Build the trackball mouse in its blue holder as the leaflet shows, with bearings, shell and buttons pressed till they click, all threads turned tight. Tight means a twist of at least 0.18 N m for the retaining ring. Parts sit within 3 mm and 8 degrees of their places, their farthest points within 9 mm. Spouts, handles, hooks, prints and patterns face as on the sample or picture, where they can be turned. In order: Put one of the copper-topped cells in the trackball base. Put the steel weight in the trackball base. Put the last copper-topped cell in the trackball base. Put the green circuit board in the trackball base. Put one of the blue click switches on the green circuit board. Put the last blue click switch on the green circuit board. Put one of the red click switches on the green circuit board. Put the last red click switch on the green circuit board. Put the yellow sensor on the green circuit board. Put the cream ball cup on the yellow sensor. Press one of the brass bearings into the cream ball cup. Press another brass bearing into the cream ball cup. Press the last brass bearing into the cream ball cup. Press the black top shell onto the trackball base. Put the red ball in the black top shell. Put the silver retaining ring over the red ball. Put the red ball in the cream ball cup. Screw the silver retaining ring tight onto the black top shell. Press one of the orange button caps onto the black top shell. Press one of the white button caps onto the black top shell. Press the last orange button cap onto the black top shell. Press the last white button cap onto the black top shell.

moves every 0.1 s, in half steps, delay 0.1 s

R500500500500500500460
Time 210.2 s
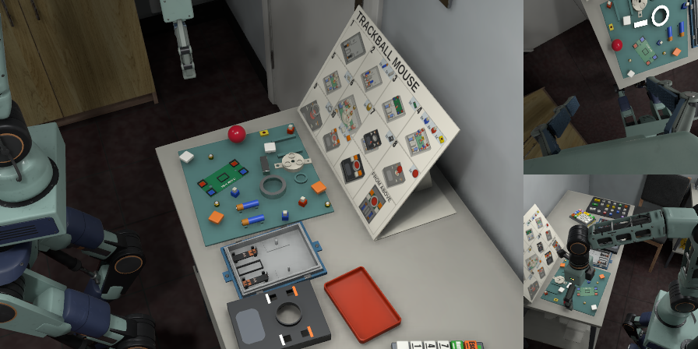C549 R451729534500600500520500402138e382636486

R504506493500500500460
R508518483500500500460
R517536463500498500460
R527554442500498500460
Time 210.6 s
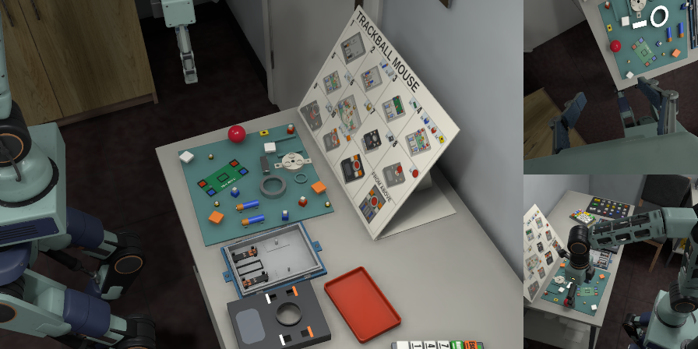C549 R454734528500600500521500402091e383636485

R538564419500498500460
R546568402500496500460
R549568396500496500460
R549568394499498499471
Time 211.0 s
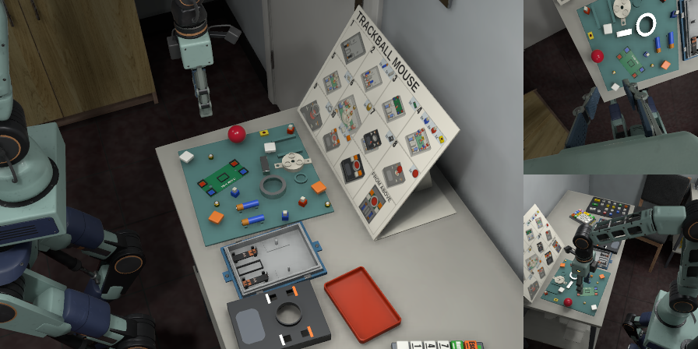C549 R462747510499600500523500403040e390638484

R549568394499498499500
R549568396499496499500
R549568396499496499500
R549568396499496499500
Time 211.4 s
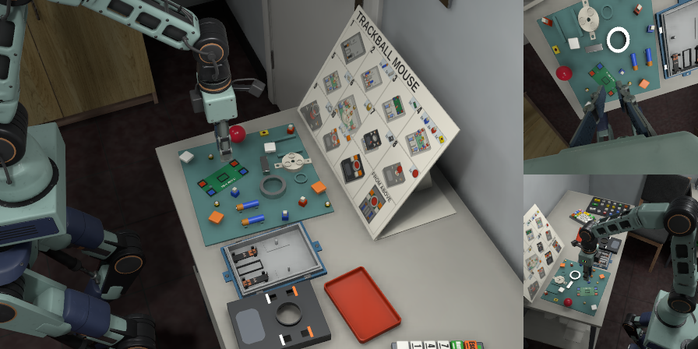C549 R473763487499600500526500403025e403642481

R547562398
R543550408500498497500
R534536429500496497500
R521524453
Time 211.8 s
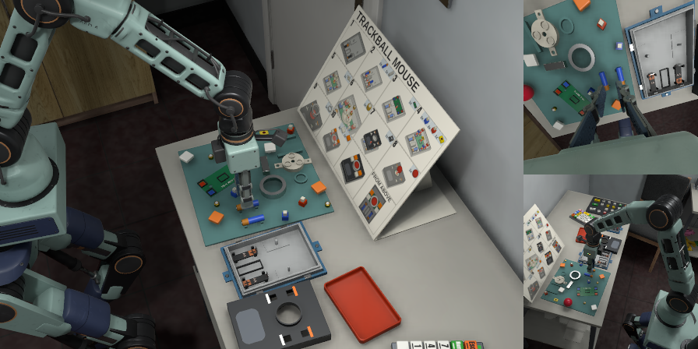C549 R482774468499600500528501404025e415649474

R513516476
R506512491
R501510499
hold
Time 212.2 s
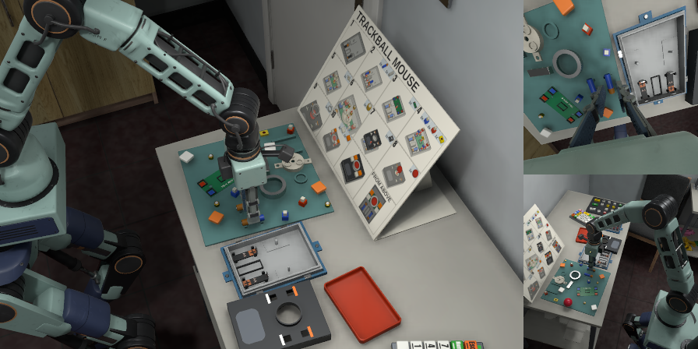C549 R484777464500600500529500404025e418651473

hold
hold
R500510503
R501520504
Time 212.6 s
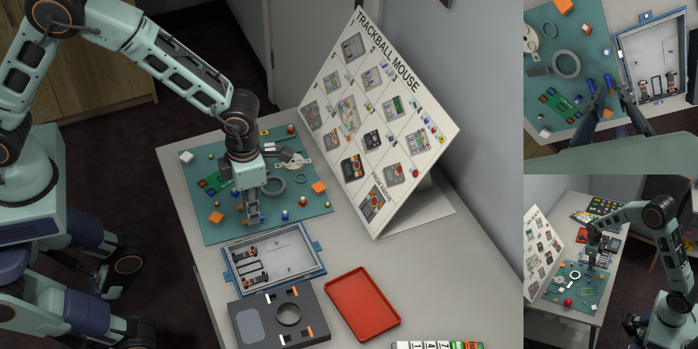C549 R484778465500600500528500404025e418651473

R501524504
R501518501
R501514501
R501510501
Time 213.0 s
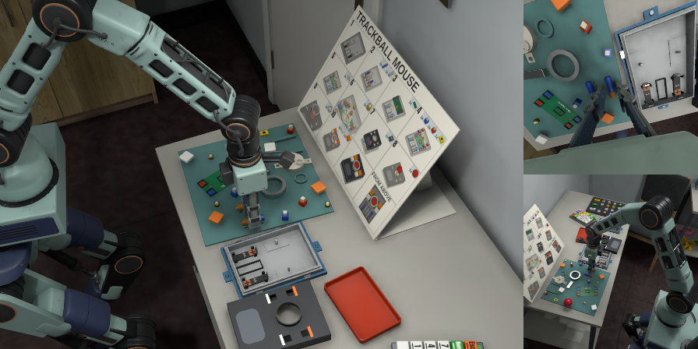C549 R484782465500600500528500404025e420653473

hold
hold
R500500500500500500482
hold
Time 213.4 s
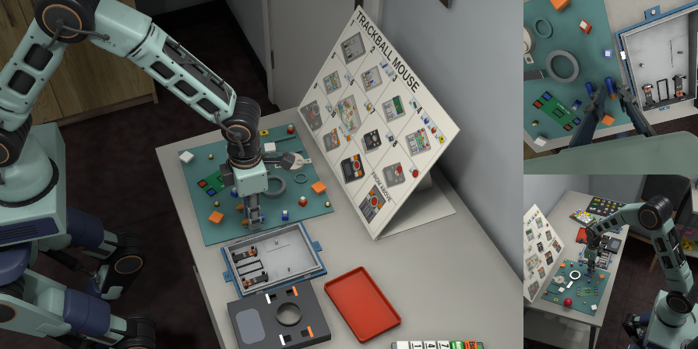C549 R484783465500600500528500404025e421653473

hold
hold
hold
hold
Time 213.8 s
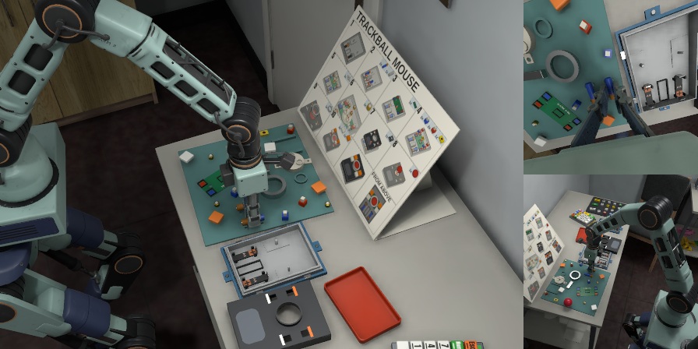C549 R484783465500600500528500404013e421653473

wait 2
R500488494
R500474486
R501464465500498500500
R502462441
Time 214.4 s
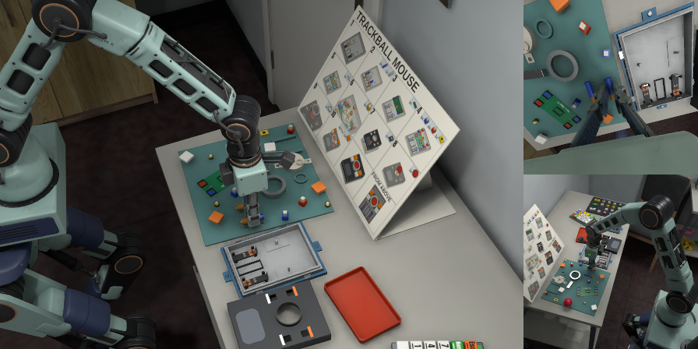C549 R484779463500600500529500404013e418652471

R504474411501496501500
R505490392500494503500
R505500387499494501500
R504504400499496499500
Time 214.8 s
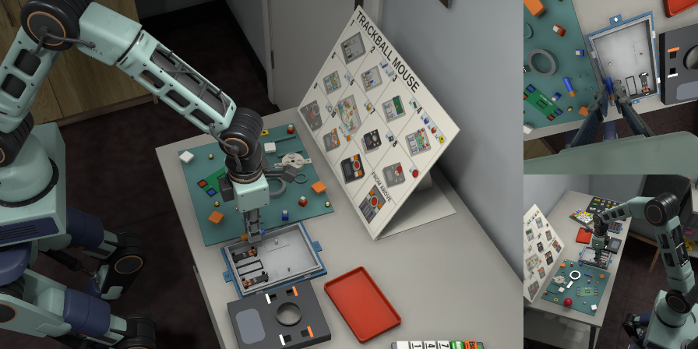C549 R486775443499600500532501405013e419653462

R501510422499496499500
R501518448
R503518475
R500516492
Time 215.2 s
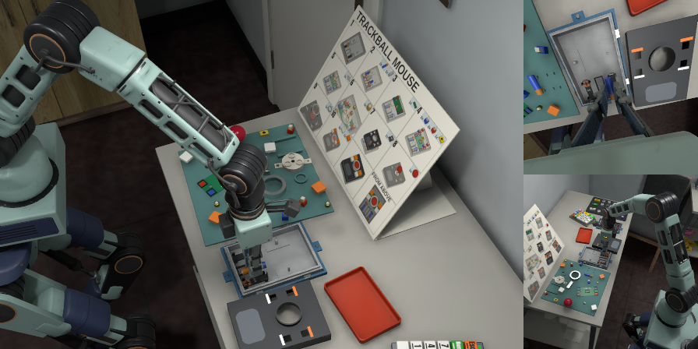C549 R486778428499600500534501406013e421657456

hold
R499504501
hold
hold
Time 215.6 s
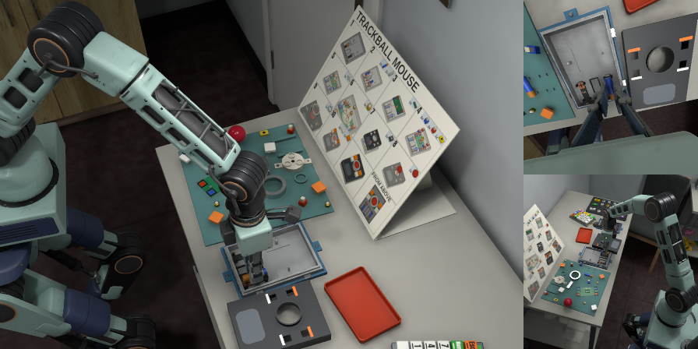C549 R486779428499600500534500406013e422657456

R501502501
R501504501
R500506500
R500506500
R500506500
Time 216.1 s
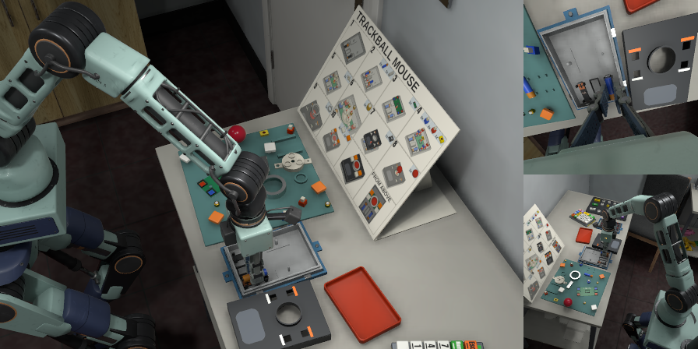C549 R486780428499600500534500406013e422658456

R500506500
hold
R500502500
hold
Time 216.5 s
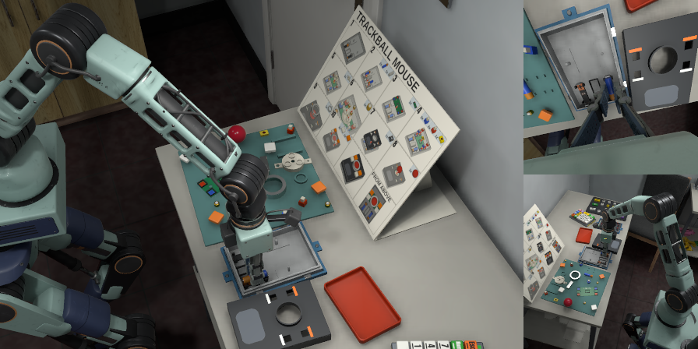C549 R486781428499600500534500406013e423658456

R500502500
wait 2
R500508500
R500516500
R499520501
R499520501
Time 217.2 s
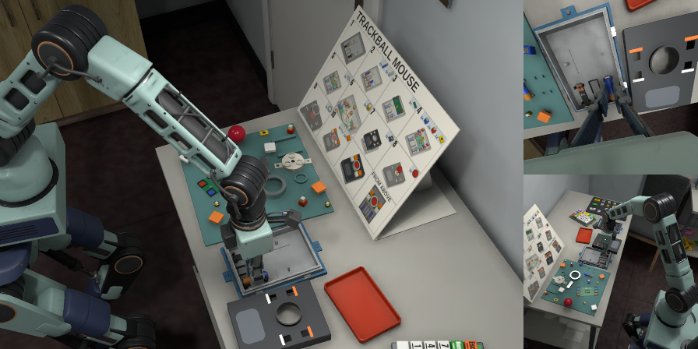C549 R486782428499600500534500406013e423659455

R499528501
R499534501
hold
R499536501
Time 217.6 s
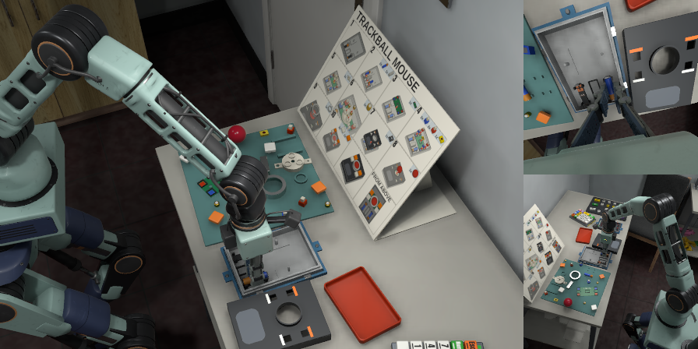C549 R486782428500600499534499406013e424659455

hold
hold
R499518501
R499504501501500501510
R499502501501500501504
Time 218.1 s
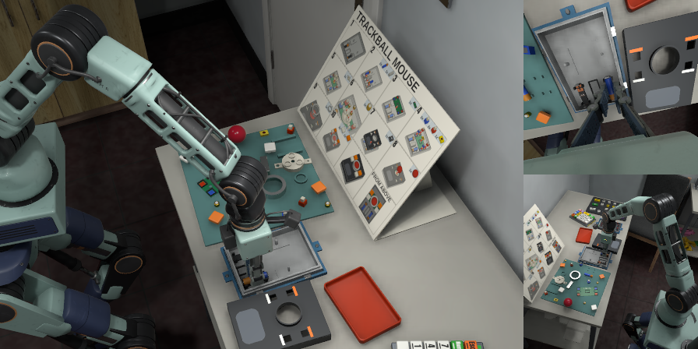C549 R486782428500600500534500406013e423658455

R499500501
R501488499
R501476501500498500500
R503464514500492500500
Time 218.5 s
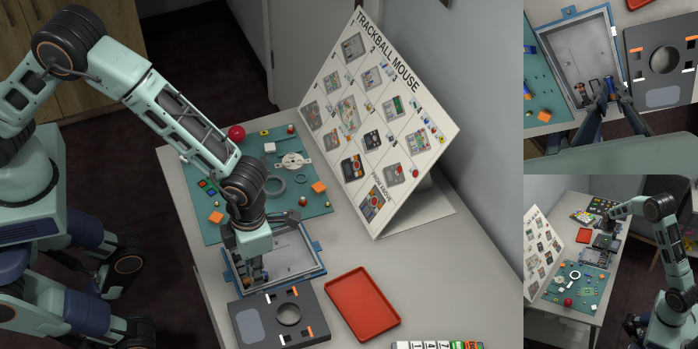C549 R486780428499600500535500406017e422657456

R503460531500484500510
R505470558500472500500
R505488578500460500500
R509496596500448500500
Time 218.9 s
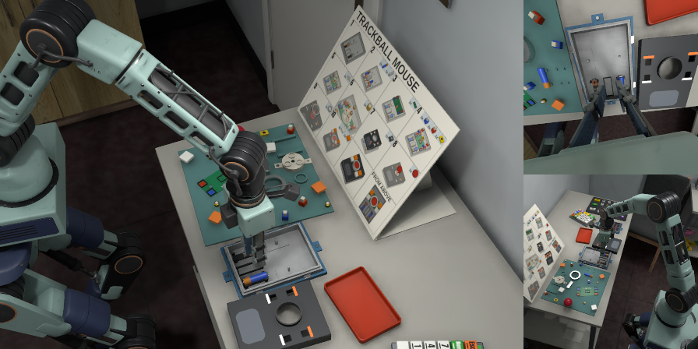C549 R487774440500600500553500415027e419653460

R509500607500444500500
R508500617501440501500
R508500617501440501500
R509500613500442500500
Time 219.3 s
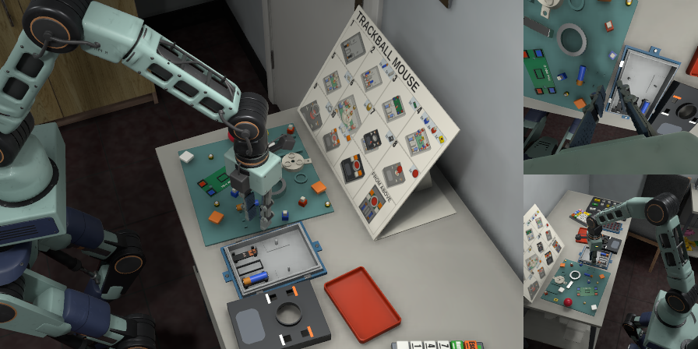C549 R489774464499600500584501446027e418652467

R508502615500440500500
R506502616503440500500
R508502615503442500500
R508500603501446499500
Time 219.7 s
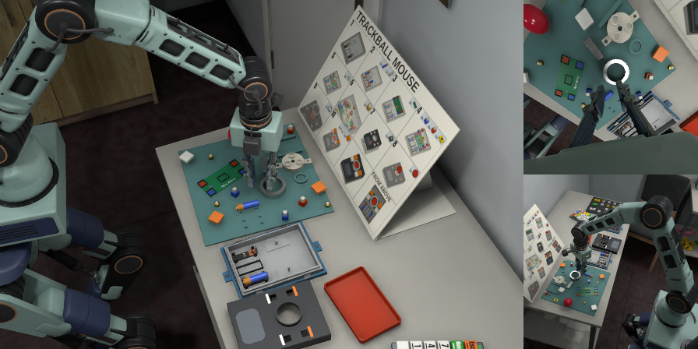C549 R490774492499600500600501494027e421653473

R508502589500454500500
R505506561501468501500
R503510540503478500500
R502514521501490499500
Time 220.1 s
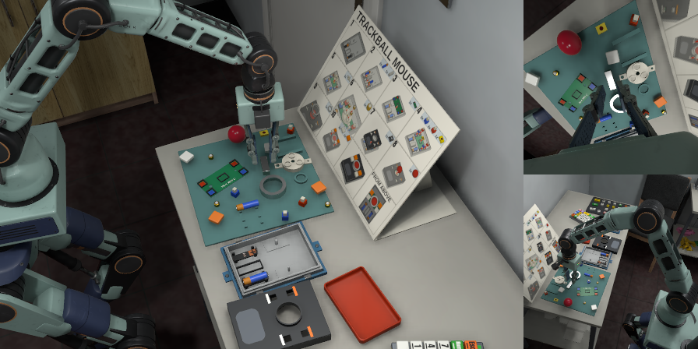C549 R491775503499600500599501515027e424656478

R501514507
R500508500
hold
hold
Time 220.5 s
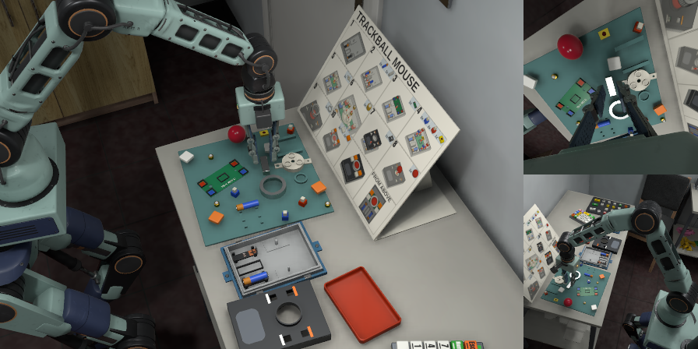C549 R491777504499600500599501516027e425657478

hold
R500514497
R500526497
R500528497
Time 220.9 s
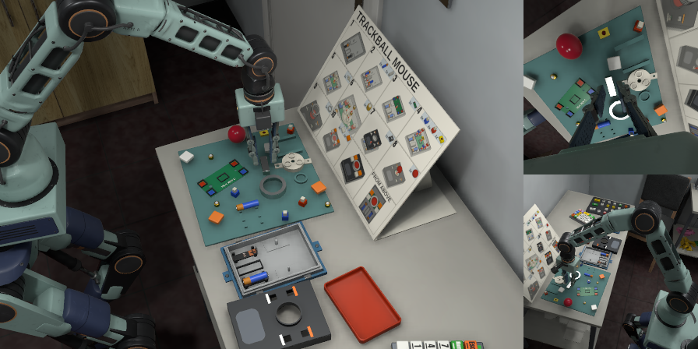C549 R491780504499600500599501516027e426658478

R500518500
R500508500
hold
R500500500500500500481
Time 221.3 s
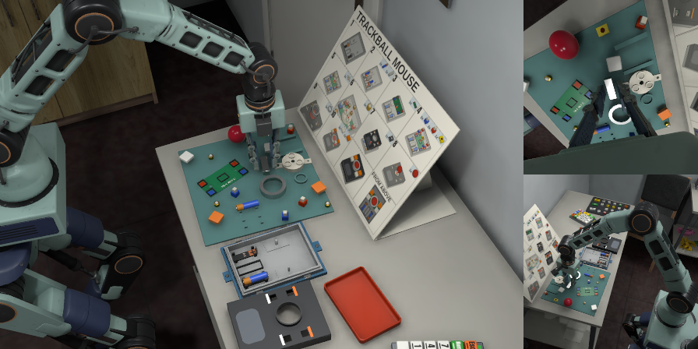C549 R491782504499600500599501516027e427659478

hold
hold
hold
hold
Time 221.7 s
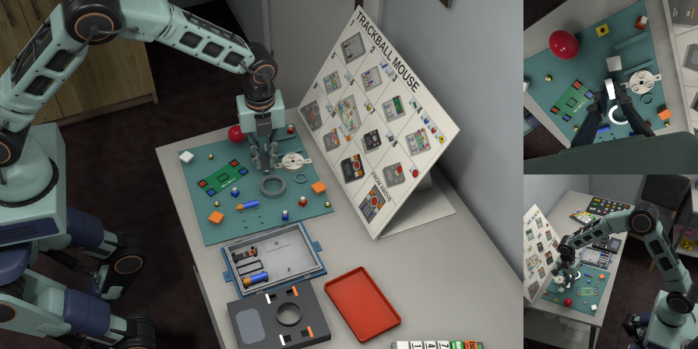C549 R491782504499600500599501516015e427659478

hold
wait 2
R499490499
R499478496500504500500
R497464477500514500500
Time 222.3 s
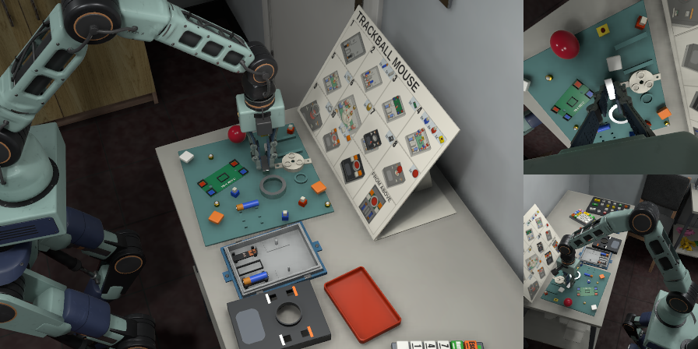C549 R491779503499600500599501513015e426658478

R495460456500524500500
R491472429500540500500
R490486408499554501500
R488496395499560501500
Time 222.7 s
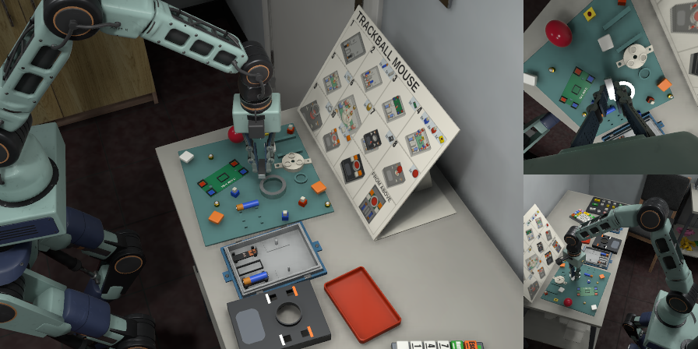C549 R489774487499600500598501480015e420653474

R488500384499566501500
R485500384500566500500
R485500384500566500500
R485498381497568500500
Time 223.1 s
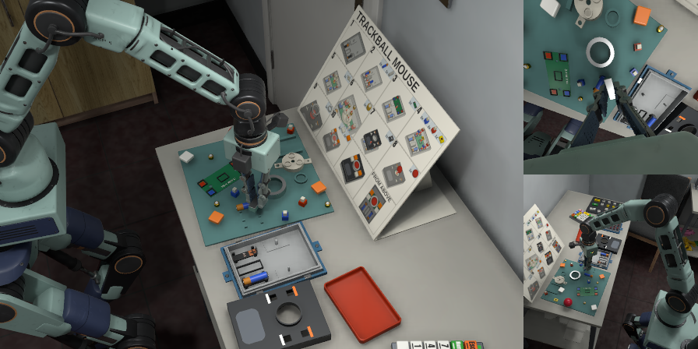C549 R486774464499600500580501440015e417651467

R487500388497566500500
R488504395497560500500
R490510408500552500500
R491518432500538500500
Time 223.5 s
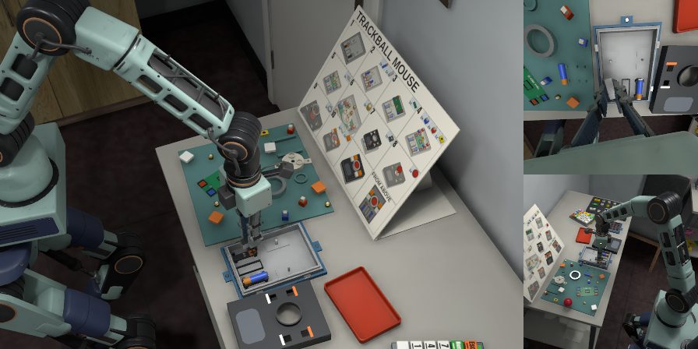C549 R484775442499600500545501411015e417652461

R493528456499526499500
R497524480497512500500
R499518493499504501500
hold
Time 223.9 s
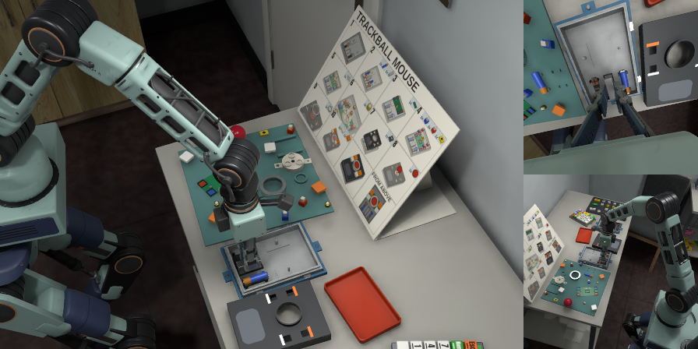C549 R483780436499600500534500406015e420655459

hold
hold
hold
R500504500
R500506500501500499500
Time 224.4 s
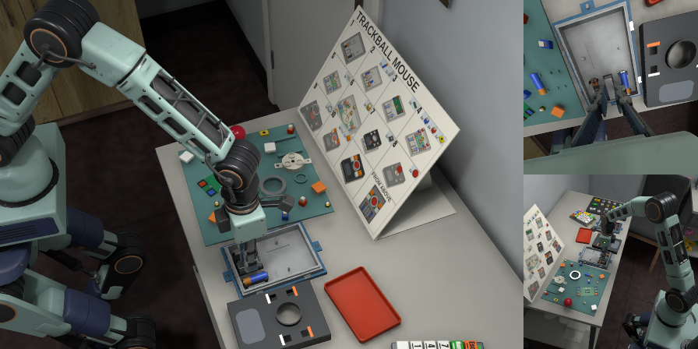C549 R483780436499600500534500406015e420655459

R500508500
R499510501
R499510501
R500508500
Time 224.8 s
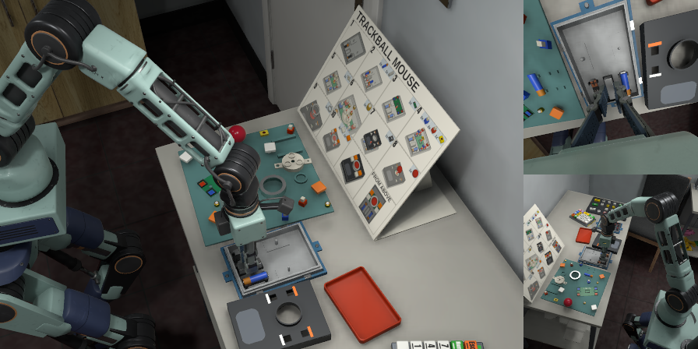C549 R483783436499600500534501406015e421656458

hold
hold
R500504500500500500510
R500504500500500500505
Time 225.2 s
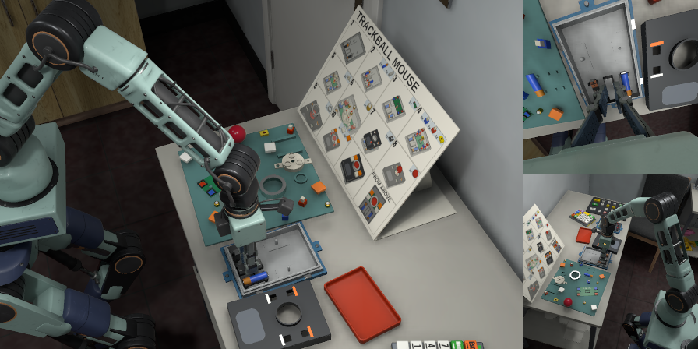C549 R483783436500600500534500406018e421656458

hold
hold
R500494500
R500484500
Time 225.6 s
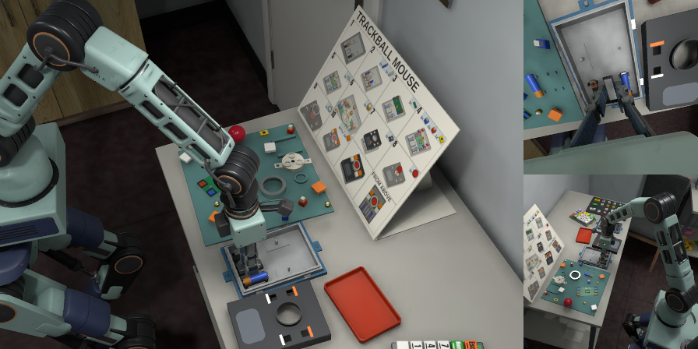C549 R483783436500600500534500406021e421656458

R500468508
R500458523
R499462544499502501505
R498476568499504501500
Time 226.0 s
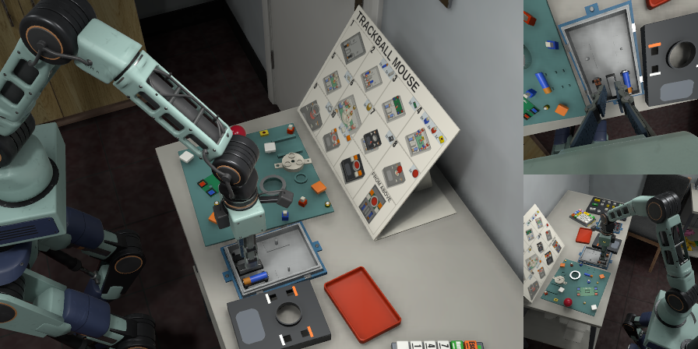C549 R483775441500600500534500406022e417652462

R496490592500504500500
R496498606501504501500
R496500606501506501500
R498500599
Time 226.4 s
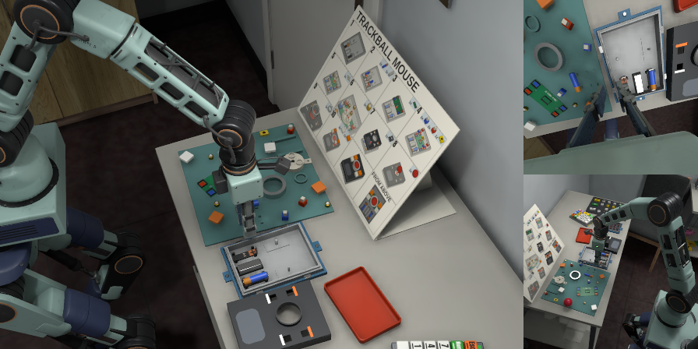C549 R482774462499600500530500405025e415649471

R496502578500504500500
R498510557
R499514530
R499514510
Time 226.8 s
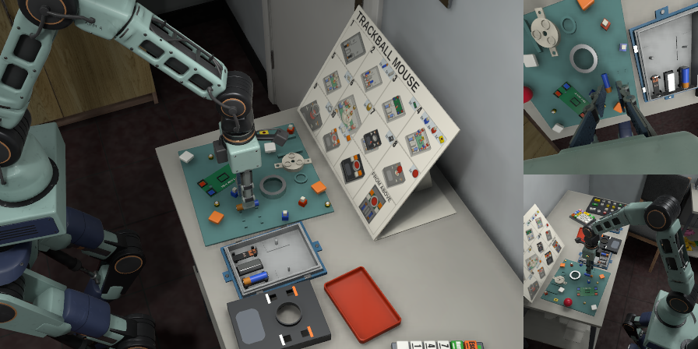C549 R481775475499600499528499404025e415649477

R501510501
hold
hold
hold
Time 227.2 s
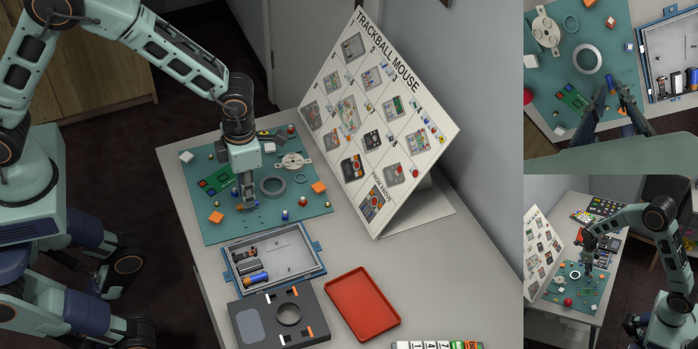C549 R481777475499600500529500404025e416650477

R500512500
R499522499
R499524499
R500520500
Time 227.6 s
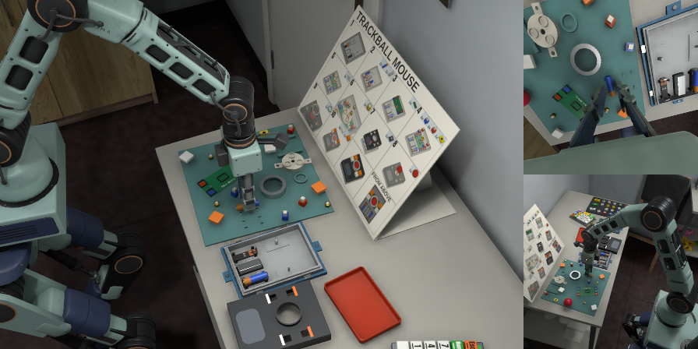C549 R481781475499600500529500404025e418651477

R500514500
R499510501
R499506501
hold
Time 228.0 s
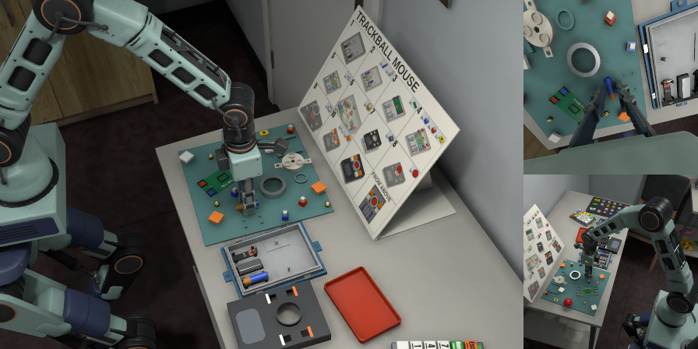C549 R481783475499600500529500404025e419652477

hold
R500500500501500499482
hold
hold
hold
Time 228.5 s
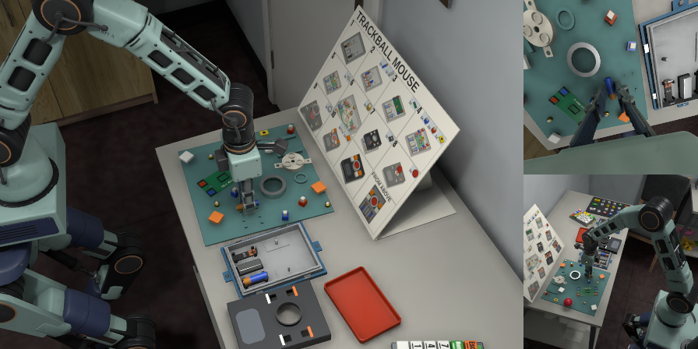C549 R481783475500600500529500404014e419652476

hold
hold
hold
hold
R500488497500504500500
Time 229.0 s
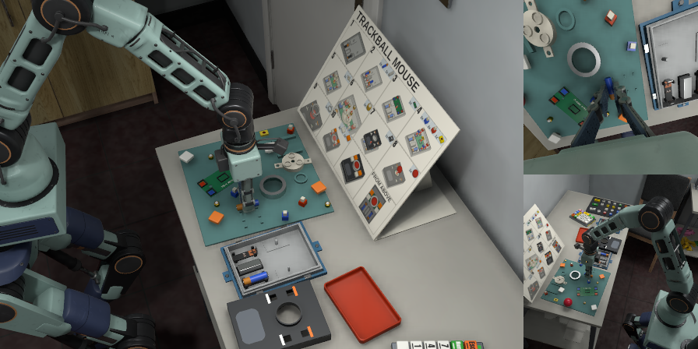C549 R481783475500600500529500404013e419652476

R500476497500508500500
R500466492500522500500
R500462486499538501500
R500474477499558501500
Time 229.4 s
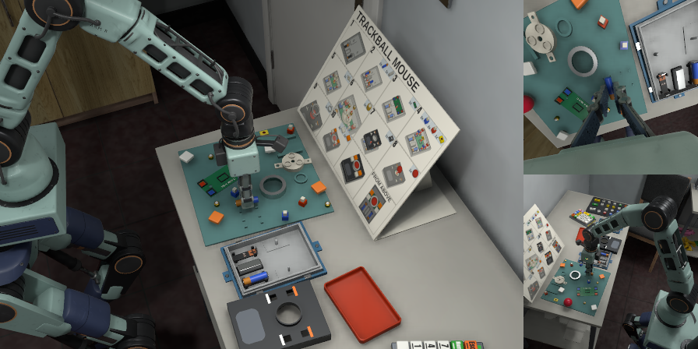C549 R481776474500600500512500401013e415649477

R498490473500572500500
R500500472500580500500
R500500469500584500500
R498500470500582500500
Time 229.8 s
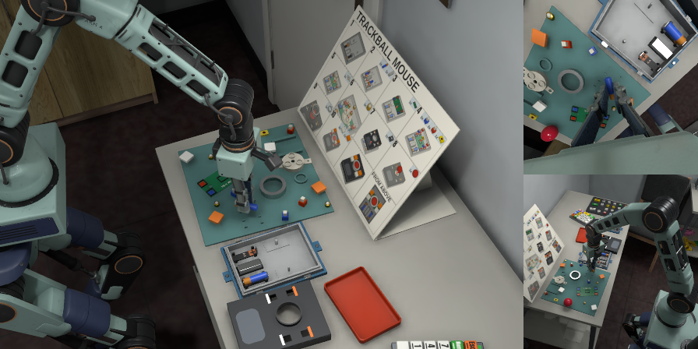C549 R481775467499600500449500414013e415649479

R498500470497582500500
R498500470497584500500
R498500470500584500500
R498500467500584500500
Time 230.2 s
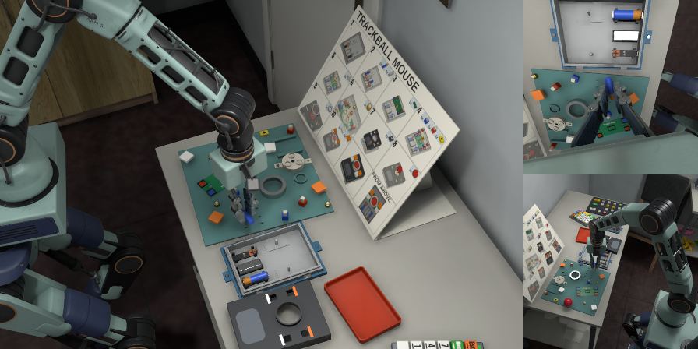C549 R481775461499600500411499454013e416650481

R498500467500584500500
R498500470499584499500
R498500470499584499500
R498500470499584501500
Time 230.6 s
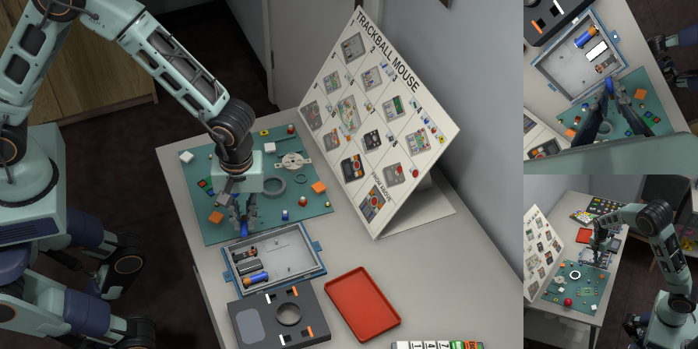C549 R481775454500600500403500524013e418652484

R500500469499584501500
R500500469499584499500
R498500470499584499500
R498500473500576500500
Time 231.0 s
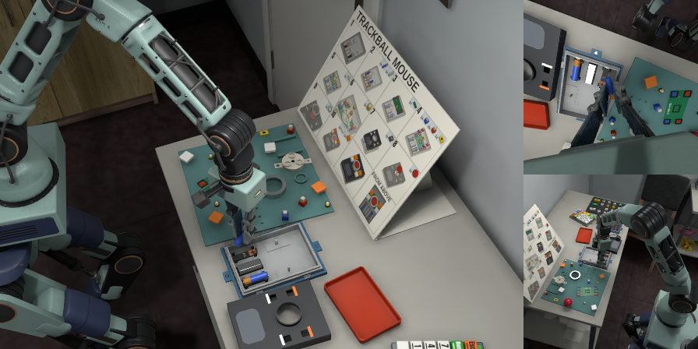C549 R480775448499600500430500572013e421654486

R501502476500566500500
R498510482500552500500
R497518489499534499500
R499520493499516499500
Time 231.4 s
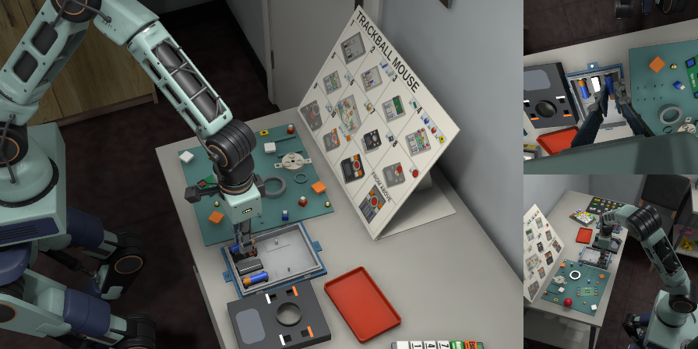C549 R480777444499600500464500593013e424657488

R501516499500504500500
R500508500
hold
hold
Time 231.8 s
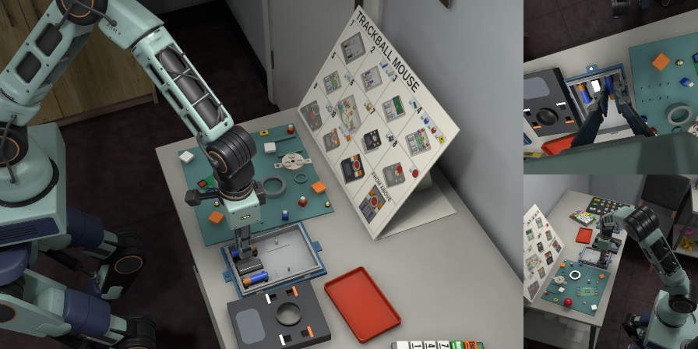C549 R480779444499600500466500594013e425658488

R501504501
R501506504
R501506504
R501504501
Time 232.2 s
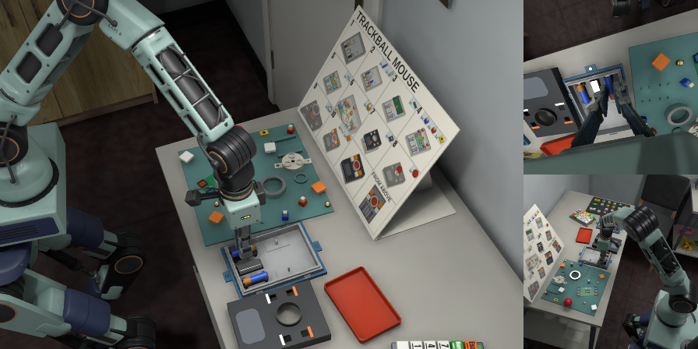C549 R481780444499600500465500594013e426658488

R500506500
R499508499
hold
R500502500
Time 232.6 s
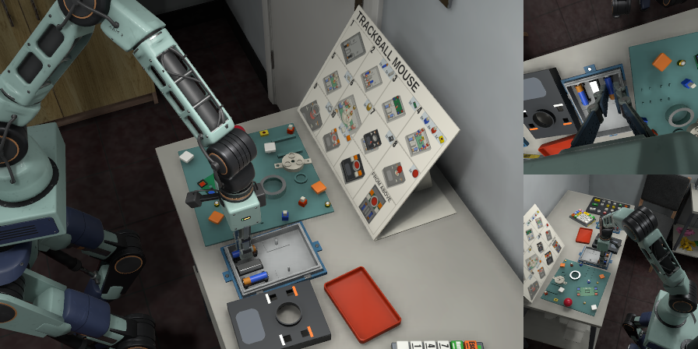C549 R481781444499600500465500594013e426659488

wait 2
R500508500
R500516500
R500520500
R500520500
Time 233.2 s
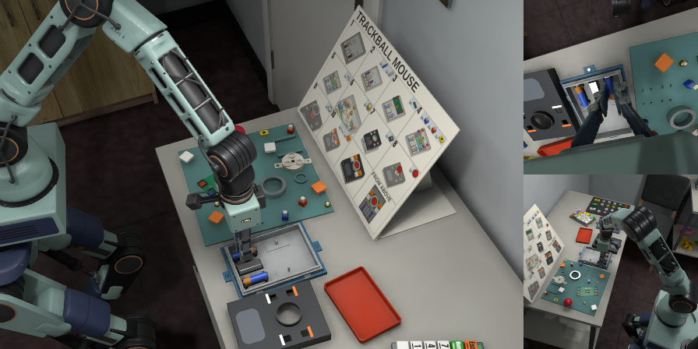C549 R481783444499600500465500594013e427660488

R500528500
R500534500
R500536500
hold
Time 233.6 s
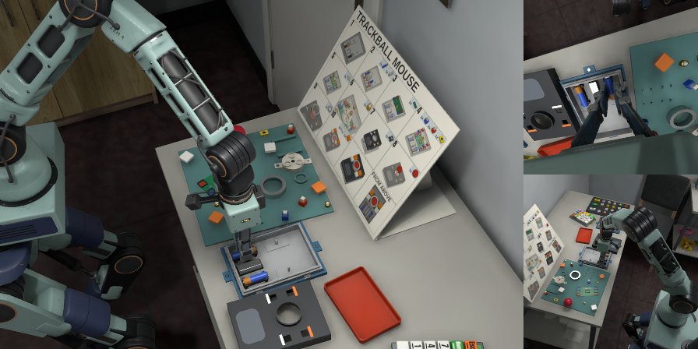C549 R481783444500600500465500594013e428660487

hold
hold
R500518500
R500504500501500501510
R500502500500500500504
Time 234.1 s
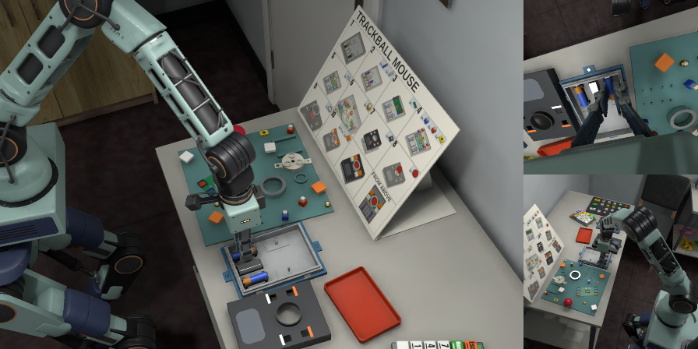C549 R481783444500600501466499594014e427660487

hold
hold
hold
hold
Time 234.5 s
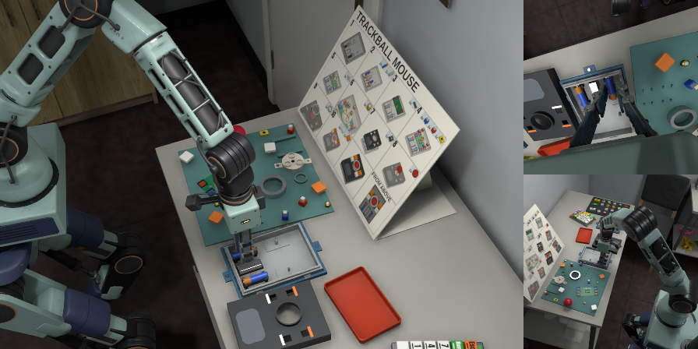C549 R481783444500600500466500594019e427659487

hold
hold
R499498501
R499490501
R500478503
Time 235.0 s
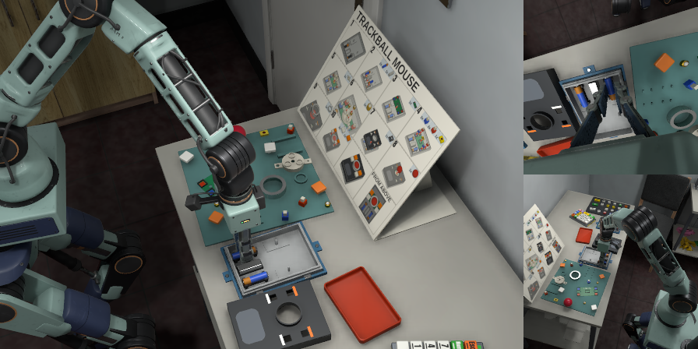C549 R480782444500600500465500594017e426659487

R499464510500490500500
R496456521500476500516
R490468538500460500500
R486486554499444501500
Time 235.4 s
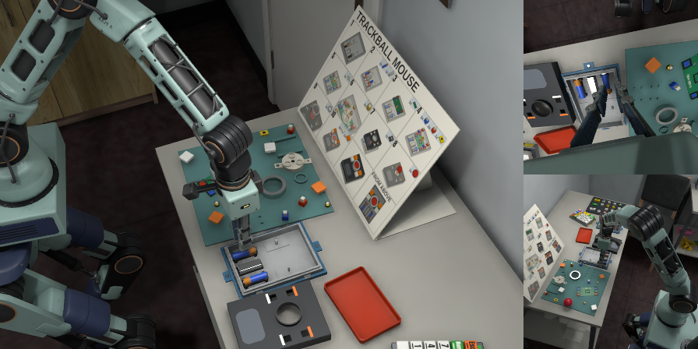C549 R479774449500600500450500587029e420654489

R483496568499430501500
R482498578501420501500
R482498578501420501500
R481500579501418501500
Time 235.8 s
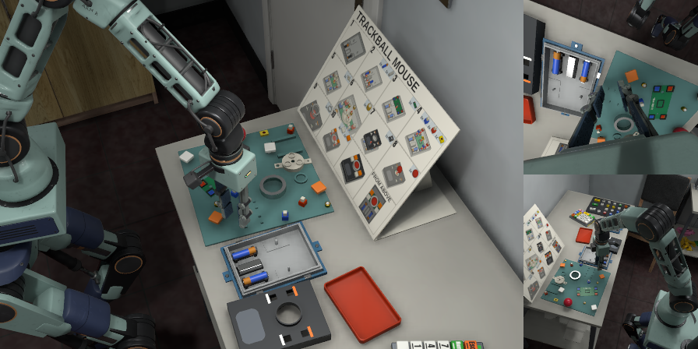C549 R475774465500600500411500546033e413649490

R479500581500418500500
R481500579500418500500
R482500581501416501500
R482500578501420501500
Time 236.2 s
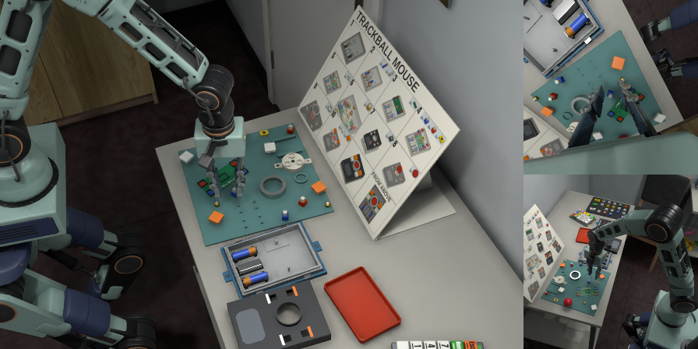C549 R470774484500600500402500478033e407646491

R482500572501426501500
R483502562500436500500
R488506547500452500500
R492510531501468501500
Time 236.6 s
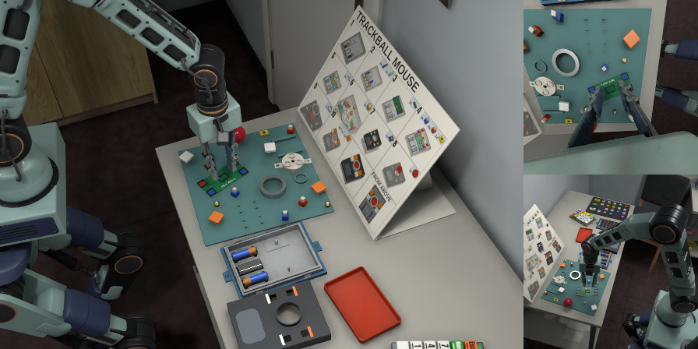C549 R467774495500600499419499442033e404644493

R497514514501484501500
R500514503
R500508500
hold
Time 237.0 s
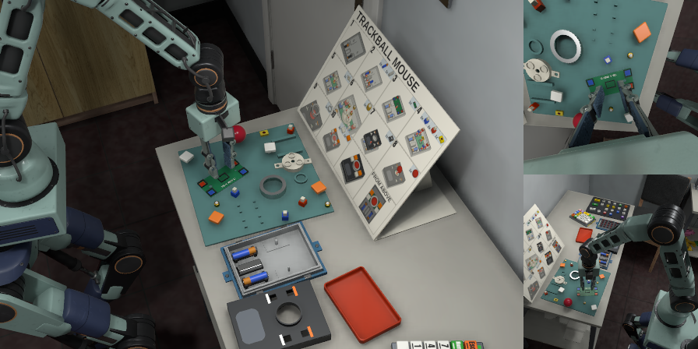C549 R467777497499600500423499436033e405645493

hold
R500512500
R500524500
R499528501
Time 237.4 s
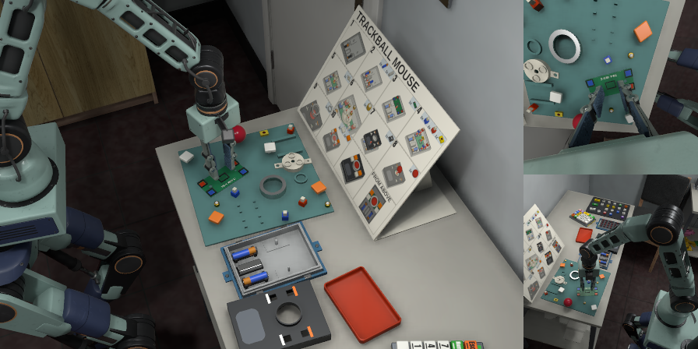C549 R467780497499600500423499436033e407646494

R499522501
R500516500
R500512500
R500506500
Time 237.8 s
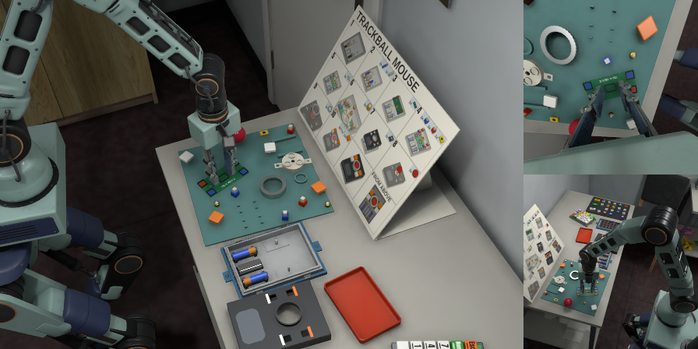C549 R467783497499600500423499436033e409648494

hold
hold
R500502500500500500490
R500502500500500500490
R500502500500500500490
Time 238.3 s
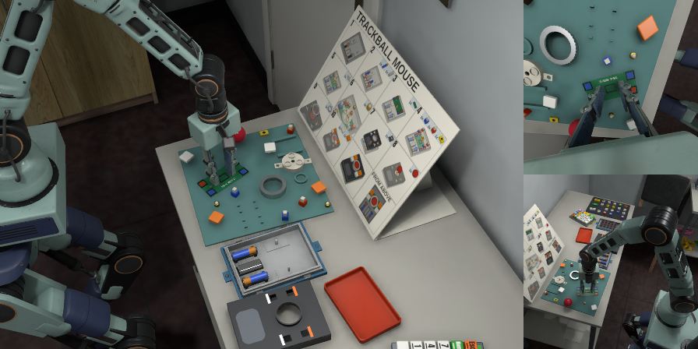C549 R467783497500600500423500436028e409648494

R500502500500500500487
hold
hold
hold
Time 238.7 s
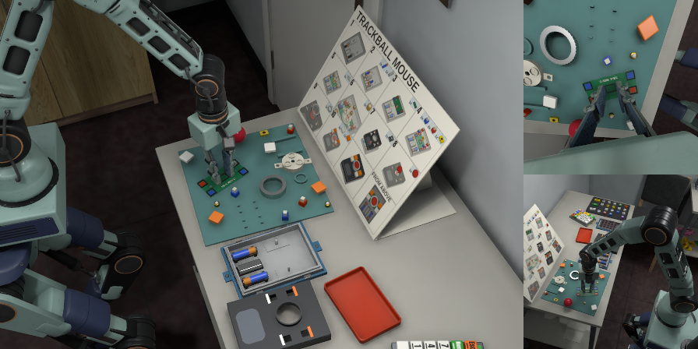C549 R467783497500600500423500436023e409648494

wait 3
R500492500
R501478499500502500500
R507462490500512500500
R514454477500524500500
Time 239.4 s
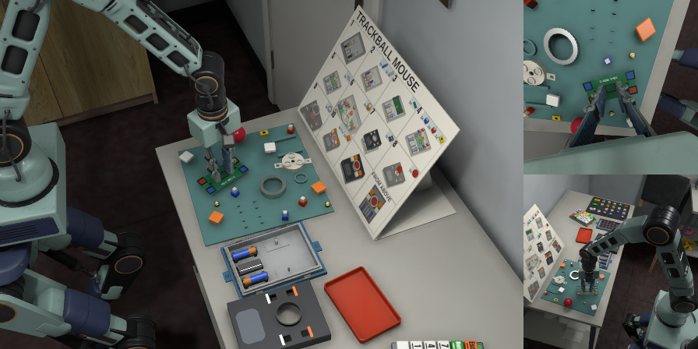C549 R468779496500600500421500439023e407646494

R524464459501540499500
R534480443501556499500
R542492429501570499500
R548500421499576499500
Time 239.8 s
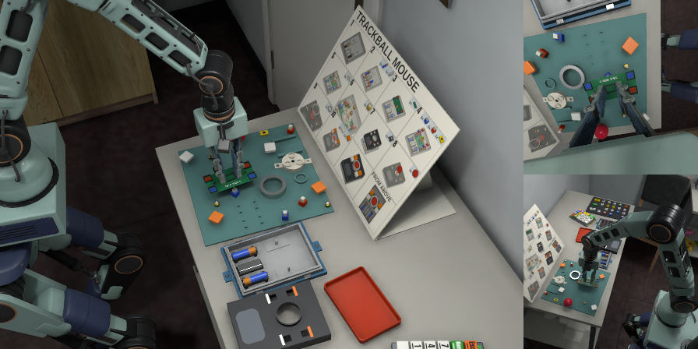C549 R474773485500600501403501475023e408646491

R549502416499580499500
R549500419499580499500
R548500418499582496500
R549500416499582496500
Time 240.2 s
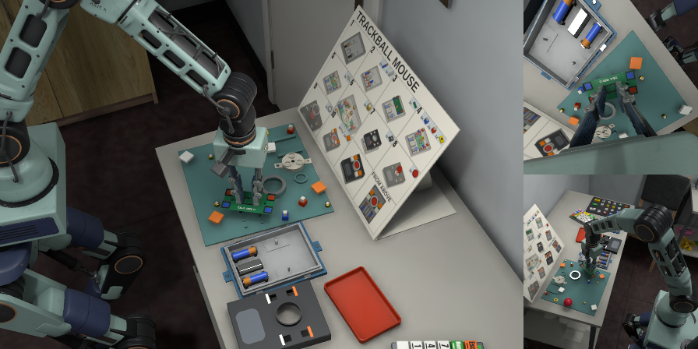C549 R485773467501600500407501536023e418652491

R549500416497582497500
R549500419499582499500
R543502428497574497500
R536504438497562497500
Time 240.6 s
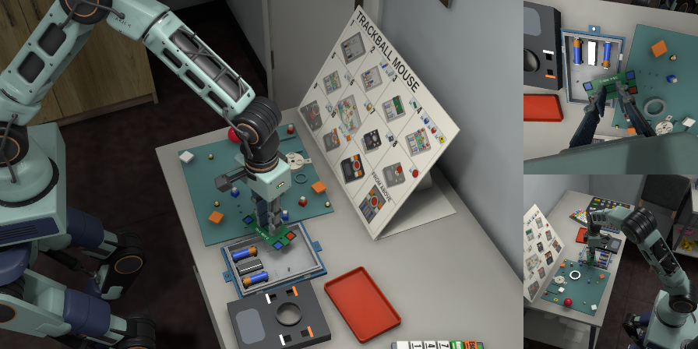C549 R497773448501600497448503585023e428661489

R528510455499546499500
R518518470499530499500
R507520484499514499500
R501516496
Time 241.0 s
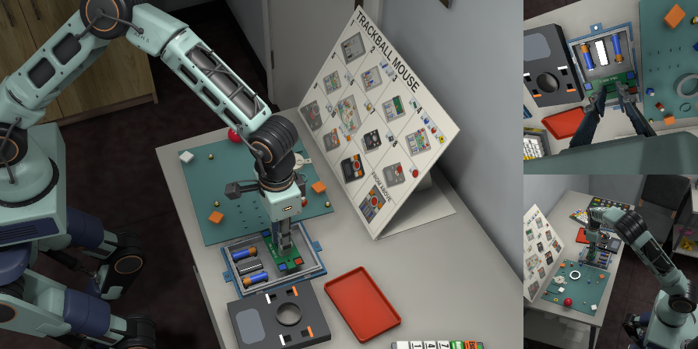C549 R500776443501600497465504594023e434667488

hold
R500502500500500500500
hold
hold
R500506500
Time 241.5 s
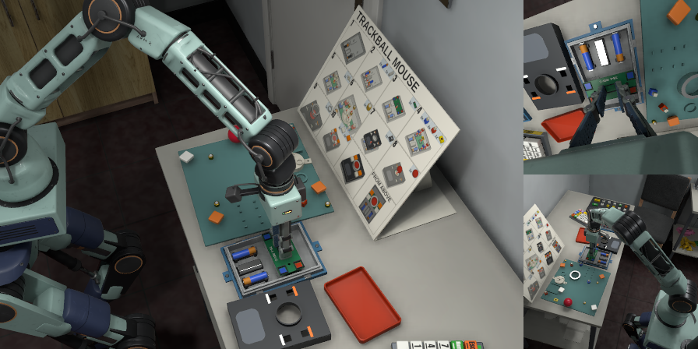C549 R500778442501600497465504594023e434668488

R500510500
R499508501
R497504506
R499502504504500501500
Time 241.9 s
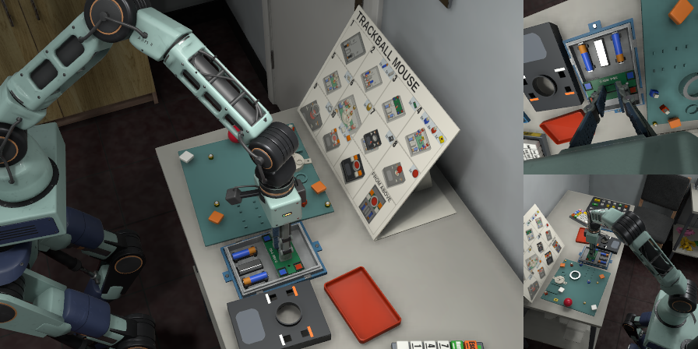C549 R500779443501600497465504594023e435668488

R500504500509500503500
R501506499
R501508499
R501504499500500500500
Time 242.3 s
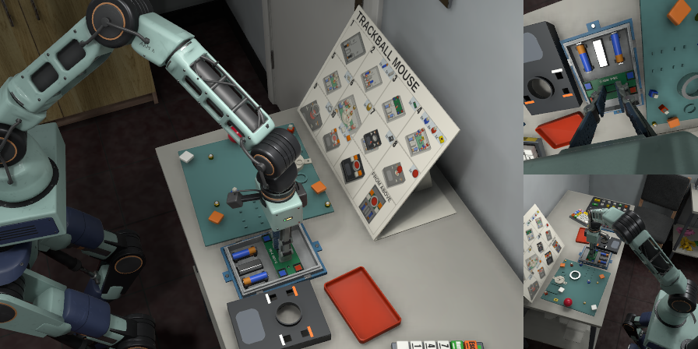C549 R500780442500600500465500594023e436669485

hold
R500500500
hold
R500500500
R500506500
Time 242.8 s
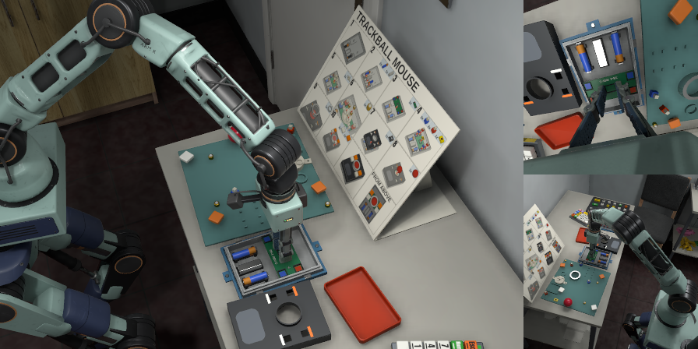C549 R500781442500600501465499594023e436670485

R500512500
R500516500
R500514500
R500508500
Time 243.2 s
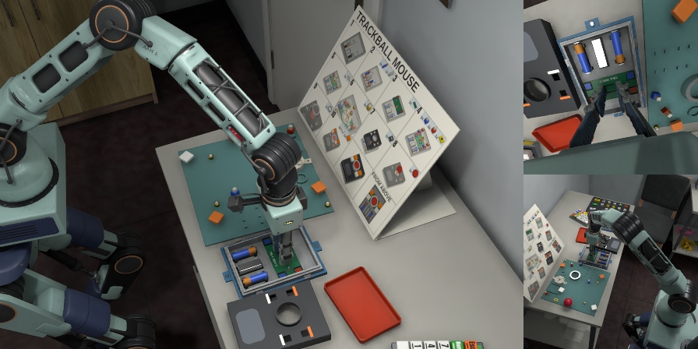C549 R500783442500600501465499594023e437671485

hold
hold
R500506500500500500510
R500506500500500500505
hold
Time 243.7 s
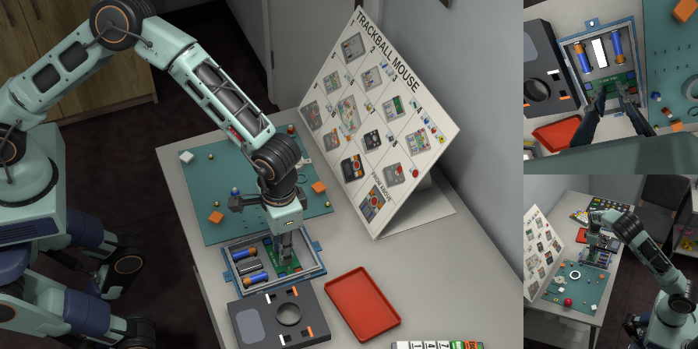C549 R500783442500600501465499594029e437671485

hold
R499500501
R500488503500498500500
R501470507500488500490
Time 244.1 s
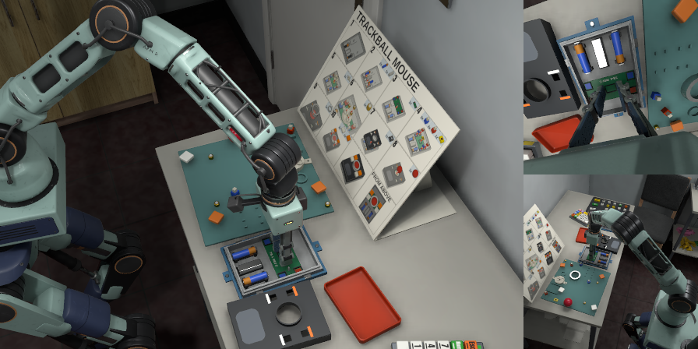C549 R500781443500600501464499593027e437670485

R503452517500474500491e480478511
R503454531500456500500
R503472545500436500500
R505490555500422500500
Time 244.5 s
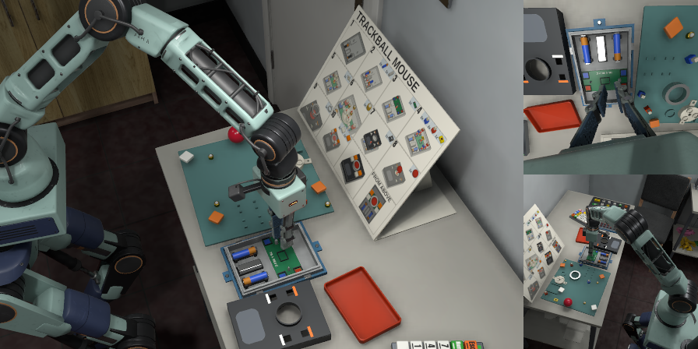C549 R501774449500600501437500578020e432665487

R506496559500416500500
R505498558500416500500
R505500552500422500500
R505504544500434500500
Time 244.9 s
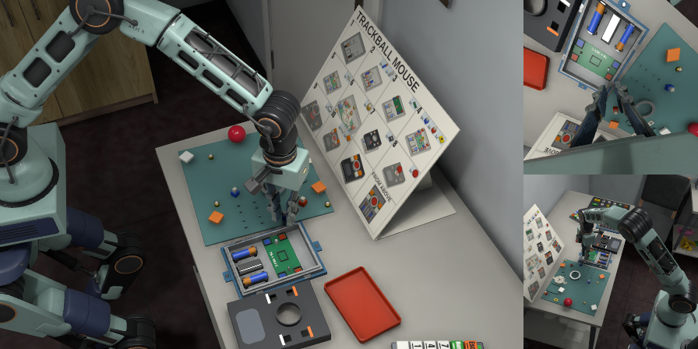C549 R502773461500600500404500527020e429662488

R503508531500456500500
R502512518500474500500
R500514508
R501512501
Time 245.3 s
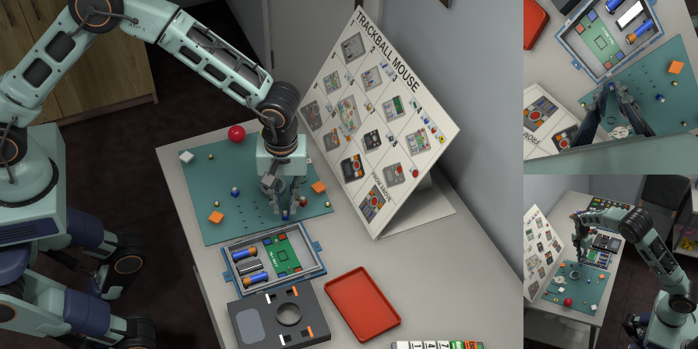C549 R502775466500600500400500504020e429662488

hold
hold
hold
R499510499
R497520497
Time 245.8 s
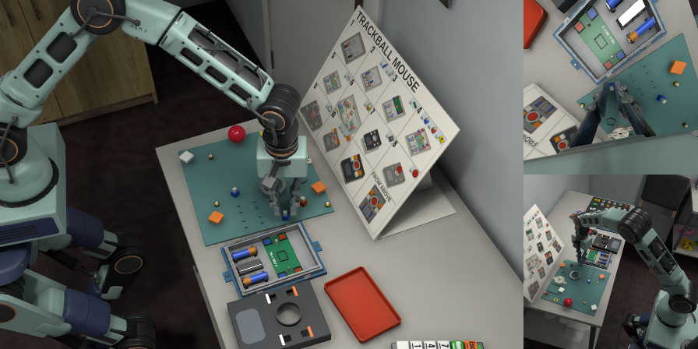C549 R502776466500600500400500504020e430663488

R499520499
R500512500
R500506500
hold
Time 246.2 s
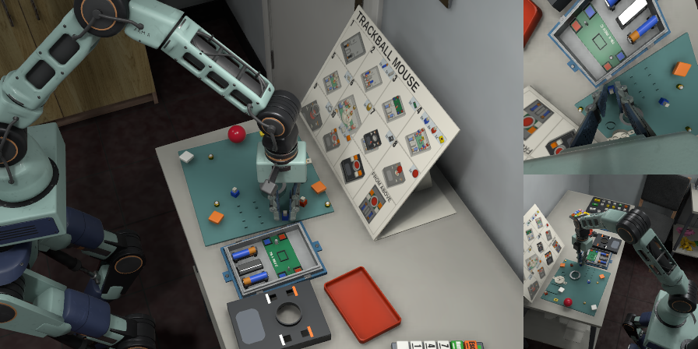C549 R502780465500600500400500504020e431664488

hold
R501500501501500501481
hold
R500500500500500500500
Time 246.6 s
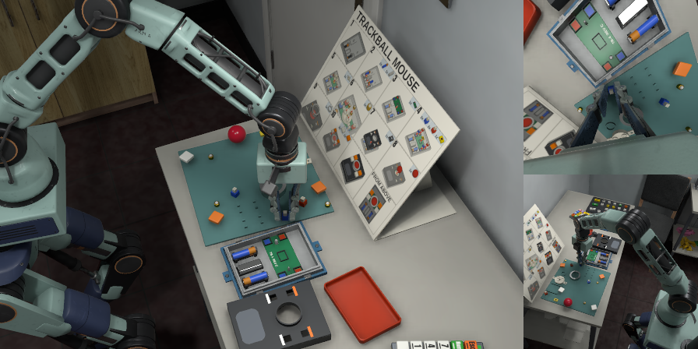C549 R502780465499600501400499504008e432664488

hold
hold
hold
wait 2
R497490497500498500500
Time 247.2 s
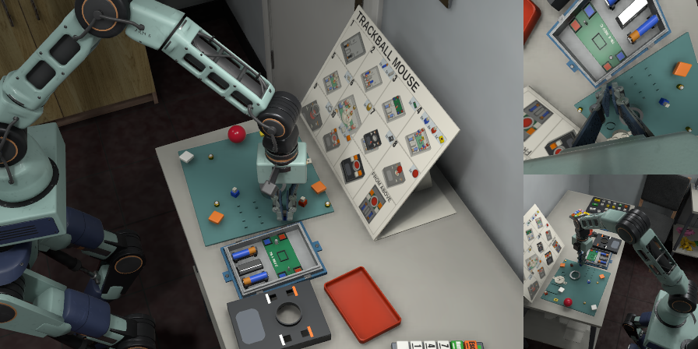C549 R502780466500600501400500504007e431664488

R494478492500494500500
R486466475500482500500
R474462458500468500500
R466474444500460500500
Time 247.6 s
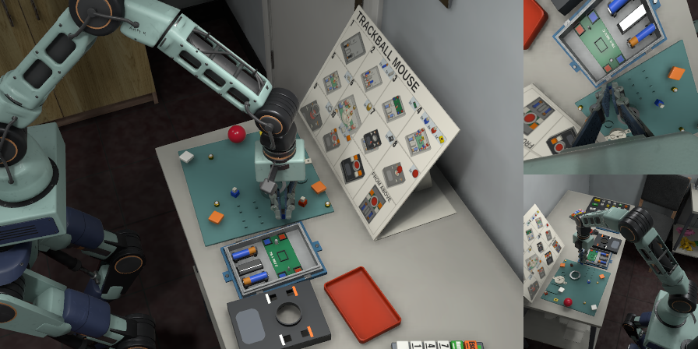C549 R500775462500600500400500495007e427660484

R464494439500458500500
R474516455501468501500
R484524473499480501500
R493524490499490501500
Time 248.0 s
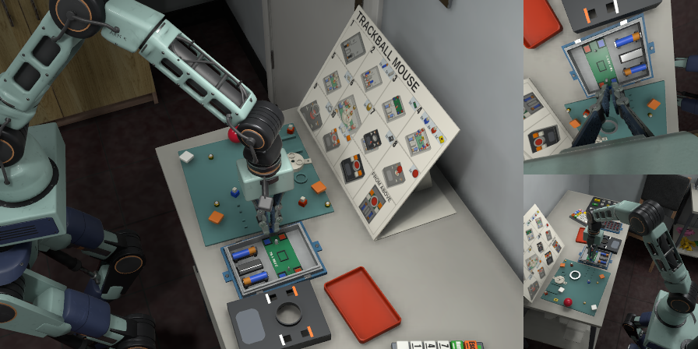C549 R493775451500600501405500469007e426657478

R497518497
hold
hold
hold
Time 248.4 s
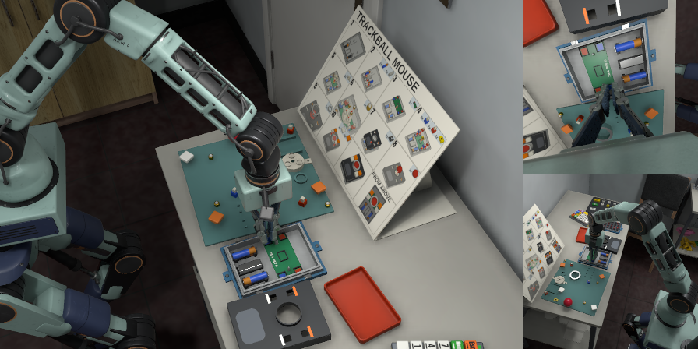C549 R493778450500600501406500466007e427658477

R500502500
R500506500
R500510500
R500510500
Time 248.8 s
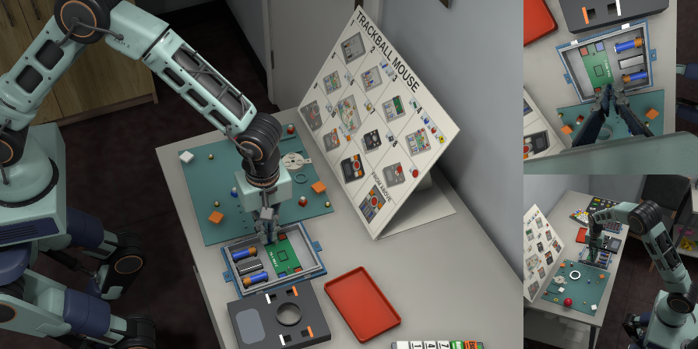C549 R493779450500600501406500466007e427659477

R500510500
R500510500
hold
hold
R500516500
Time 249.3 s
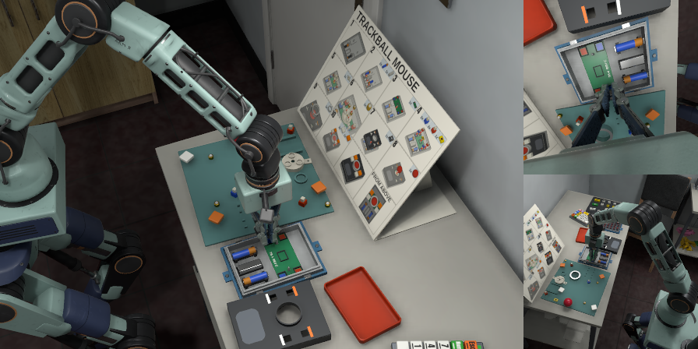C549 R493779450500600501406500466007e427659477

R499522501
R499526501
R499530501
R499534501
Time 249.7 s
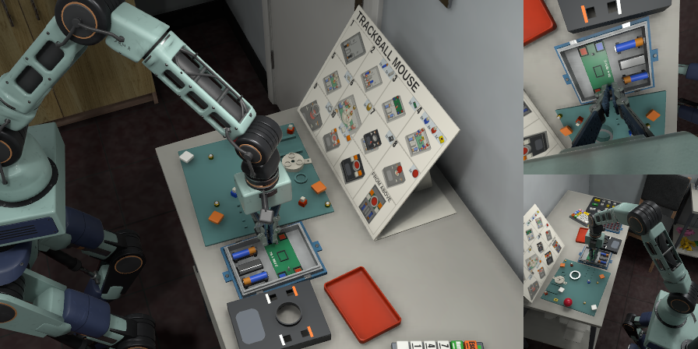C549 R493780450500600501406501466007e428659477

R499538501
hold
hold
R500520500
R500504500499500501510
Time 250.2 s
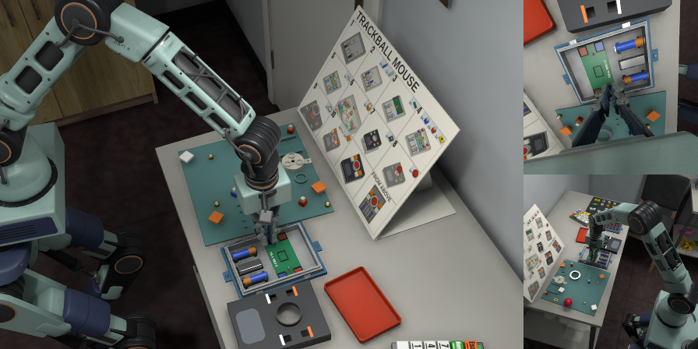C549 R493780450500600501406501466007e428659477

R500502500499500501507
R500500500
hold
R500496500
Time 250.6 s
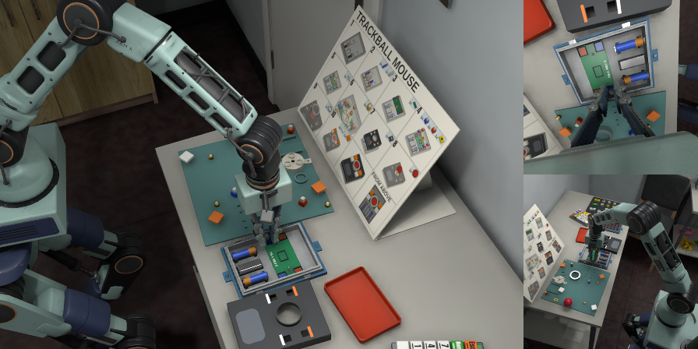C549 R493780450499600500406500466014e428659477

R500490500
R500480503500500500505
R494472514500494500500
R487468527500486500500
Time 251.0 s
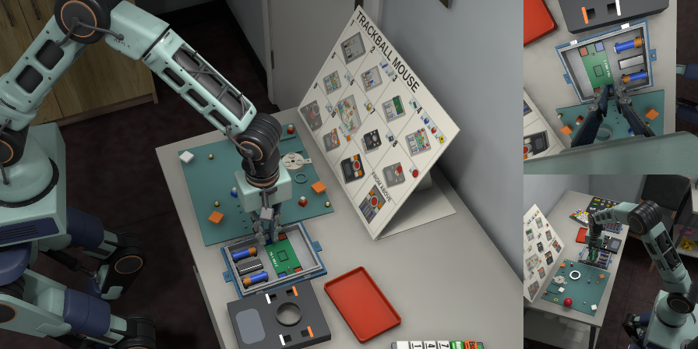C549 R492776451500600500407500464019e425657478

R476480547500476500500
R466492568500466500500
R457500587500458500500
R452500594500452500500
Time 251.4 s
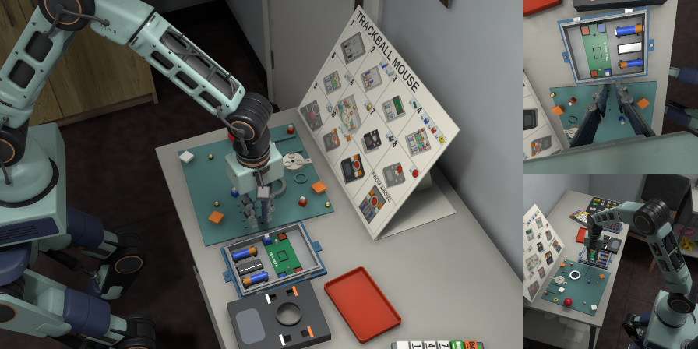C549 R487773462500600500415500447019e417651482

R455500588500456500500
R459502578501462501500
R471508558500472503500
R483512534501482501500
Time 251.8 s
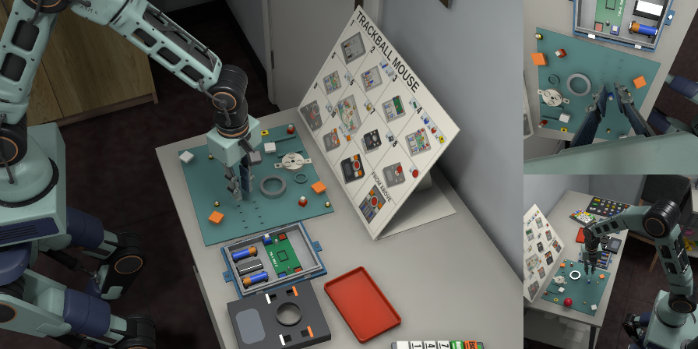C549 R477774480500600500436500423019e411647486

R492514517501490501500
R496512504
R500508500
hold
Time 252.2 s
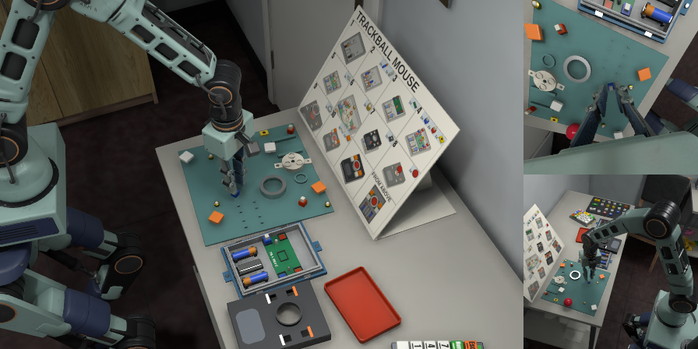C549 R475776484499600500441500419019e411648487

hold
hold
R500510500
R500518500
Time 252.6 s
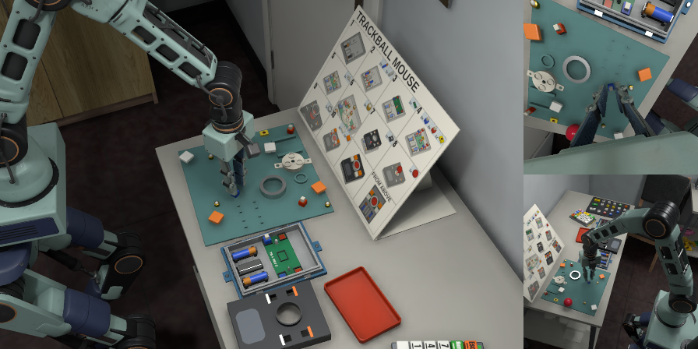C549 R476777483499600500441500419019e412648487

R500520500
R501512501
R500506500
R500502500
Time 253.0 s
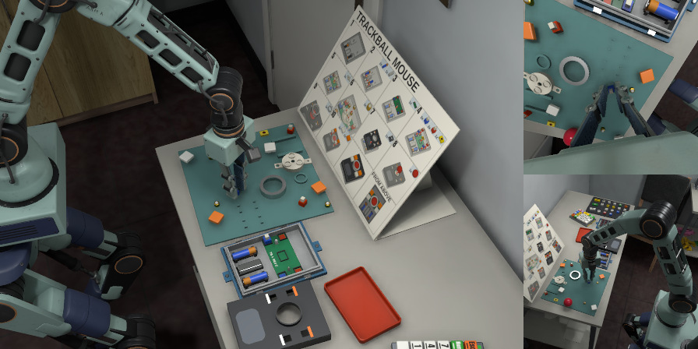C549 R476780483499600500441500420019e414649487

hold
R500500503500500500481
hold
R500500500
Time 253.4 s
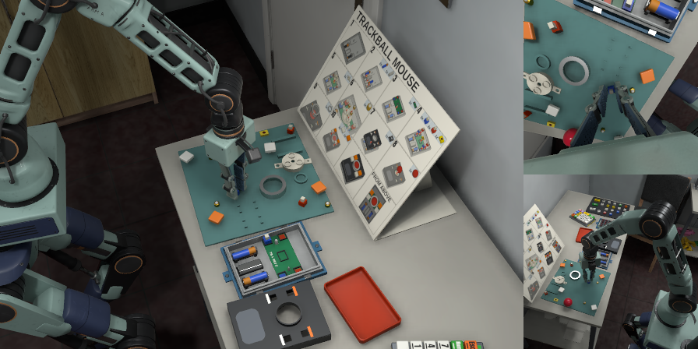C549 R476780484499600500441500420017e414649487

hold
hold
hold
hold
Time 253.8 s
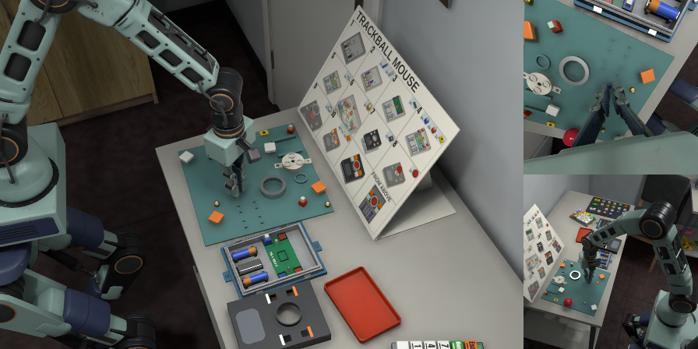C549 R476780484499600500441500420007e414649487

hold
R503490494500502500500
R507476484500506500500
R517460463500512500500
R527454442500516500500
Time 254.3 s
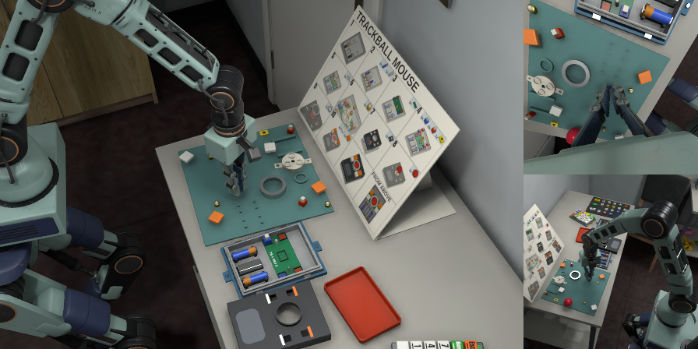C549 R477775480499600500437500422007e412648486

R535464419500524500500
R540482405500530500500
R546494396500532500500
R547500395499532499500
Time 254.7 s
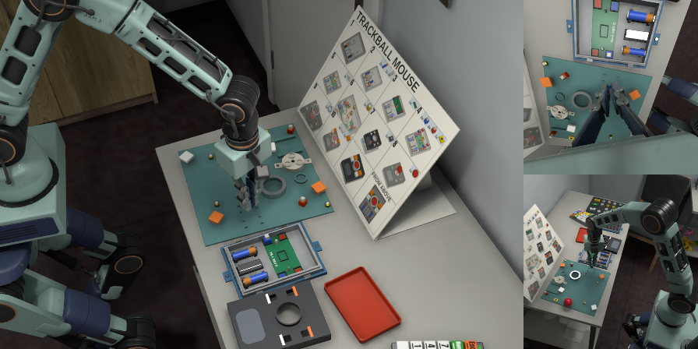C549 R488770457499600501421500439007e417651479

R547502395499532499500
R546502394499532499500
R543508402499528499500
R536516418499524499500
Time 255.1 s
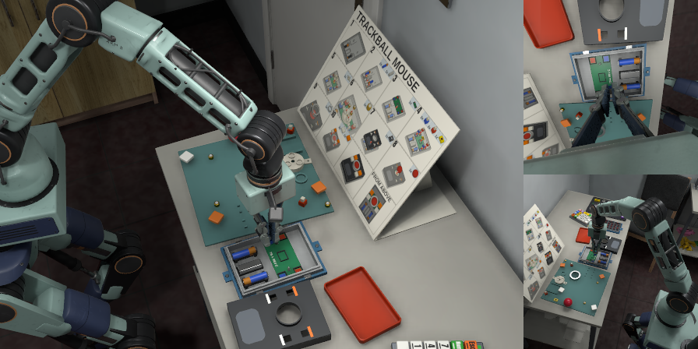C549 R497771436499600501409500458007e428659471

R527526442499518499500
R515532462499512499500
R508528483499506499500
R503518494
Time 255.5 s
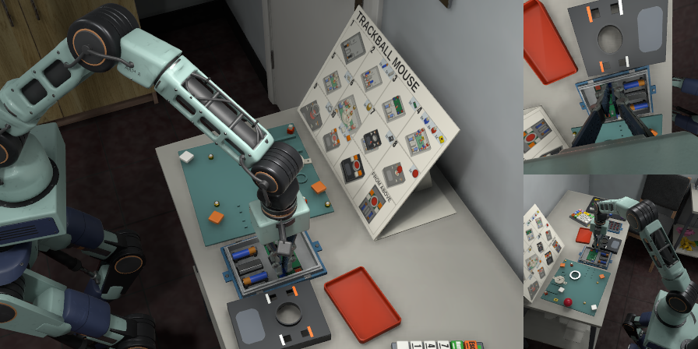C549 R501777429500600500406500466007e433666467

R500508500
hold
R501500501
hold
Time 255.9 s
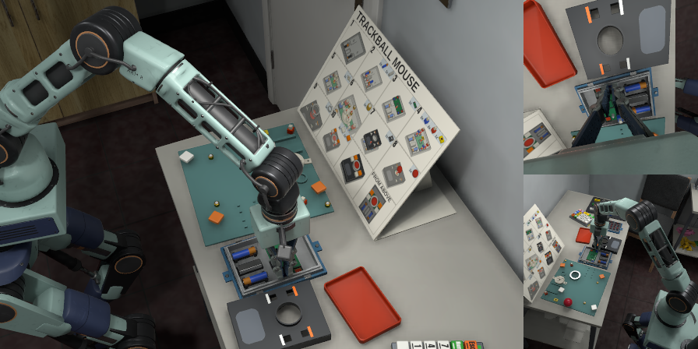C549 R501778429500600500406500466007e434666467

hold
R500502500
R500504500
R500508500
R500510500
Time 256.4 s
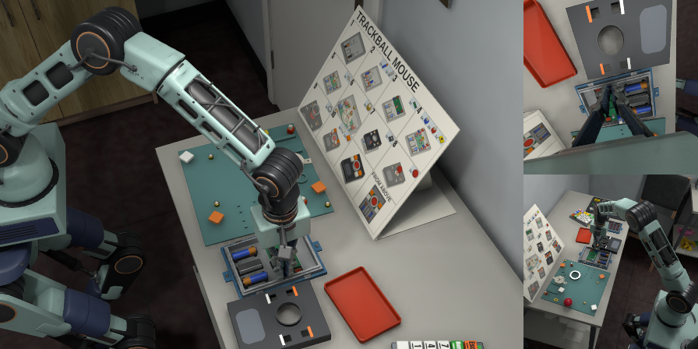C549 R501779429500600500406500466007e434667467

R500510500
R500510500
hold
hold
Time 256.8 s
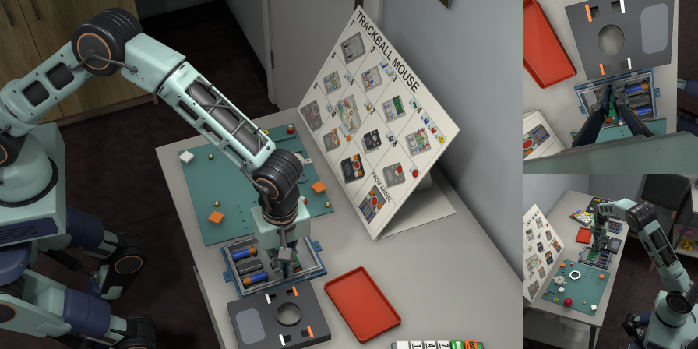C549 R501779429500600500406500466007e434667466

R500516500
R499522501
R499526501
R499530501
R499534501
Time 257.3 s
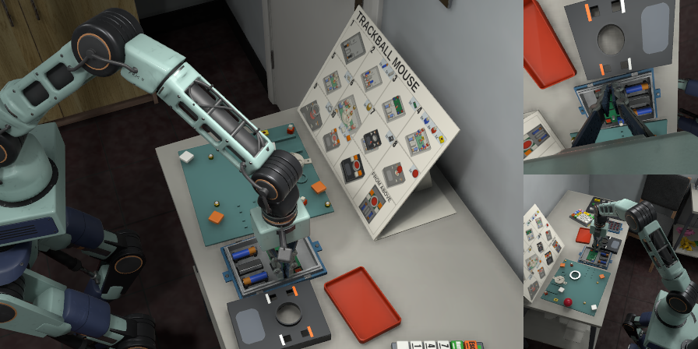C549 R501779429501600500406501466007e435667466

R499538501
hold
R499538501
hold
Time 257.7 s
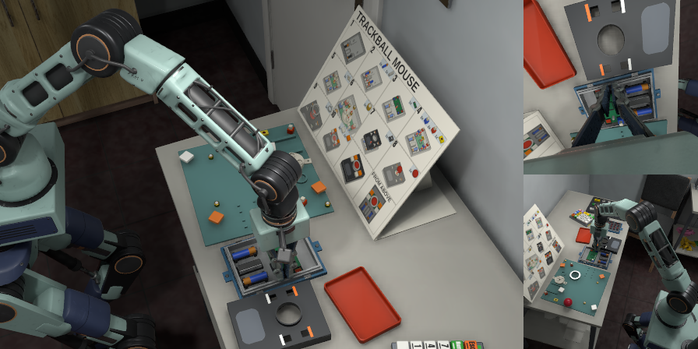C549 R501780429501600501406501465007e435668466

hold
R499520501
R499506501500500503510
R499502501501500501507
R500500500500500500500
hold
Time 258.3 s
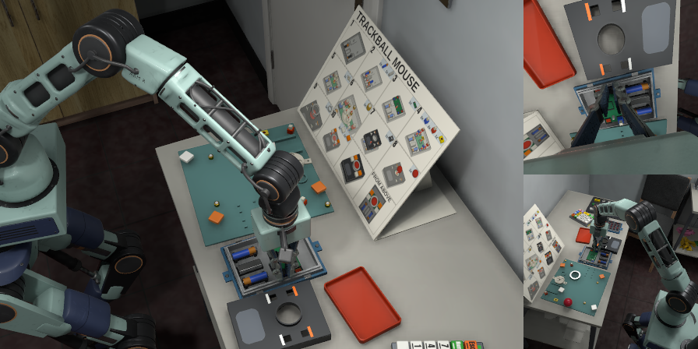C549 R501780429500600501406500465014e434667466

R500498500
R500488500
R501476504500498500505
R506470520500492500500
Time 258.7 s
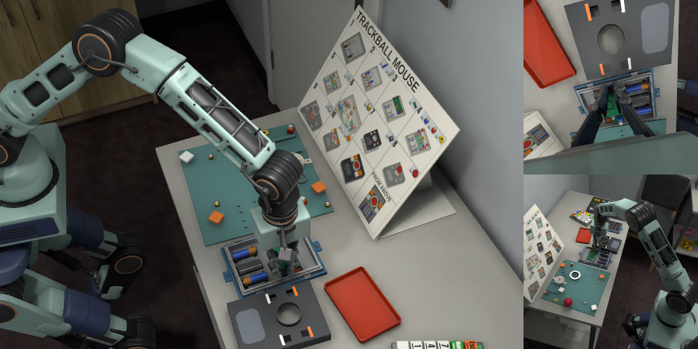C549 R501777429500600501406500465016e433666466

R513472541500484500500
R520484571500474500500
R527494597500464500500
R530500614500456500500
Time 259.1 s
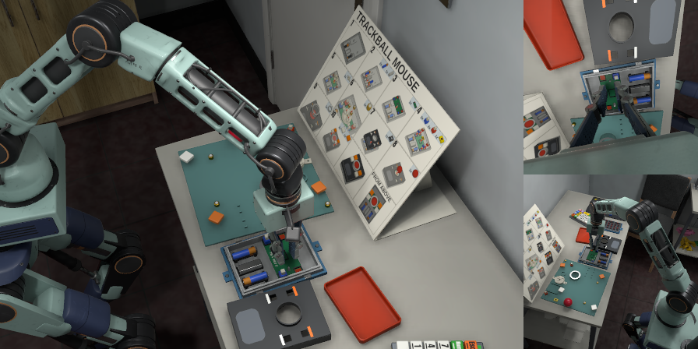C549 R504773440500600501413500451019e432664472

R533500617500454500500
R533502617500456500500
R530502609500460500500
R522506580501468499500
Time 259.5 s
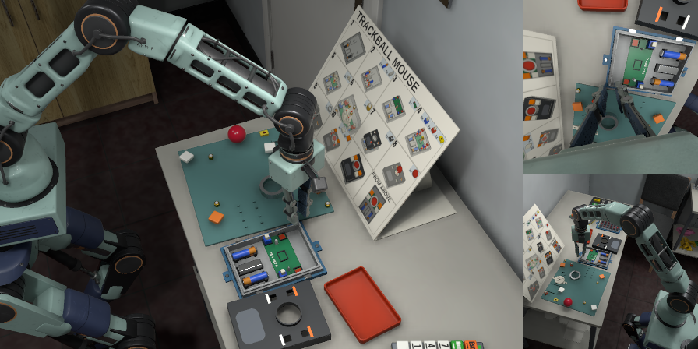C549 R511773468500600500436500423019e434666481

R514510554501478499500
R506514525500490500500
R503514511
R501510501
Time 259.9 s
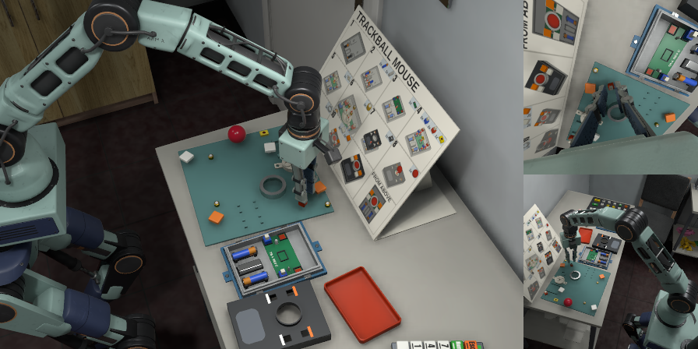C549 R513775476500600500444500417019e435668484

hold
hold
hold
R499510499
R497520497
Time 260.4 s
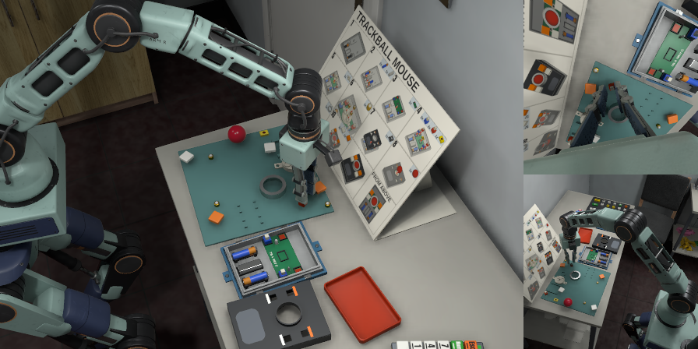C549 R513776476500600500444500417019e435668484

R499520499
R500514500
hold
hold
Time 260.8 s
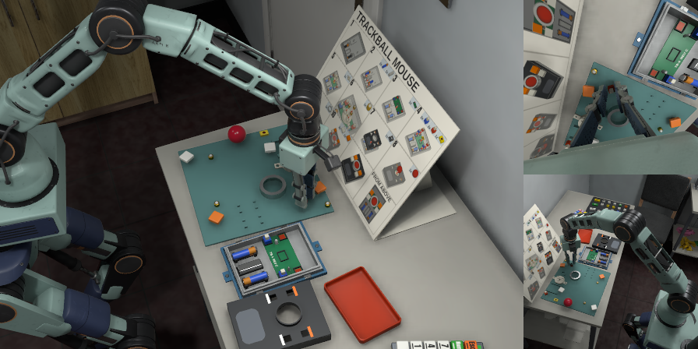C549 R513780475500600500444500417019e436669483

R500500500500500500481
hold
hold
hold
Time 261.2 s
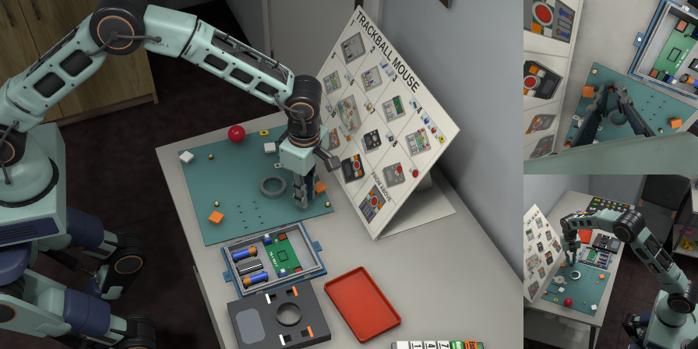C549 R513780475500600500444500417008e436669483

hold
hold
hold
hold
R496488493500506500500
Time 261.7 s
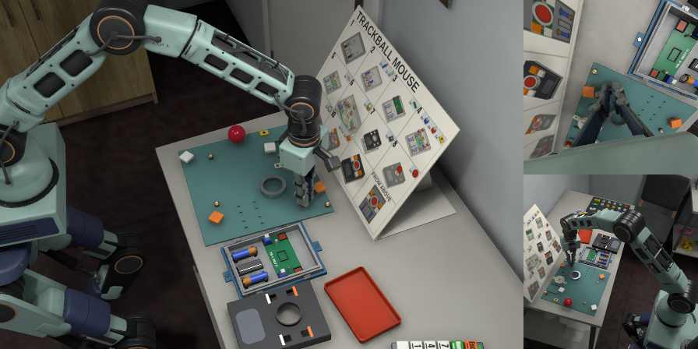C549 R513780475500600500444500417007e436669483

R490476482500514500500
R479464462500530500500
R467462442500548500500
R459474425501560501500
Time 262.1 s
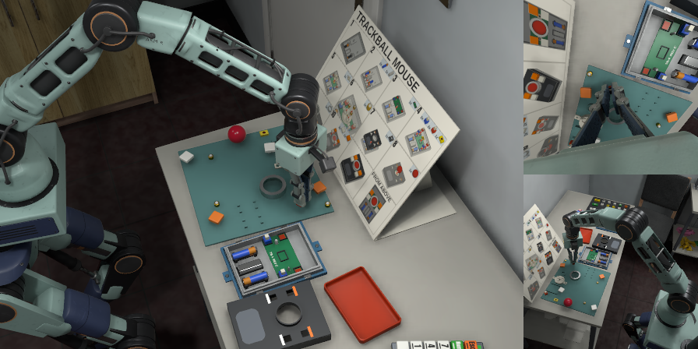C549 R509773468500600500427500432007e432664482

R456496422501562501500
R464516437501552501500
R476524456499536501500
R487524479499518501500
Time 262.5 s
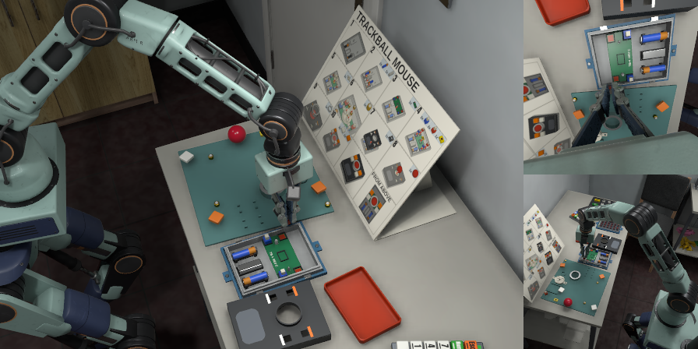C549 R502774455500600501408501461007e430662479

R497518494
R499510499
hold
hold
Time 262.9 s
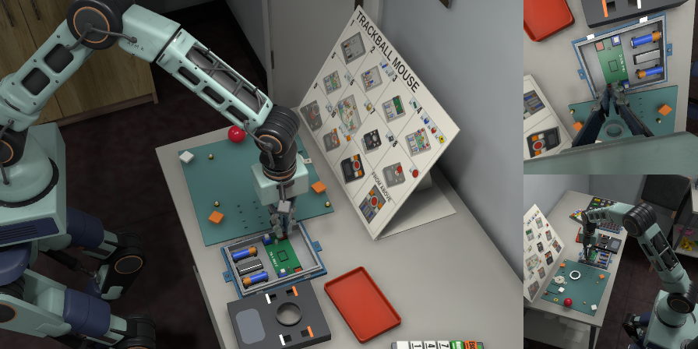C549 R501778453500600501406500466007e431662478

hold
R500502500
R500504500
R500508500
R500510500
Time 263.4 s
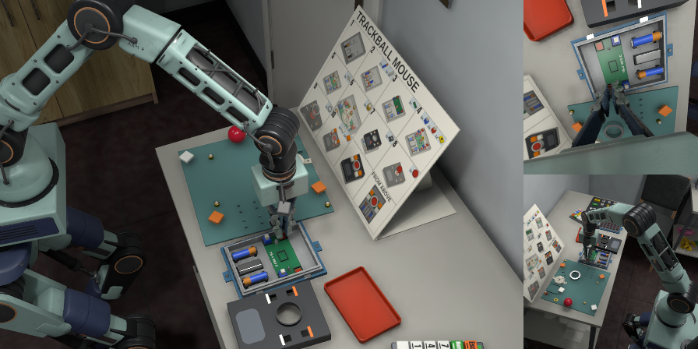C549 R501778453500600501406500466007e431663478

R500512500
R500510500
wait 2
R501516501
R501522501
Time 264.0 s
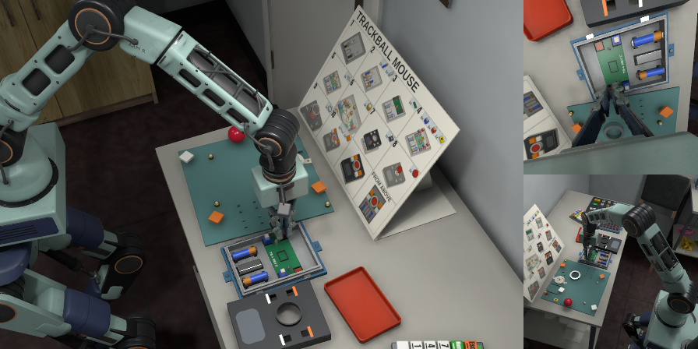C549 R501779453500600501406500466007e432663478

R500526500
R499528501
R499534501
R499538501499500501500
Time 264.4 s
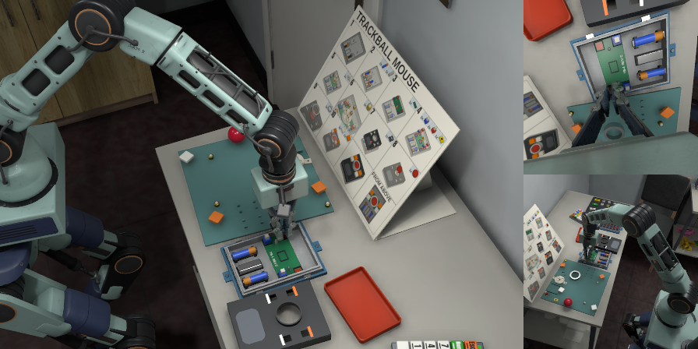C549 R501780453501600501406501466007e432663478

hold
hold
R499520501
R499506501499500501510
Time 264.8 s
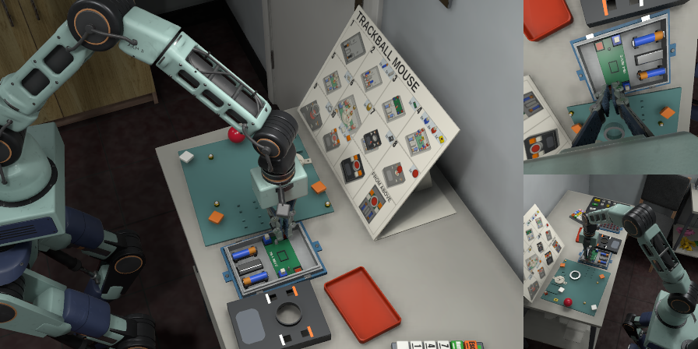C549 R501780453501600501406501466007e431663478

R499502501499500501507
hold
hold
R500496500
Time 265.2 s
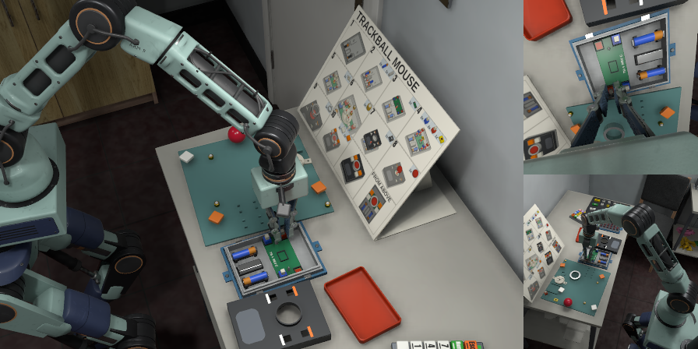C549 R501780453500600500406500466014e431663479

R500488500
R501478501500498500505
R503470514500494500500
R504470533500490500500
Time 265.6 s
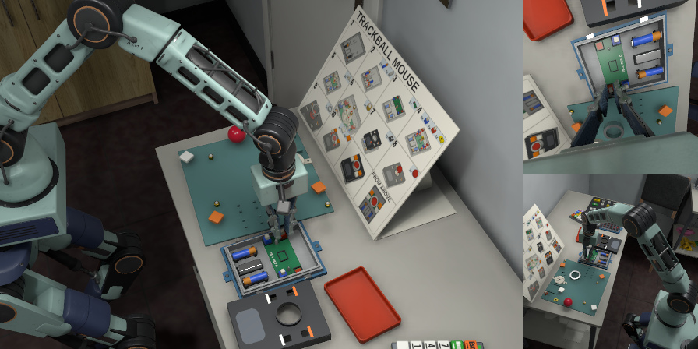C549 R501777454500600500406500465019e430661479

R506480559500482500500
R509494582500476500500
R511500603499470501500
R512502613499466501500
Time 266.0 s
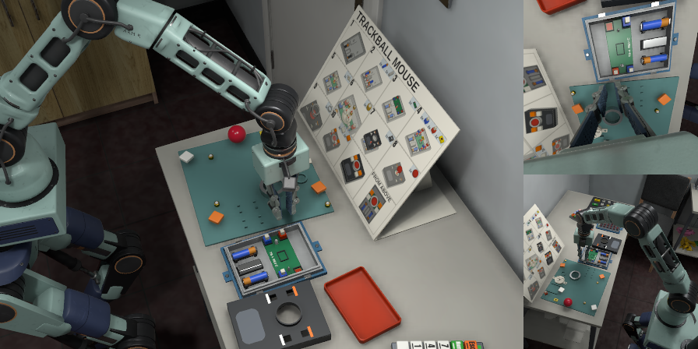C549 R502773468500600500413500451019e428660485

R512502616500464500500e499508547
R512500613500466500500
R512500613500466500500
R512502616501464501500
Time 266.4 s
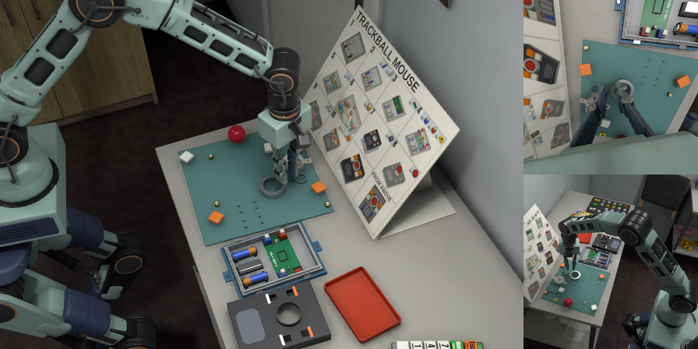C549 R505773493500600499428499430019e428662495

R512502616501464501500
R511502614500466500500
R511502606501468499500
R509504593503472500500
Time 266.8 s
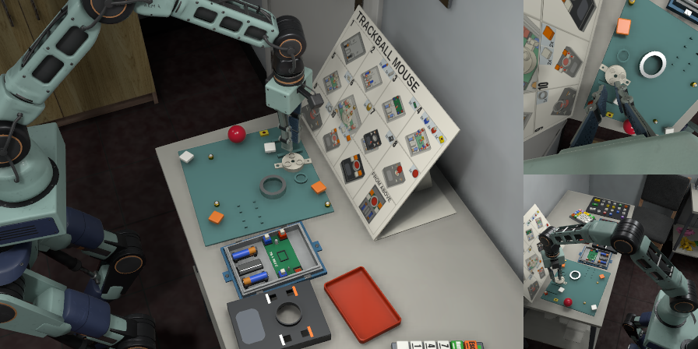C549 R507773518499600499449499414019e430668504

R509506568501480499500
R505512544500486500500
R502514521
R501514507
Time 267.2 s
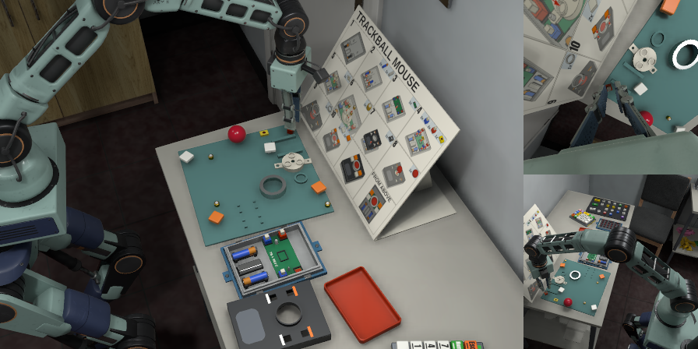C549 R508775531499600499462499408019e431672508

R500508500
hold
hold
R500500500
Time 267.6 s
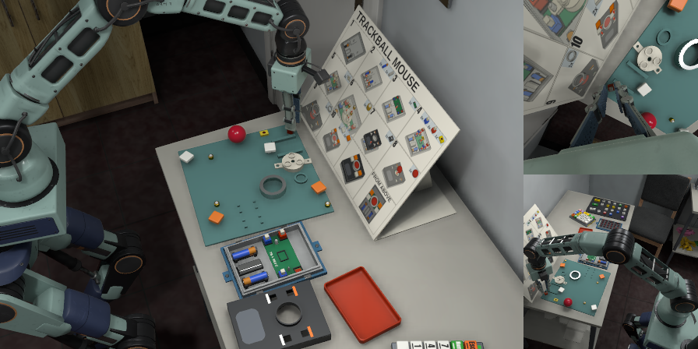C549 R508777531499600499462499408019e432672508

R500502500
R500510500
R499516501
R499516501
R499512501
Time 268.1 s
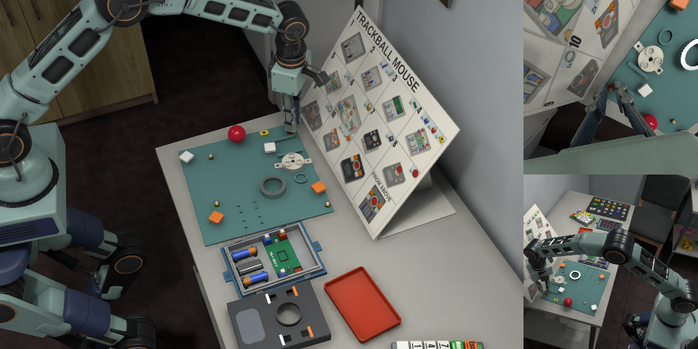C549 R508779531499600499462499408019e432673508

R500506500501498499500
hold
R500500500500500500500
R500500500500500500481
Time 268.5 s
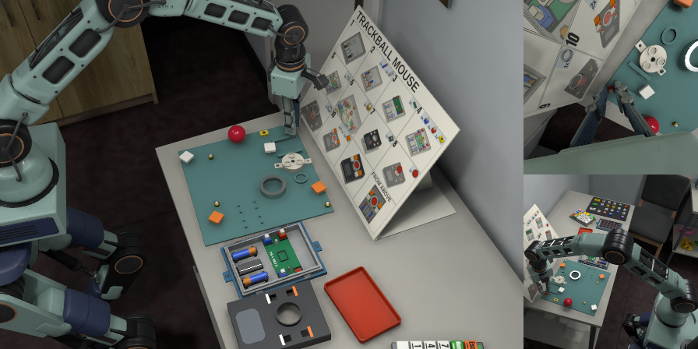C549 R508780531500600500462500407019e432673508

hold
hold
hold
hold
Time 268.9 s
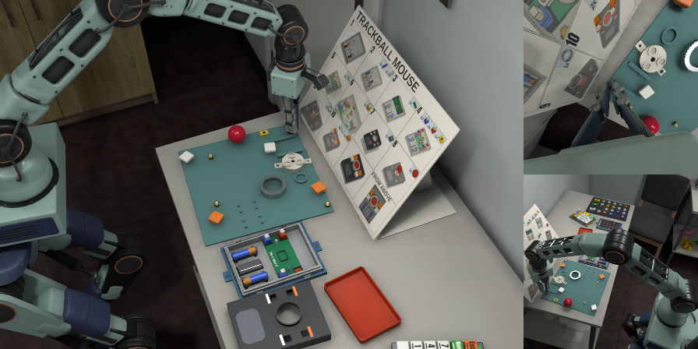C549 R508780531500600500462500407007e432673508

hold
hold
hold
R501488499
R501476493500502500500
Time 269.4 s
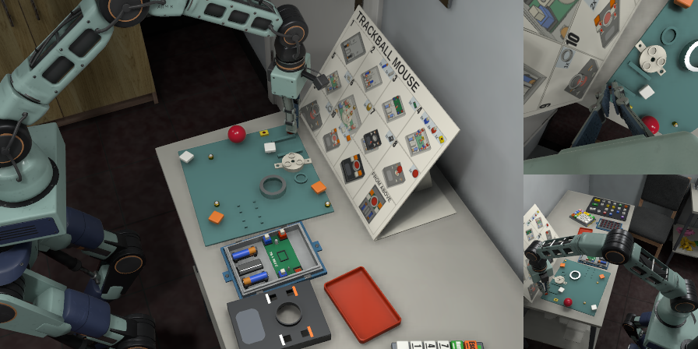C549 R508779531500600500462500407007e432673508

R500464475500506500500
R500462452500512500500
R501472422501518501500
R499490401500524503500
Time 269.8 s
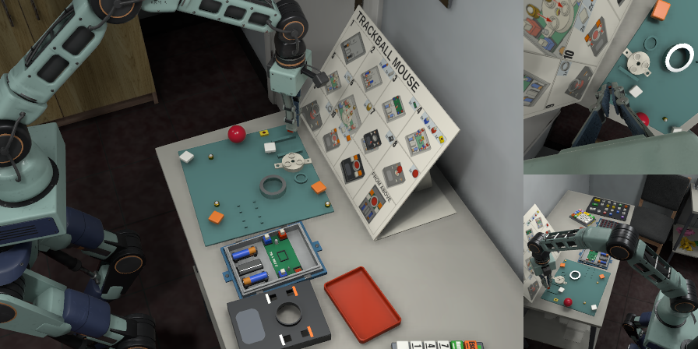C549 R508772521500600500455500411007e430668503

R499500384499528501500
R499500378500530500500
R499500378500528500500
R501500380500528500500
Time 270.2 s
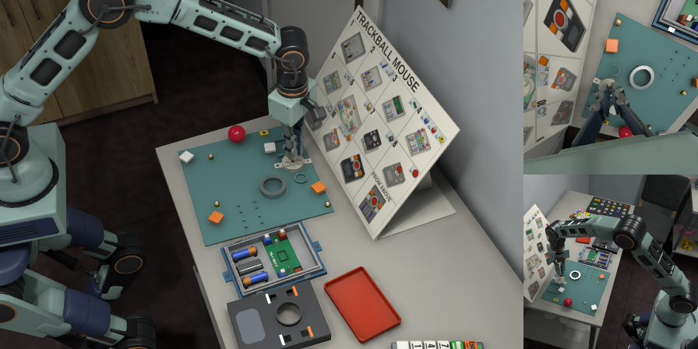C549 R508772495499600501437500423007e430664493

R501500380497528500500
R499500378497530500500
R499500381500530500500
R499500378500528500500
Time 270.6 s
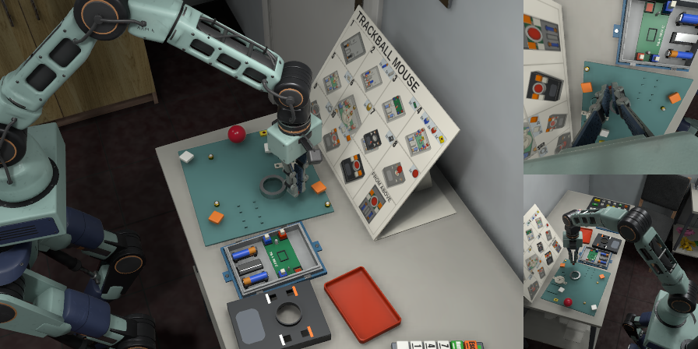C549 R508772466500600501419500441007e431664483

R501500377500528500500
R499500381499528499500
R499502390499526499500
R499506398500524500500
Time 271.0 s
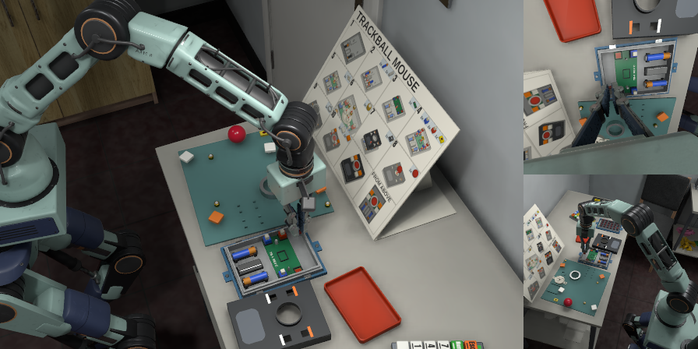C549 R508772444500600501410500456007e434667472

R501516425500518500500
R500526452497512500500
R500524477497506500500
R500518492500502500500
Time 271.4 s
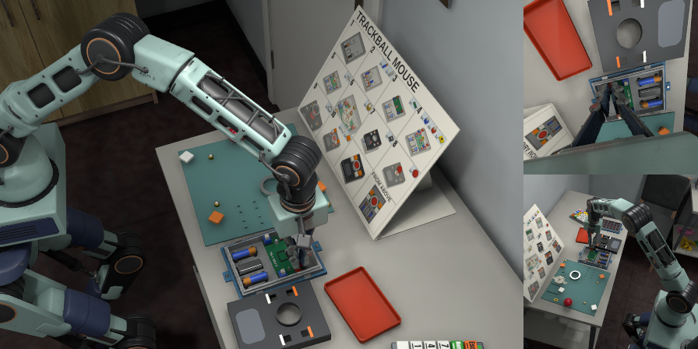C549 R508777432499600500406499466007e437671467

hold
hold
hold
R499502501
R500506500
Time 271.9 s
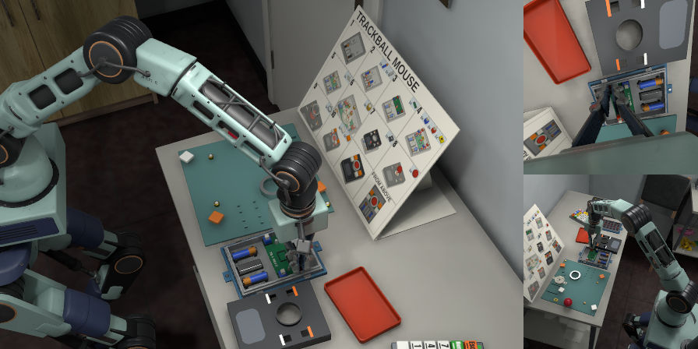C549 R509777432500600501406500466007e437671467

R501510501
R501512501
R500510500
R499510501
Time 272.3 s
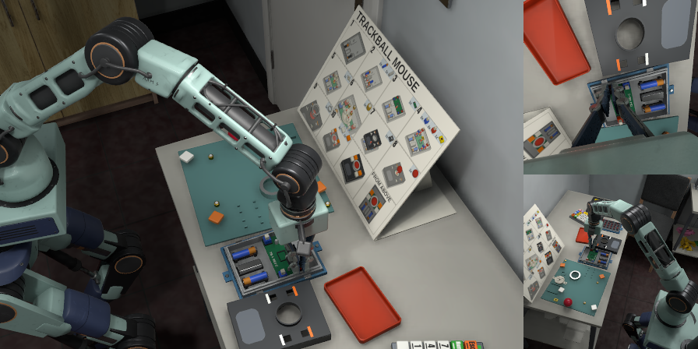C549 R509779432500600500406500466007e438672467

hold
hold
R499516501
R499520501
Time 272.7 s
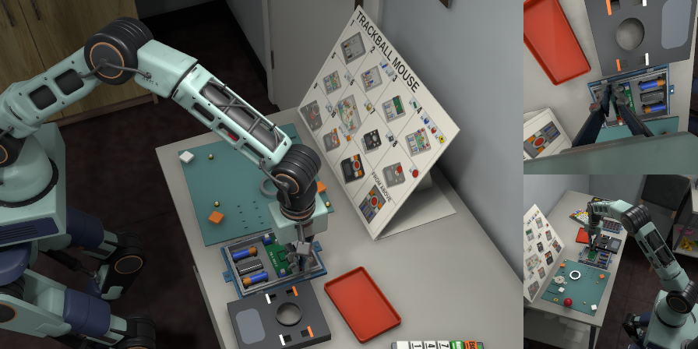C549 R509779432500600501406500466007e438672466

R499526501
R499532501
R499538501
R499542501
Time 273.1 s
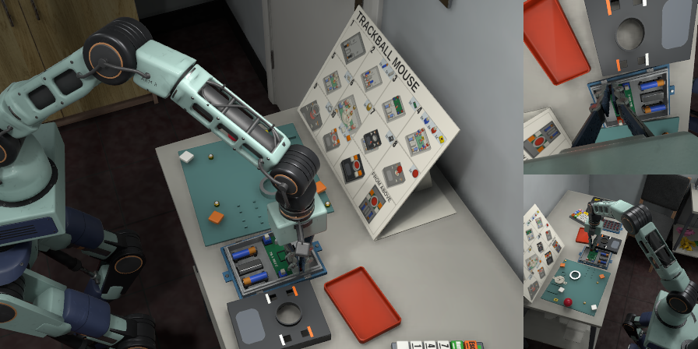C549 R509780431501600501406501466007e438672466

hold
R499538501
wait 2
R499520501
R499506501500500503510
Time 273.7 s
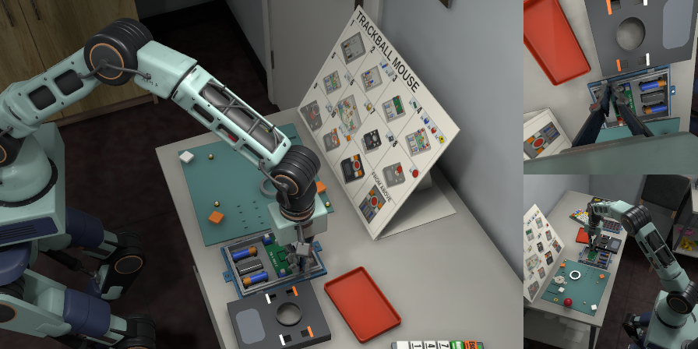C549 R509780432500600500406501466007e438673466

R499502501500500503507
R499502501500500500500
hold
R500500500
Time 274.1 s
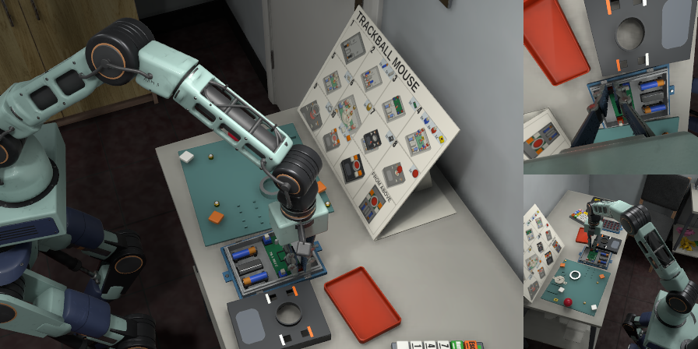C549 R509780432500600500406500466014e438672467

R500490503
R500478506500498500511
R496470518500492500500
R493470538500484500500
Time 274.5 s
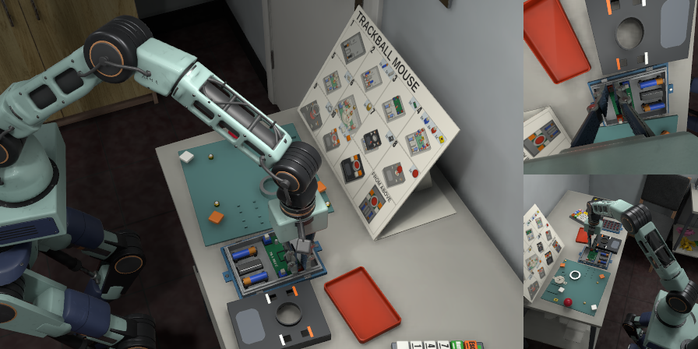C549 R508777433500600500407500464017e436670468

R489482571500470500500
R485494595500460500500
R481500613500452500500
R478500619500448500500
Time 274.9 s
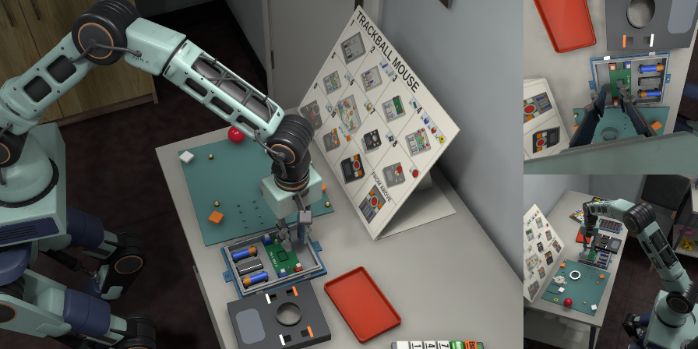C549 R505773453500600500421500439025e431663476

R478500622500448503500
R480500626500446503500
R481500622500448500500
R477500620500448500500
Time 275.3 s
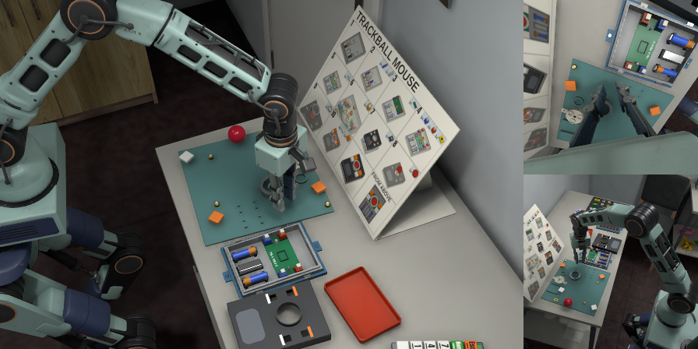C549 R501773476500600500447499415025e426658485

R477500623501448501500
R480500623501448501500
R480500623501448501500
R478500622501448501500
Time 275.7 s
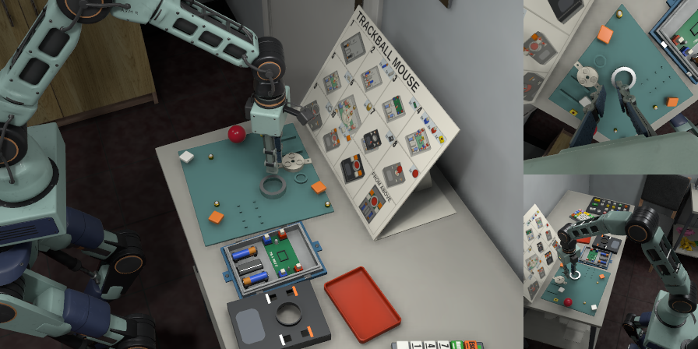C549 R495773506500600499489499401025e422657493

R479502618501450501500
R482502606501456499500
R486508579501466499500
R490514552501478501500
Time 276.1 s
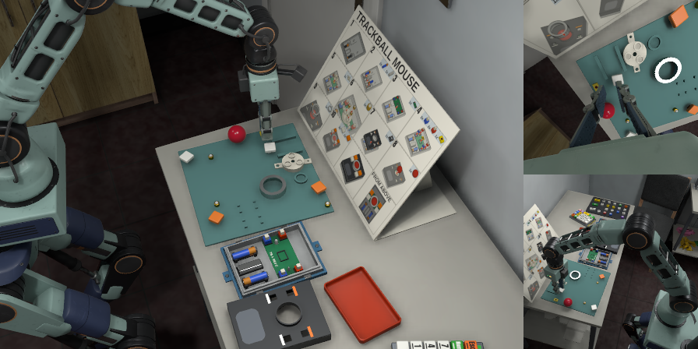C549 R491773526500600499519499402025e422658500

R497516525501490501500
R499514507
R499510499501500499500
hold
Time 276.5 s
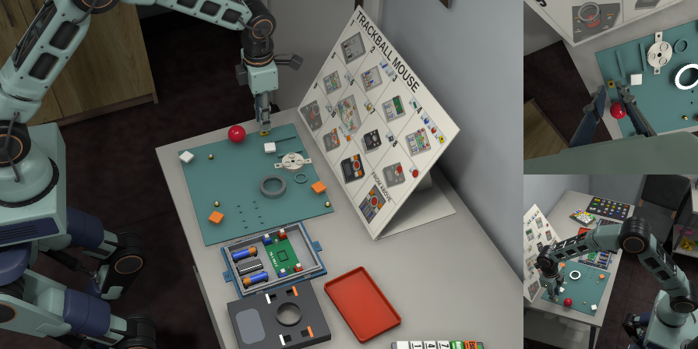C549 R490777531499600500526500404025e423660501

R500500500500500500500
hold
R500502500
R500512500
R500522500
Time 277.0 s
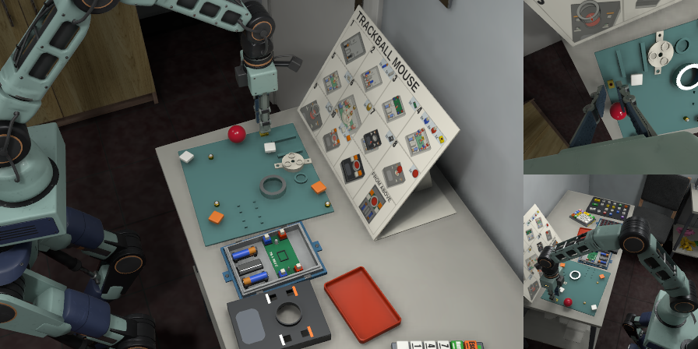C549 R490777531500600500527500404025e423660502

R501524499
R501520499
R499516499500498500500
R500510500
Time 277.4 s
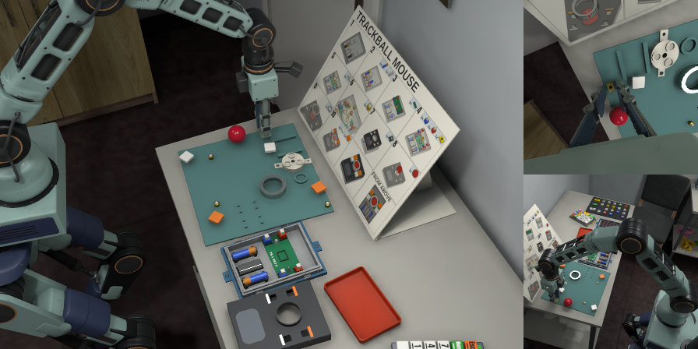C549 R490782531499600500527500404025e425662502

R500504500
Re497500509
hold
R500500500500500500483
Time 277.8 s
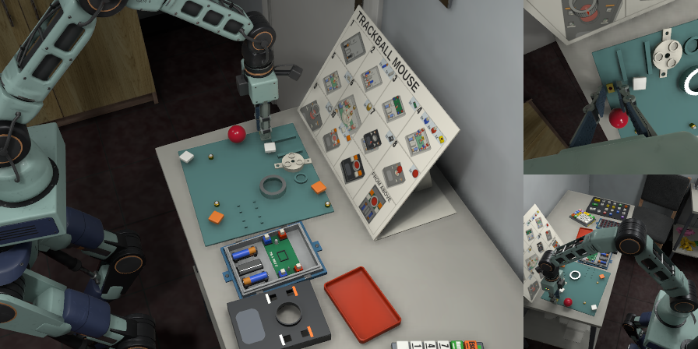C549 R490783531499600500527500404025e425662503

hold
R500500500
hold
hold
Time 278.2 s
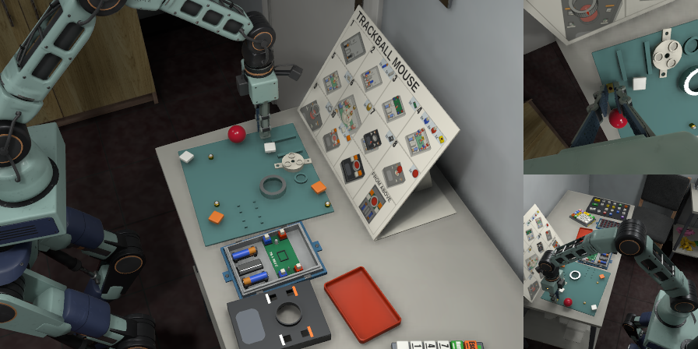C549 R490783531499600500527500404013e425662503

hold
hold
hold
R501488496500502500500
R503474486500508500500
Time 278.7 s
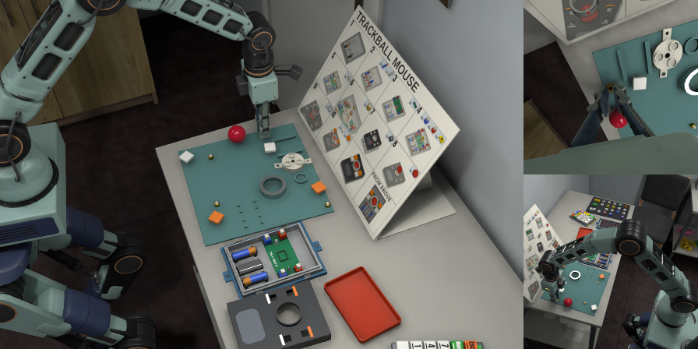C549 R491781530499600500526500403013e425662503

R504458465500518500500
R505454441500528500500
R509464411500542500500
R511484390500552500500
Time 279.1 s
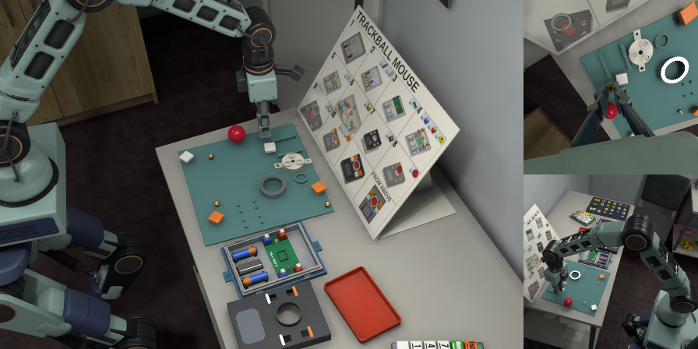C549 R492773515500600500500500400013e421657498

R512496377500558500500
R513498378500558500500
R512500377499560501500
R513500375499560501500
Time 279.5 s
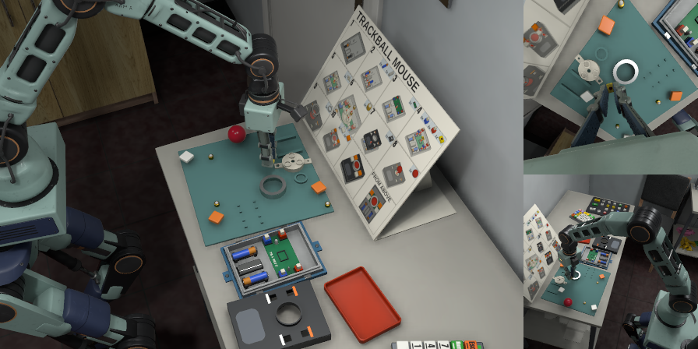C549 R495773492500600501462500407013e422655490

R513500375499560499500
R512500377499558499500
R512502380499558501500
R512502383499558501500
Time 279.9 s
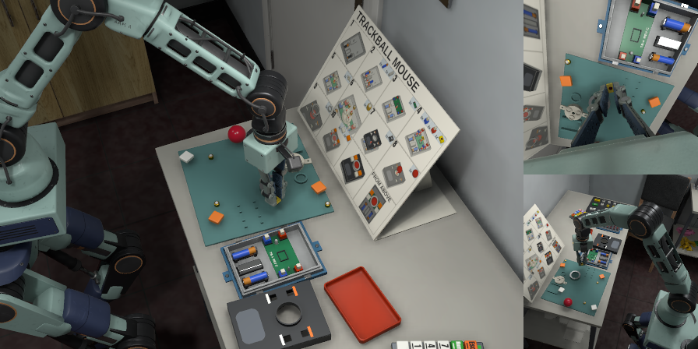C549 R497773465499600501426500433013e425657482

R512508388499554499500
R508514404499546499500
R507526433500532500500
R505534460499518499500
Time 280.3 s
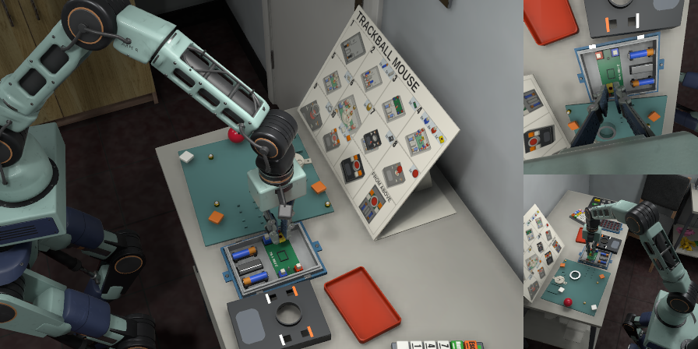C549 R500776445499600501407500462013e431663475

R503530483499508499500
R500520494
R500508500
hold
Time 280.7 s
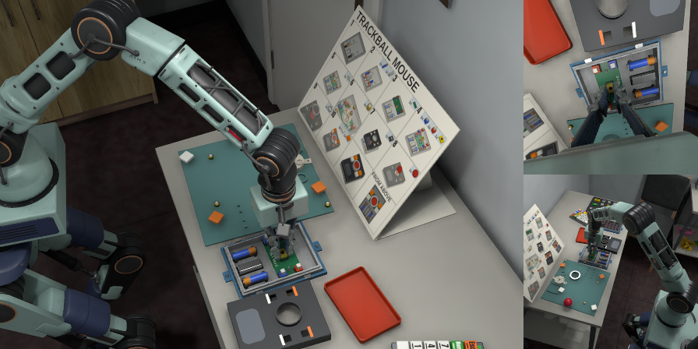C549 R500781442500600500406500466013e433665474

hold
R501502501
R500504500
R500506500
R500506500
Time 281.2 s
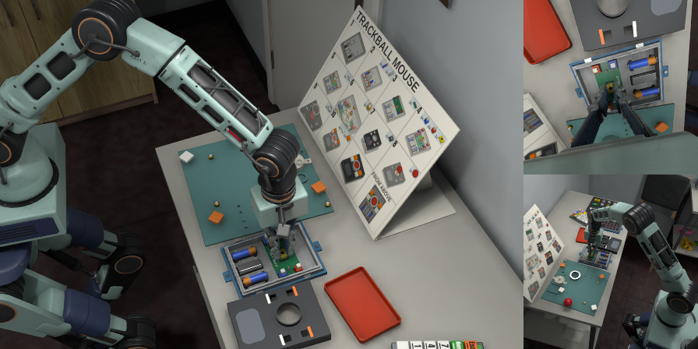C549 R500781443500600500406500466013e433665474

R500508500
R499510501
R499510501
hold
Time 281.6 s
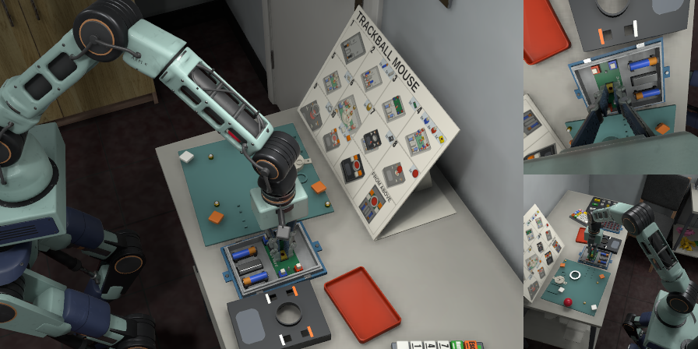C549 R500782443500600500406500466013e434665474

hold
R500508500500500500510
R500508500500500500505
hold
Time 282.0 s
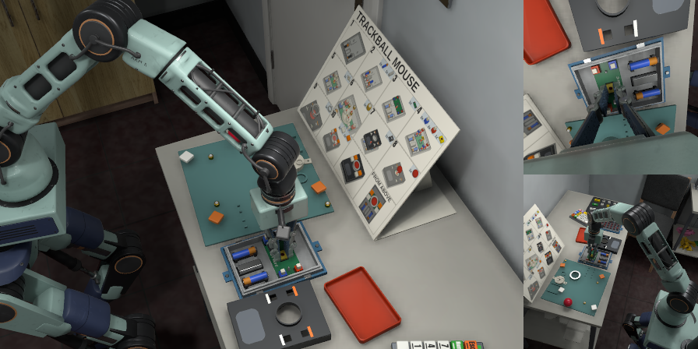C549 R500783443500600500406500466021e434666474

hold
hold
hold
hold
hold
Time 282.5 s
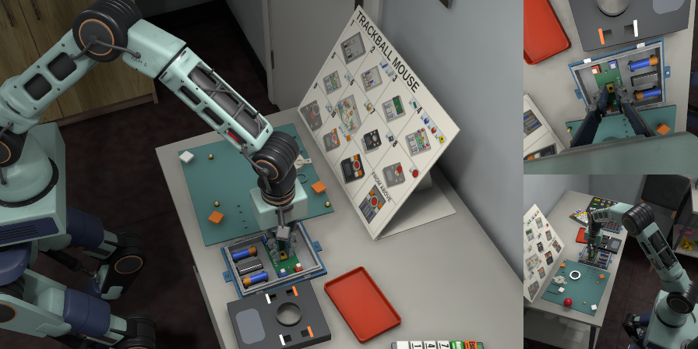C549 R500783443500600500406500466018e434666474

hold
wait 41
R499500501
R499490501
R500474508500496500540
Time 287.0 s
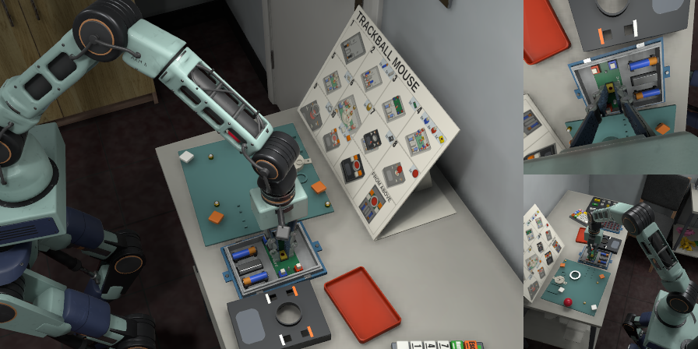C549 R500782443500600500406500466018e433665474

R503456520500490500540
R506456542500480500540
R509472568500468500534
R512488590500458500500
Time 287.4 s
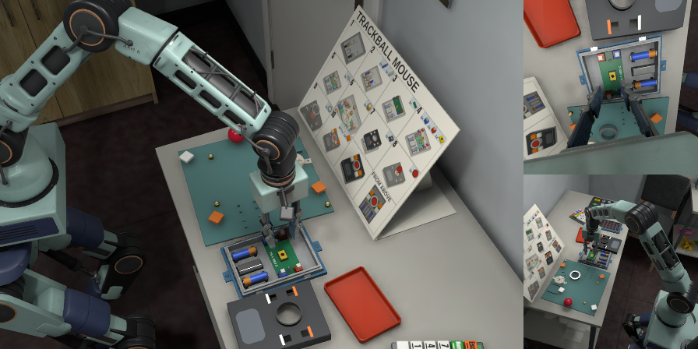C549 R501774454500600500414500449060e429661477

R513498603499452501500
R515500613499448501500
R513500614500448500500
R513500612500448500500
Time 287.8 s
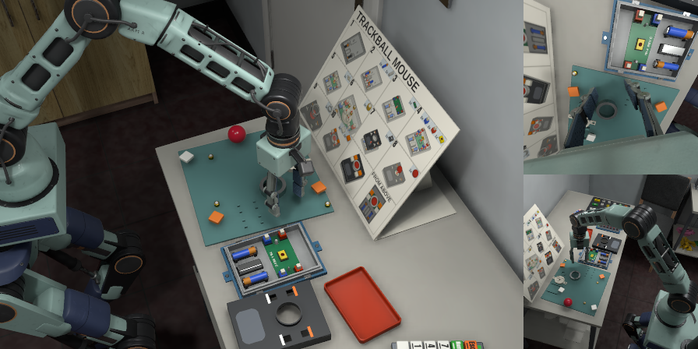C549 R504773478500600500440500420061e428660485

R513500614501448501500
R513502609501452501500
R512502599500454500500
R510504575501464499500
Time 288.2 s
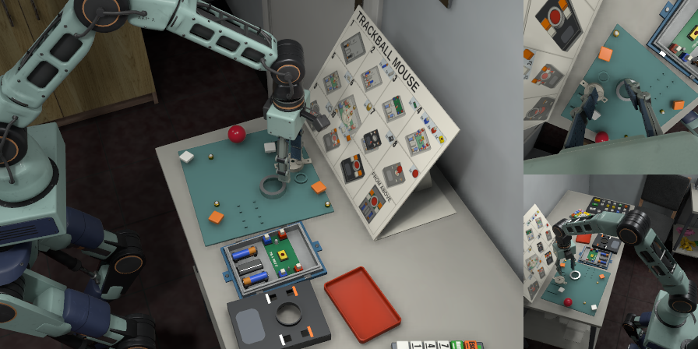C549 R506774498499600499469499405061e429663492

R506508554503476500500
R503514528501488501500
R501514513500494500500
R500512503
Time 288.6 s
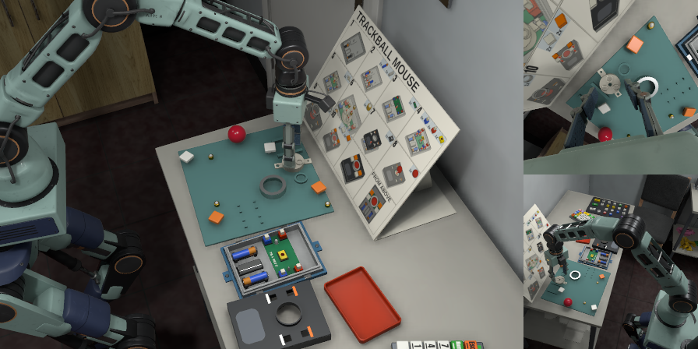C549 R507776506499600499481499402061e431666495

hold
hold
hold
R500512500
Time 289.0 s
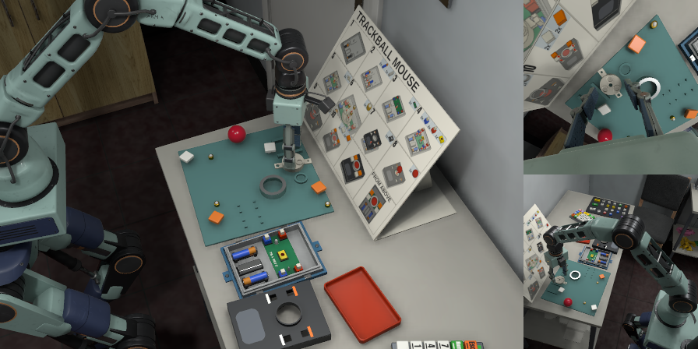C549 R507777506499600499481499402061e431666495

R500524500
R500524500
R500516500
hold
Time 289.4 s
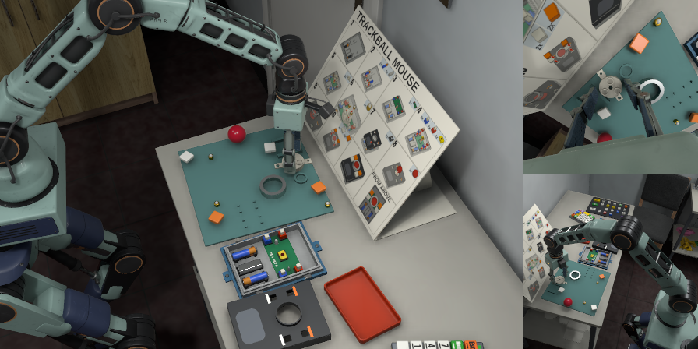C549 R507781506499600499481499402061e433668495

hold
hold
R500500500501500499481
hold
hold
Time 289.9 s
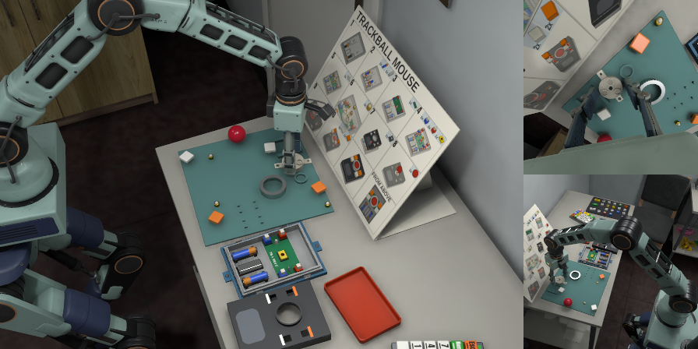C549 R507781506500600500481500402059e433667495

hold
hold
hold
hold
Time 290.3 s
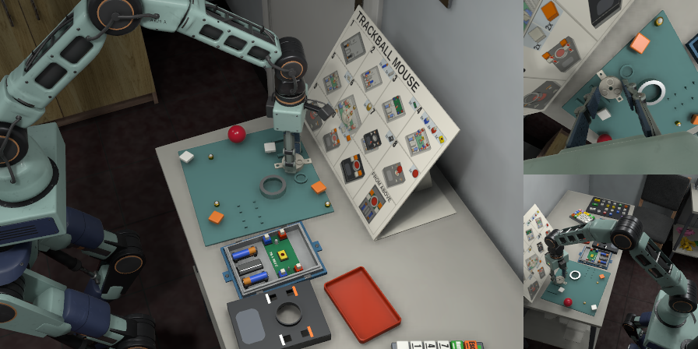C549 R507781506500600500481500402050e433667495

R500500500500500500490
hold
hold
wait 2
R499488496500504500500
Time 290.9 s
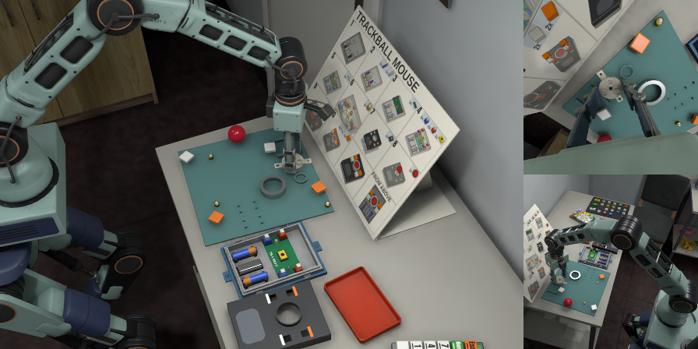C549 R507781506500600500481500402050e433667495

R499474487500508500500
R496458465500522500500
R493452439500536500500
R491464412501554501500
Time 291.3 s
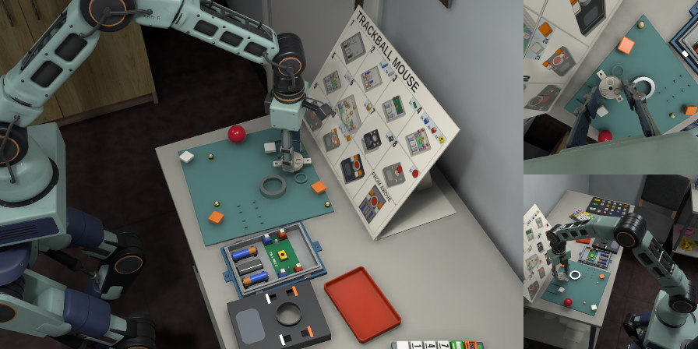C549 R506772496500600500461500408050e429663492

R488484390501566501500
R487496380500574500500
R485498376497576500500
R487498377497576500500
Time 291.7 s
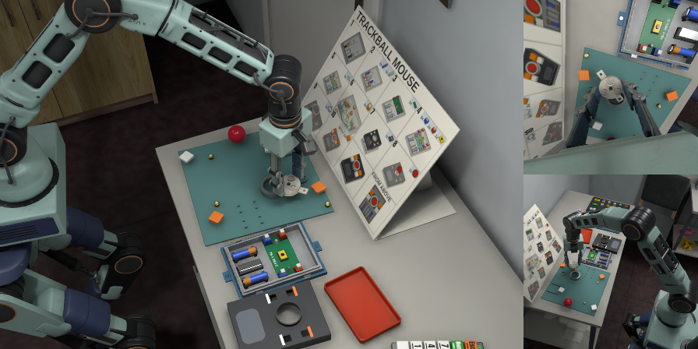C549 R503771471500600500418500442050e427660485

R485502378500574500500
R485502384500570500500
R487506400497562500500
R491516424497546500500
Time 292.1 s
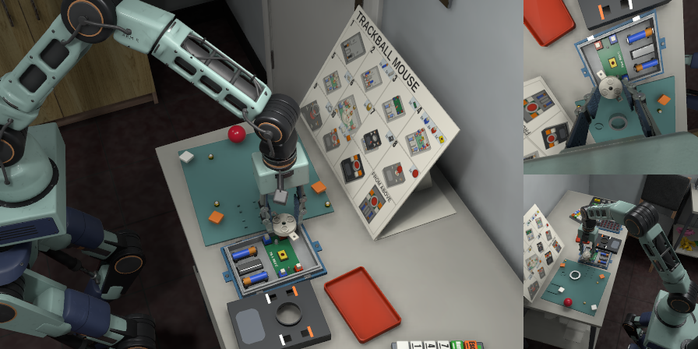C549 R501772449500600500401500485050e429661479

R494526449499530499500
R497526475499516499500
R499518493
hold
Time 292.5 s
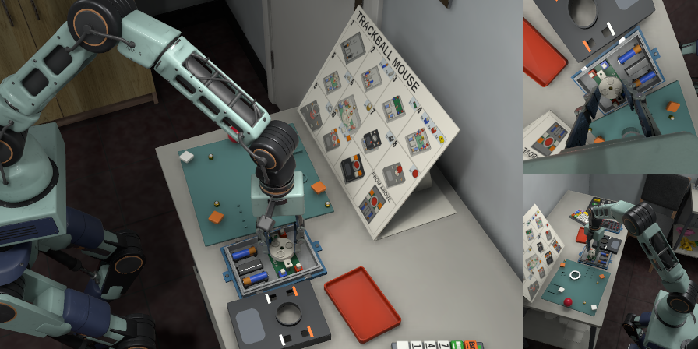C549 R500777442501600499400501499050e432663477

R501504501500500500500
hold
hold
R500502500
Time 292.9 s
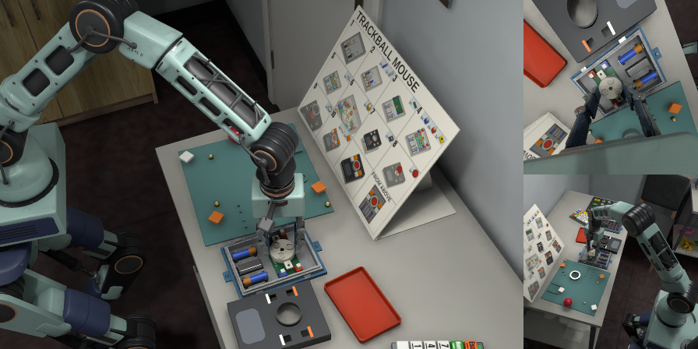C549 R500777442501600499400501500050e432664477

R500504500501500501500
R499506501
R500504500
R500506500
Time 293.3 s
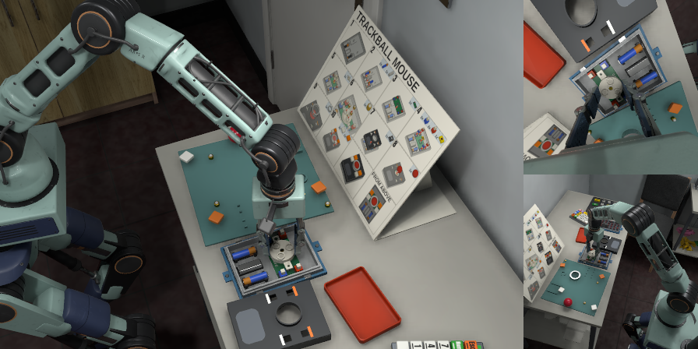C549 R500778442500600500400500500050e433664476

R500508500
R500506500
hold
hold
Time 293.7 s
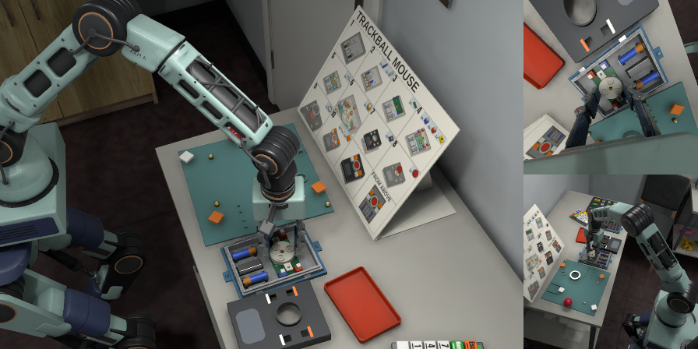C549 R500779442500600500400500500050e433665476

R500504500
R500510500
R500512500
R500510500
R500506500
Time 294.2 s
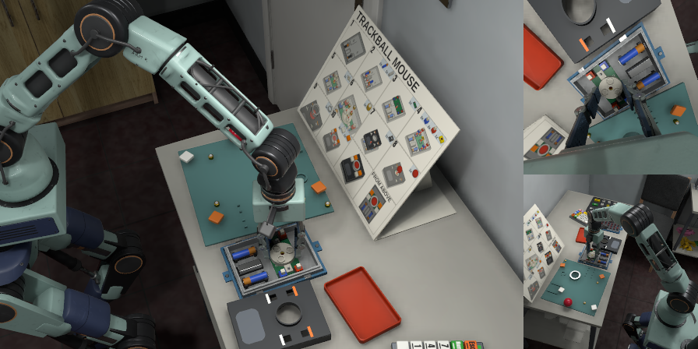C549 R500781442500600500400500500050e434666476

hold
hold
R500506500500500500510
R500506500500500500506
hold
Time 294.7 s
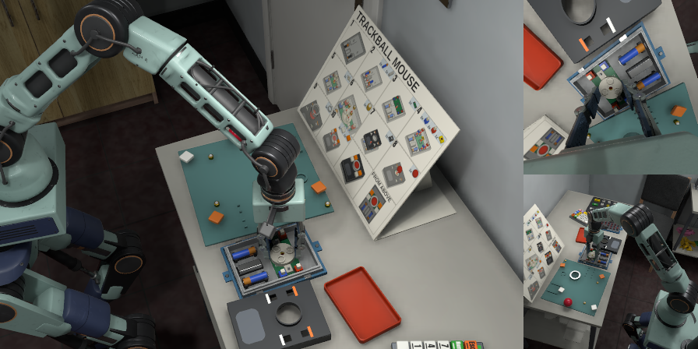C549 R500782442500600500400500499057e434666476

hold
R500494500
R501484501
R507472510500498500467
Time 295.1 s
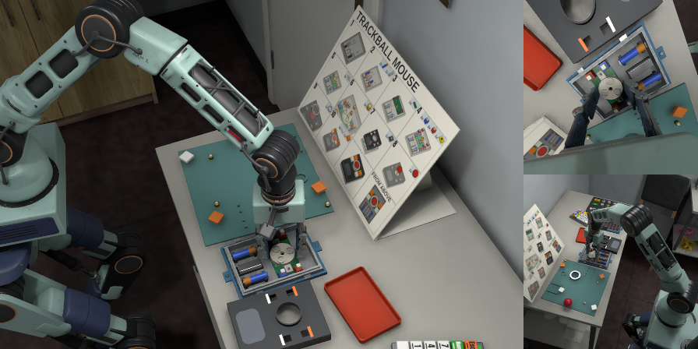C549 R500781442500600500400500500056e433665476

R519462521500496500500
R533466541500494500500
R550478561500490500500
R561494575500486500500
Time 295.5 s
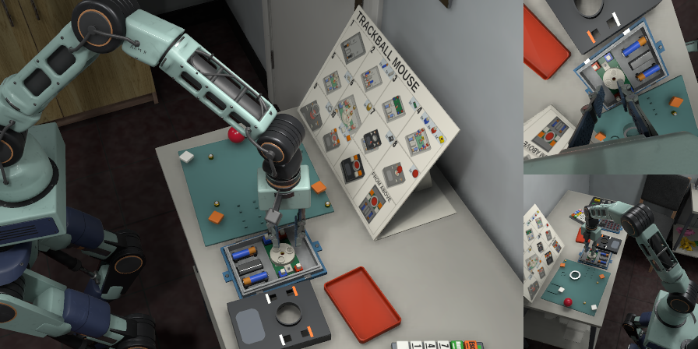C549 R505774449500600500400500496023e434666480

R567500583500484500500
R566500582500486500500
R560502573500488500500
R547506558501490499500
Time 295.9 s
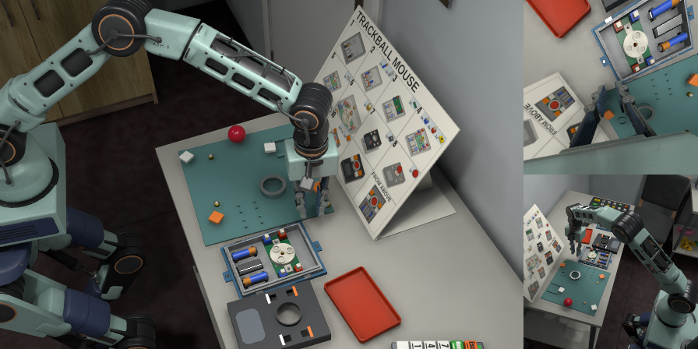C549 R519773466499600500401499485023e440675485

R533512541501492499500
R519516524
R507516507
R501512501
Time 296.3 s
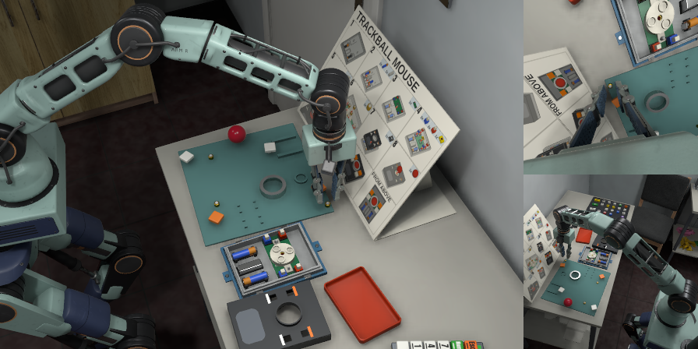C549 R525776474499600500402499481023e443680487

hold
hold
hold
R499510499
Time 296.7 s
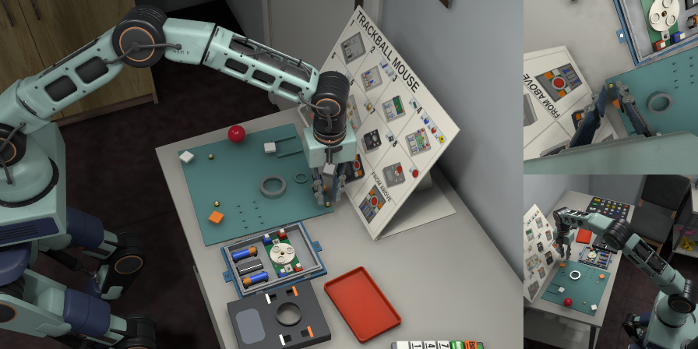C549 R525777474500600500402500481023e443680487

R500520500
R500524500
R501518499500498500500
R499514499
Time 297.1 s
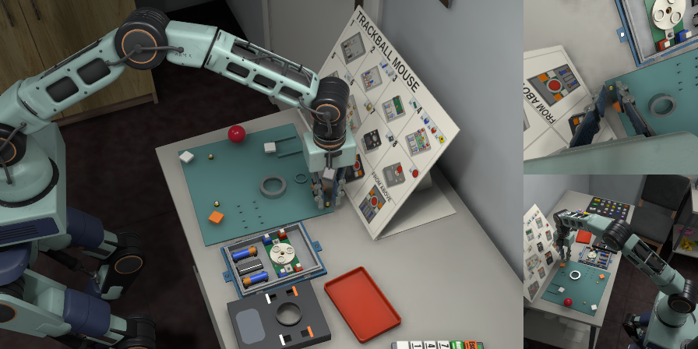C549 R525781474500600500402500480023e444682487

R500510500
hold
hold
R500500500500500500477
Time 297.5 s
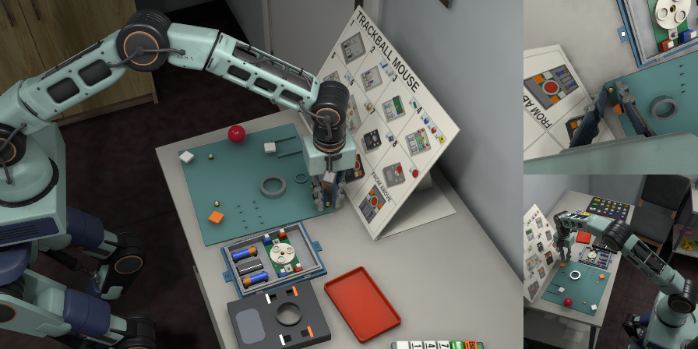C549 R525783474500600500402500480023e444682487

hold
hold
hold
hold
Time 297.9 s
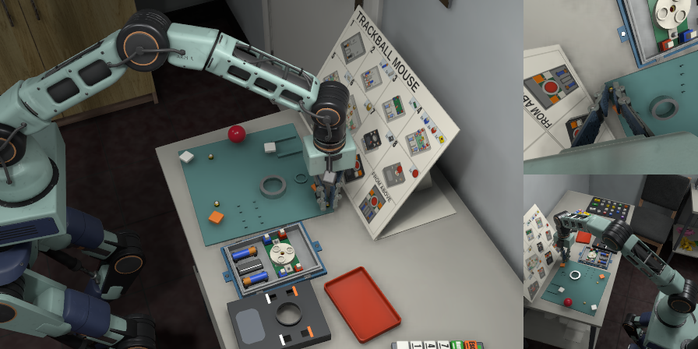C549 R525783474500600500402500480011e444682487

hold
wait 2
R496488493500502500500
R490474485500504500500
R476462465500506500500
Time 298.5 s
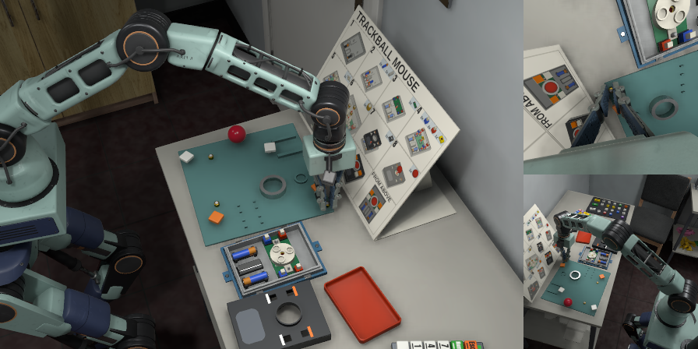C549 R525781473500600500402500481011e443680486

R461460445500510500500
R446472424501514501500
R439488411501516501500
R439498411499516501500
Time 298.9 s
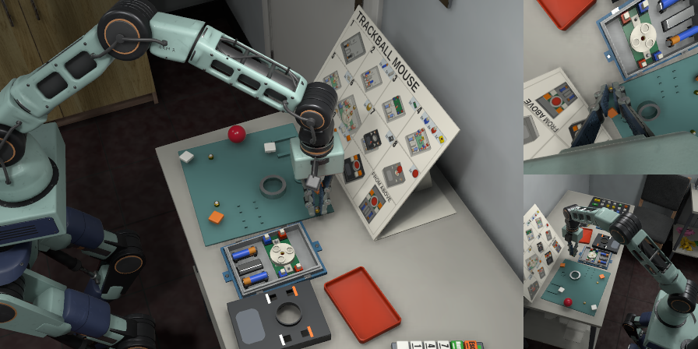C549 R515774459500600501401500489011e437670481

R444500423499514501500e482476482
R459508442499512501500
R471514461
R486516480500504500500
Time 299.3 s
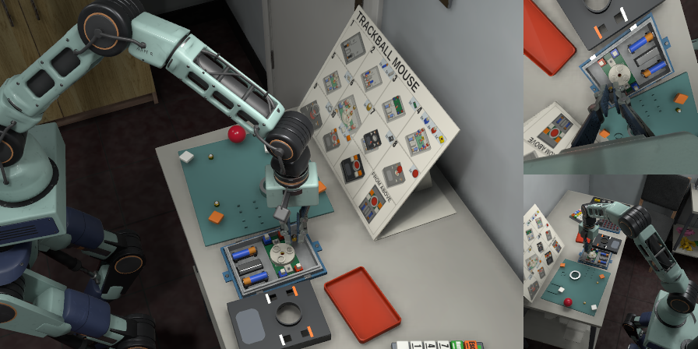C549 R505775444500600501400500499011e434666477

R497514494500502500500
hold
hold
hold
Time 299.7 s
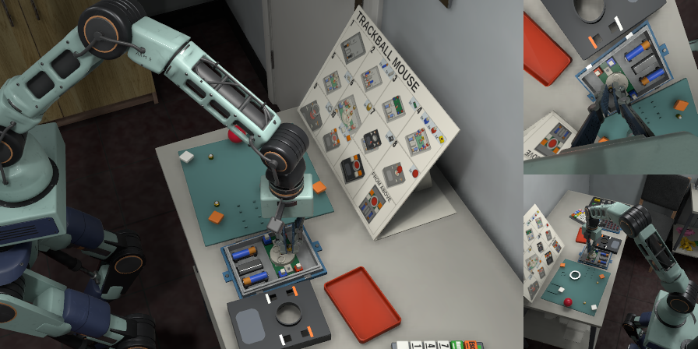C549 R504778443500600501400500500011e435667477

hold
R500502500
R499504501
R499506501
R500506500
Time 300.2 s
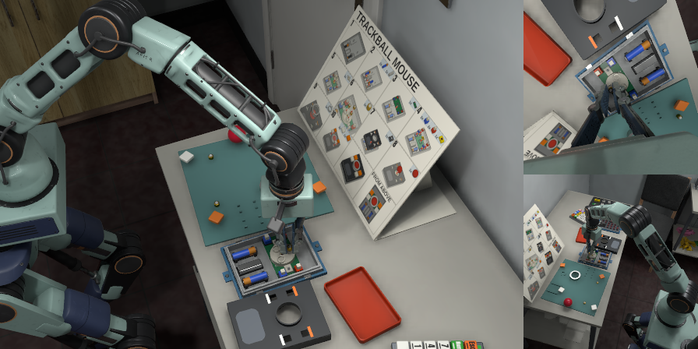C549 R504778443500600501400500500011e435667477

R500508500
R500510500
hold
R500506500
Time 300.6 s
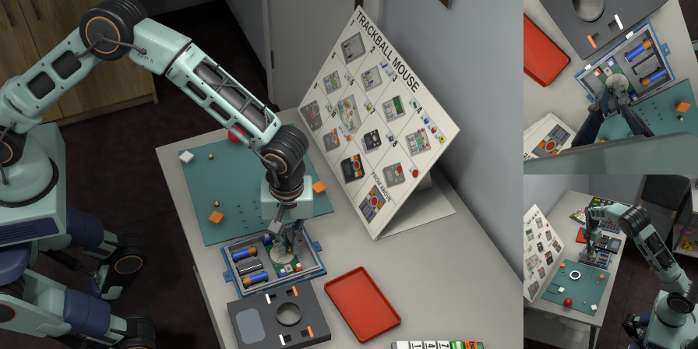C549 R504779443500600500400500500011e435667476

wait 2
R500512500
R500518500
R500524500
R500530500
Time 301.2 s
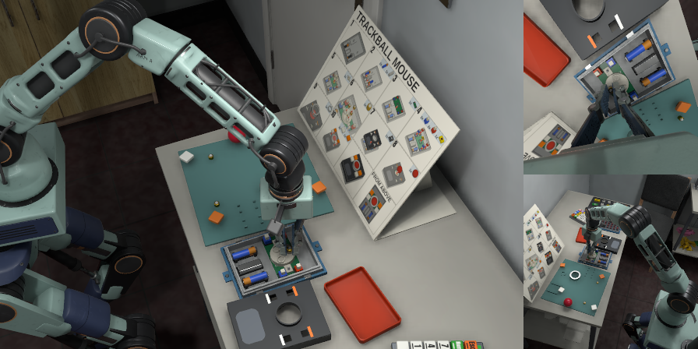C549 R504779443500600501400500500011e435668476

R500536500
R500542500
hold
hold
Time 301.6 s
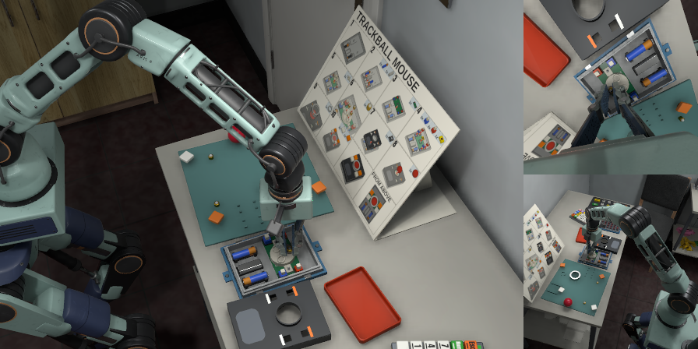C549 R504780443501600501400501500011e436668476

R500522500
R500504500499500501510
R500502500499500501506
hold
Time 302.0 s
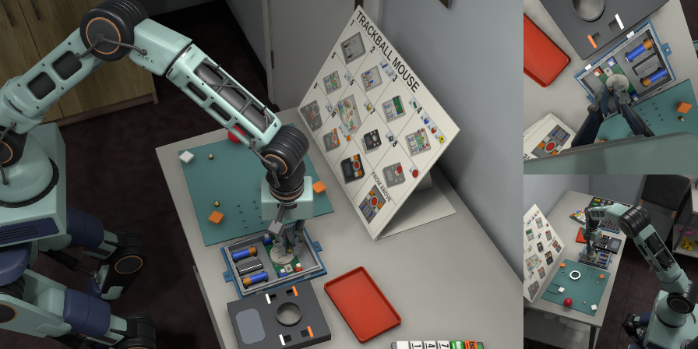C549 R504780443500600500400500500017e435668477

R497502500
R499500501
R500490500
R499480501500498500506
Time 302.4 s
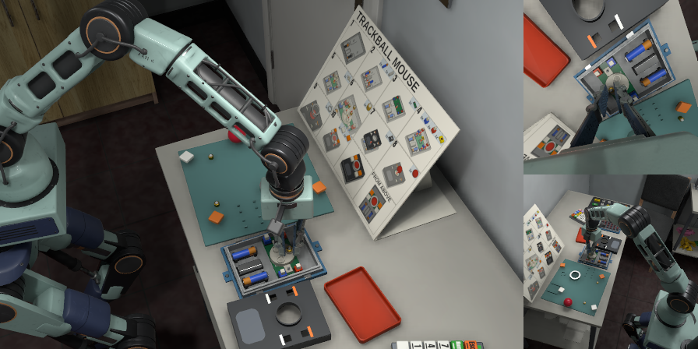C549 R504778443500600500400500500017e435667477

R490470510500496500500
R476470521500494500500
R458480537500488500500
R441492551500484500500
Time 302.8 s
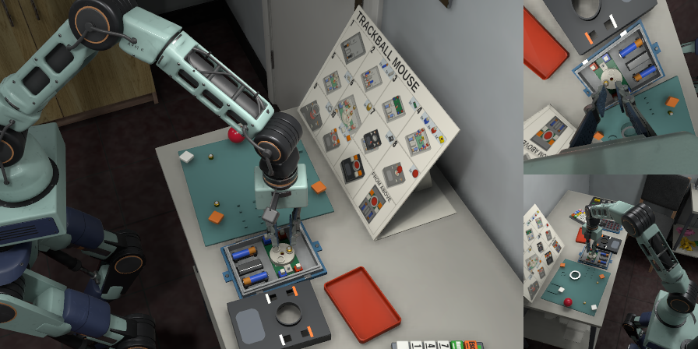C549 R499773447500600500400500495023e429661479

R427498565501480501500
R417500573501478501500
R414500575500476500500
R416500574499476501500
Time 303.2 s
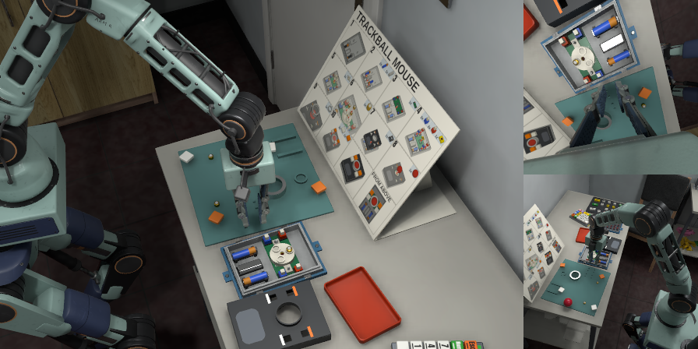C549 R481773462501600500402501478023e415650485

R423500570500478503500
R434502558501482501500
R451508541501486501500
R468514527500492503500
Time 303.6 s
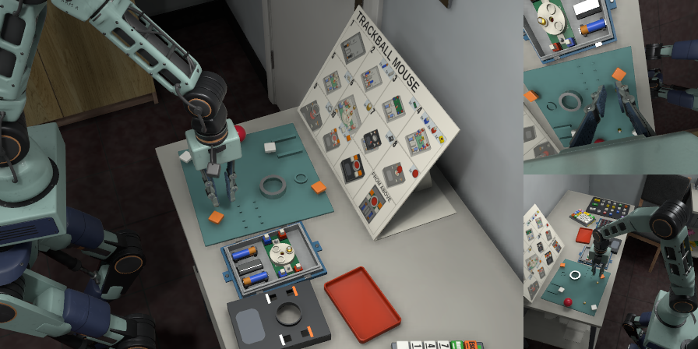C549 R466774476500600500407500464023e404644487

R486518514500496503500
R496516504
hold
hold
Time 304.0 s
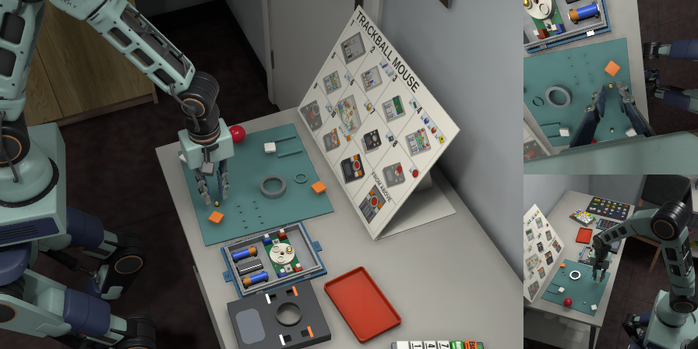C549 R465777477499600500407499463023e405644488

hold
R500502500
R500504500
R500512500
R500520500
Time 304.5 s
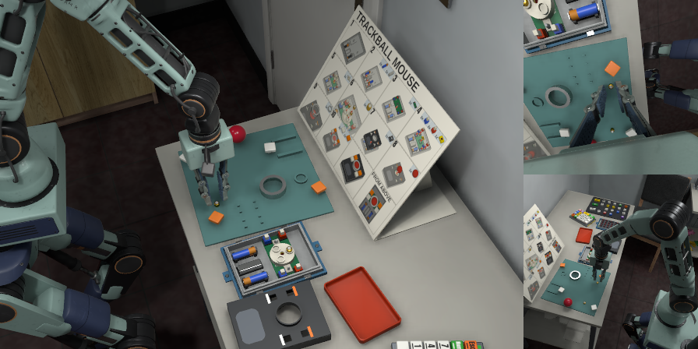C549 R465777477499600500407499463023e406645488

R500522500
R500518500
R499514501
R500510503
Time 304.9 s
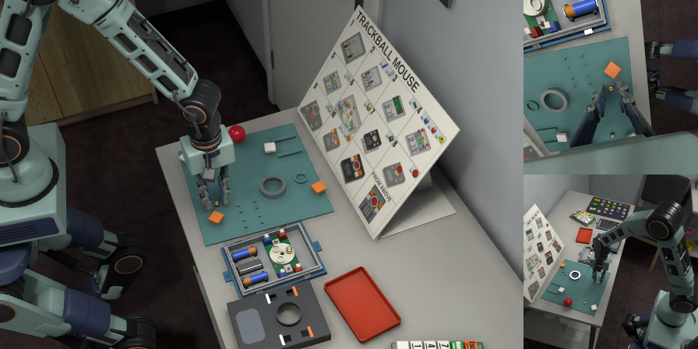C549 R465782477499600500407499463023e409646488

R501506501
R500502500
hold
R500500500501500499477
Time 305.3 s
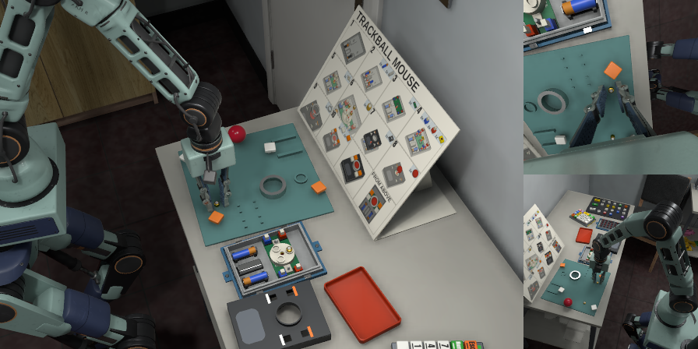C549 R465783477499600500407499463023e409647488

hold
hold
hold
hold
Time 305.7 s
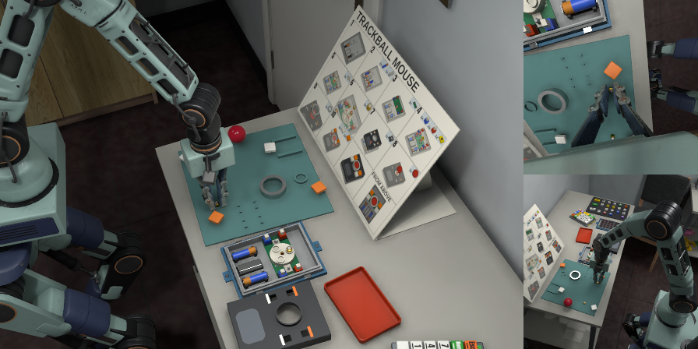C549 R465783477500600501407500463011e409646488

hold
hold
hold
R501488499
R504476496
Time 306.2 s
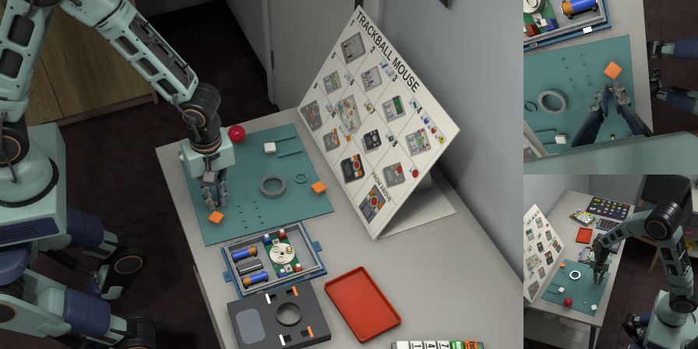C549 R465782477500600501407500463011e408646488

R513462484500502500500
R525456472500504500500
R542464452500508500500
R556480435500510500500
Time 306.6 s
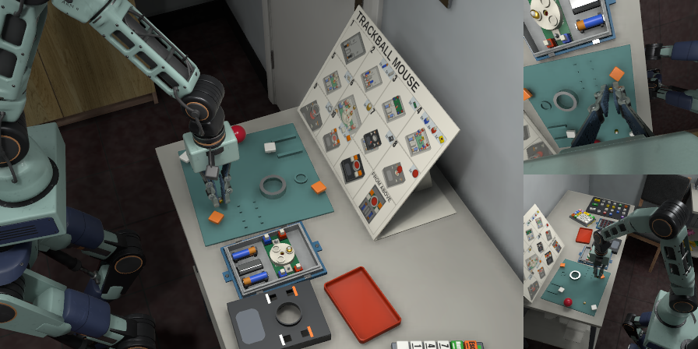C549 R470774471500600501406500466011e407645486

R569494422500512500500
R573500418500512500500
R574502416500512500500
R572502416499512499500
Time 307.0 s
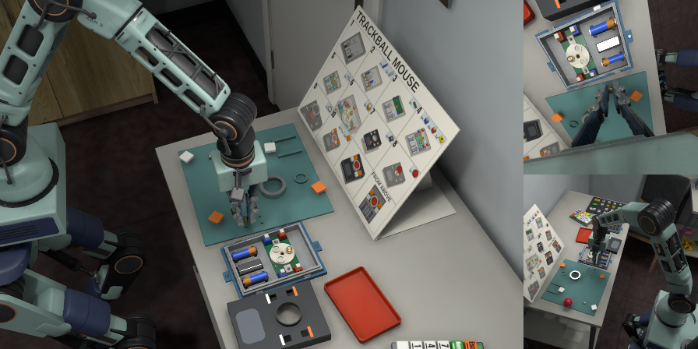C549 R488773451499600501403499476011e420653480

R566502425499512499500
R555506436499508499500
R541514453500506497500
R525522472500504497500
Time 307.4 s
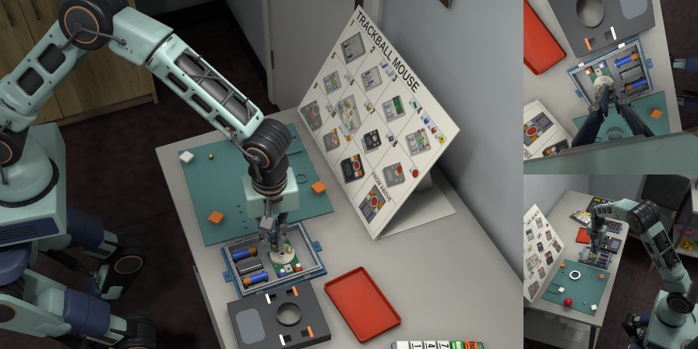C549 R498774439499600501402499481011e430662474

R513520484
R504516496
hold
hold
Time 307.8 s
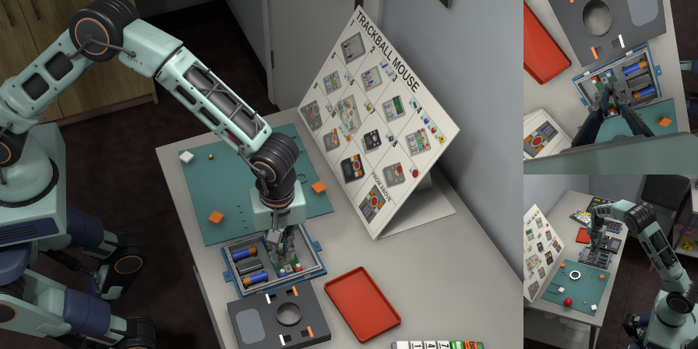C549 R499778437500600501402500482011e433664473

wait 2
R500502500
R500504500
R500506500
R500506500
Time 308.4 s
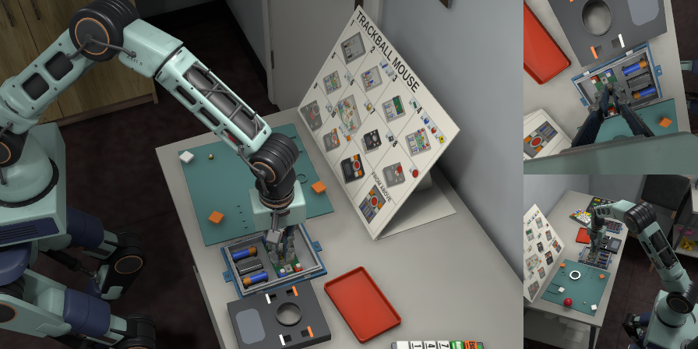C549 R500778438500600501402500482011e433665473

R499508501
R499510501
hold
R500506500
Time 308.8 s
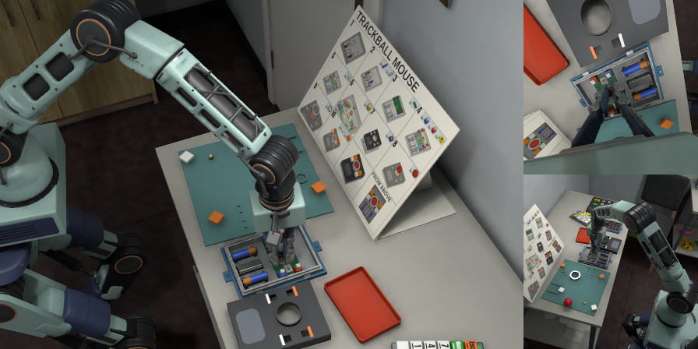C549 R499779438500600501402500482011e433665472

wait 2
R500512500
R500518500
R500524500
R499530501
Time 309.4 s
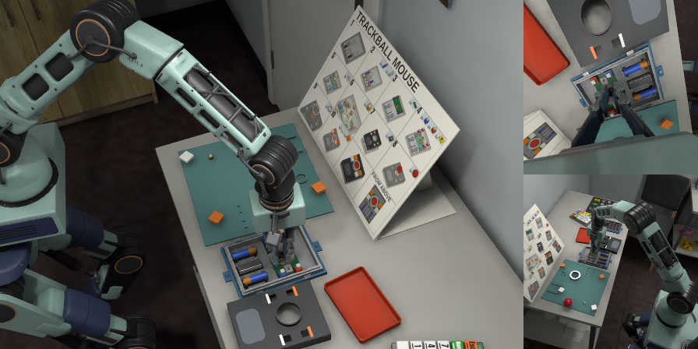C549 R499780437501600501402501482011e433665472

R499536501499502501500
R499540501
hold
R499540501
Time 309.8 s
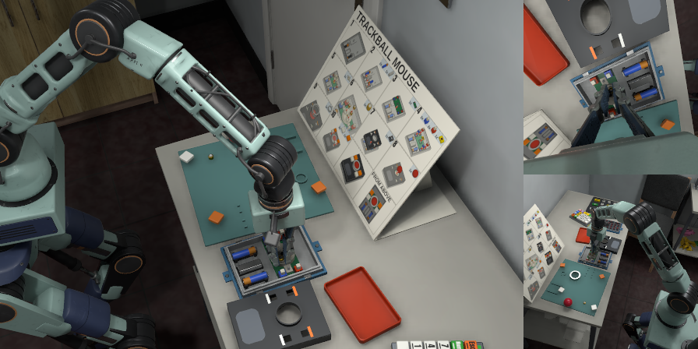C549 R499780438501600500402501483011e433665472

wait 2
R499522501
R500506500500500503510
R500502500501500501506
R500502500500500500500
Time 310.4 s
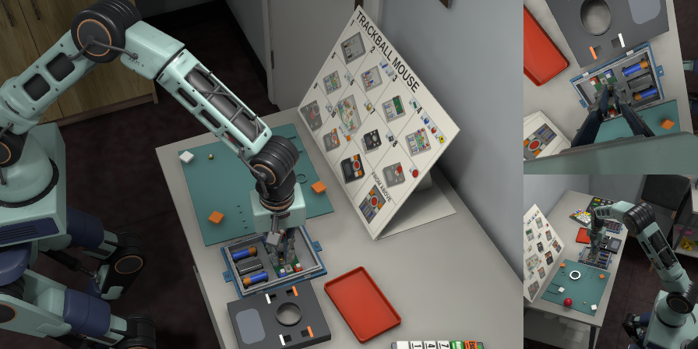C549 R500780438500600501402500483020e433665472

R497502500
R499500501
R499490501
R499478504500498500506
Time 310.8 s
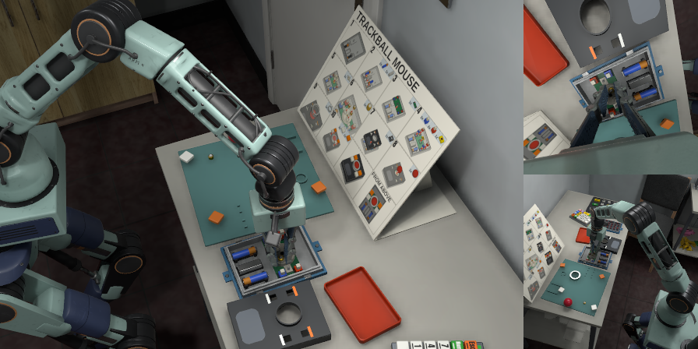C549 R499779438500600501402500483017e433665473

R493468516500492500500
R483470534500484500500
R469482560500472500500
R458494582500462500500
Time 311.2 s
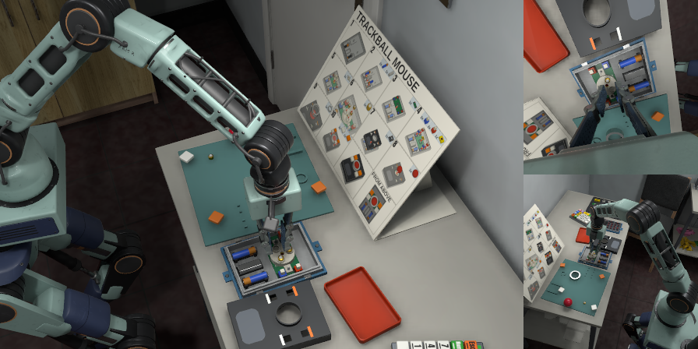C549 R494773447500600501406501467023e427659476

R450498599500454500500
R447500608500450500500
R444500611500448503500
R445500609500448503500
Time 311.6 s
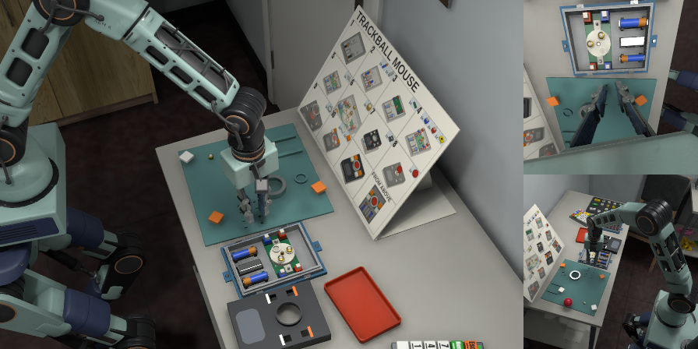C549 R484773468500600500421500438023e416650483

R444500608501448501500
R443500612501448501500
R445500609500450500500
R448500606500450500500
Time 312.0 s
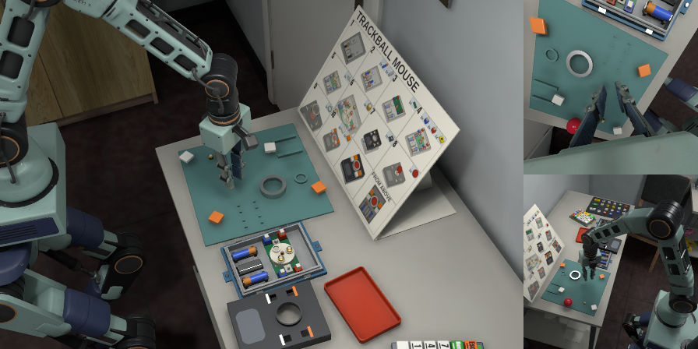C549 R470773494500600500455500411023e406645488

R448500601501452501500
R452502591501458501500
R465508570501468501500
R478514545501478501500
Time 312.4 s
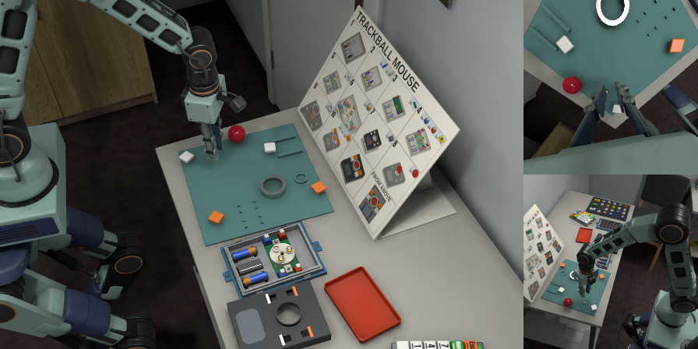C549 R461774511500600500482500402023e401643492

R489518523
R496516507501496501500
R499510501
hold
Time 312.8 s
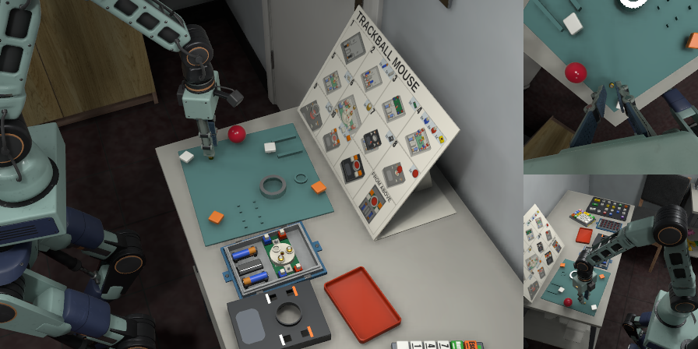C549 R460777513499600500486500401023e403644494

hold
hold
R501510499
R501520499
R501522499
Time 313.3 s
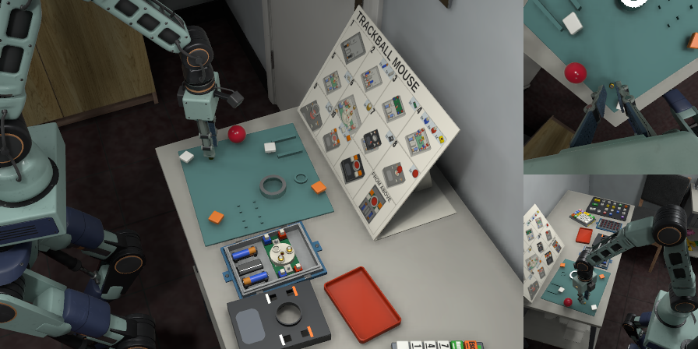C549 R460779513499600501486501401023e404645494

R500518500
R500514500
R500510500
R499506499
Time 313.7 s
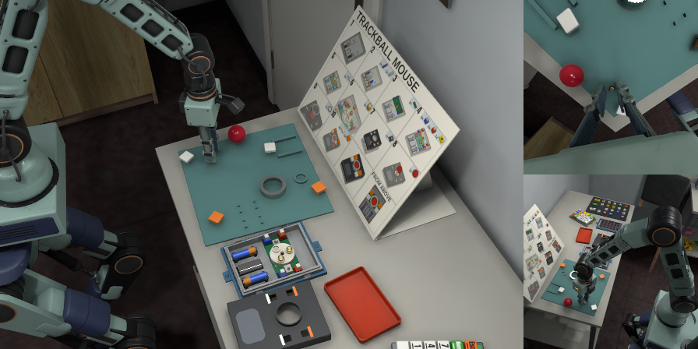C549 R460782513499600501486501401023e406646495

hold
hold
R501500501500500500477
hold
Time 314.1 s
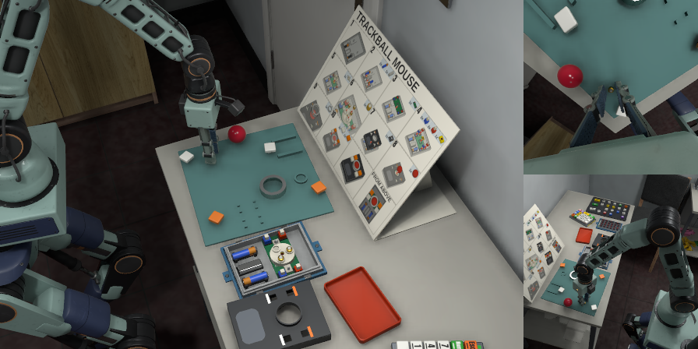C549 R460783513499600501486501401023e406646495

hold
hold
hold
hold
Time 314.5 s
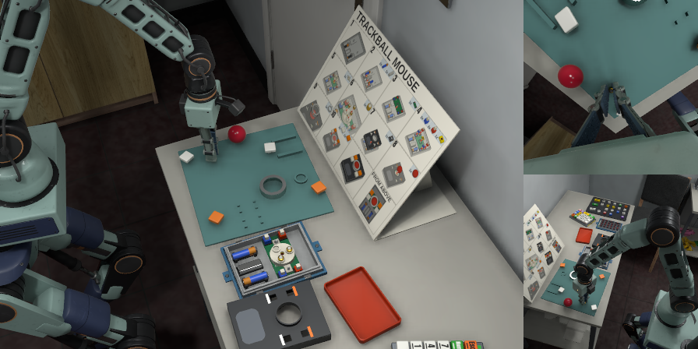C549 R460783513499600501486501401011e406646495

hold
hold
R504488493500502500500
R508474483500504500500
R520460460500510500500
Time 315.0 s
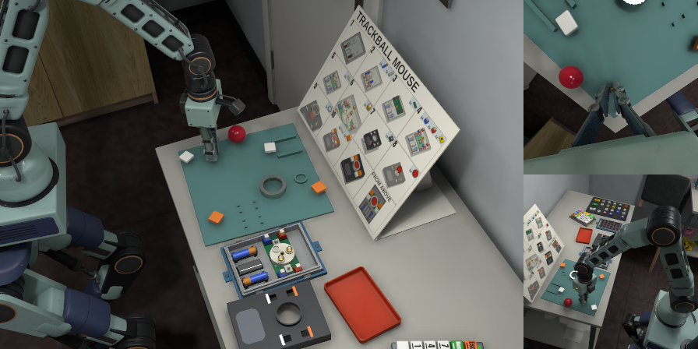C549 R462779510499600501483501401011e405645494

R534452438500514500500
R545466418499518501500
R553484401499522501500
R557496394500524500500
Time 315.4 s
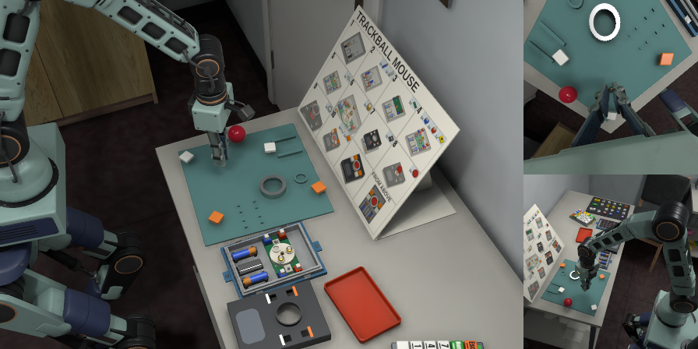C549 R472773492499600501469500405011e406645488

R556500392499524499500
R557500391499526499500
R556500392499526499500
R556500395499524499500
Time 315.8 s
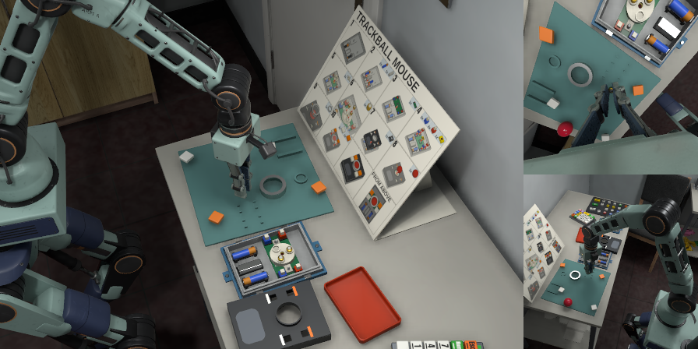C549 R483772471499600501453501411011e415649481

R556502395499524499500
R552502402500522500500
R549504411499520499500
R536512435500514497500
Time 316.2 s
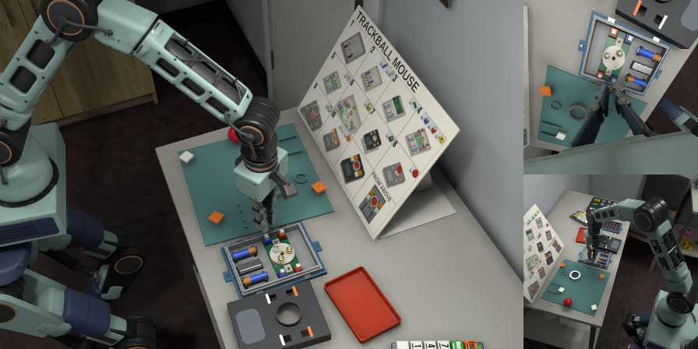C549 R494773450499600501439500420011e425657473

R522522457500510497500
R511522477499506499500
R504516493
R501508501
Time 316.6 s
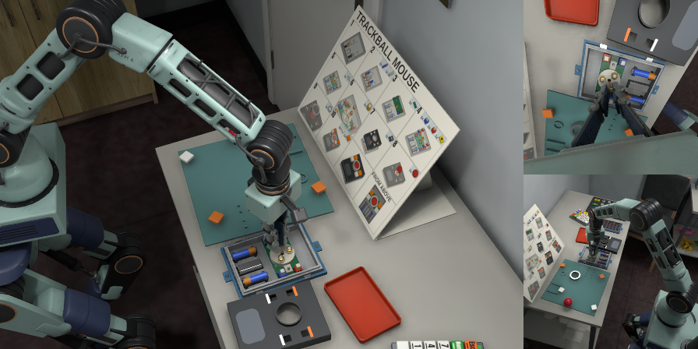C549 R498777444500600501435501424011e429661471

hold
hold
hold
R499502499
R499506499
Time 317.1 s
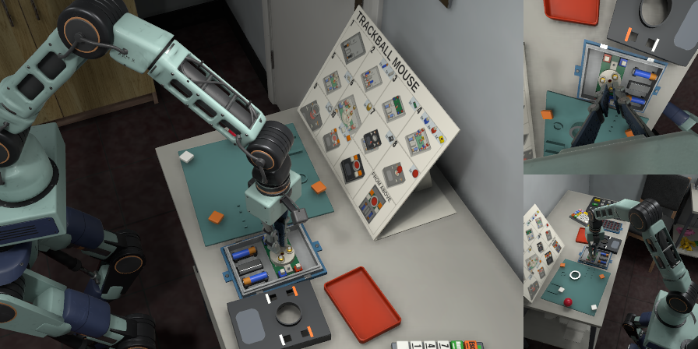C549 R498777444500600501436501424011e429661471

hold
R500506500
R500508500
R500510500
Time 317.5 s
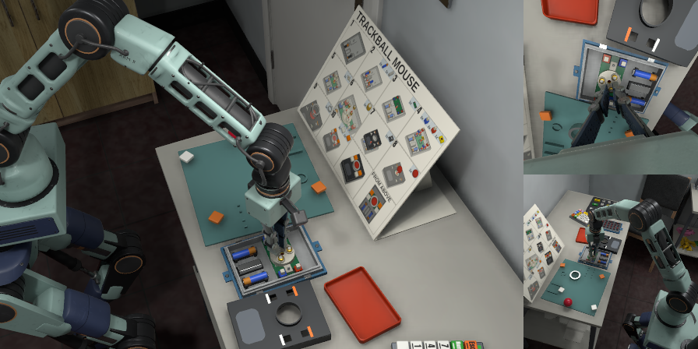C549 R498779444500600501436501424011e430661471

hold
R500506500
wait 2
R499512501
R499518501
R499524501
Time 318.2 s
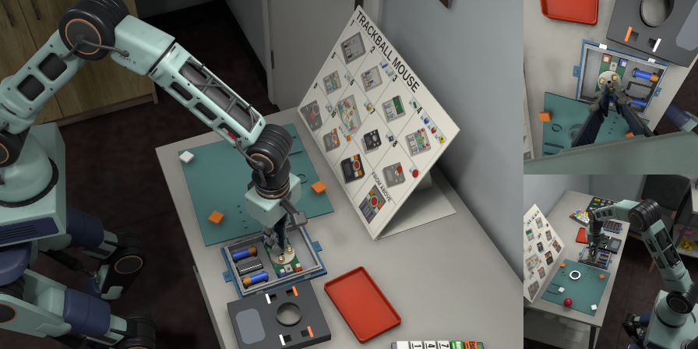C549 R498779444501600501436501424011e430661470

R499530501
R499536501
R500540500
R500542500
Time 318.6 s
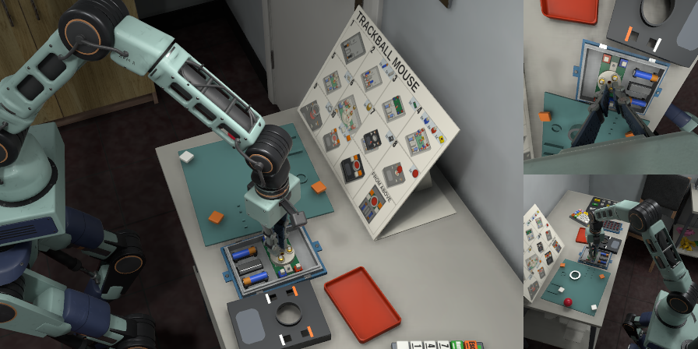C549 R498780444501600501436501423011e430662470

hold
hold
R499520501
R499504501500500500510
R499502501500500500506
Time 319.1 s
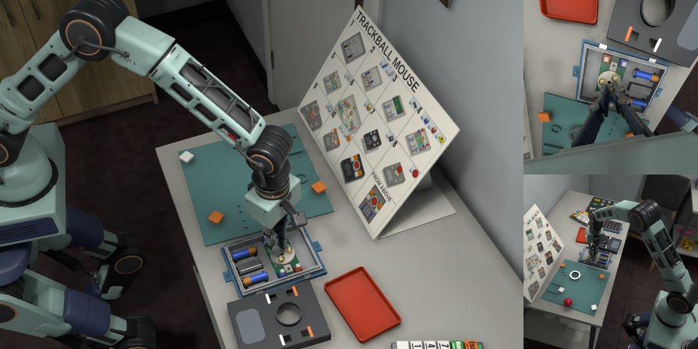C549 R498780444500600501436501424011e430662470

hold
R500502500
R500500500
R500492500
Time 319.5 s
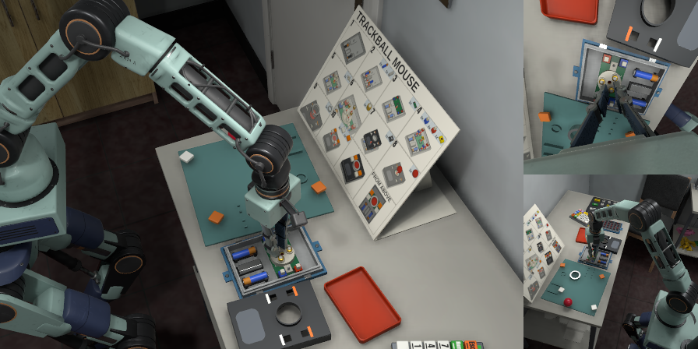C549 R498780444500600501436501423017e430662470

R500480497500500500540
R503466486500502500540
R503462469500506500540
R507474445500510500540
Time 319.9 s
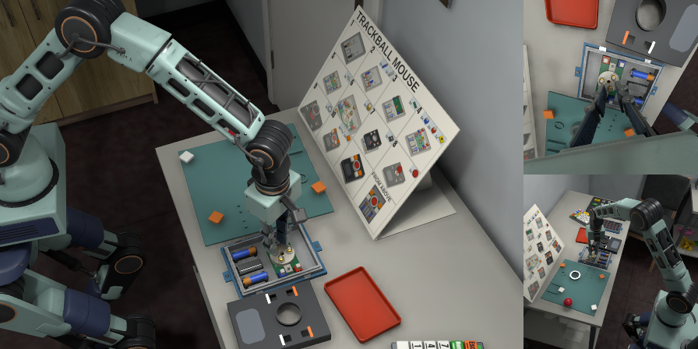C549 R498773441500600501434501425034e428660470

R509488422500514500500
R512498402501516501500
R512502394500518500500
R512502397499518501500
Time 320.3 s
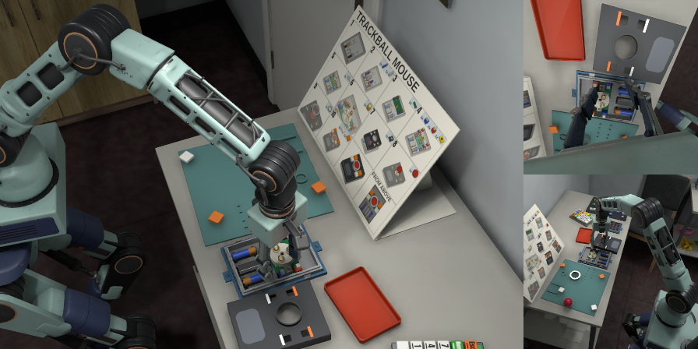C549 R501772418500600501424501434062e432666460

R511502415499516501500
R510508439499512499500
R505512460499506499500
R503514480
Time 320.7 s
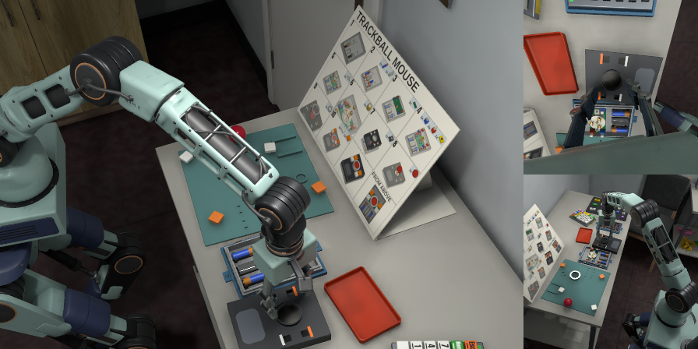C549 R502773407499600501420500440062e435673452

R501514496
R500508500
hold
hold
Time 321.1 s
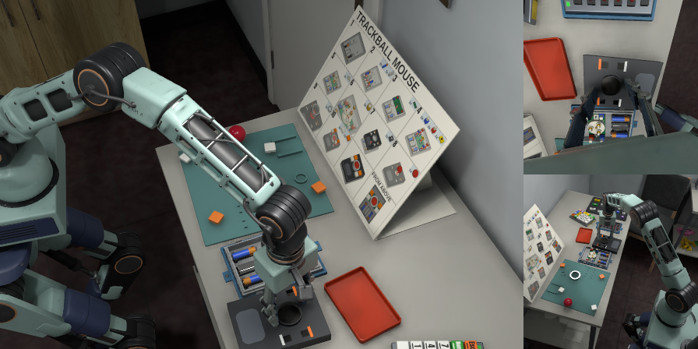C549 R503775406499600501420500440062e436674452

R500510500500502500500
R499518501
R499520501
R500512500
R500506500
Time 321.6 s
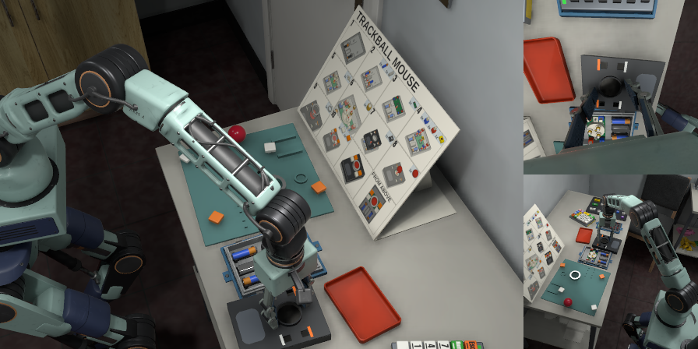C549 R502778406499600501419500441062e436675452

hold
R500500500
R500500500500500500480
hold
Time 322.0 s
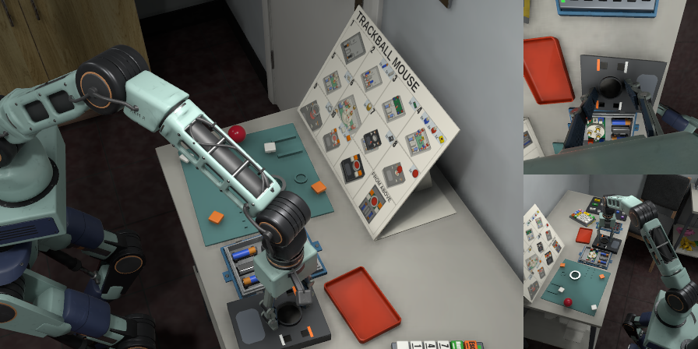C549 R502779406499600501419500441057e436675452

hold
hold
hold
hold
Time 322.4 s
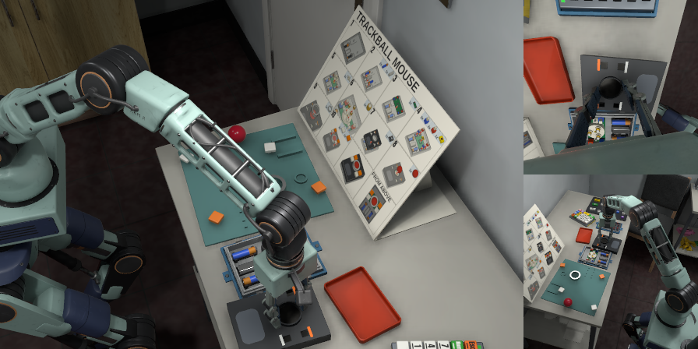C549 R502779406499600501419500441050e436675452

R501500499500500500490
hold
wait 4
R500490500
R500478503
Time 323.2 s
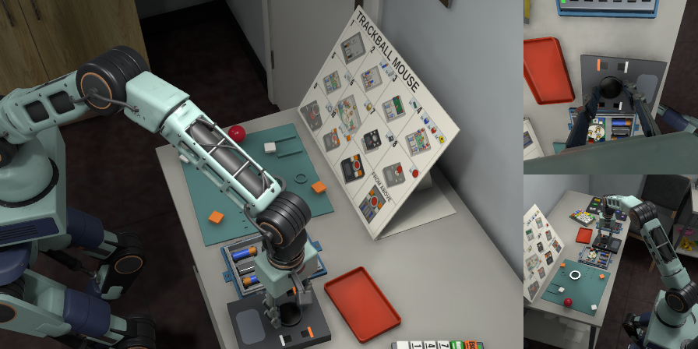C549 R502778406499600501419500441050e436675452

R499458510
R499446521500498500500
R497452545e486466537
R496470569500496500500
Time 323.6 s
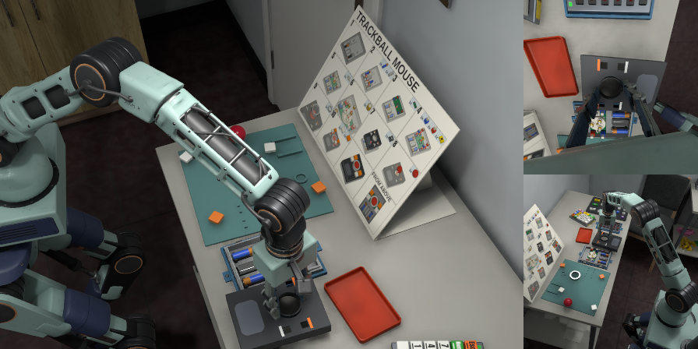C549 R502769409500600500420500440050e433669456

R495488593
R494496603500496503500
R494502600501494501500
R495504591
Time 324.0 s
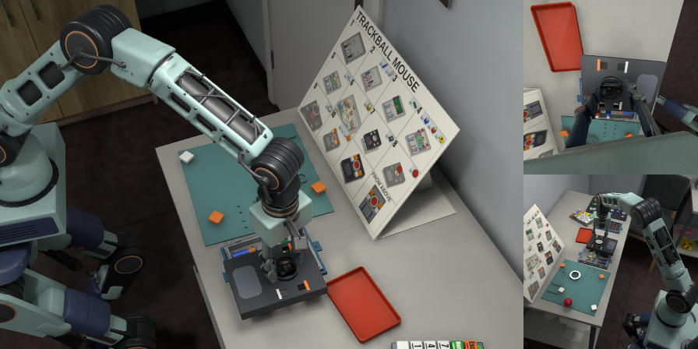C549 R501767430500600500422500438050e429661468

R496512564501498501500
R496522541501498501500
R499524521
R500516506
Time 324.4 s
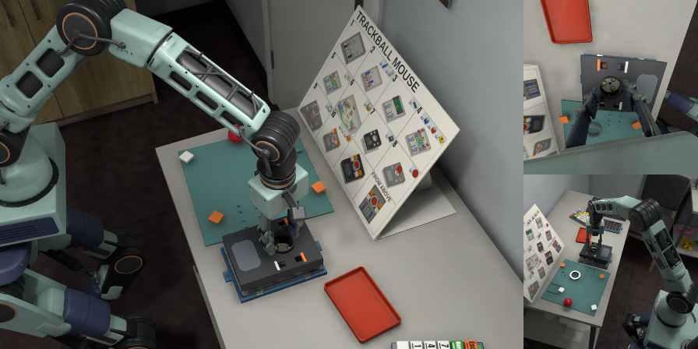C549 R500770442499600501423500436050e429660472

hold
hold
hold
R500502500
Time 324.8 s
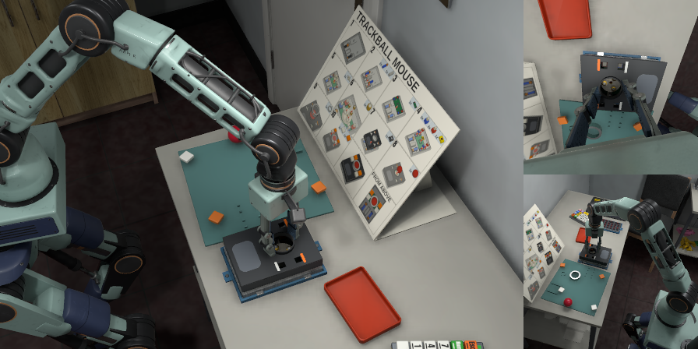C549 R500772442500600501423500436050e429661472

R500504500
R499506501
R499506501
R500506500
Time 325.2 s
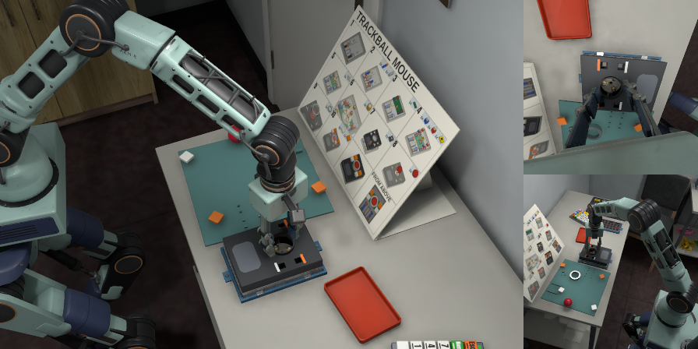C549 R500773442500600501423500436050e430661472

R500506500
R500504500
hold
hold
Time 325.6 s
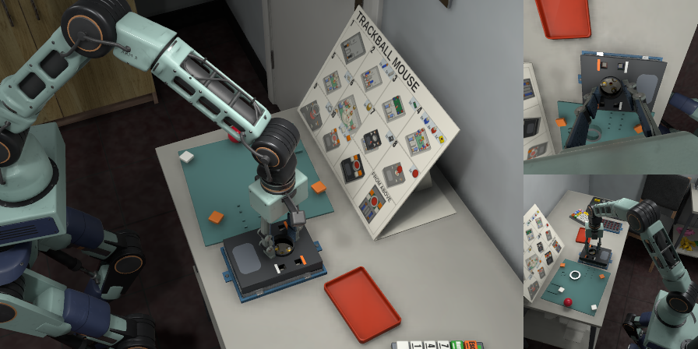C549 R500774442499600501423500436050e430662472

R500508500
R500514500
R500518500
R499524501
R499532501500500500500
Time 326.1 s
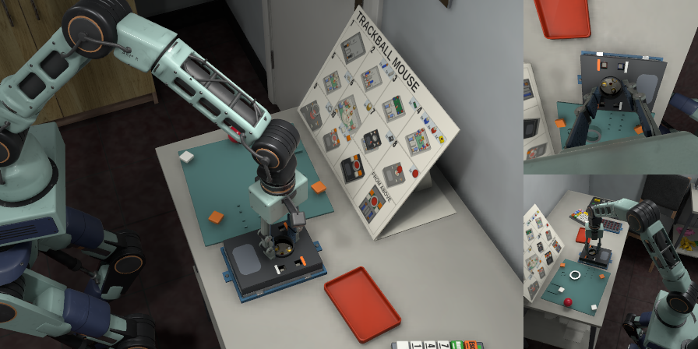C549 R500775442500600501423500436050e431662472

R499538501
R499540501
hold
hold
R500524500
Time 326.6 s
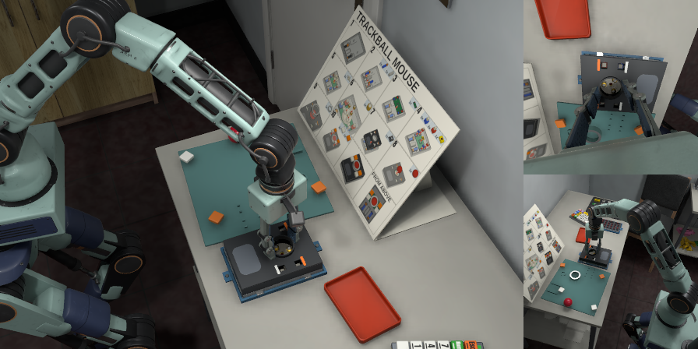C549 R500775442500600500423500436050e431662472

R500508500
R500502500
R500496500
hold
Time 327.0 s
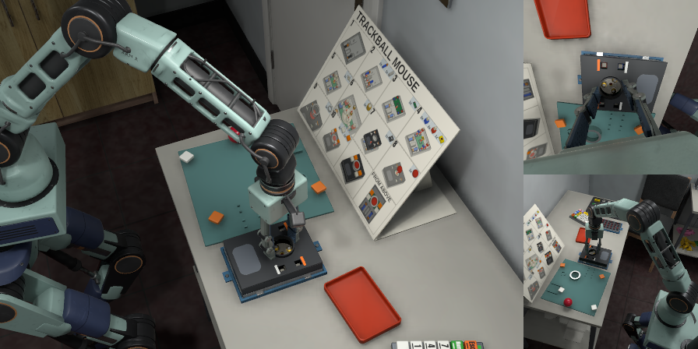C549 R500775442500600501423500436050e430662472

hold
R500498500
R500500500500500500510
R500502500500500500506
hold
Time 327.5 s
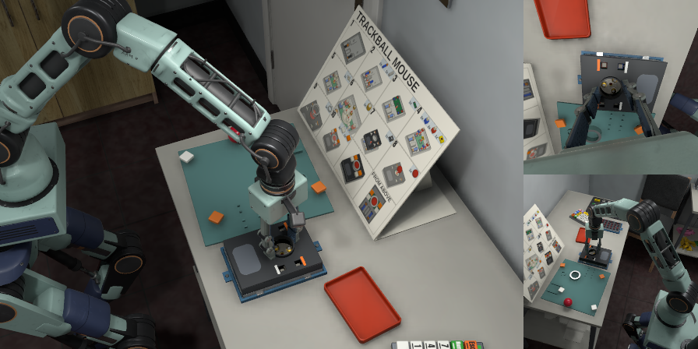C549 R500775442500600501423500436056e430662472

hold
R499498501
R499488501
R499476504500498500500
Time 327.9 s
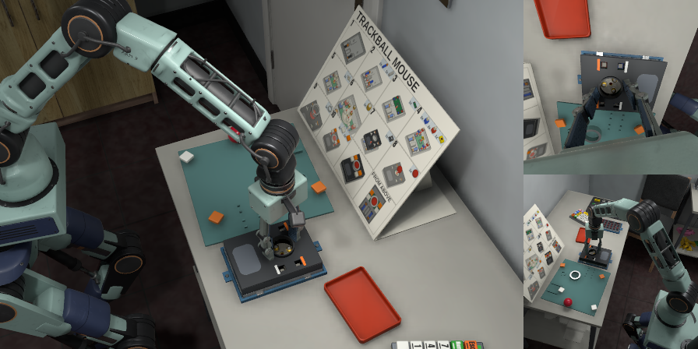C549 R500774443500600501423500436056e430661472

R496466518500494500503
R489464540499490501503
R481476568499482501500
R474492592500474500500
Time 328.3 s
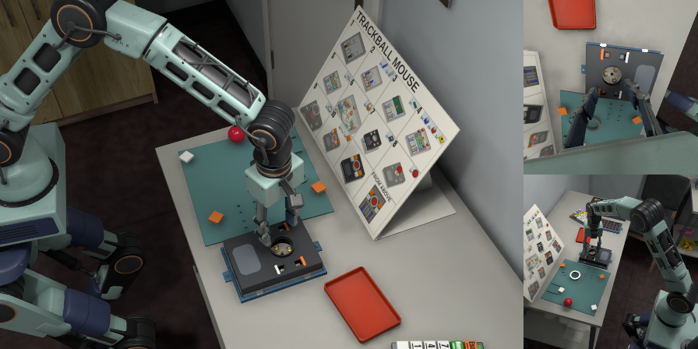C549 R497767451500600500428500430059e425656476

R468500609500470500500
R464500619500468500500
R465500620501468501500
R465500620501468501500
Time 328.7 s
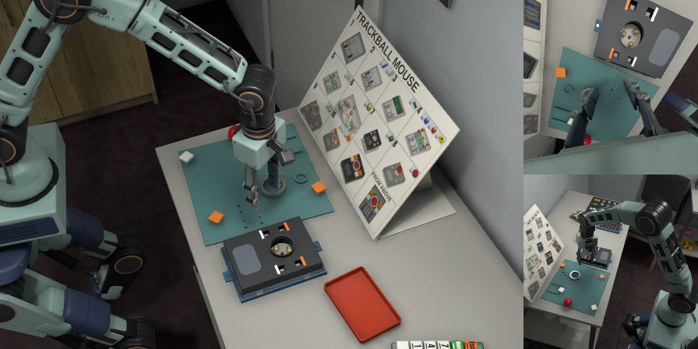C549 R490767476500600500447500415059e417650484

R465500620500468500500
R464500622500468500500
R464500619501468501500
R465500620501468501500
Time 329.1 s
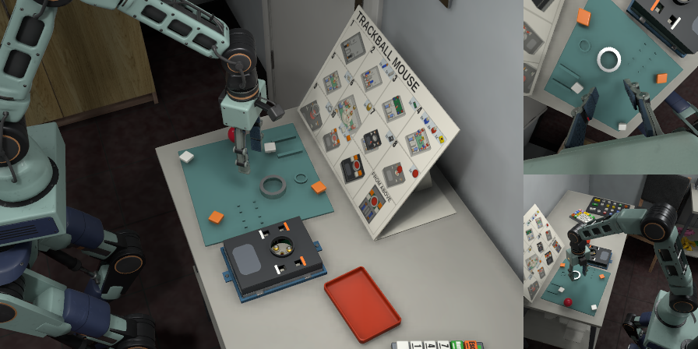C549 R482767502500600500469500405059e410648492

R468500612501470501500
R471502601501474501500
R478506576500480500500
R486508551500486500500
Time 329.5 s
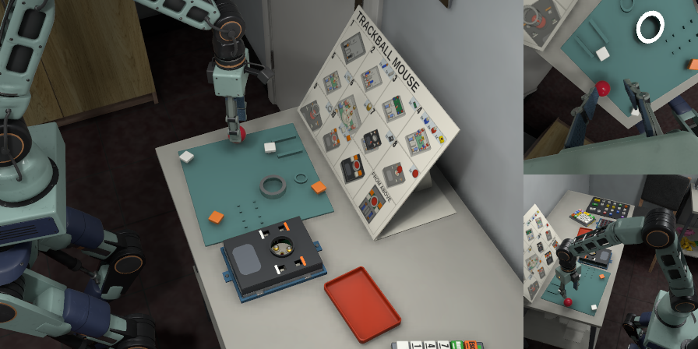C549 R475768524500600499489499401059e408648499

R492512526
R497516509503498500500
hold
hold
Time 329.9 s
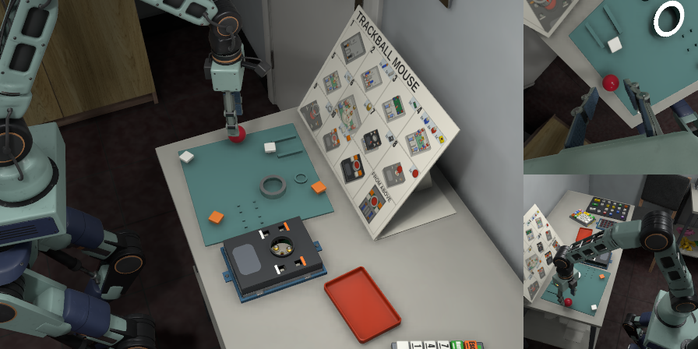C549 R475770526500600500491500400059e409649500

R500500500
hold
R500502500
R500514500
R500528500
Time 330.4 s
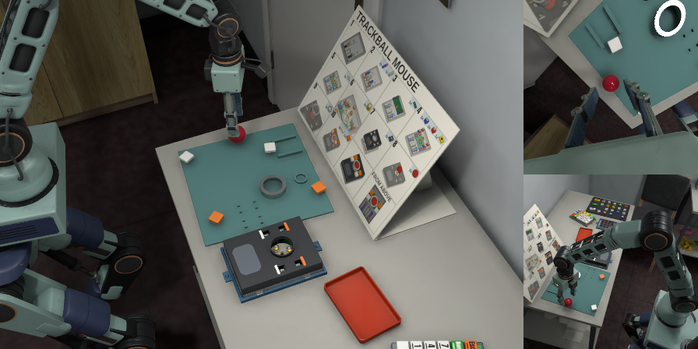C549 R474771526500600500491500400059e410649500

R500530500
R500524500
R500520500
R500514500
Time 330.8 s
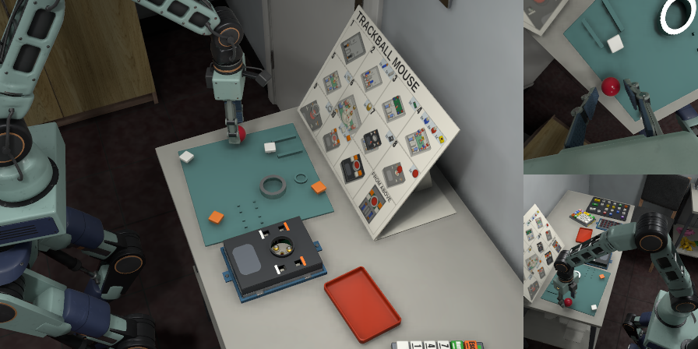C549 R475777527500600500491500400059e412651501

hold
R500502500
R500500500499500501483
hold
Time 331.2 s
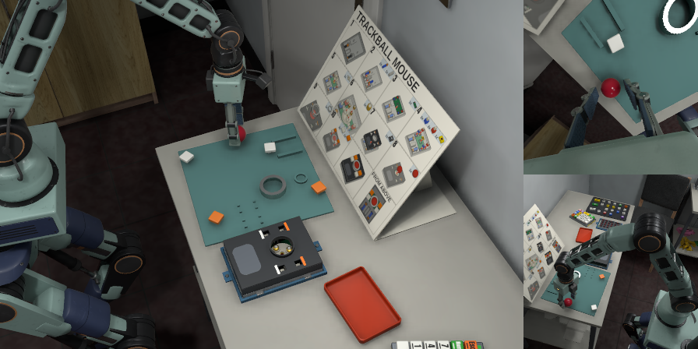C549 R475778527499600500491500400056e413652502

hold
hold
hold
hold
R501488493
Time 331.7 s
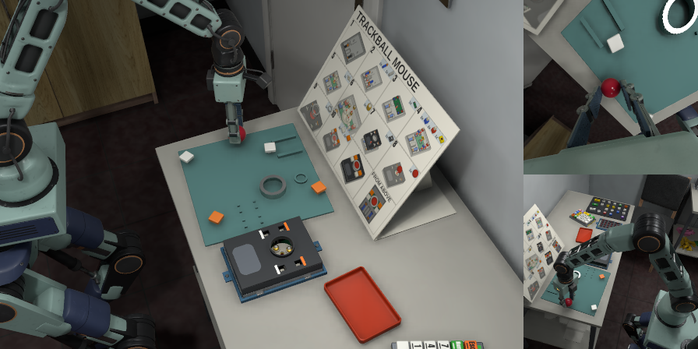C549 R475778527499600500491500400043e413652502

R507474482500504500500
R514454457501508499500
R519440435501514499500
R525444409500518500500
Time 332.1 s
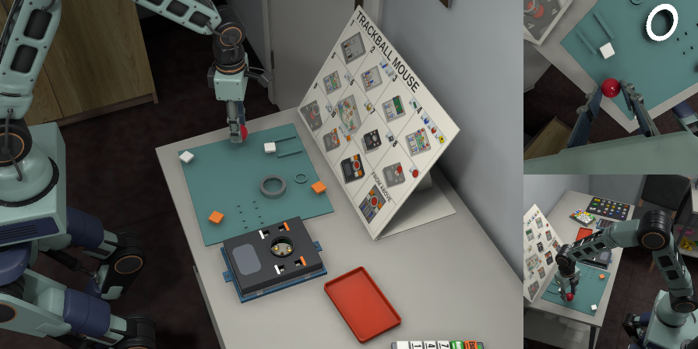C549 R477769518500600500486500401043e409648497

R533458392499522501500
R535478385500524500500
R536492384500524500500
R533500384500524500500
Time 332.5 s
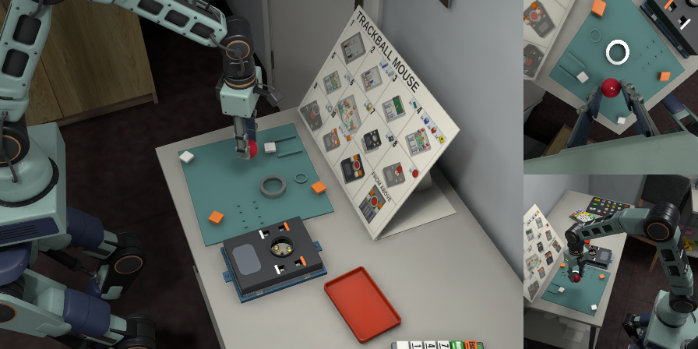C549 R484763494499600501469500405043e411647488

R535502385499524499500
R533500387499524499500
R535498382499526499500
R533500387500524500500
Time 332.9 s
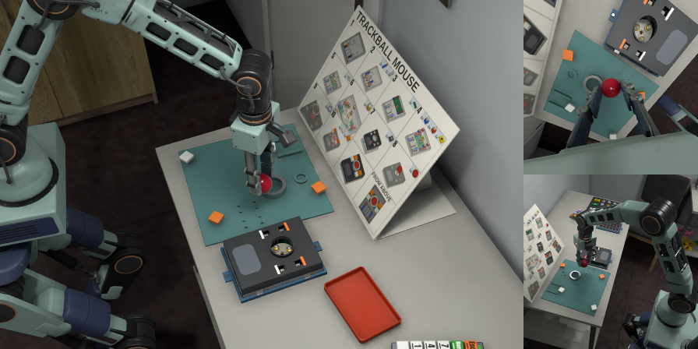C549 R493763466500600501449501414043e417650481

R533500384499524501500
R529504397500522500500
R524508416499518499500
R517516441499512499500
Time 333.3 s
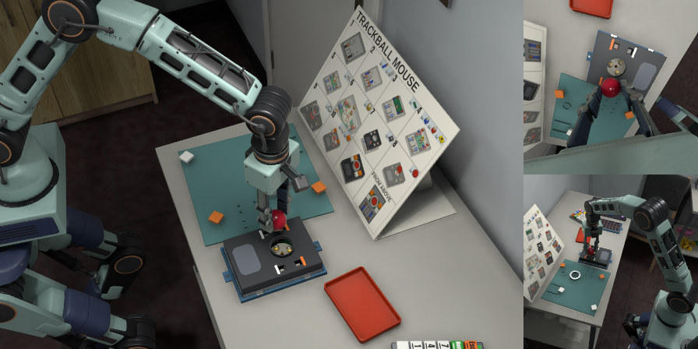C549 R498764447499600501438500421043e425656473

R511526466499506499500
R506526486
R501516496
R500508500
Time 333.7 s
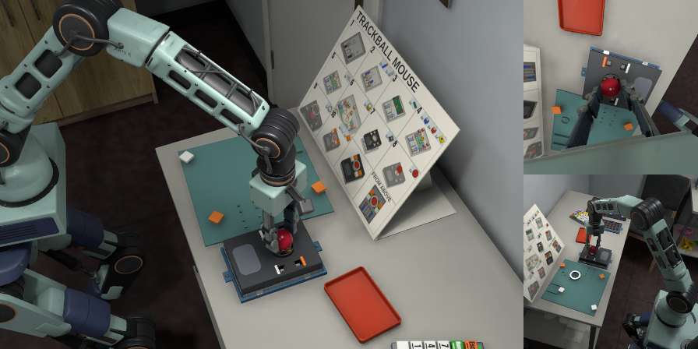C549 R500769442500600501436500423043e428659471

hold
hold
hold
R500502500500502500500
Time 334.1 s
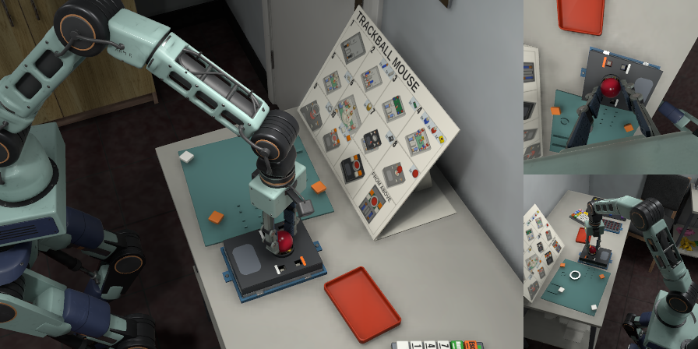C549 R500769442500600500436500423043e428660471

R500504500
R500508500
R500510500
R499512499
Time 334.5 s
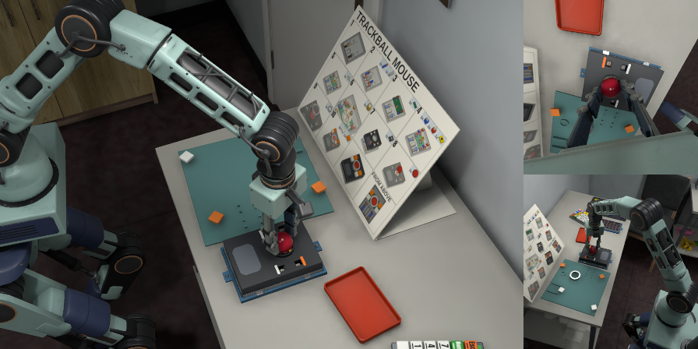C549 R500771442500600500435500424043e429660471

R500510500
R500506500
hold
hold
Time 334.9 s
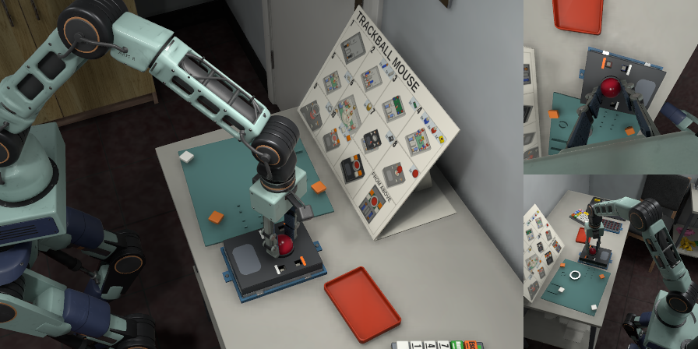C549 R500773442500600500435500424043e429661470

R500500500500500500505
hold
hold
hold
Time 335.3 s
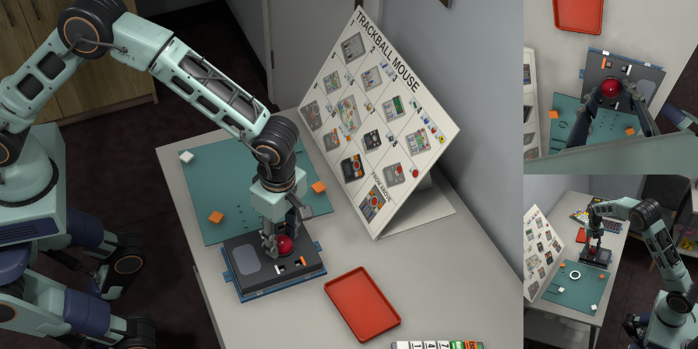C549 R500773442500600500435500424049e429661470

R499498501
R499488501
R500476500500498500500
R500462506500494500500
R499456516500488500522
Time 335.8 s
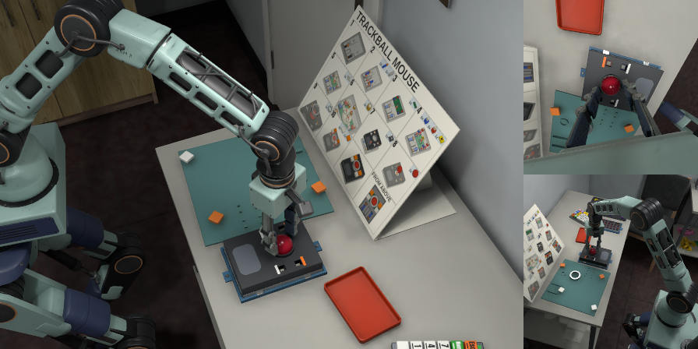C549 R500768443500600500437500422049e427659471

R497468537500472500500
R496486558500454500500
R493498583499434501500
R492500602500420500500
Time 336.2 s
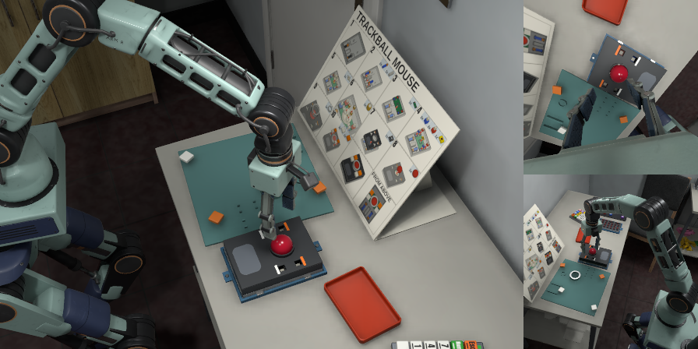C549 R499763455500600500465500406071e423655474

R491506609500416500500
R489514608500416500500
R489528599501420501500
R492540588501430501500
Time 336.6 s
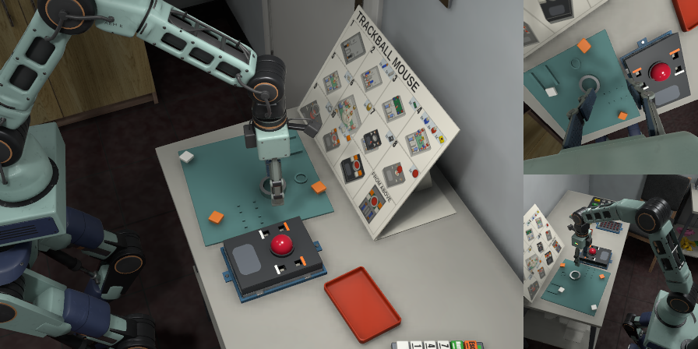C549 R496768480499600500534500406071e421653479

R496546564500450500500
R496544544500466500500
R496534521503482500500e511512511
R499520504e507508507
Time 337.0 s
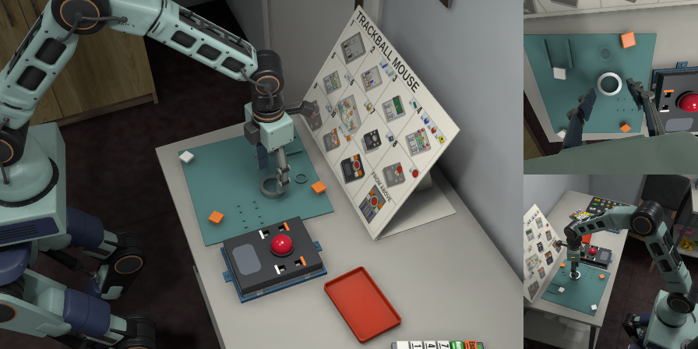C549 R495776488499600500554501416071e424656482

R500508500500500500500e503504500
Re501500499
R500500500
hold
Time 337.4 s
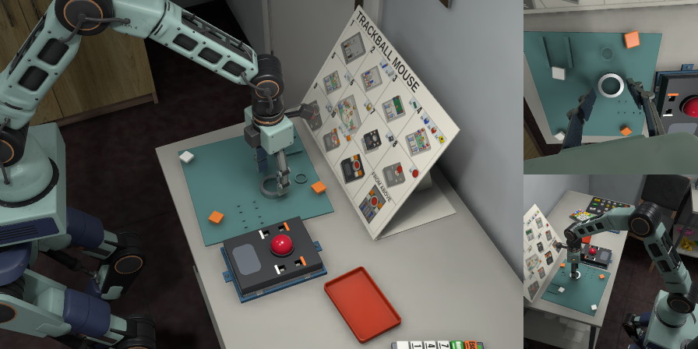C549 R495777488499600500554500416071e425657482

R500502500
R500510500
R500518500
R500522500
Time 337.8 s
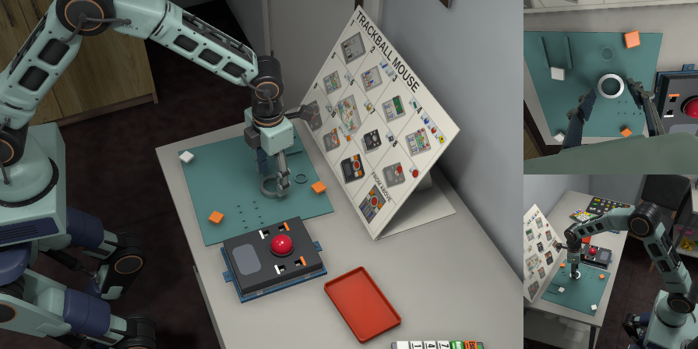C549 R496779488499600500554500416071e426657482

R500520500
R500514500
R500510500
hold
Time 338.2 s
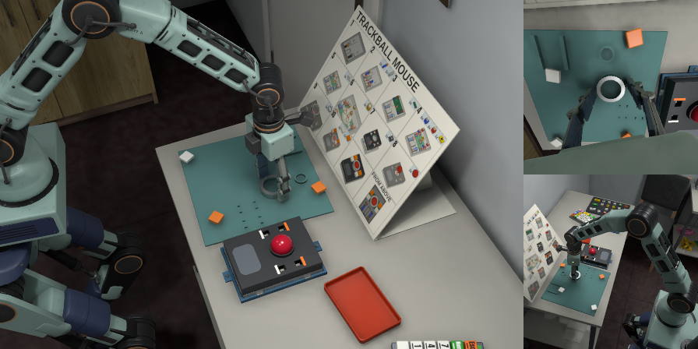C549 R496782488499600500554500416071e427659482

hold
R500500500500500500480
hold
hold
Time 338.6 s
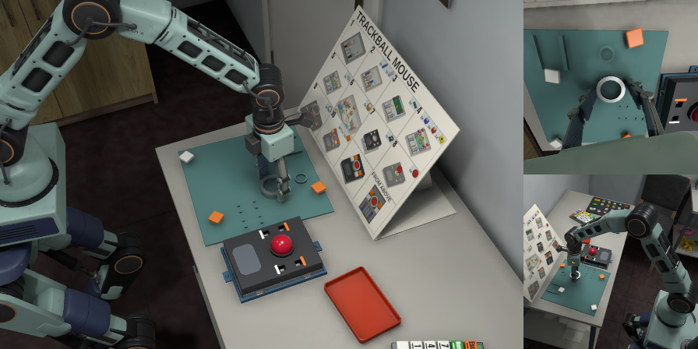C549 R496783488499600500554500416058e427659482

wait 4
R500500500500500500490
hold
hold
hold
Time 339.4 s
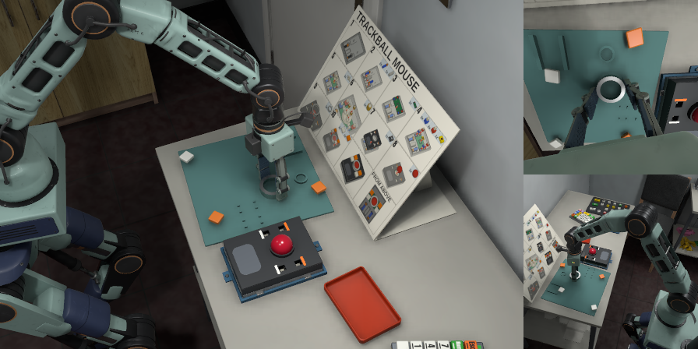C549 R496783488499600500554500416058e427659482

hold
hold
hold
R500486492500494500500
R501470479500484500500
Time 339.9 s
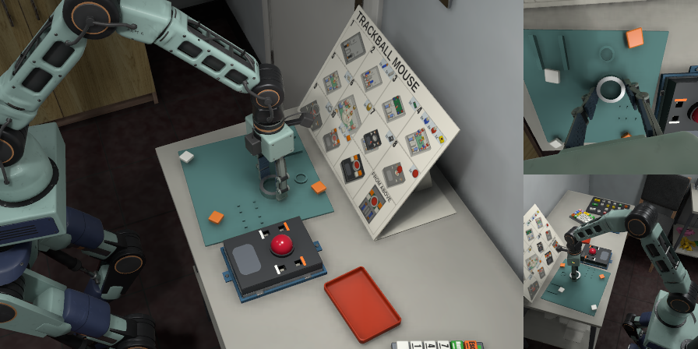C549 R496782487499600500555500417058e427658482

R505450455500466500500
R508436429500448500500
R511430404501430499500
R512438388501418499500
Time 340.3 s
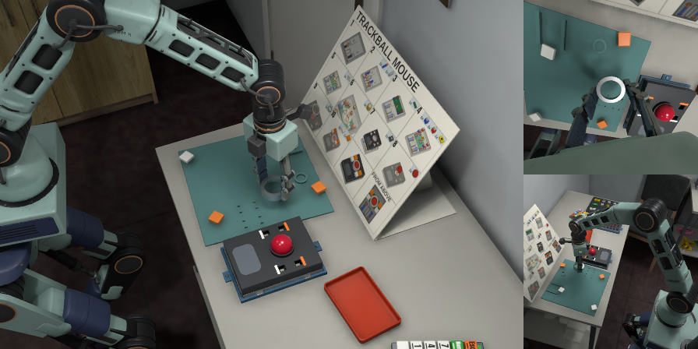C549 R497769473500600500582500442058e422654472

R513456381500412500500
R511480387500416500500
R508500407499430499500
R507512425499444499500
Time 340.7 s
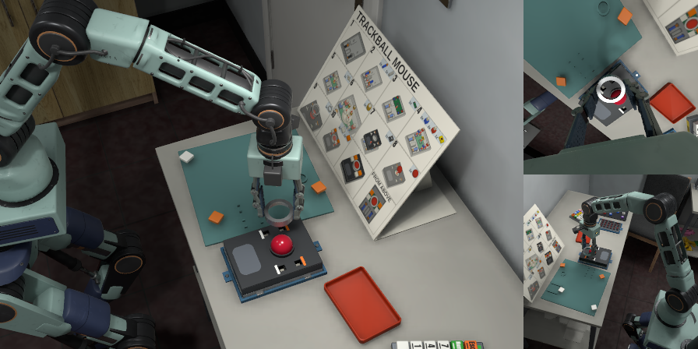C549 R500763447500600501600500504058e421656458

R504528456499464499500
R503536477499482499500
R500532492
R500520500500498500500
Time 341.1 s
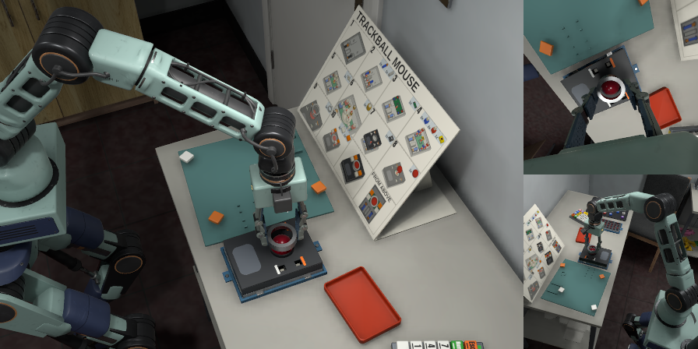C549 R500769442500600500599500517058e423659453

R500510503
R500504500
R500500500
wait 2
R499502499
R499506496499500501500
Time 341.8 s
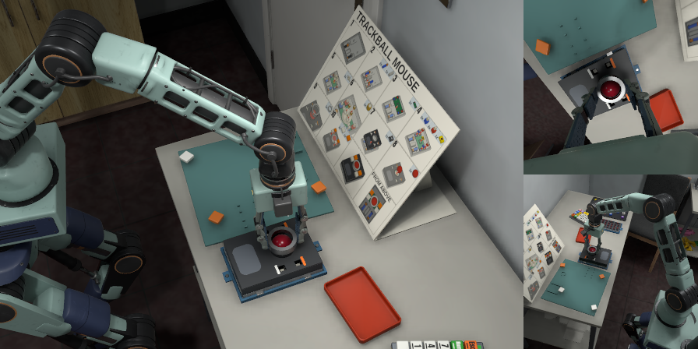C549 R500771442500600501598500517058e424660453

R499510496
R500510500
R500508500
R500508500
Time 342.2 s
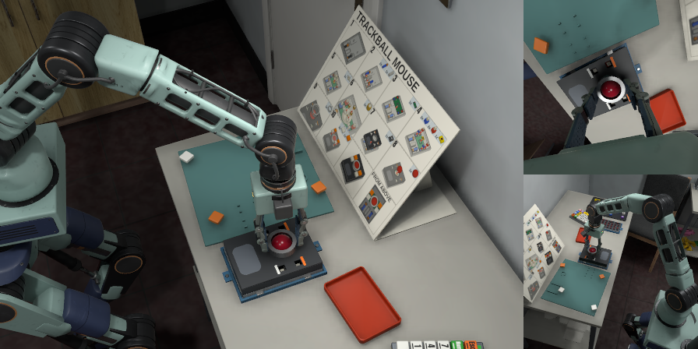C549 R500773442499600500598501517058e425660453

hold
hold
R500502500500524500500
R500502500500552500500
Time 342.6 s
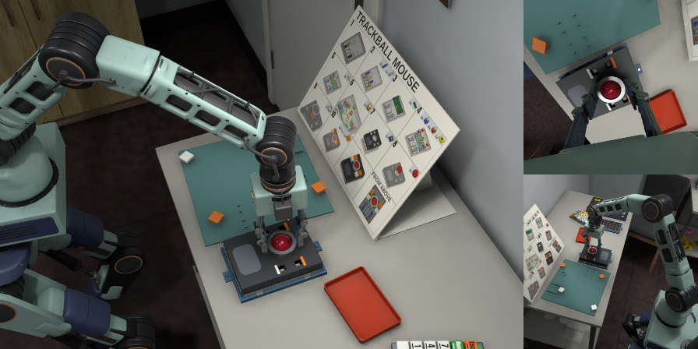C549 R500773442499600500599501515058e425661454

R500504500500580500500
R500504500500598500500
R500502500500606500500
R500502500500612500500
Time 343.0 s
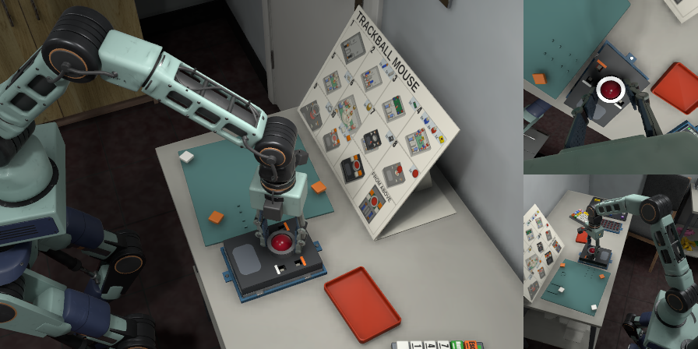C549 R500773442499600500589501454058e426660459

R499502499500610500500
R499502499500610500500
R499502499499610501500
R499502499499610501500
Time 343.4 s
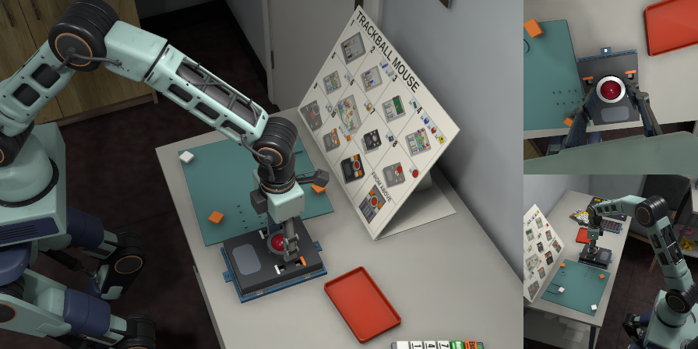C549 R500773442500600500526500403058e428660465

R499502499500612500500
R499502499500608500500
R499502499499610501500
R499502499499612501500
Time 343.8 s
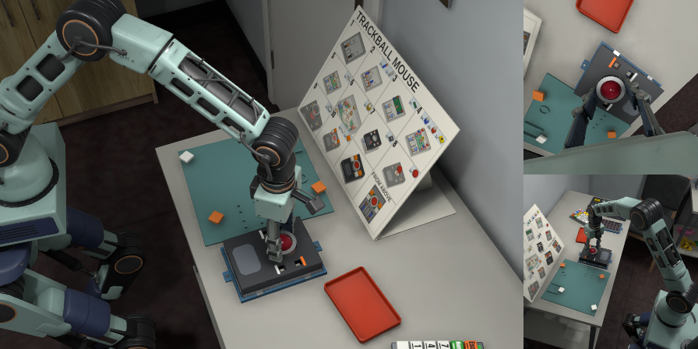C549 R500773442500600500446500416058e430661472

R499502499500610500500
R499502499500608500500
R499502499499610501500e513514538
R499502499499612501500
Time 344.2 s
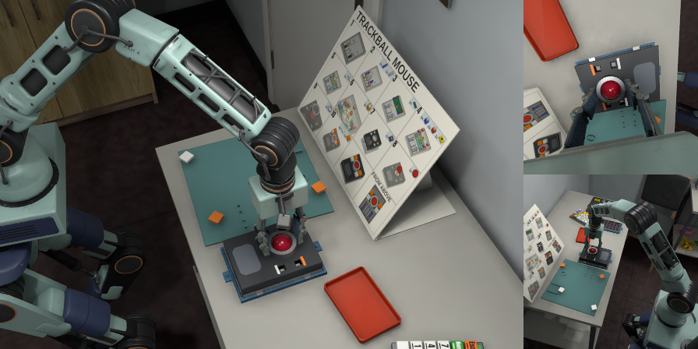C549 R500773442500600500401500484058e432663479

R499502499500608500500
R499502499500608500500
R500502497499612501500
R500500497499612501500
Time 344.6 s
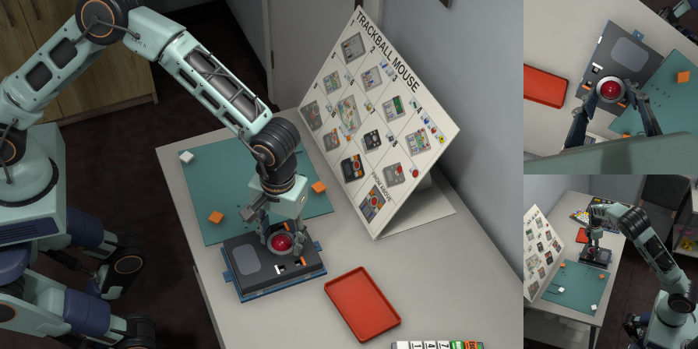C549 R500774442500600501421500562058e434667485

R499500496499610501500
R499500496499602501500
R499500496499562501500
R499500496499524501500
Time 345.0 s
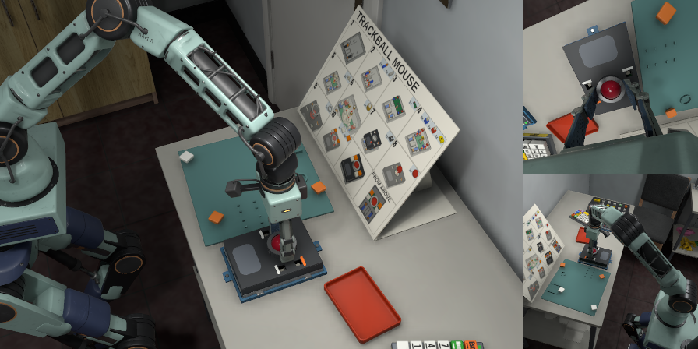C549 R500774442500600500486500599058e436670490

hold
hold
R499500496500498500510
R499500496500498500508
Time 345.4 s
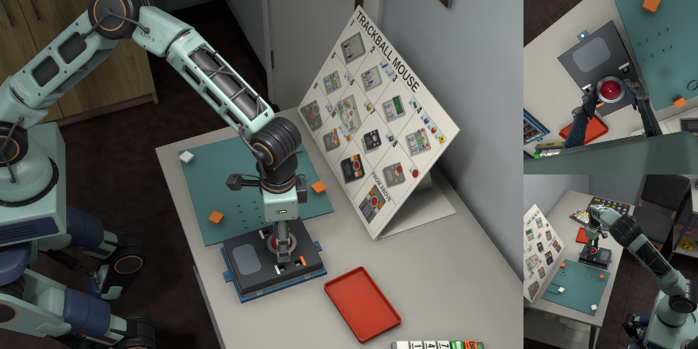C549 R500774442500600500490500600058e436670490

hold
hold
R500500503499496501500
R501500501500476500500
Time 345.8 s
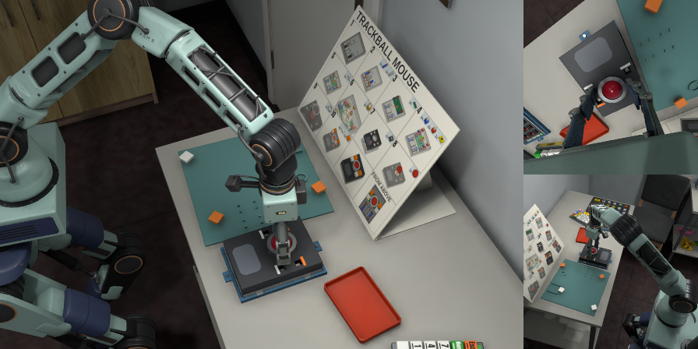C549 R500774442500600500490500599066e436670490

R501500501500452500500
R500500500500426500500
R500500500500408500500
R500500500500398500500
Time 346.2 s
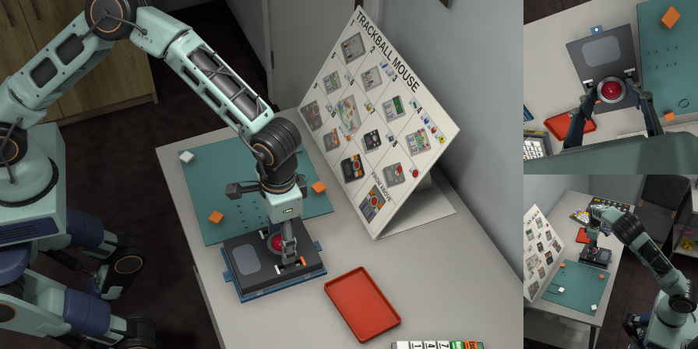C549 R500774442500600500441500581066e434667486

R500500500500400500500e494490477
R500500500501398501500
R501500501501398501500
R500498500500396500500
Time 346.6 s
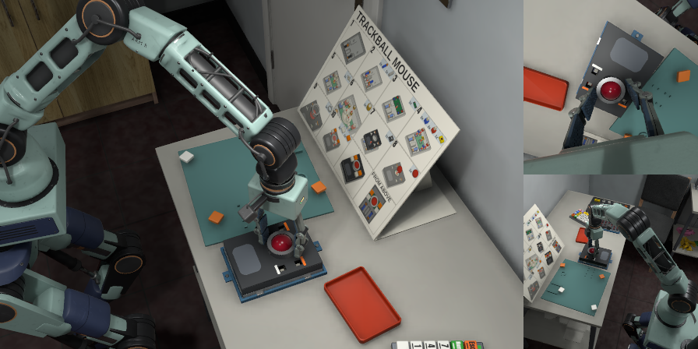C549 R500774442499600500401499517066e433665481

R500500500500400500500
R500500500500400500500
R500500500500398500500
R500500500501398501500
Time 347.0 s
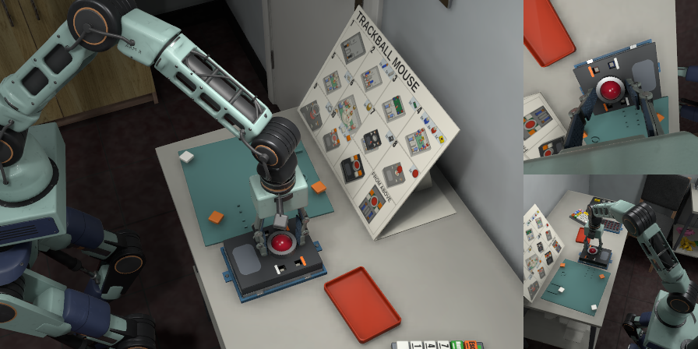C549 R500774442500600500412499452066e430662475

R500500500501398501500
R500500500500396500500
R500500503500398500500
R500500503500400500500
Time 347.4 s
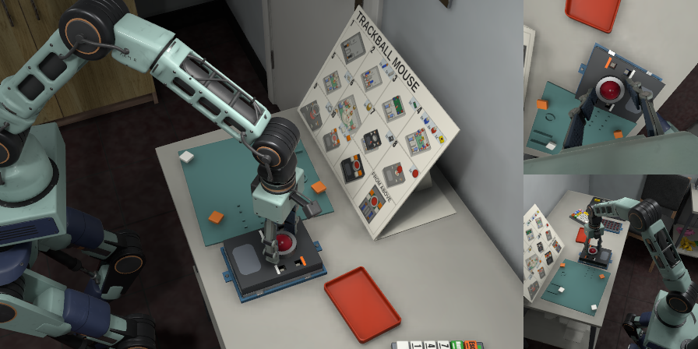C549 R500774442499600500480499402066e429661468

R500500500500398500500
R499500499501398501500
R500500500501396501500
R501500499501398499500
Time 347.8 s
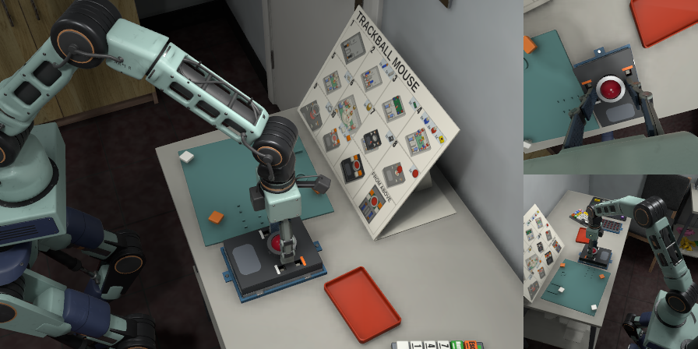C549 R500774442499600500545500411066e427660462

R500500500501398499500
R500500500500398500500
R501500501500396500500
R500500500500398500500
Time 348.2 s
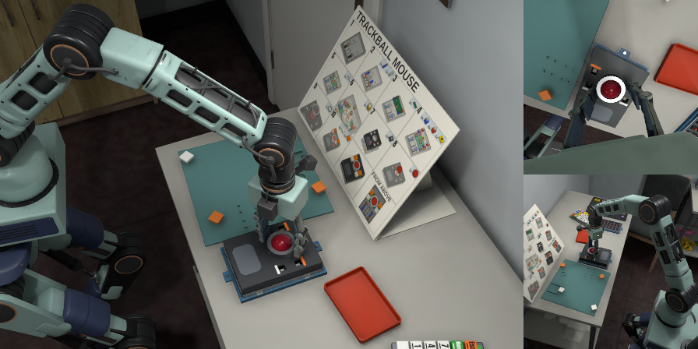C549 R500774442499600500595501468066e425660456

R500500500500400500500
R500500500500398500500e494502480
R500500500500406500500
R499500501500442500500
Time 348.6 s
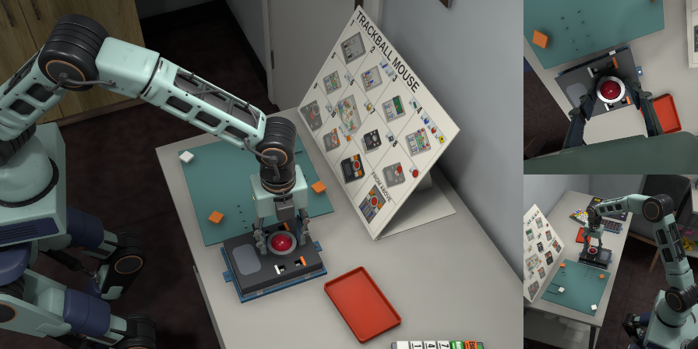C549 R500774442499600500591501542066e424661451

hold
hold
R500500500500500500500
hold
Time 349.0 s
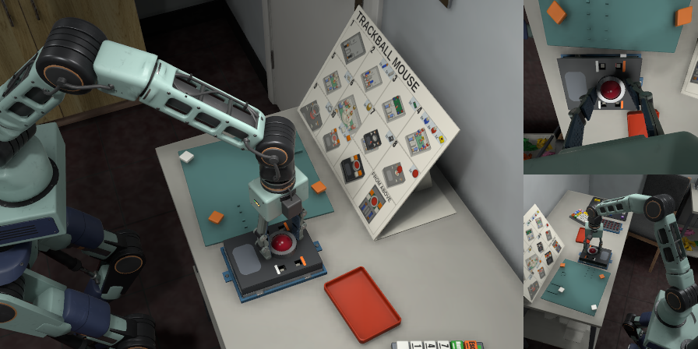C549 R500774442499600500582501558066e424661450

R500500500500500500484
hold
hold
hold
hold
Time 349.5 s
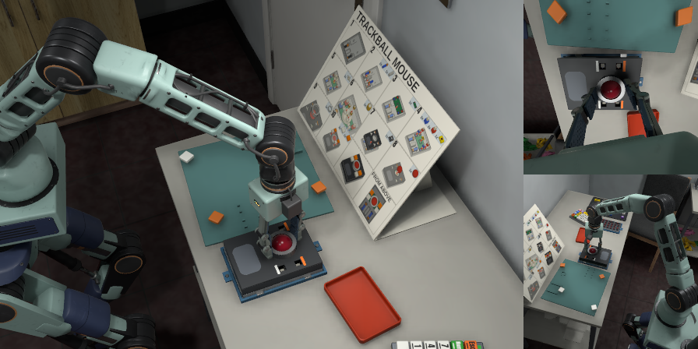C549 R500774442499600500582501557058e424661450

hold
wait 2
R500500500501524499500
R500500500501550499500
R500502500500574500500
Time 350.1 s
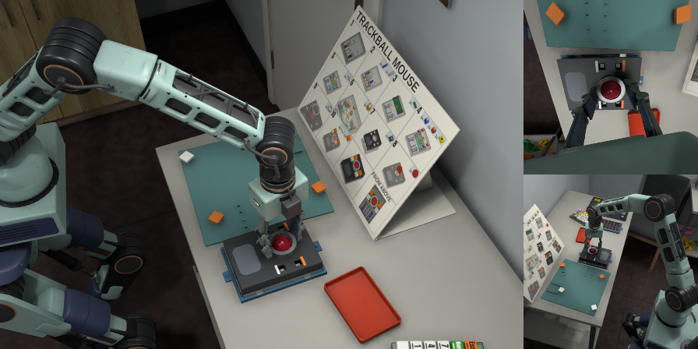C549 R500774442499600500588501547058e424661452

R500502500500594500500
R500502500500604500500
R500500500500606500500
R500500500500604500500
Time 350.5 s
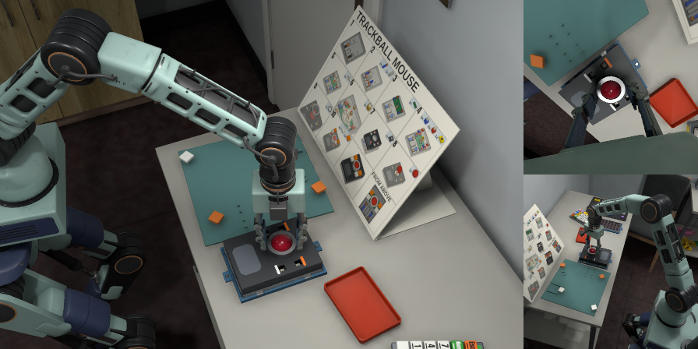C549 R500774442499600500595501469058e426660457

R499500499500604500500
R499500499500606500500
R499500499500604500500
R499500499500606500500
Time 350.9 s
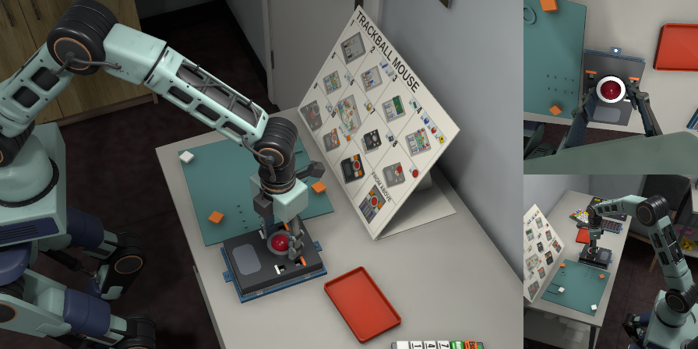C549 R500774442500600500545500410058e427660463

R499500499499606501500
R499500499499606501500
R499500499500604500500
R499500499499604501500
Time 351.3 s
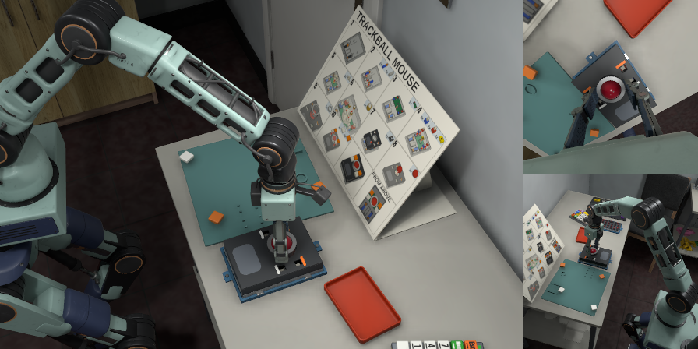C549 R500774442500600500477500403058e429661469

R499500499499604501500
R499500499500604500500
R499500499499604501500
R499500499499606501500
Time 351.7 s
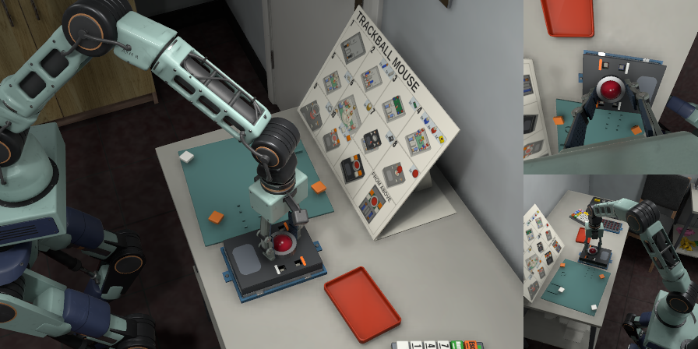C549 R500774442500600501415500447058e431662475

R499500499499606501500
R499500499499606501500
R499500499499604501500
R499500499499594501500
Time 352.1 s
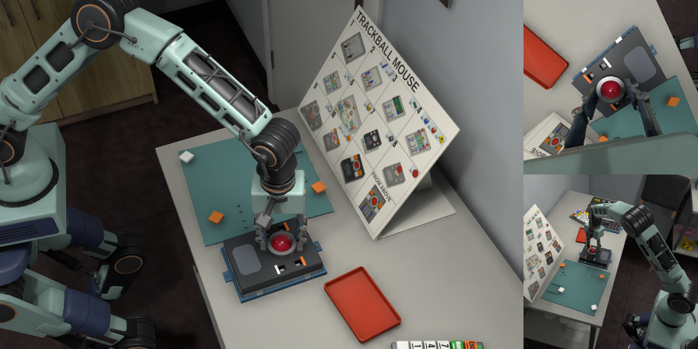C549 R500774442500600500403500525058e433665481

R499498499499586501500
R499498499499572501500
R500498497499558501500
R500498497500542500500e507512518
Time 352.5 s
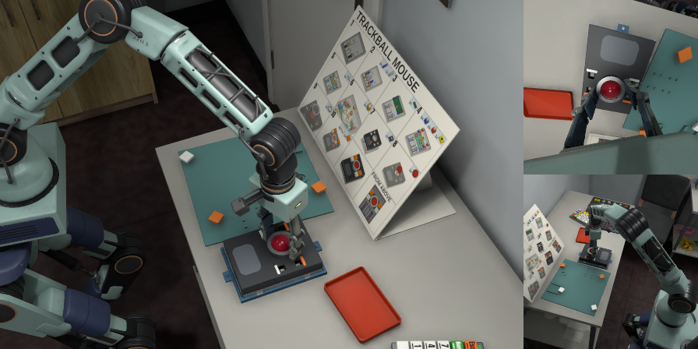C549 R500774442500600500434500575058e434667486

R500498497500530500500
hold
hold
R501498499500504500500
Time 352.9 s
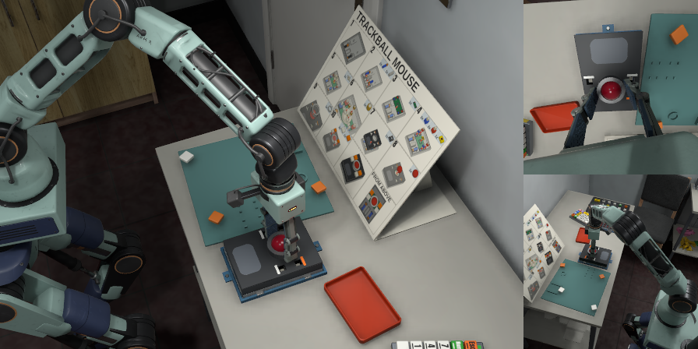C549 R500774442499600500447499585058e435668488

hold
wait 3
R503486500
R503474500
R504452504499498499500
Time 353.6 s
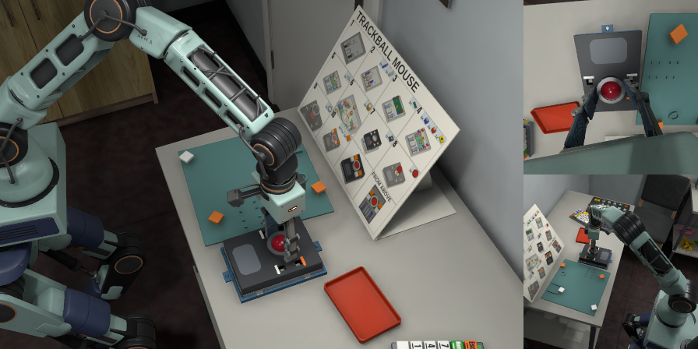C549 R500773442498600500448499586058e435668488

R509432511500488497500
R514450531501468499500
R523484548501450501500
R530496563499434501500
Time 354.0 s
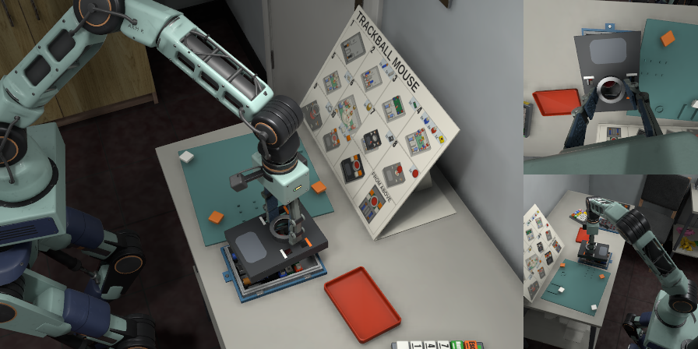C549 R504763450499600500426500568058e432664489

R537498576500422500500
R541502580501416499500
R539502580503416500500
R539504580500414500500
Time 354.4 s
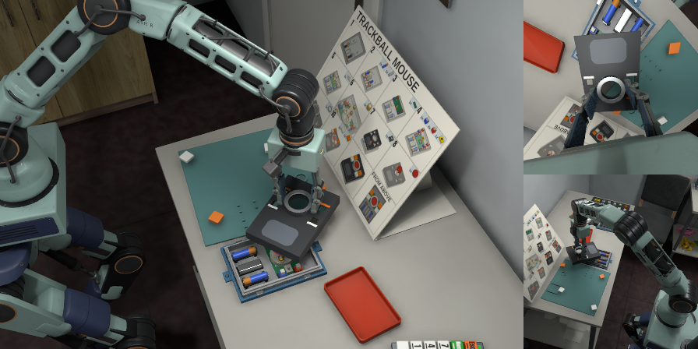C549 R512763467499600500401499511058e433666491

R539512580501414499500
R537526576501420499500
R533538566501430499500
R524548552503446500500
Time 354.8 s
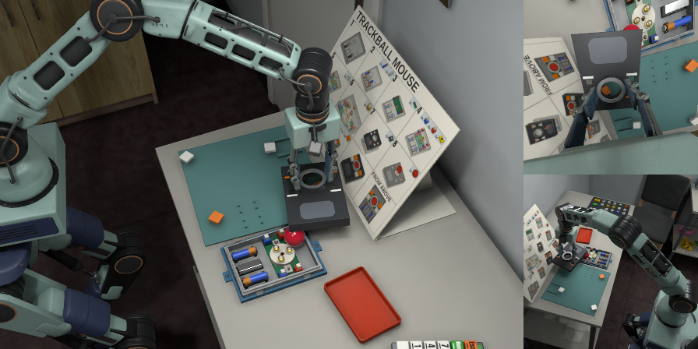C549 R519768481500600499408499461058e437672493

R514548534503464500500
R507532513501484499500
R503520503
R501512501
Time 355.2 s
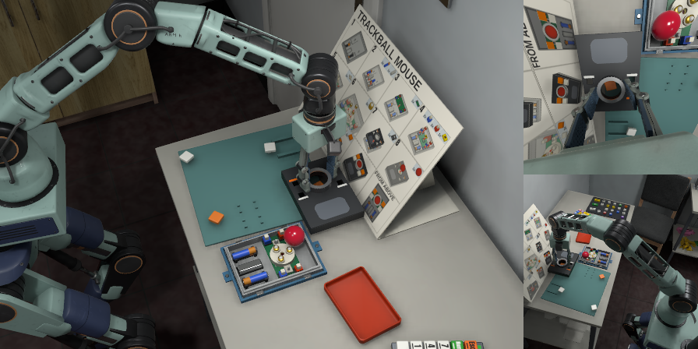C549 R521776485499600501416500446058e440676493

hold
hold
R501516499501498499490
R501526499
R501532499
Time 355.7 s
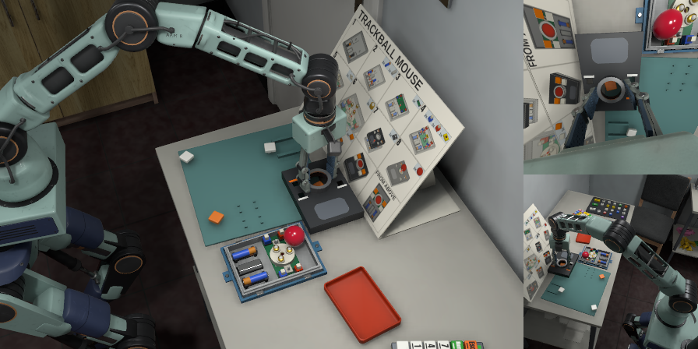C549 R521776486499600500416500445058e440677493

R499534499500500500500
R499536499
hold
hold
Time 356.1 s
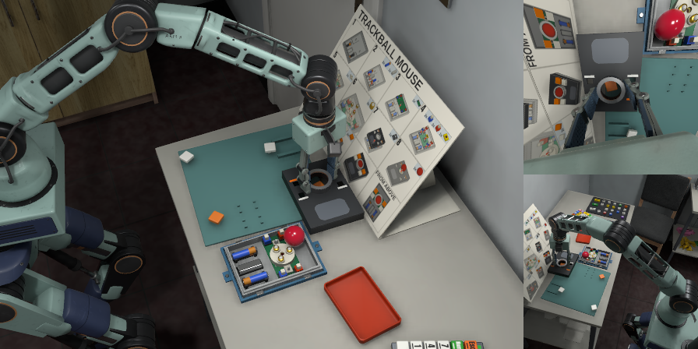C549 R521777486500600500416500445058e440677493

hold
R499516499
R499504499500500500510
R499502499
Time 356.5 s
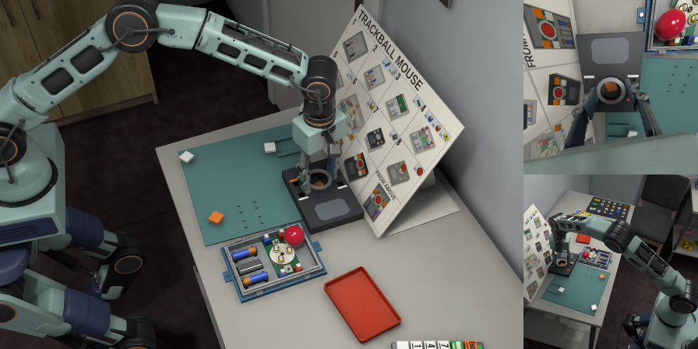C549 R521777486500600500416500445058e440677493

R499500499
hold
hold
hold
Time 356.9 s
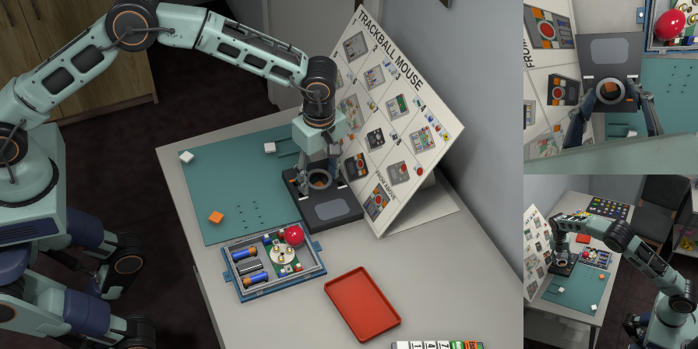C549 R521777485500600500416500445068e440676493

R500488500
R500474497500498500500
R496460490500488500500
R491452477500476500490
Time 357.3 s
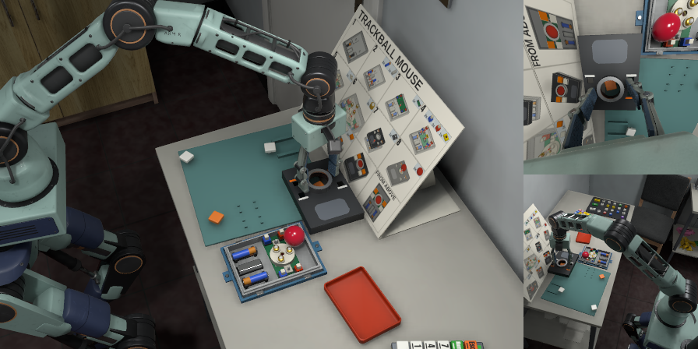C549 R521772484500600500419500442068e438674492

R484464462500456500500
R477480446500438500500
R471494435501426501500
R468498429500420500500
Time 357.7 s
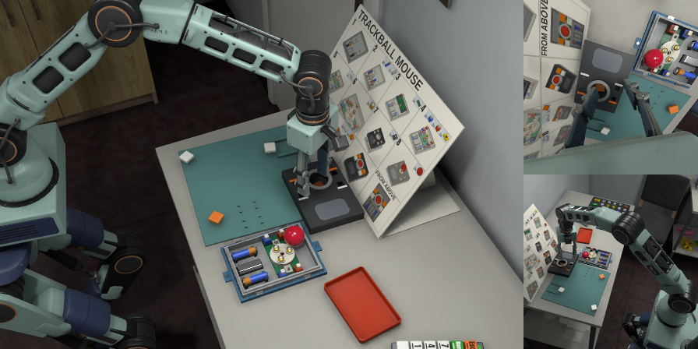C549 R516767474500600501450501413058e434667485

R468500427500416500500
R468500427499416501500
R471502429499422501500
R474502441500432500500
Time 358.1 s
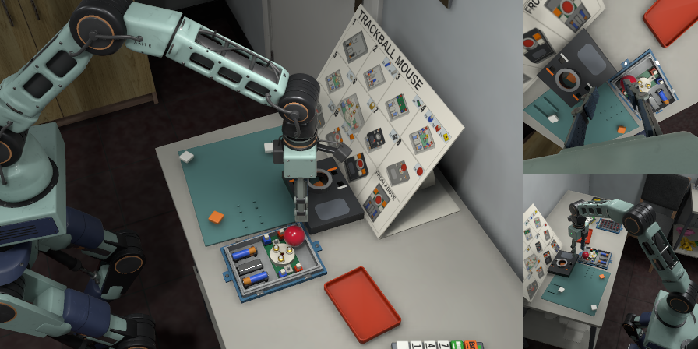C549 R509767458500600500509500400058e431662474

R481504456500448500500
R489510472500466500500e499498487
R496516487500482500500
R497516497
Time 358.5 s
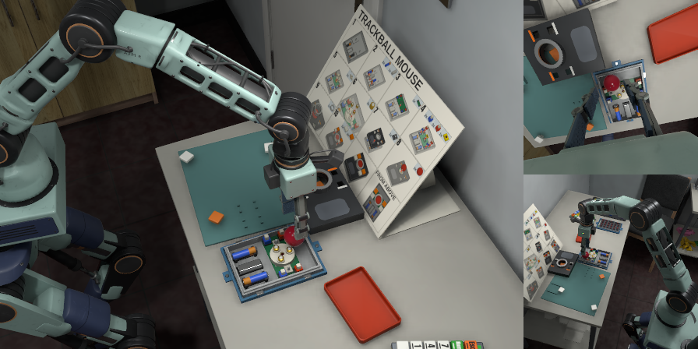C549 R507769451500600501537501407058e430661469

hold
R500502500
hold
hold
R500514500
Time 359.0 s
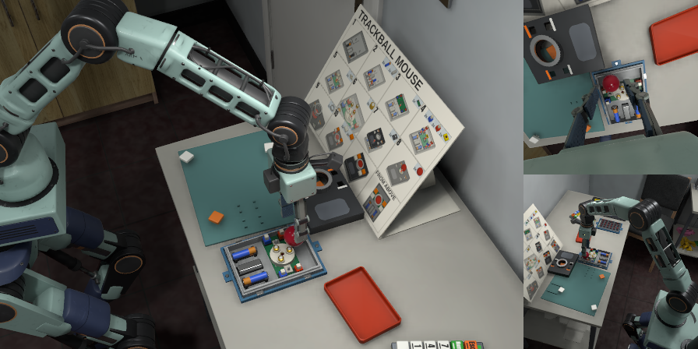C549 R506770451500600501537501407058e430662469

R500528500
R500532500
R500524500
R500518500
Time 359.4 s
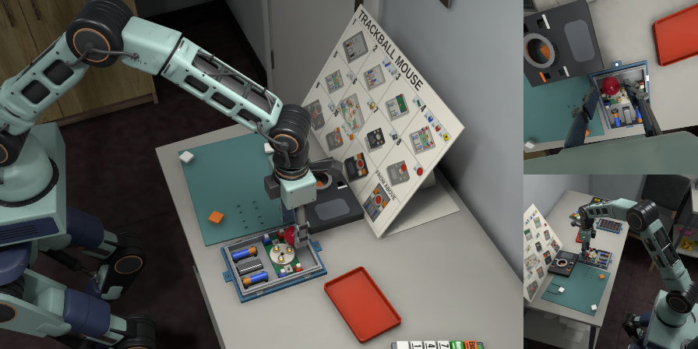C549 R506776451500600501537501407058e432664469

R500514500
hold
hold
R500500500499500501484
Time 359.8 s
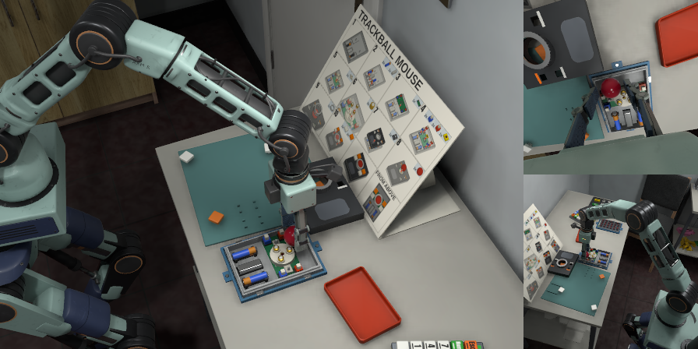C549 R506778451500600501537501407058e433665469

R500500500
R500500500500500500500
hold
hold
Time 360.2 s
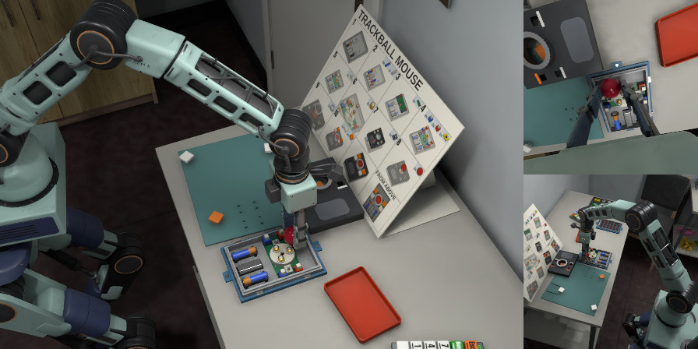C549 R506778451500600500537501407044e433665469

hold
R500486500
R497472497
R489458483500502500500
R476456468500504500500
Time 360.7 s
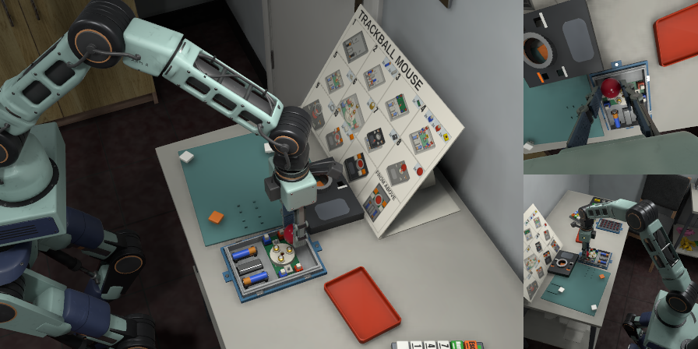C549 R506774450499600500537501407044e430662469

R471472461500504500500
R473494465500504500500
R484510476
R493514490
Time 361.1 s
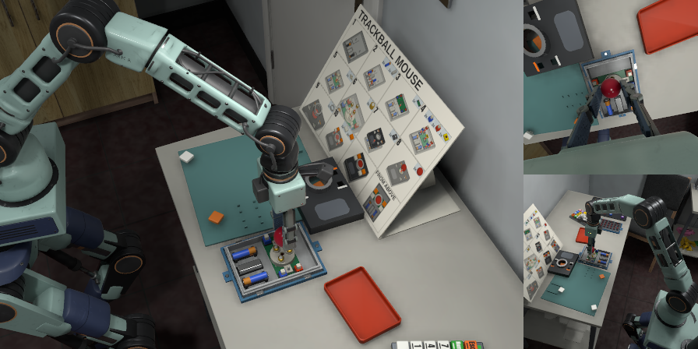C549 R500769443500600500534500406044e427659466

R500510500
hold
R500500500
hold
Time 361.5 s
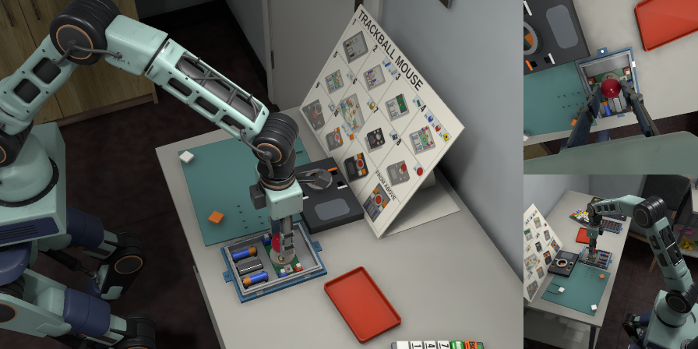C549 R500771442500600500534500406044e427659466

hold
R500502500
R500504500
R500506500
R500504500
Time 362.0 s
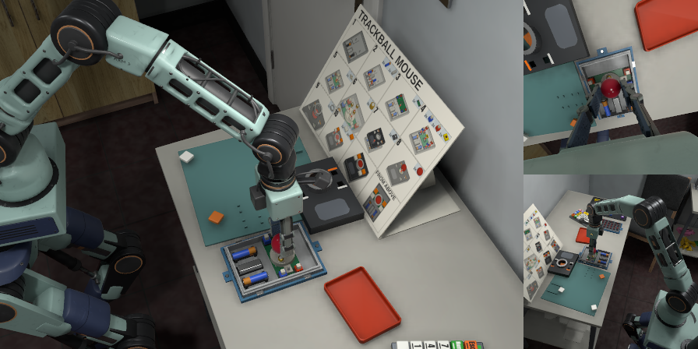C549 R500772442500600500534500406044e428660466

R499504501
R499506501
hold
hold
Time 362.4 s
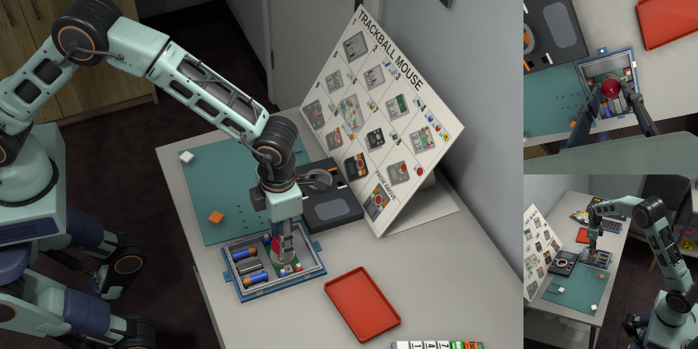C549 R500773442500600500534500406044e428660466

hold
R501500499500500500505
hold
R500500500
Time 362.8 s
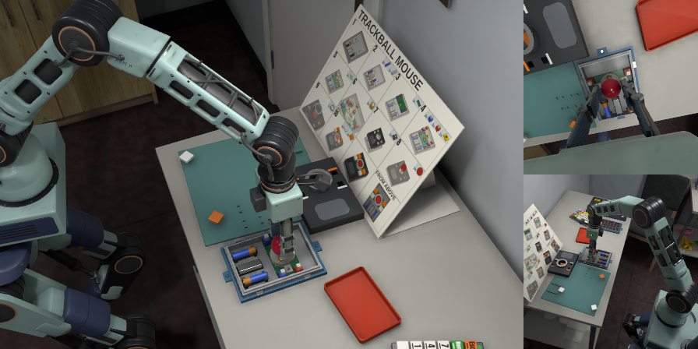C549 R500773442500600500534500406049e428660466

hold
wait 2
R500488500
R500476500
R503462506500498500500
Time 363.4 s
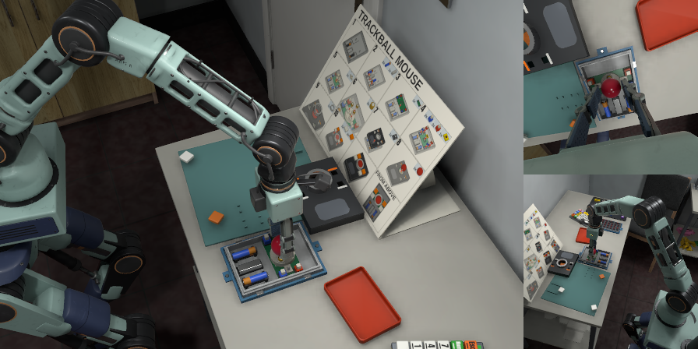C549 R500771442500600500534500406049e427659466

R507456516500496500521
R517466534501492501500
R527482555500488503500
R539496580500482503500
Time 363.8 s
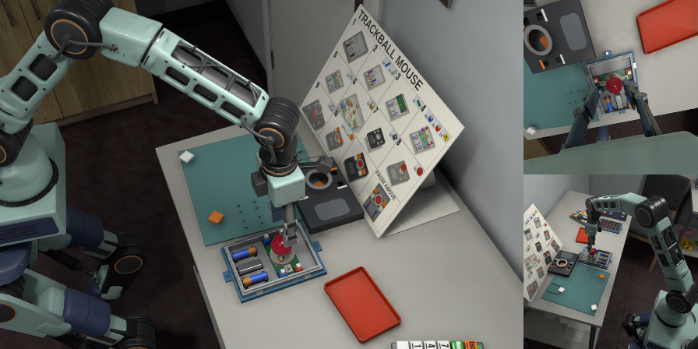C549 R504763449499600501540501408070e427659469

R546500596503478503500
R552502604503476503500
R553504606501478501500
R549510599501478501500
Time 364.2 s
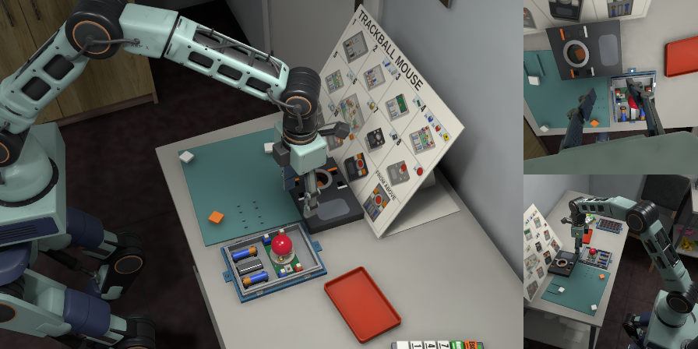C549 R513763468497600501553503415070e434665476

R540518582501480501500
R530530561501486501500
R519536541501492501500
R510530521
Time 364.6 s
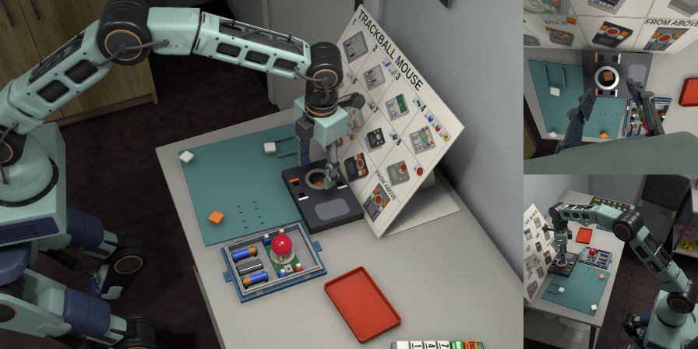C549 R521769485494600501563504423070e441675481

R503518506
R500508500
hold
R500500500
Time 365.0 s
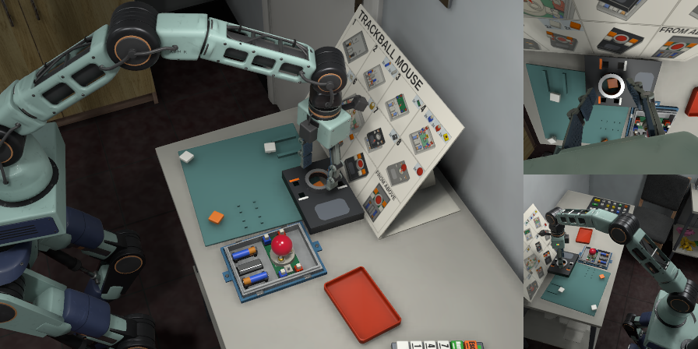C549 R521772486495600501564505423070e441676481

hold
hold
hold
R499514499
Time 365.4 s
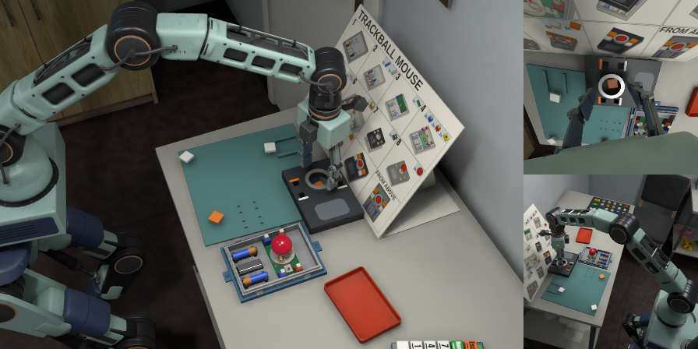C549 R521772486495600502564505423070e441676481

R499526499
R499528499
R500518500
R500510500
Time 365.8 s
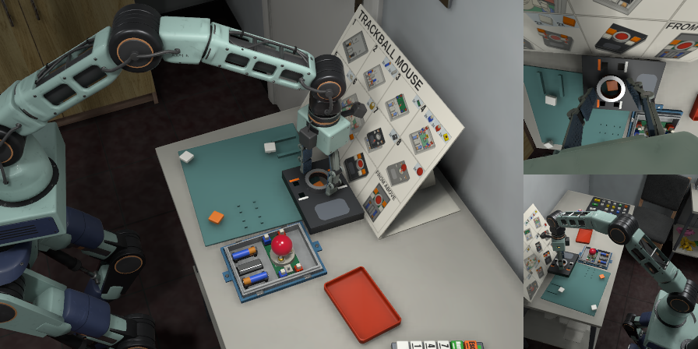C549 R521777486495600502564505423070e442677481

hold
hold
R500498500499498501480
hold
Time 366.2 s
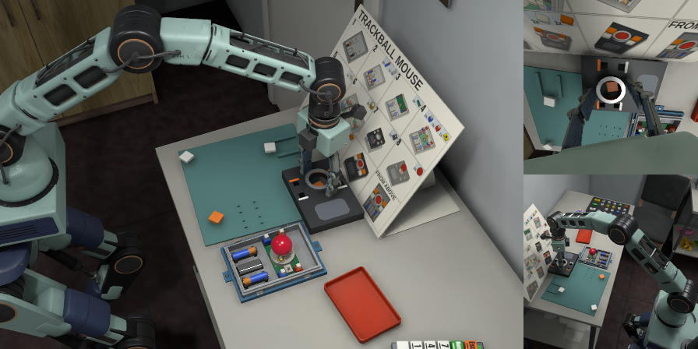C549 R521777486494600501564505423067e442678481

R500500500500500500500
hold
hold
hold
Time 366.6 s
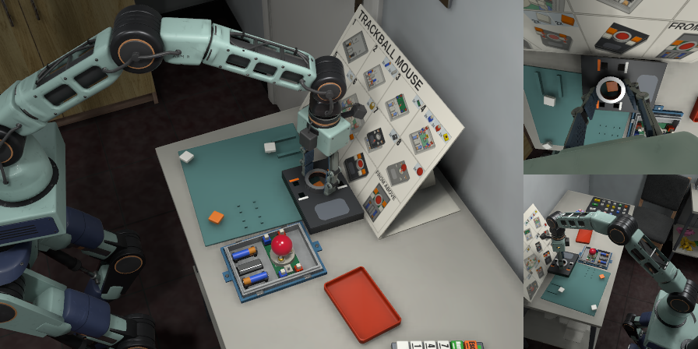C549 R521777486494600501564504423058e442678481

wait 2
R500490500
R500476500
R501454499
R500440497500504500500
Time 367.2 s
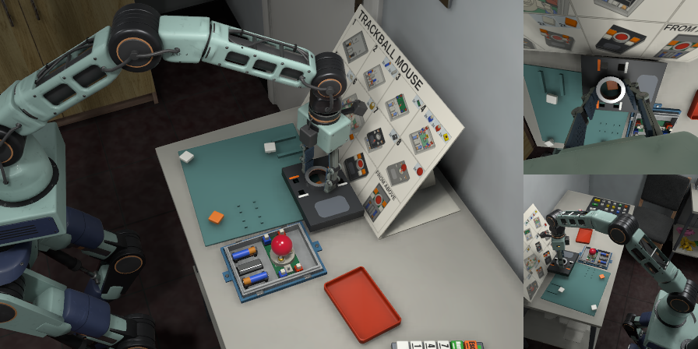C549 R521772486494600501564505423058e441676481

R496432487499514499500
R487434473499528499500
R477446455500546500500
R470464439500562500500
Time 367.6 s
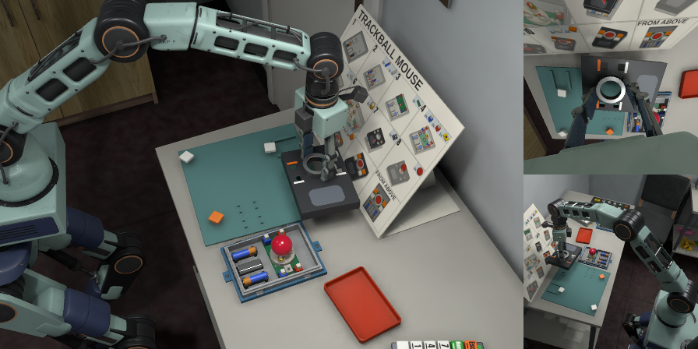C549 R517758478496600502541504409058e436668480

R466482429499572499500
R464494422497578497500
R461498420497580500500
R461500420497580500500
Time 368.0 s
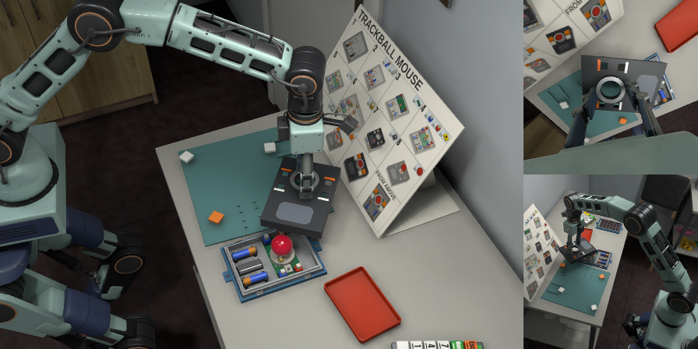C549 R509756461498600502482502402058e429661476

R461500420497582500500
R463500424497578500500
R467506434496568501500
R474514446497556500500e497500503
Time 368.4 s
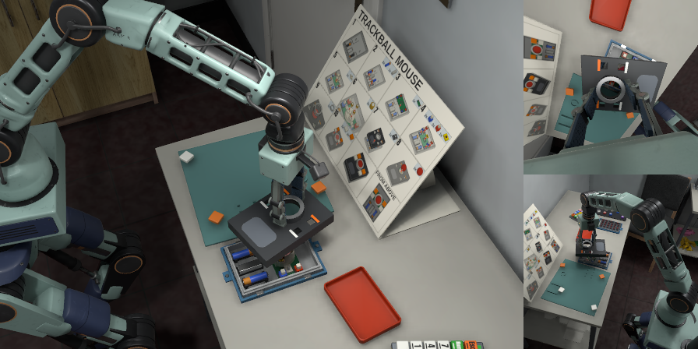C549 R503757447500600501437501422058e426657474

R483526466499536501500
R489538480499520501500
R494544492499508501500
R497542497
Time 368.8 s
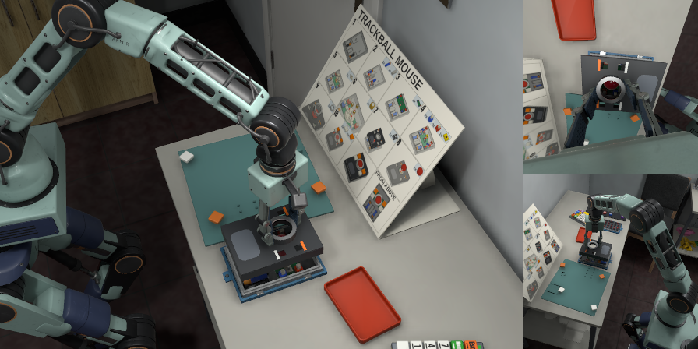C549 R500764442499600501424500436058e427659474

R500530500
R500518500
hold
R500502500
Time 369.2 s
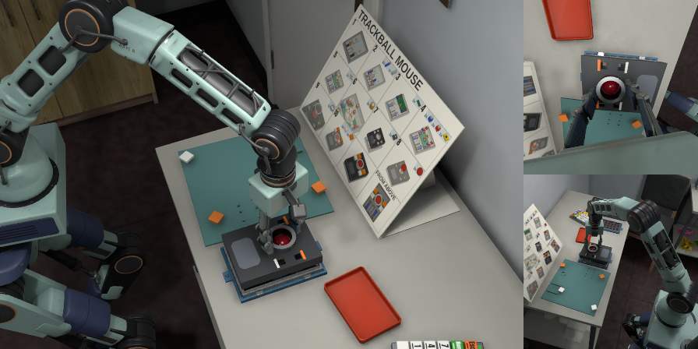C549 R500769442499600501424500435058e429661474

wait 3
R501502501
R501506501
R500512503
R499514501
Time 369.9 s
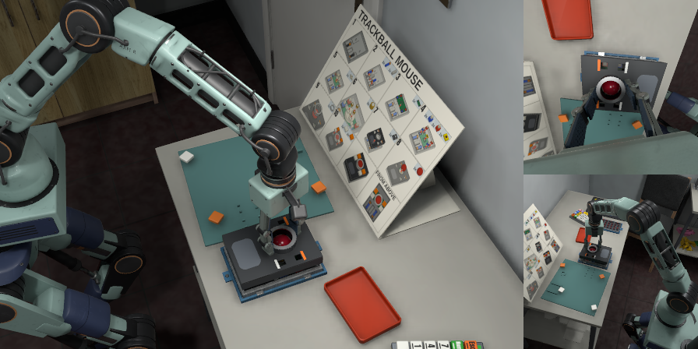C549 R500770442499600501424500435058e430661474

R500514500
R500512500
R500508500
R500504500
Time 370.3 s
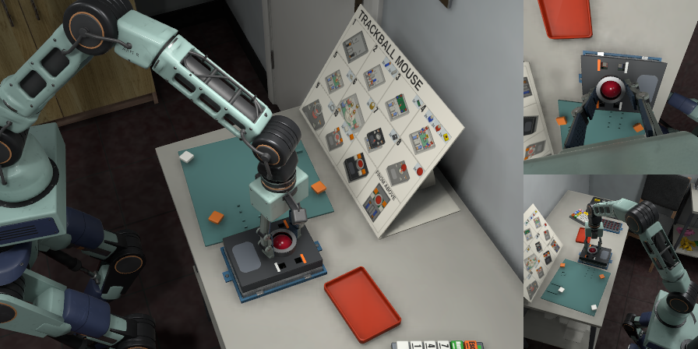C549 R500773442499600501424500435058e430662474

hold
R500502500
hold
hold
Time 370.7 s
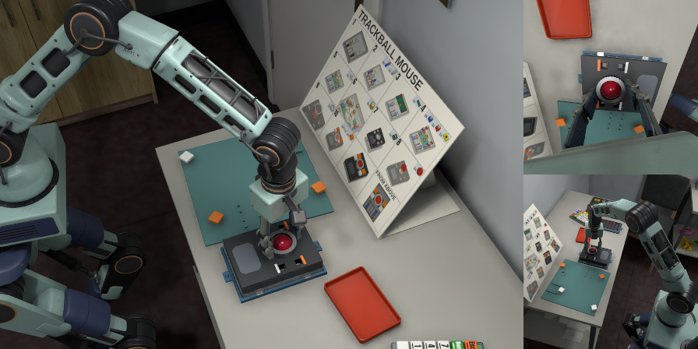C549 R500774442499600501424500435058e431662474

R500506500
R500510500
R500514500
R499520501
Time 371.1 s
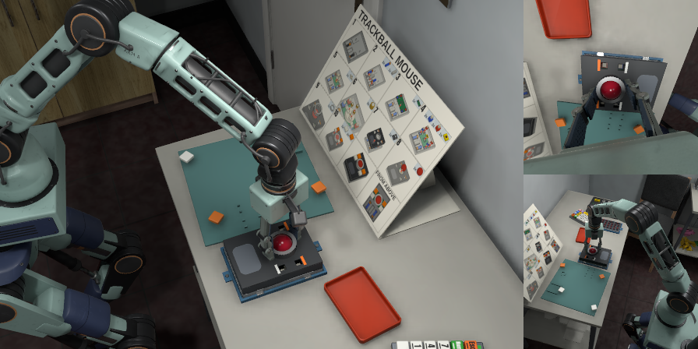C549 R500774442499600501424500435058e431663474

R499524501
R499530501
R499536501
R499538501501500501500
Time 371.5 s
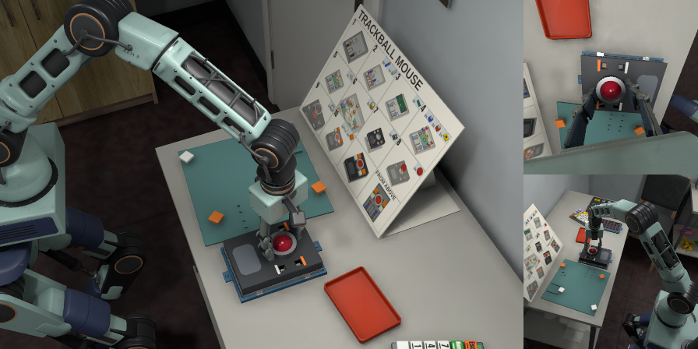C549 R500775442500600500424500435058e431663474

R499538501
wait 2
R499522501
R499508501
R499500501
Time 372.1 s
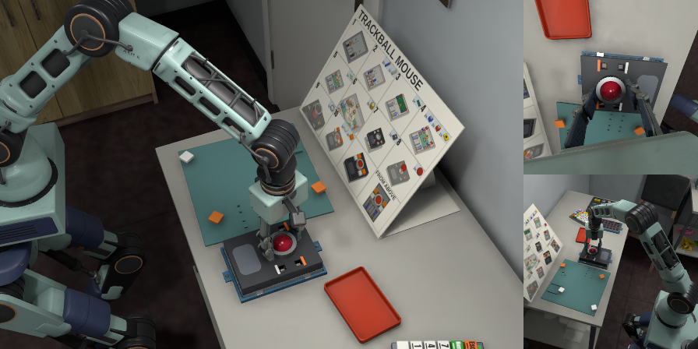C549 R500775442500600500424500435058e431663474

R499496501
hold
R499494501
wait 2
R499496501500504500500
R499498501500510500500
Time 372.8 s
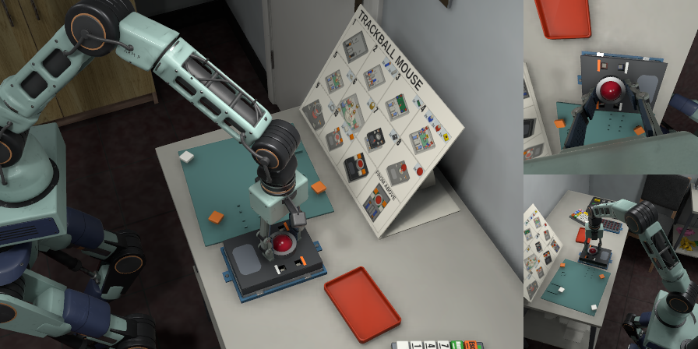C549 R500775442500600500423500436058e431662474

R499498501501518501500
R499498501501524501500
hold
hold
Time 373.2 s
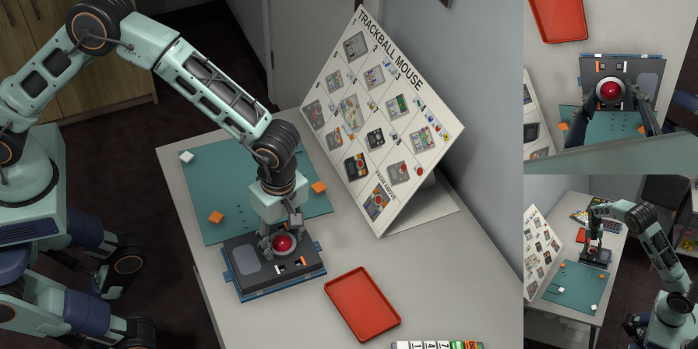C549 R500775442499600500418500443058e431663475

R500500500500506500510
R500500500500506500508
hold
R500500500
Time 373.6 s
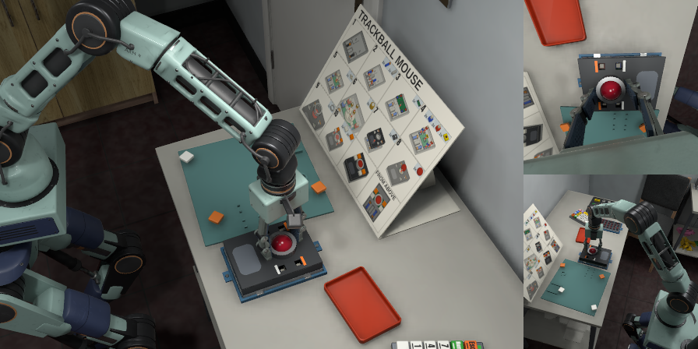C549 R500775442499600501417500445066e431663475

hold
hold
R500490500
R501476501
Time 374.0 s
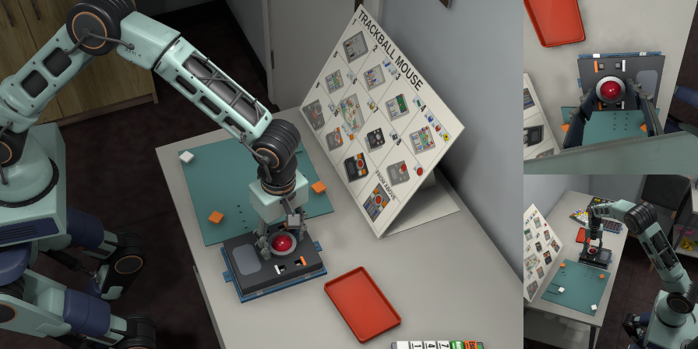C549 R500774442499600501416500445066e431663475

R503458506
R507450513500500500471
R517458534
R527474555
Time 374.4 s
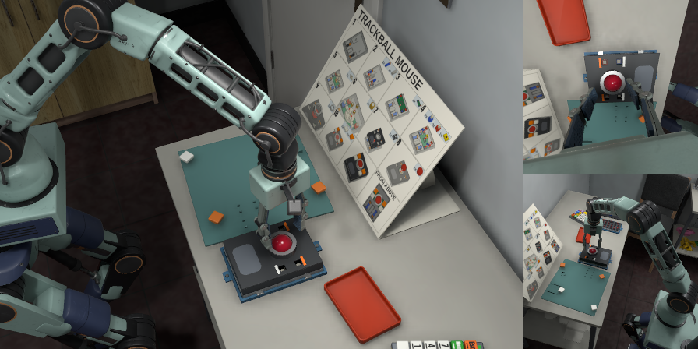C549 R502765446500600501416500445057e428660477

R539490578500500500500
R546498593
R549508602
R552516604
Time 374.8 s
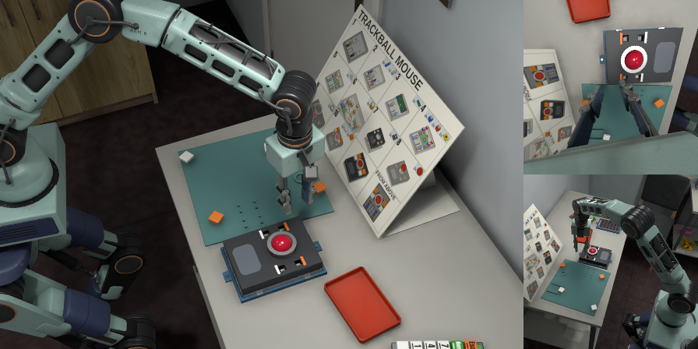C549 R511764465499600500416500445037e432664484

R546530593
R540542582
R529546559
R520542539
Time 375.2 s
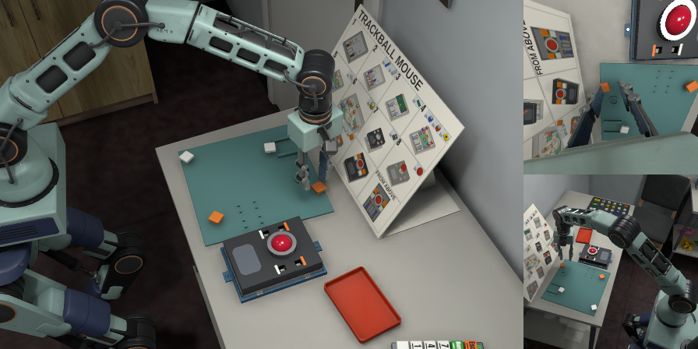C549 R520772483499600500416499445037e438673492

R510532518
R503520506
R500508500
hold
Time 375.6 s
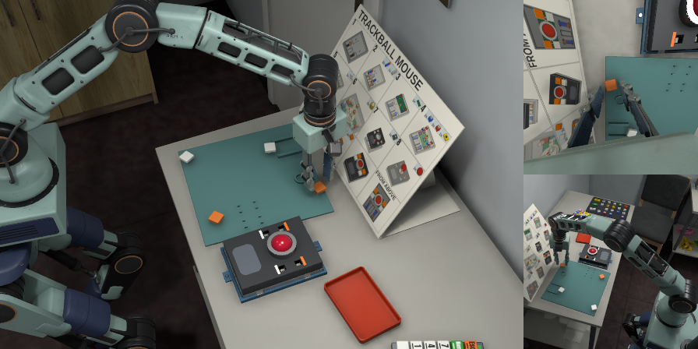C549 R521776486499600500416500445037e440676493

hold
hold
R500510500
R500522500
R500522500
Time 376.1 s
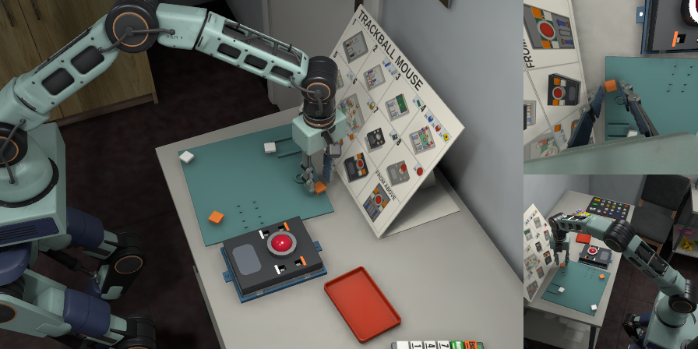C549 R521779486500600500416500445037e440677493

R500514500
R500506500
hold
hold
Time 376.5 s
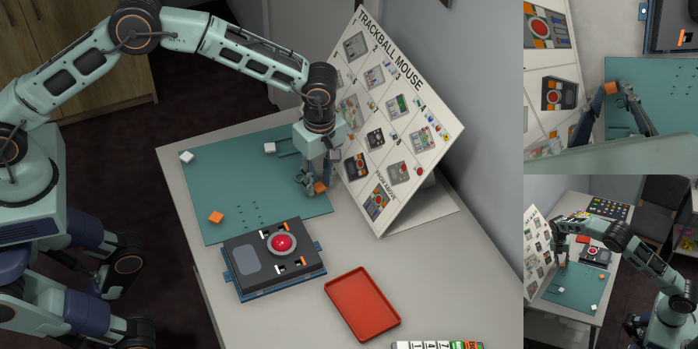C549 R521781485499600500416500445037e441678493

R500500500500500500480
hold
hold
hold
hold
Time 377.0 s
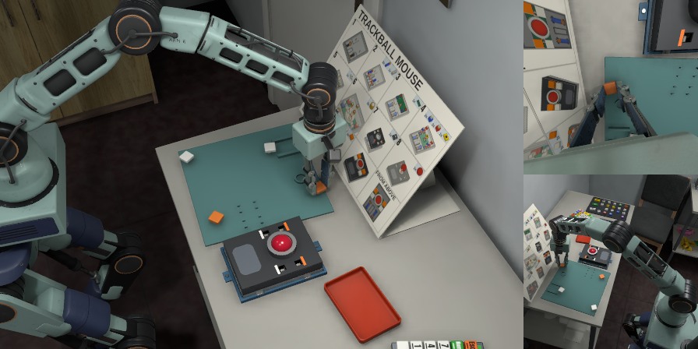C549 R521781485499600500416500445025e441678493

hold
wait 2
R496488493
R489474483500504500500
R476456465500508500500
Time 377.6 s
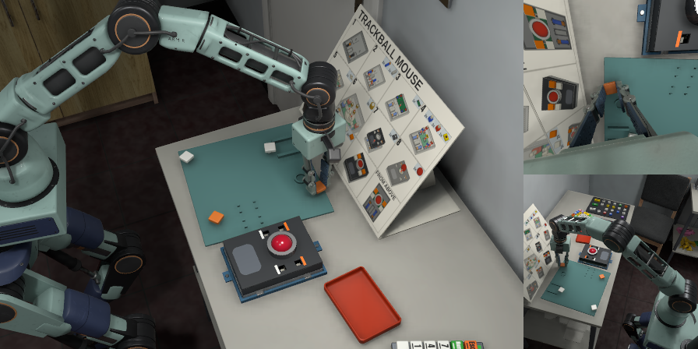C549 R519777483500600500415500447025e439676492

R463446446500512500500
R449452424500516500500
R439470411499518501500
R440488413499518501500
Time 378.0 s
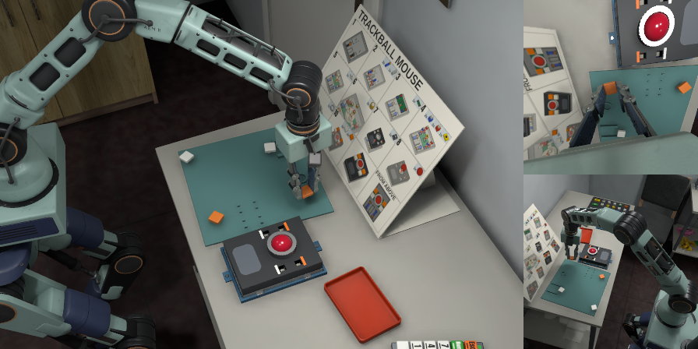C549 R510769469500600500410501456025e431664487

R446496421500518503500
R460504441500512503500
R474512463499508501500
R489514483
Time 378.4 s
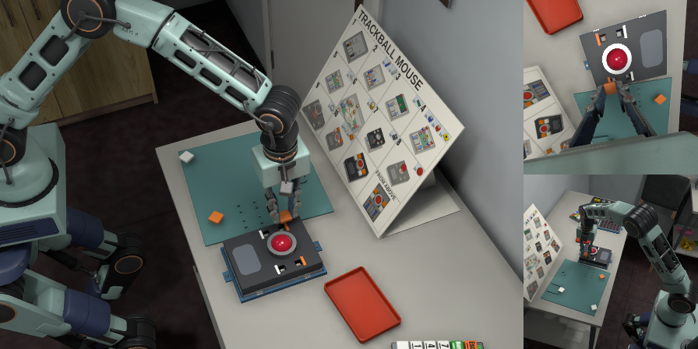C549 R500770455500600500406500466025e428660482

R497514494
R499510499500500500500
hold
hold
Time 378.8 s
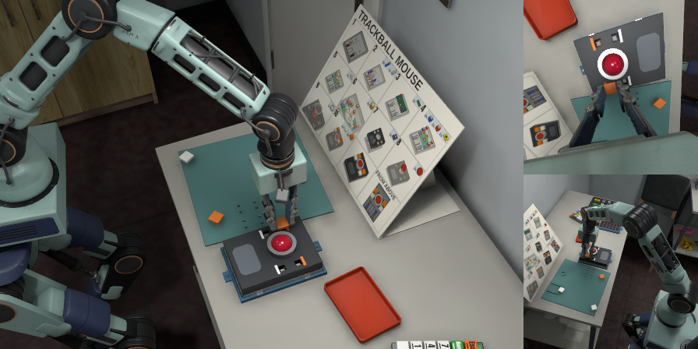C549 R500771455500600500406500466025e428660482

hold
R501502501
R500504500
R500506500
R500506500
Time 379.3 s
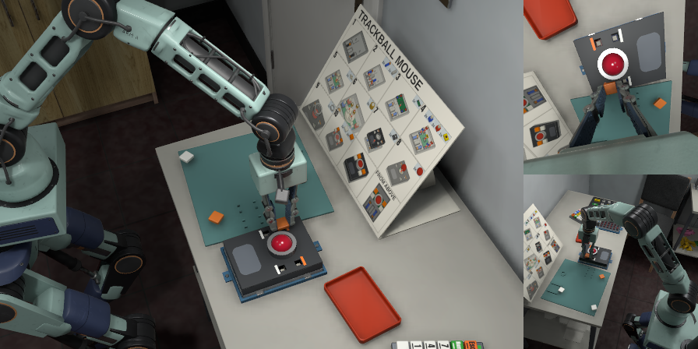C549 R500772455500600500406500466025e429660482

R500506500
R500508500
hold
hold
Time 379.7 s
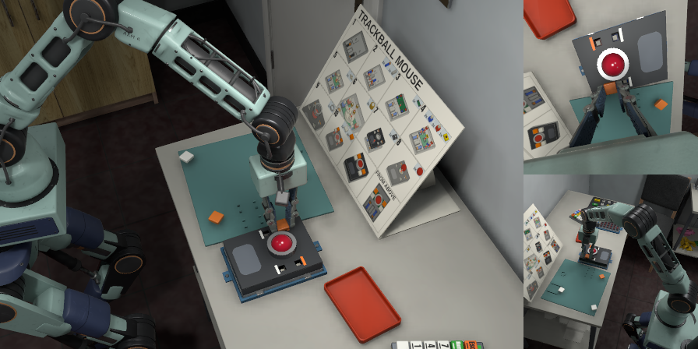C549 R500774455500600500406500466025e429661482

hold
R500508500
R500514500
R500518500
R500522500
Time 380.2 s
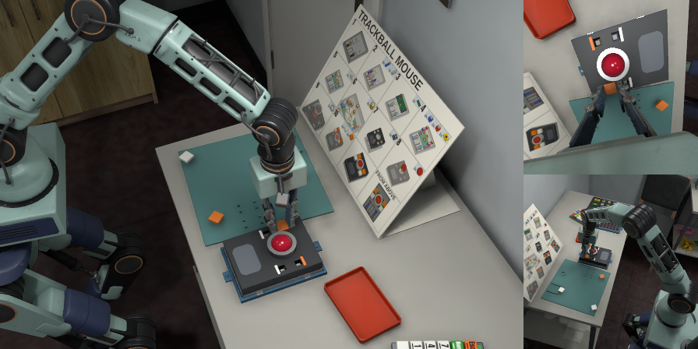C549 R500774455500600501406500466025e430661482

R500530500500500500500
R500536500
hold
hold
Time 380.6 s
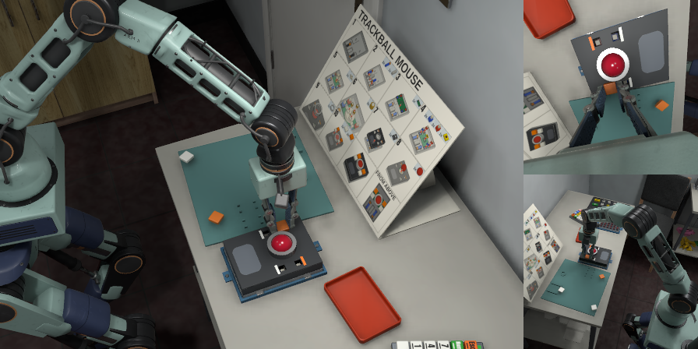C549 R500774455500600501406500466025e430662481

R500522500e506506508
R500508500
R500500500
R500496500
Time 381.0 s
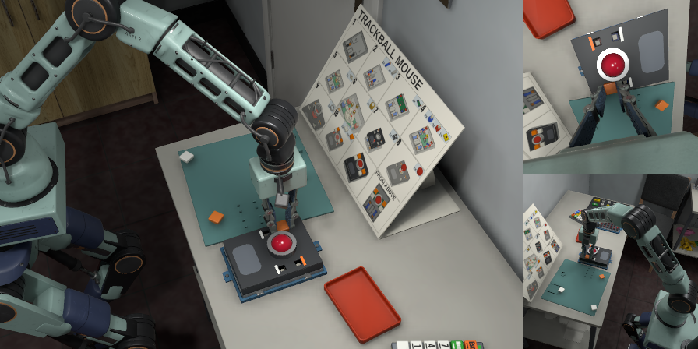C549 R500774455500600501406500466025e430661483

hold
R500494500
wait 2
R500498500
R500500500500500500510
R500500500500500500505
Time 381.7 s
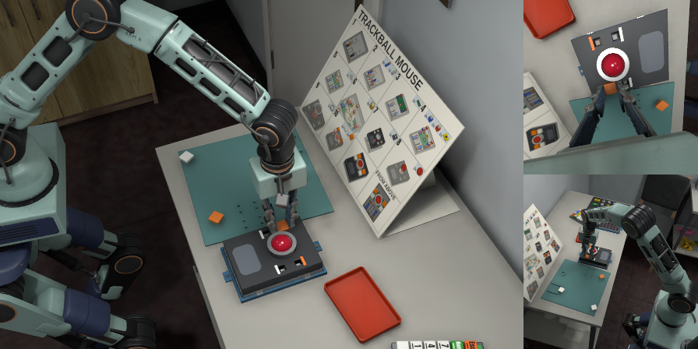C549 R500774455500600501406500466026e430661483

hold
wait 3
R500490500
R497478503500500500507
R489472511500496500500
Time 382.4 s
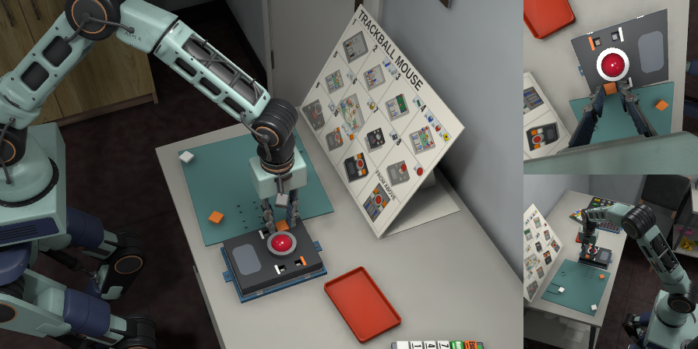C549 R500773455500600501406500466030e428660483

R476474524500494500500
R459484544500488500500
R442494561499484501500
R431500575499480501500
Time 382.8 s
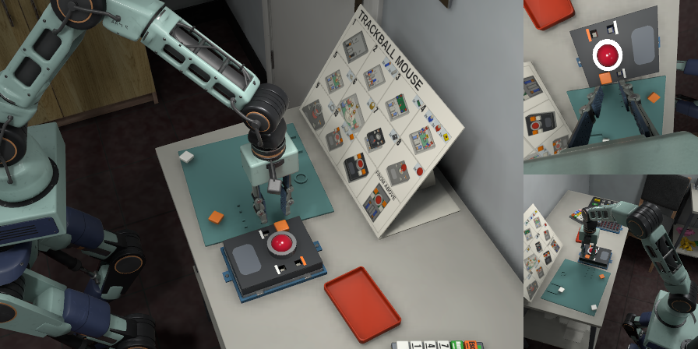C549 R493768462500600501409501459037e420653486

R424500582500478500500
R418500585501478501500
R420500584500478503500
R420500587500476503500
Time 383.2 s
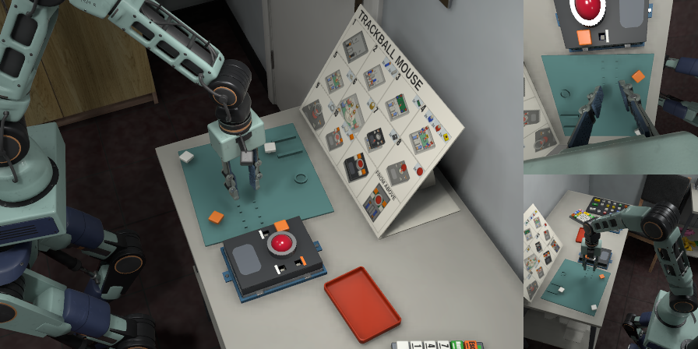C549 R476769479500600500416500445037e406645490

R418500588501476501500
R420500587501478501500
R424500582500480500500
R427508577499480501500
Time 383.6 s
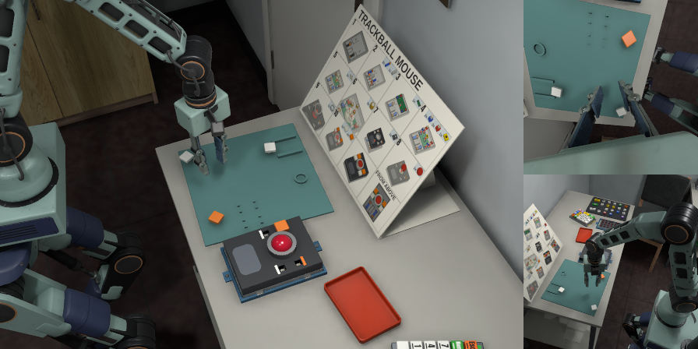C549 R457769500500600500428500430037e392640491

R435516568500482503500
R454528550501486501500
R469534531501492501500
R485530516501496501500
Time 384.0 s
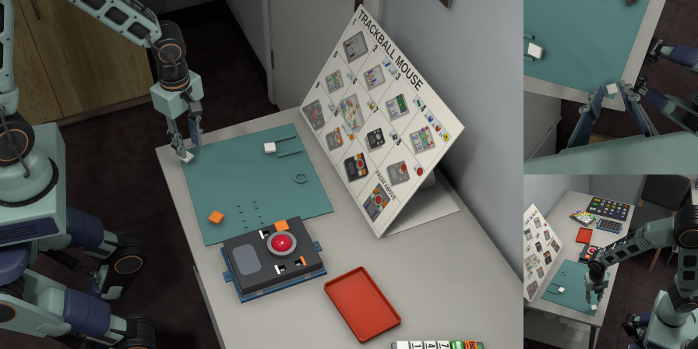C549 R446773511500600499436500423037e390639494

R496520507
hold
hold
hold
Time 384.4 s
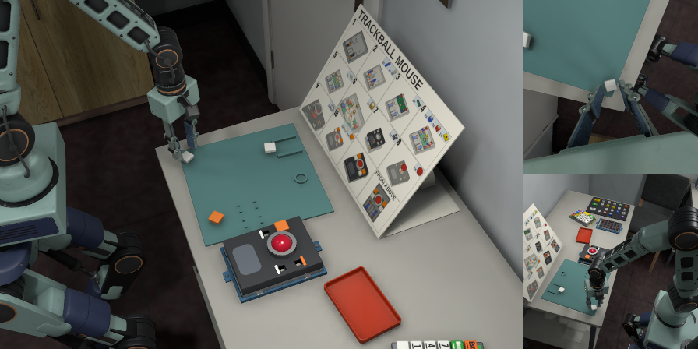C549 R445777512500600500437500423037e391640495

hold
R500512500
R500522500
R499522499
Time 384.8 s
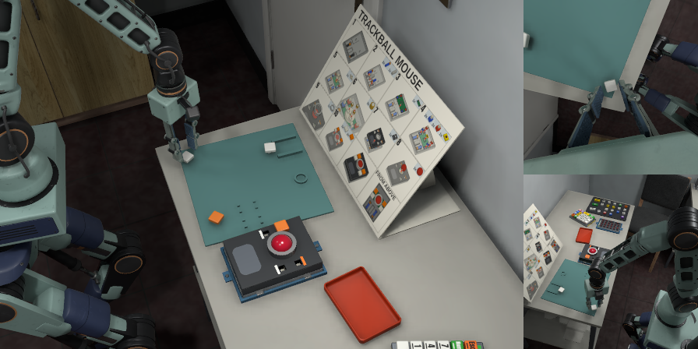C549 R445779512499600500437500423037e393641496

R500514500
R500508500
hold
hold
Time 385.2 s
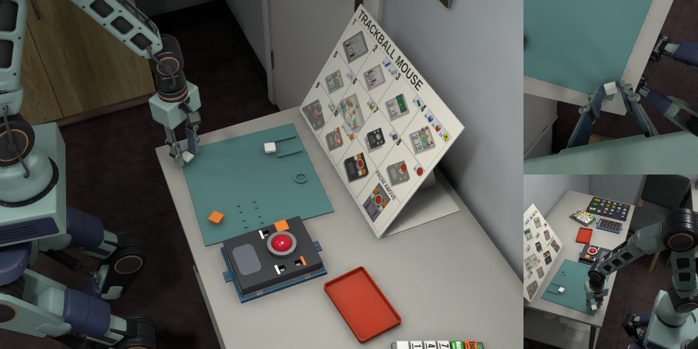C549 R445781512500600500437500423037e394641497

R500500500500500500480
hold
hold
hold
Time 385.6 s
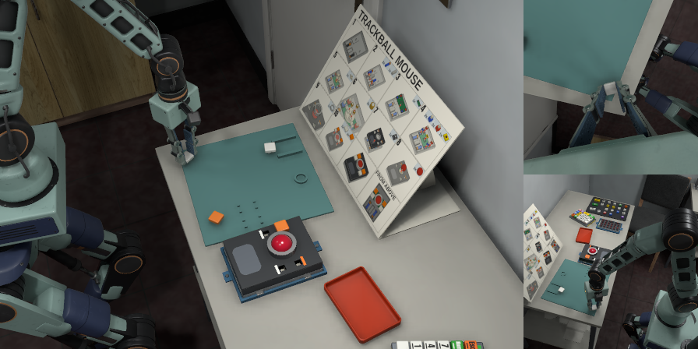C549 R445781512500600500437500423025e394642497

hold
hold
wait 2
R504488493500502500500
R511472483
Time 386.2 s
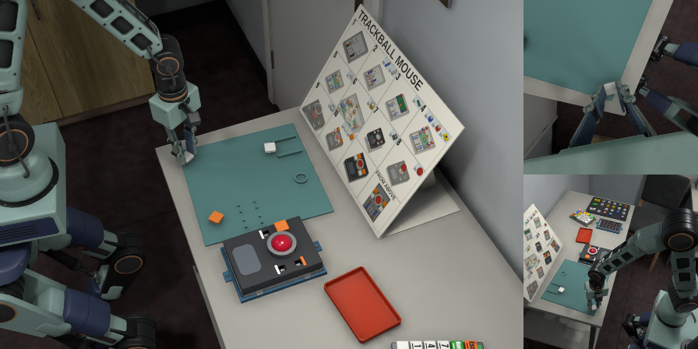C549 R445780512500600500436500423025e394641497

R525450463500506500500
R539438440500512500500
R553432418500516500500
R564438403500518500500
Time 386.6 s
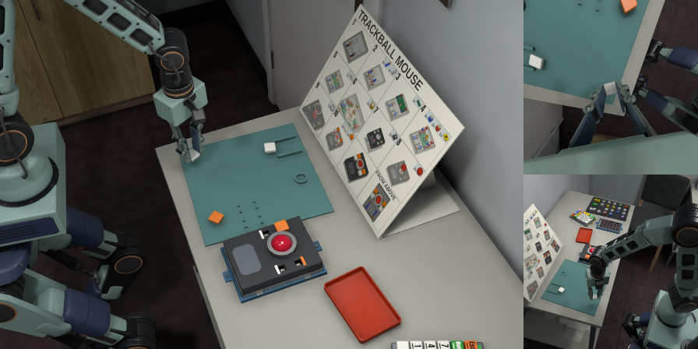C549 R453768500500600501431500428025e390638489

R567456398499518501500
R567476398497518500500
R567492398497520500500
R569498396499520499500
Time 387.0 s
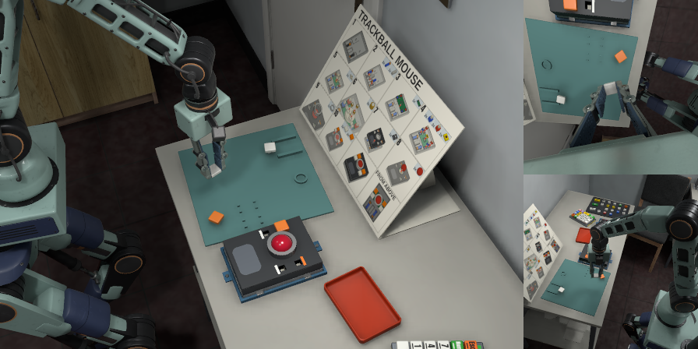C549 R468761477499600500421499439025e398641486

R567502398499518499500
R566500399499518499500
R569500396499520499500
R569502396499520499500
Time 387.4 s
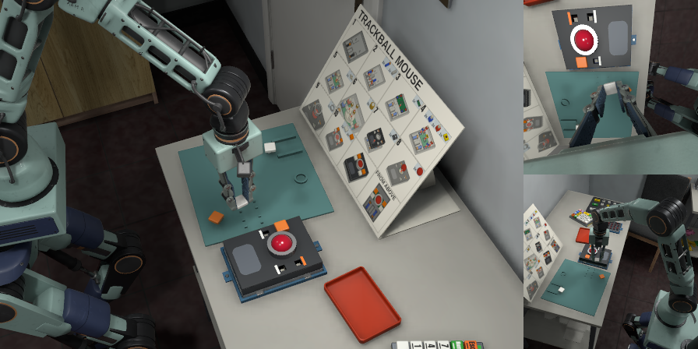C549 R485761452499600500412499453025e413648482

R566502399499518499500
R560504405500518497500e563550467
R552514419500514497500
R539528440499510499500
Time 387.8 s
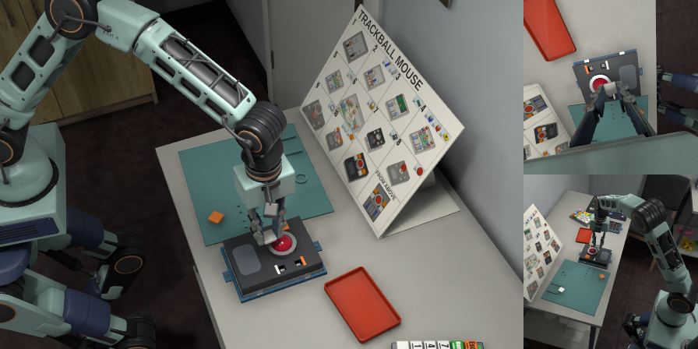C549 R497762435499600501407499462025e427659475

R524538465499508499500
R513542484
R504534496
R500520500
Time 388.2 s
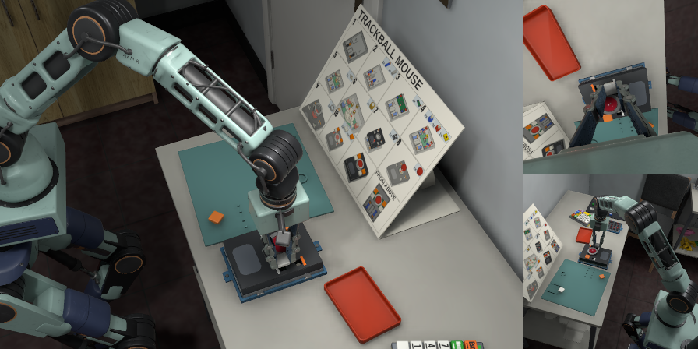C549 R500770430499600501406500466025e433665472

R499510501
hold
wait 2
R500502500
R500504500
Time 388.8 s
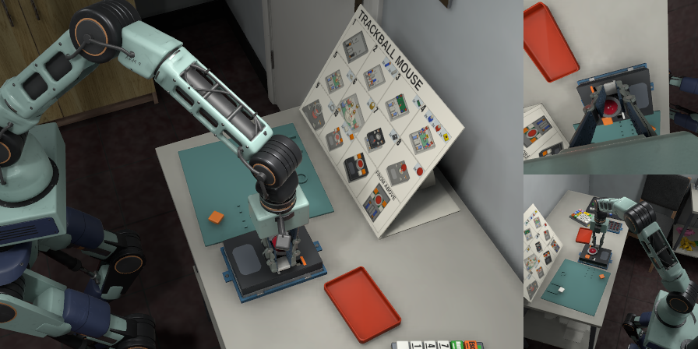C549 R500771430500600500406500466025e433665472

R499506501
R499506501
R501506501
R500508500
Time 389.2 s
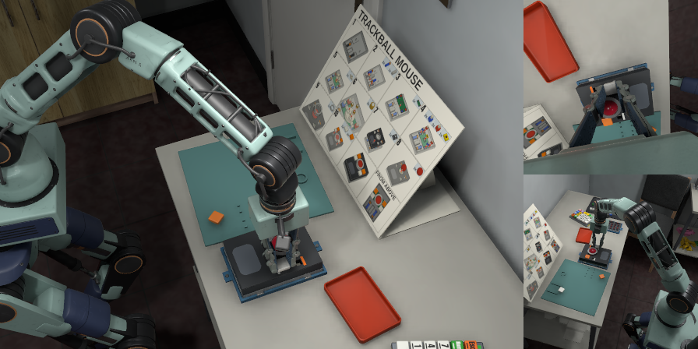C549 R500773430500600500406500466025e433665472

hold
hold
hold
R500506500
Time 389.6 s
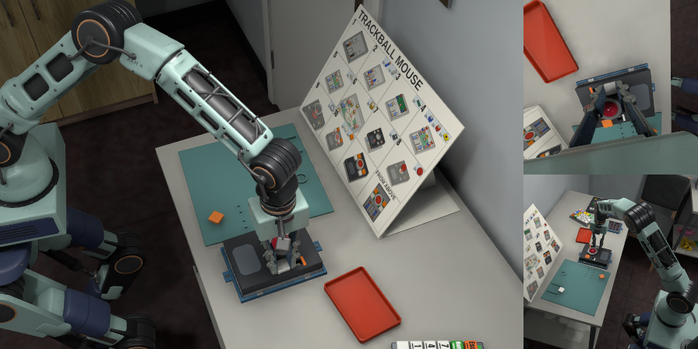C549 R500774430500600500406500466025e433666472

R500514500
R500518500
R500524500500500500490
R500532500
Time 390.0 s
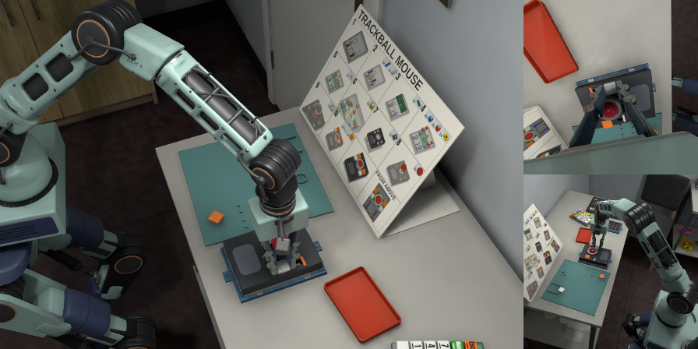C549 R500774430500600500406500466025e434666471

R500536500
R499536501
hold
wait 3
R500522500
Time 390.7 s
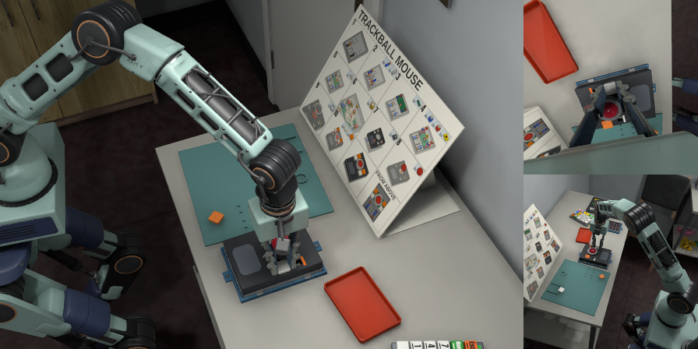C549 R500774430500600500406500465025e434666471

R500508500
R500500500
R500496500
R500494500
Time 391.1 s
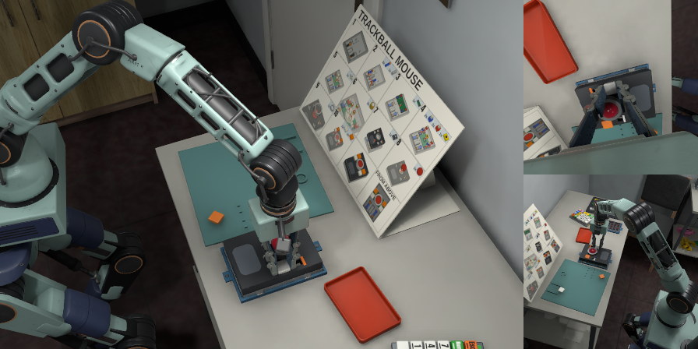C549 R500774430500600500406500465025e434666472

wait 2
R500496500
R500500500500500500510
R500500500500500500505
hold
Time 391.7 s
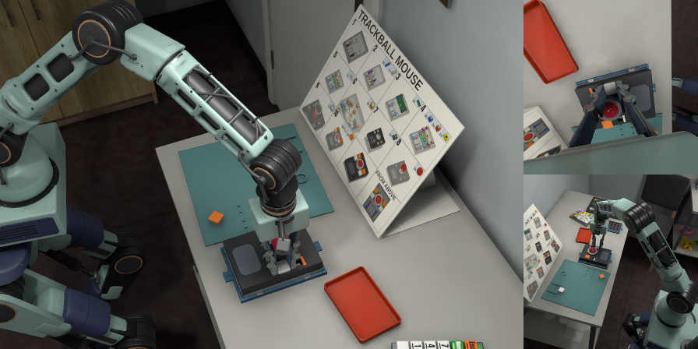C549 R500774430500600500406500465033e434666472

hold
hold
hold
R500490500
R499476501500500500507
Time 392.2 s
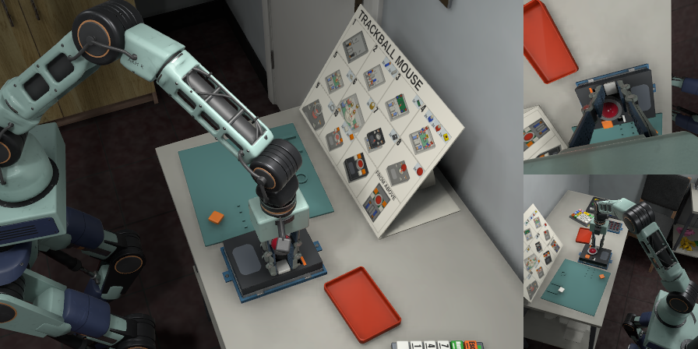C549 R500774430500600500406500465030e433666472

R492458509500496500500
R483450517500490500500
R468460536500480500500
R452478554500472500500
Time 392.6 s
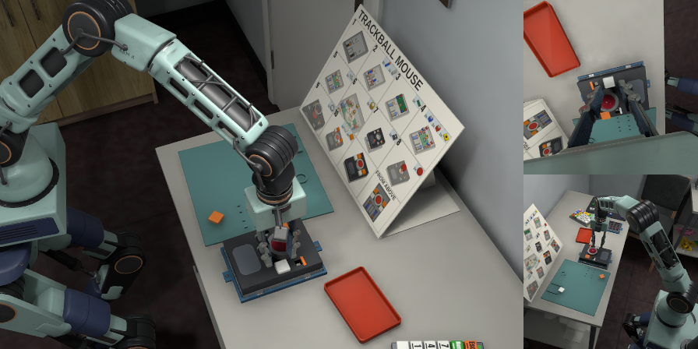C549 R496764434500600500409500458037e427659474

R437492570500464500500
R426498578501458501500
R421506582500454503500
R421516585500454503500
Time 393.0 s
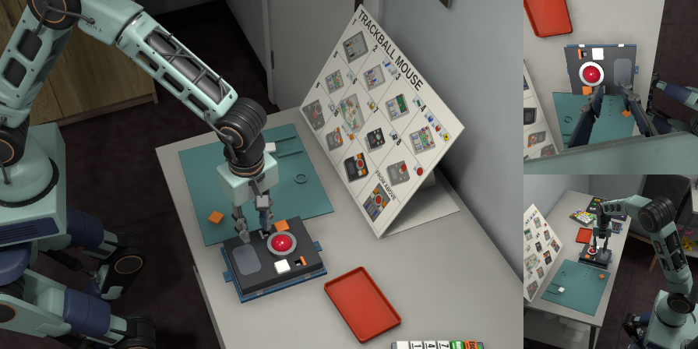C549 R481764450500600500426500433037e412647479

R426528578501458501500
R437538567501464501500
R454546550501474501500
R469544534500484503500
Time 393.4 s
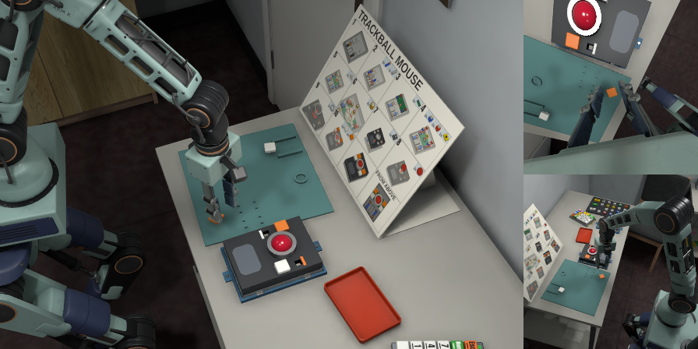C549 R467772465500600500447500415037e404643482

R485534516501492501500
R496520504
R499508499500500500500
hold
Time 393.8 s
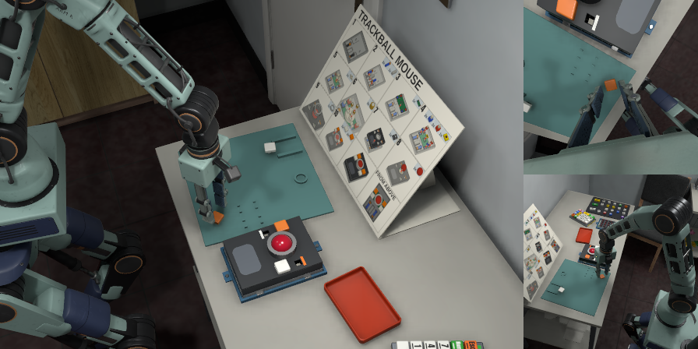C549 R465777467500600501450500413037e406644482

hold
hold
R500510500
R500518500
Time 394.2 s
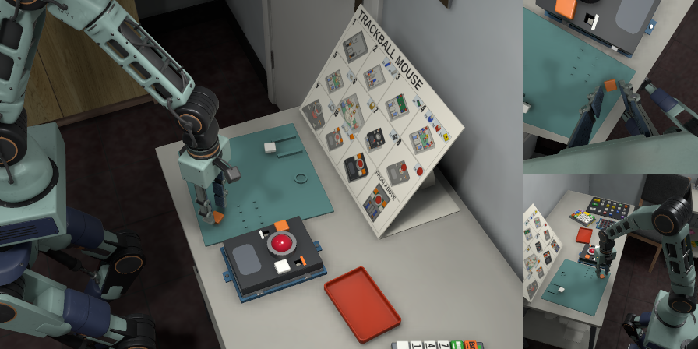C549 R465777467500600500450500413037e406644482

R500518500
R500512500
R500506500
hold
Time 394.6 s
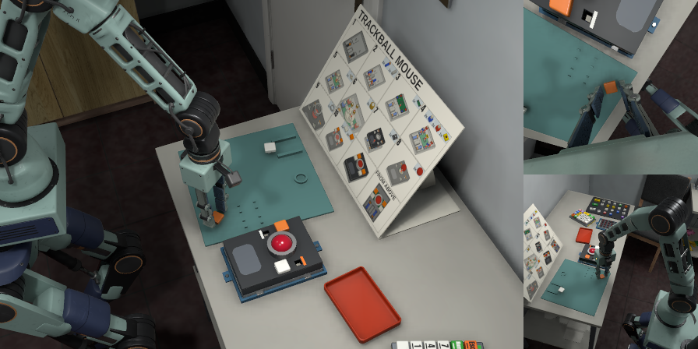C549 R465780467500600500450500413037e408645482

hold
R500500500500500500480
hold
hold
hold
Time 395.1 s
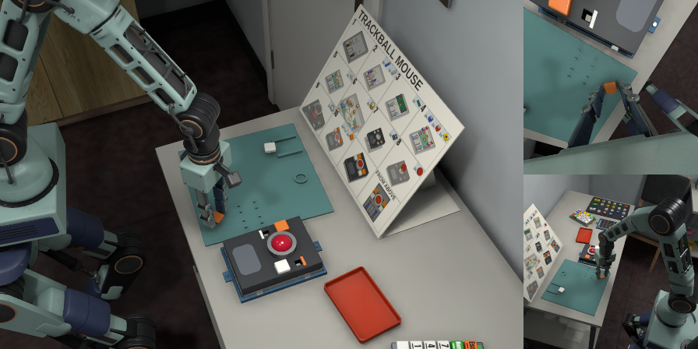C549 R465780467500600500450500413026e408645482

hold
hold
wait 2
R506490494500502500500
R515474487500506500500
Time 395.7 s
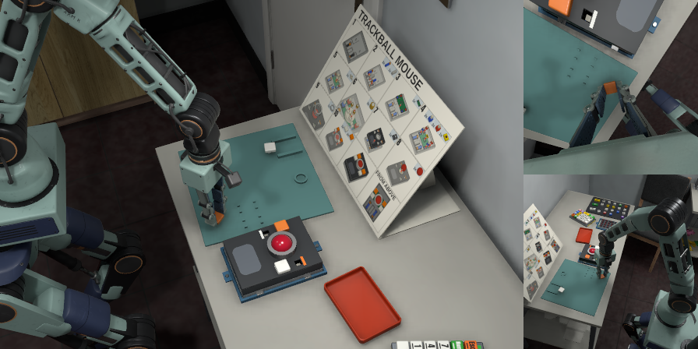C549 R465780467500600500450500413025e408645482

R534454474500516500500
R551442460500524500500
R572434442500532500500
R586438430500540500500
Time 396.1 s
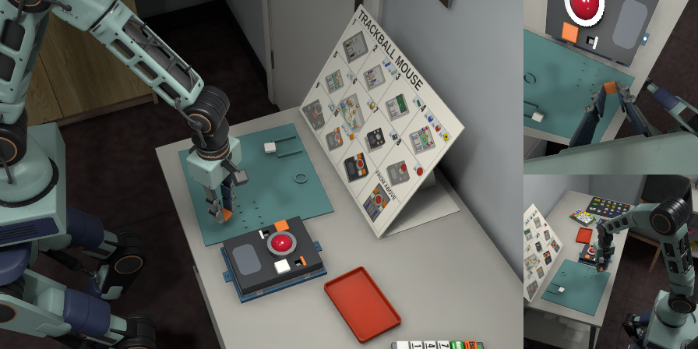C549 R473769460500600500439500421025e409646481

R591454427500542500500
R593472426500544500500
R590490429499542499500
R586504433499540499500
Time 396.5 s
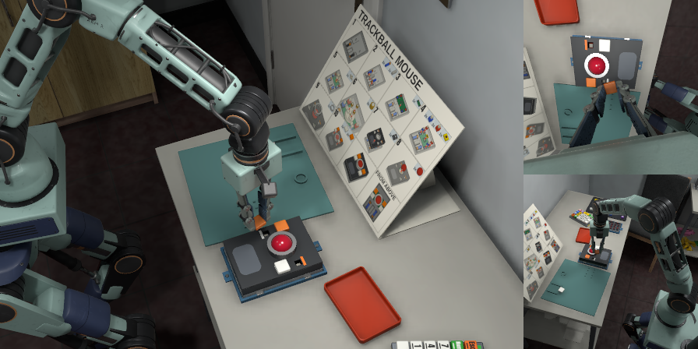C549 R493760444499600501417499445025e424656477

R572516444500532497500
R552530459500524497500
R530538476500514497500
R513540490499506499500
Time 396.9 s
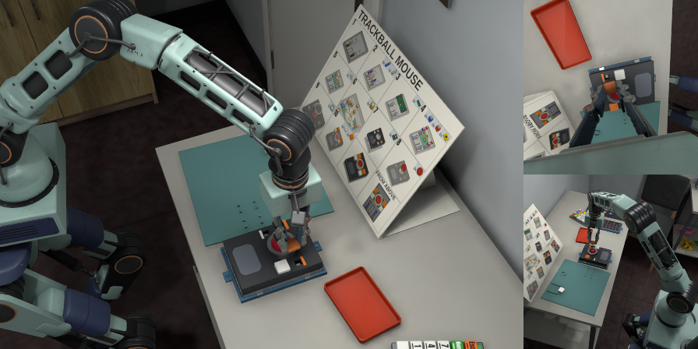C549 R507764434499600501407499464025e435667471

R503532497499502499500
R500520500
R499510501
hold
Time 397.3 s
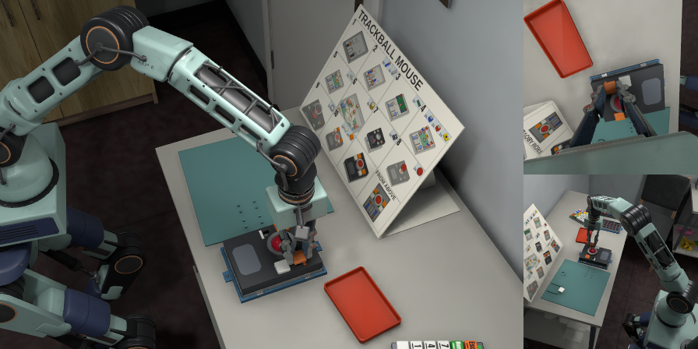C549 R508770433500600500406500466025e436669471

hold
hold
R500502500
R501504501
R501506501
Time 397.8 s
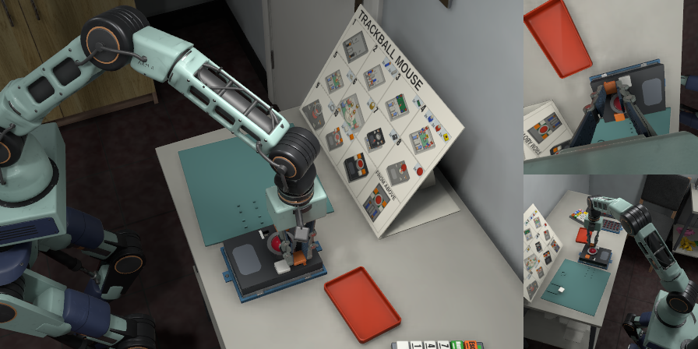C549 R508771433500600500406500465025e436669471

R500506500
R500506500
R500508500
hold
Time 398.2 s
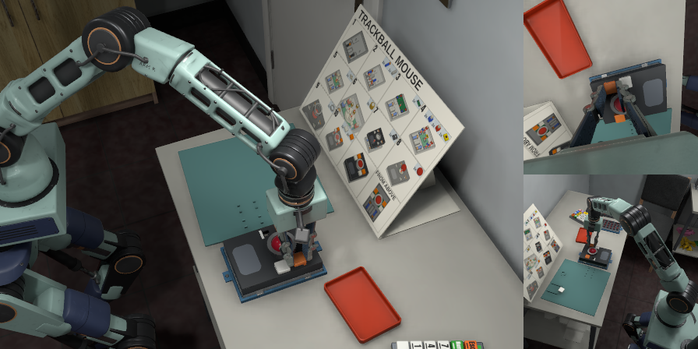C549 R508772433500600500406500465025e437670471

hold
hold
R500500500500500500510
R500500500500500500505
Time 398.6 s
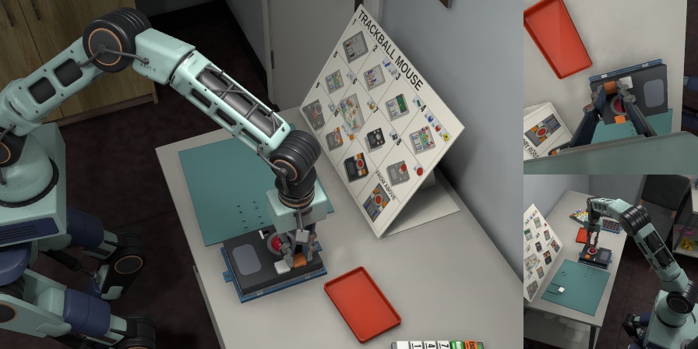C549 R508773433500600500406500465028e437670471

hold
hold
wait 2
R499494499
R499488499
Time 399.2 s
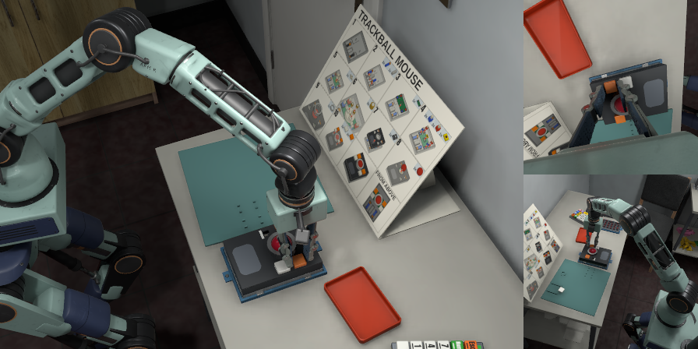C549 R508772433500600500406500465030e437670471

R500488500
hold
hold
hold
R500502500500500500470
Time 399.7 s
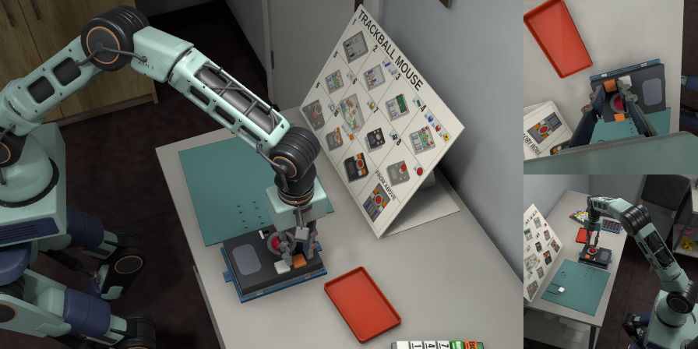C549 R508771433500600500406500465030e436669471

hold
R500500500
hold
hold
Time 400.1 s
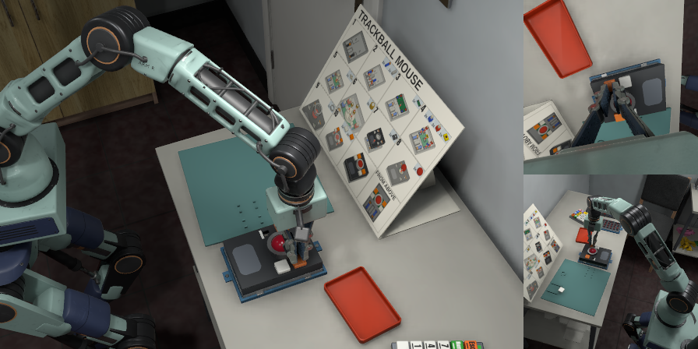C549 R508771433500600500406500465000e436669471

hold
R500504500
R500510500
R500516500
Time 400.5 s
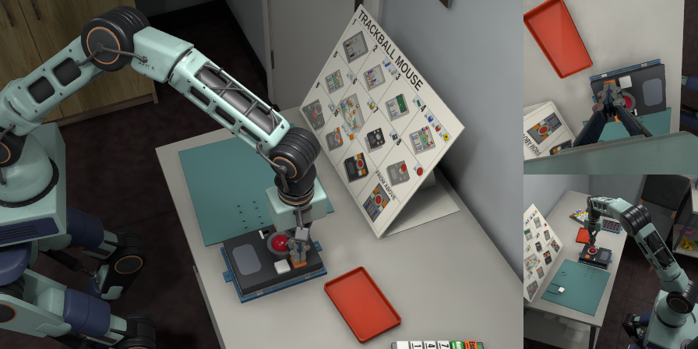C549 R508772433500600500406500465000e437670471

R500518500
R500516500
R500520500
R500528500
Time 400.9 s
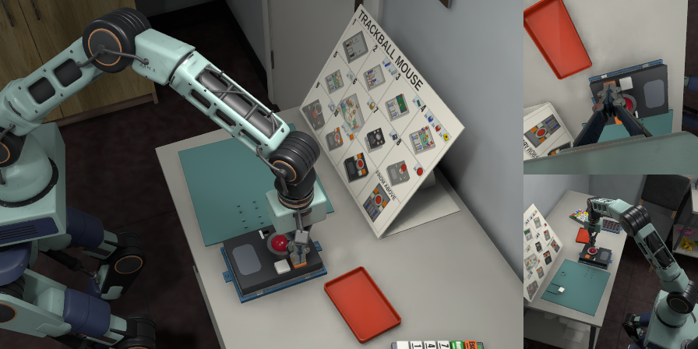C549 R508773433500600500406500465000e437670471

R500536500
R500538500
R500538500
R500532500
R500520500
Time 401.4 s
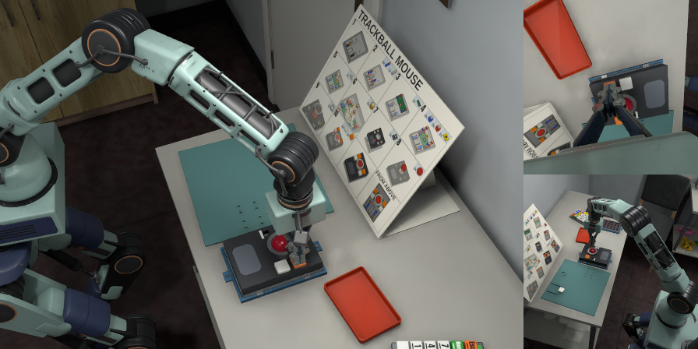C549 R508773433501600500406501465000e437670471

R500512500
R500506500
R500504500
hold
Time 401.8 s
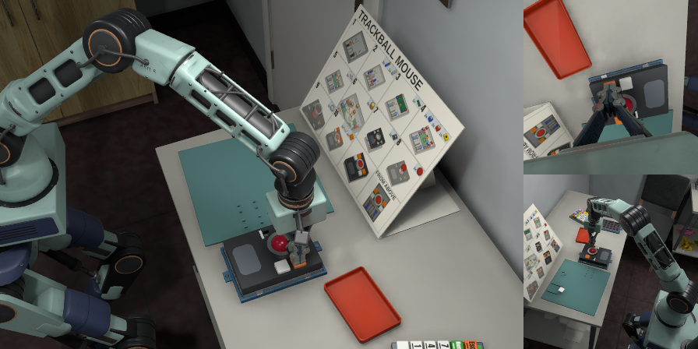C549 R508773433500600500406500465000e437670471

hold
R500500500500500500510
R500494500
R500484500
R500474503500498500525
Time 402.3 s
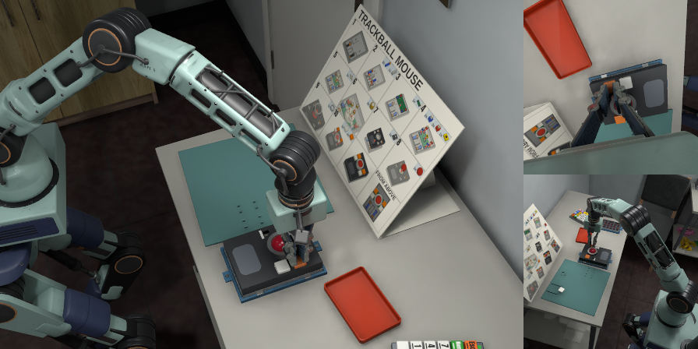C549 R508772433500600500406500465016e437669471

R497460517500492500500
R495454537500482500500e480474526
R490468567500470500500
R486486593500460500500
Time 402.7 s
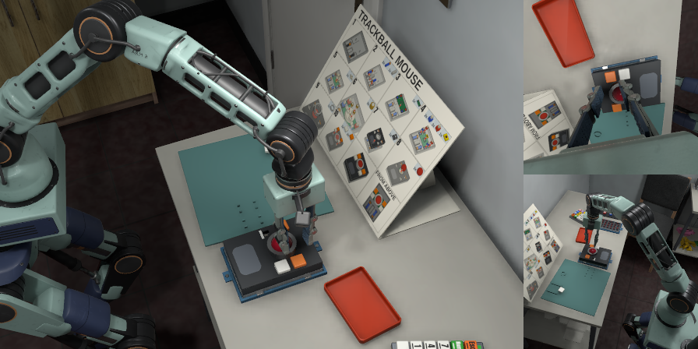C549 R506764444500600501414500450037e432664476

R484496608500452500500
R481498616499448501500
R481500619499446501500
R481500622500446500500
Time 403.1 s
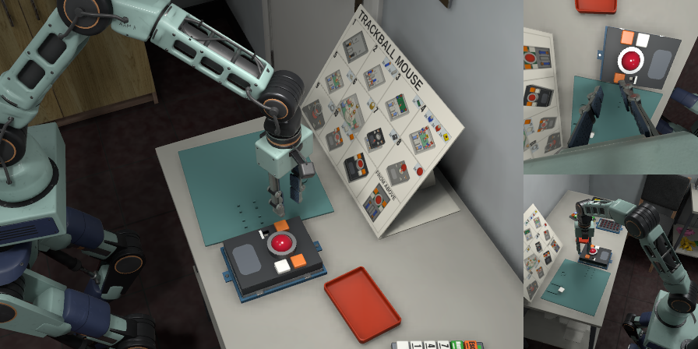C549 R502763466500600500436500423037e425657485

R484500619501446501500
R481502625501444501500
R481506622501446501500
R481512619500448500500
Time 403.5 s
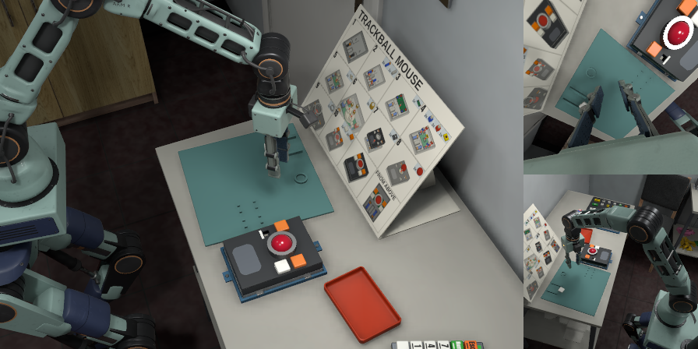C549 R498764492500600500472500404037e420655493

R484526610500450500500
R484540602501454501500
R488546575501466501500
R492546548501478501500
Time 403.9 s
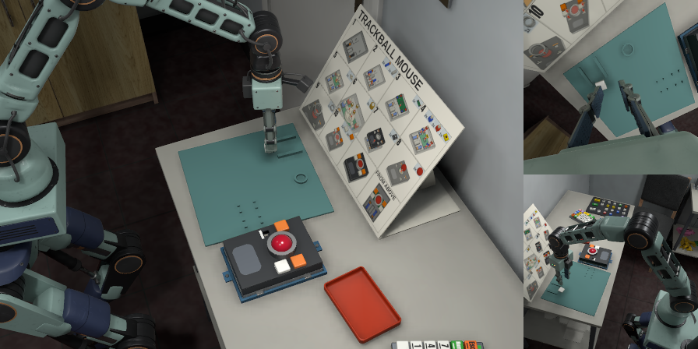C549 R495771514499600499505499400037e421657499

R496534524
R499522507501496499500
R500510500
hold
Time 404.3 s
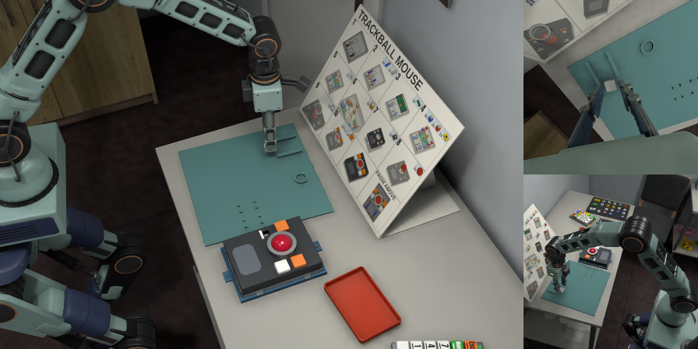C549 R494777517500600500511500401037e423659501

hold
R500500500
R500502500
R500510500
R500518503
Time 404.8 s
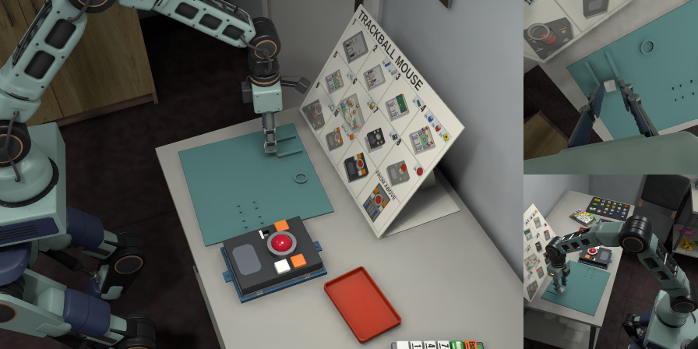C549 R494777517500600500511500401037e423660501

R500518503
R500512500
hold
hold
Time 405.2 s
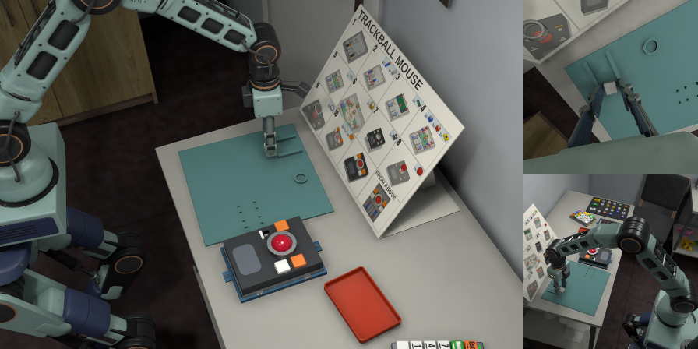C549 R494780517500600500511500401037e424661501

R500500500500500500480
hold
hold
hold
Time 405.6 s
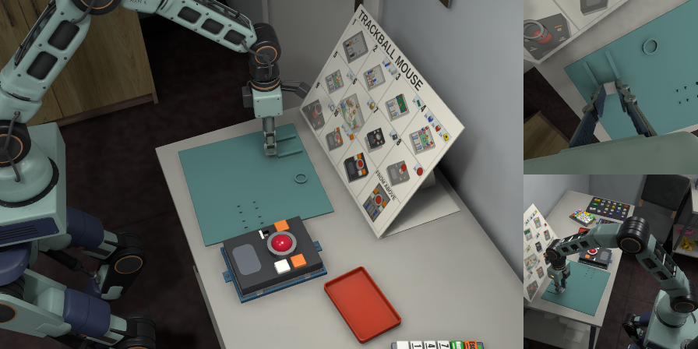C549 R494780517500600500511500401025e424661501

hold
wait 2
R500500500500500500490
hold
hold
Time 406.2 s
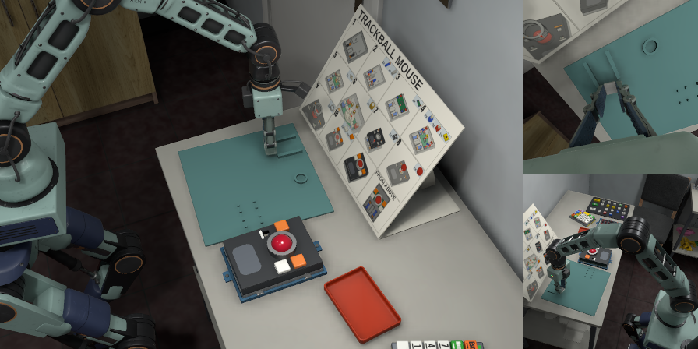C549 R494780517500600500511500401025e424661501

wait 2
R499488493500506500500
R500472480500512500500
R498452456500526500500
R498442431500540500500
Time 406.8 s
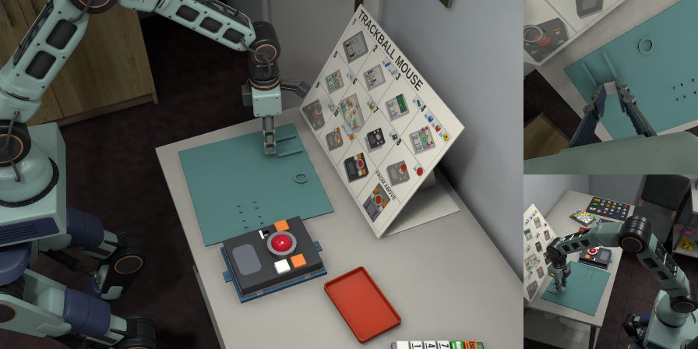C549 R494775512500600500500500400025e421658499

R498444405501554501500
R497458387500564503500
R495478380499570501500
R495494380499570499500
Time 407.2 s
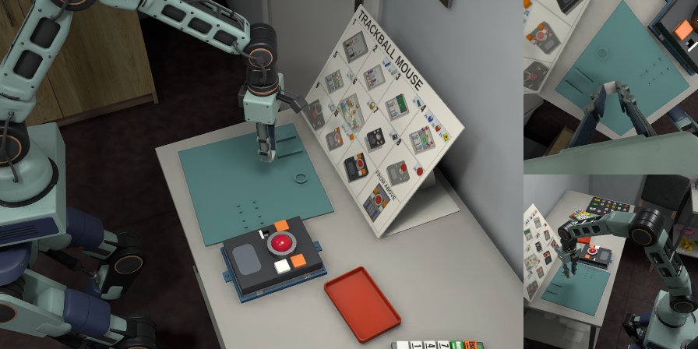C549 R493765489499600501456500410025e418653492

R495500377500570500500
R495502377499568501500
R497502387497566500500
R495504400499560499500e517510483
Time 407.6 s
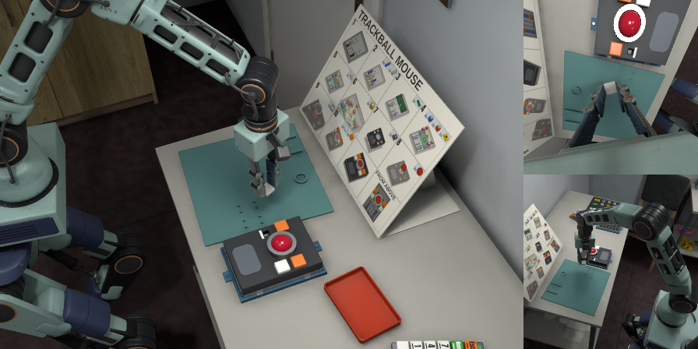C549 R493765463500600501417500445025e420653485

R495514425500542500500
R497524452499526501500
R500524475497514500500
R501518493
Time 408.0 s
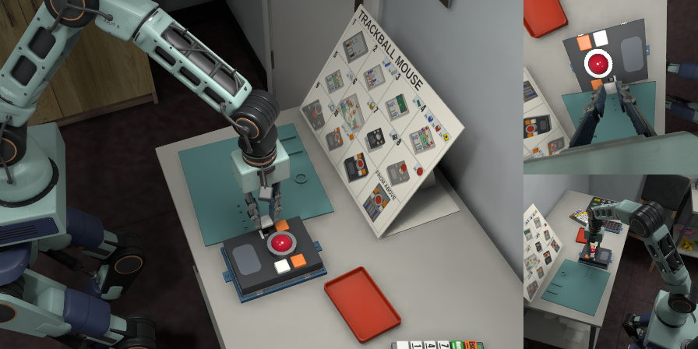C549 R492770452499600500406500465025e424656483

hold
R499504501500500500500
R499500501
hold
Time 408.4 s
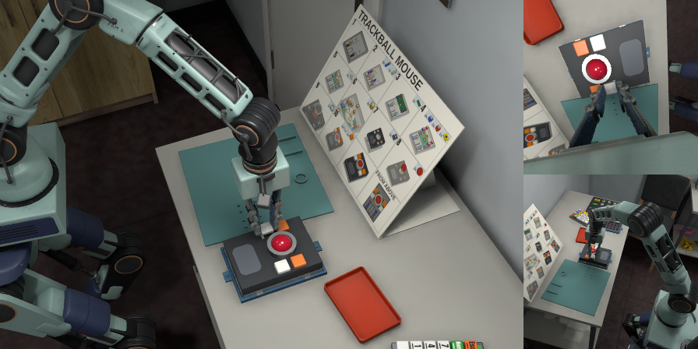C549 R492771452500600500406500466025e424656483

hold
R500502500
R500506500501500499500
R500508500
R500506500
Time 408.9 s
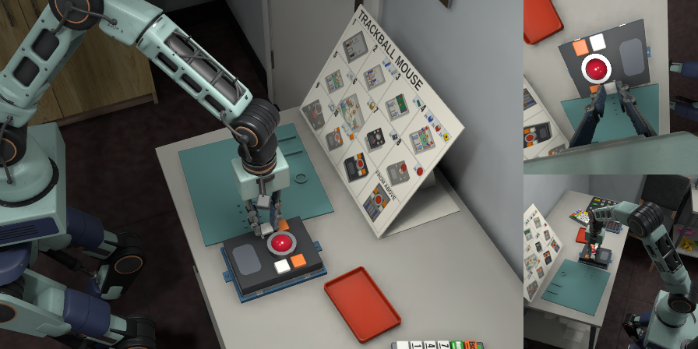C549 R492772452500600501406501466025e424656483

R500506500
R500506500
hold
hold
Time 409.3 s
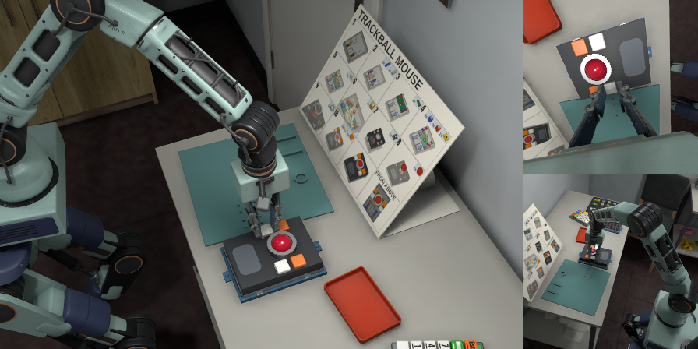C549 R492773452500600501406501466025e425657483

hold
R500500500500500500510
R500500500500500500505
hold
hold
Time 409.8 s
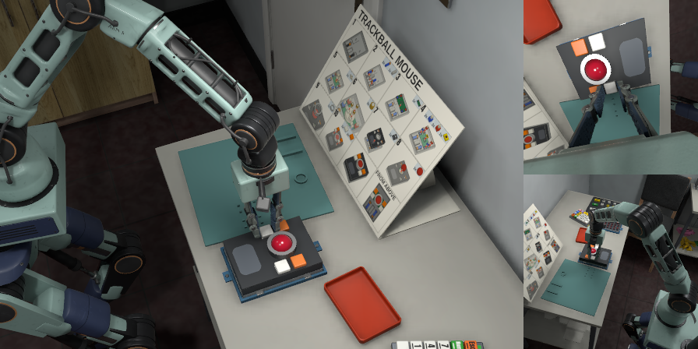C549 R492773452500600501406501466030e425657483

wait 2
R500492500
R500486500
R500488500
hold
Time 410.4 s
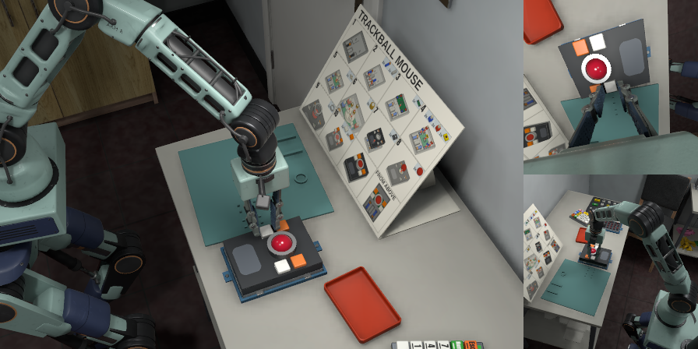C549 R492771452501600501406501466030e424656483

hold
hold
R500500500499500501470
hold
hold
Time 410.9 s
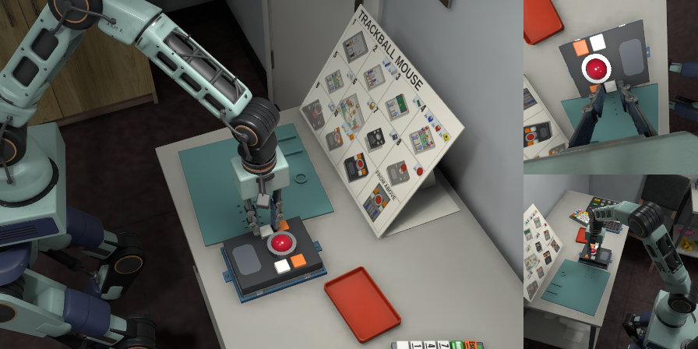C549 R492771452500600500406500466024e424656483

hold
hold
hold
R500504500
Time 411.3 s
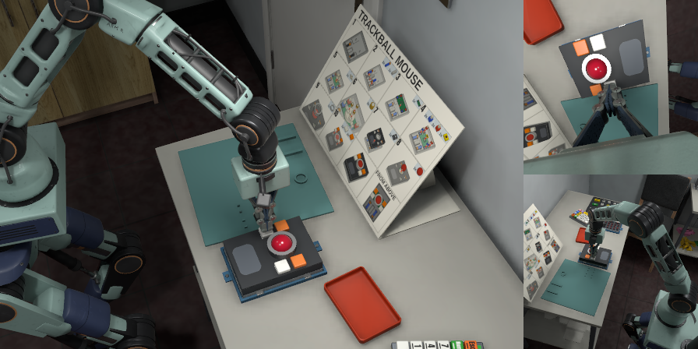C549 R492771452500600500406500466000e424656483

R500510500
R500516500
R500518500
R500518500
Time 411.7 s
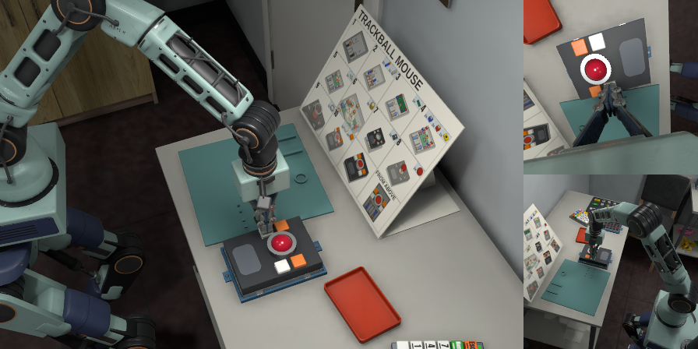C549 R492773452500600500406500466000e425657483

R500520500
R500528500
R500534500501500501500
R500538500
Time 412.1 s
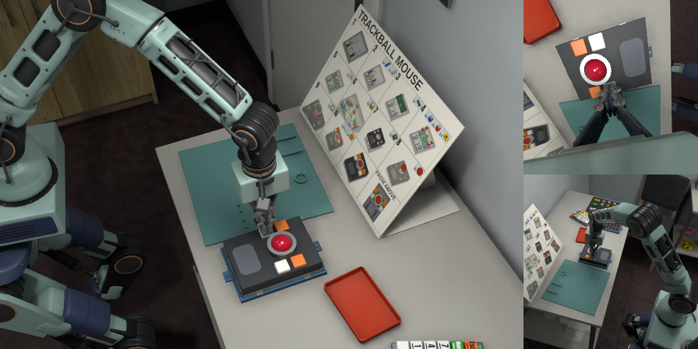C549 R492774452501600501406501466000e426657483

hold
R500532500
R500520500
R500512500
R500506500
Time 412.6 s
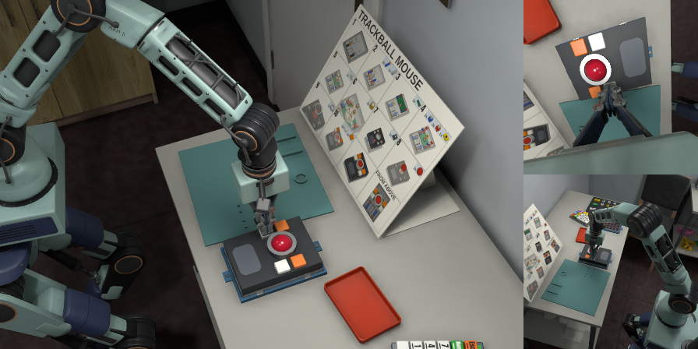C549 R492774452500600501406500466000e425657483

R500504500
hold
hold
R500500500500500500510
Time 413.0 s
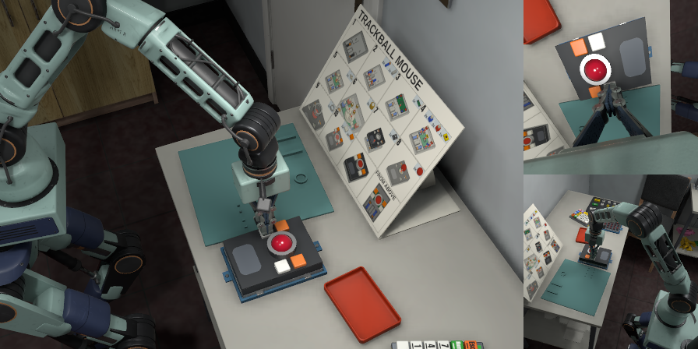C549 R492773452500600501406500466000e425657483

R500494500
R493488501
R484478504500500500540
R468458507500500500540
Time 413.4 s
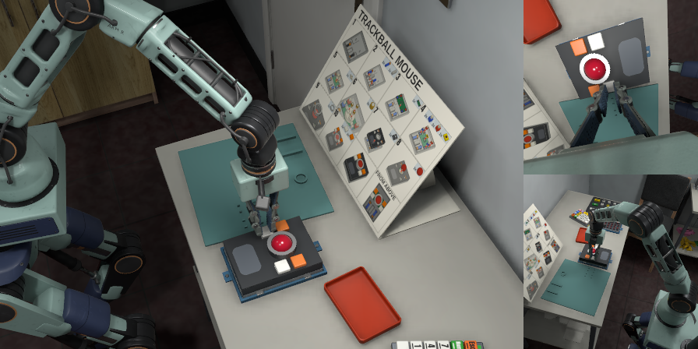C549 R490771452500600501406500466022e423655483

R452442509500500500538
R449434509
R460436509
R479434504
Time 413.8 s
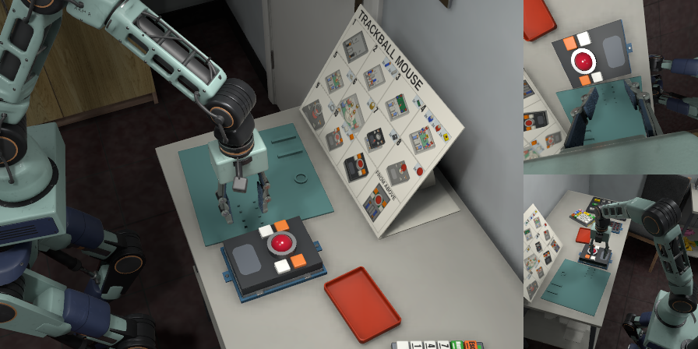C549 R481757454501600501406501466060e409646483

R493436501
R501440499
R501450499
R501474501
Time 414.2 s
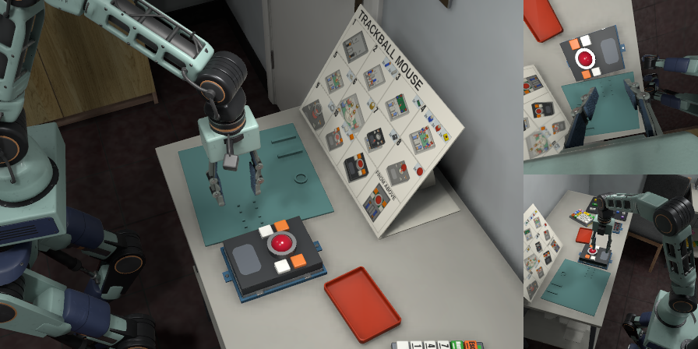C549 R480744454500600501406500466060e404643483

R501496501
R500510500
R500512500
R500508500
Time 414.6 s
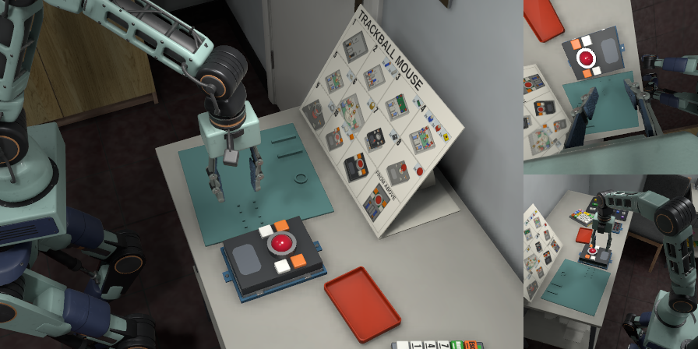C549 R480745454500600501406500466060e404643483

hold
hold
hold
hold
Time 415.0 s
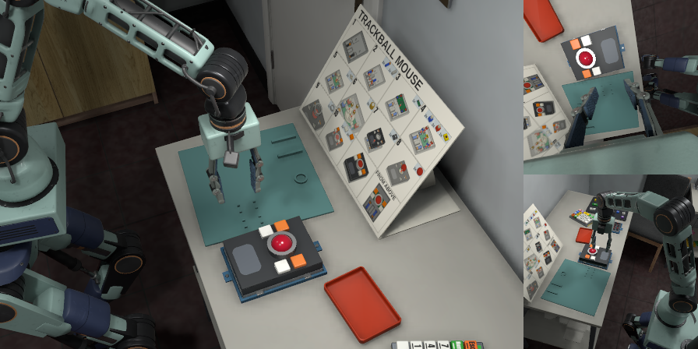C549 R480745454500600501406500466060e404643483

hold
hold
hold
hold
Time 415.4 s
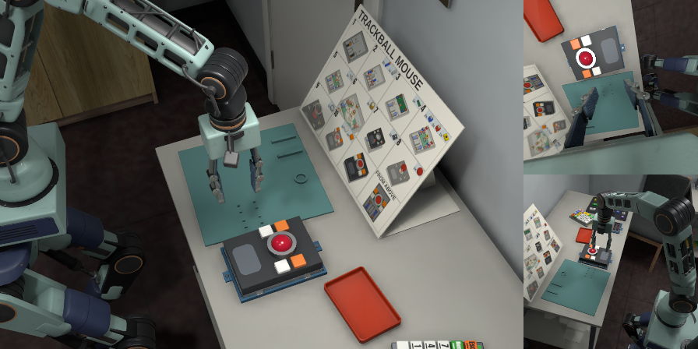C549 R480745454500600501406500466060e404643483

done
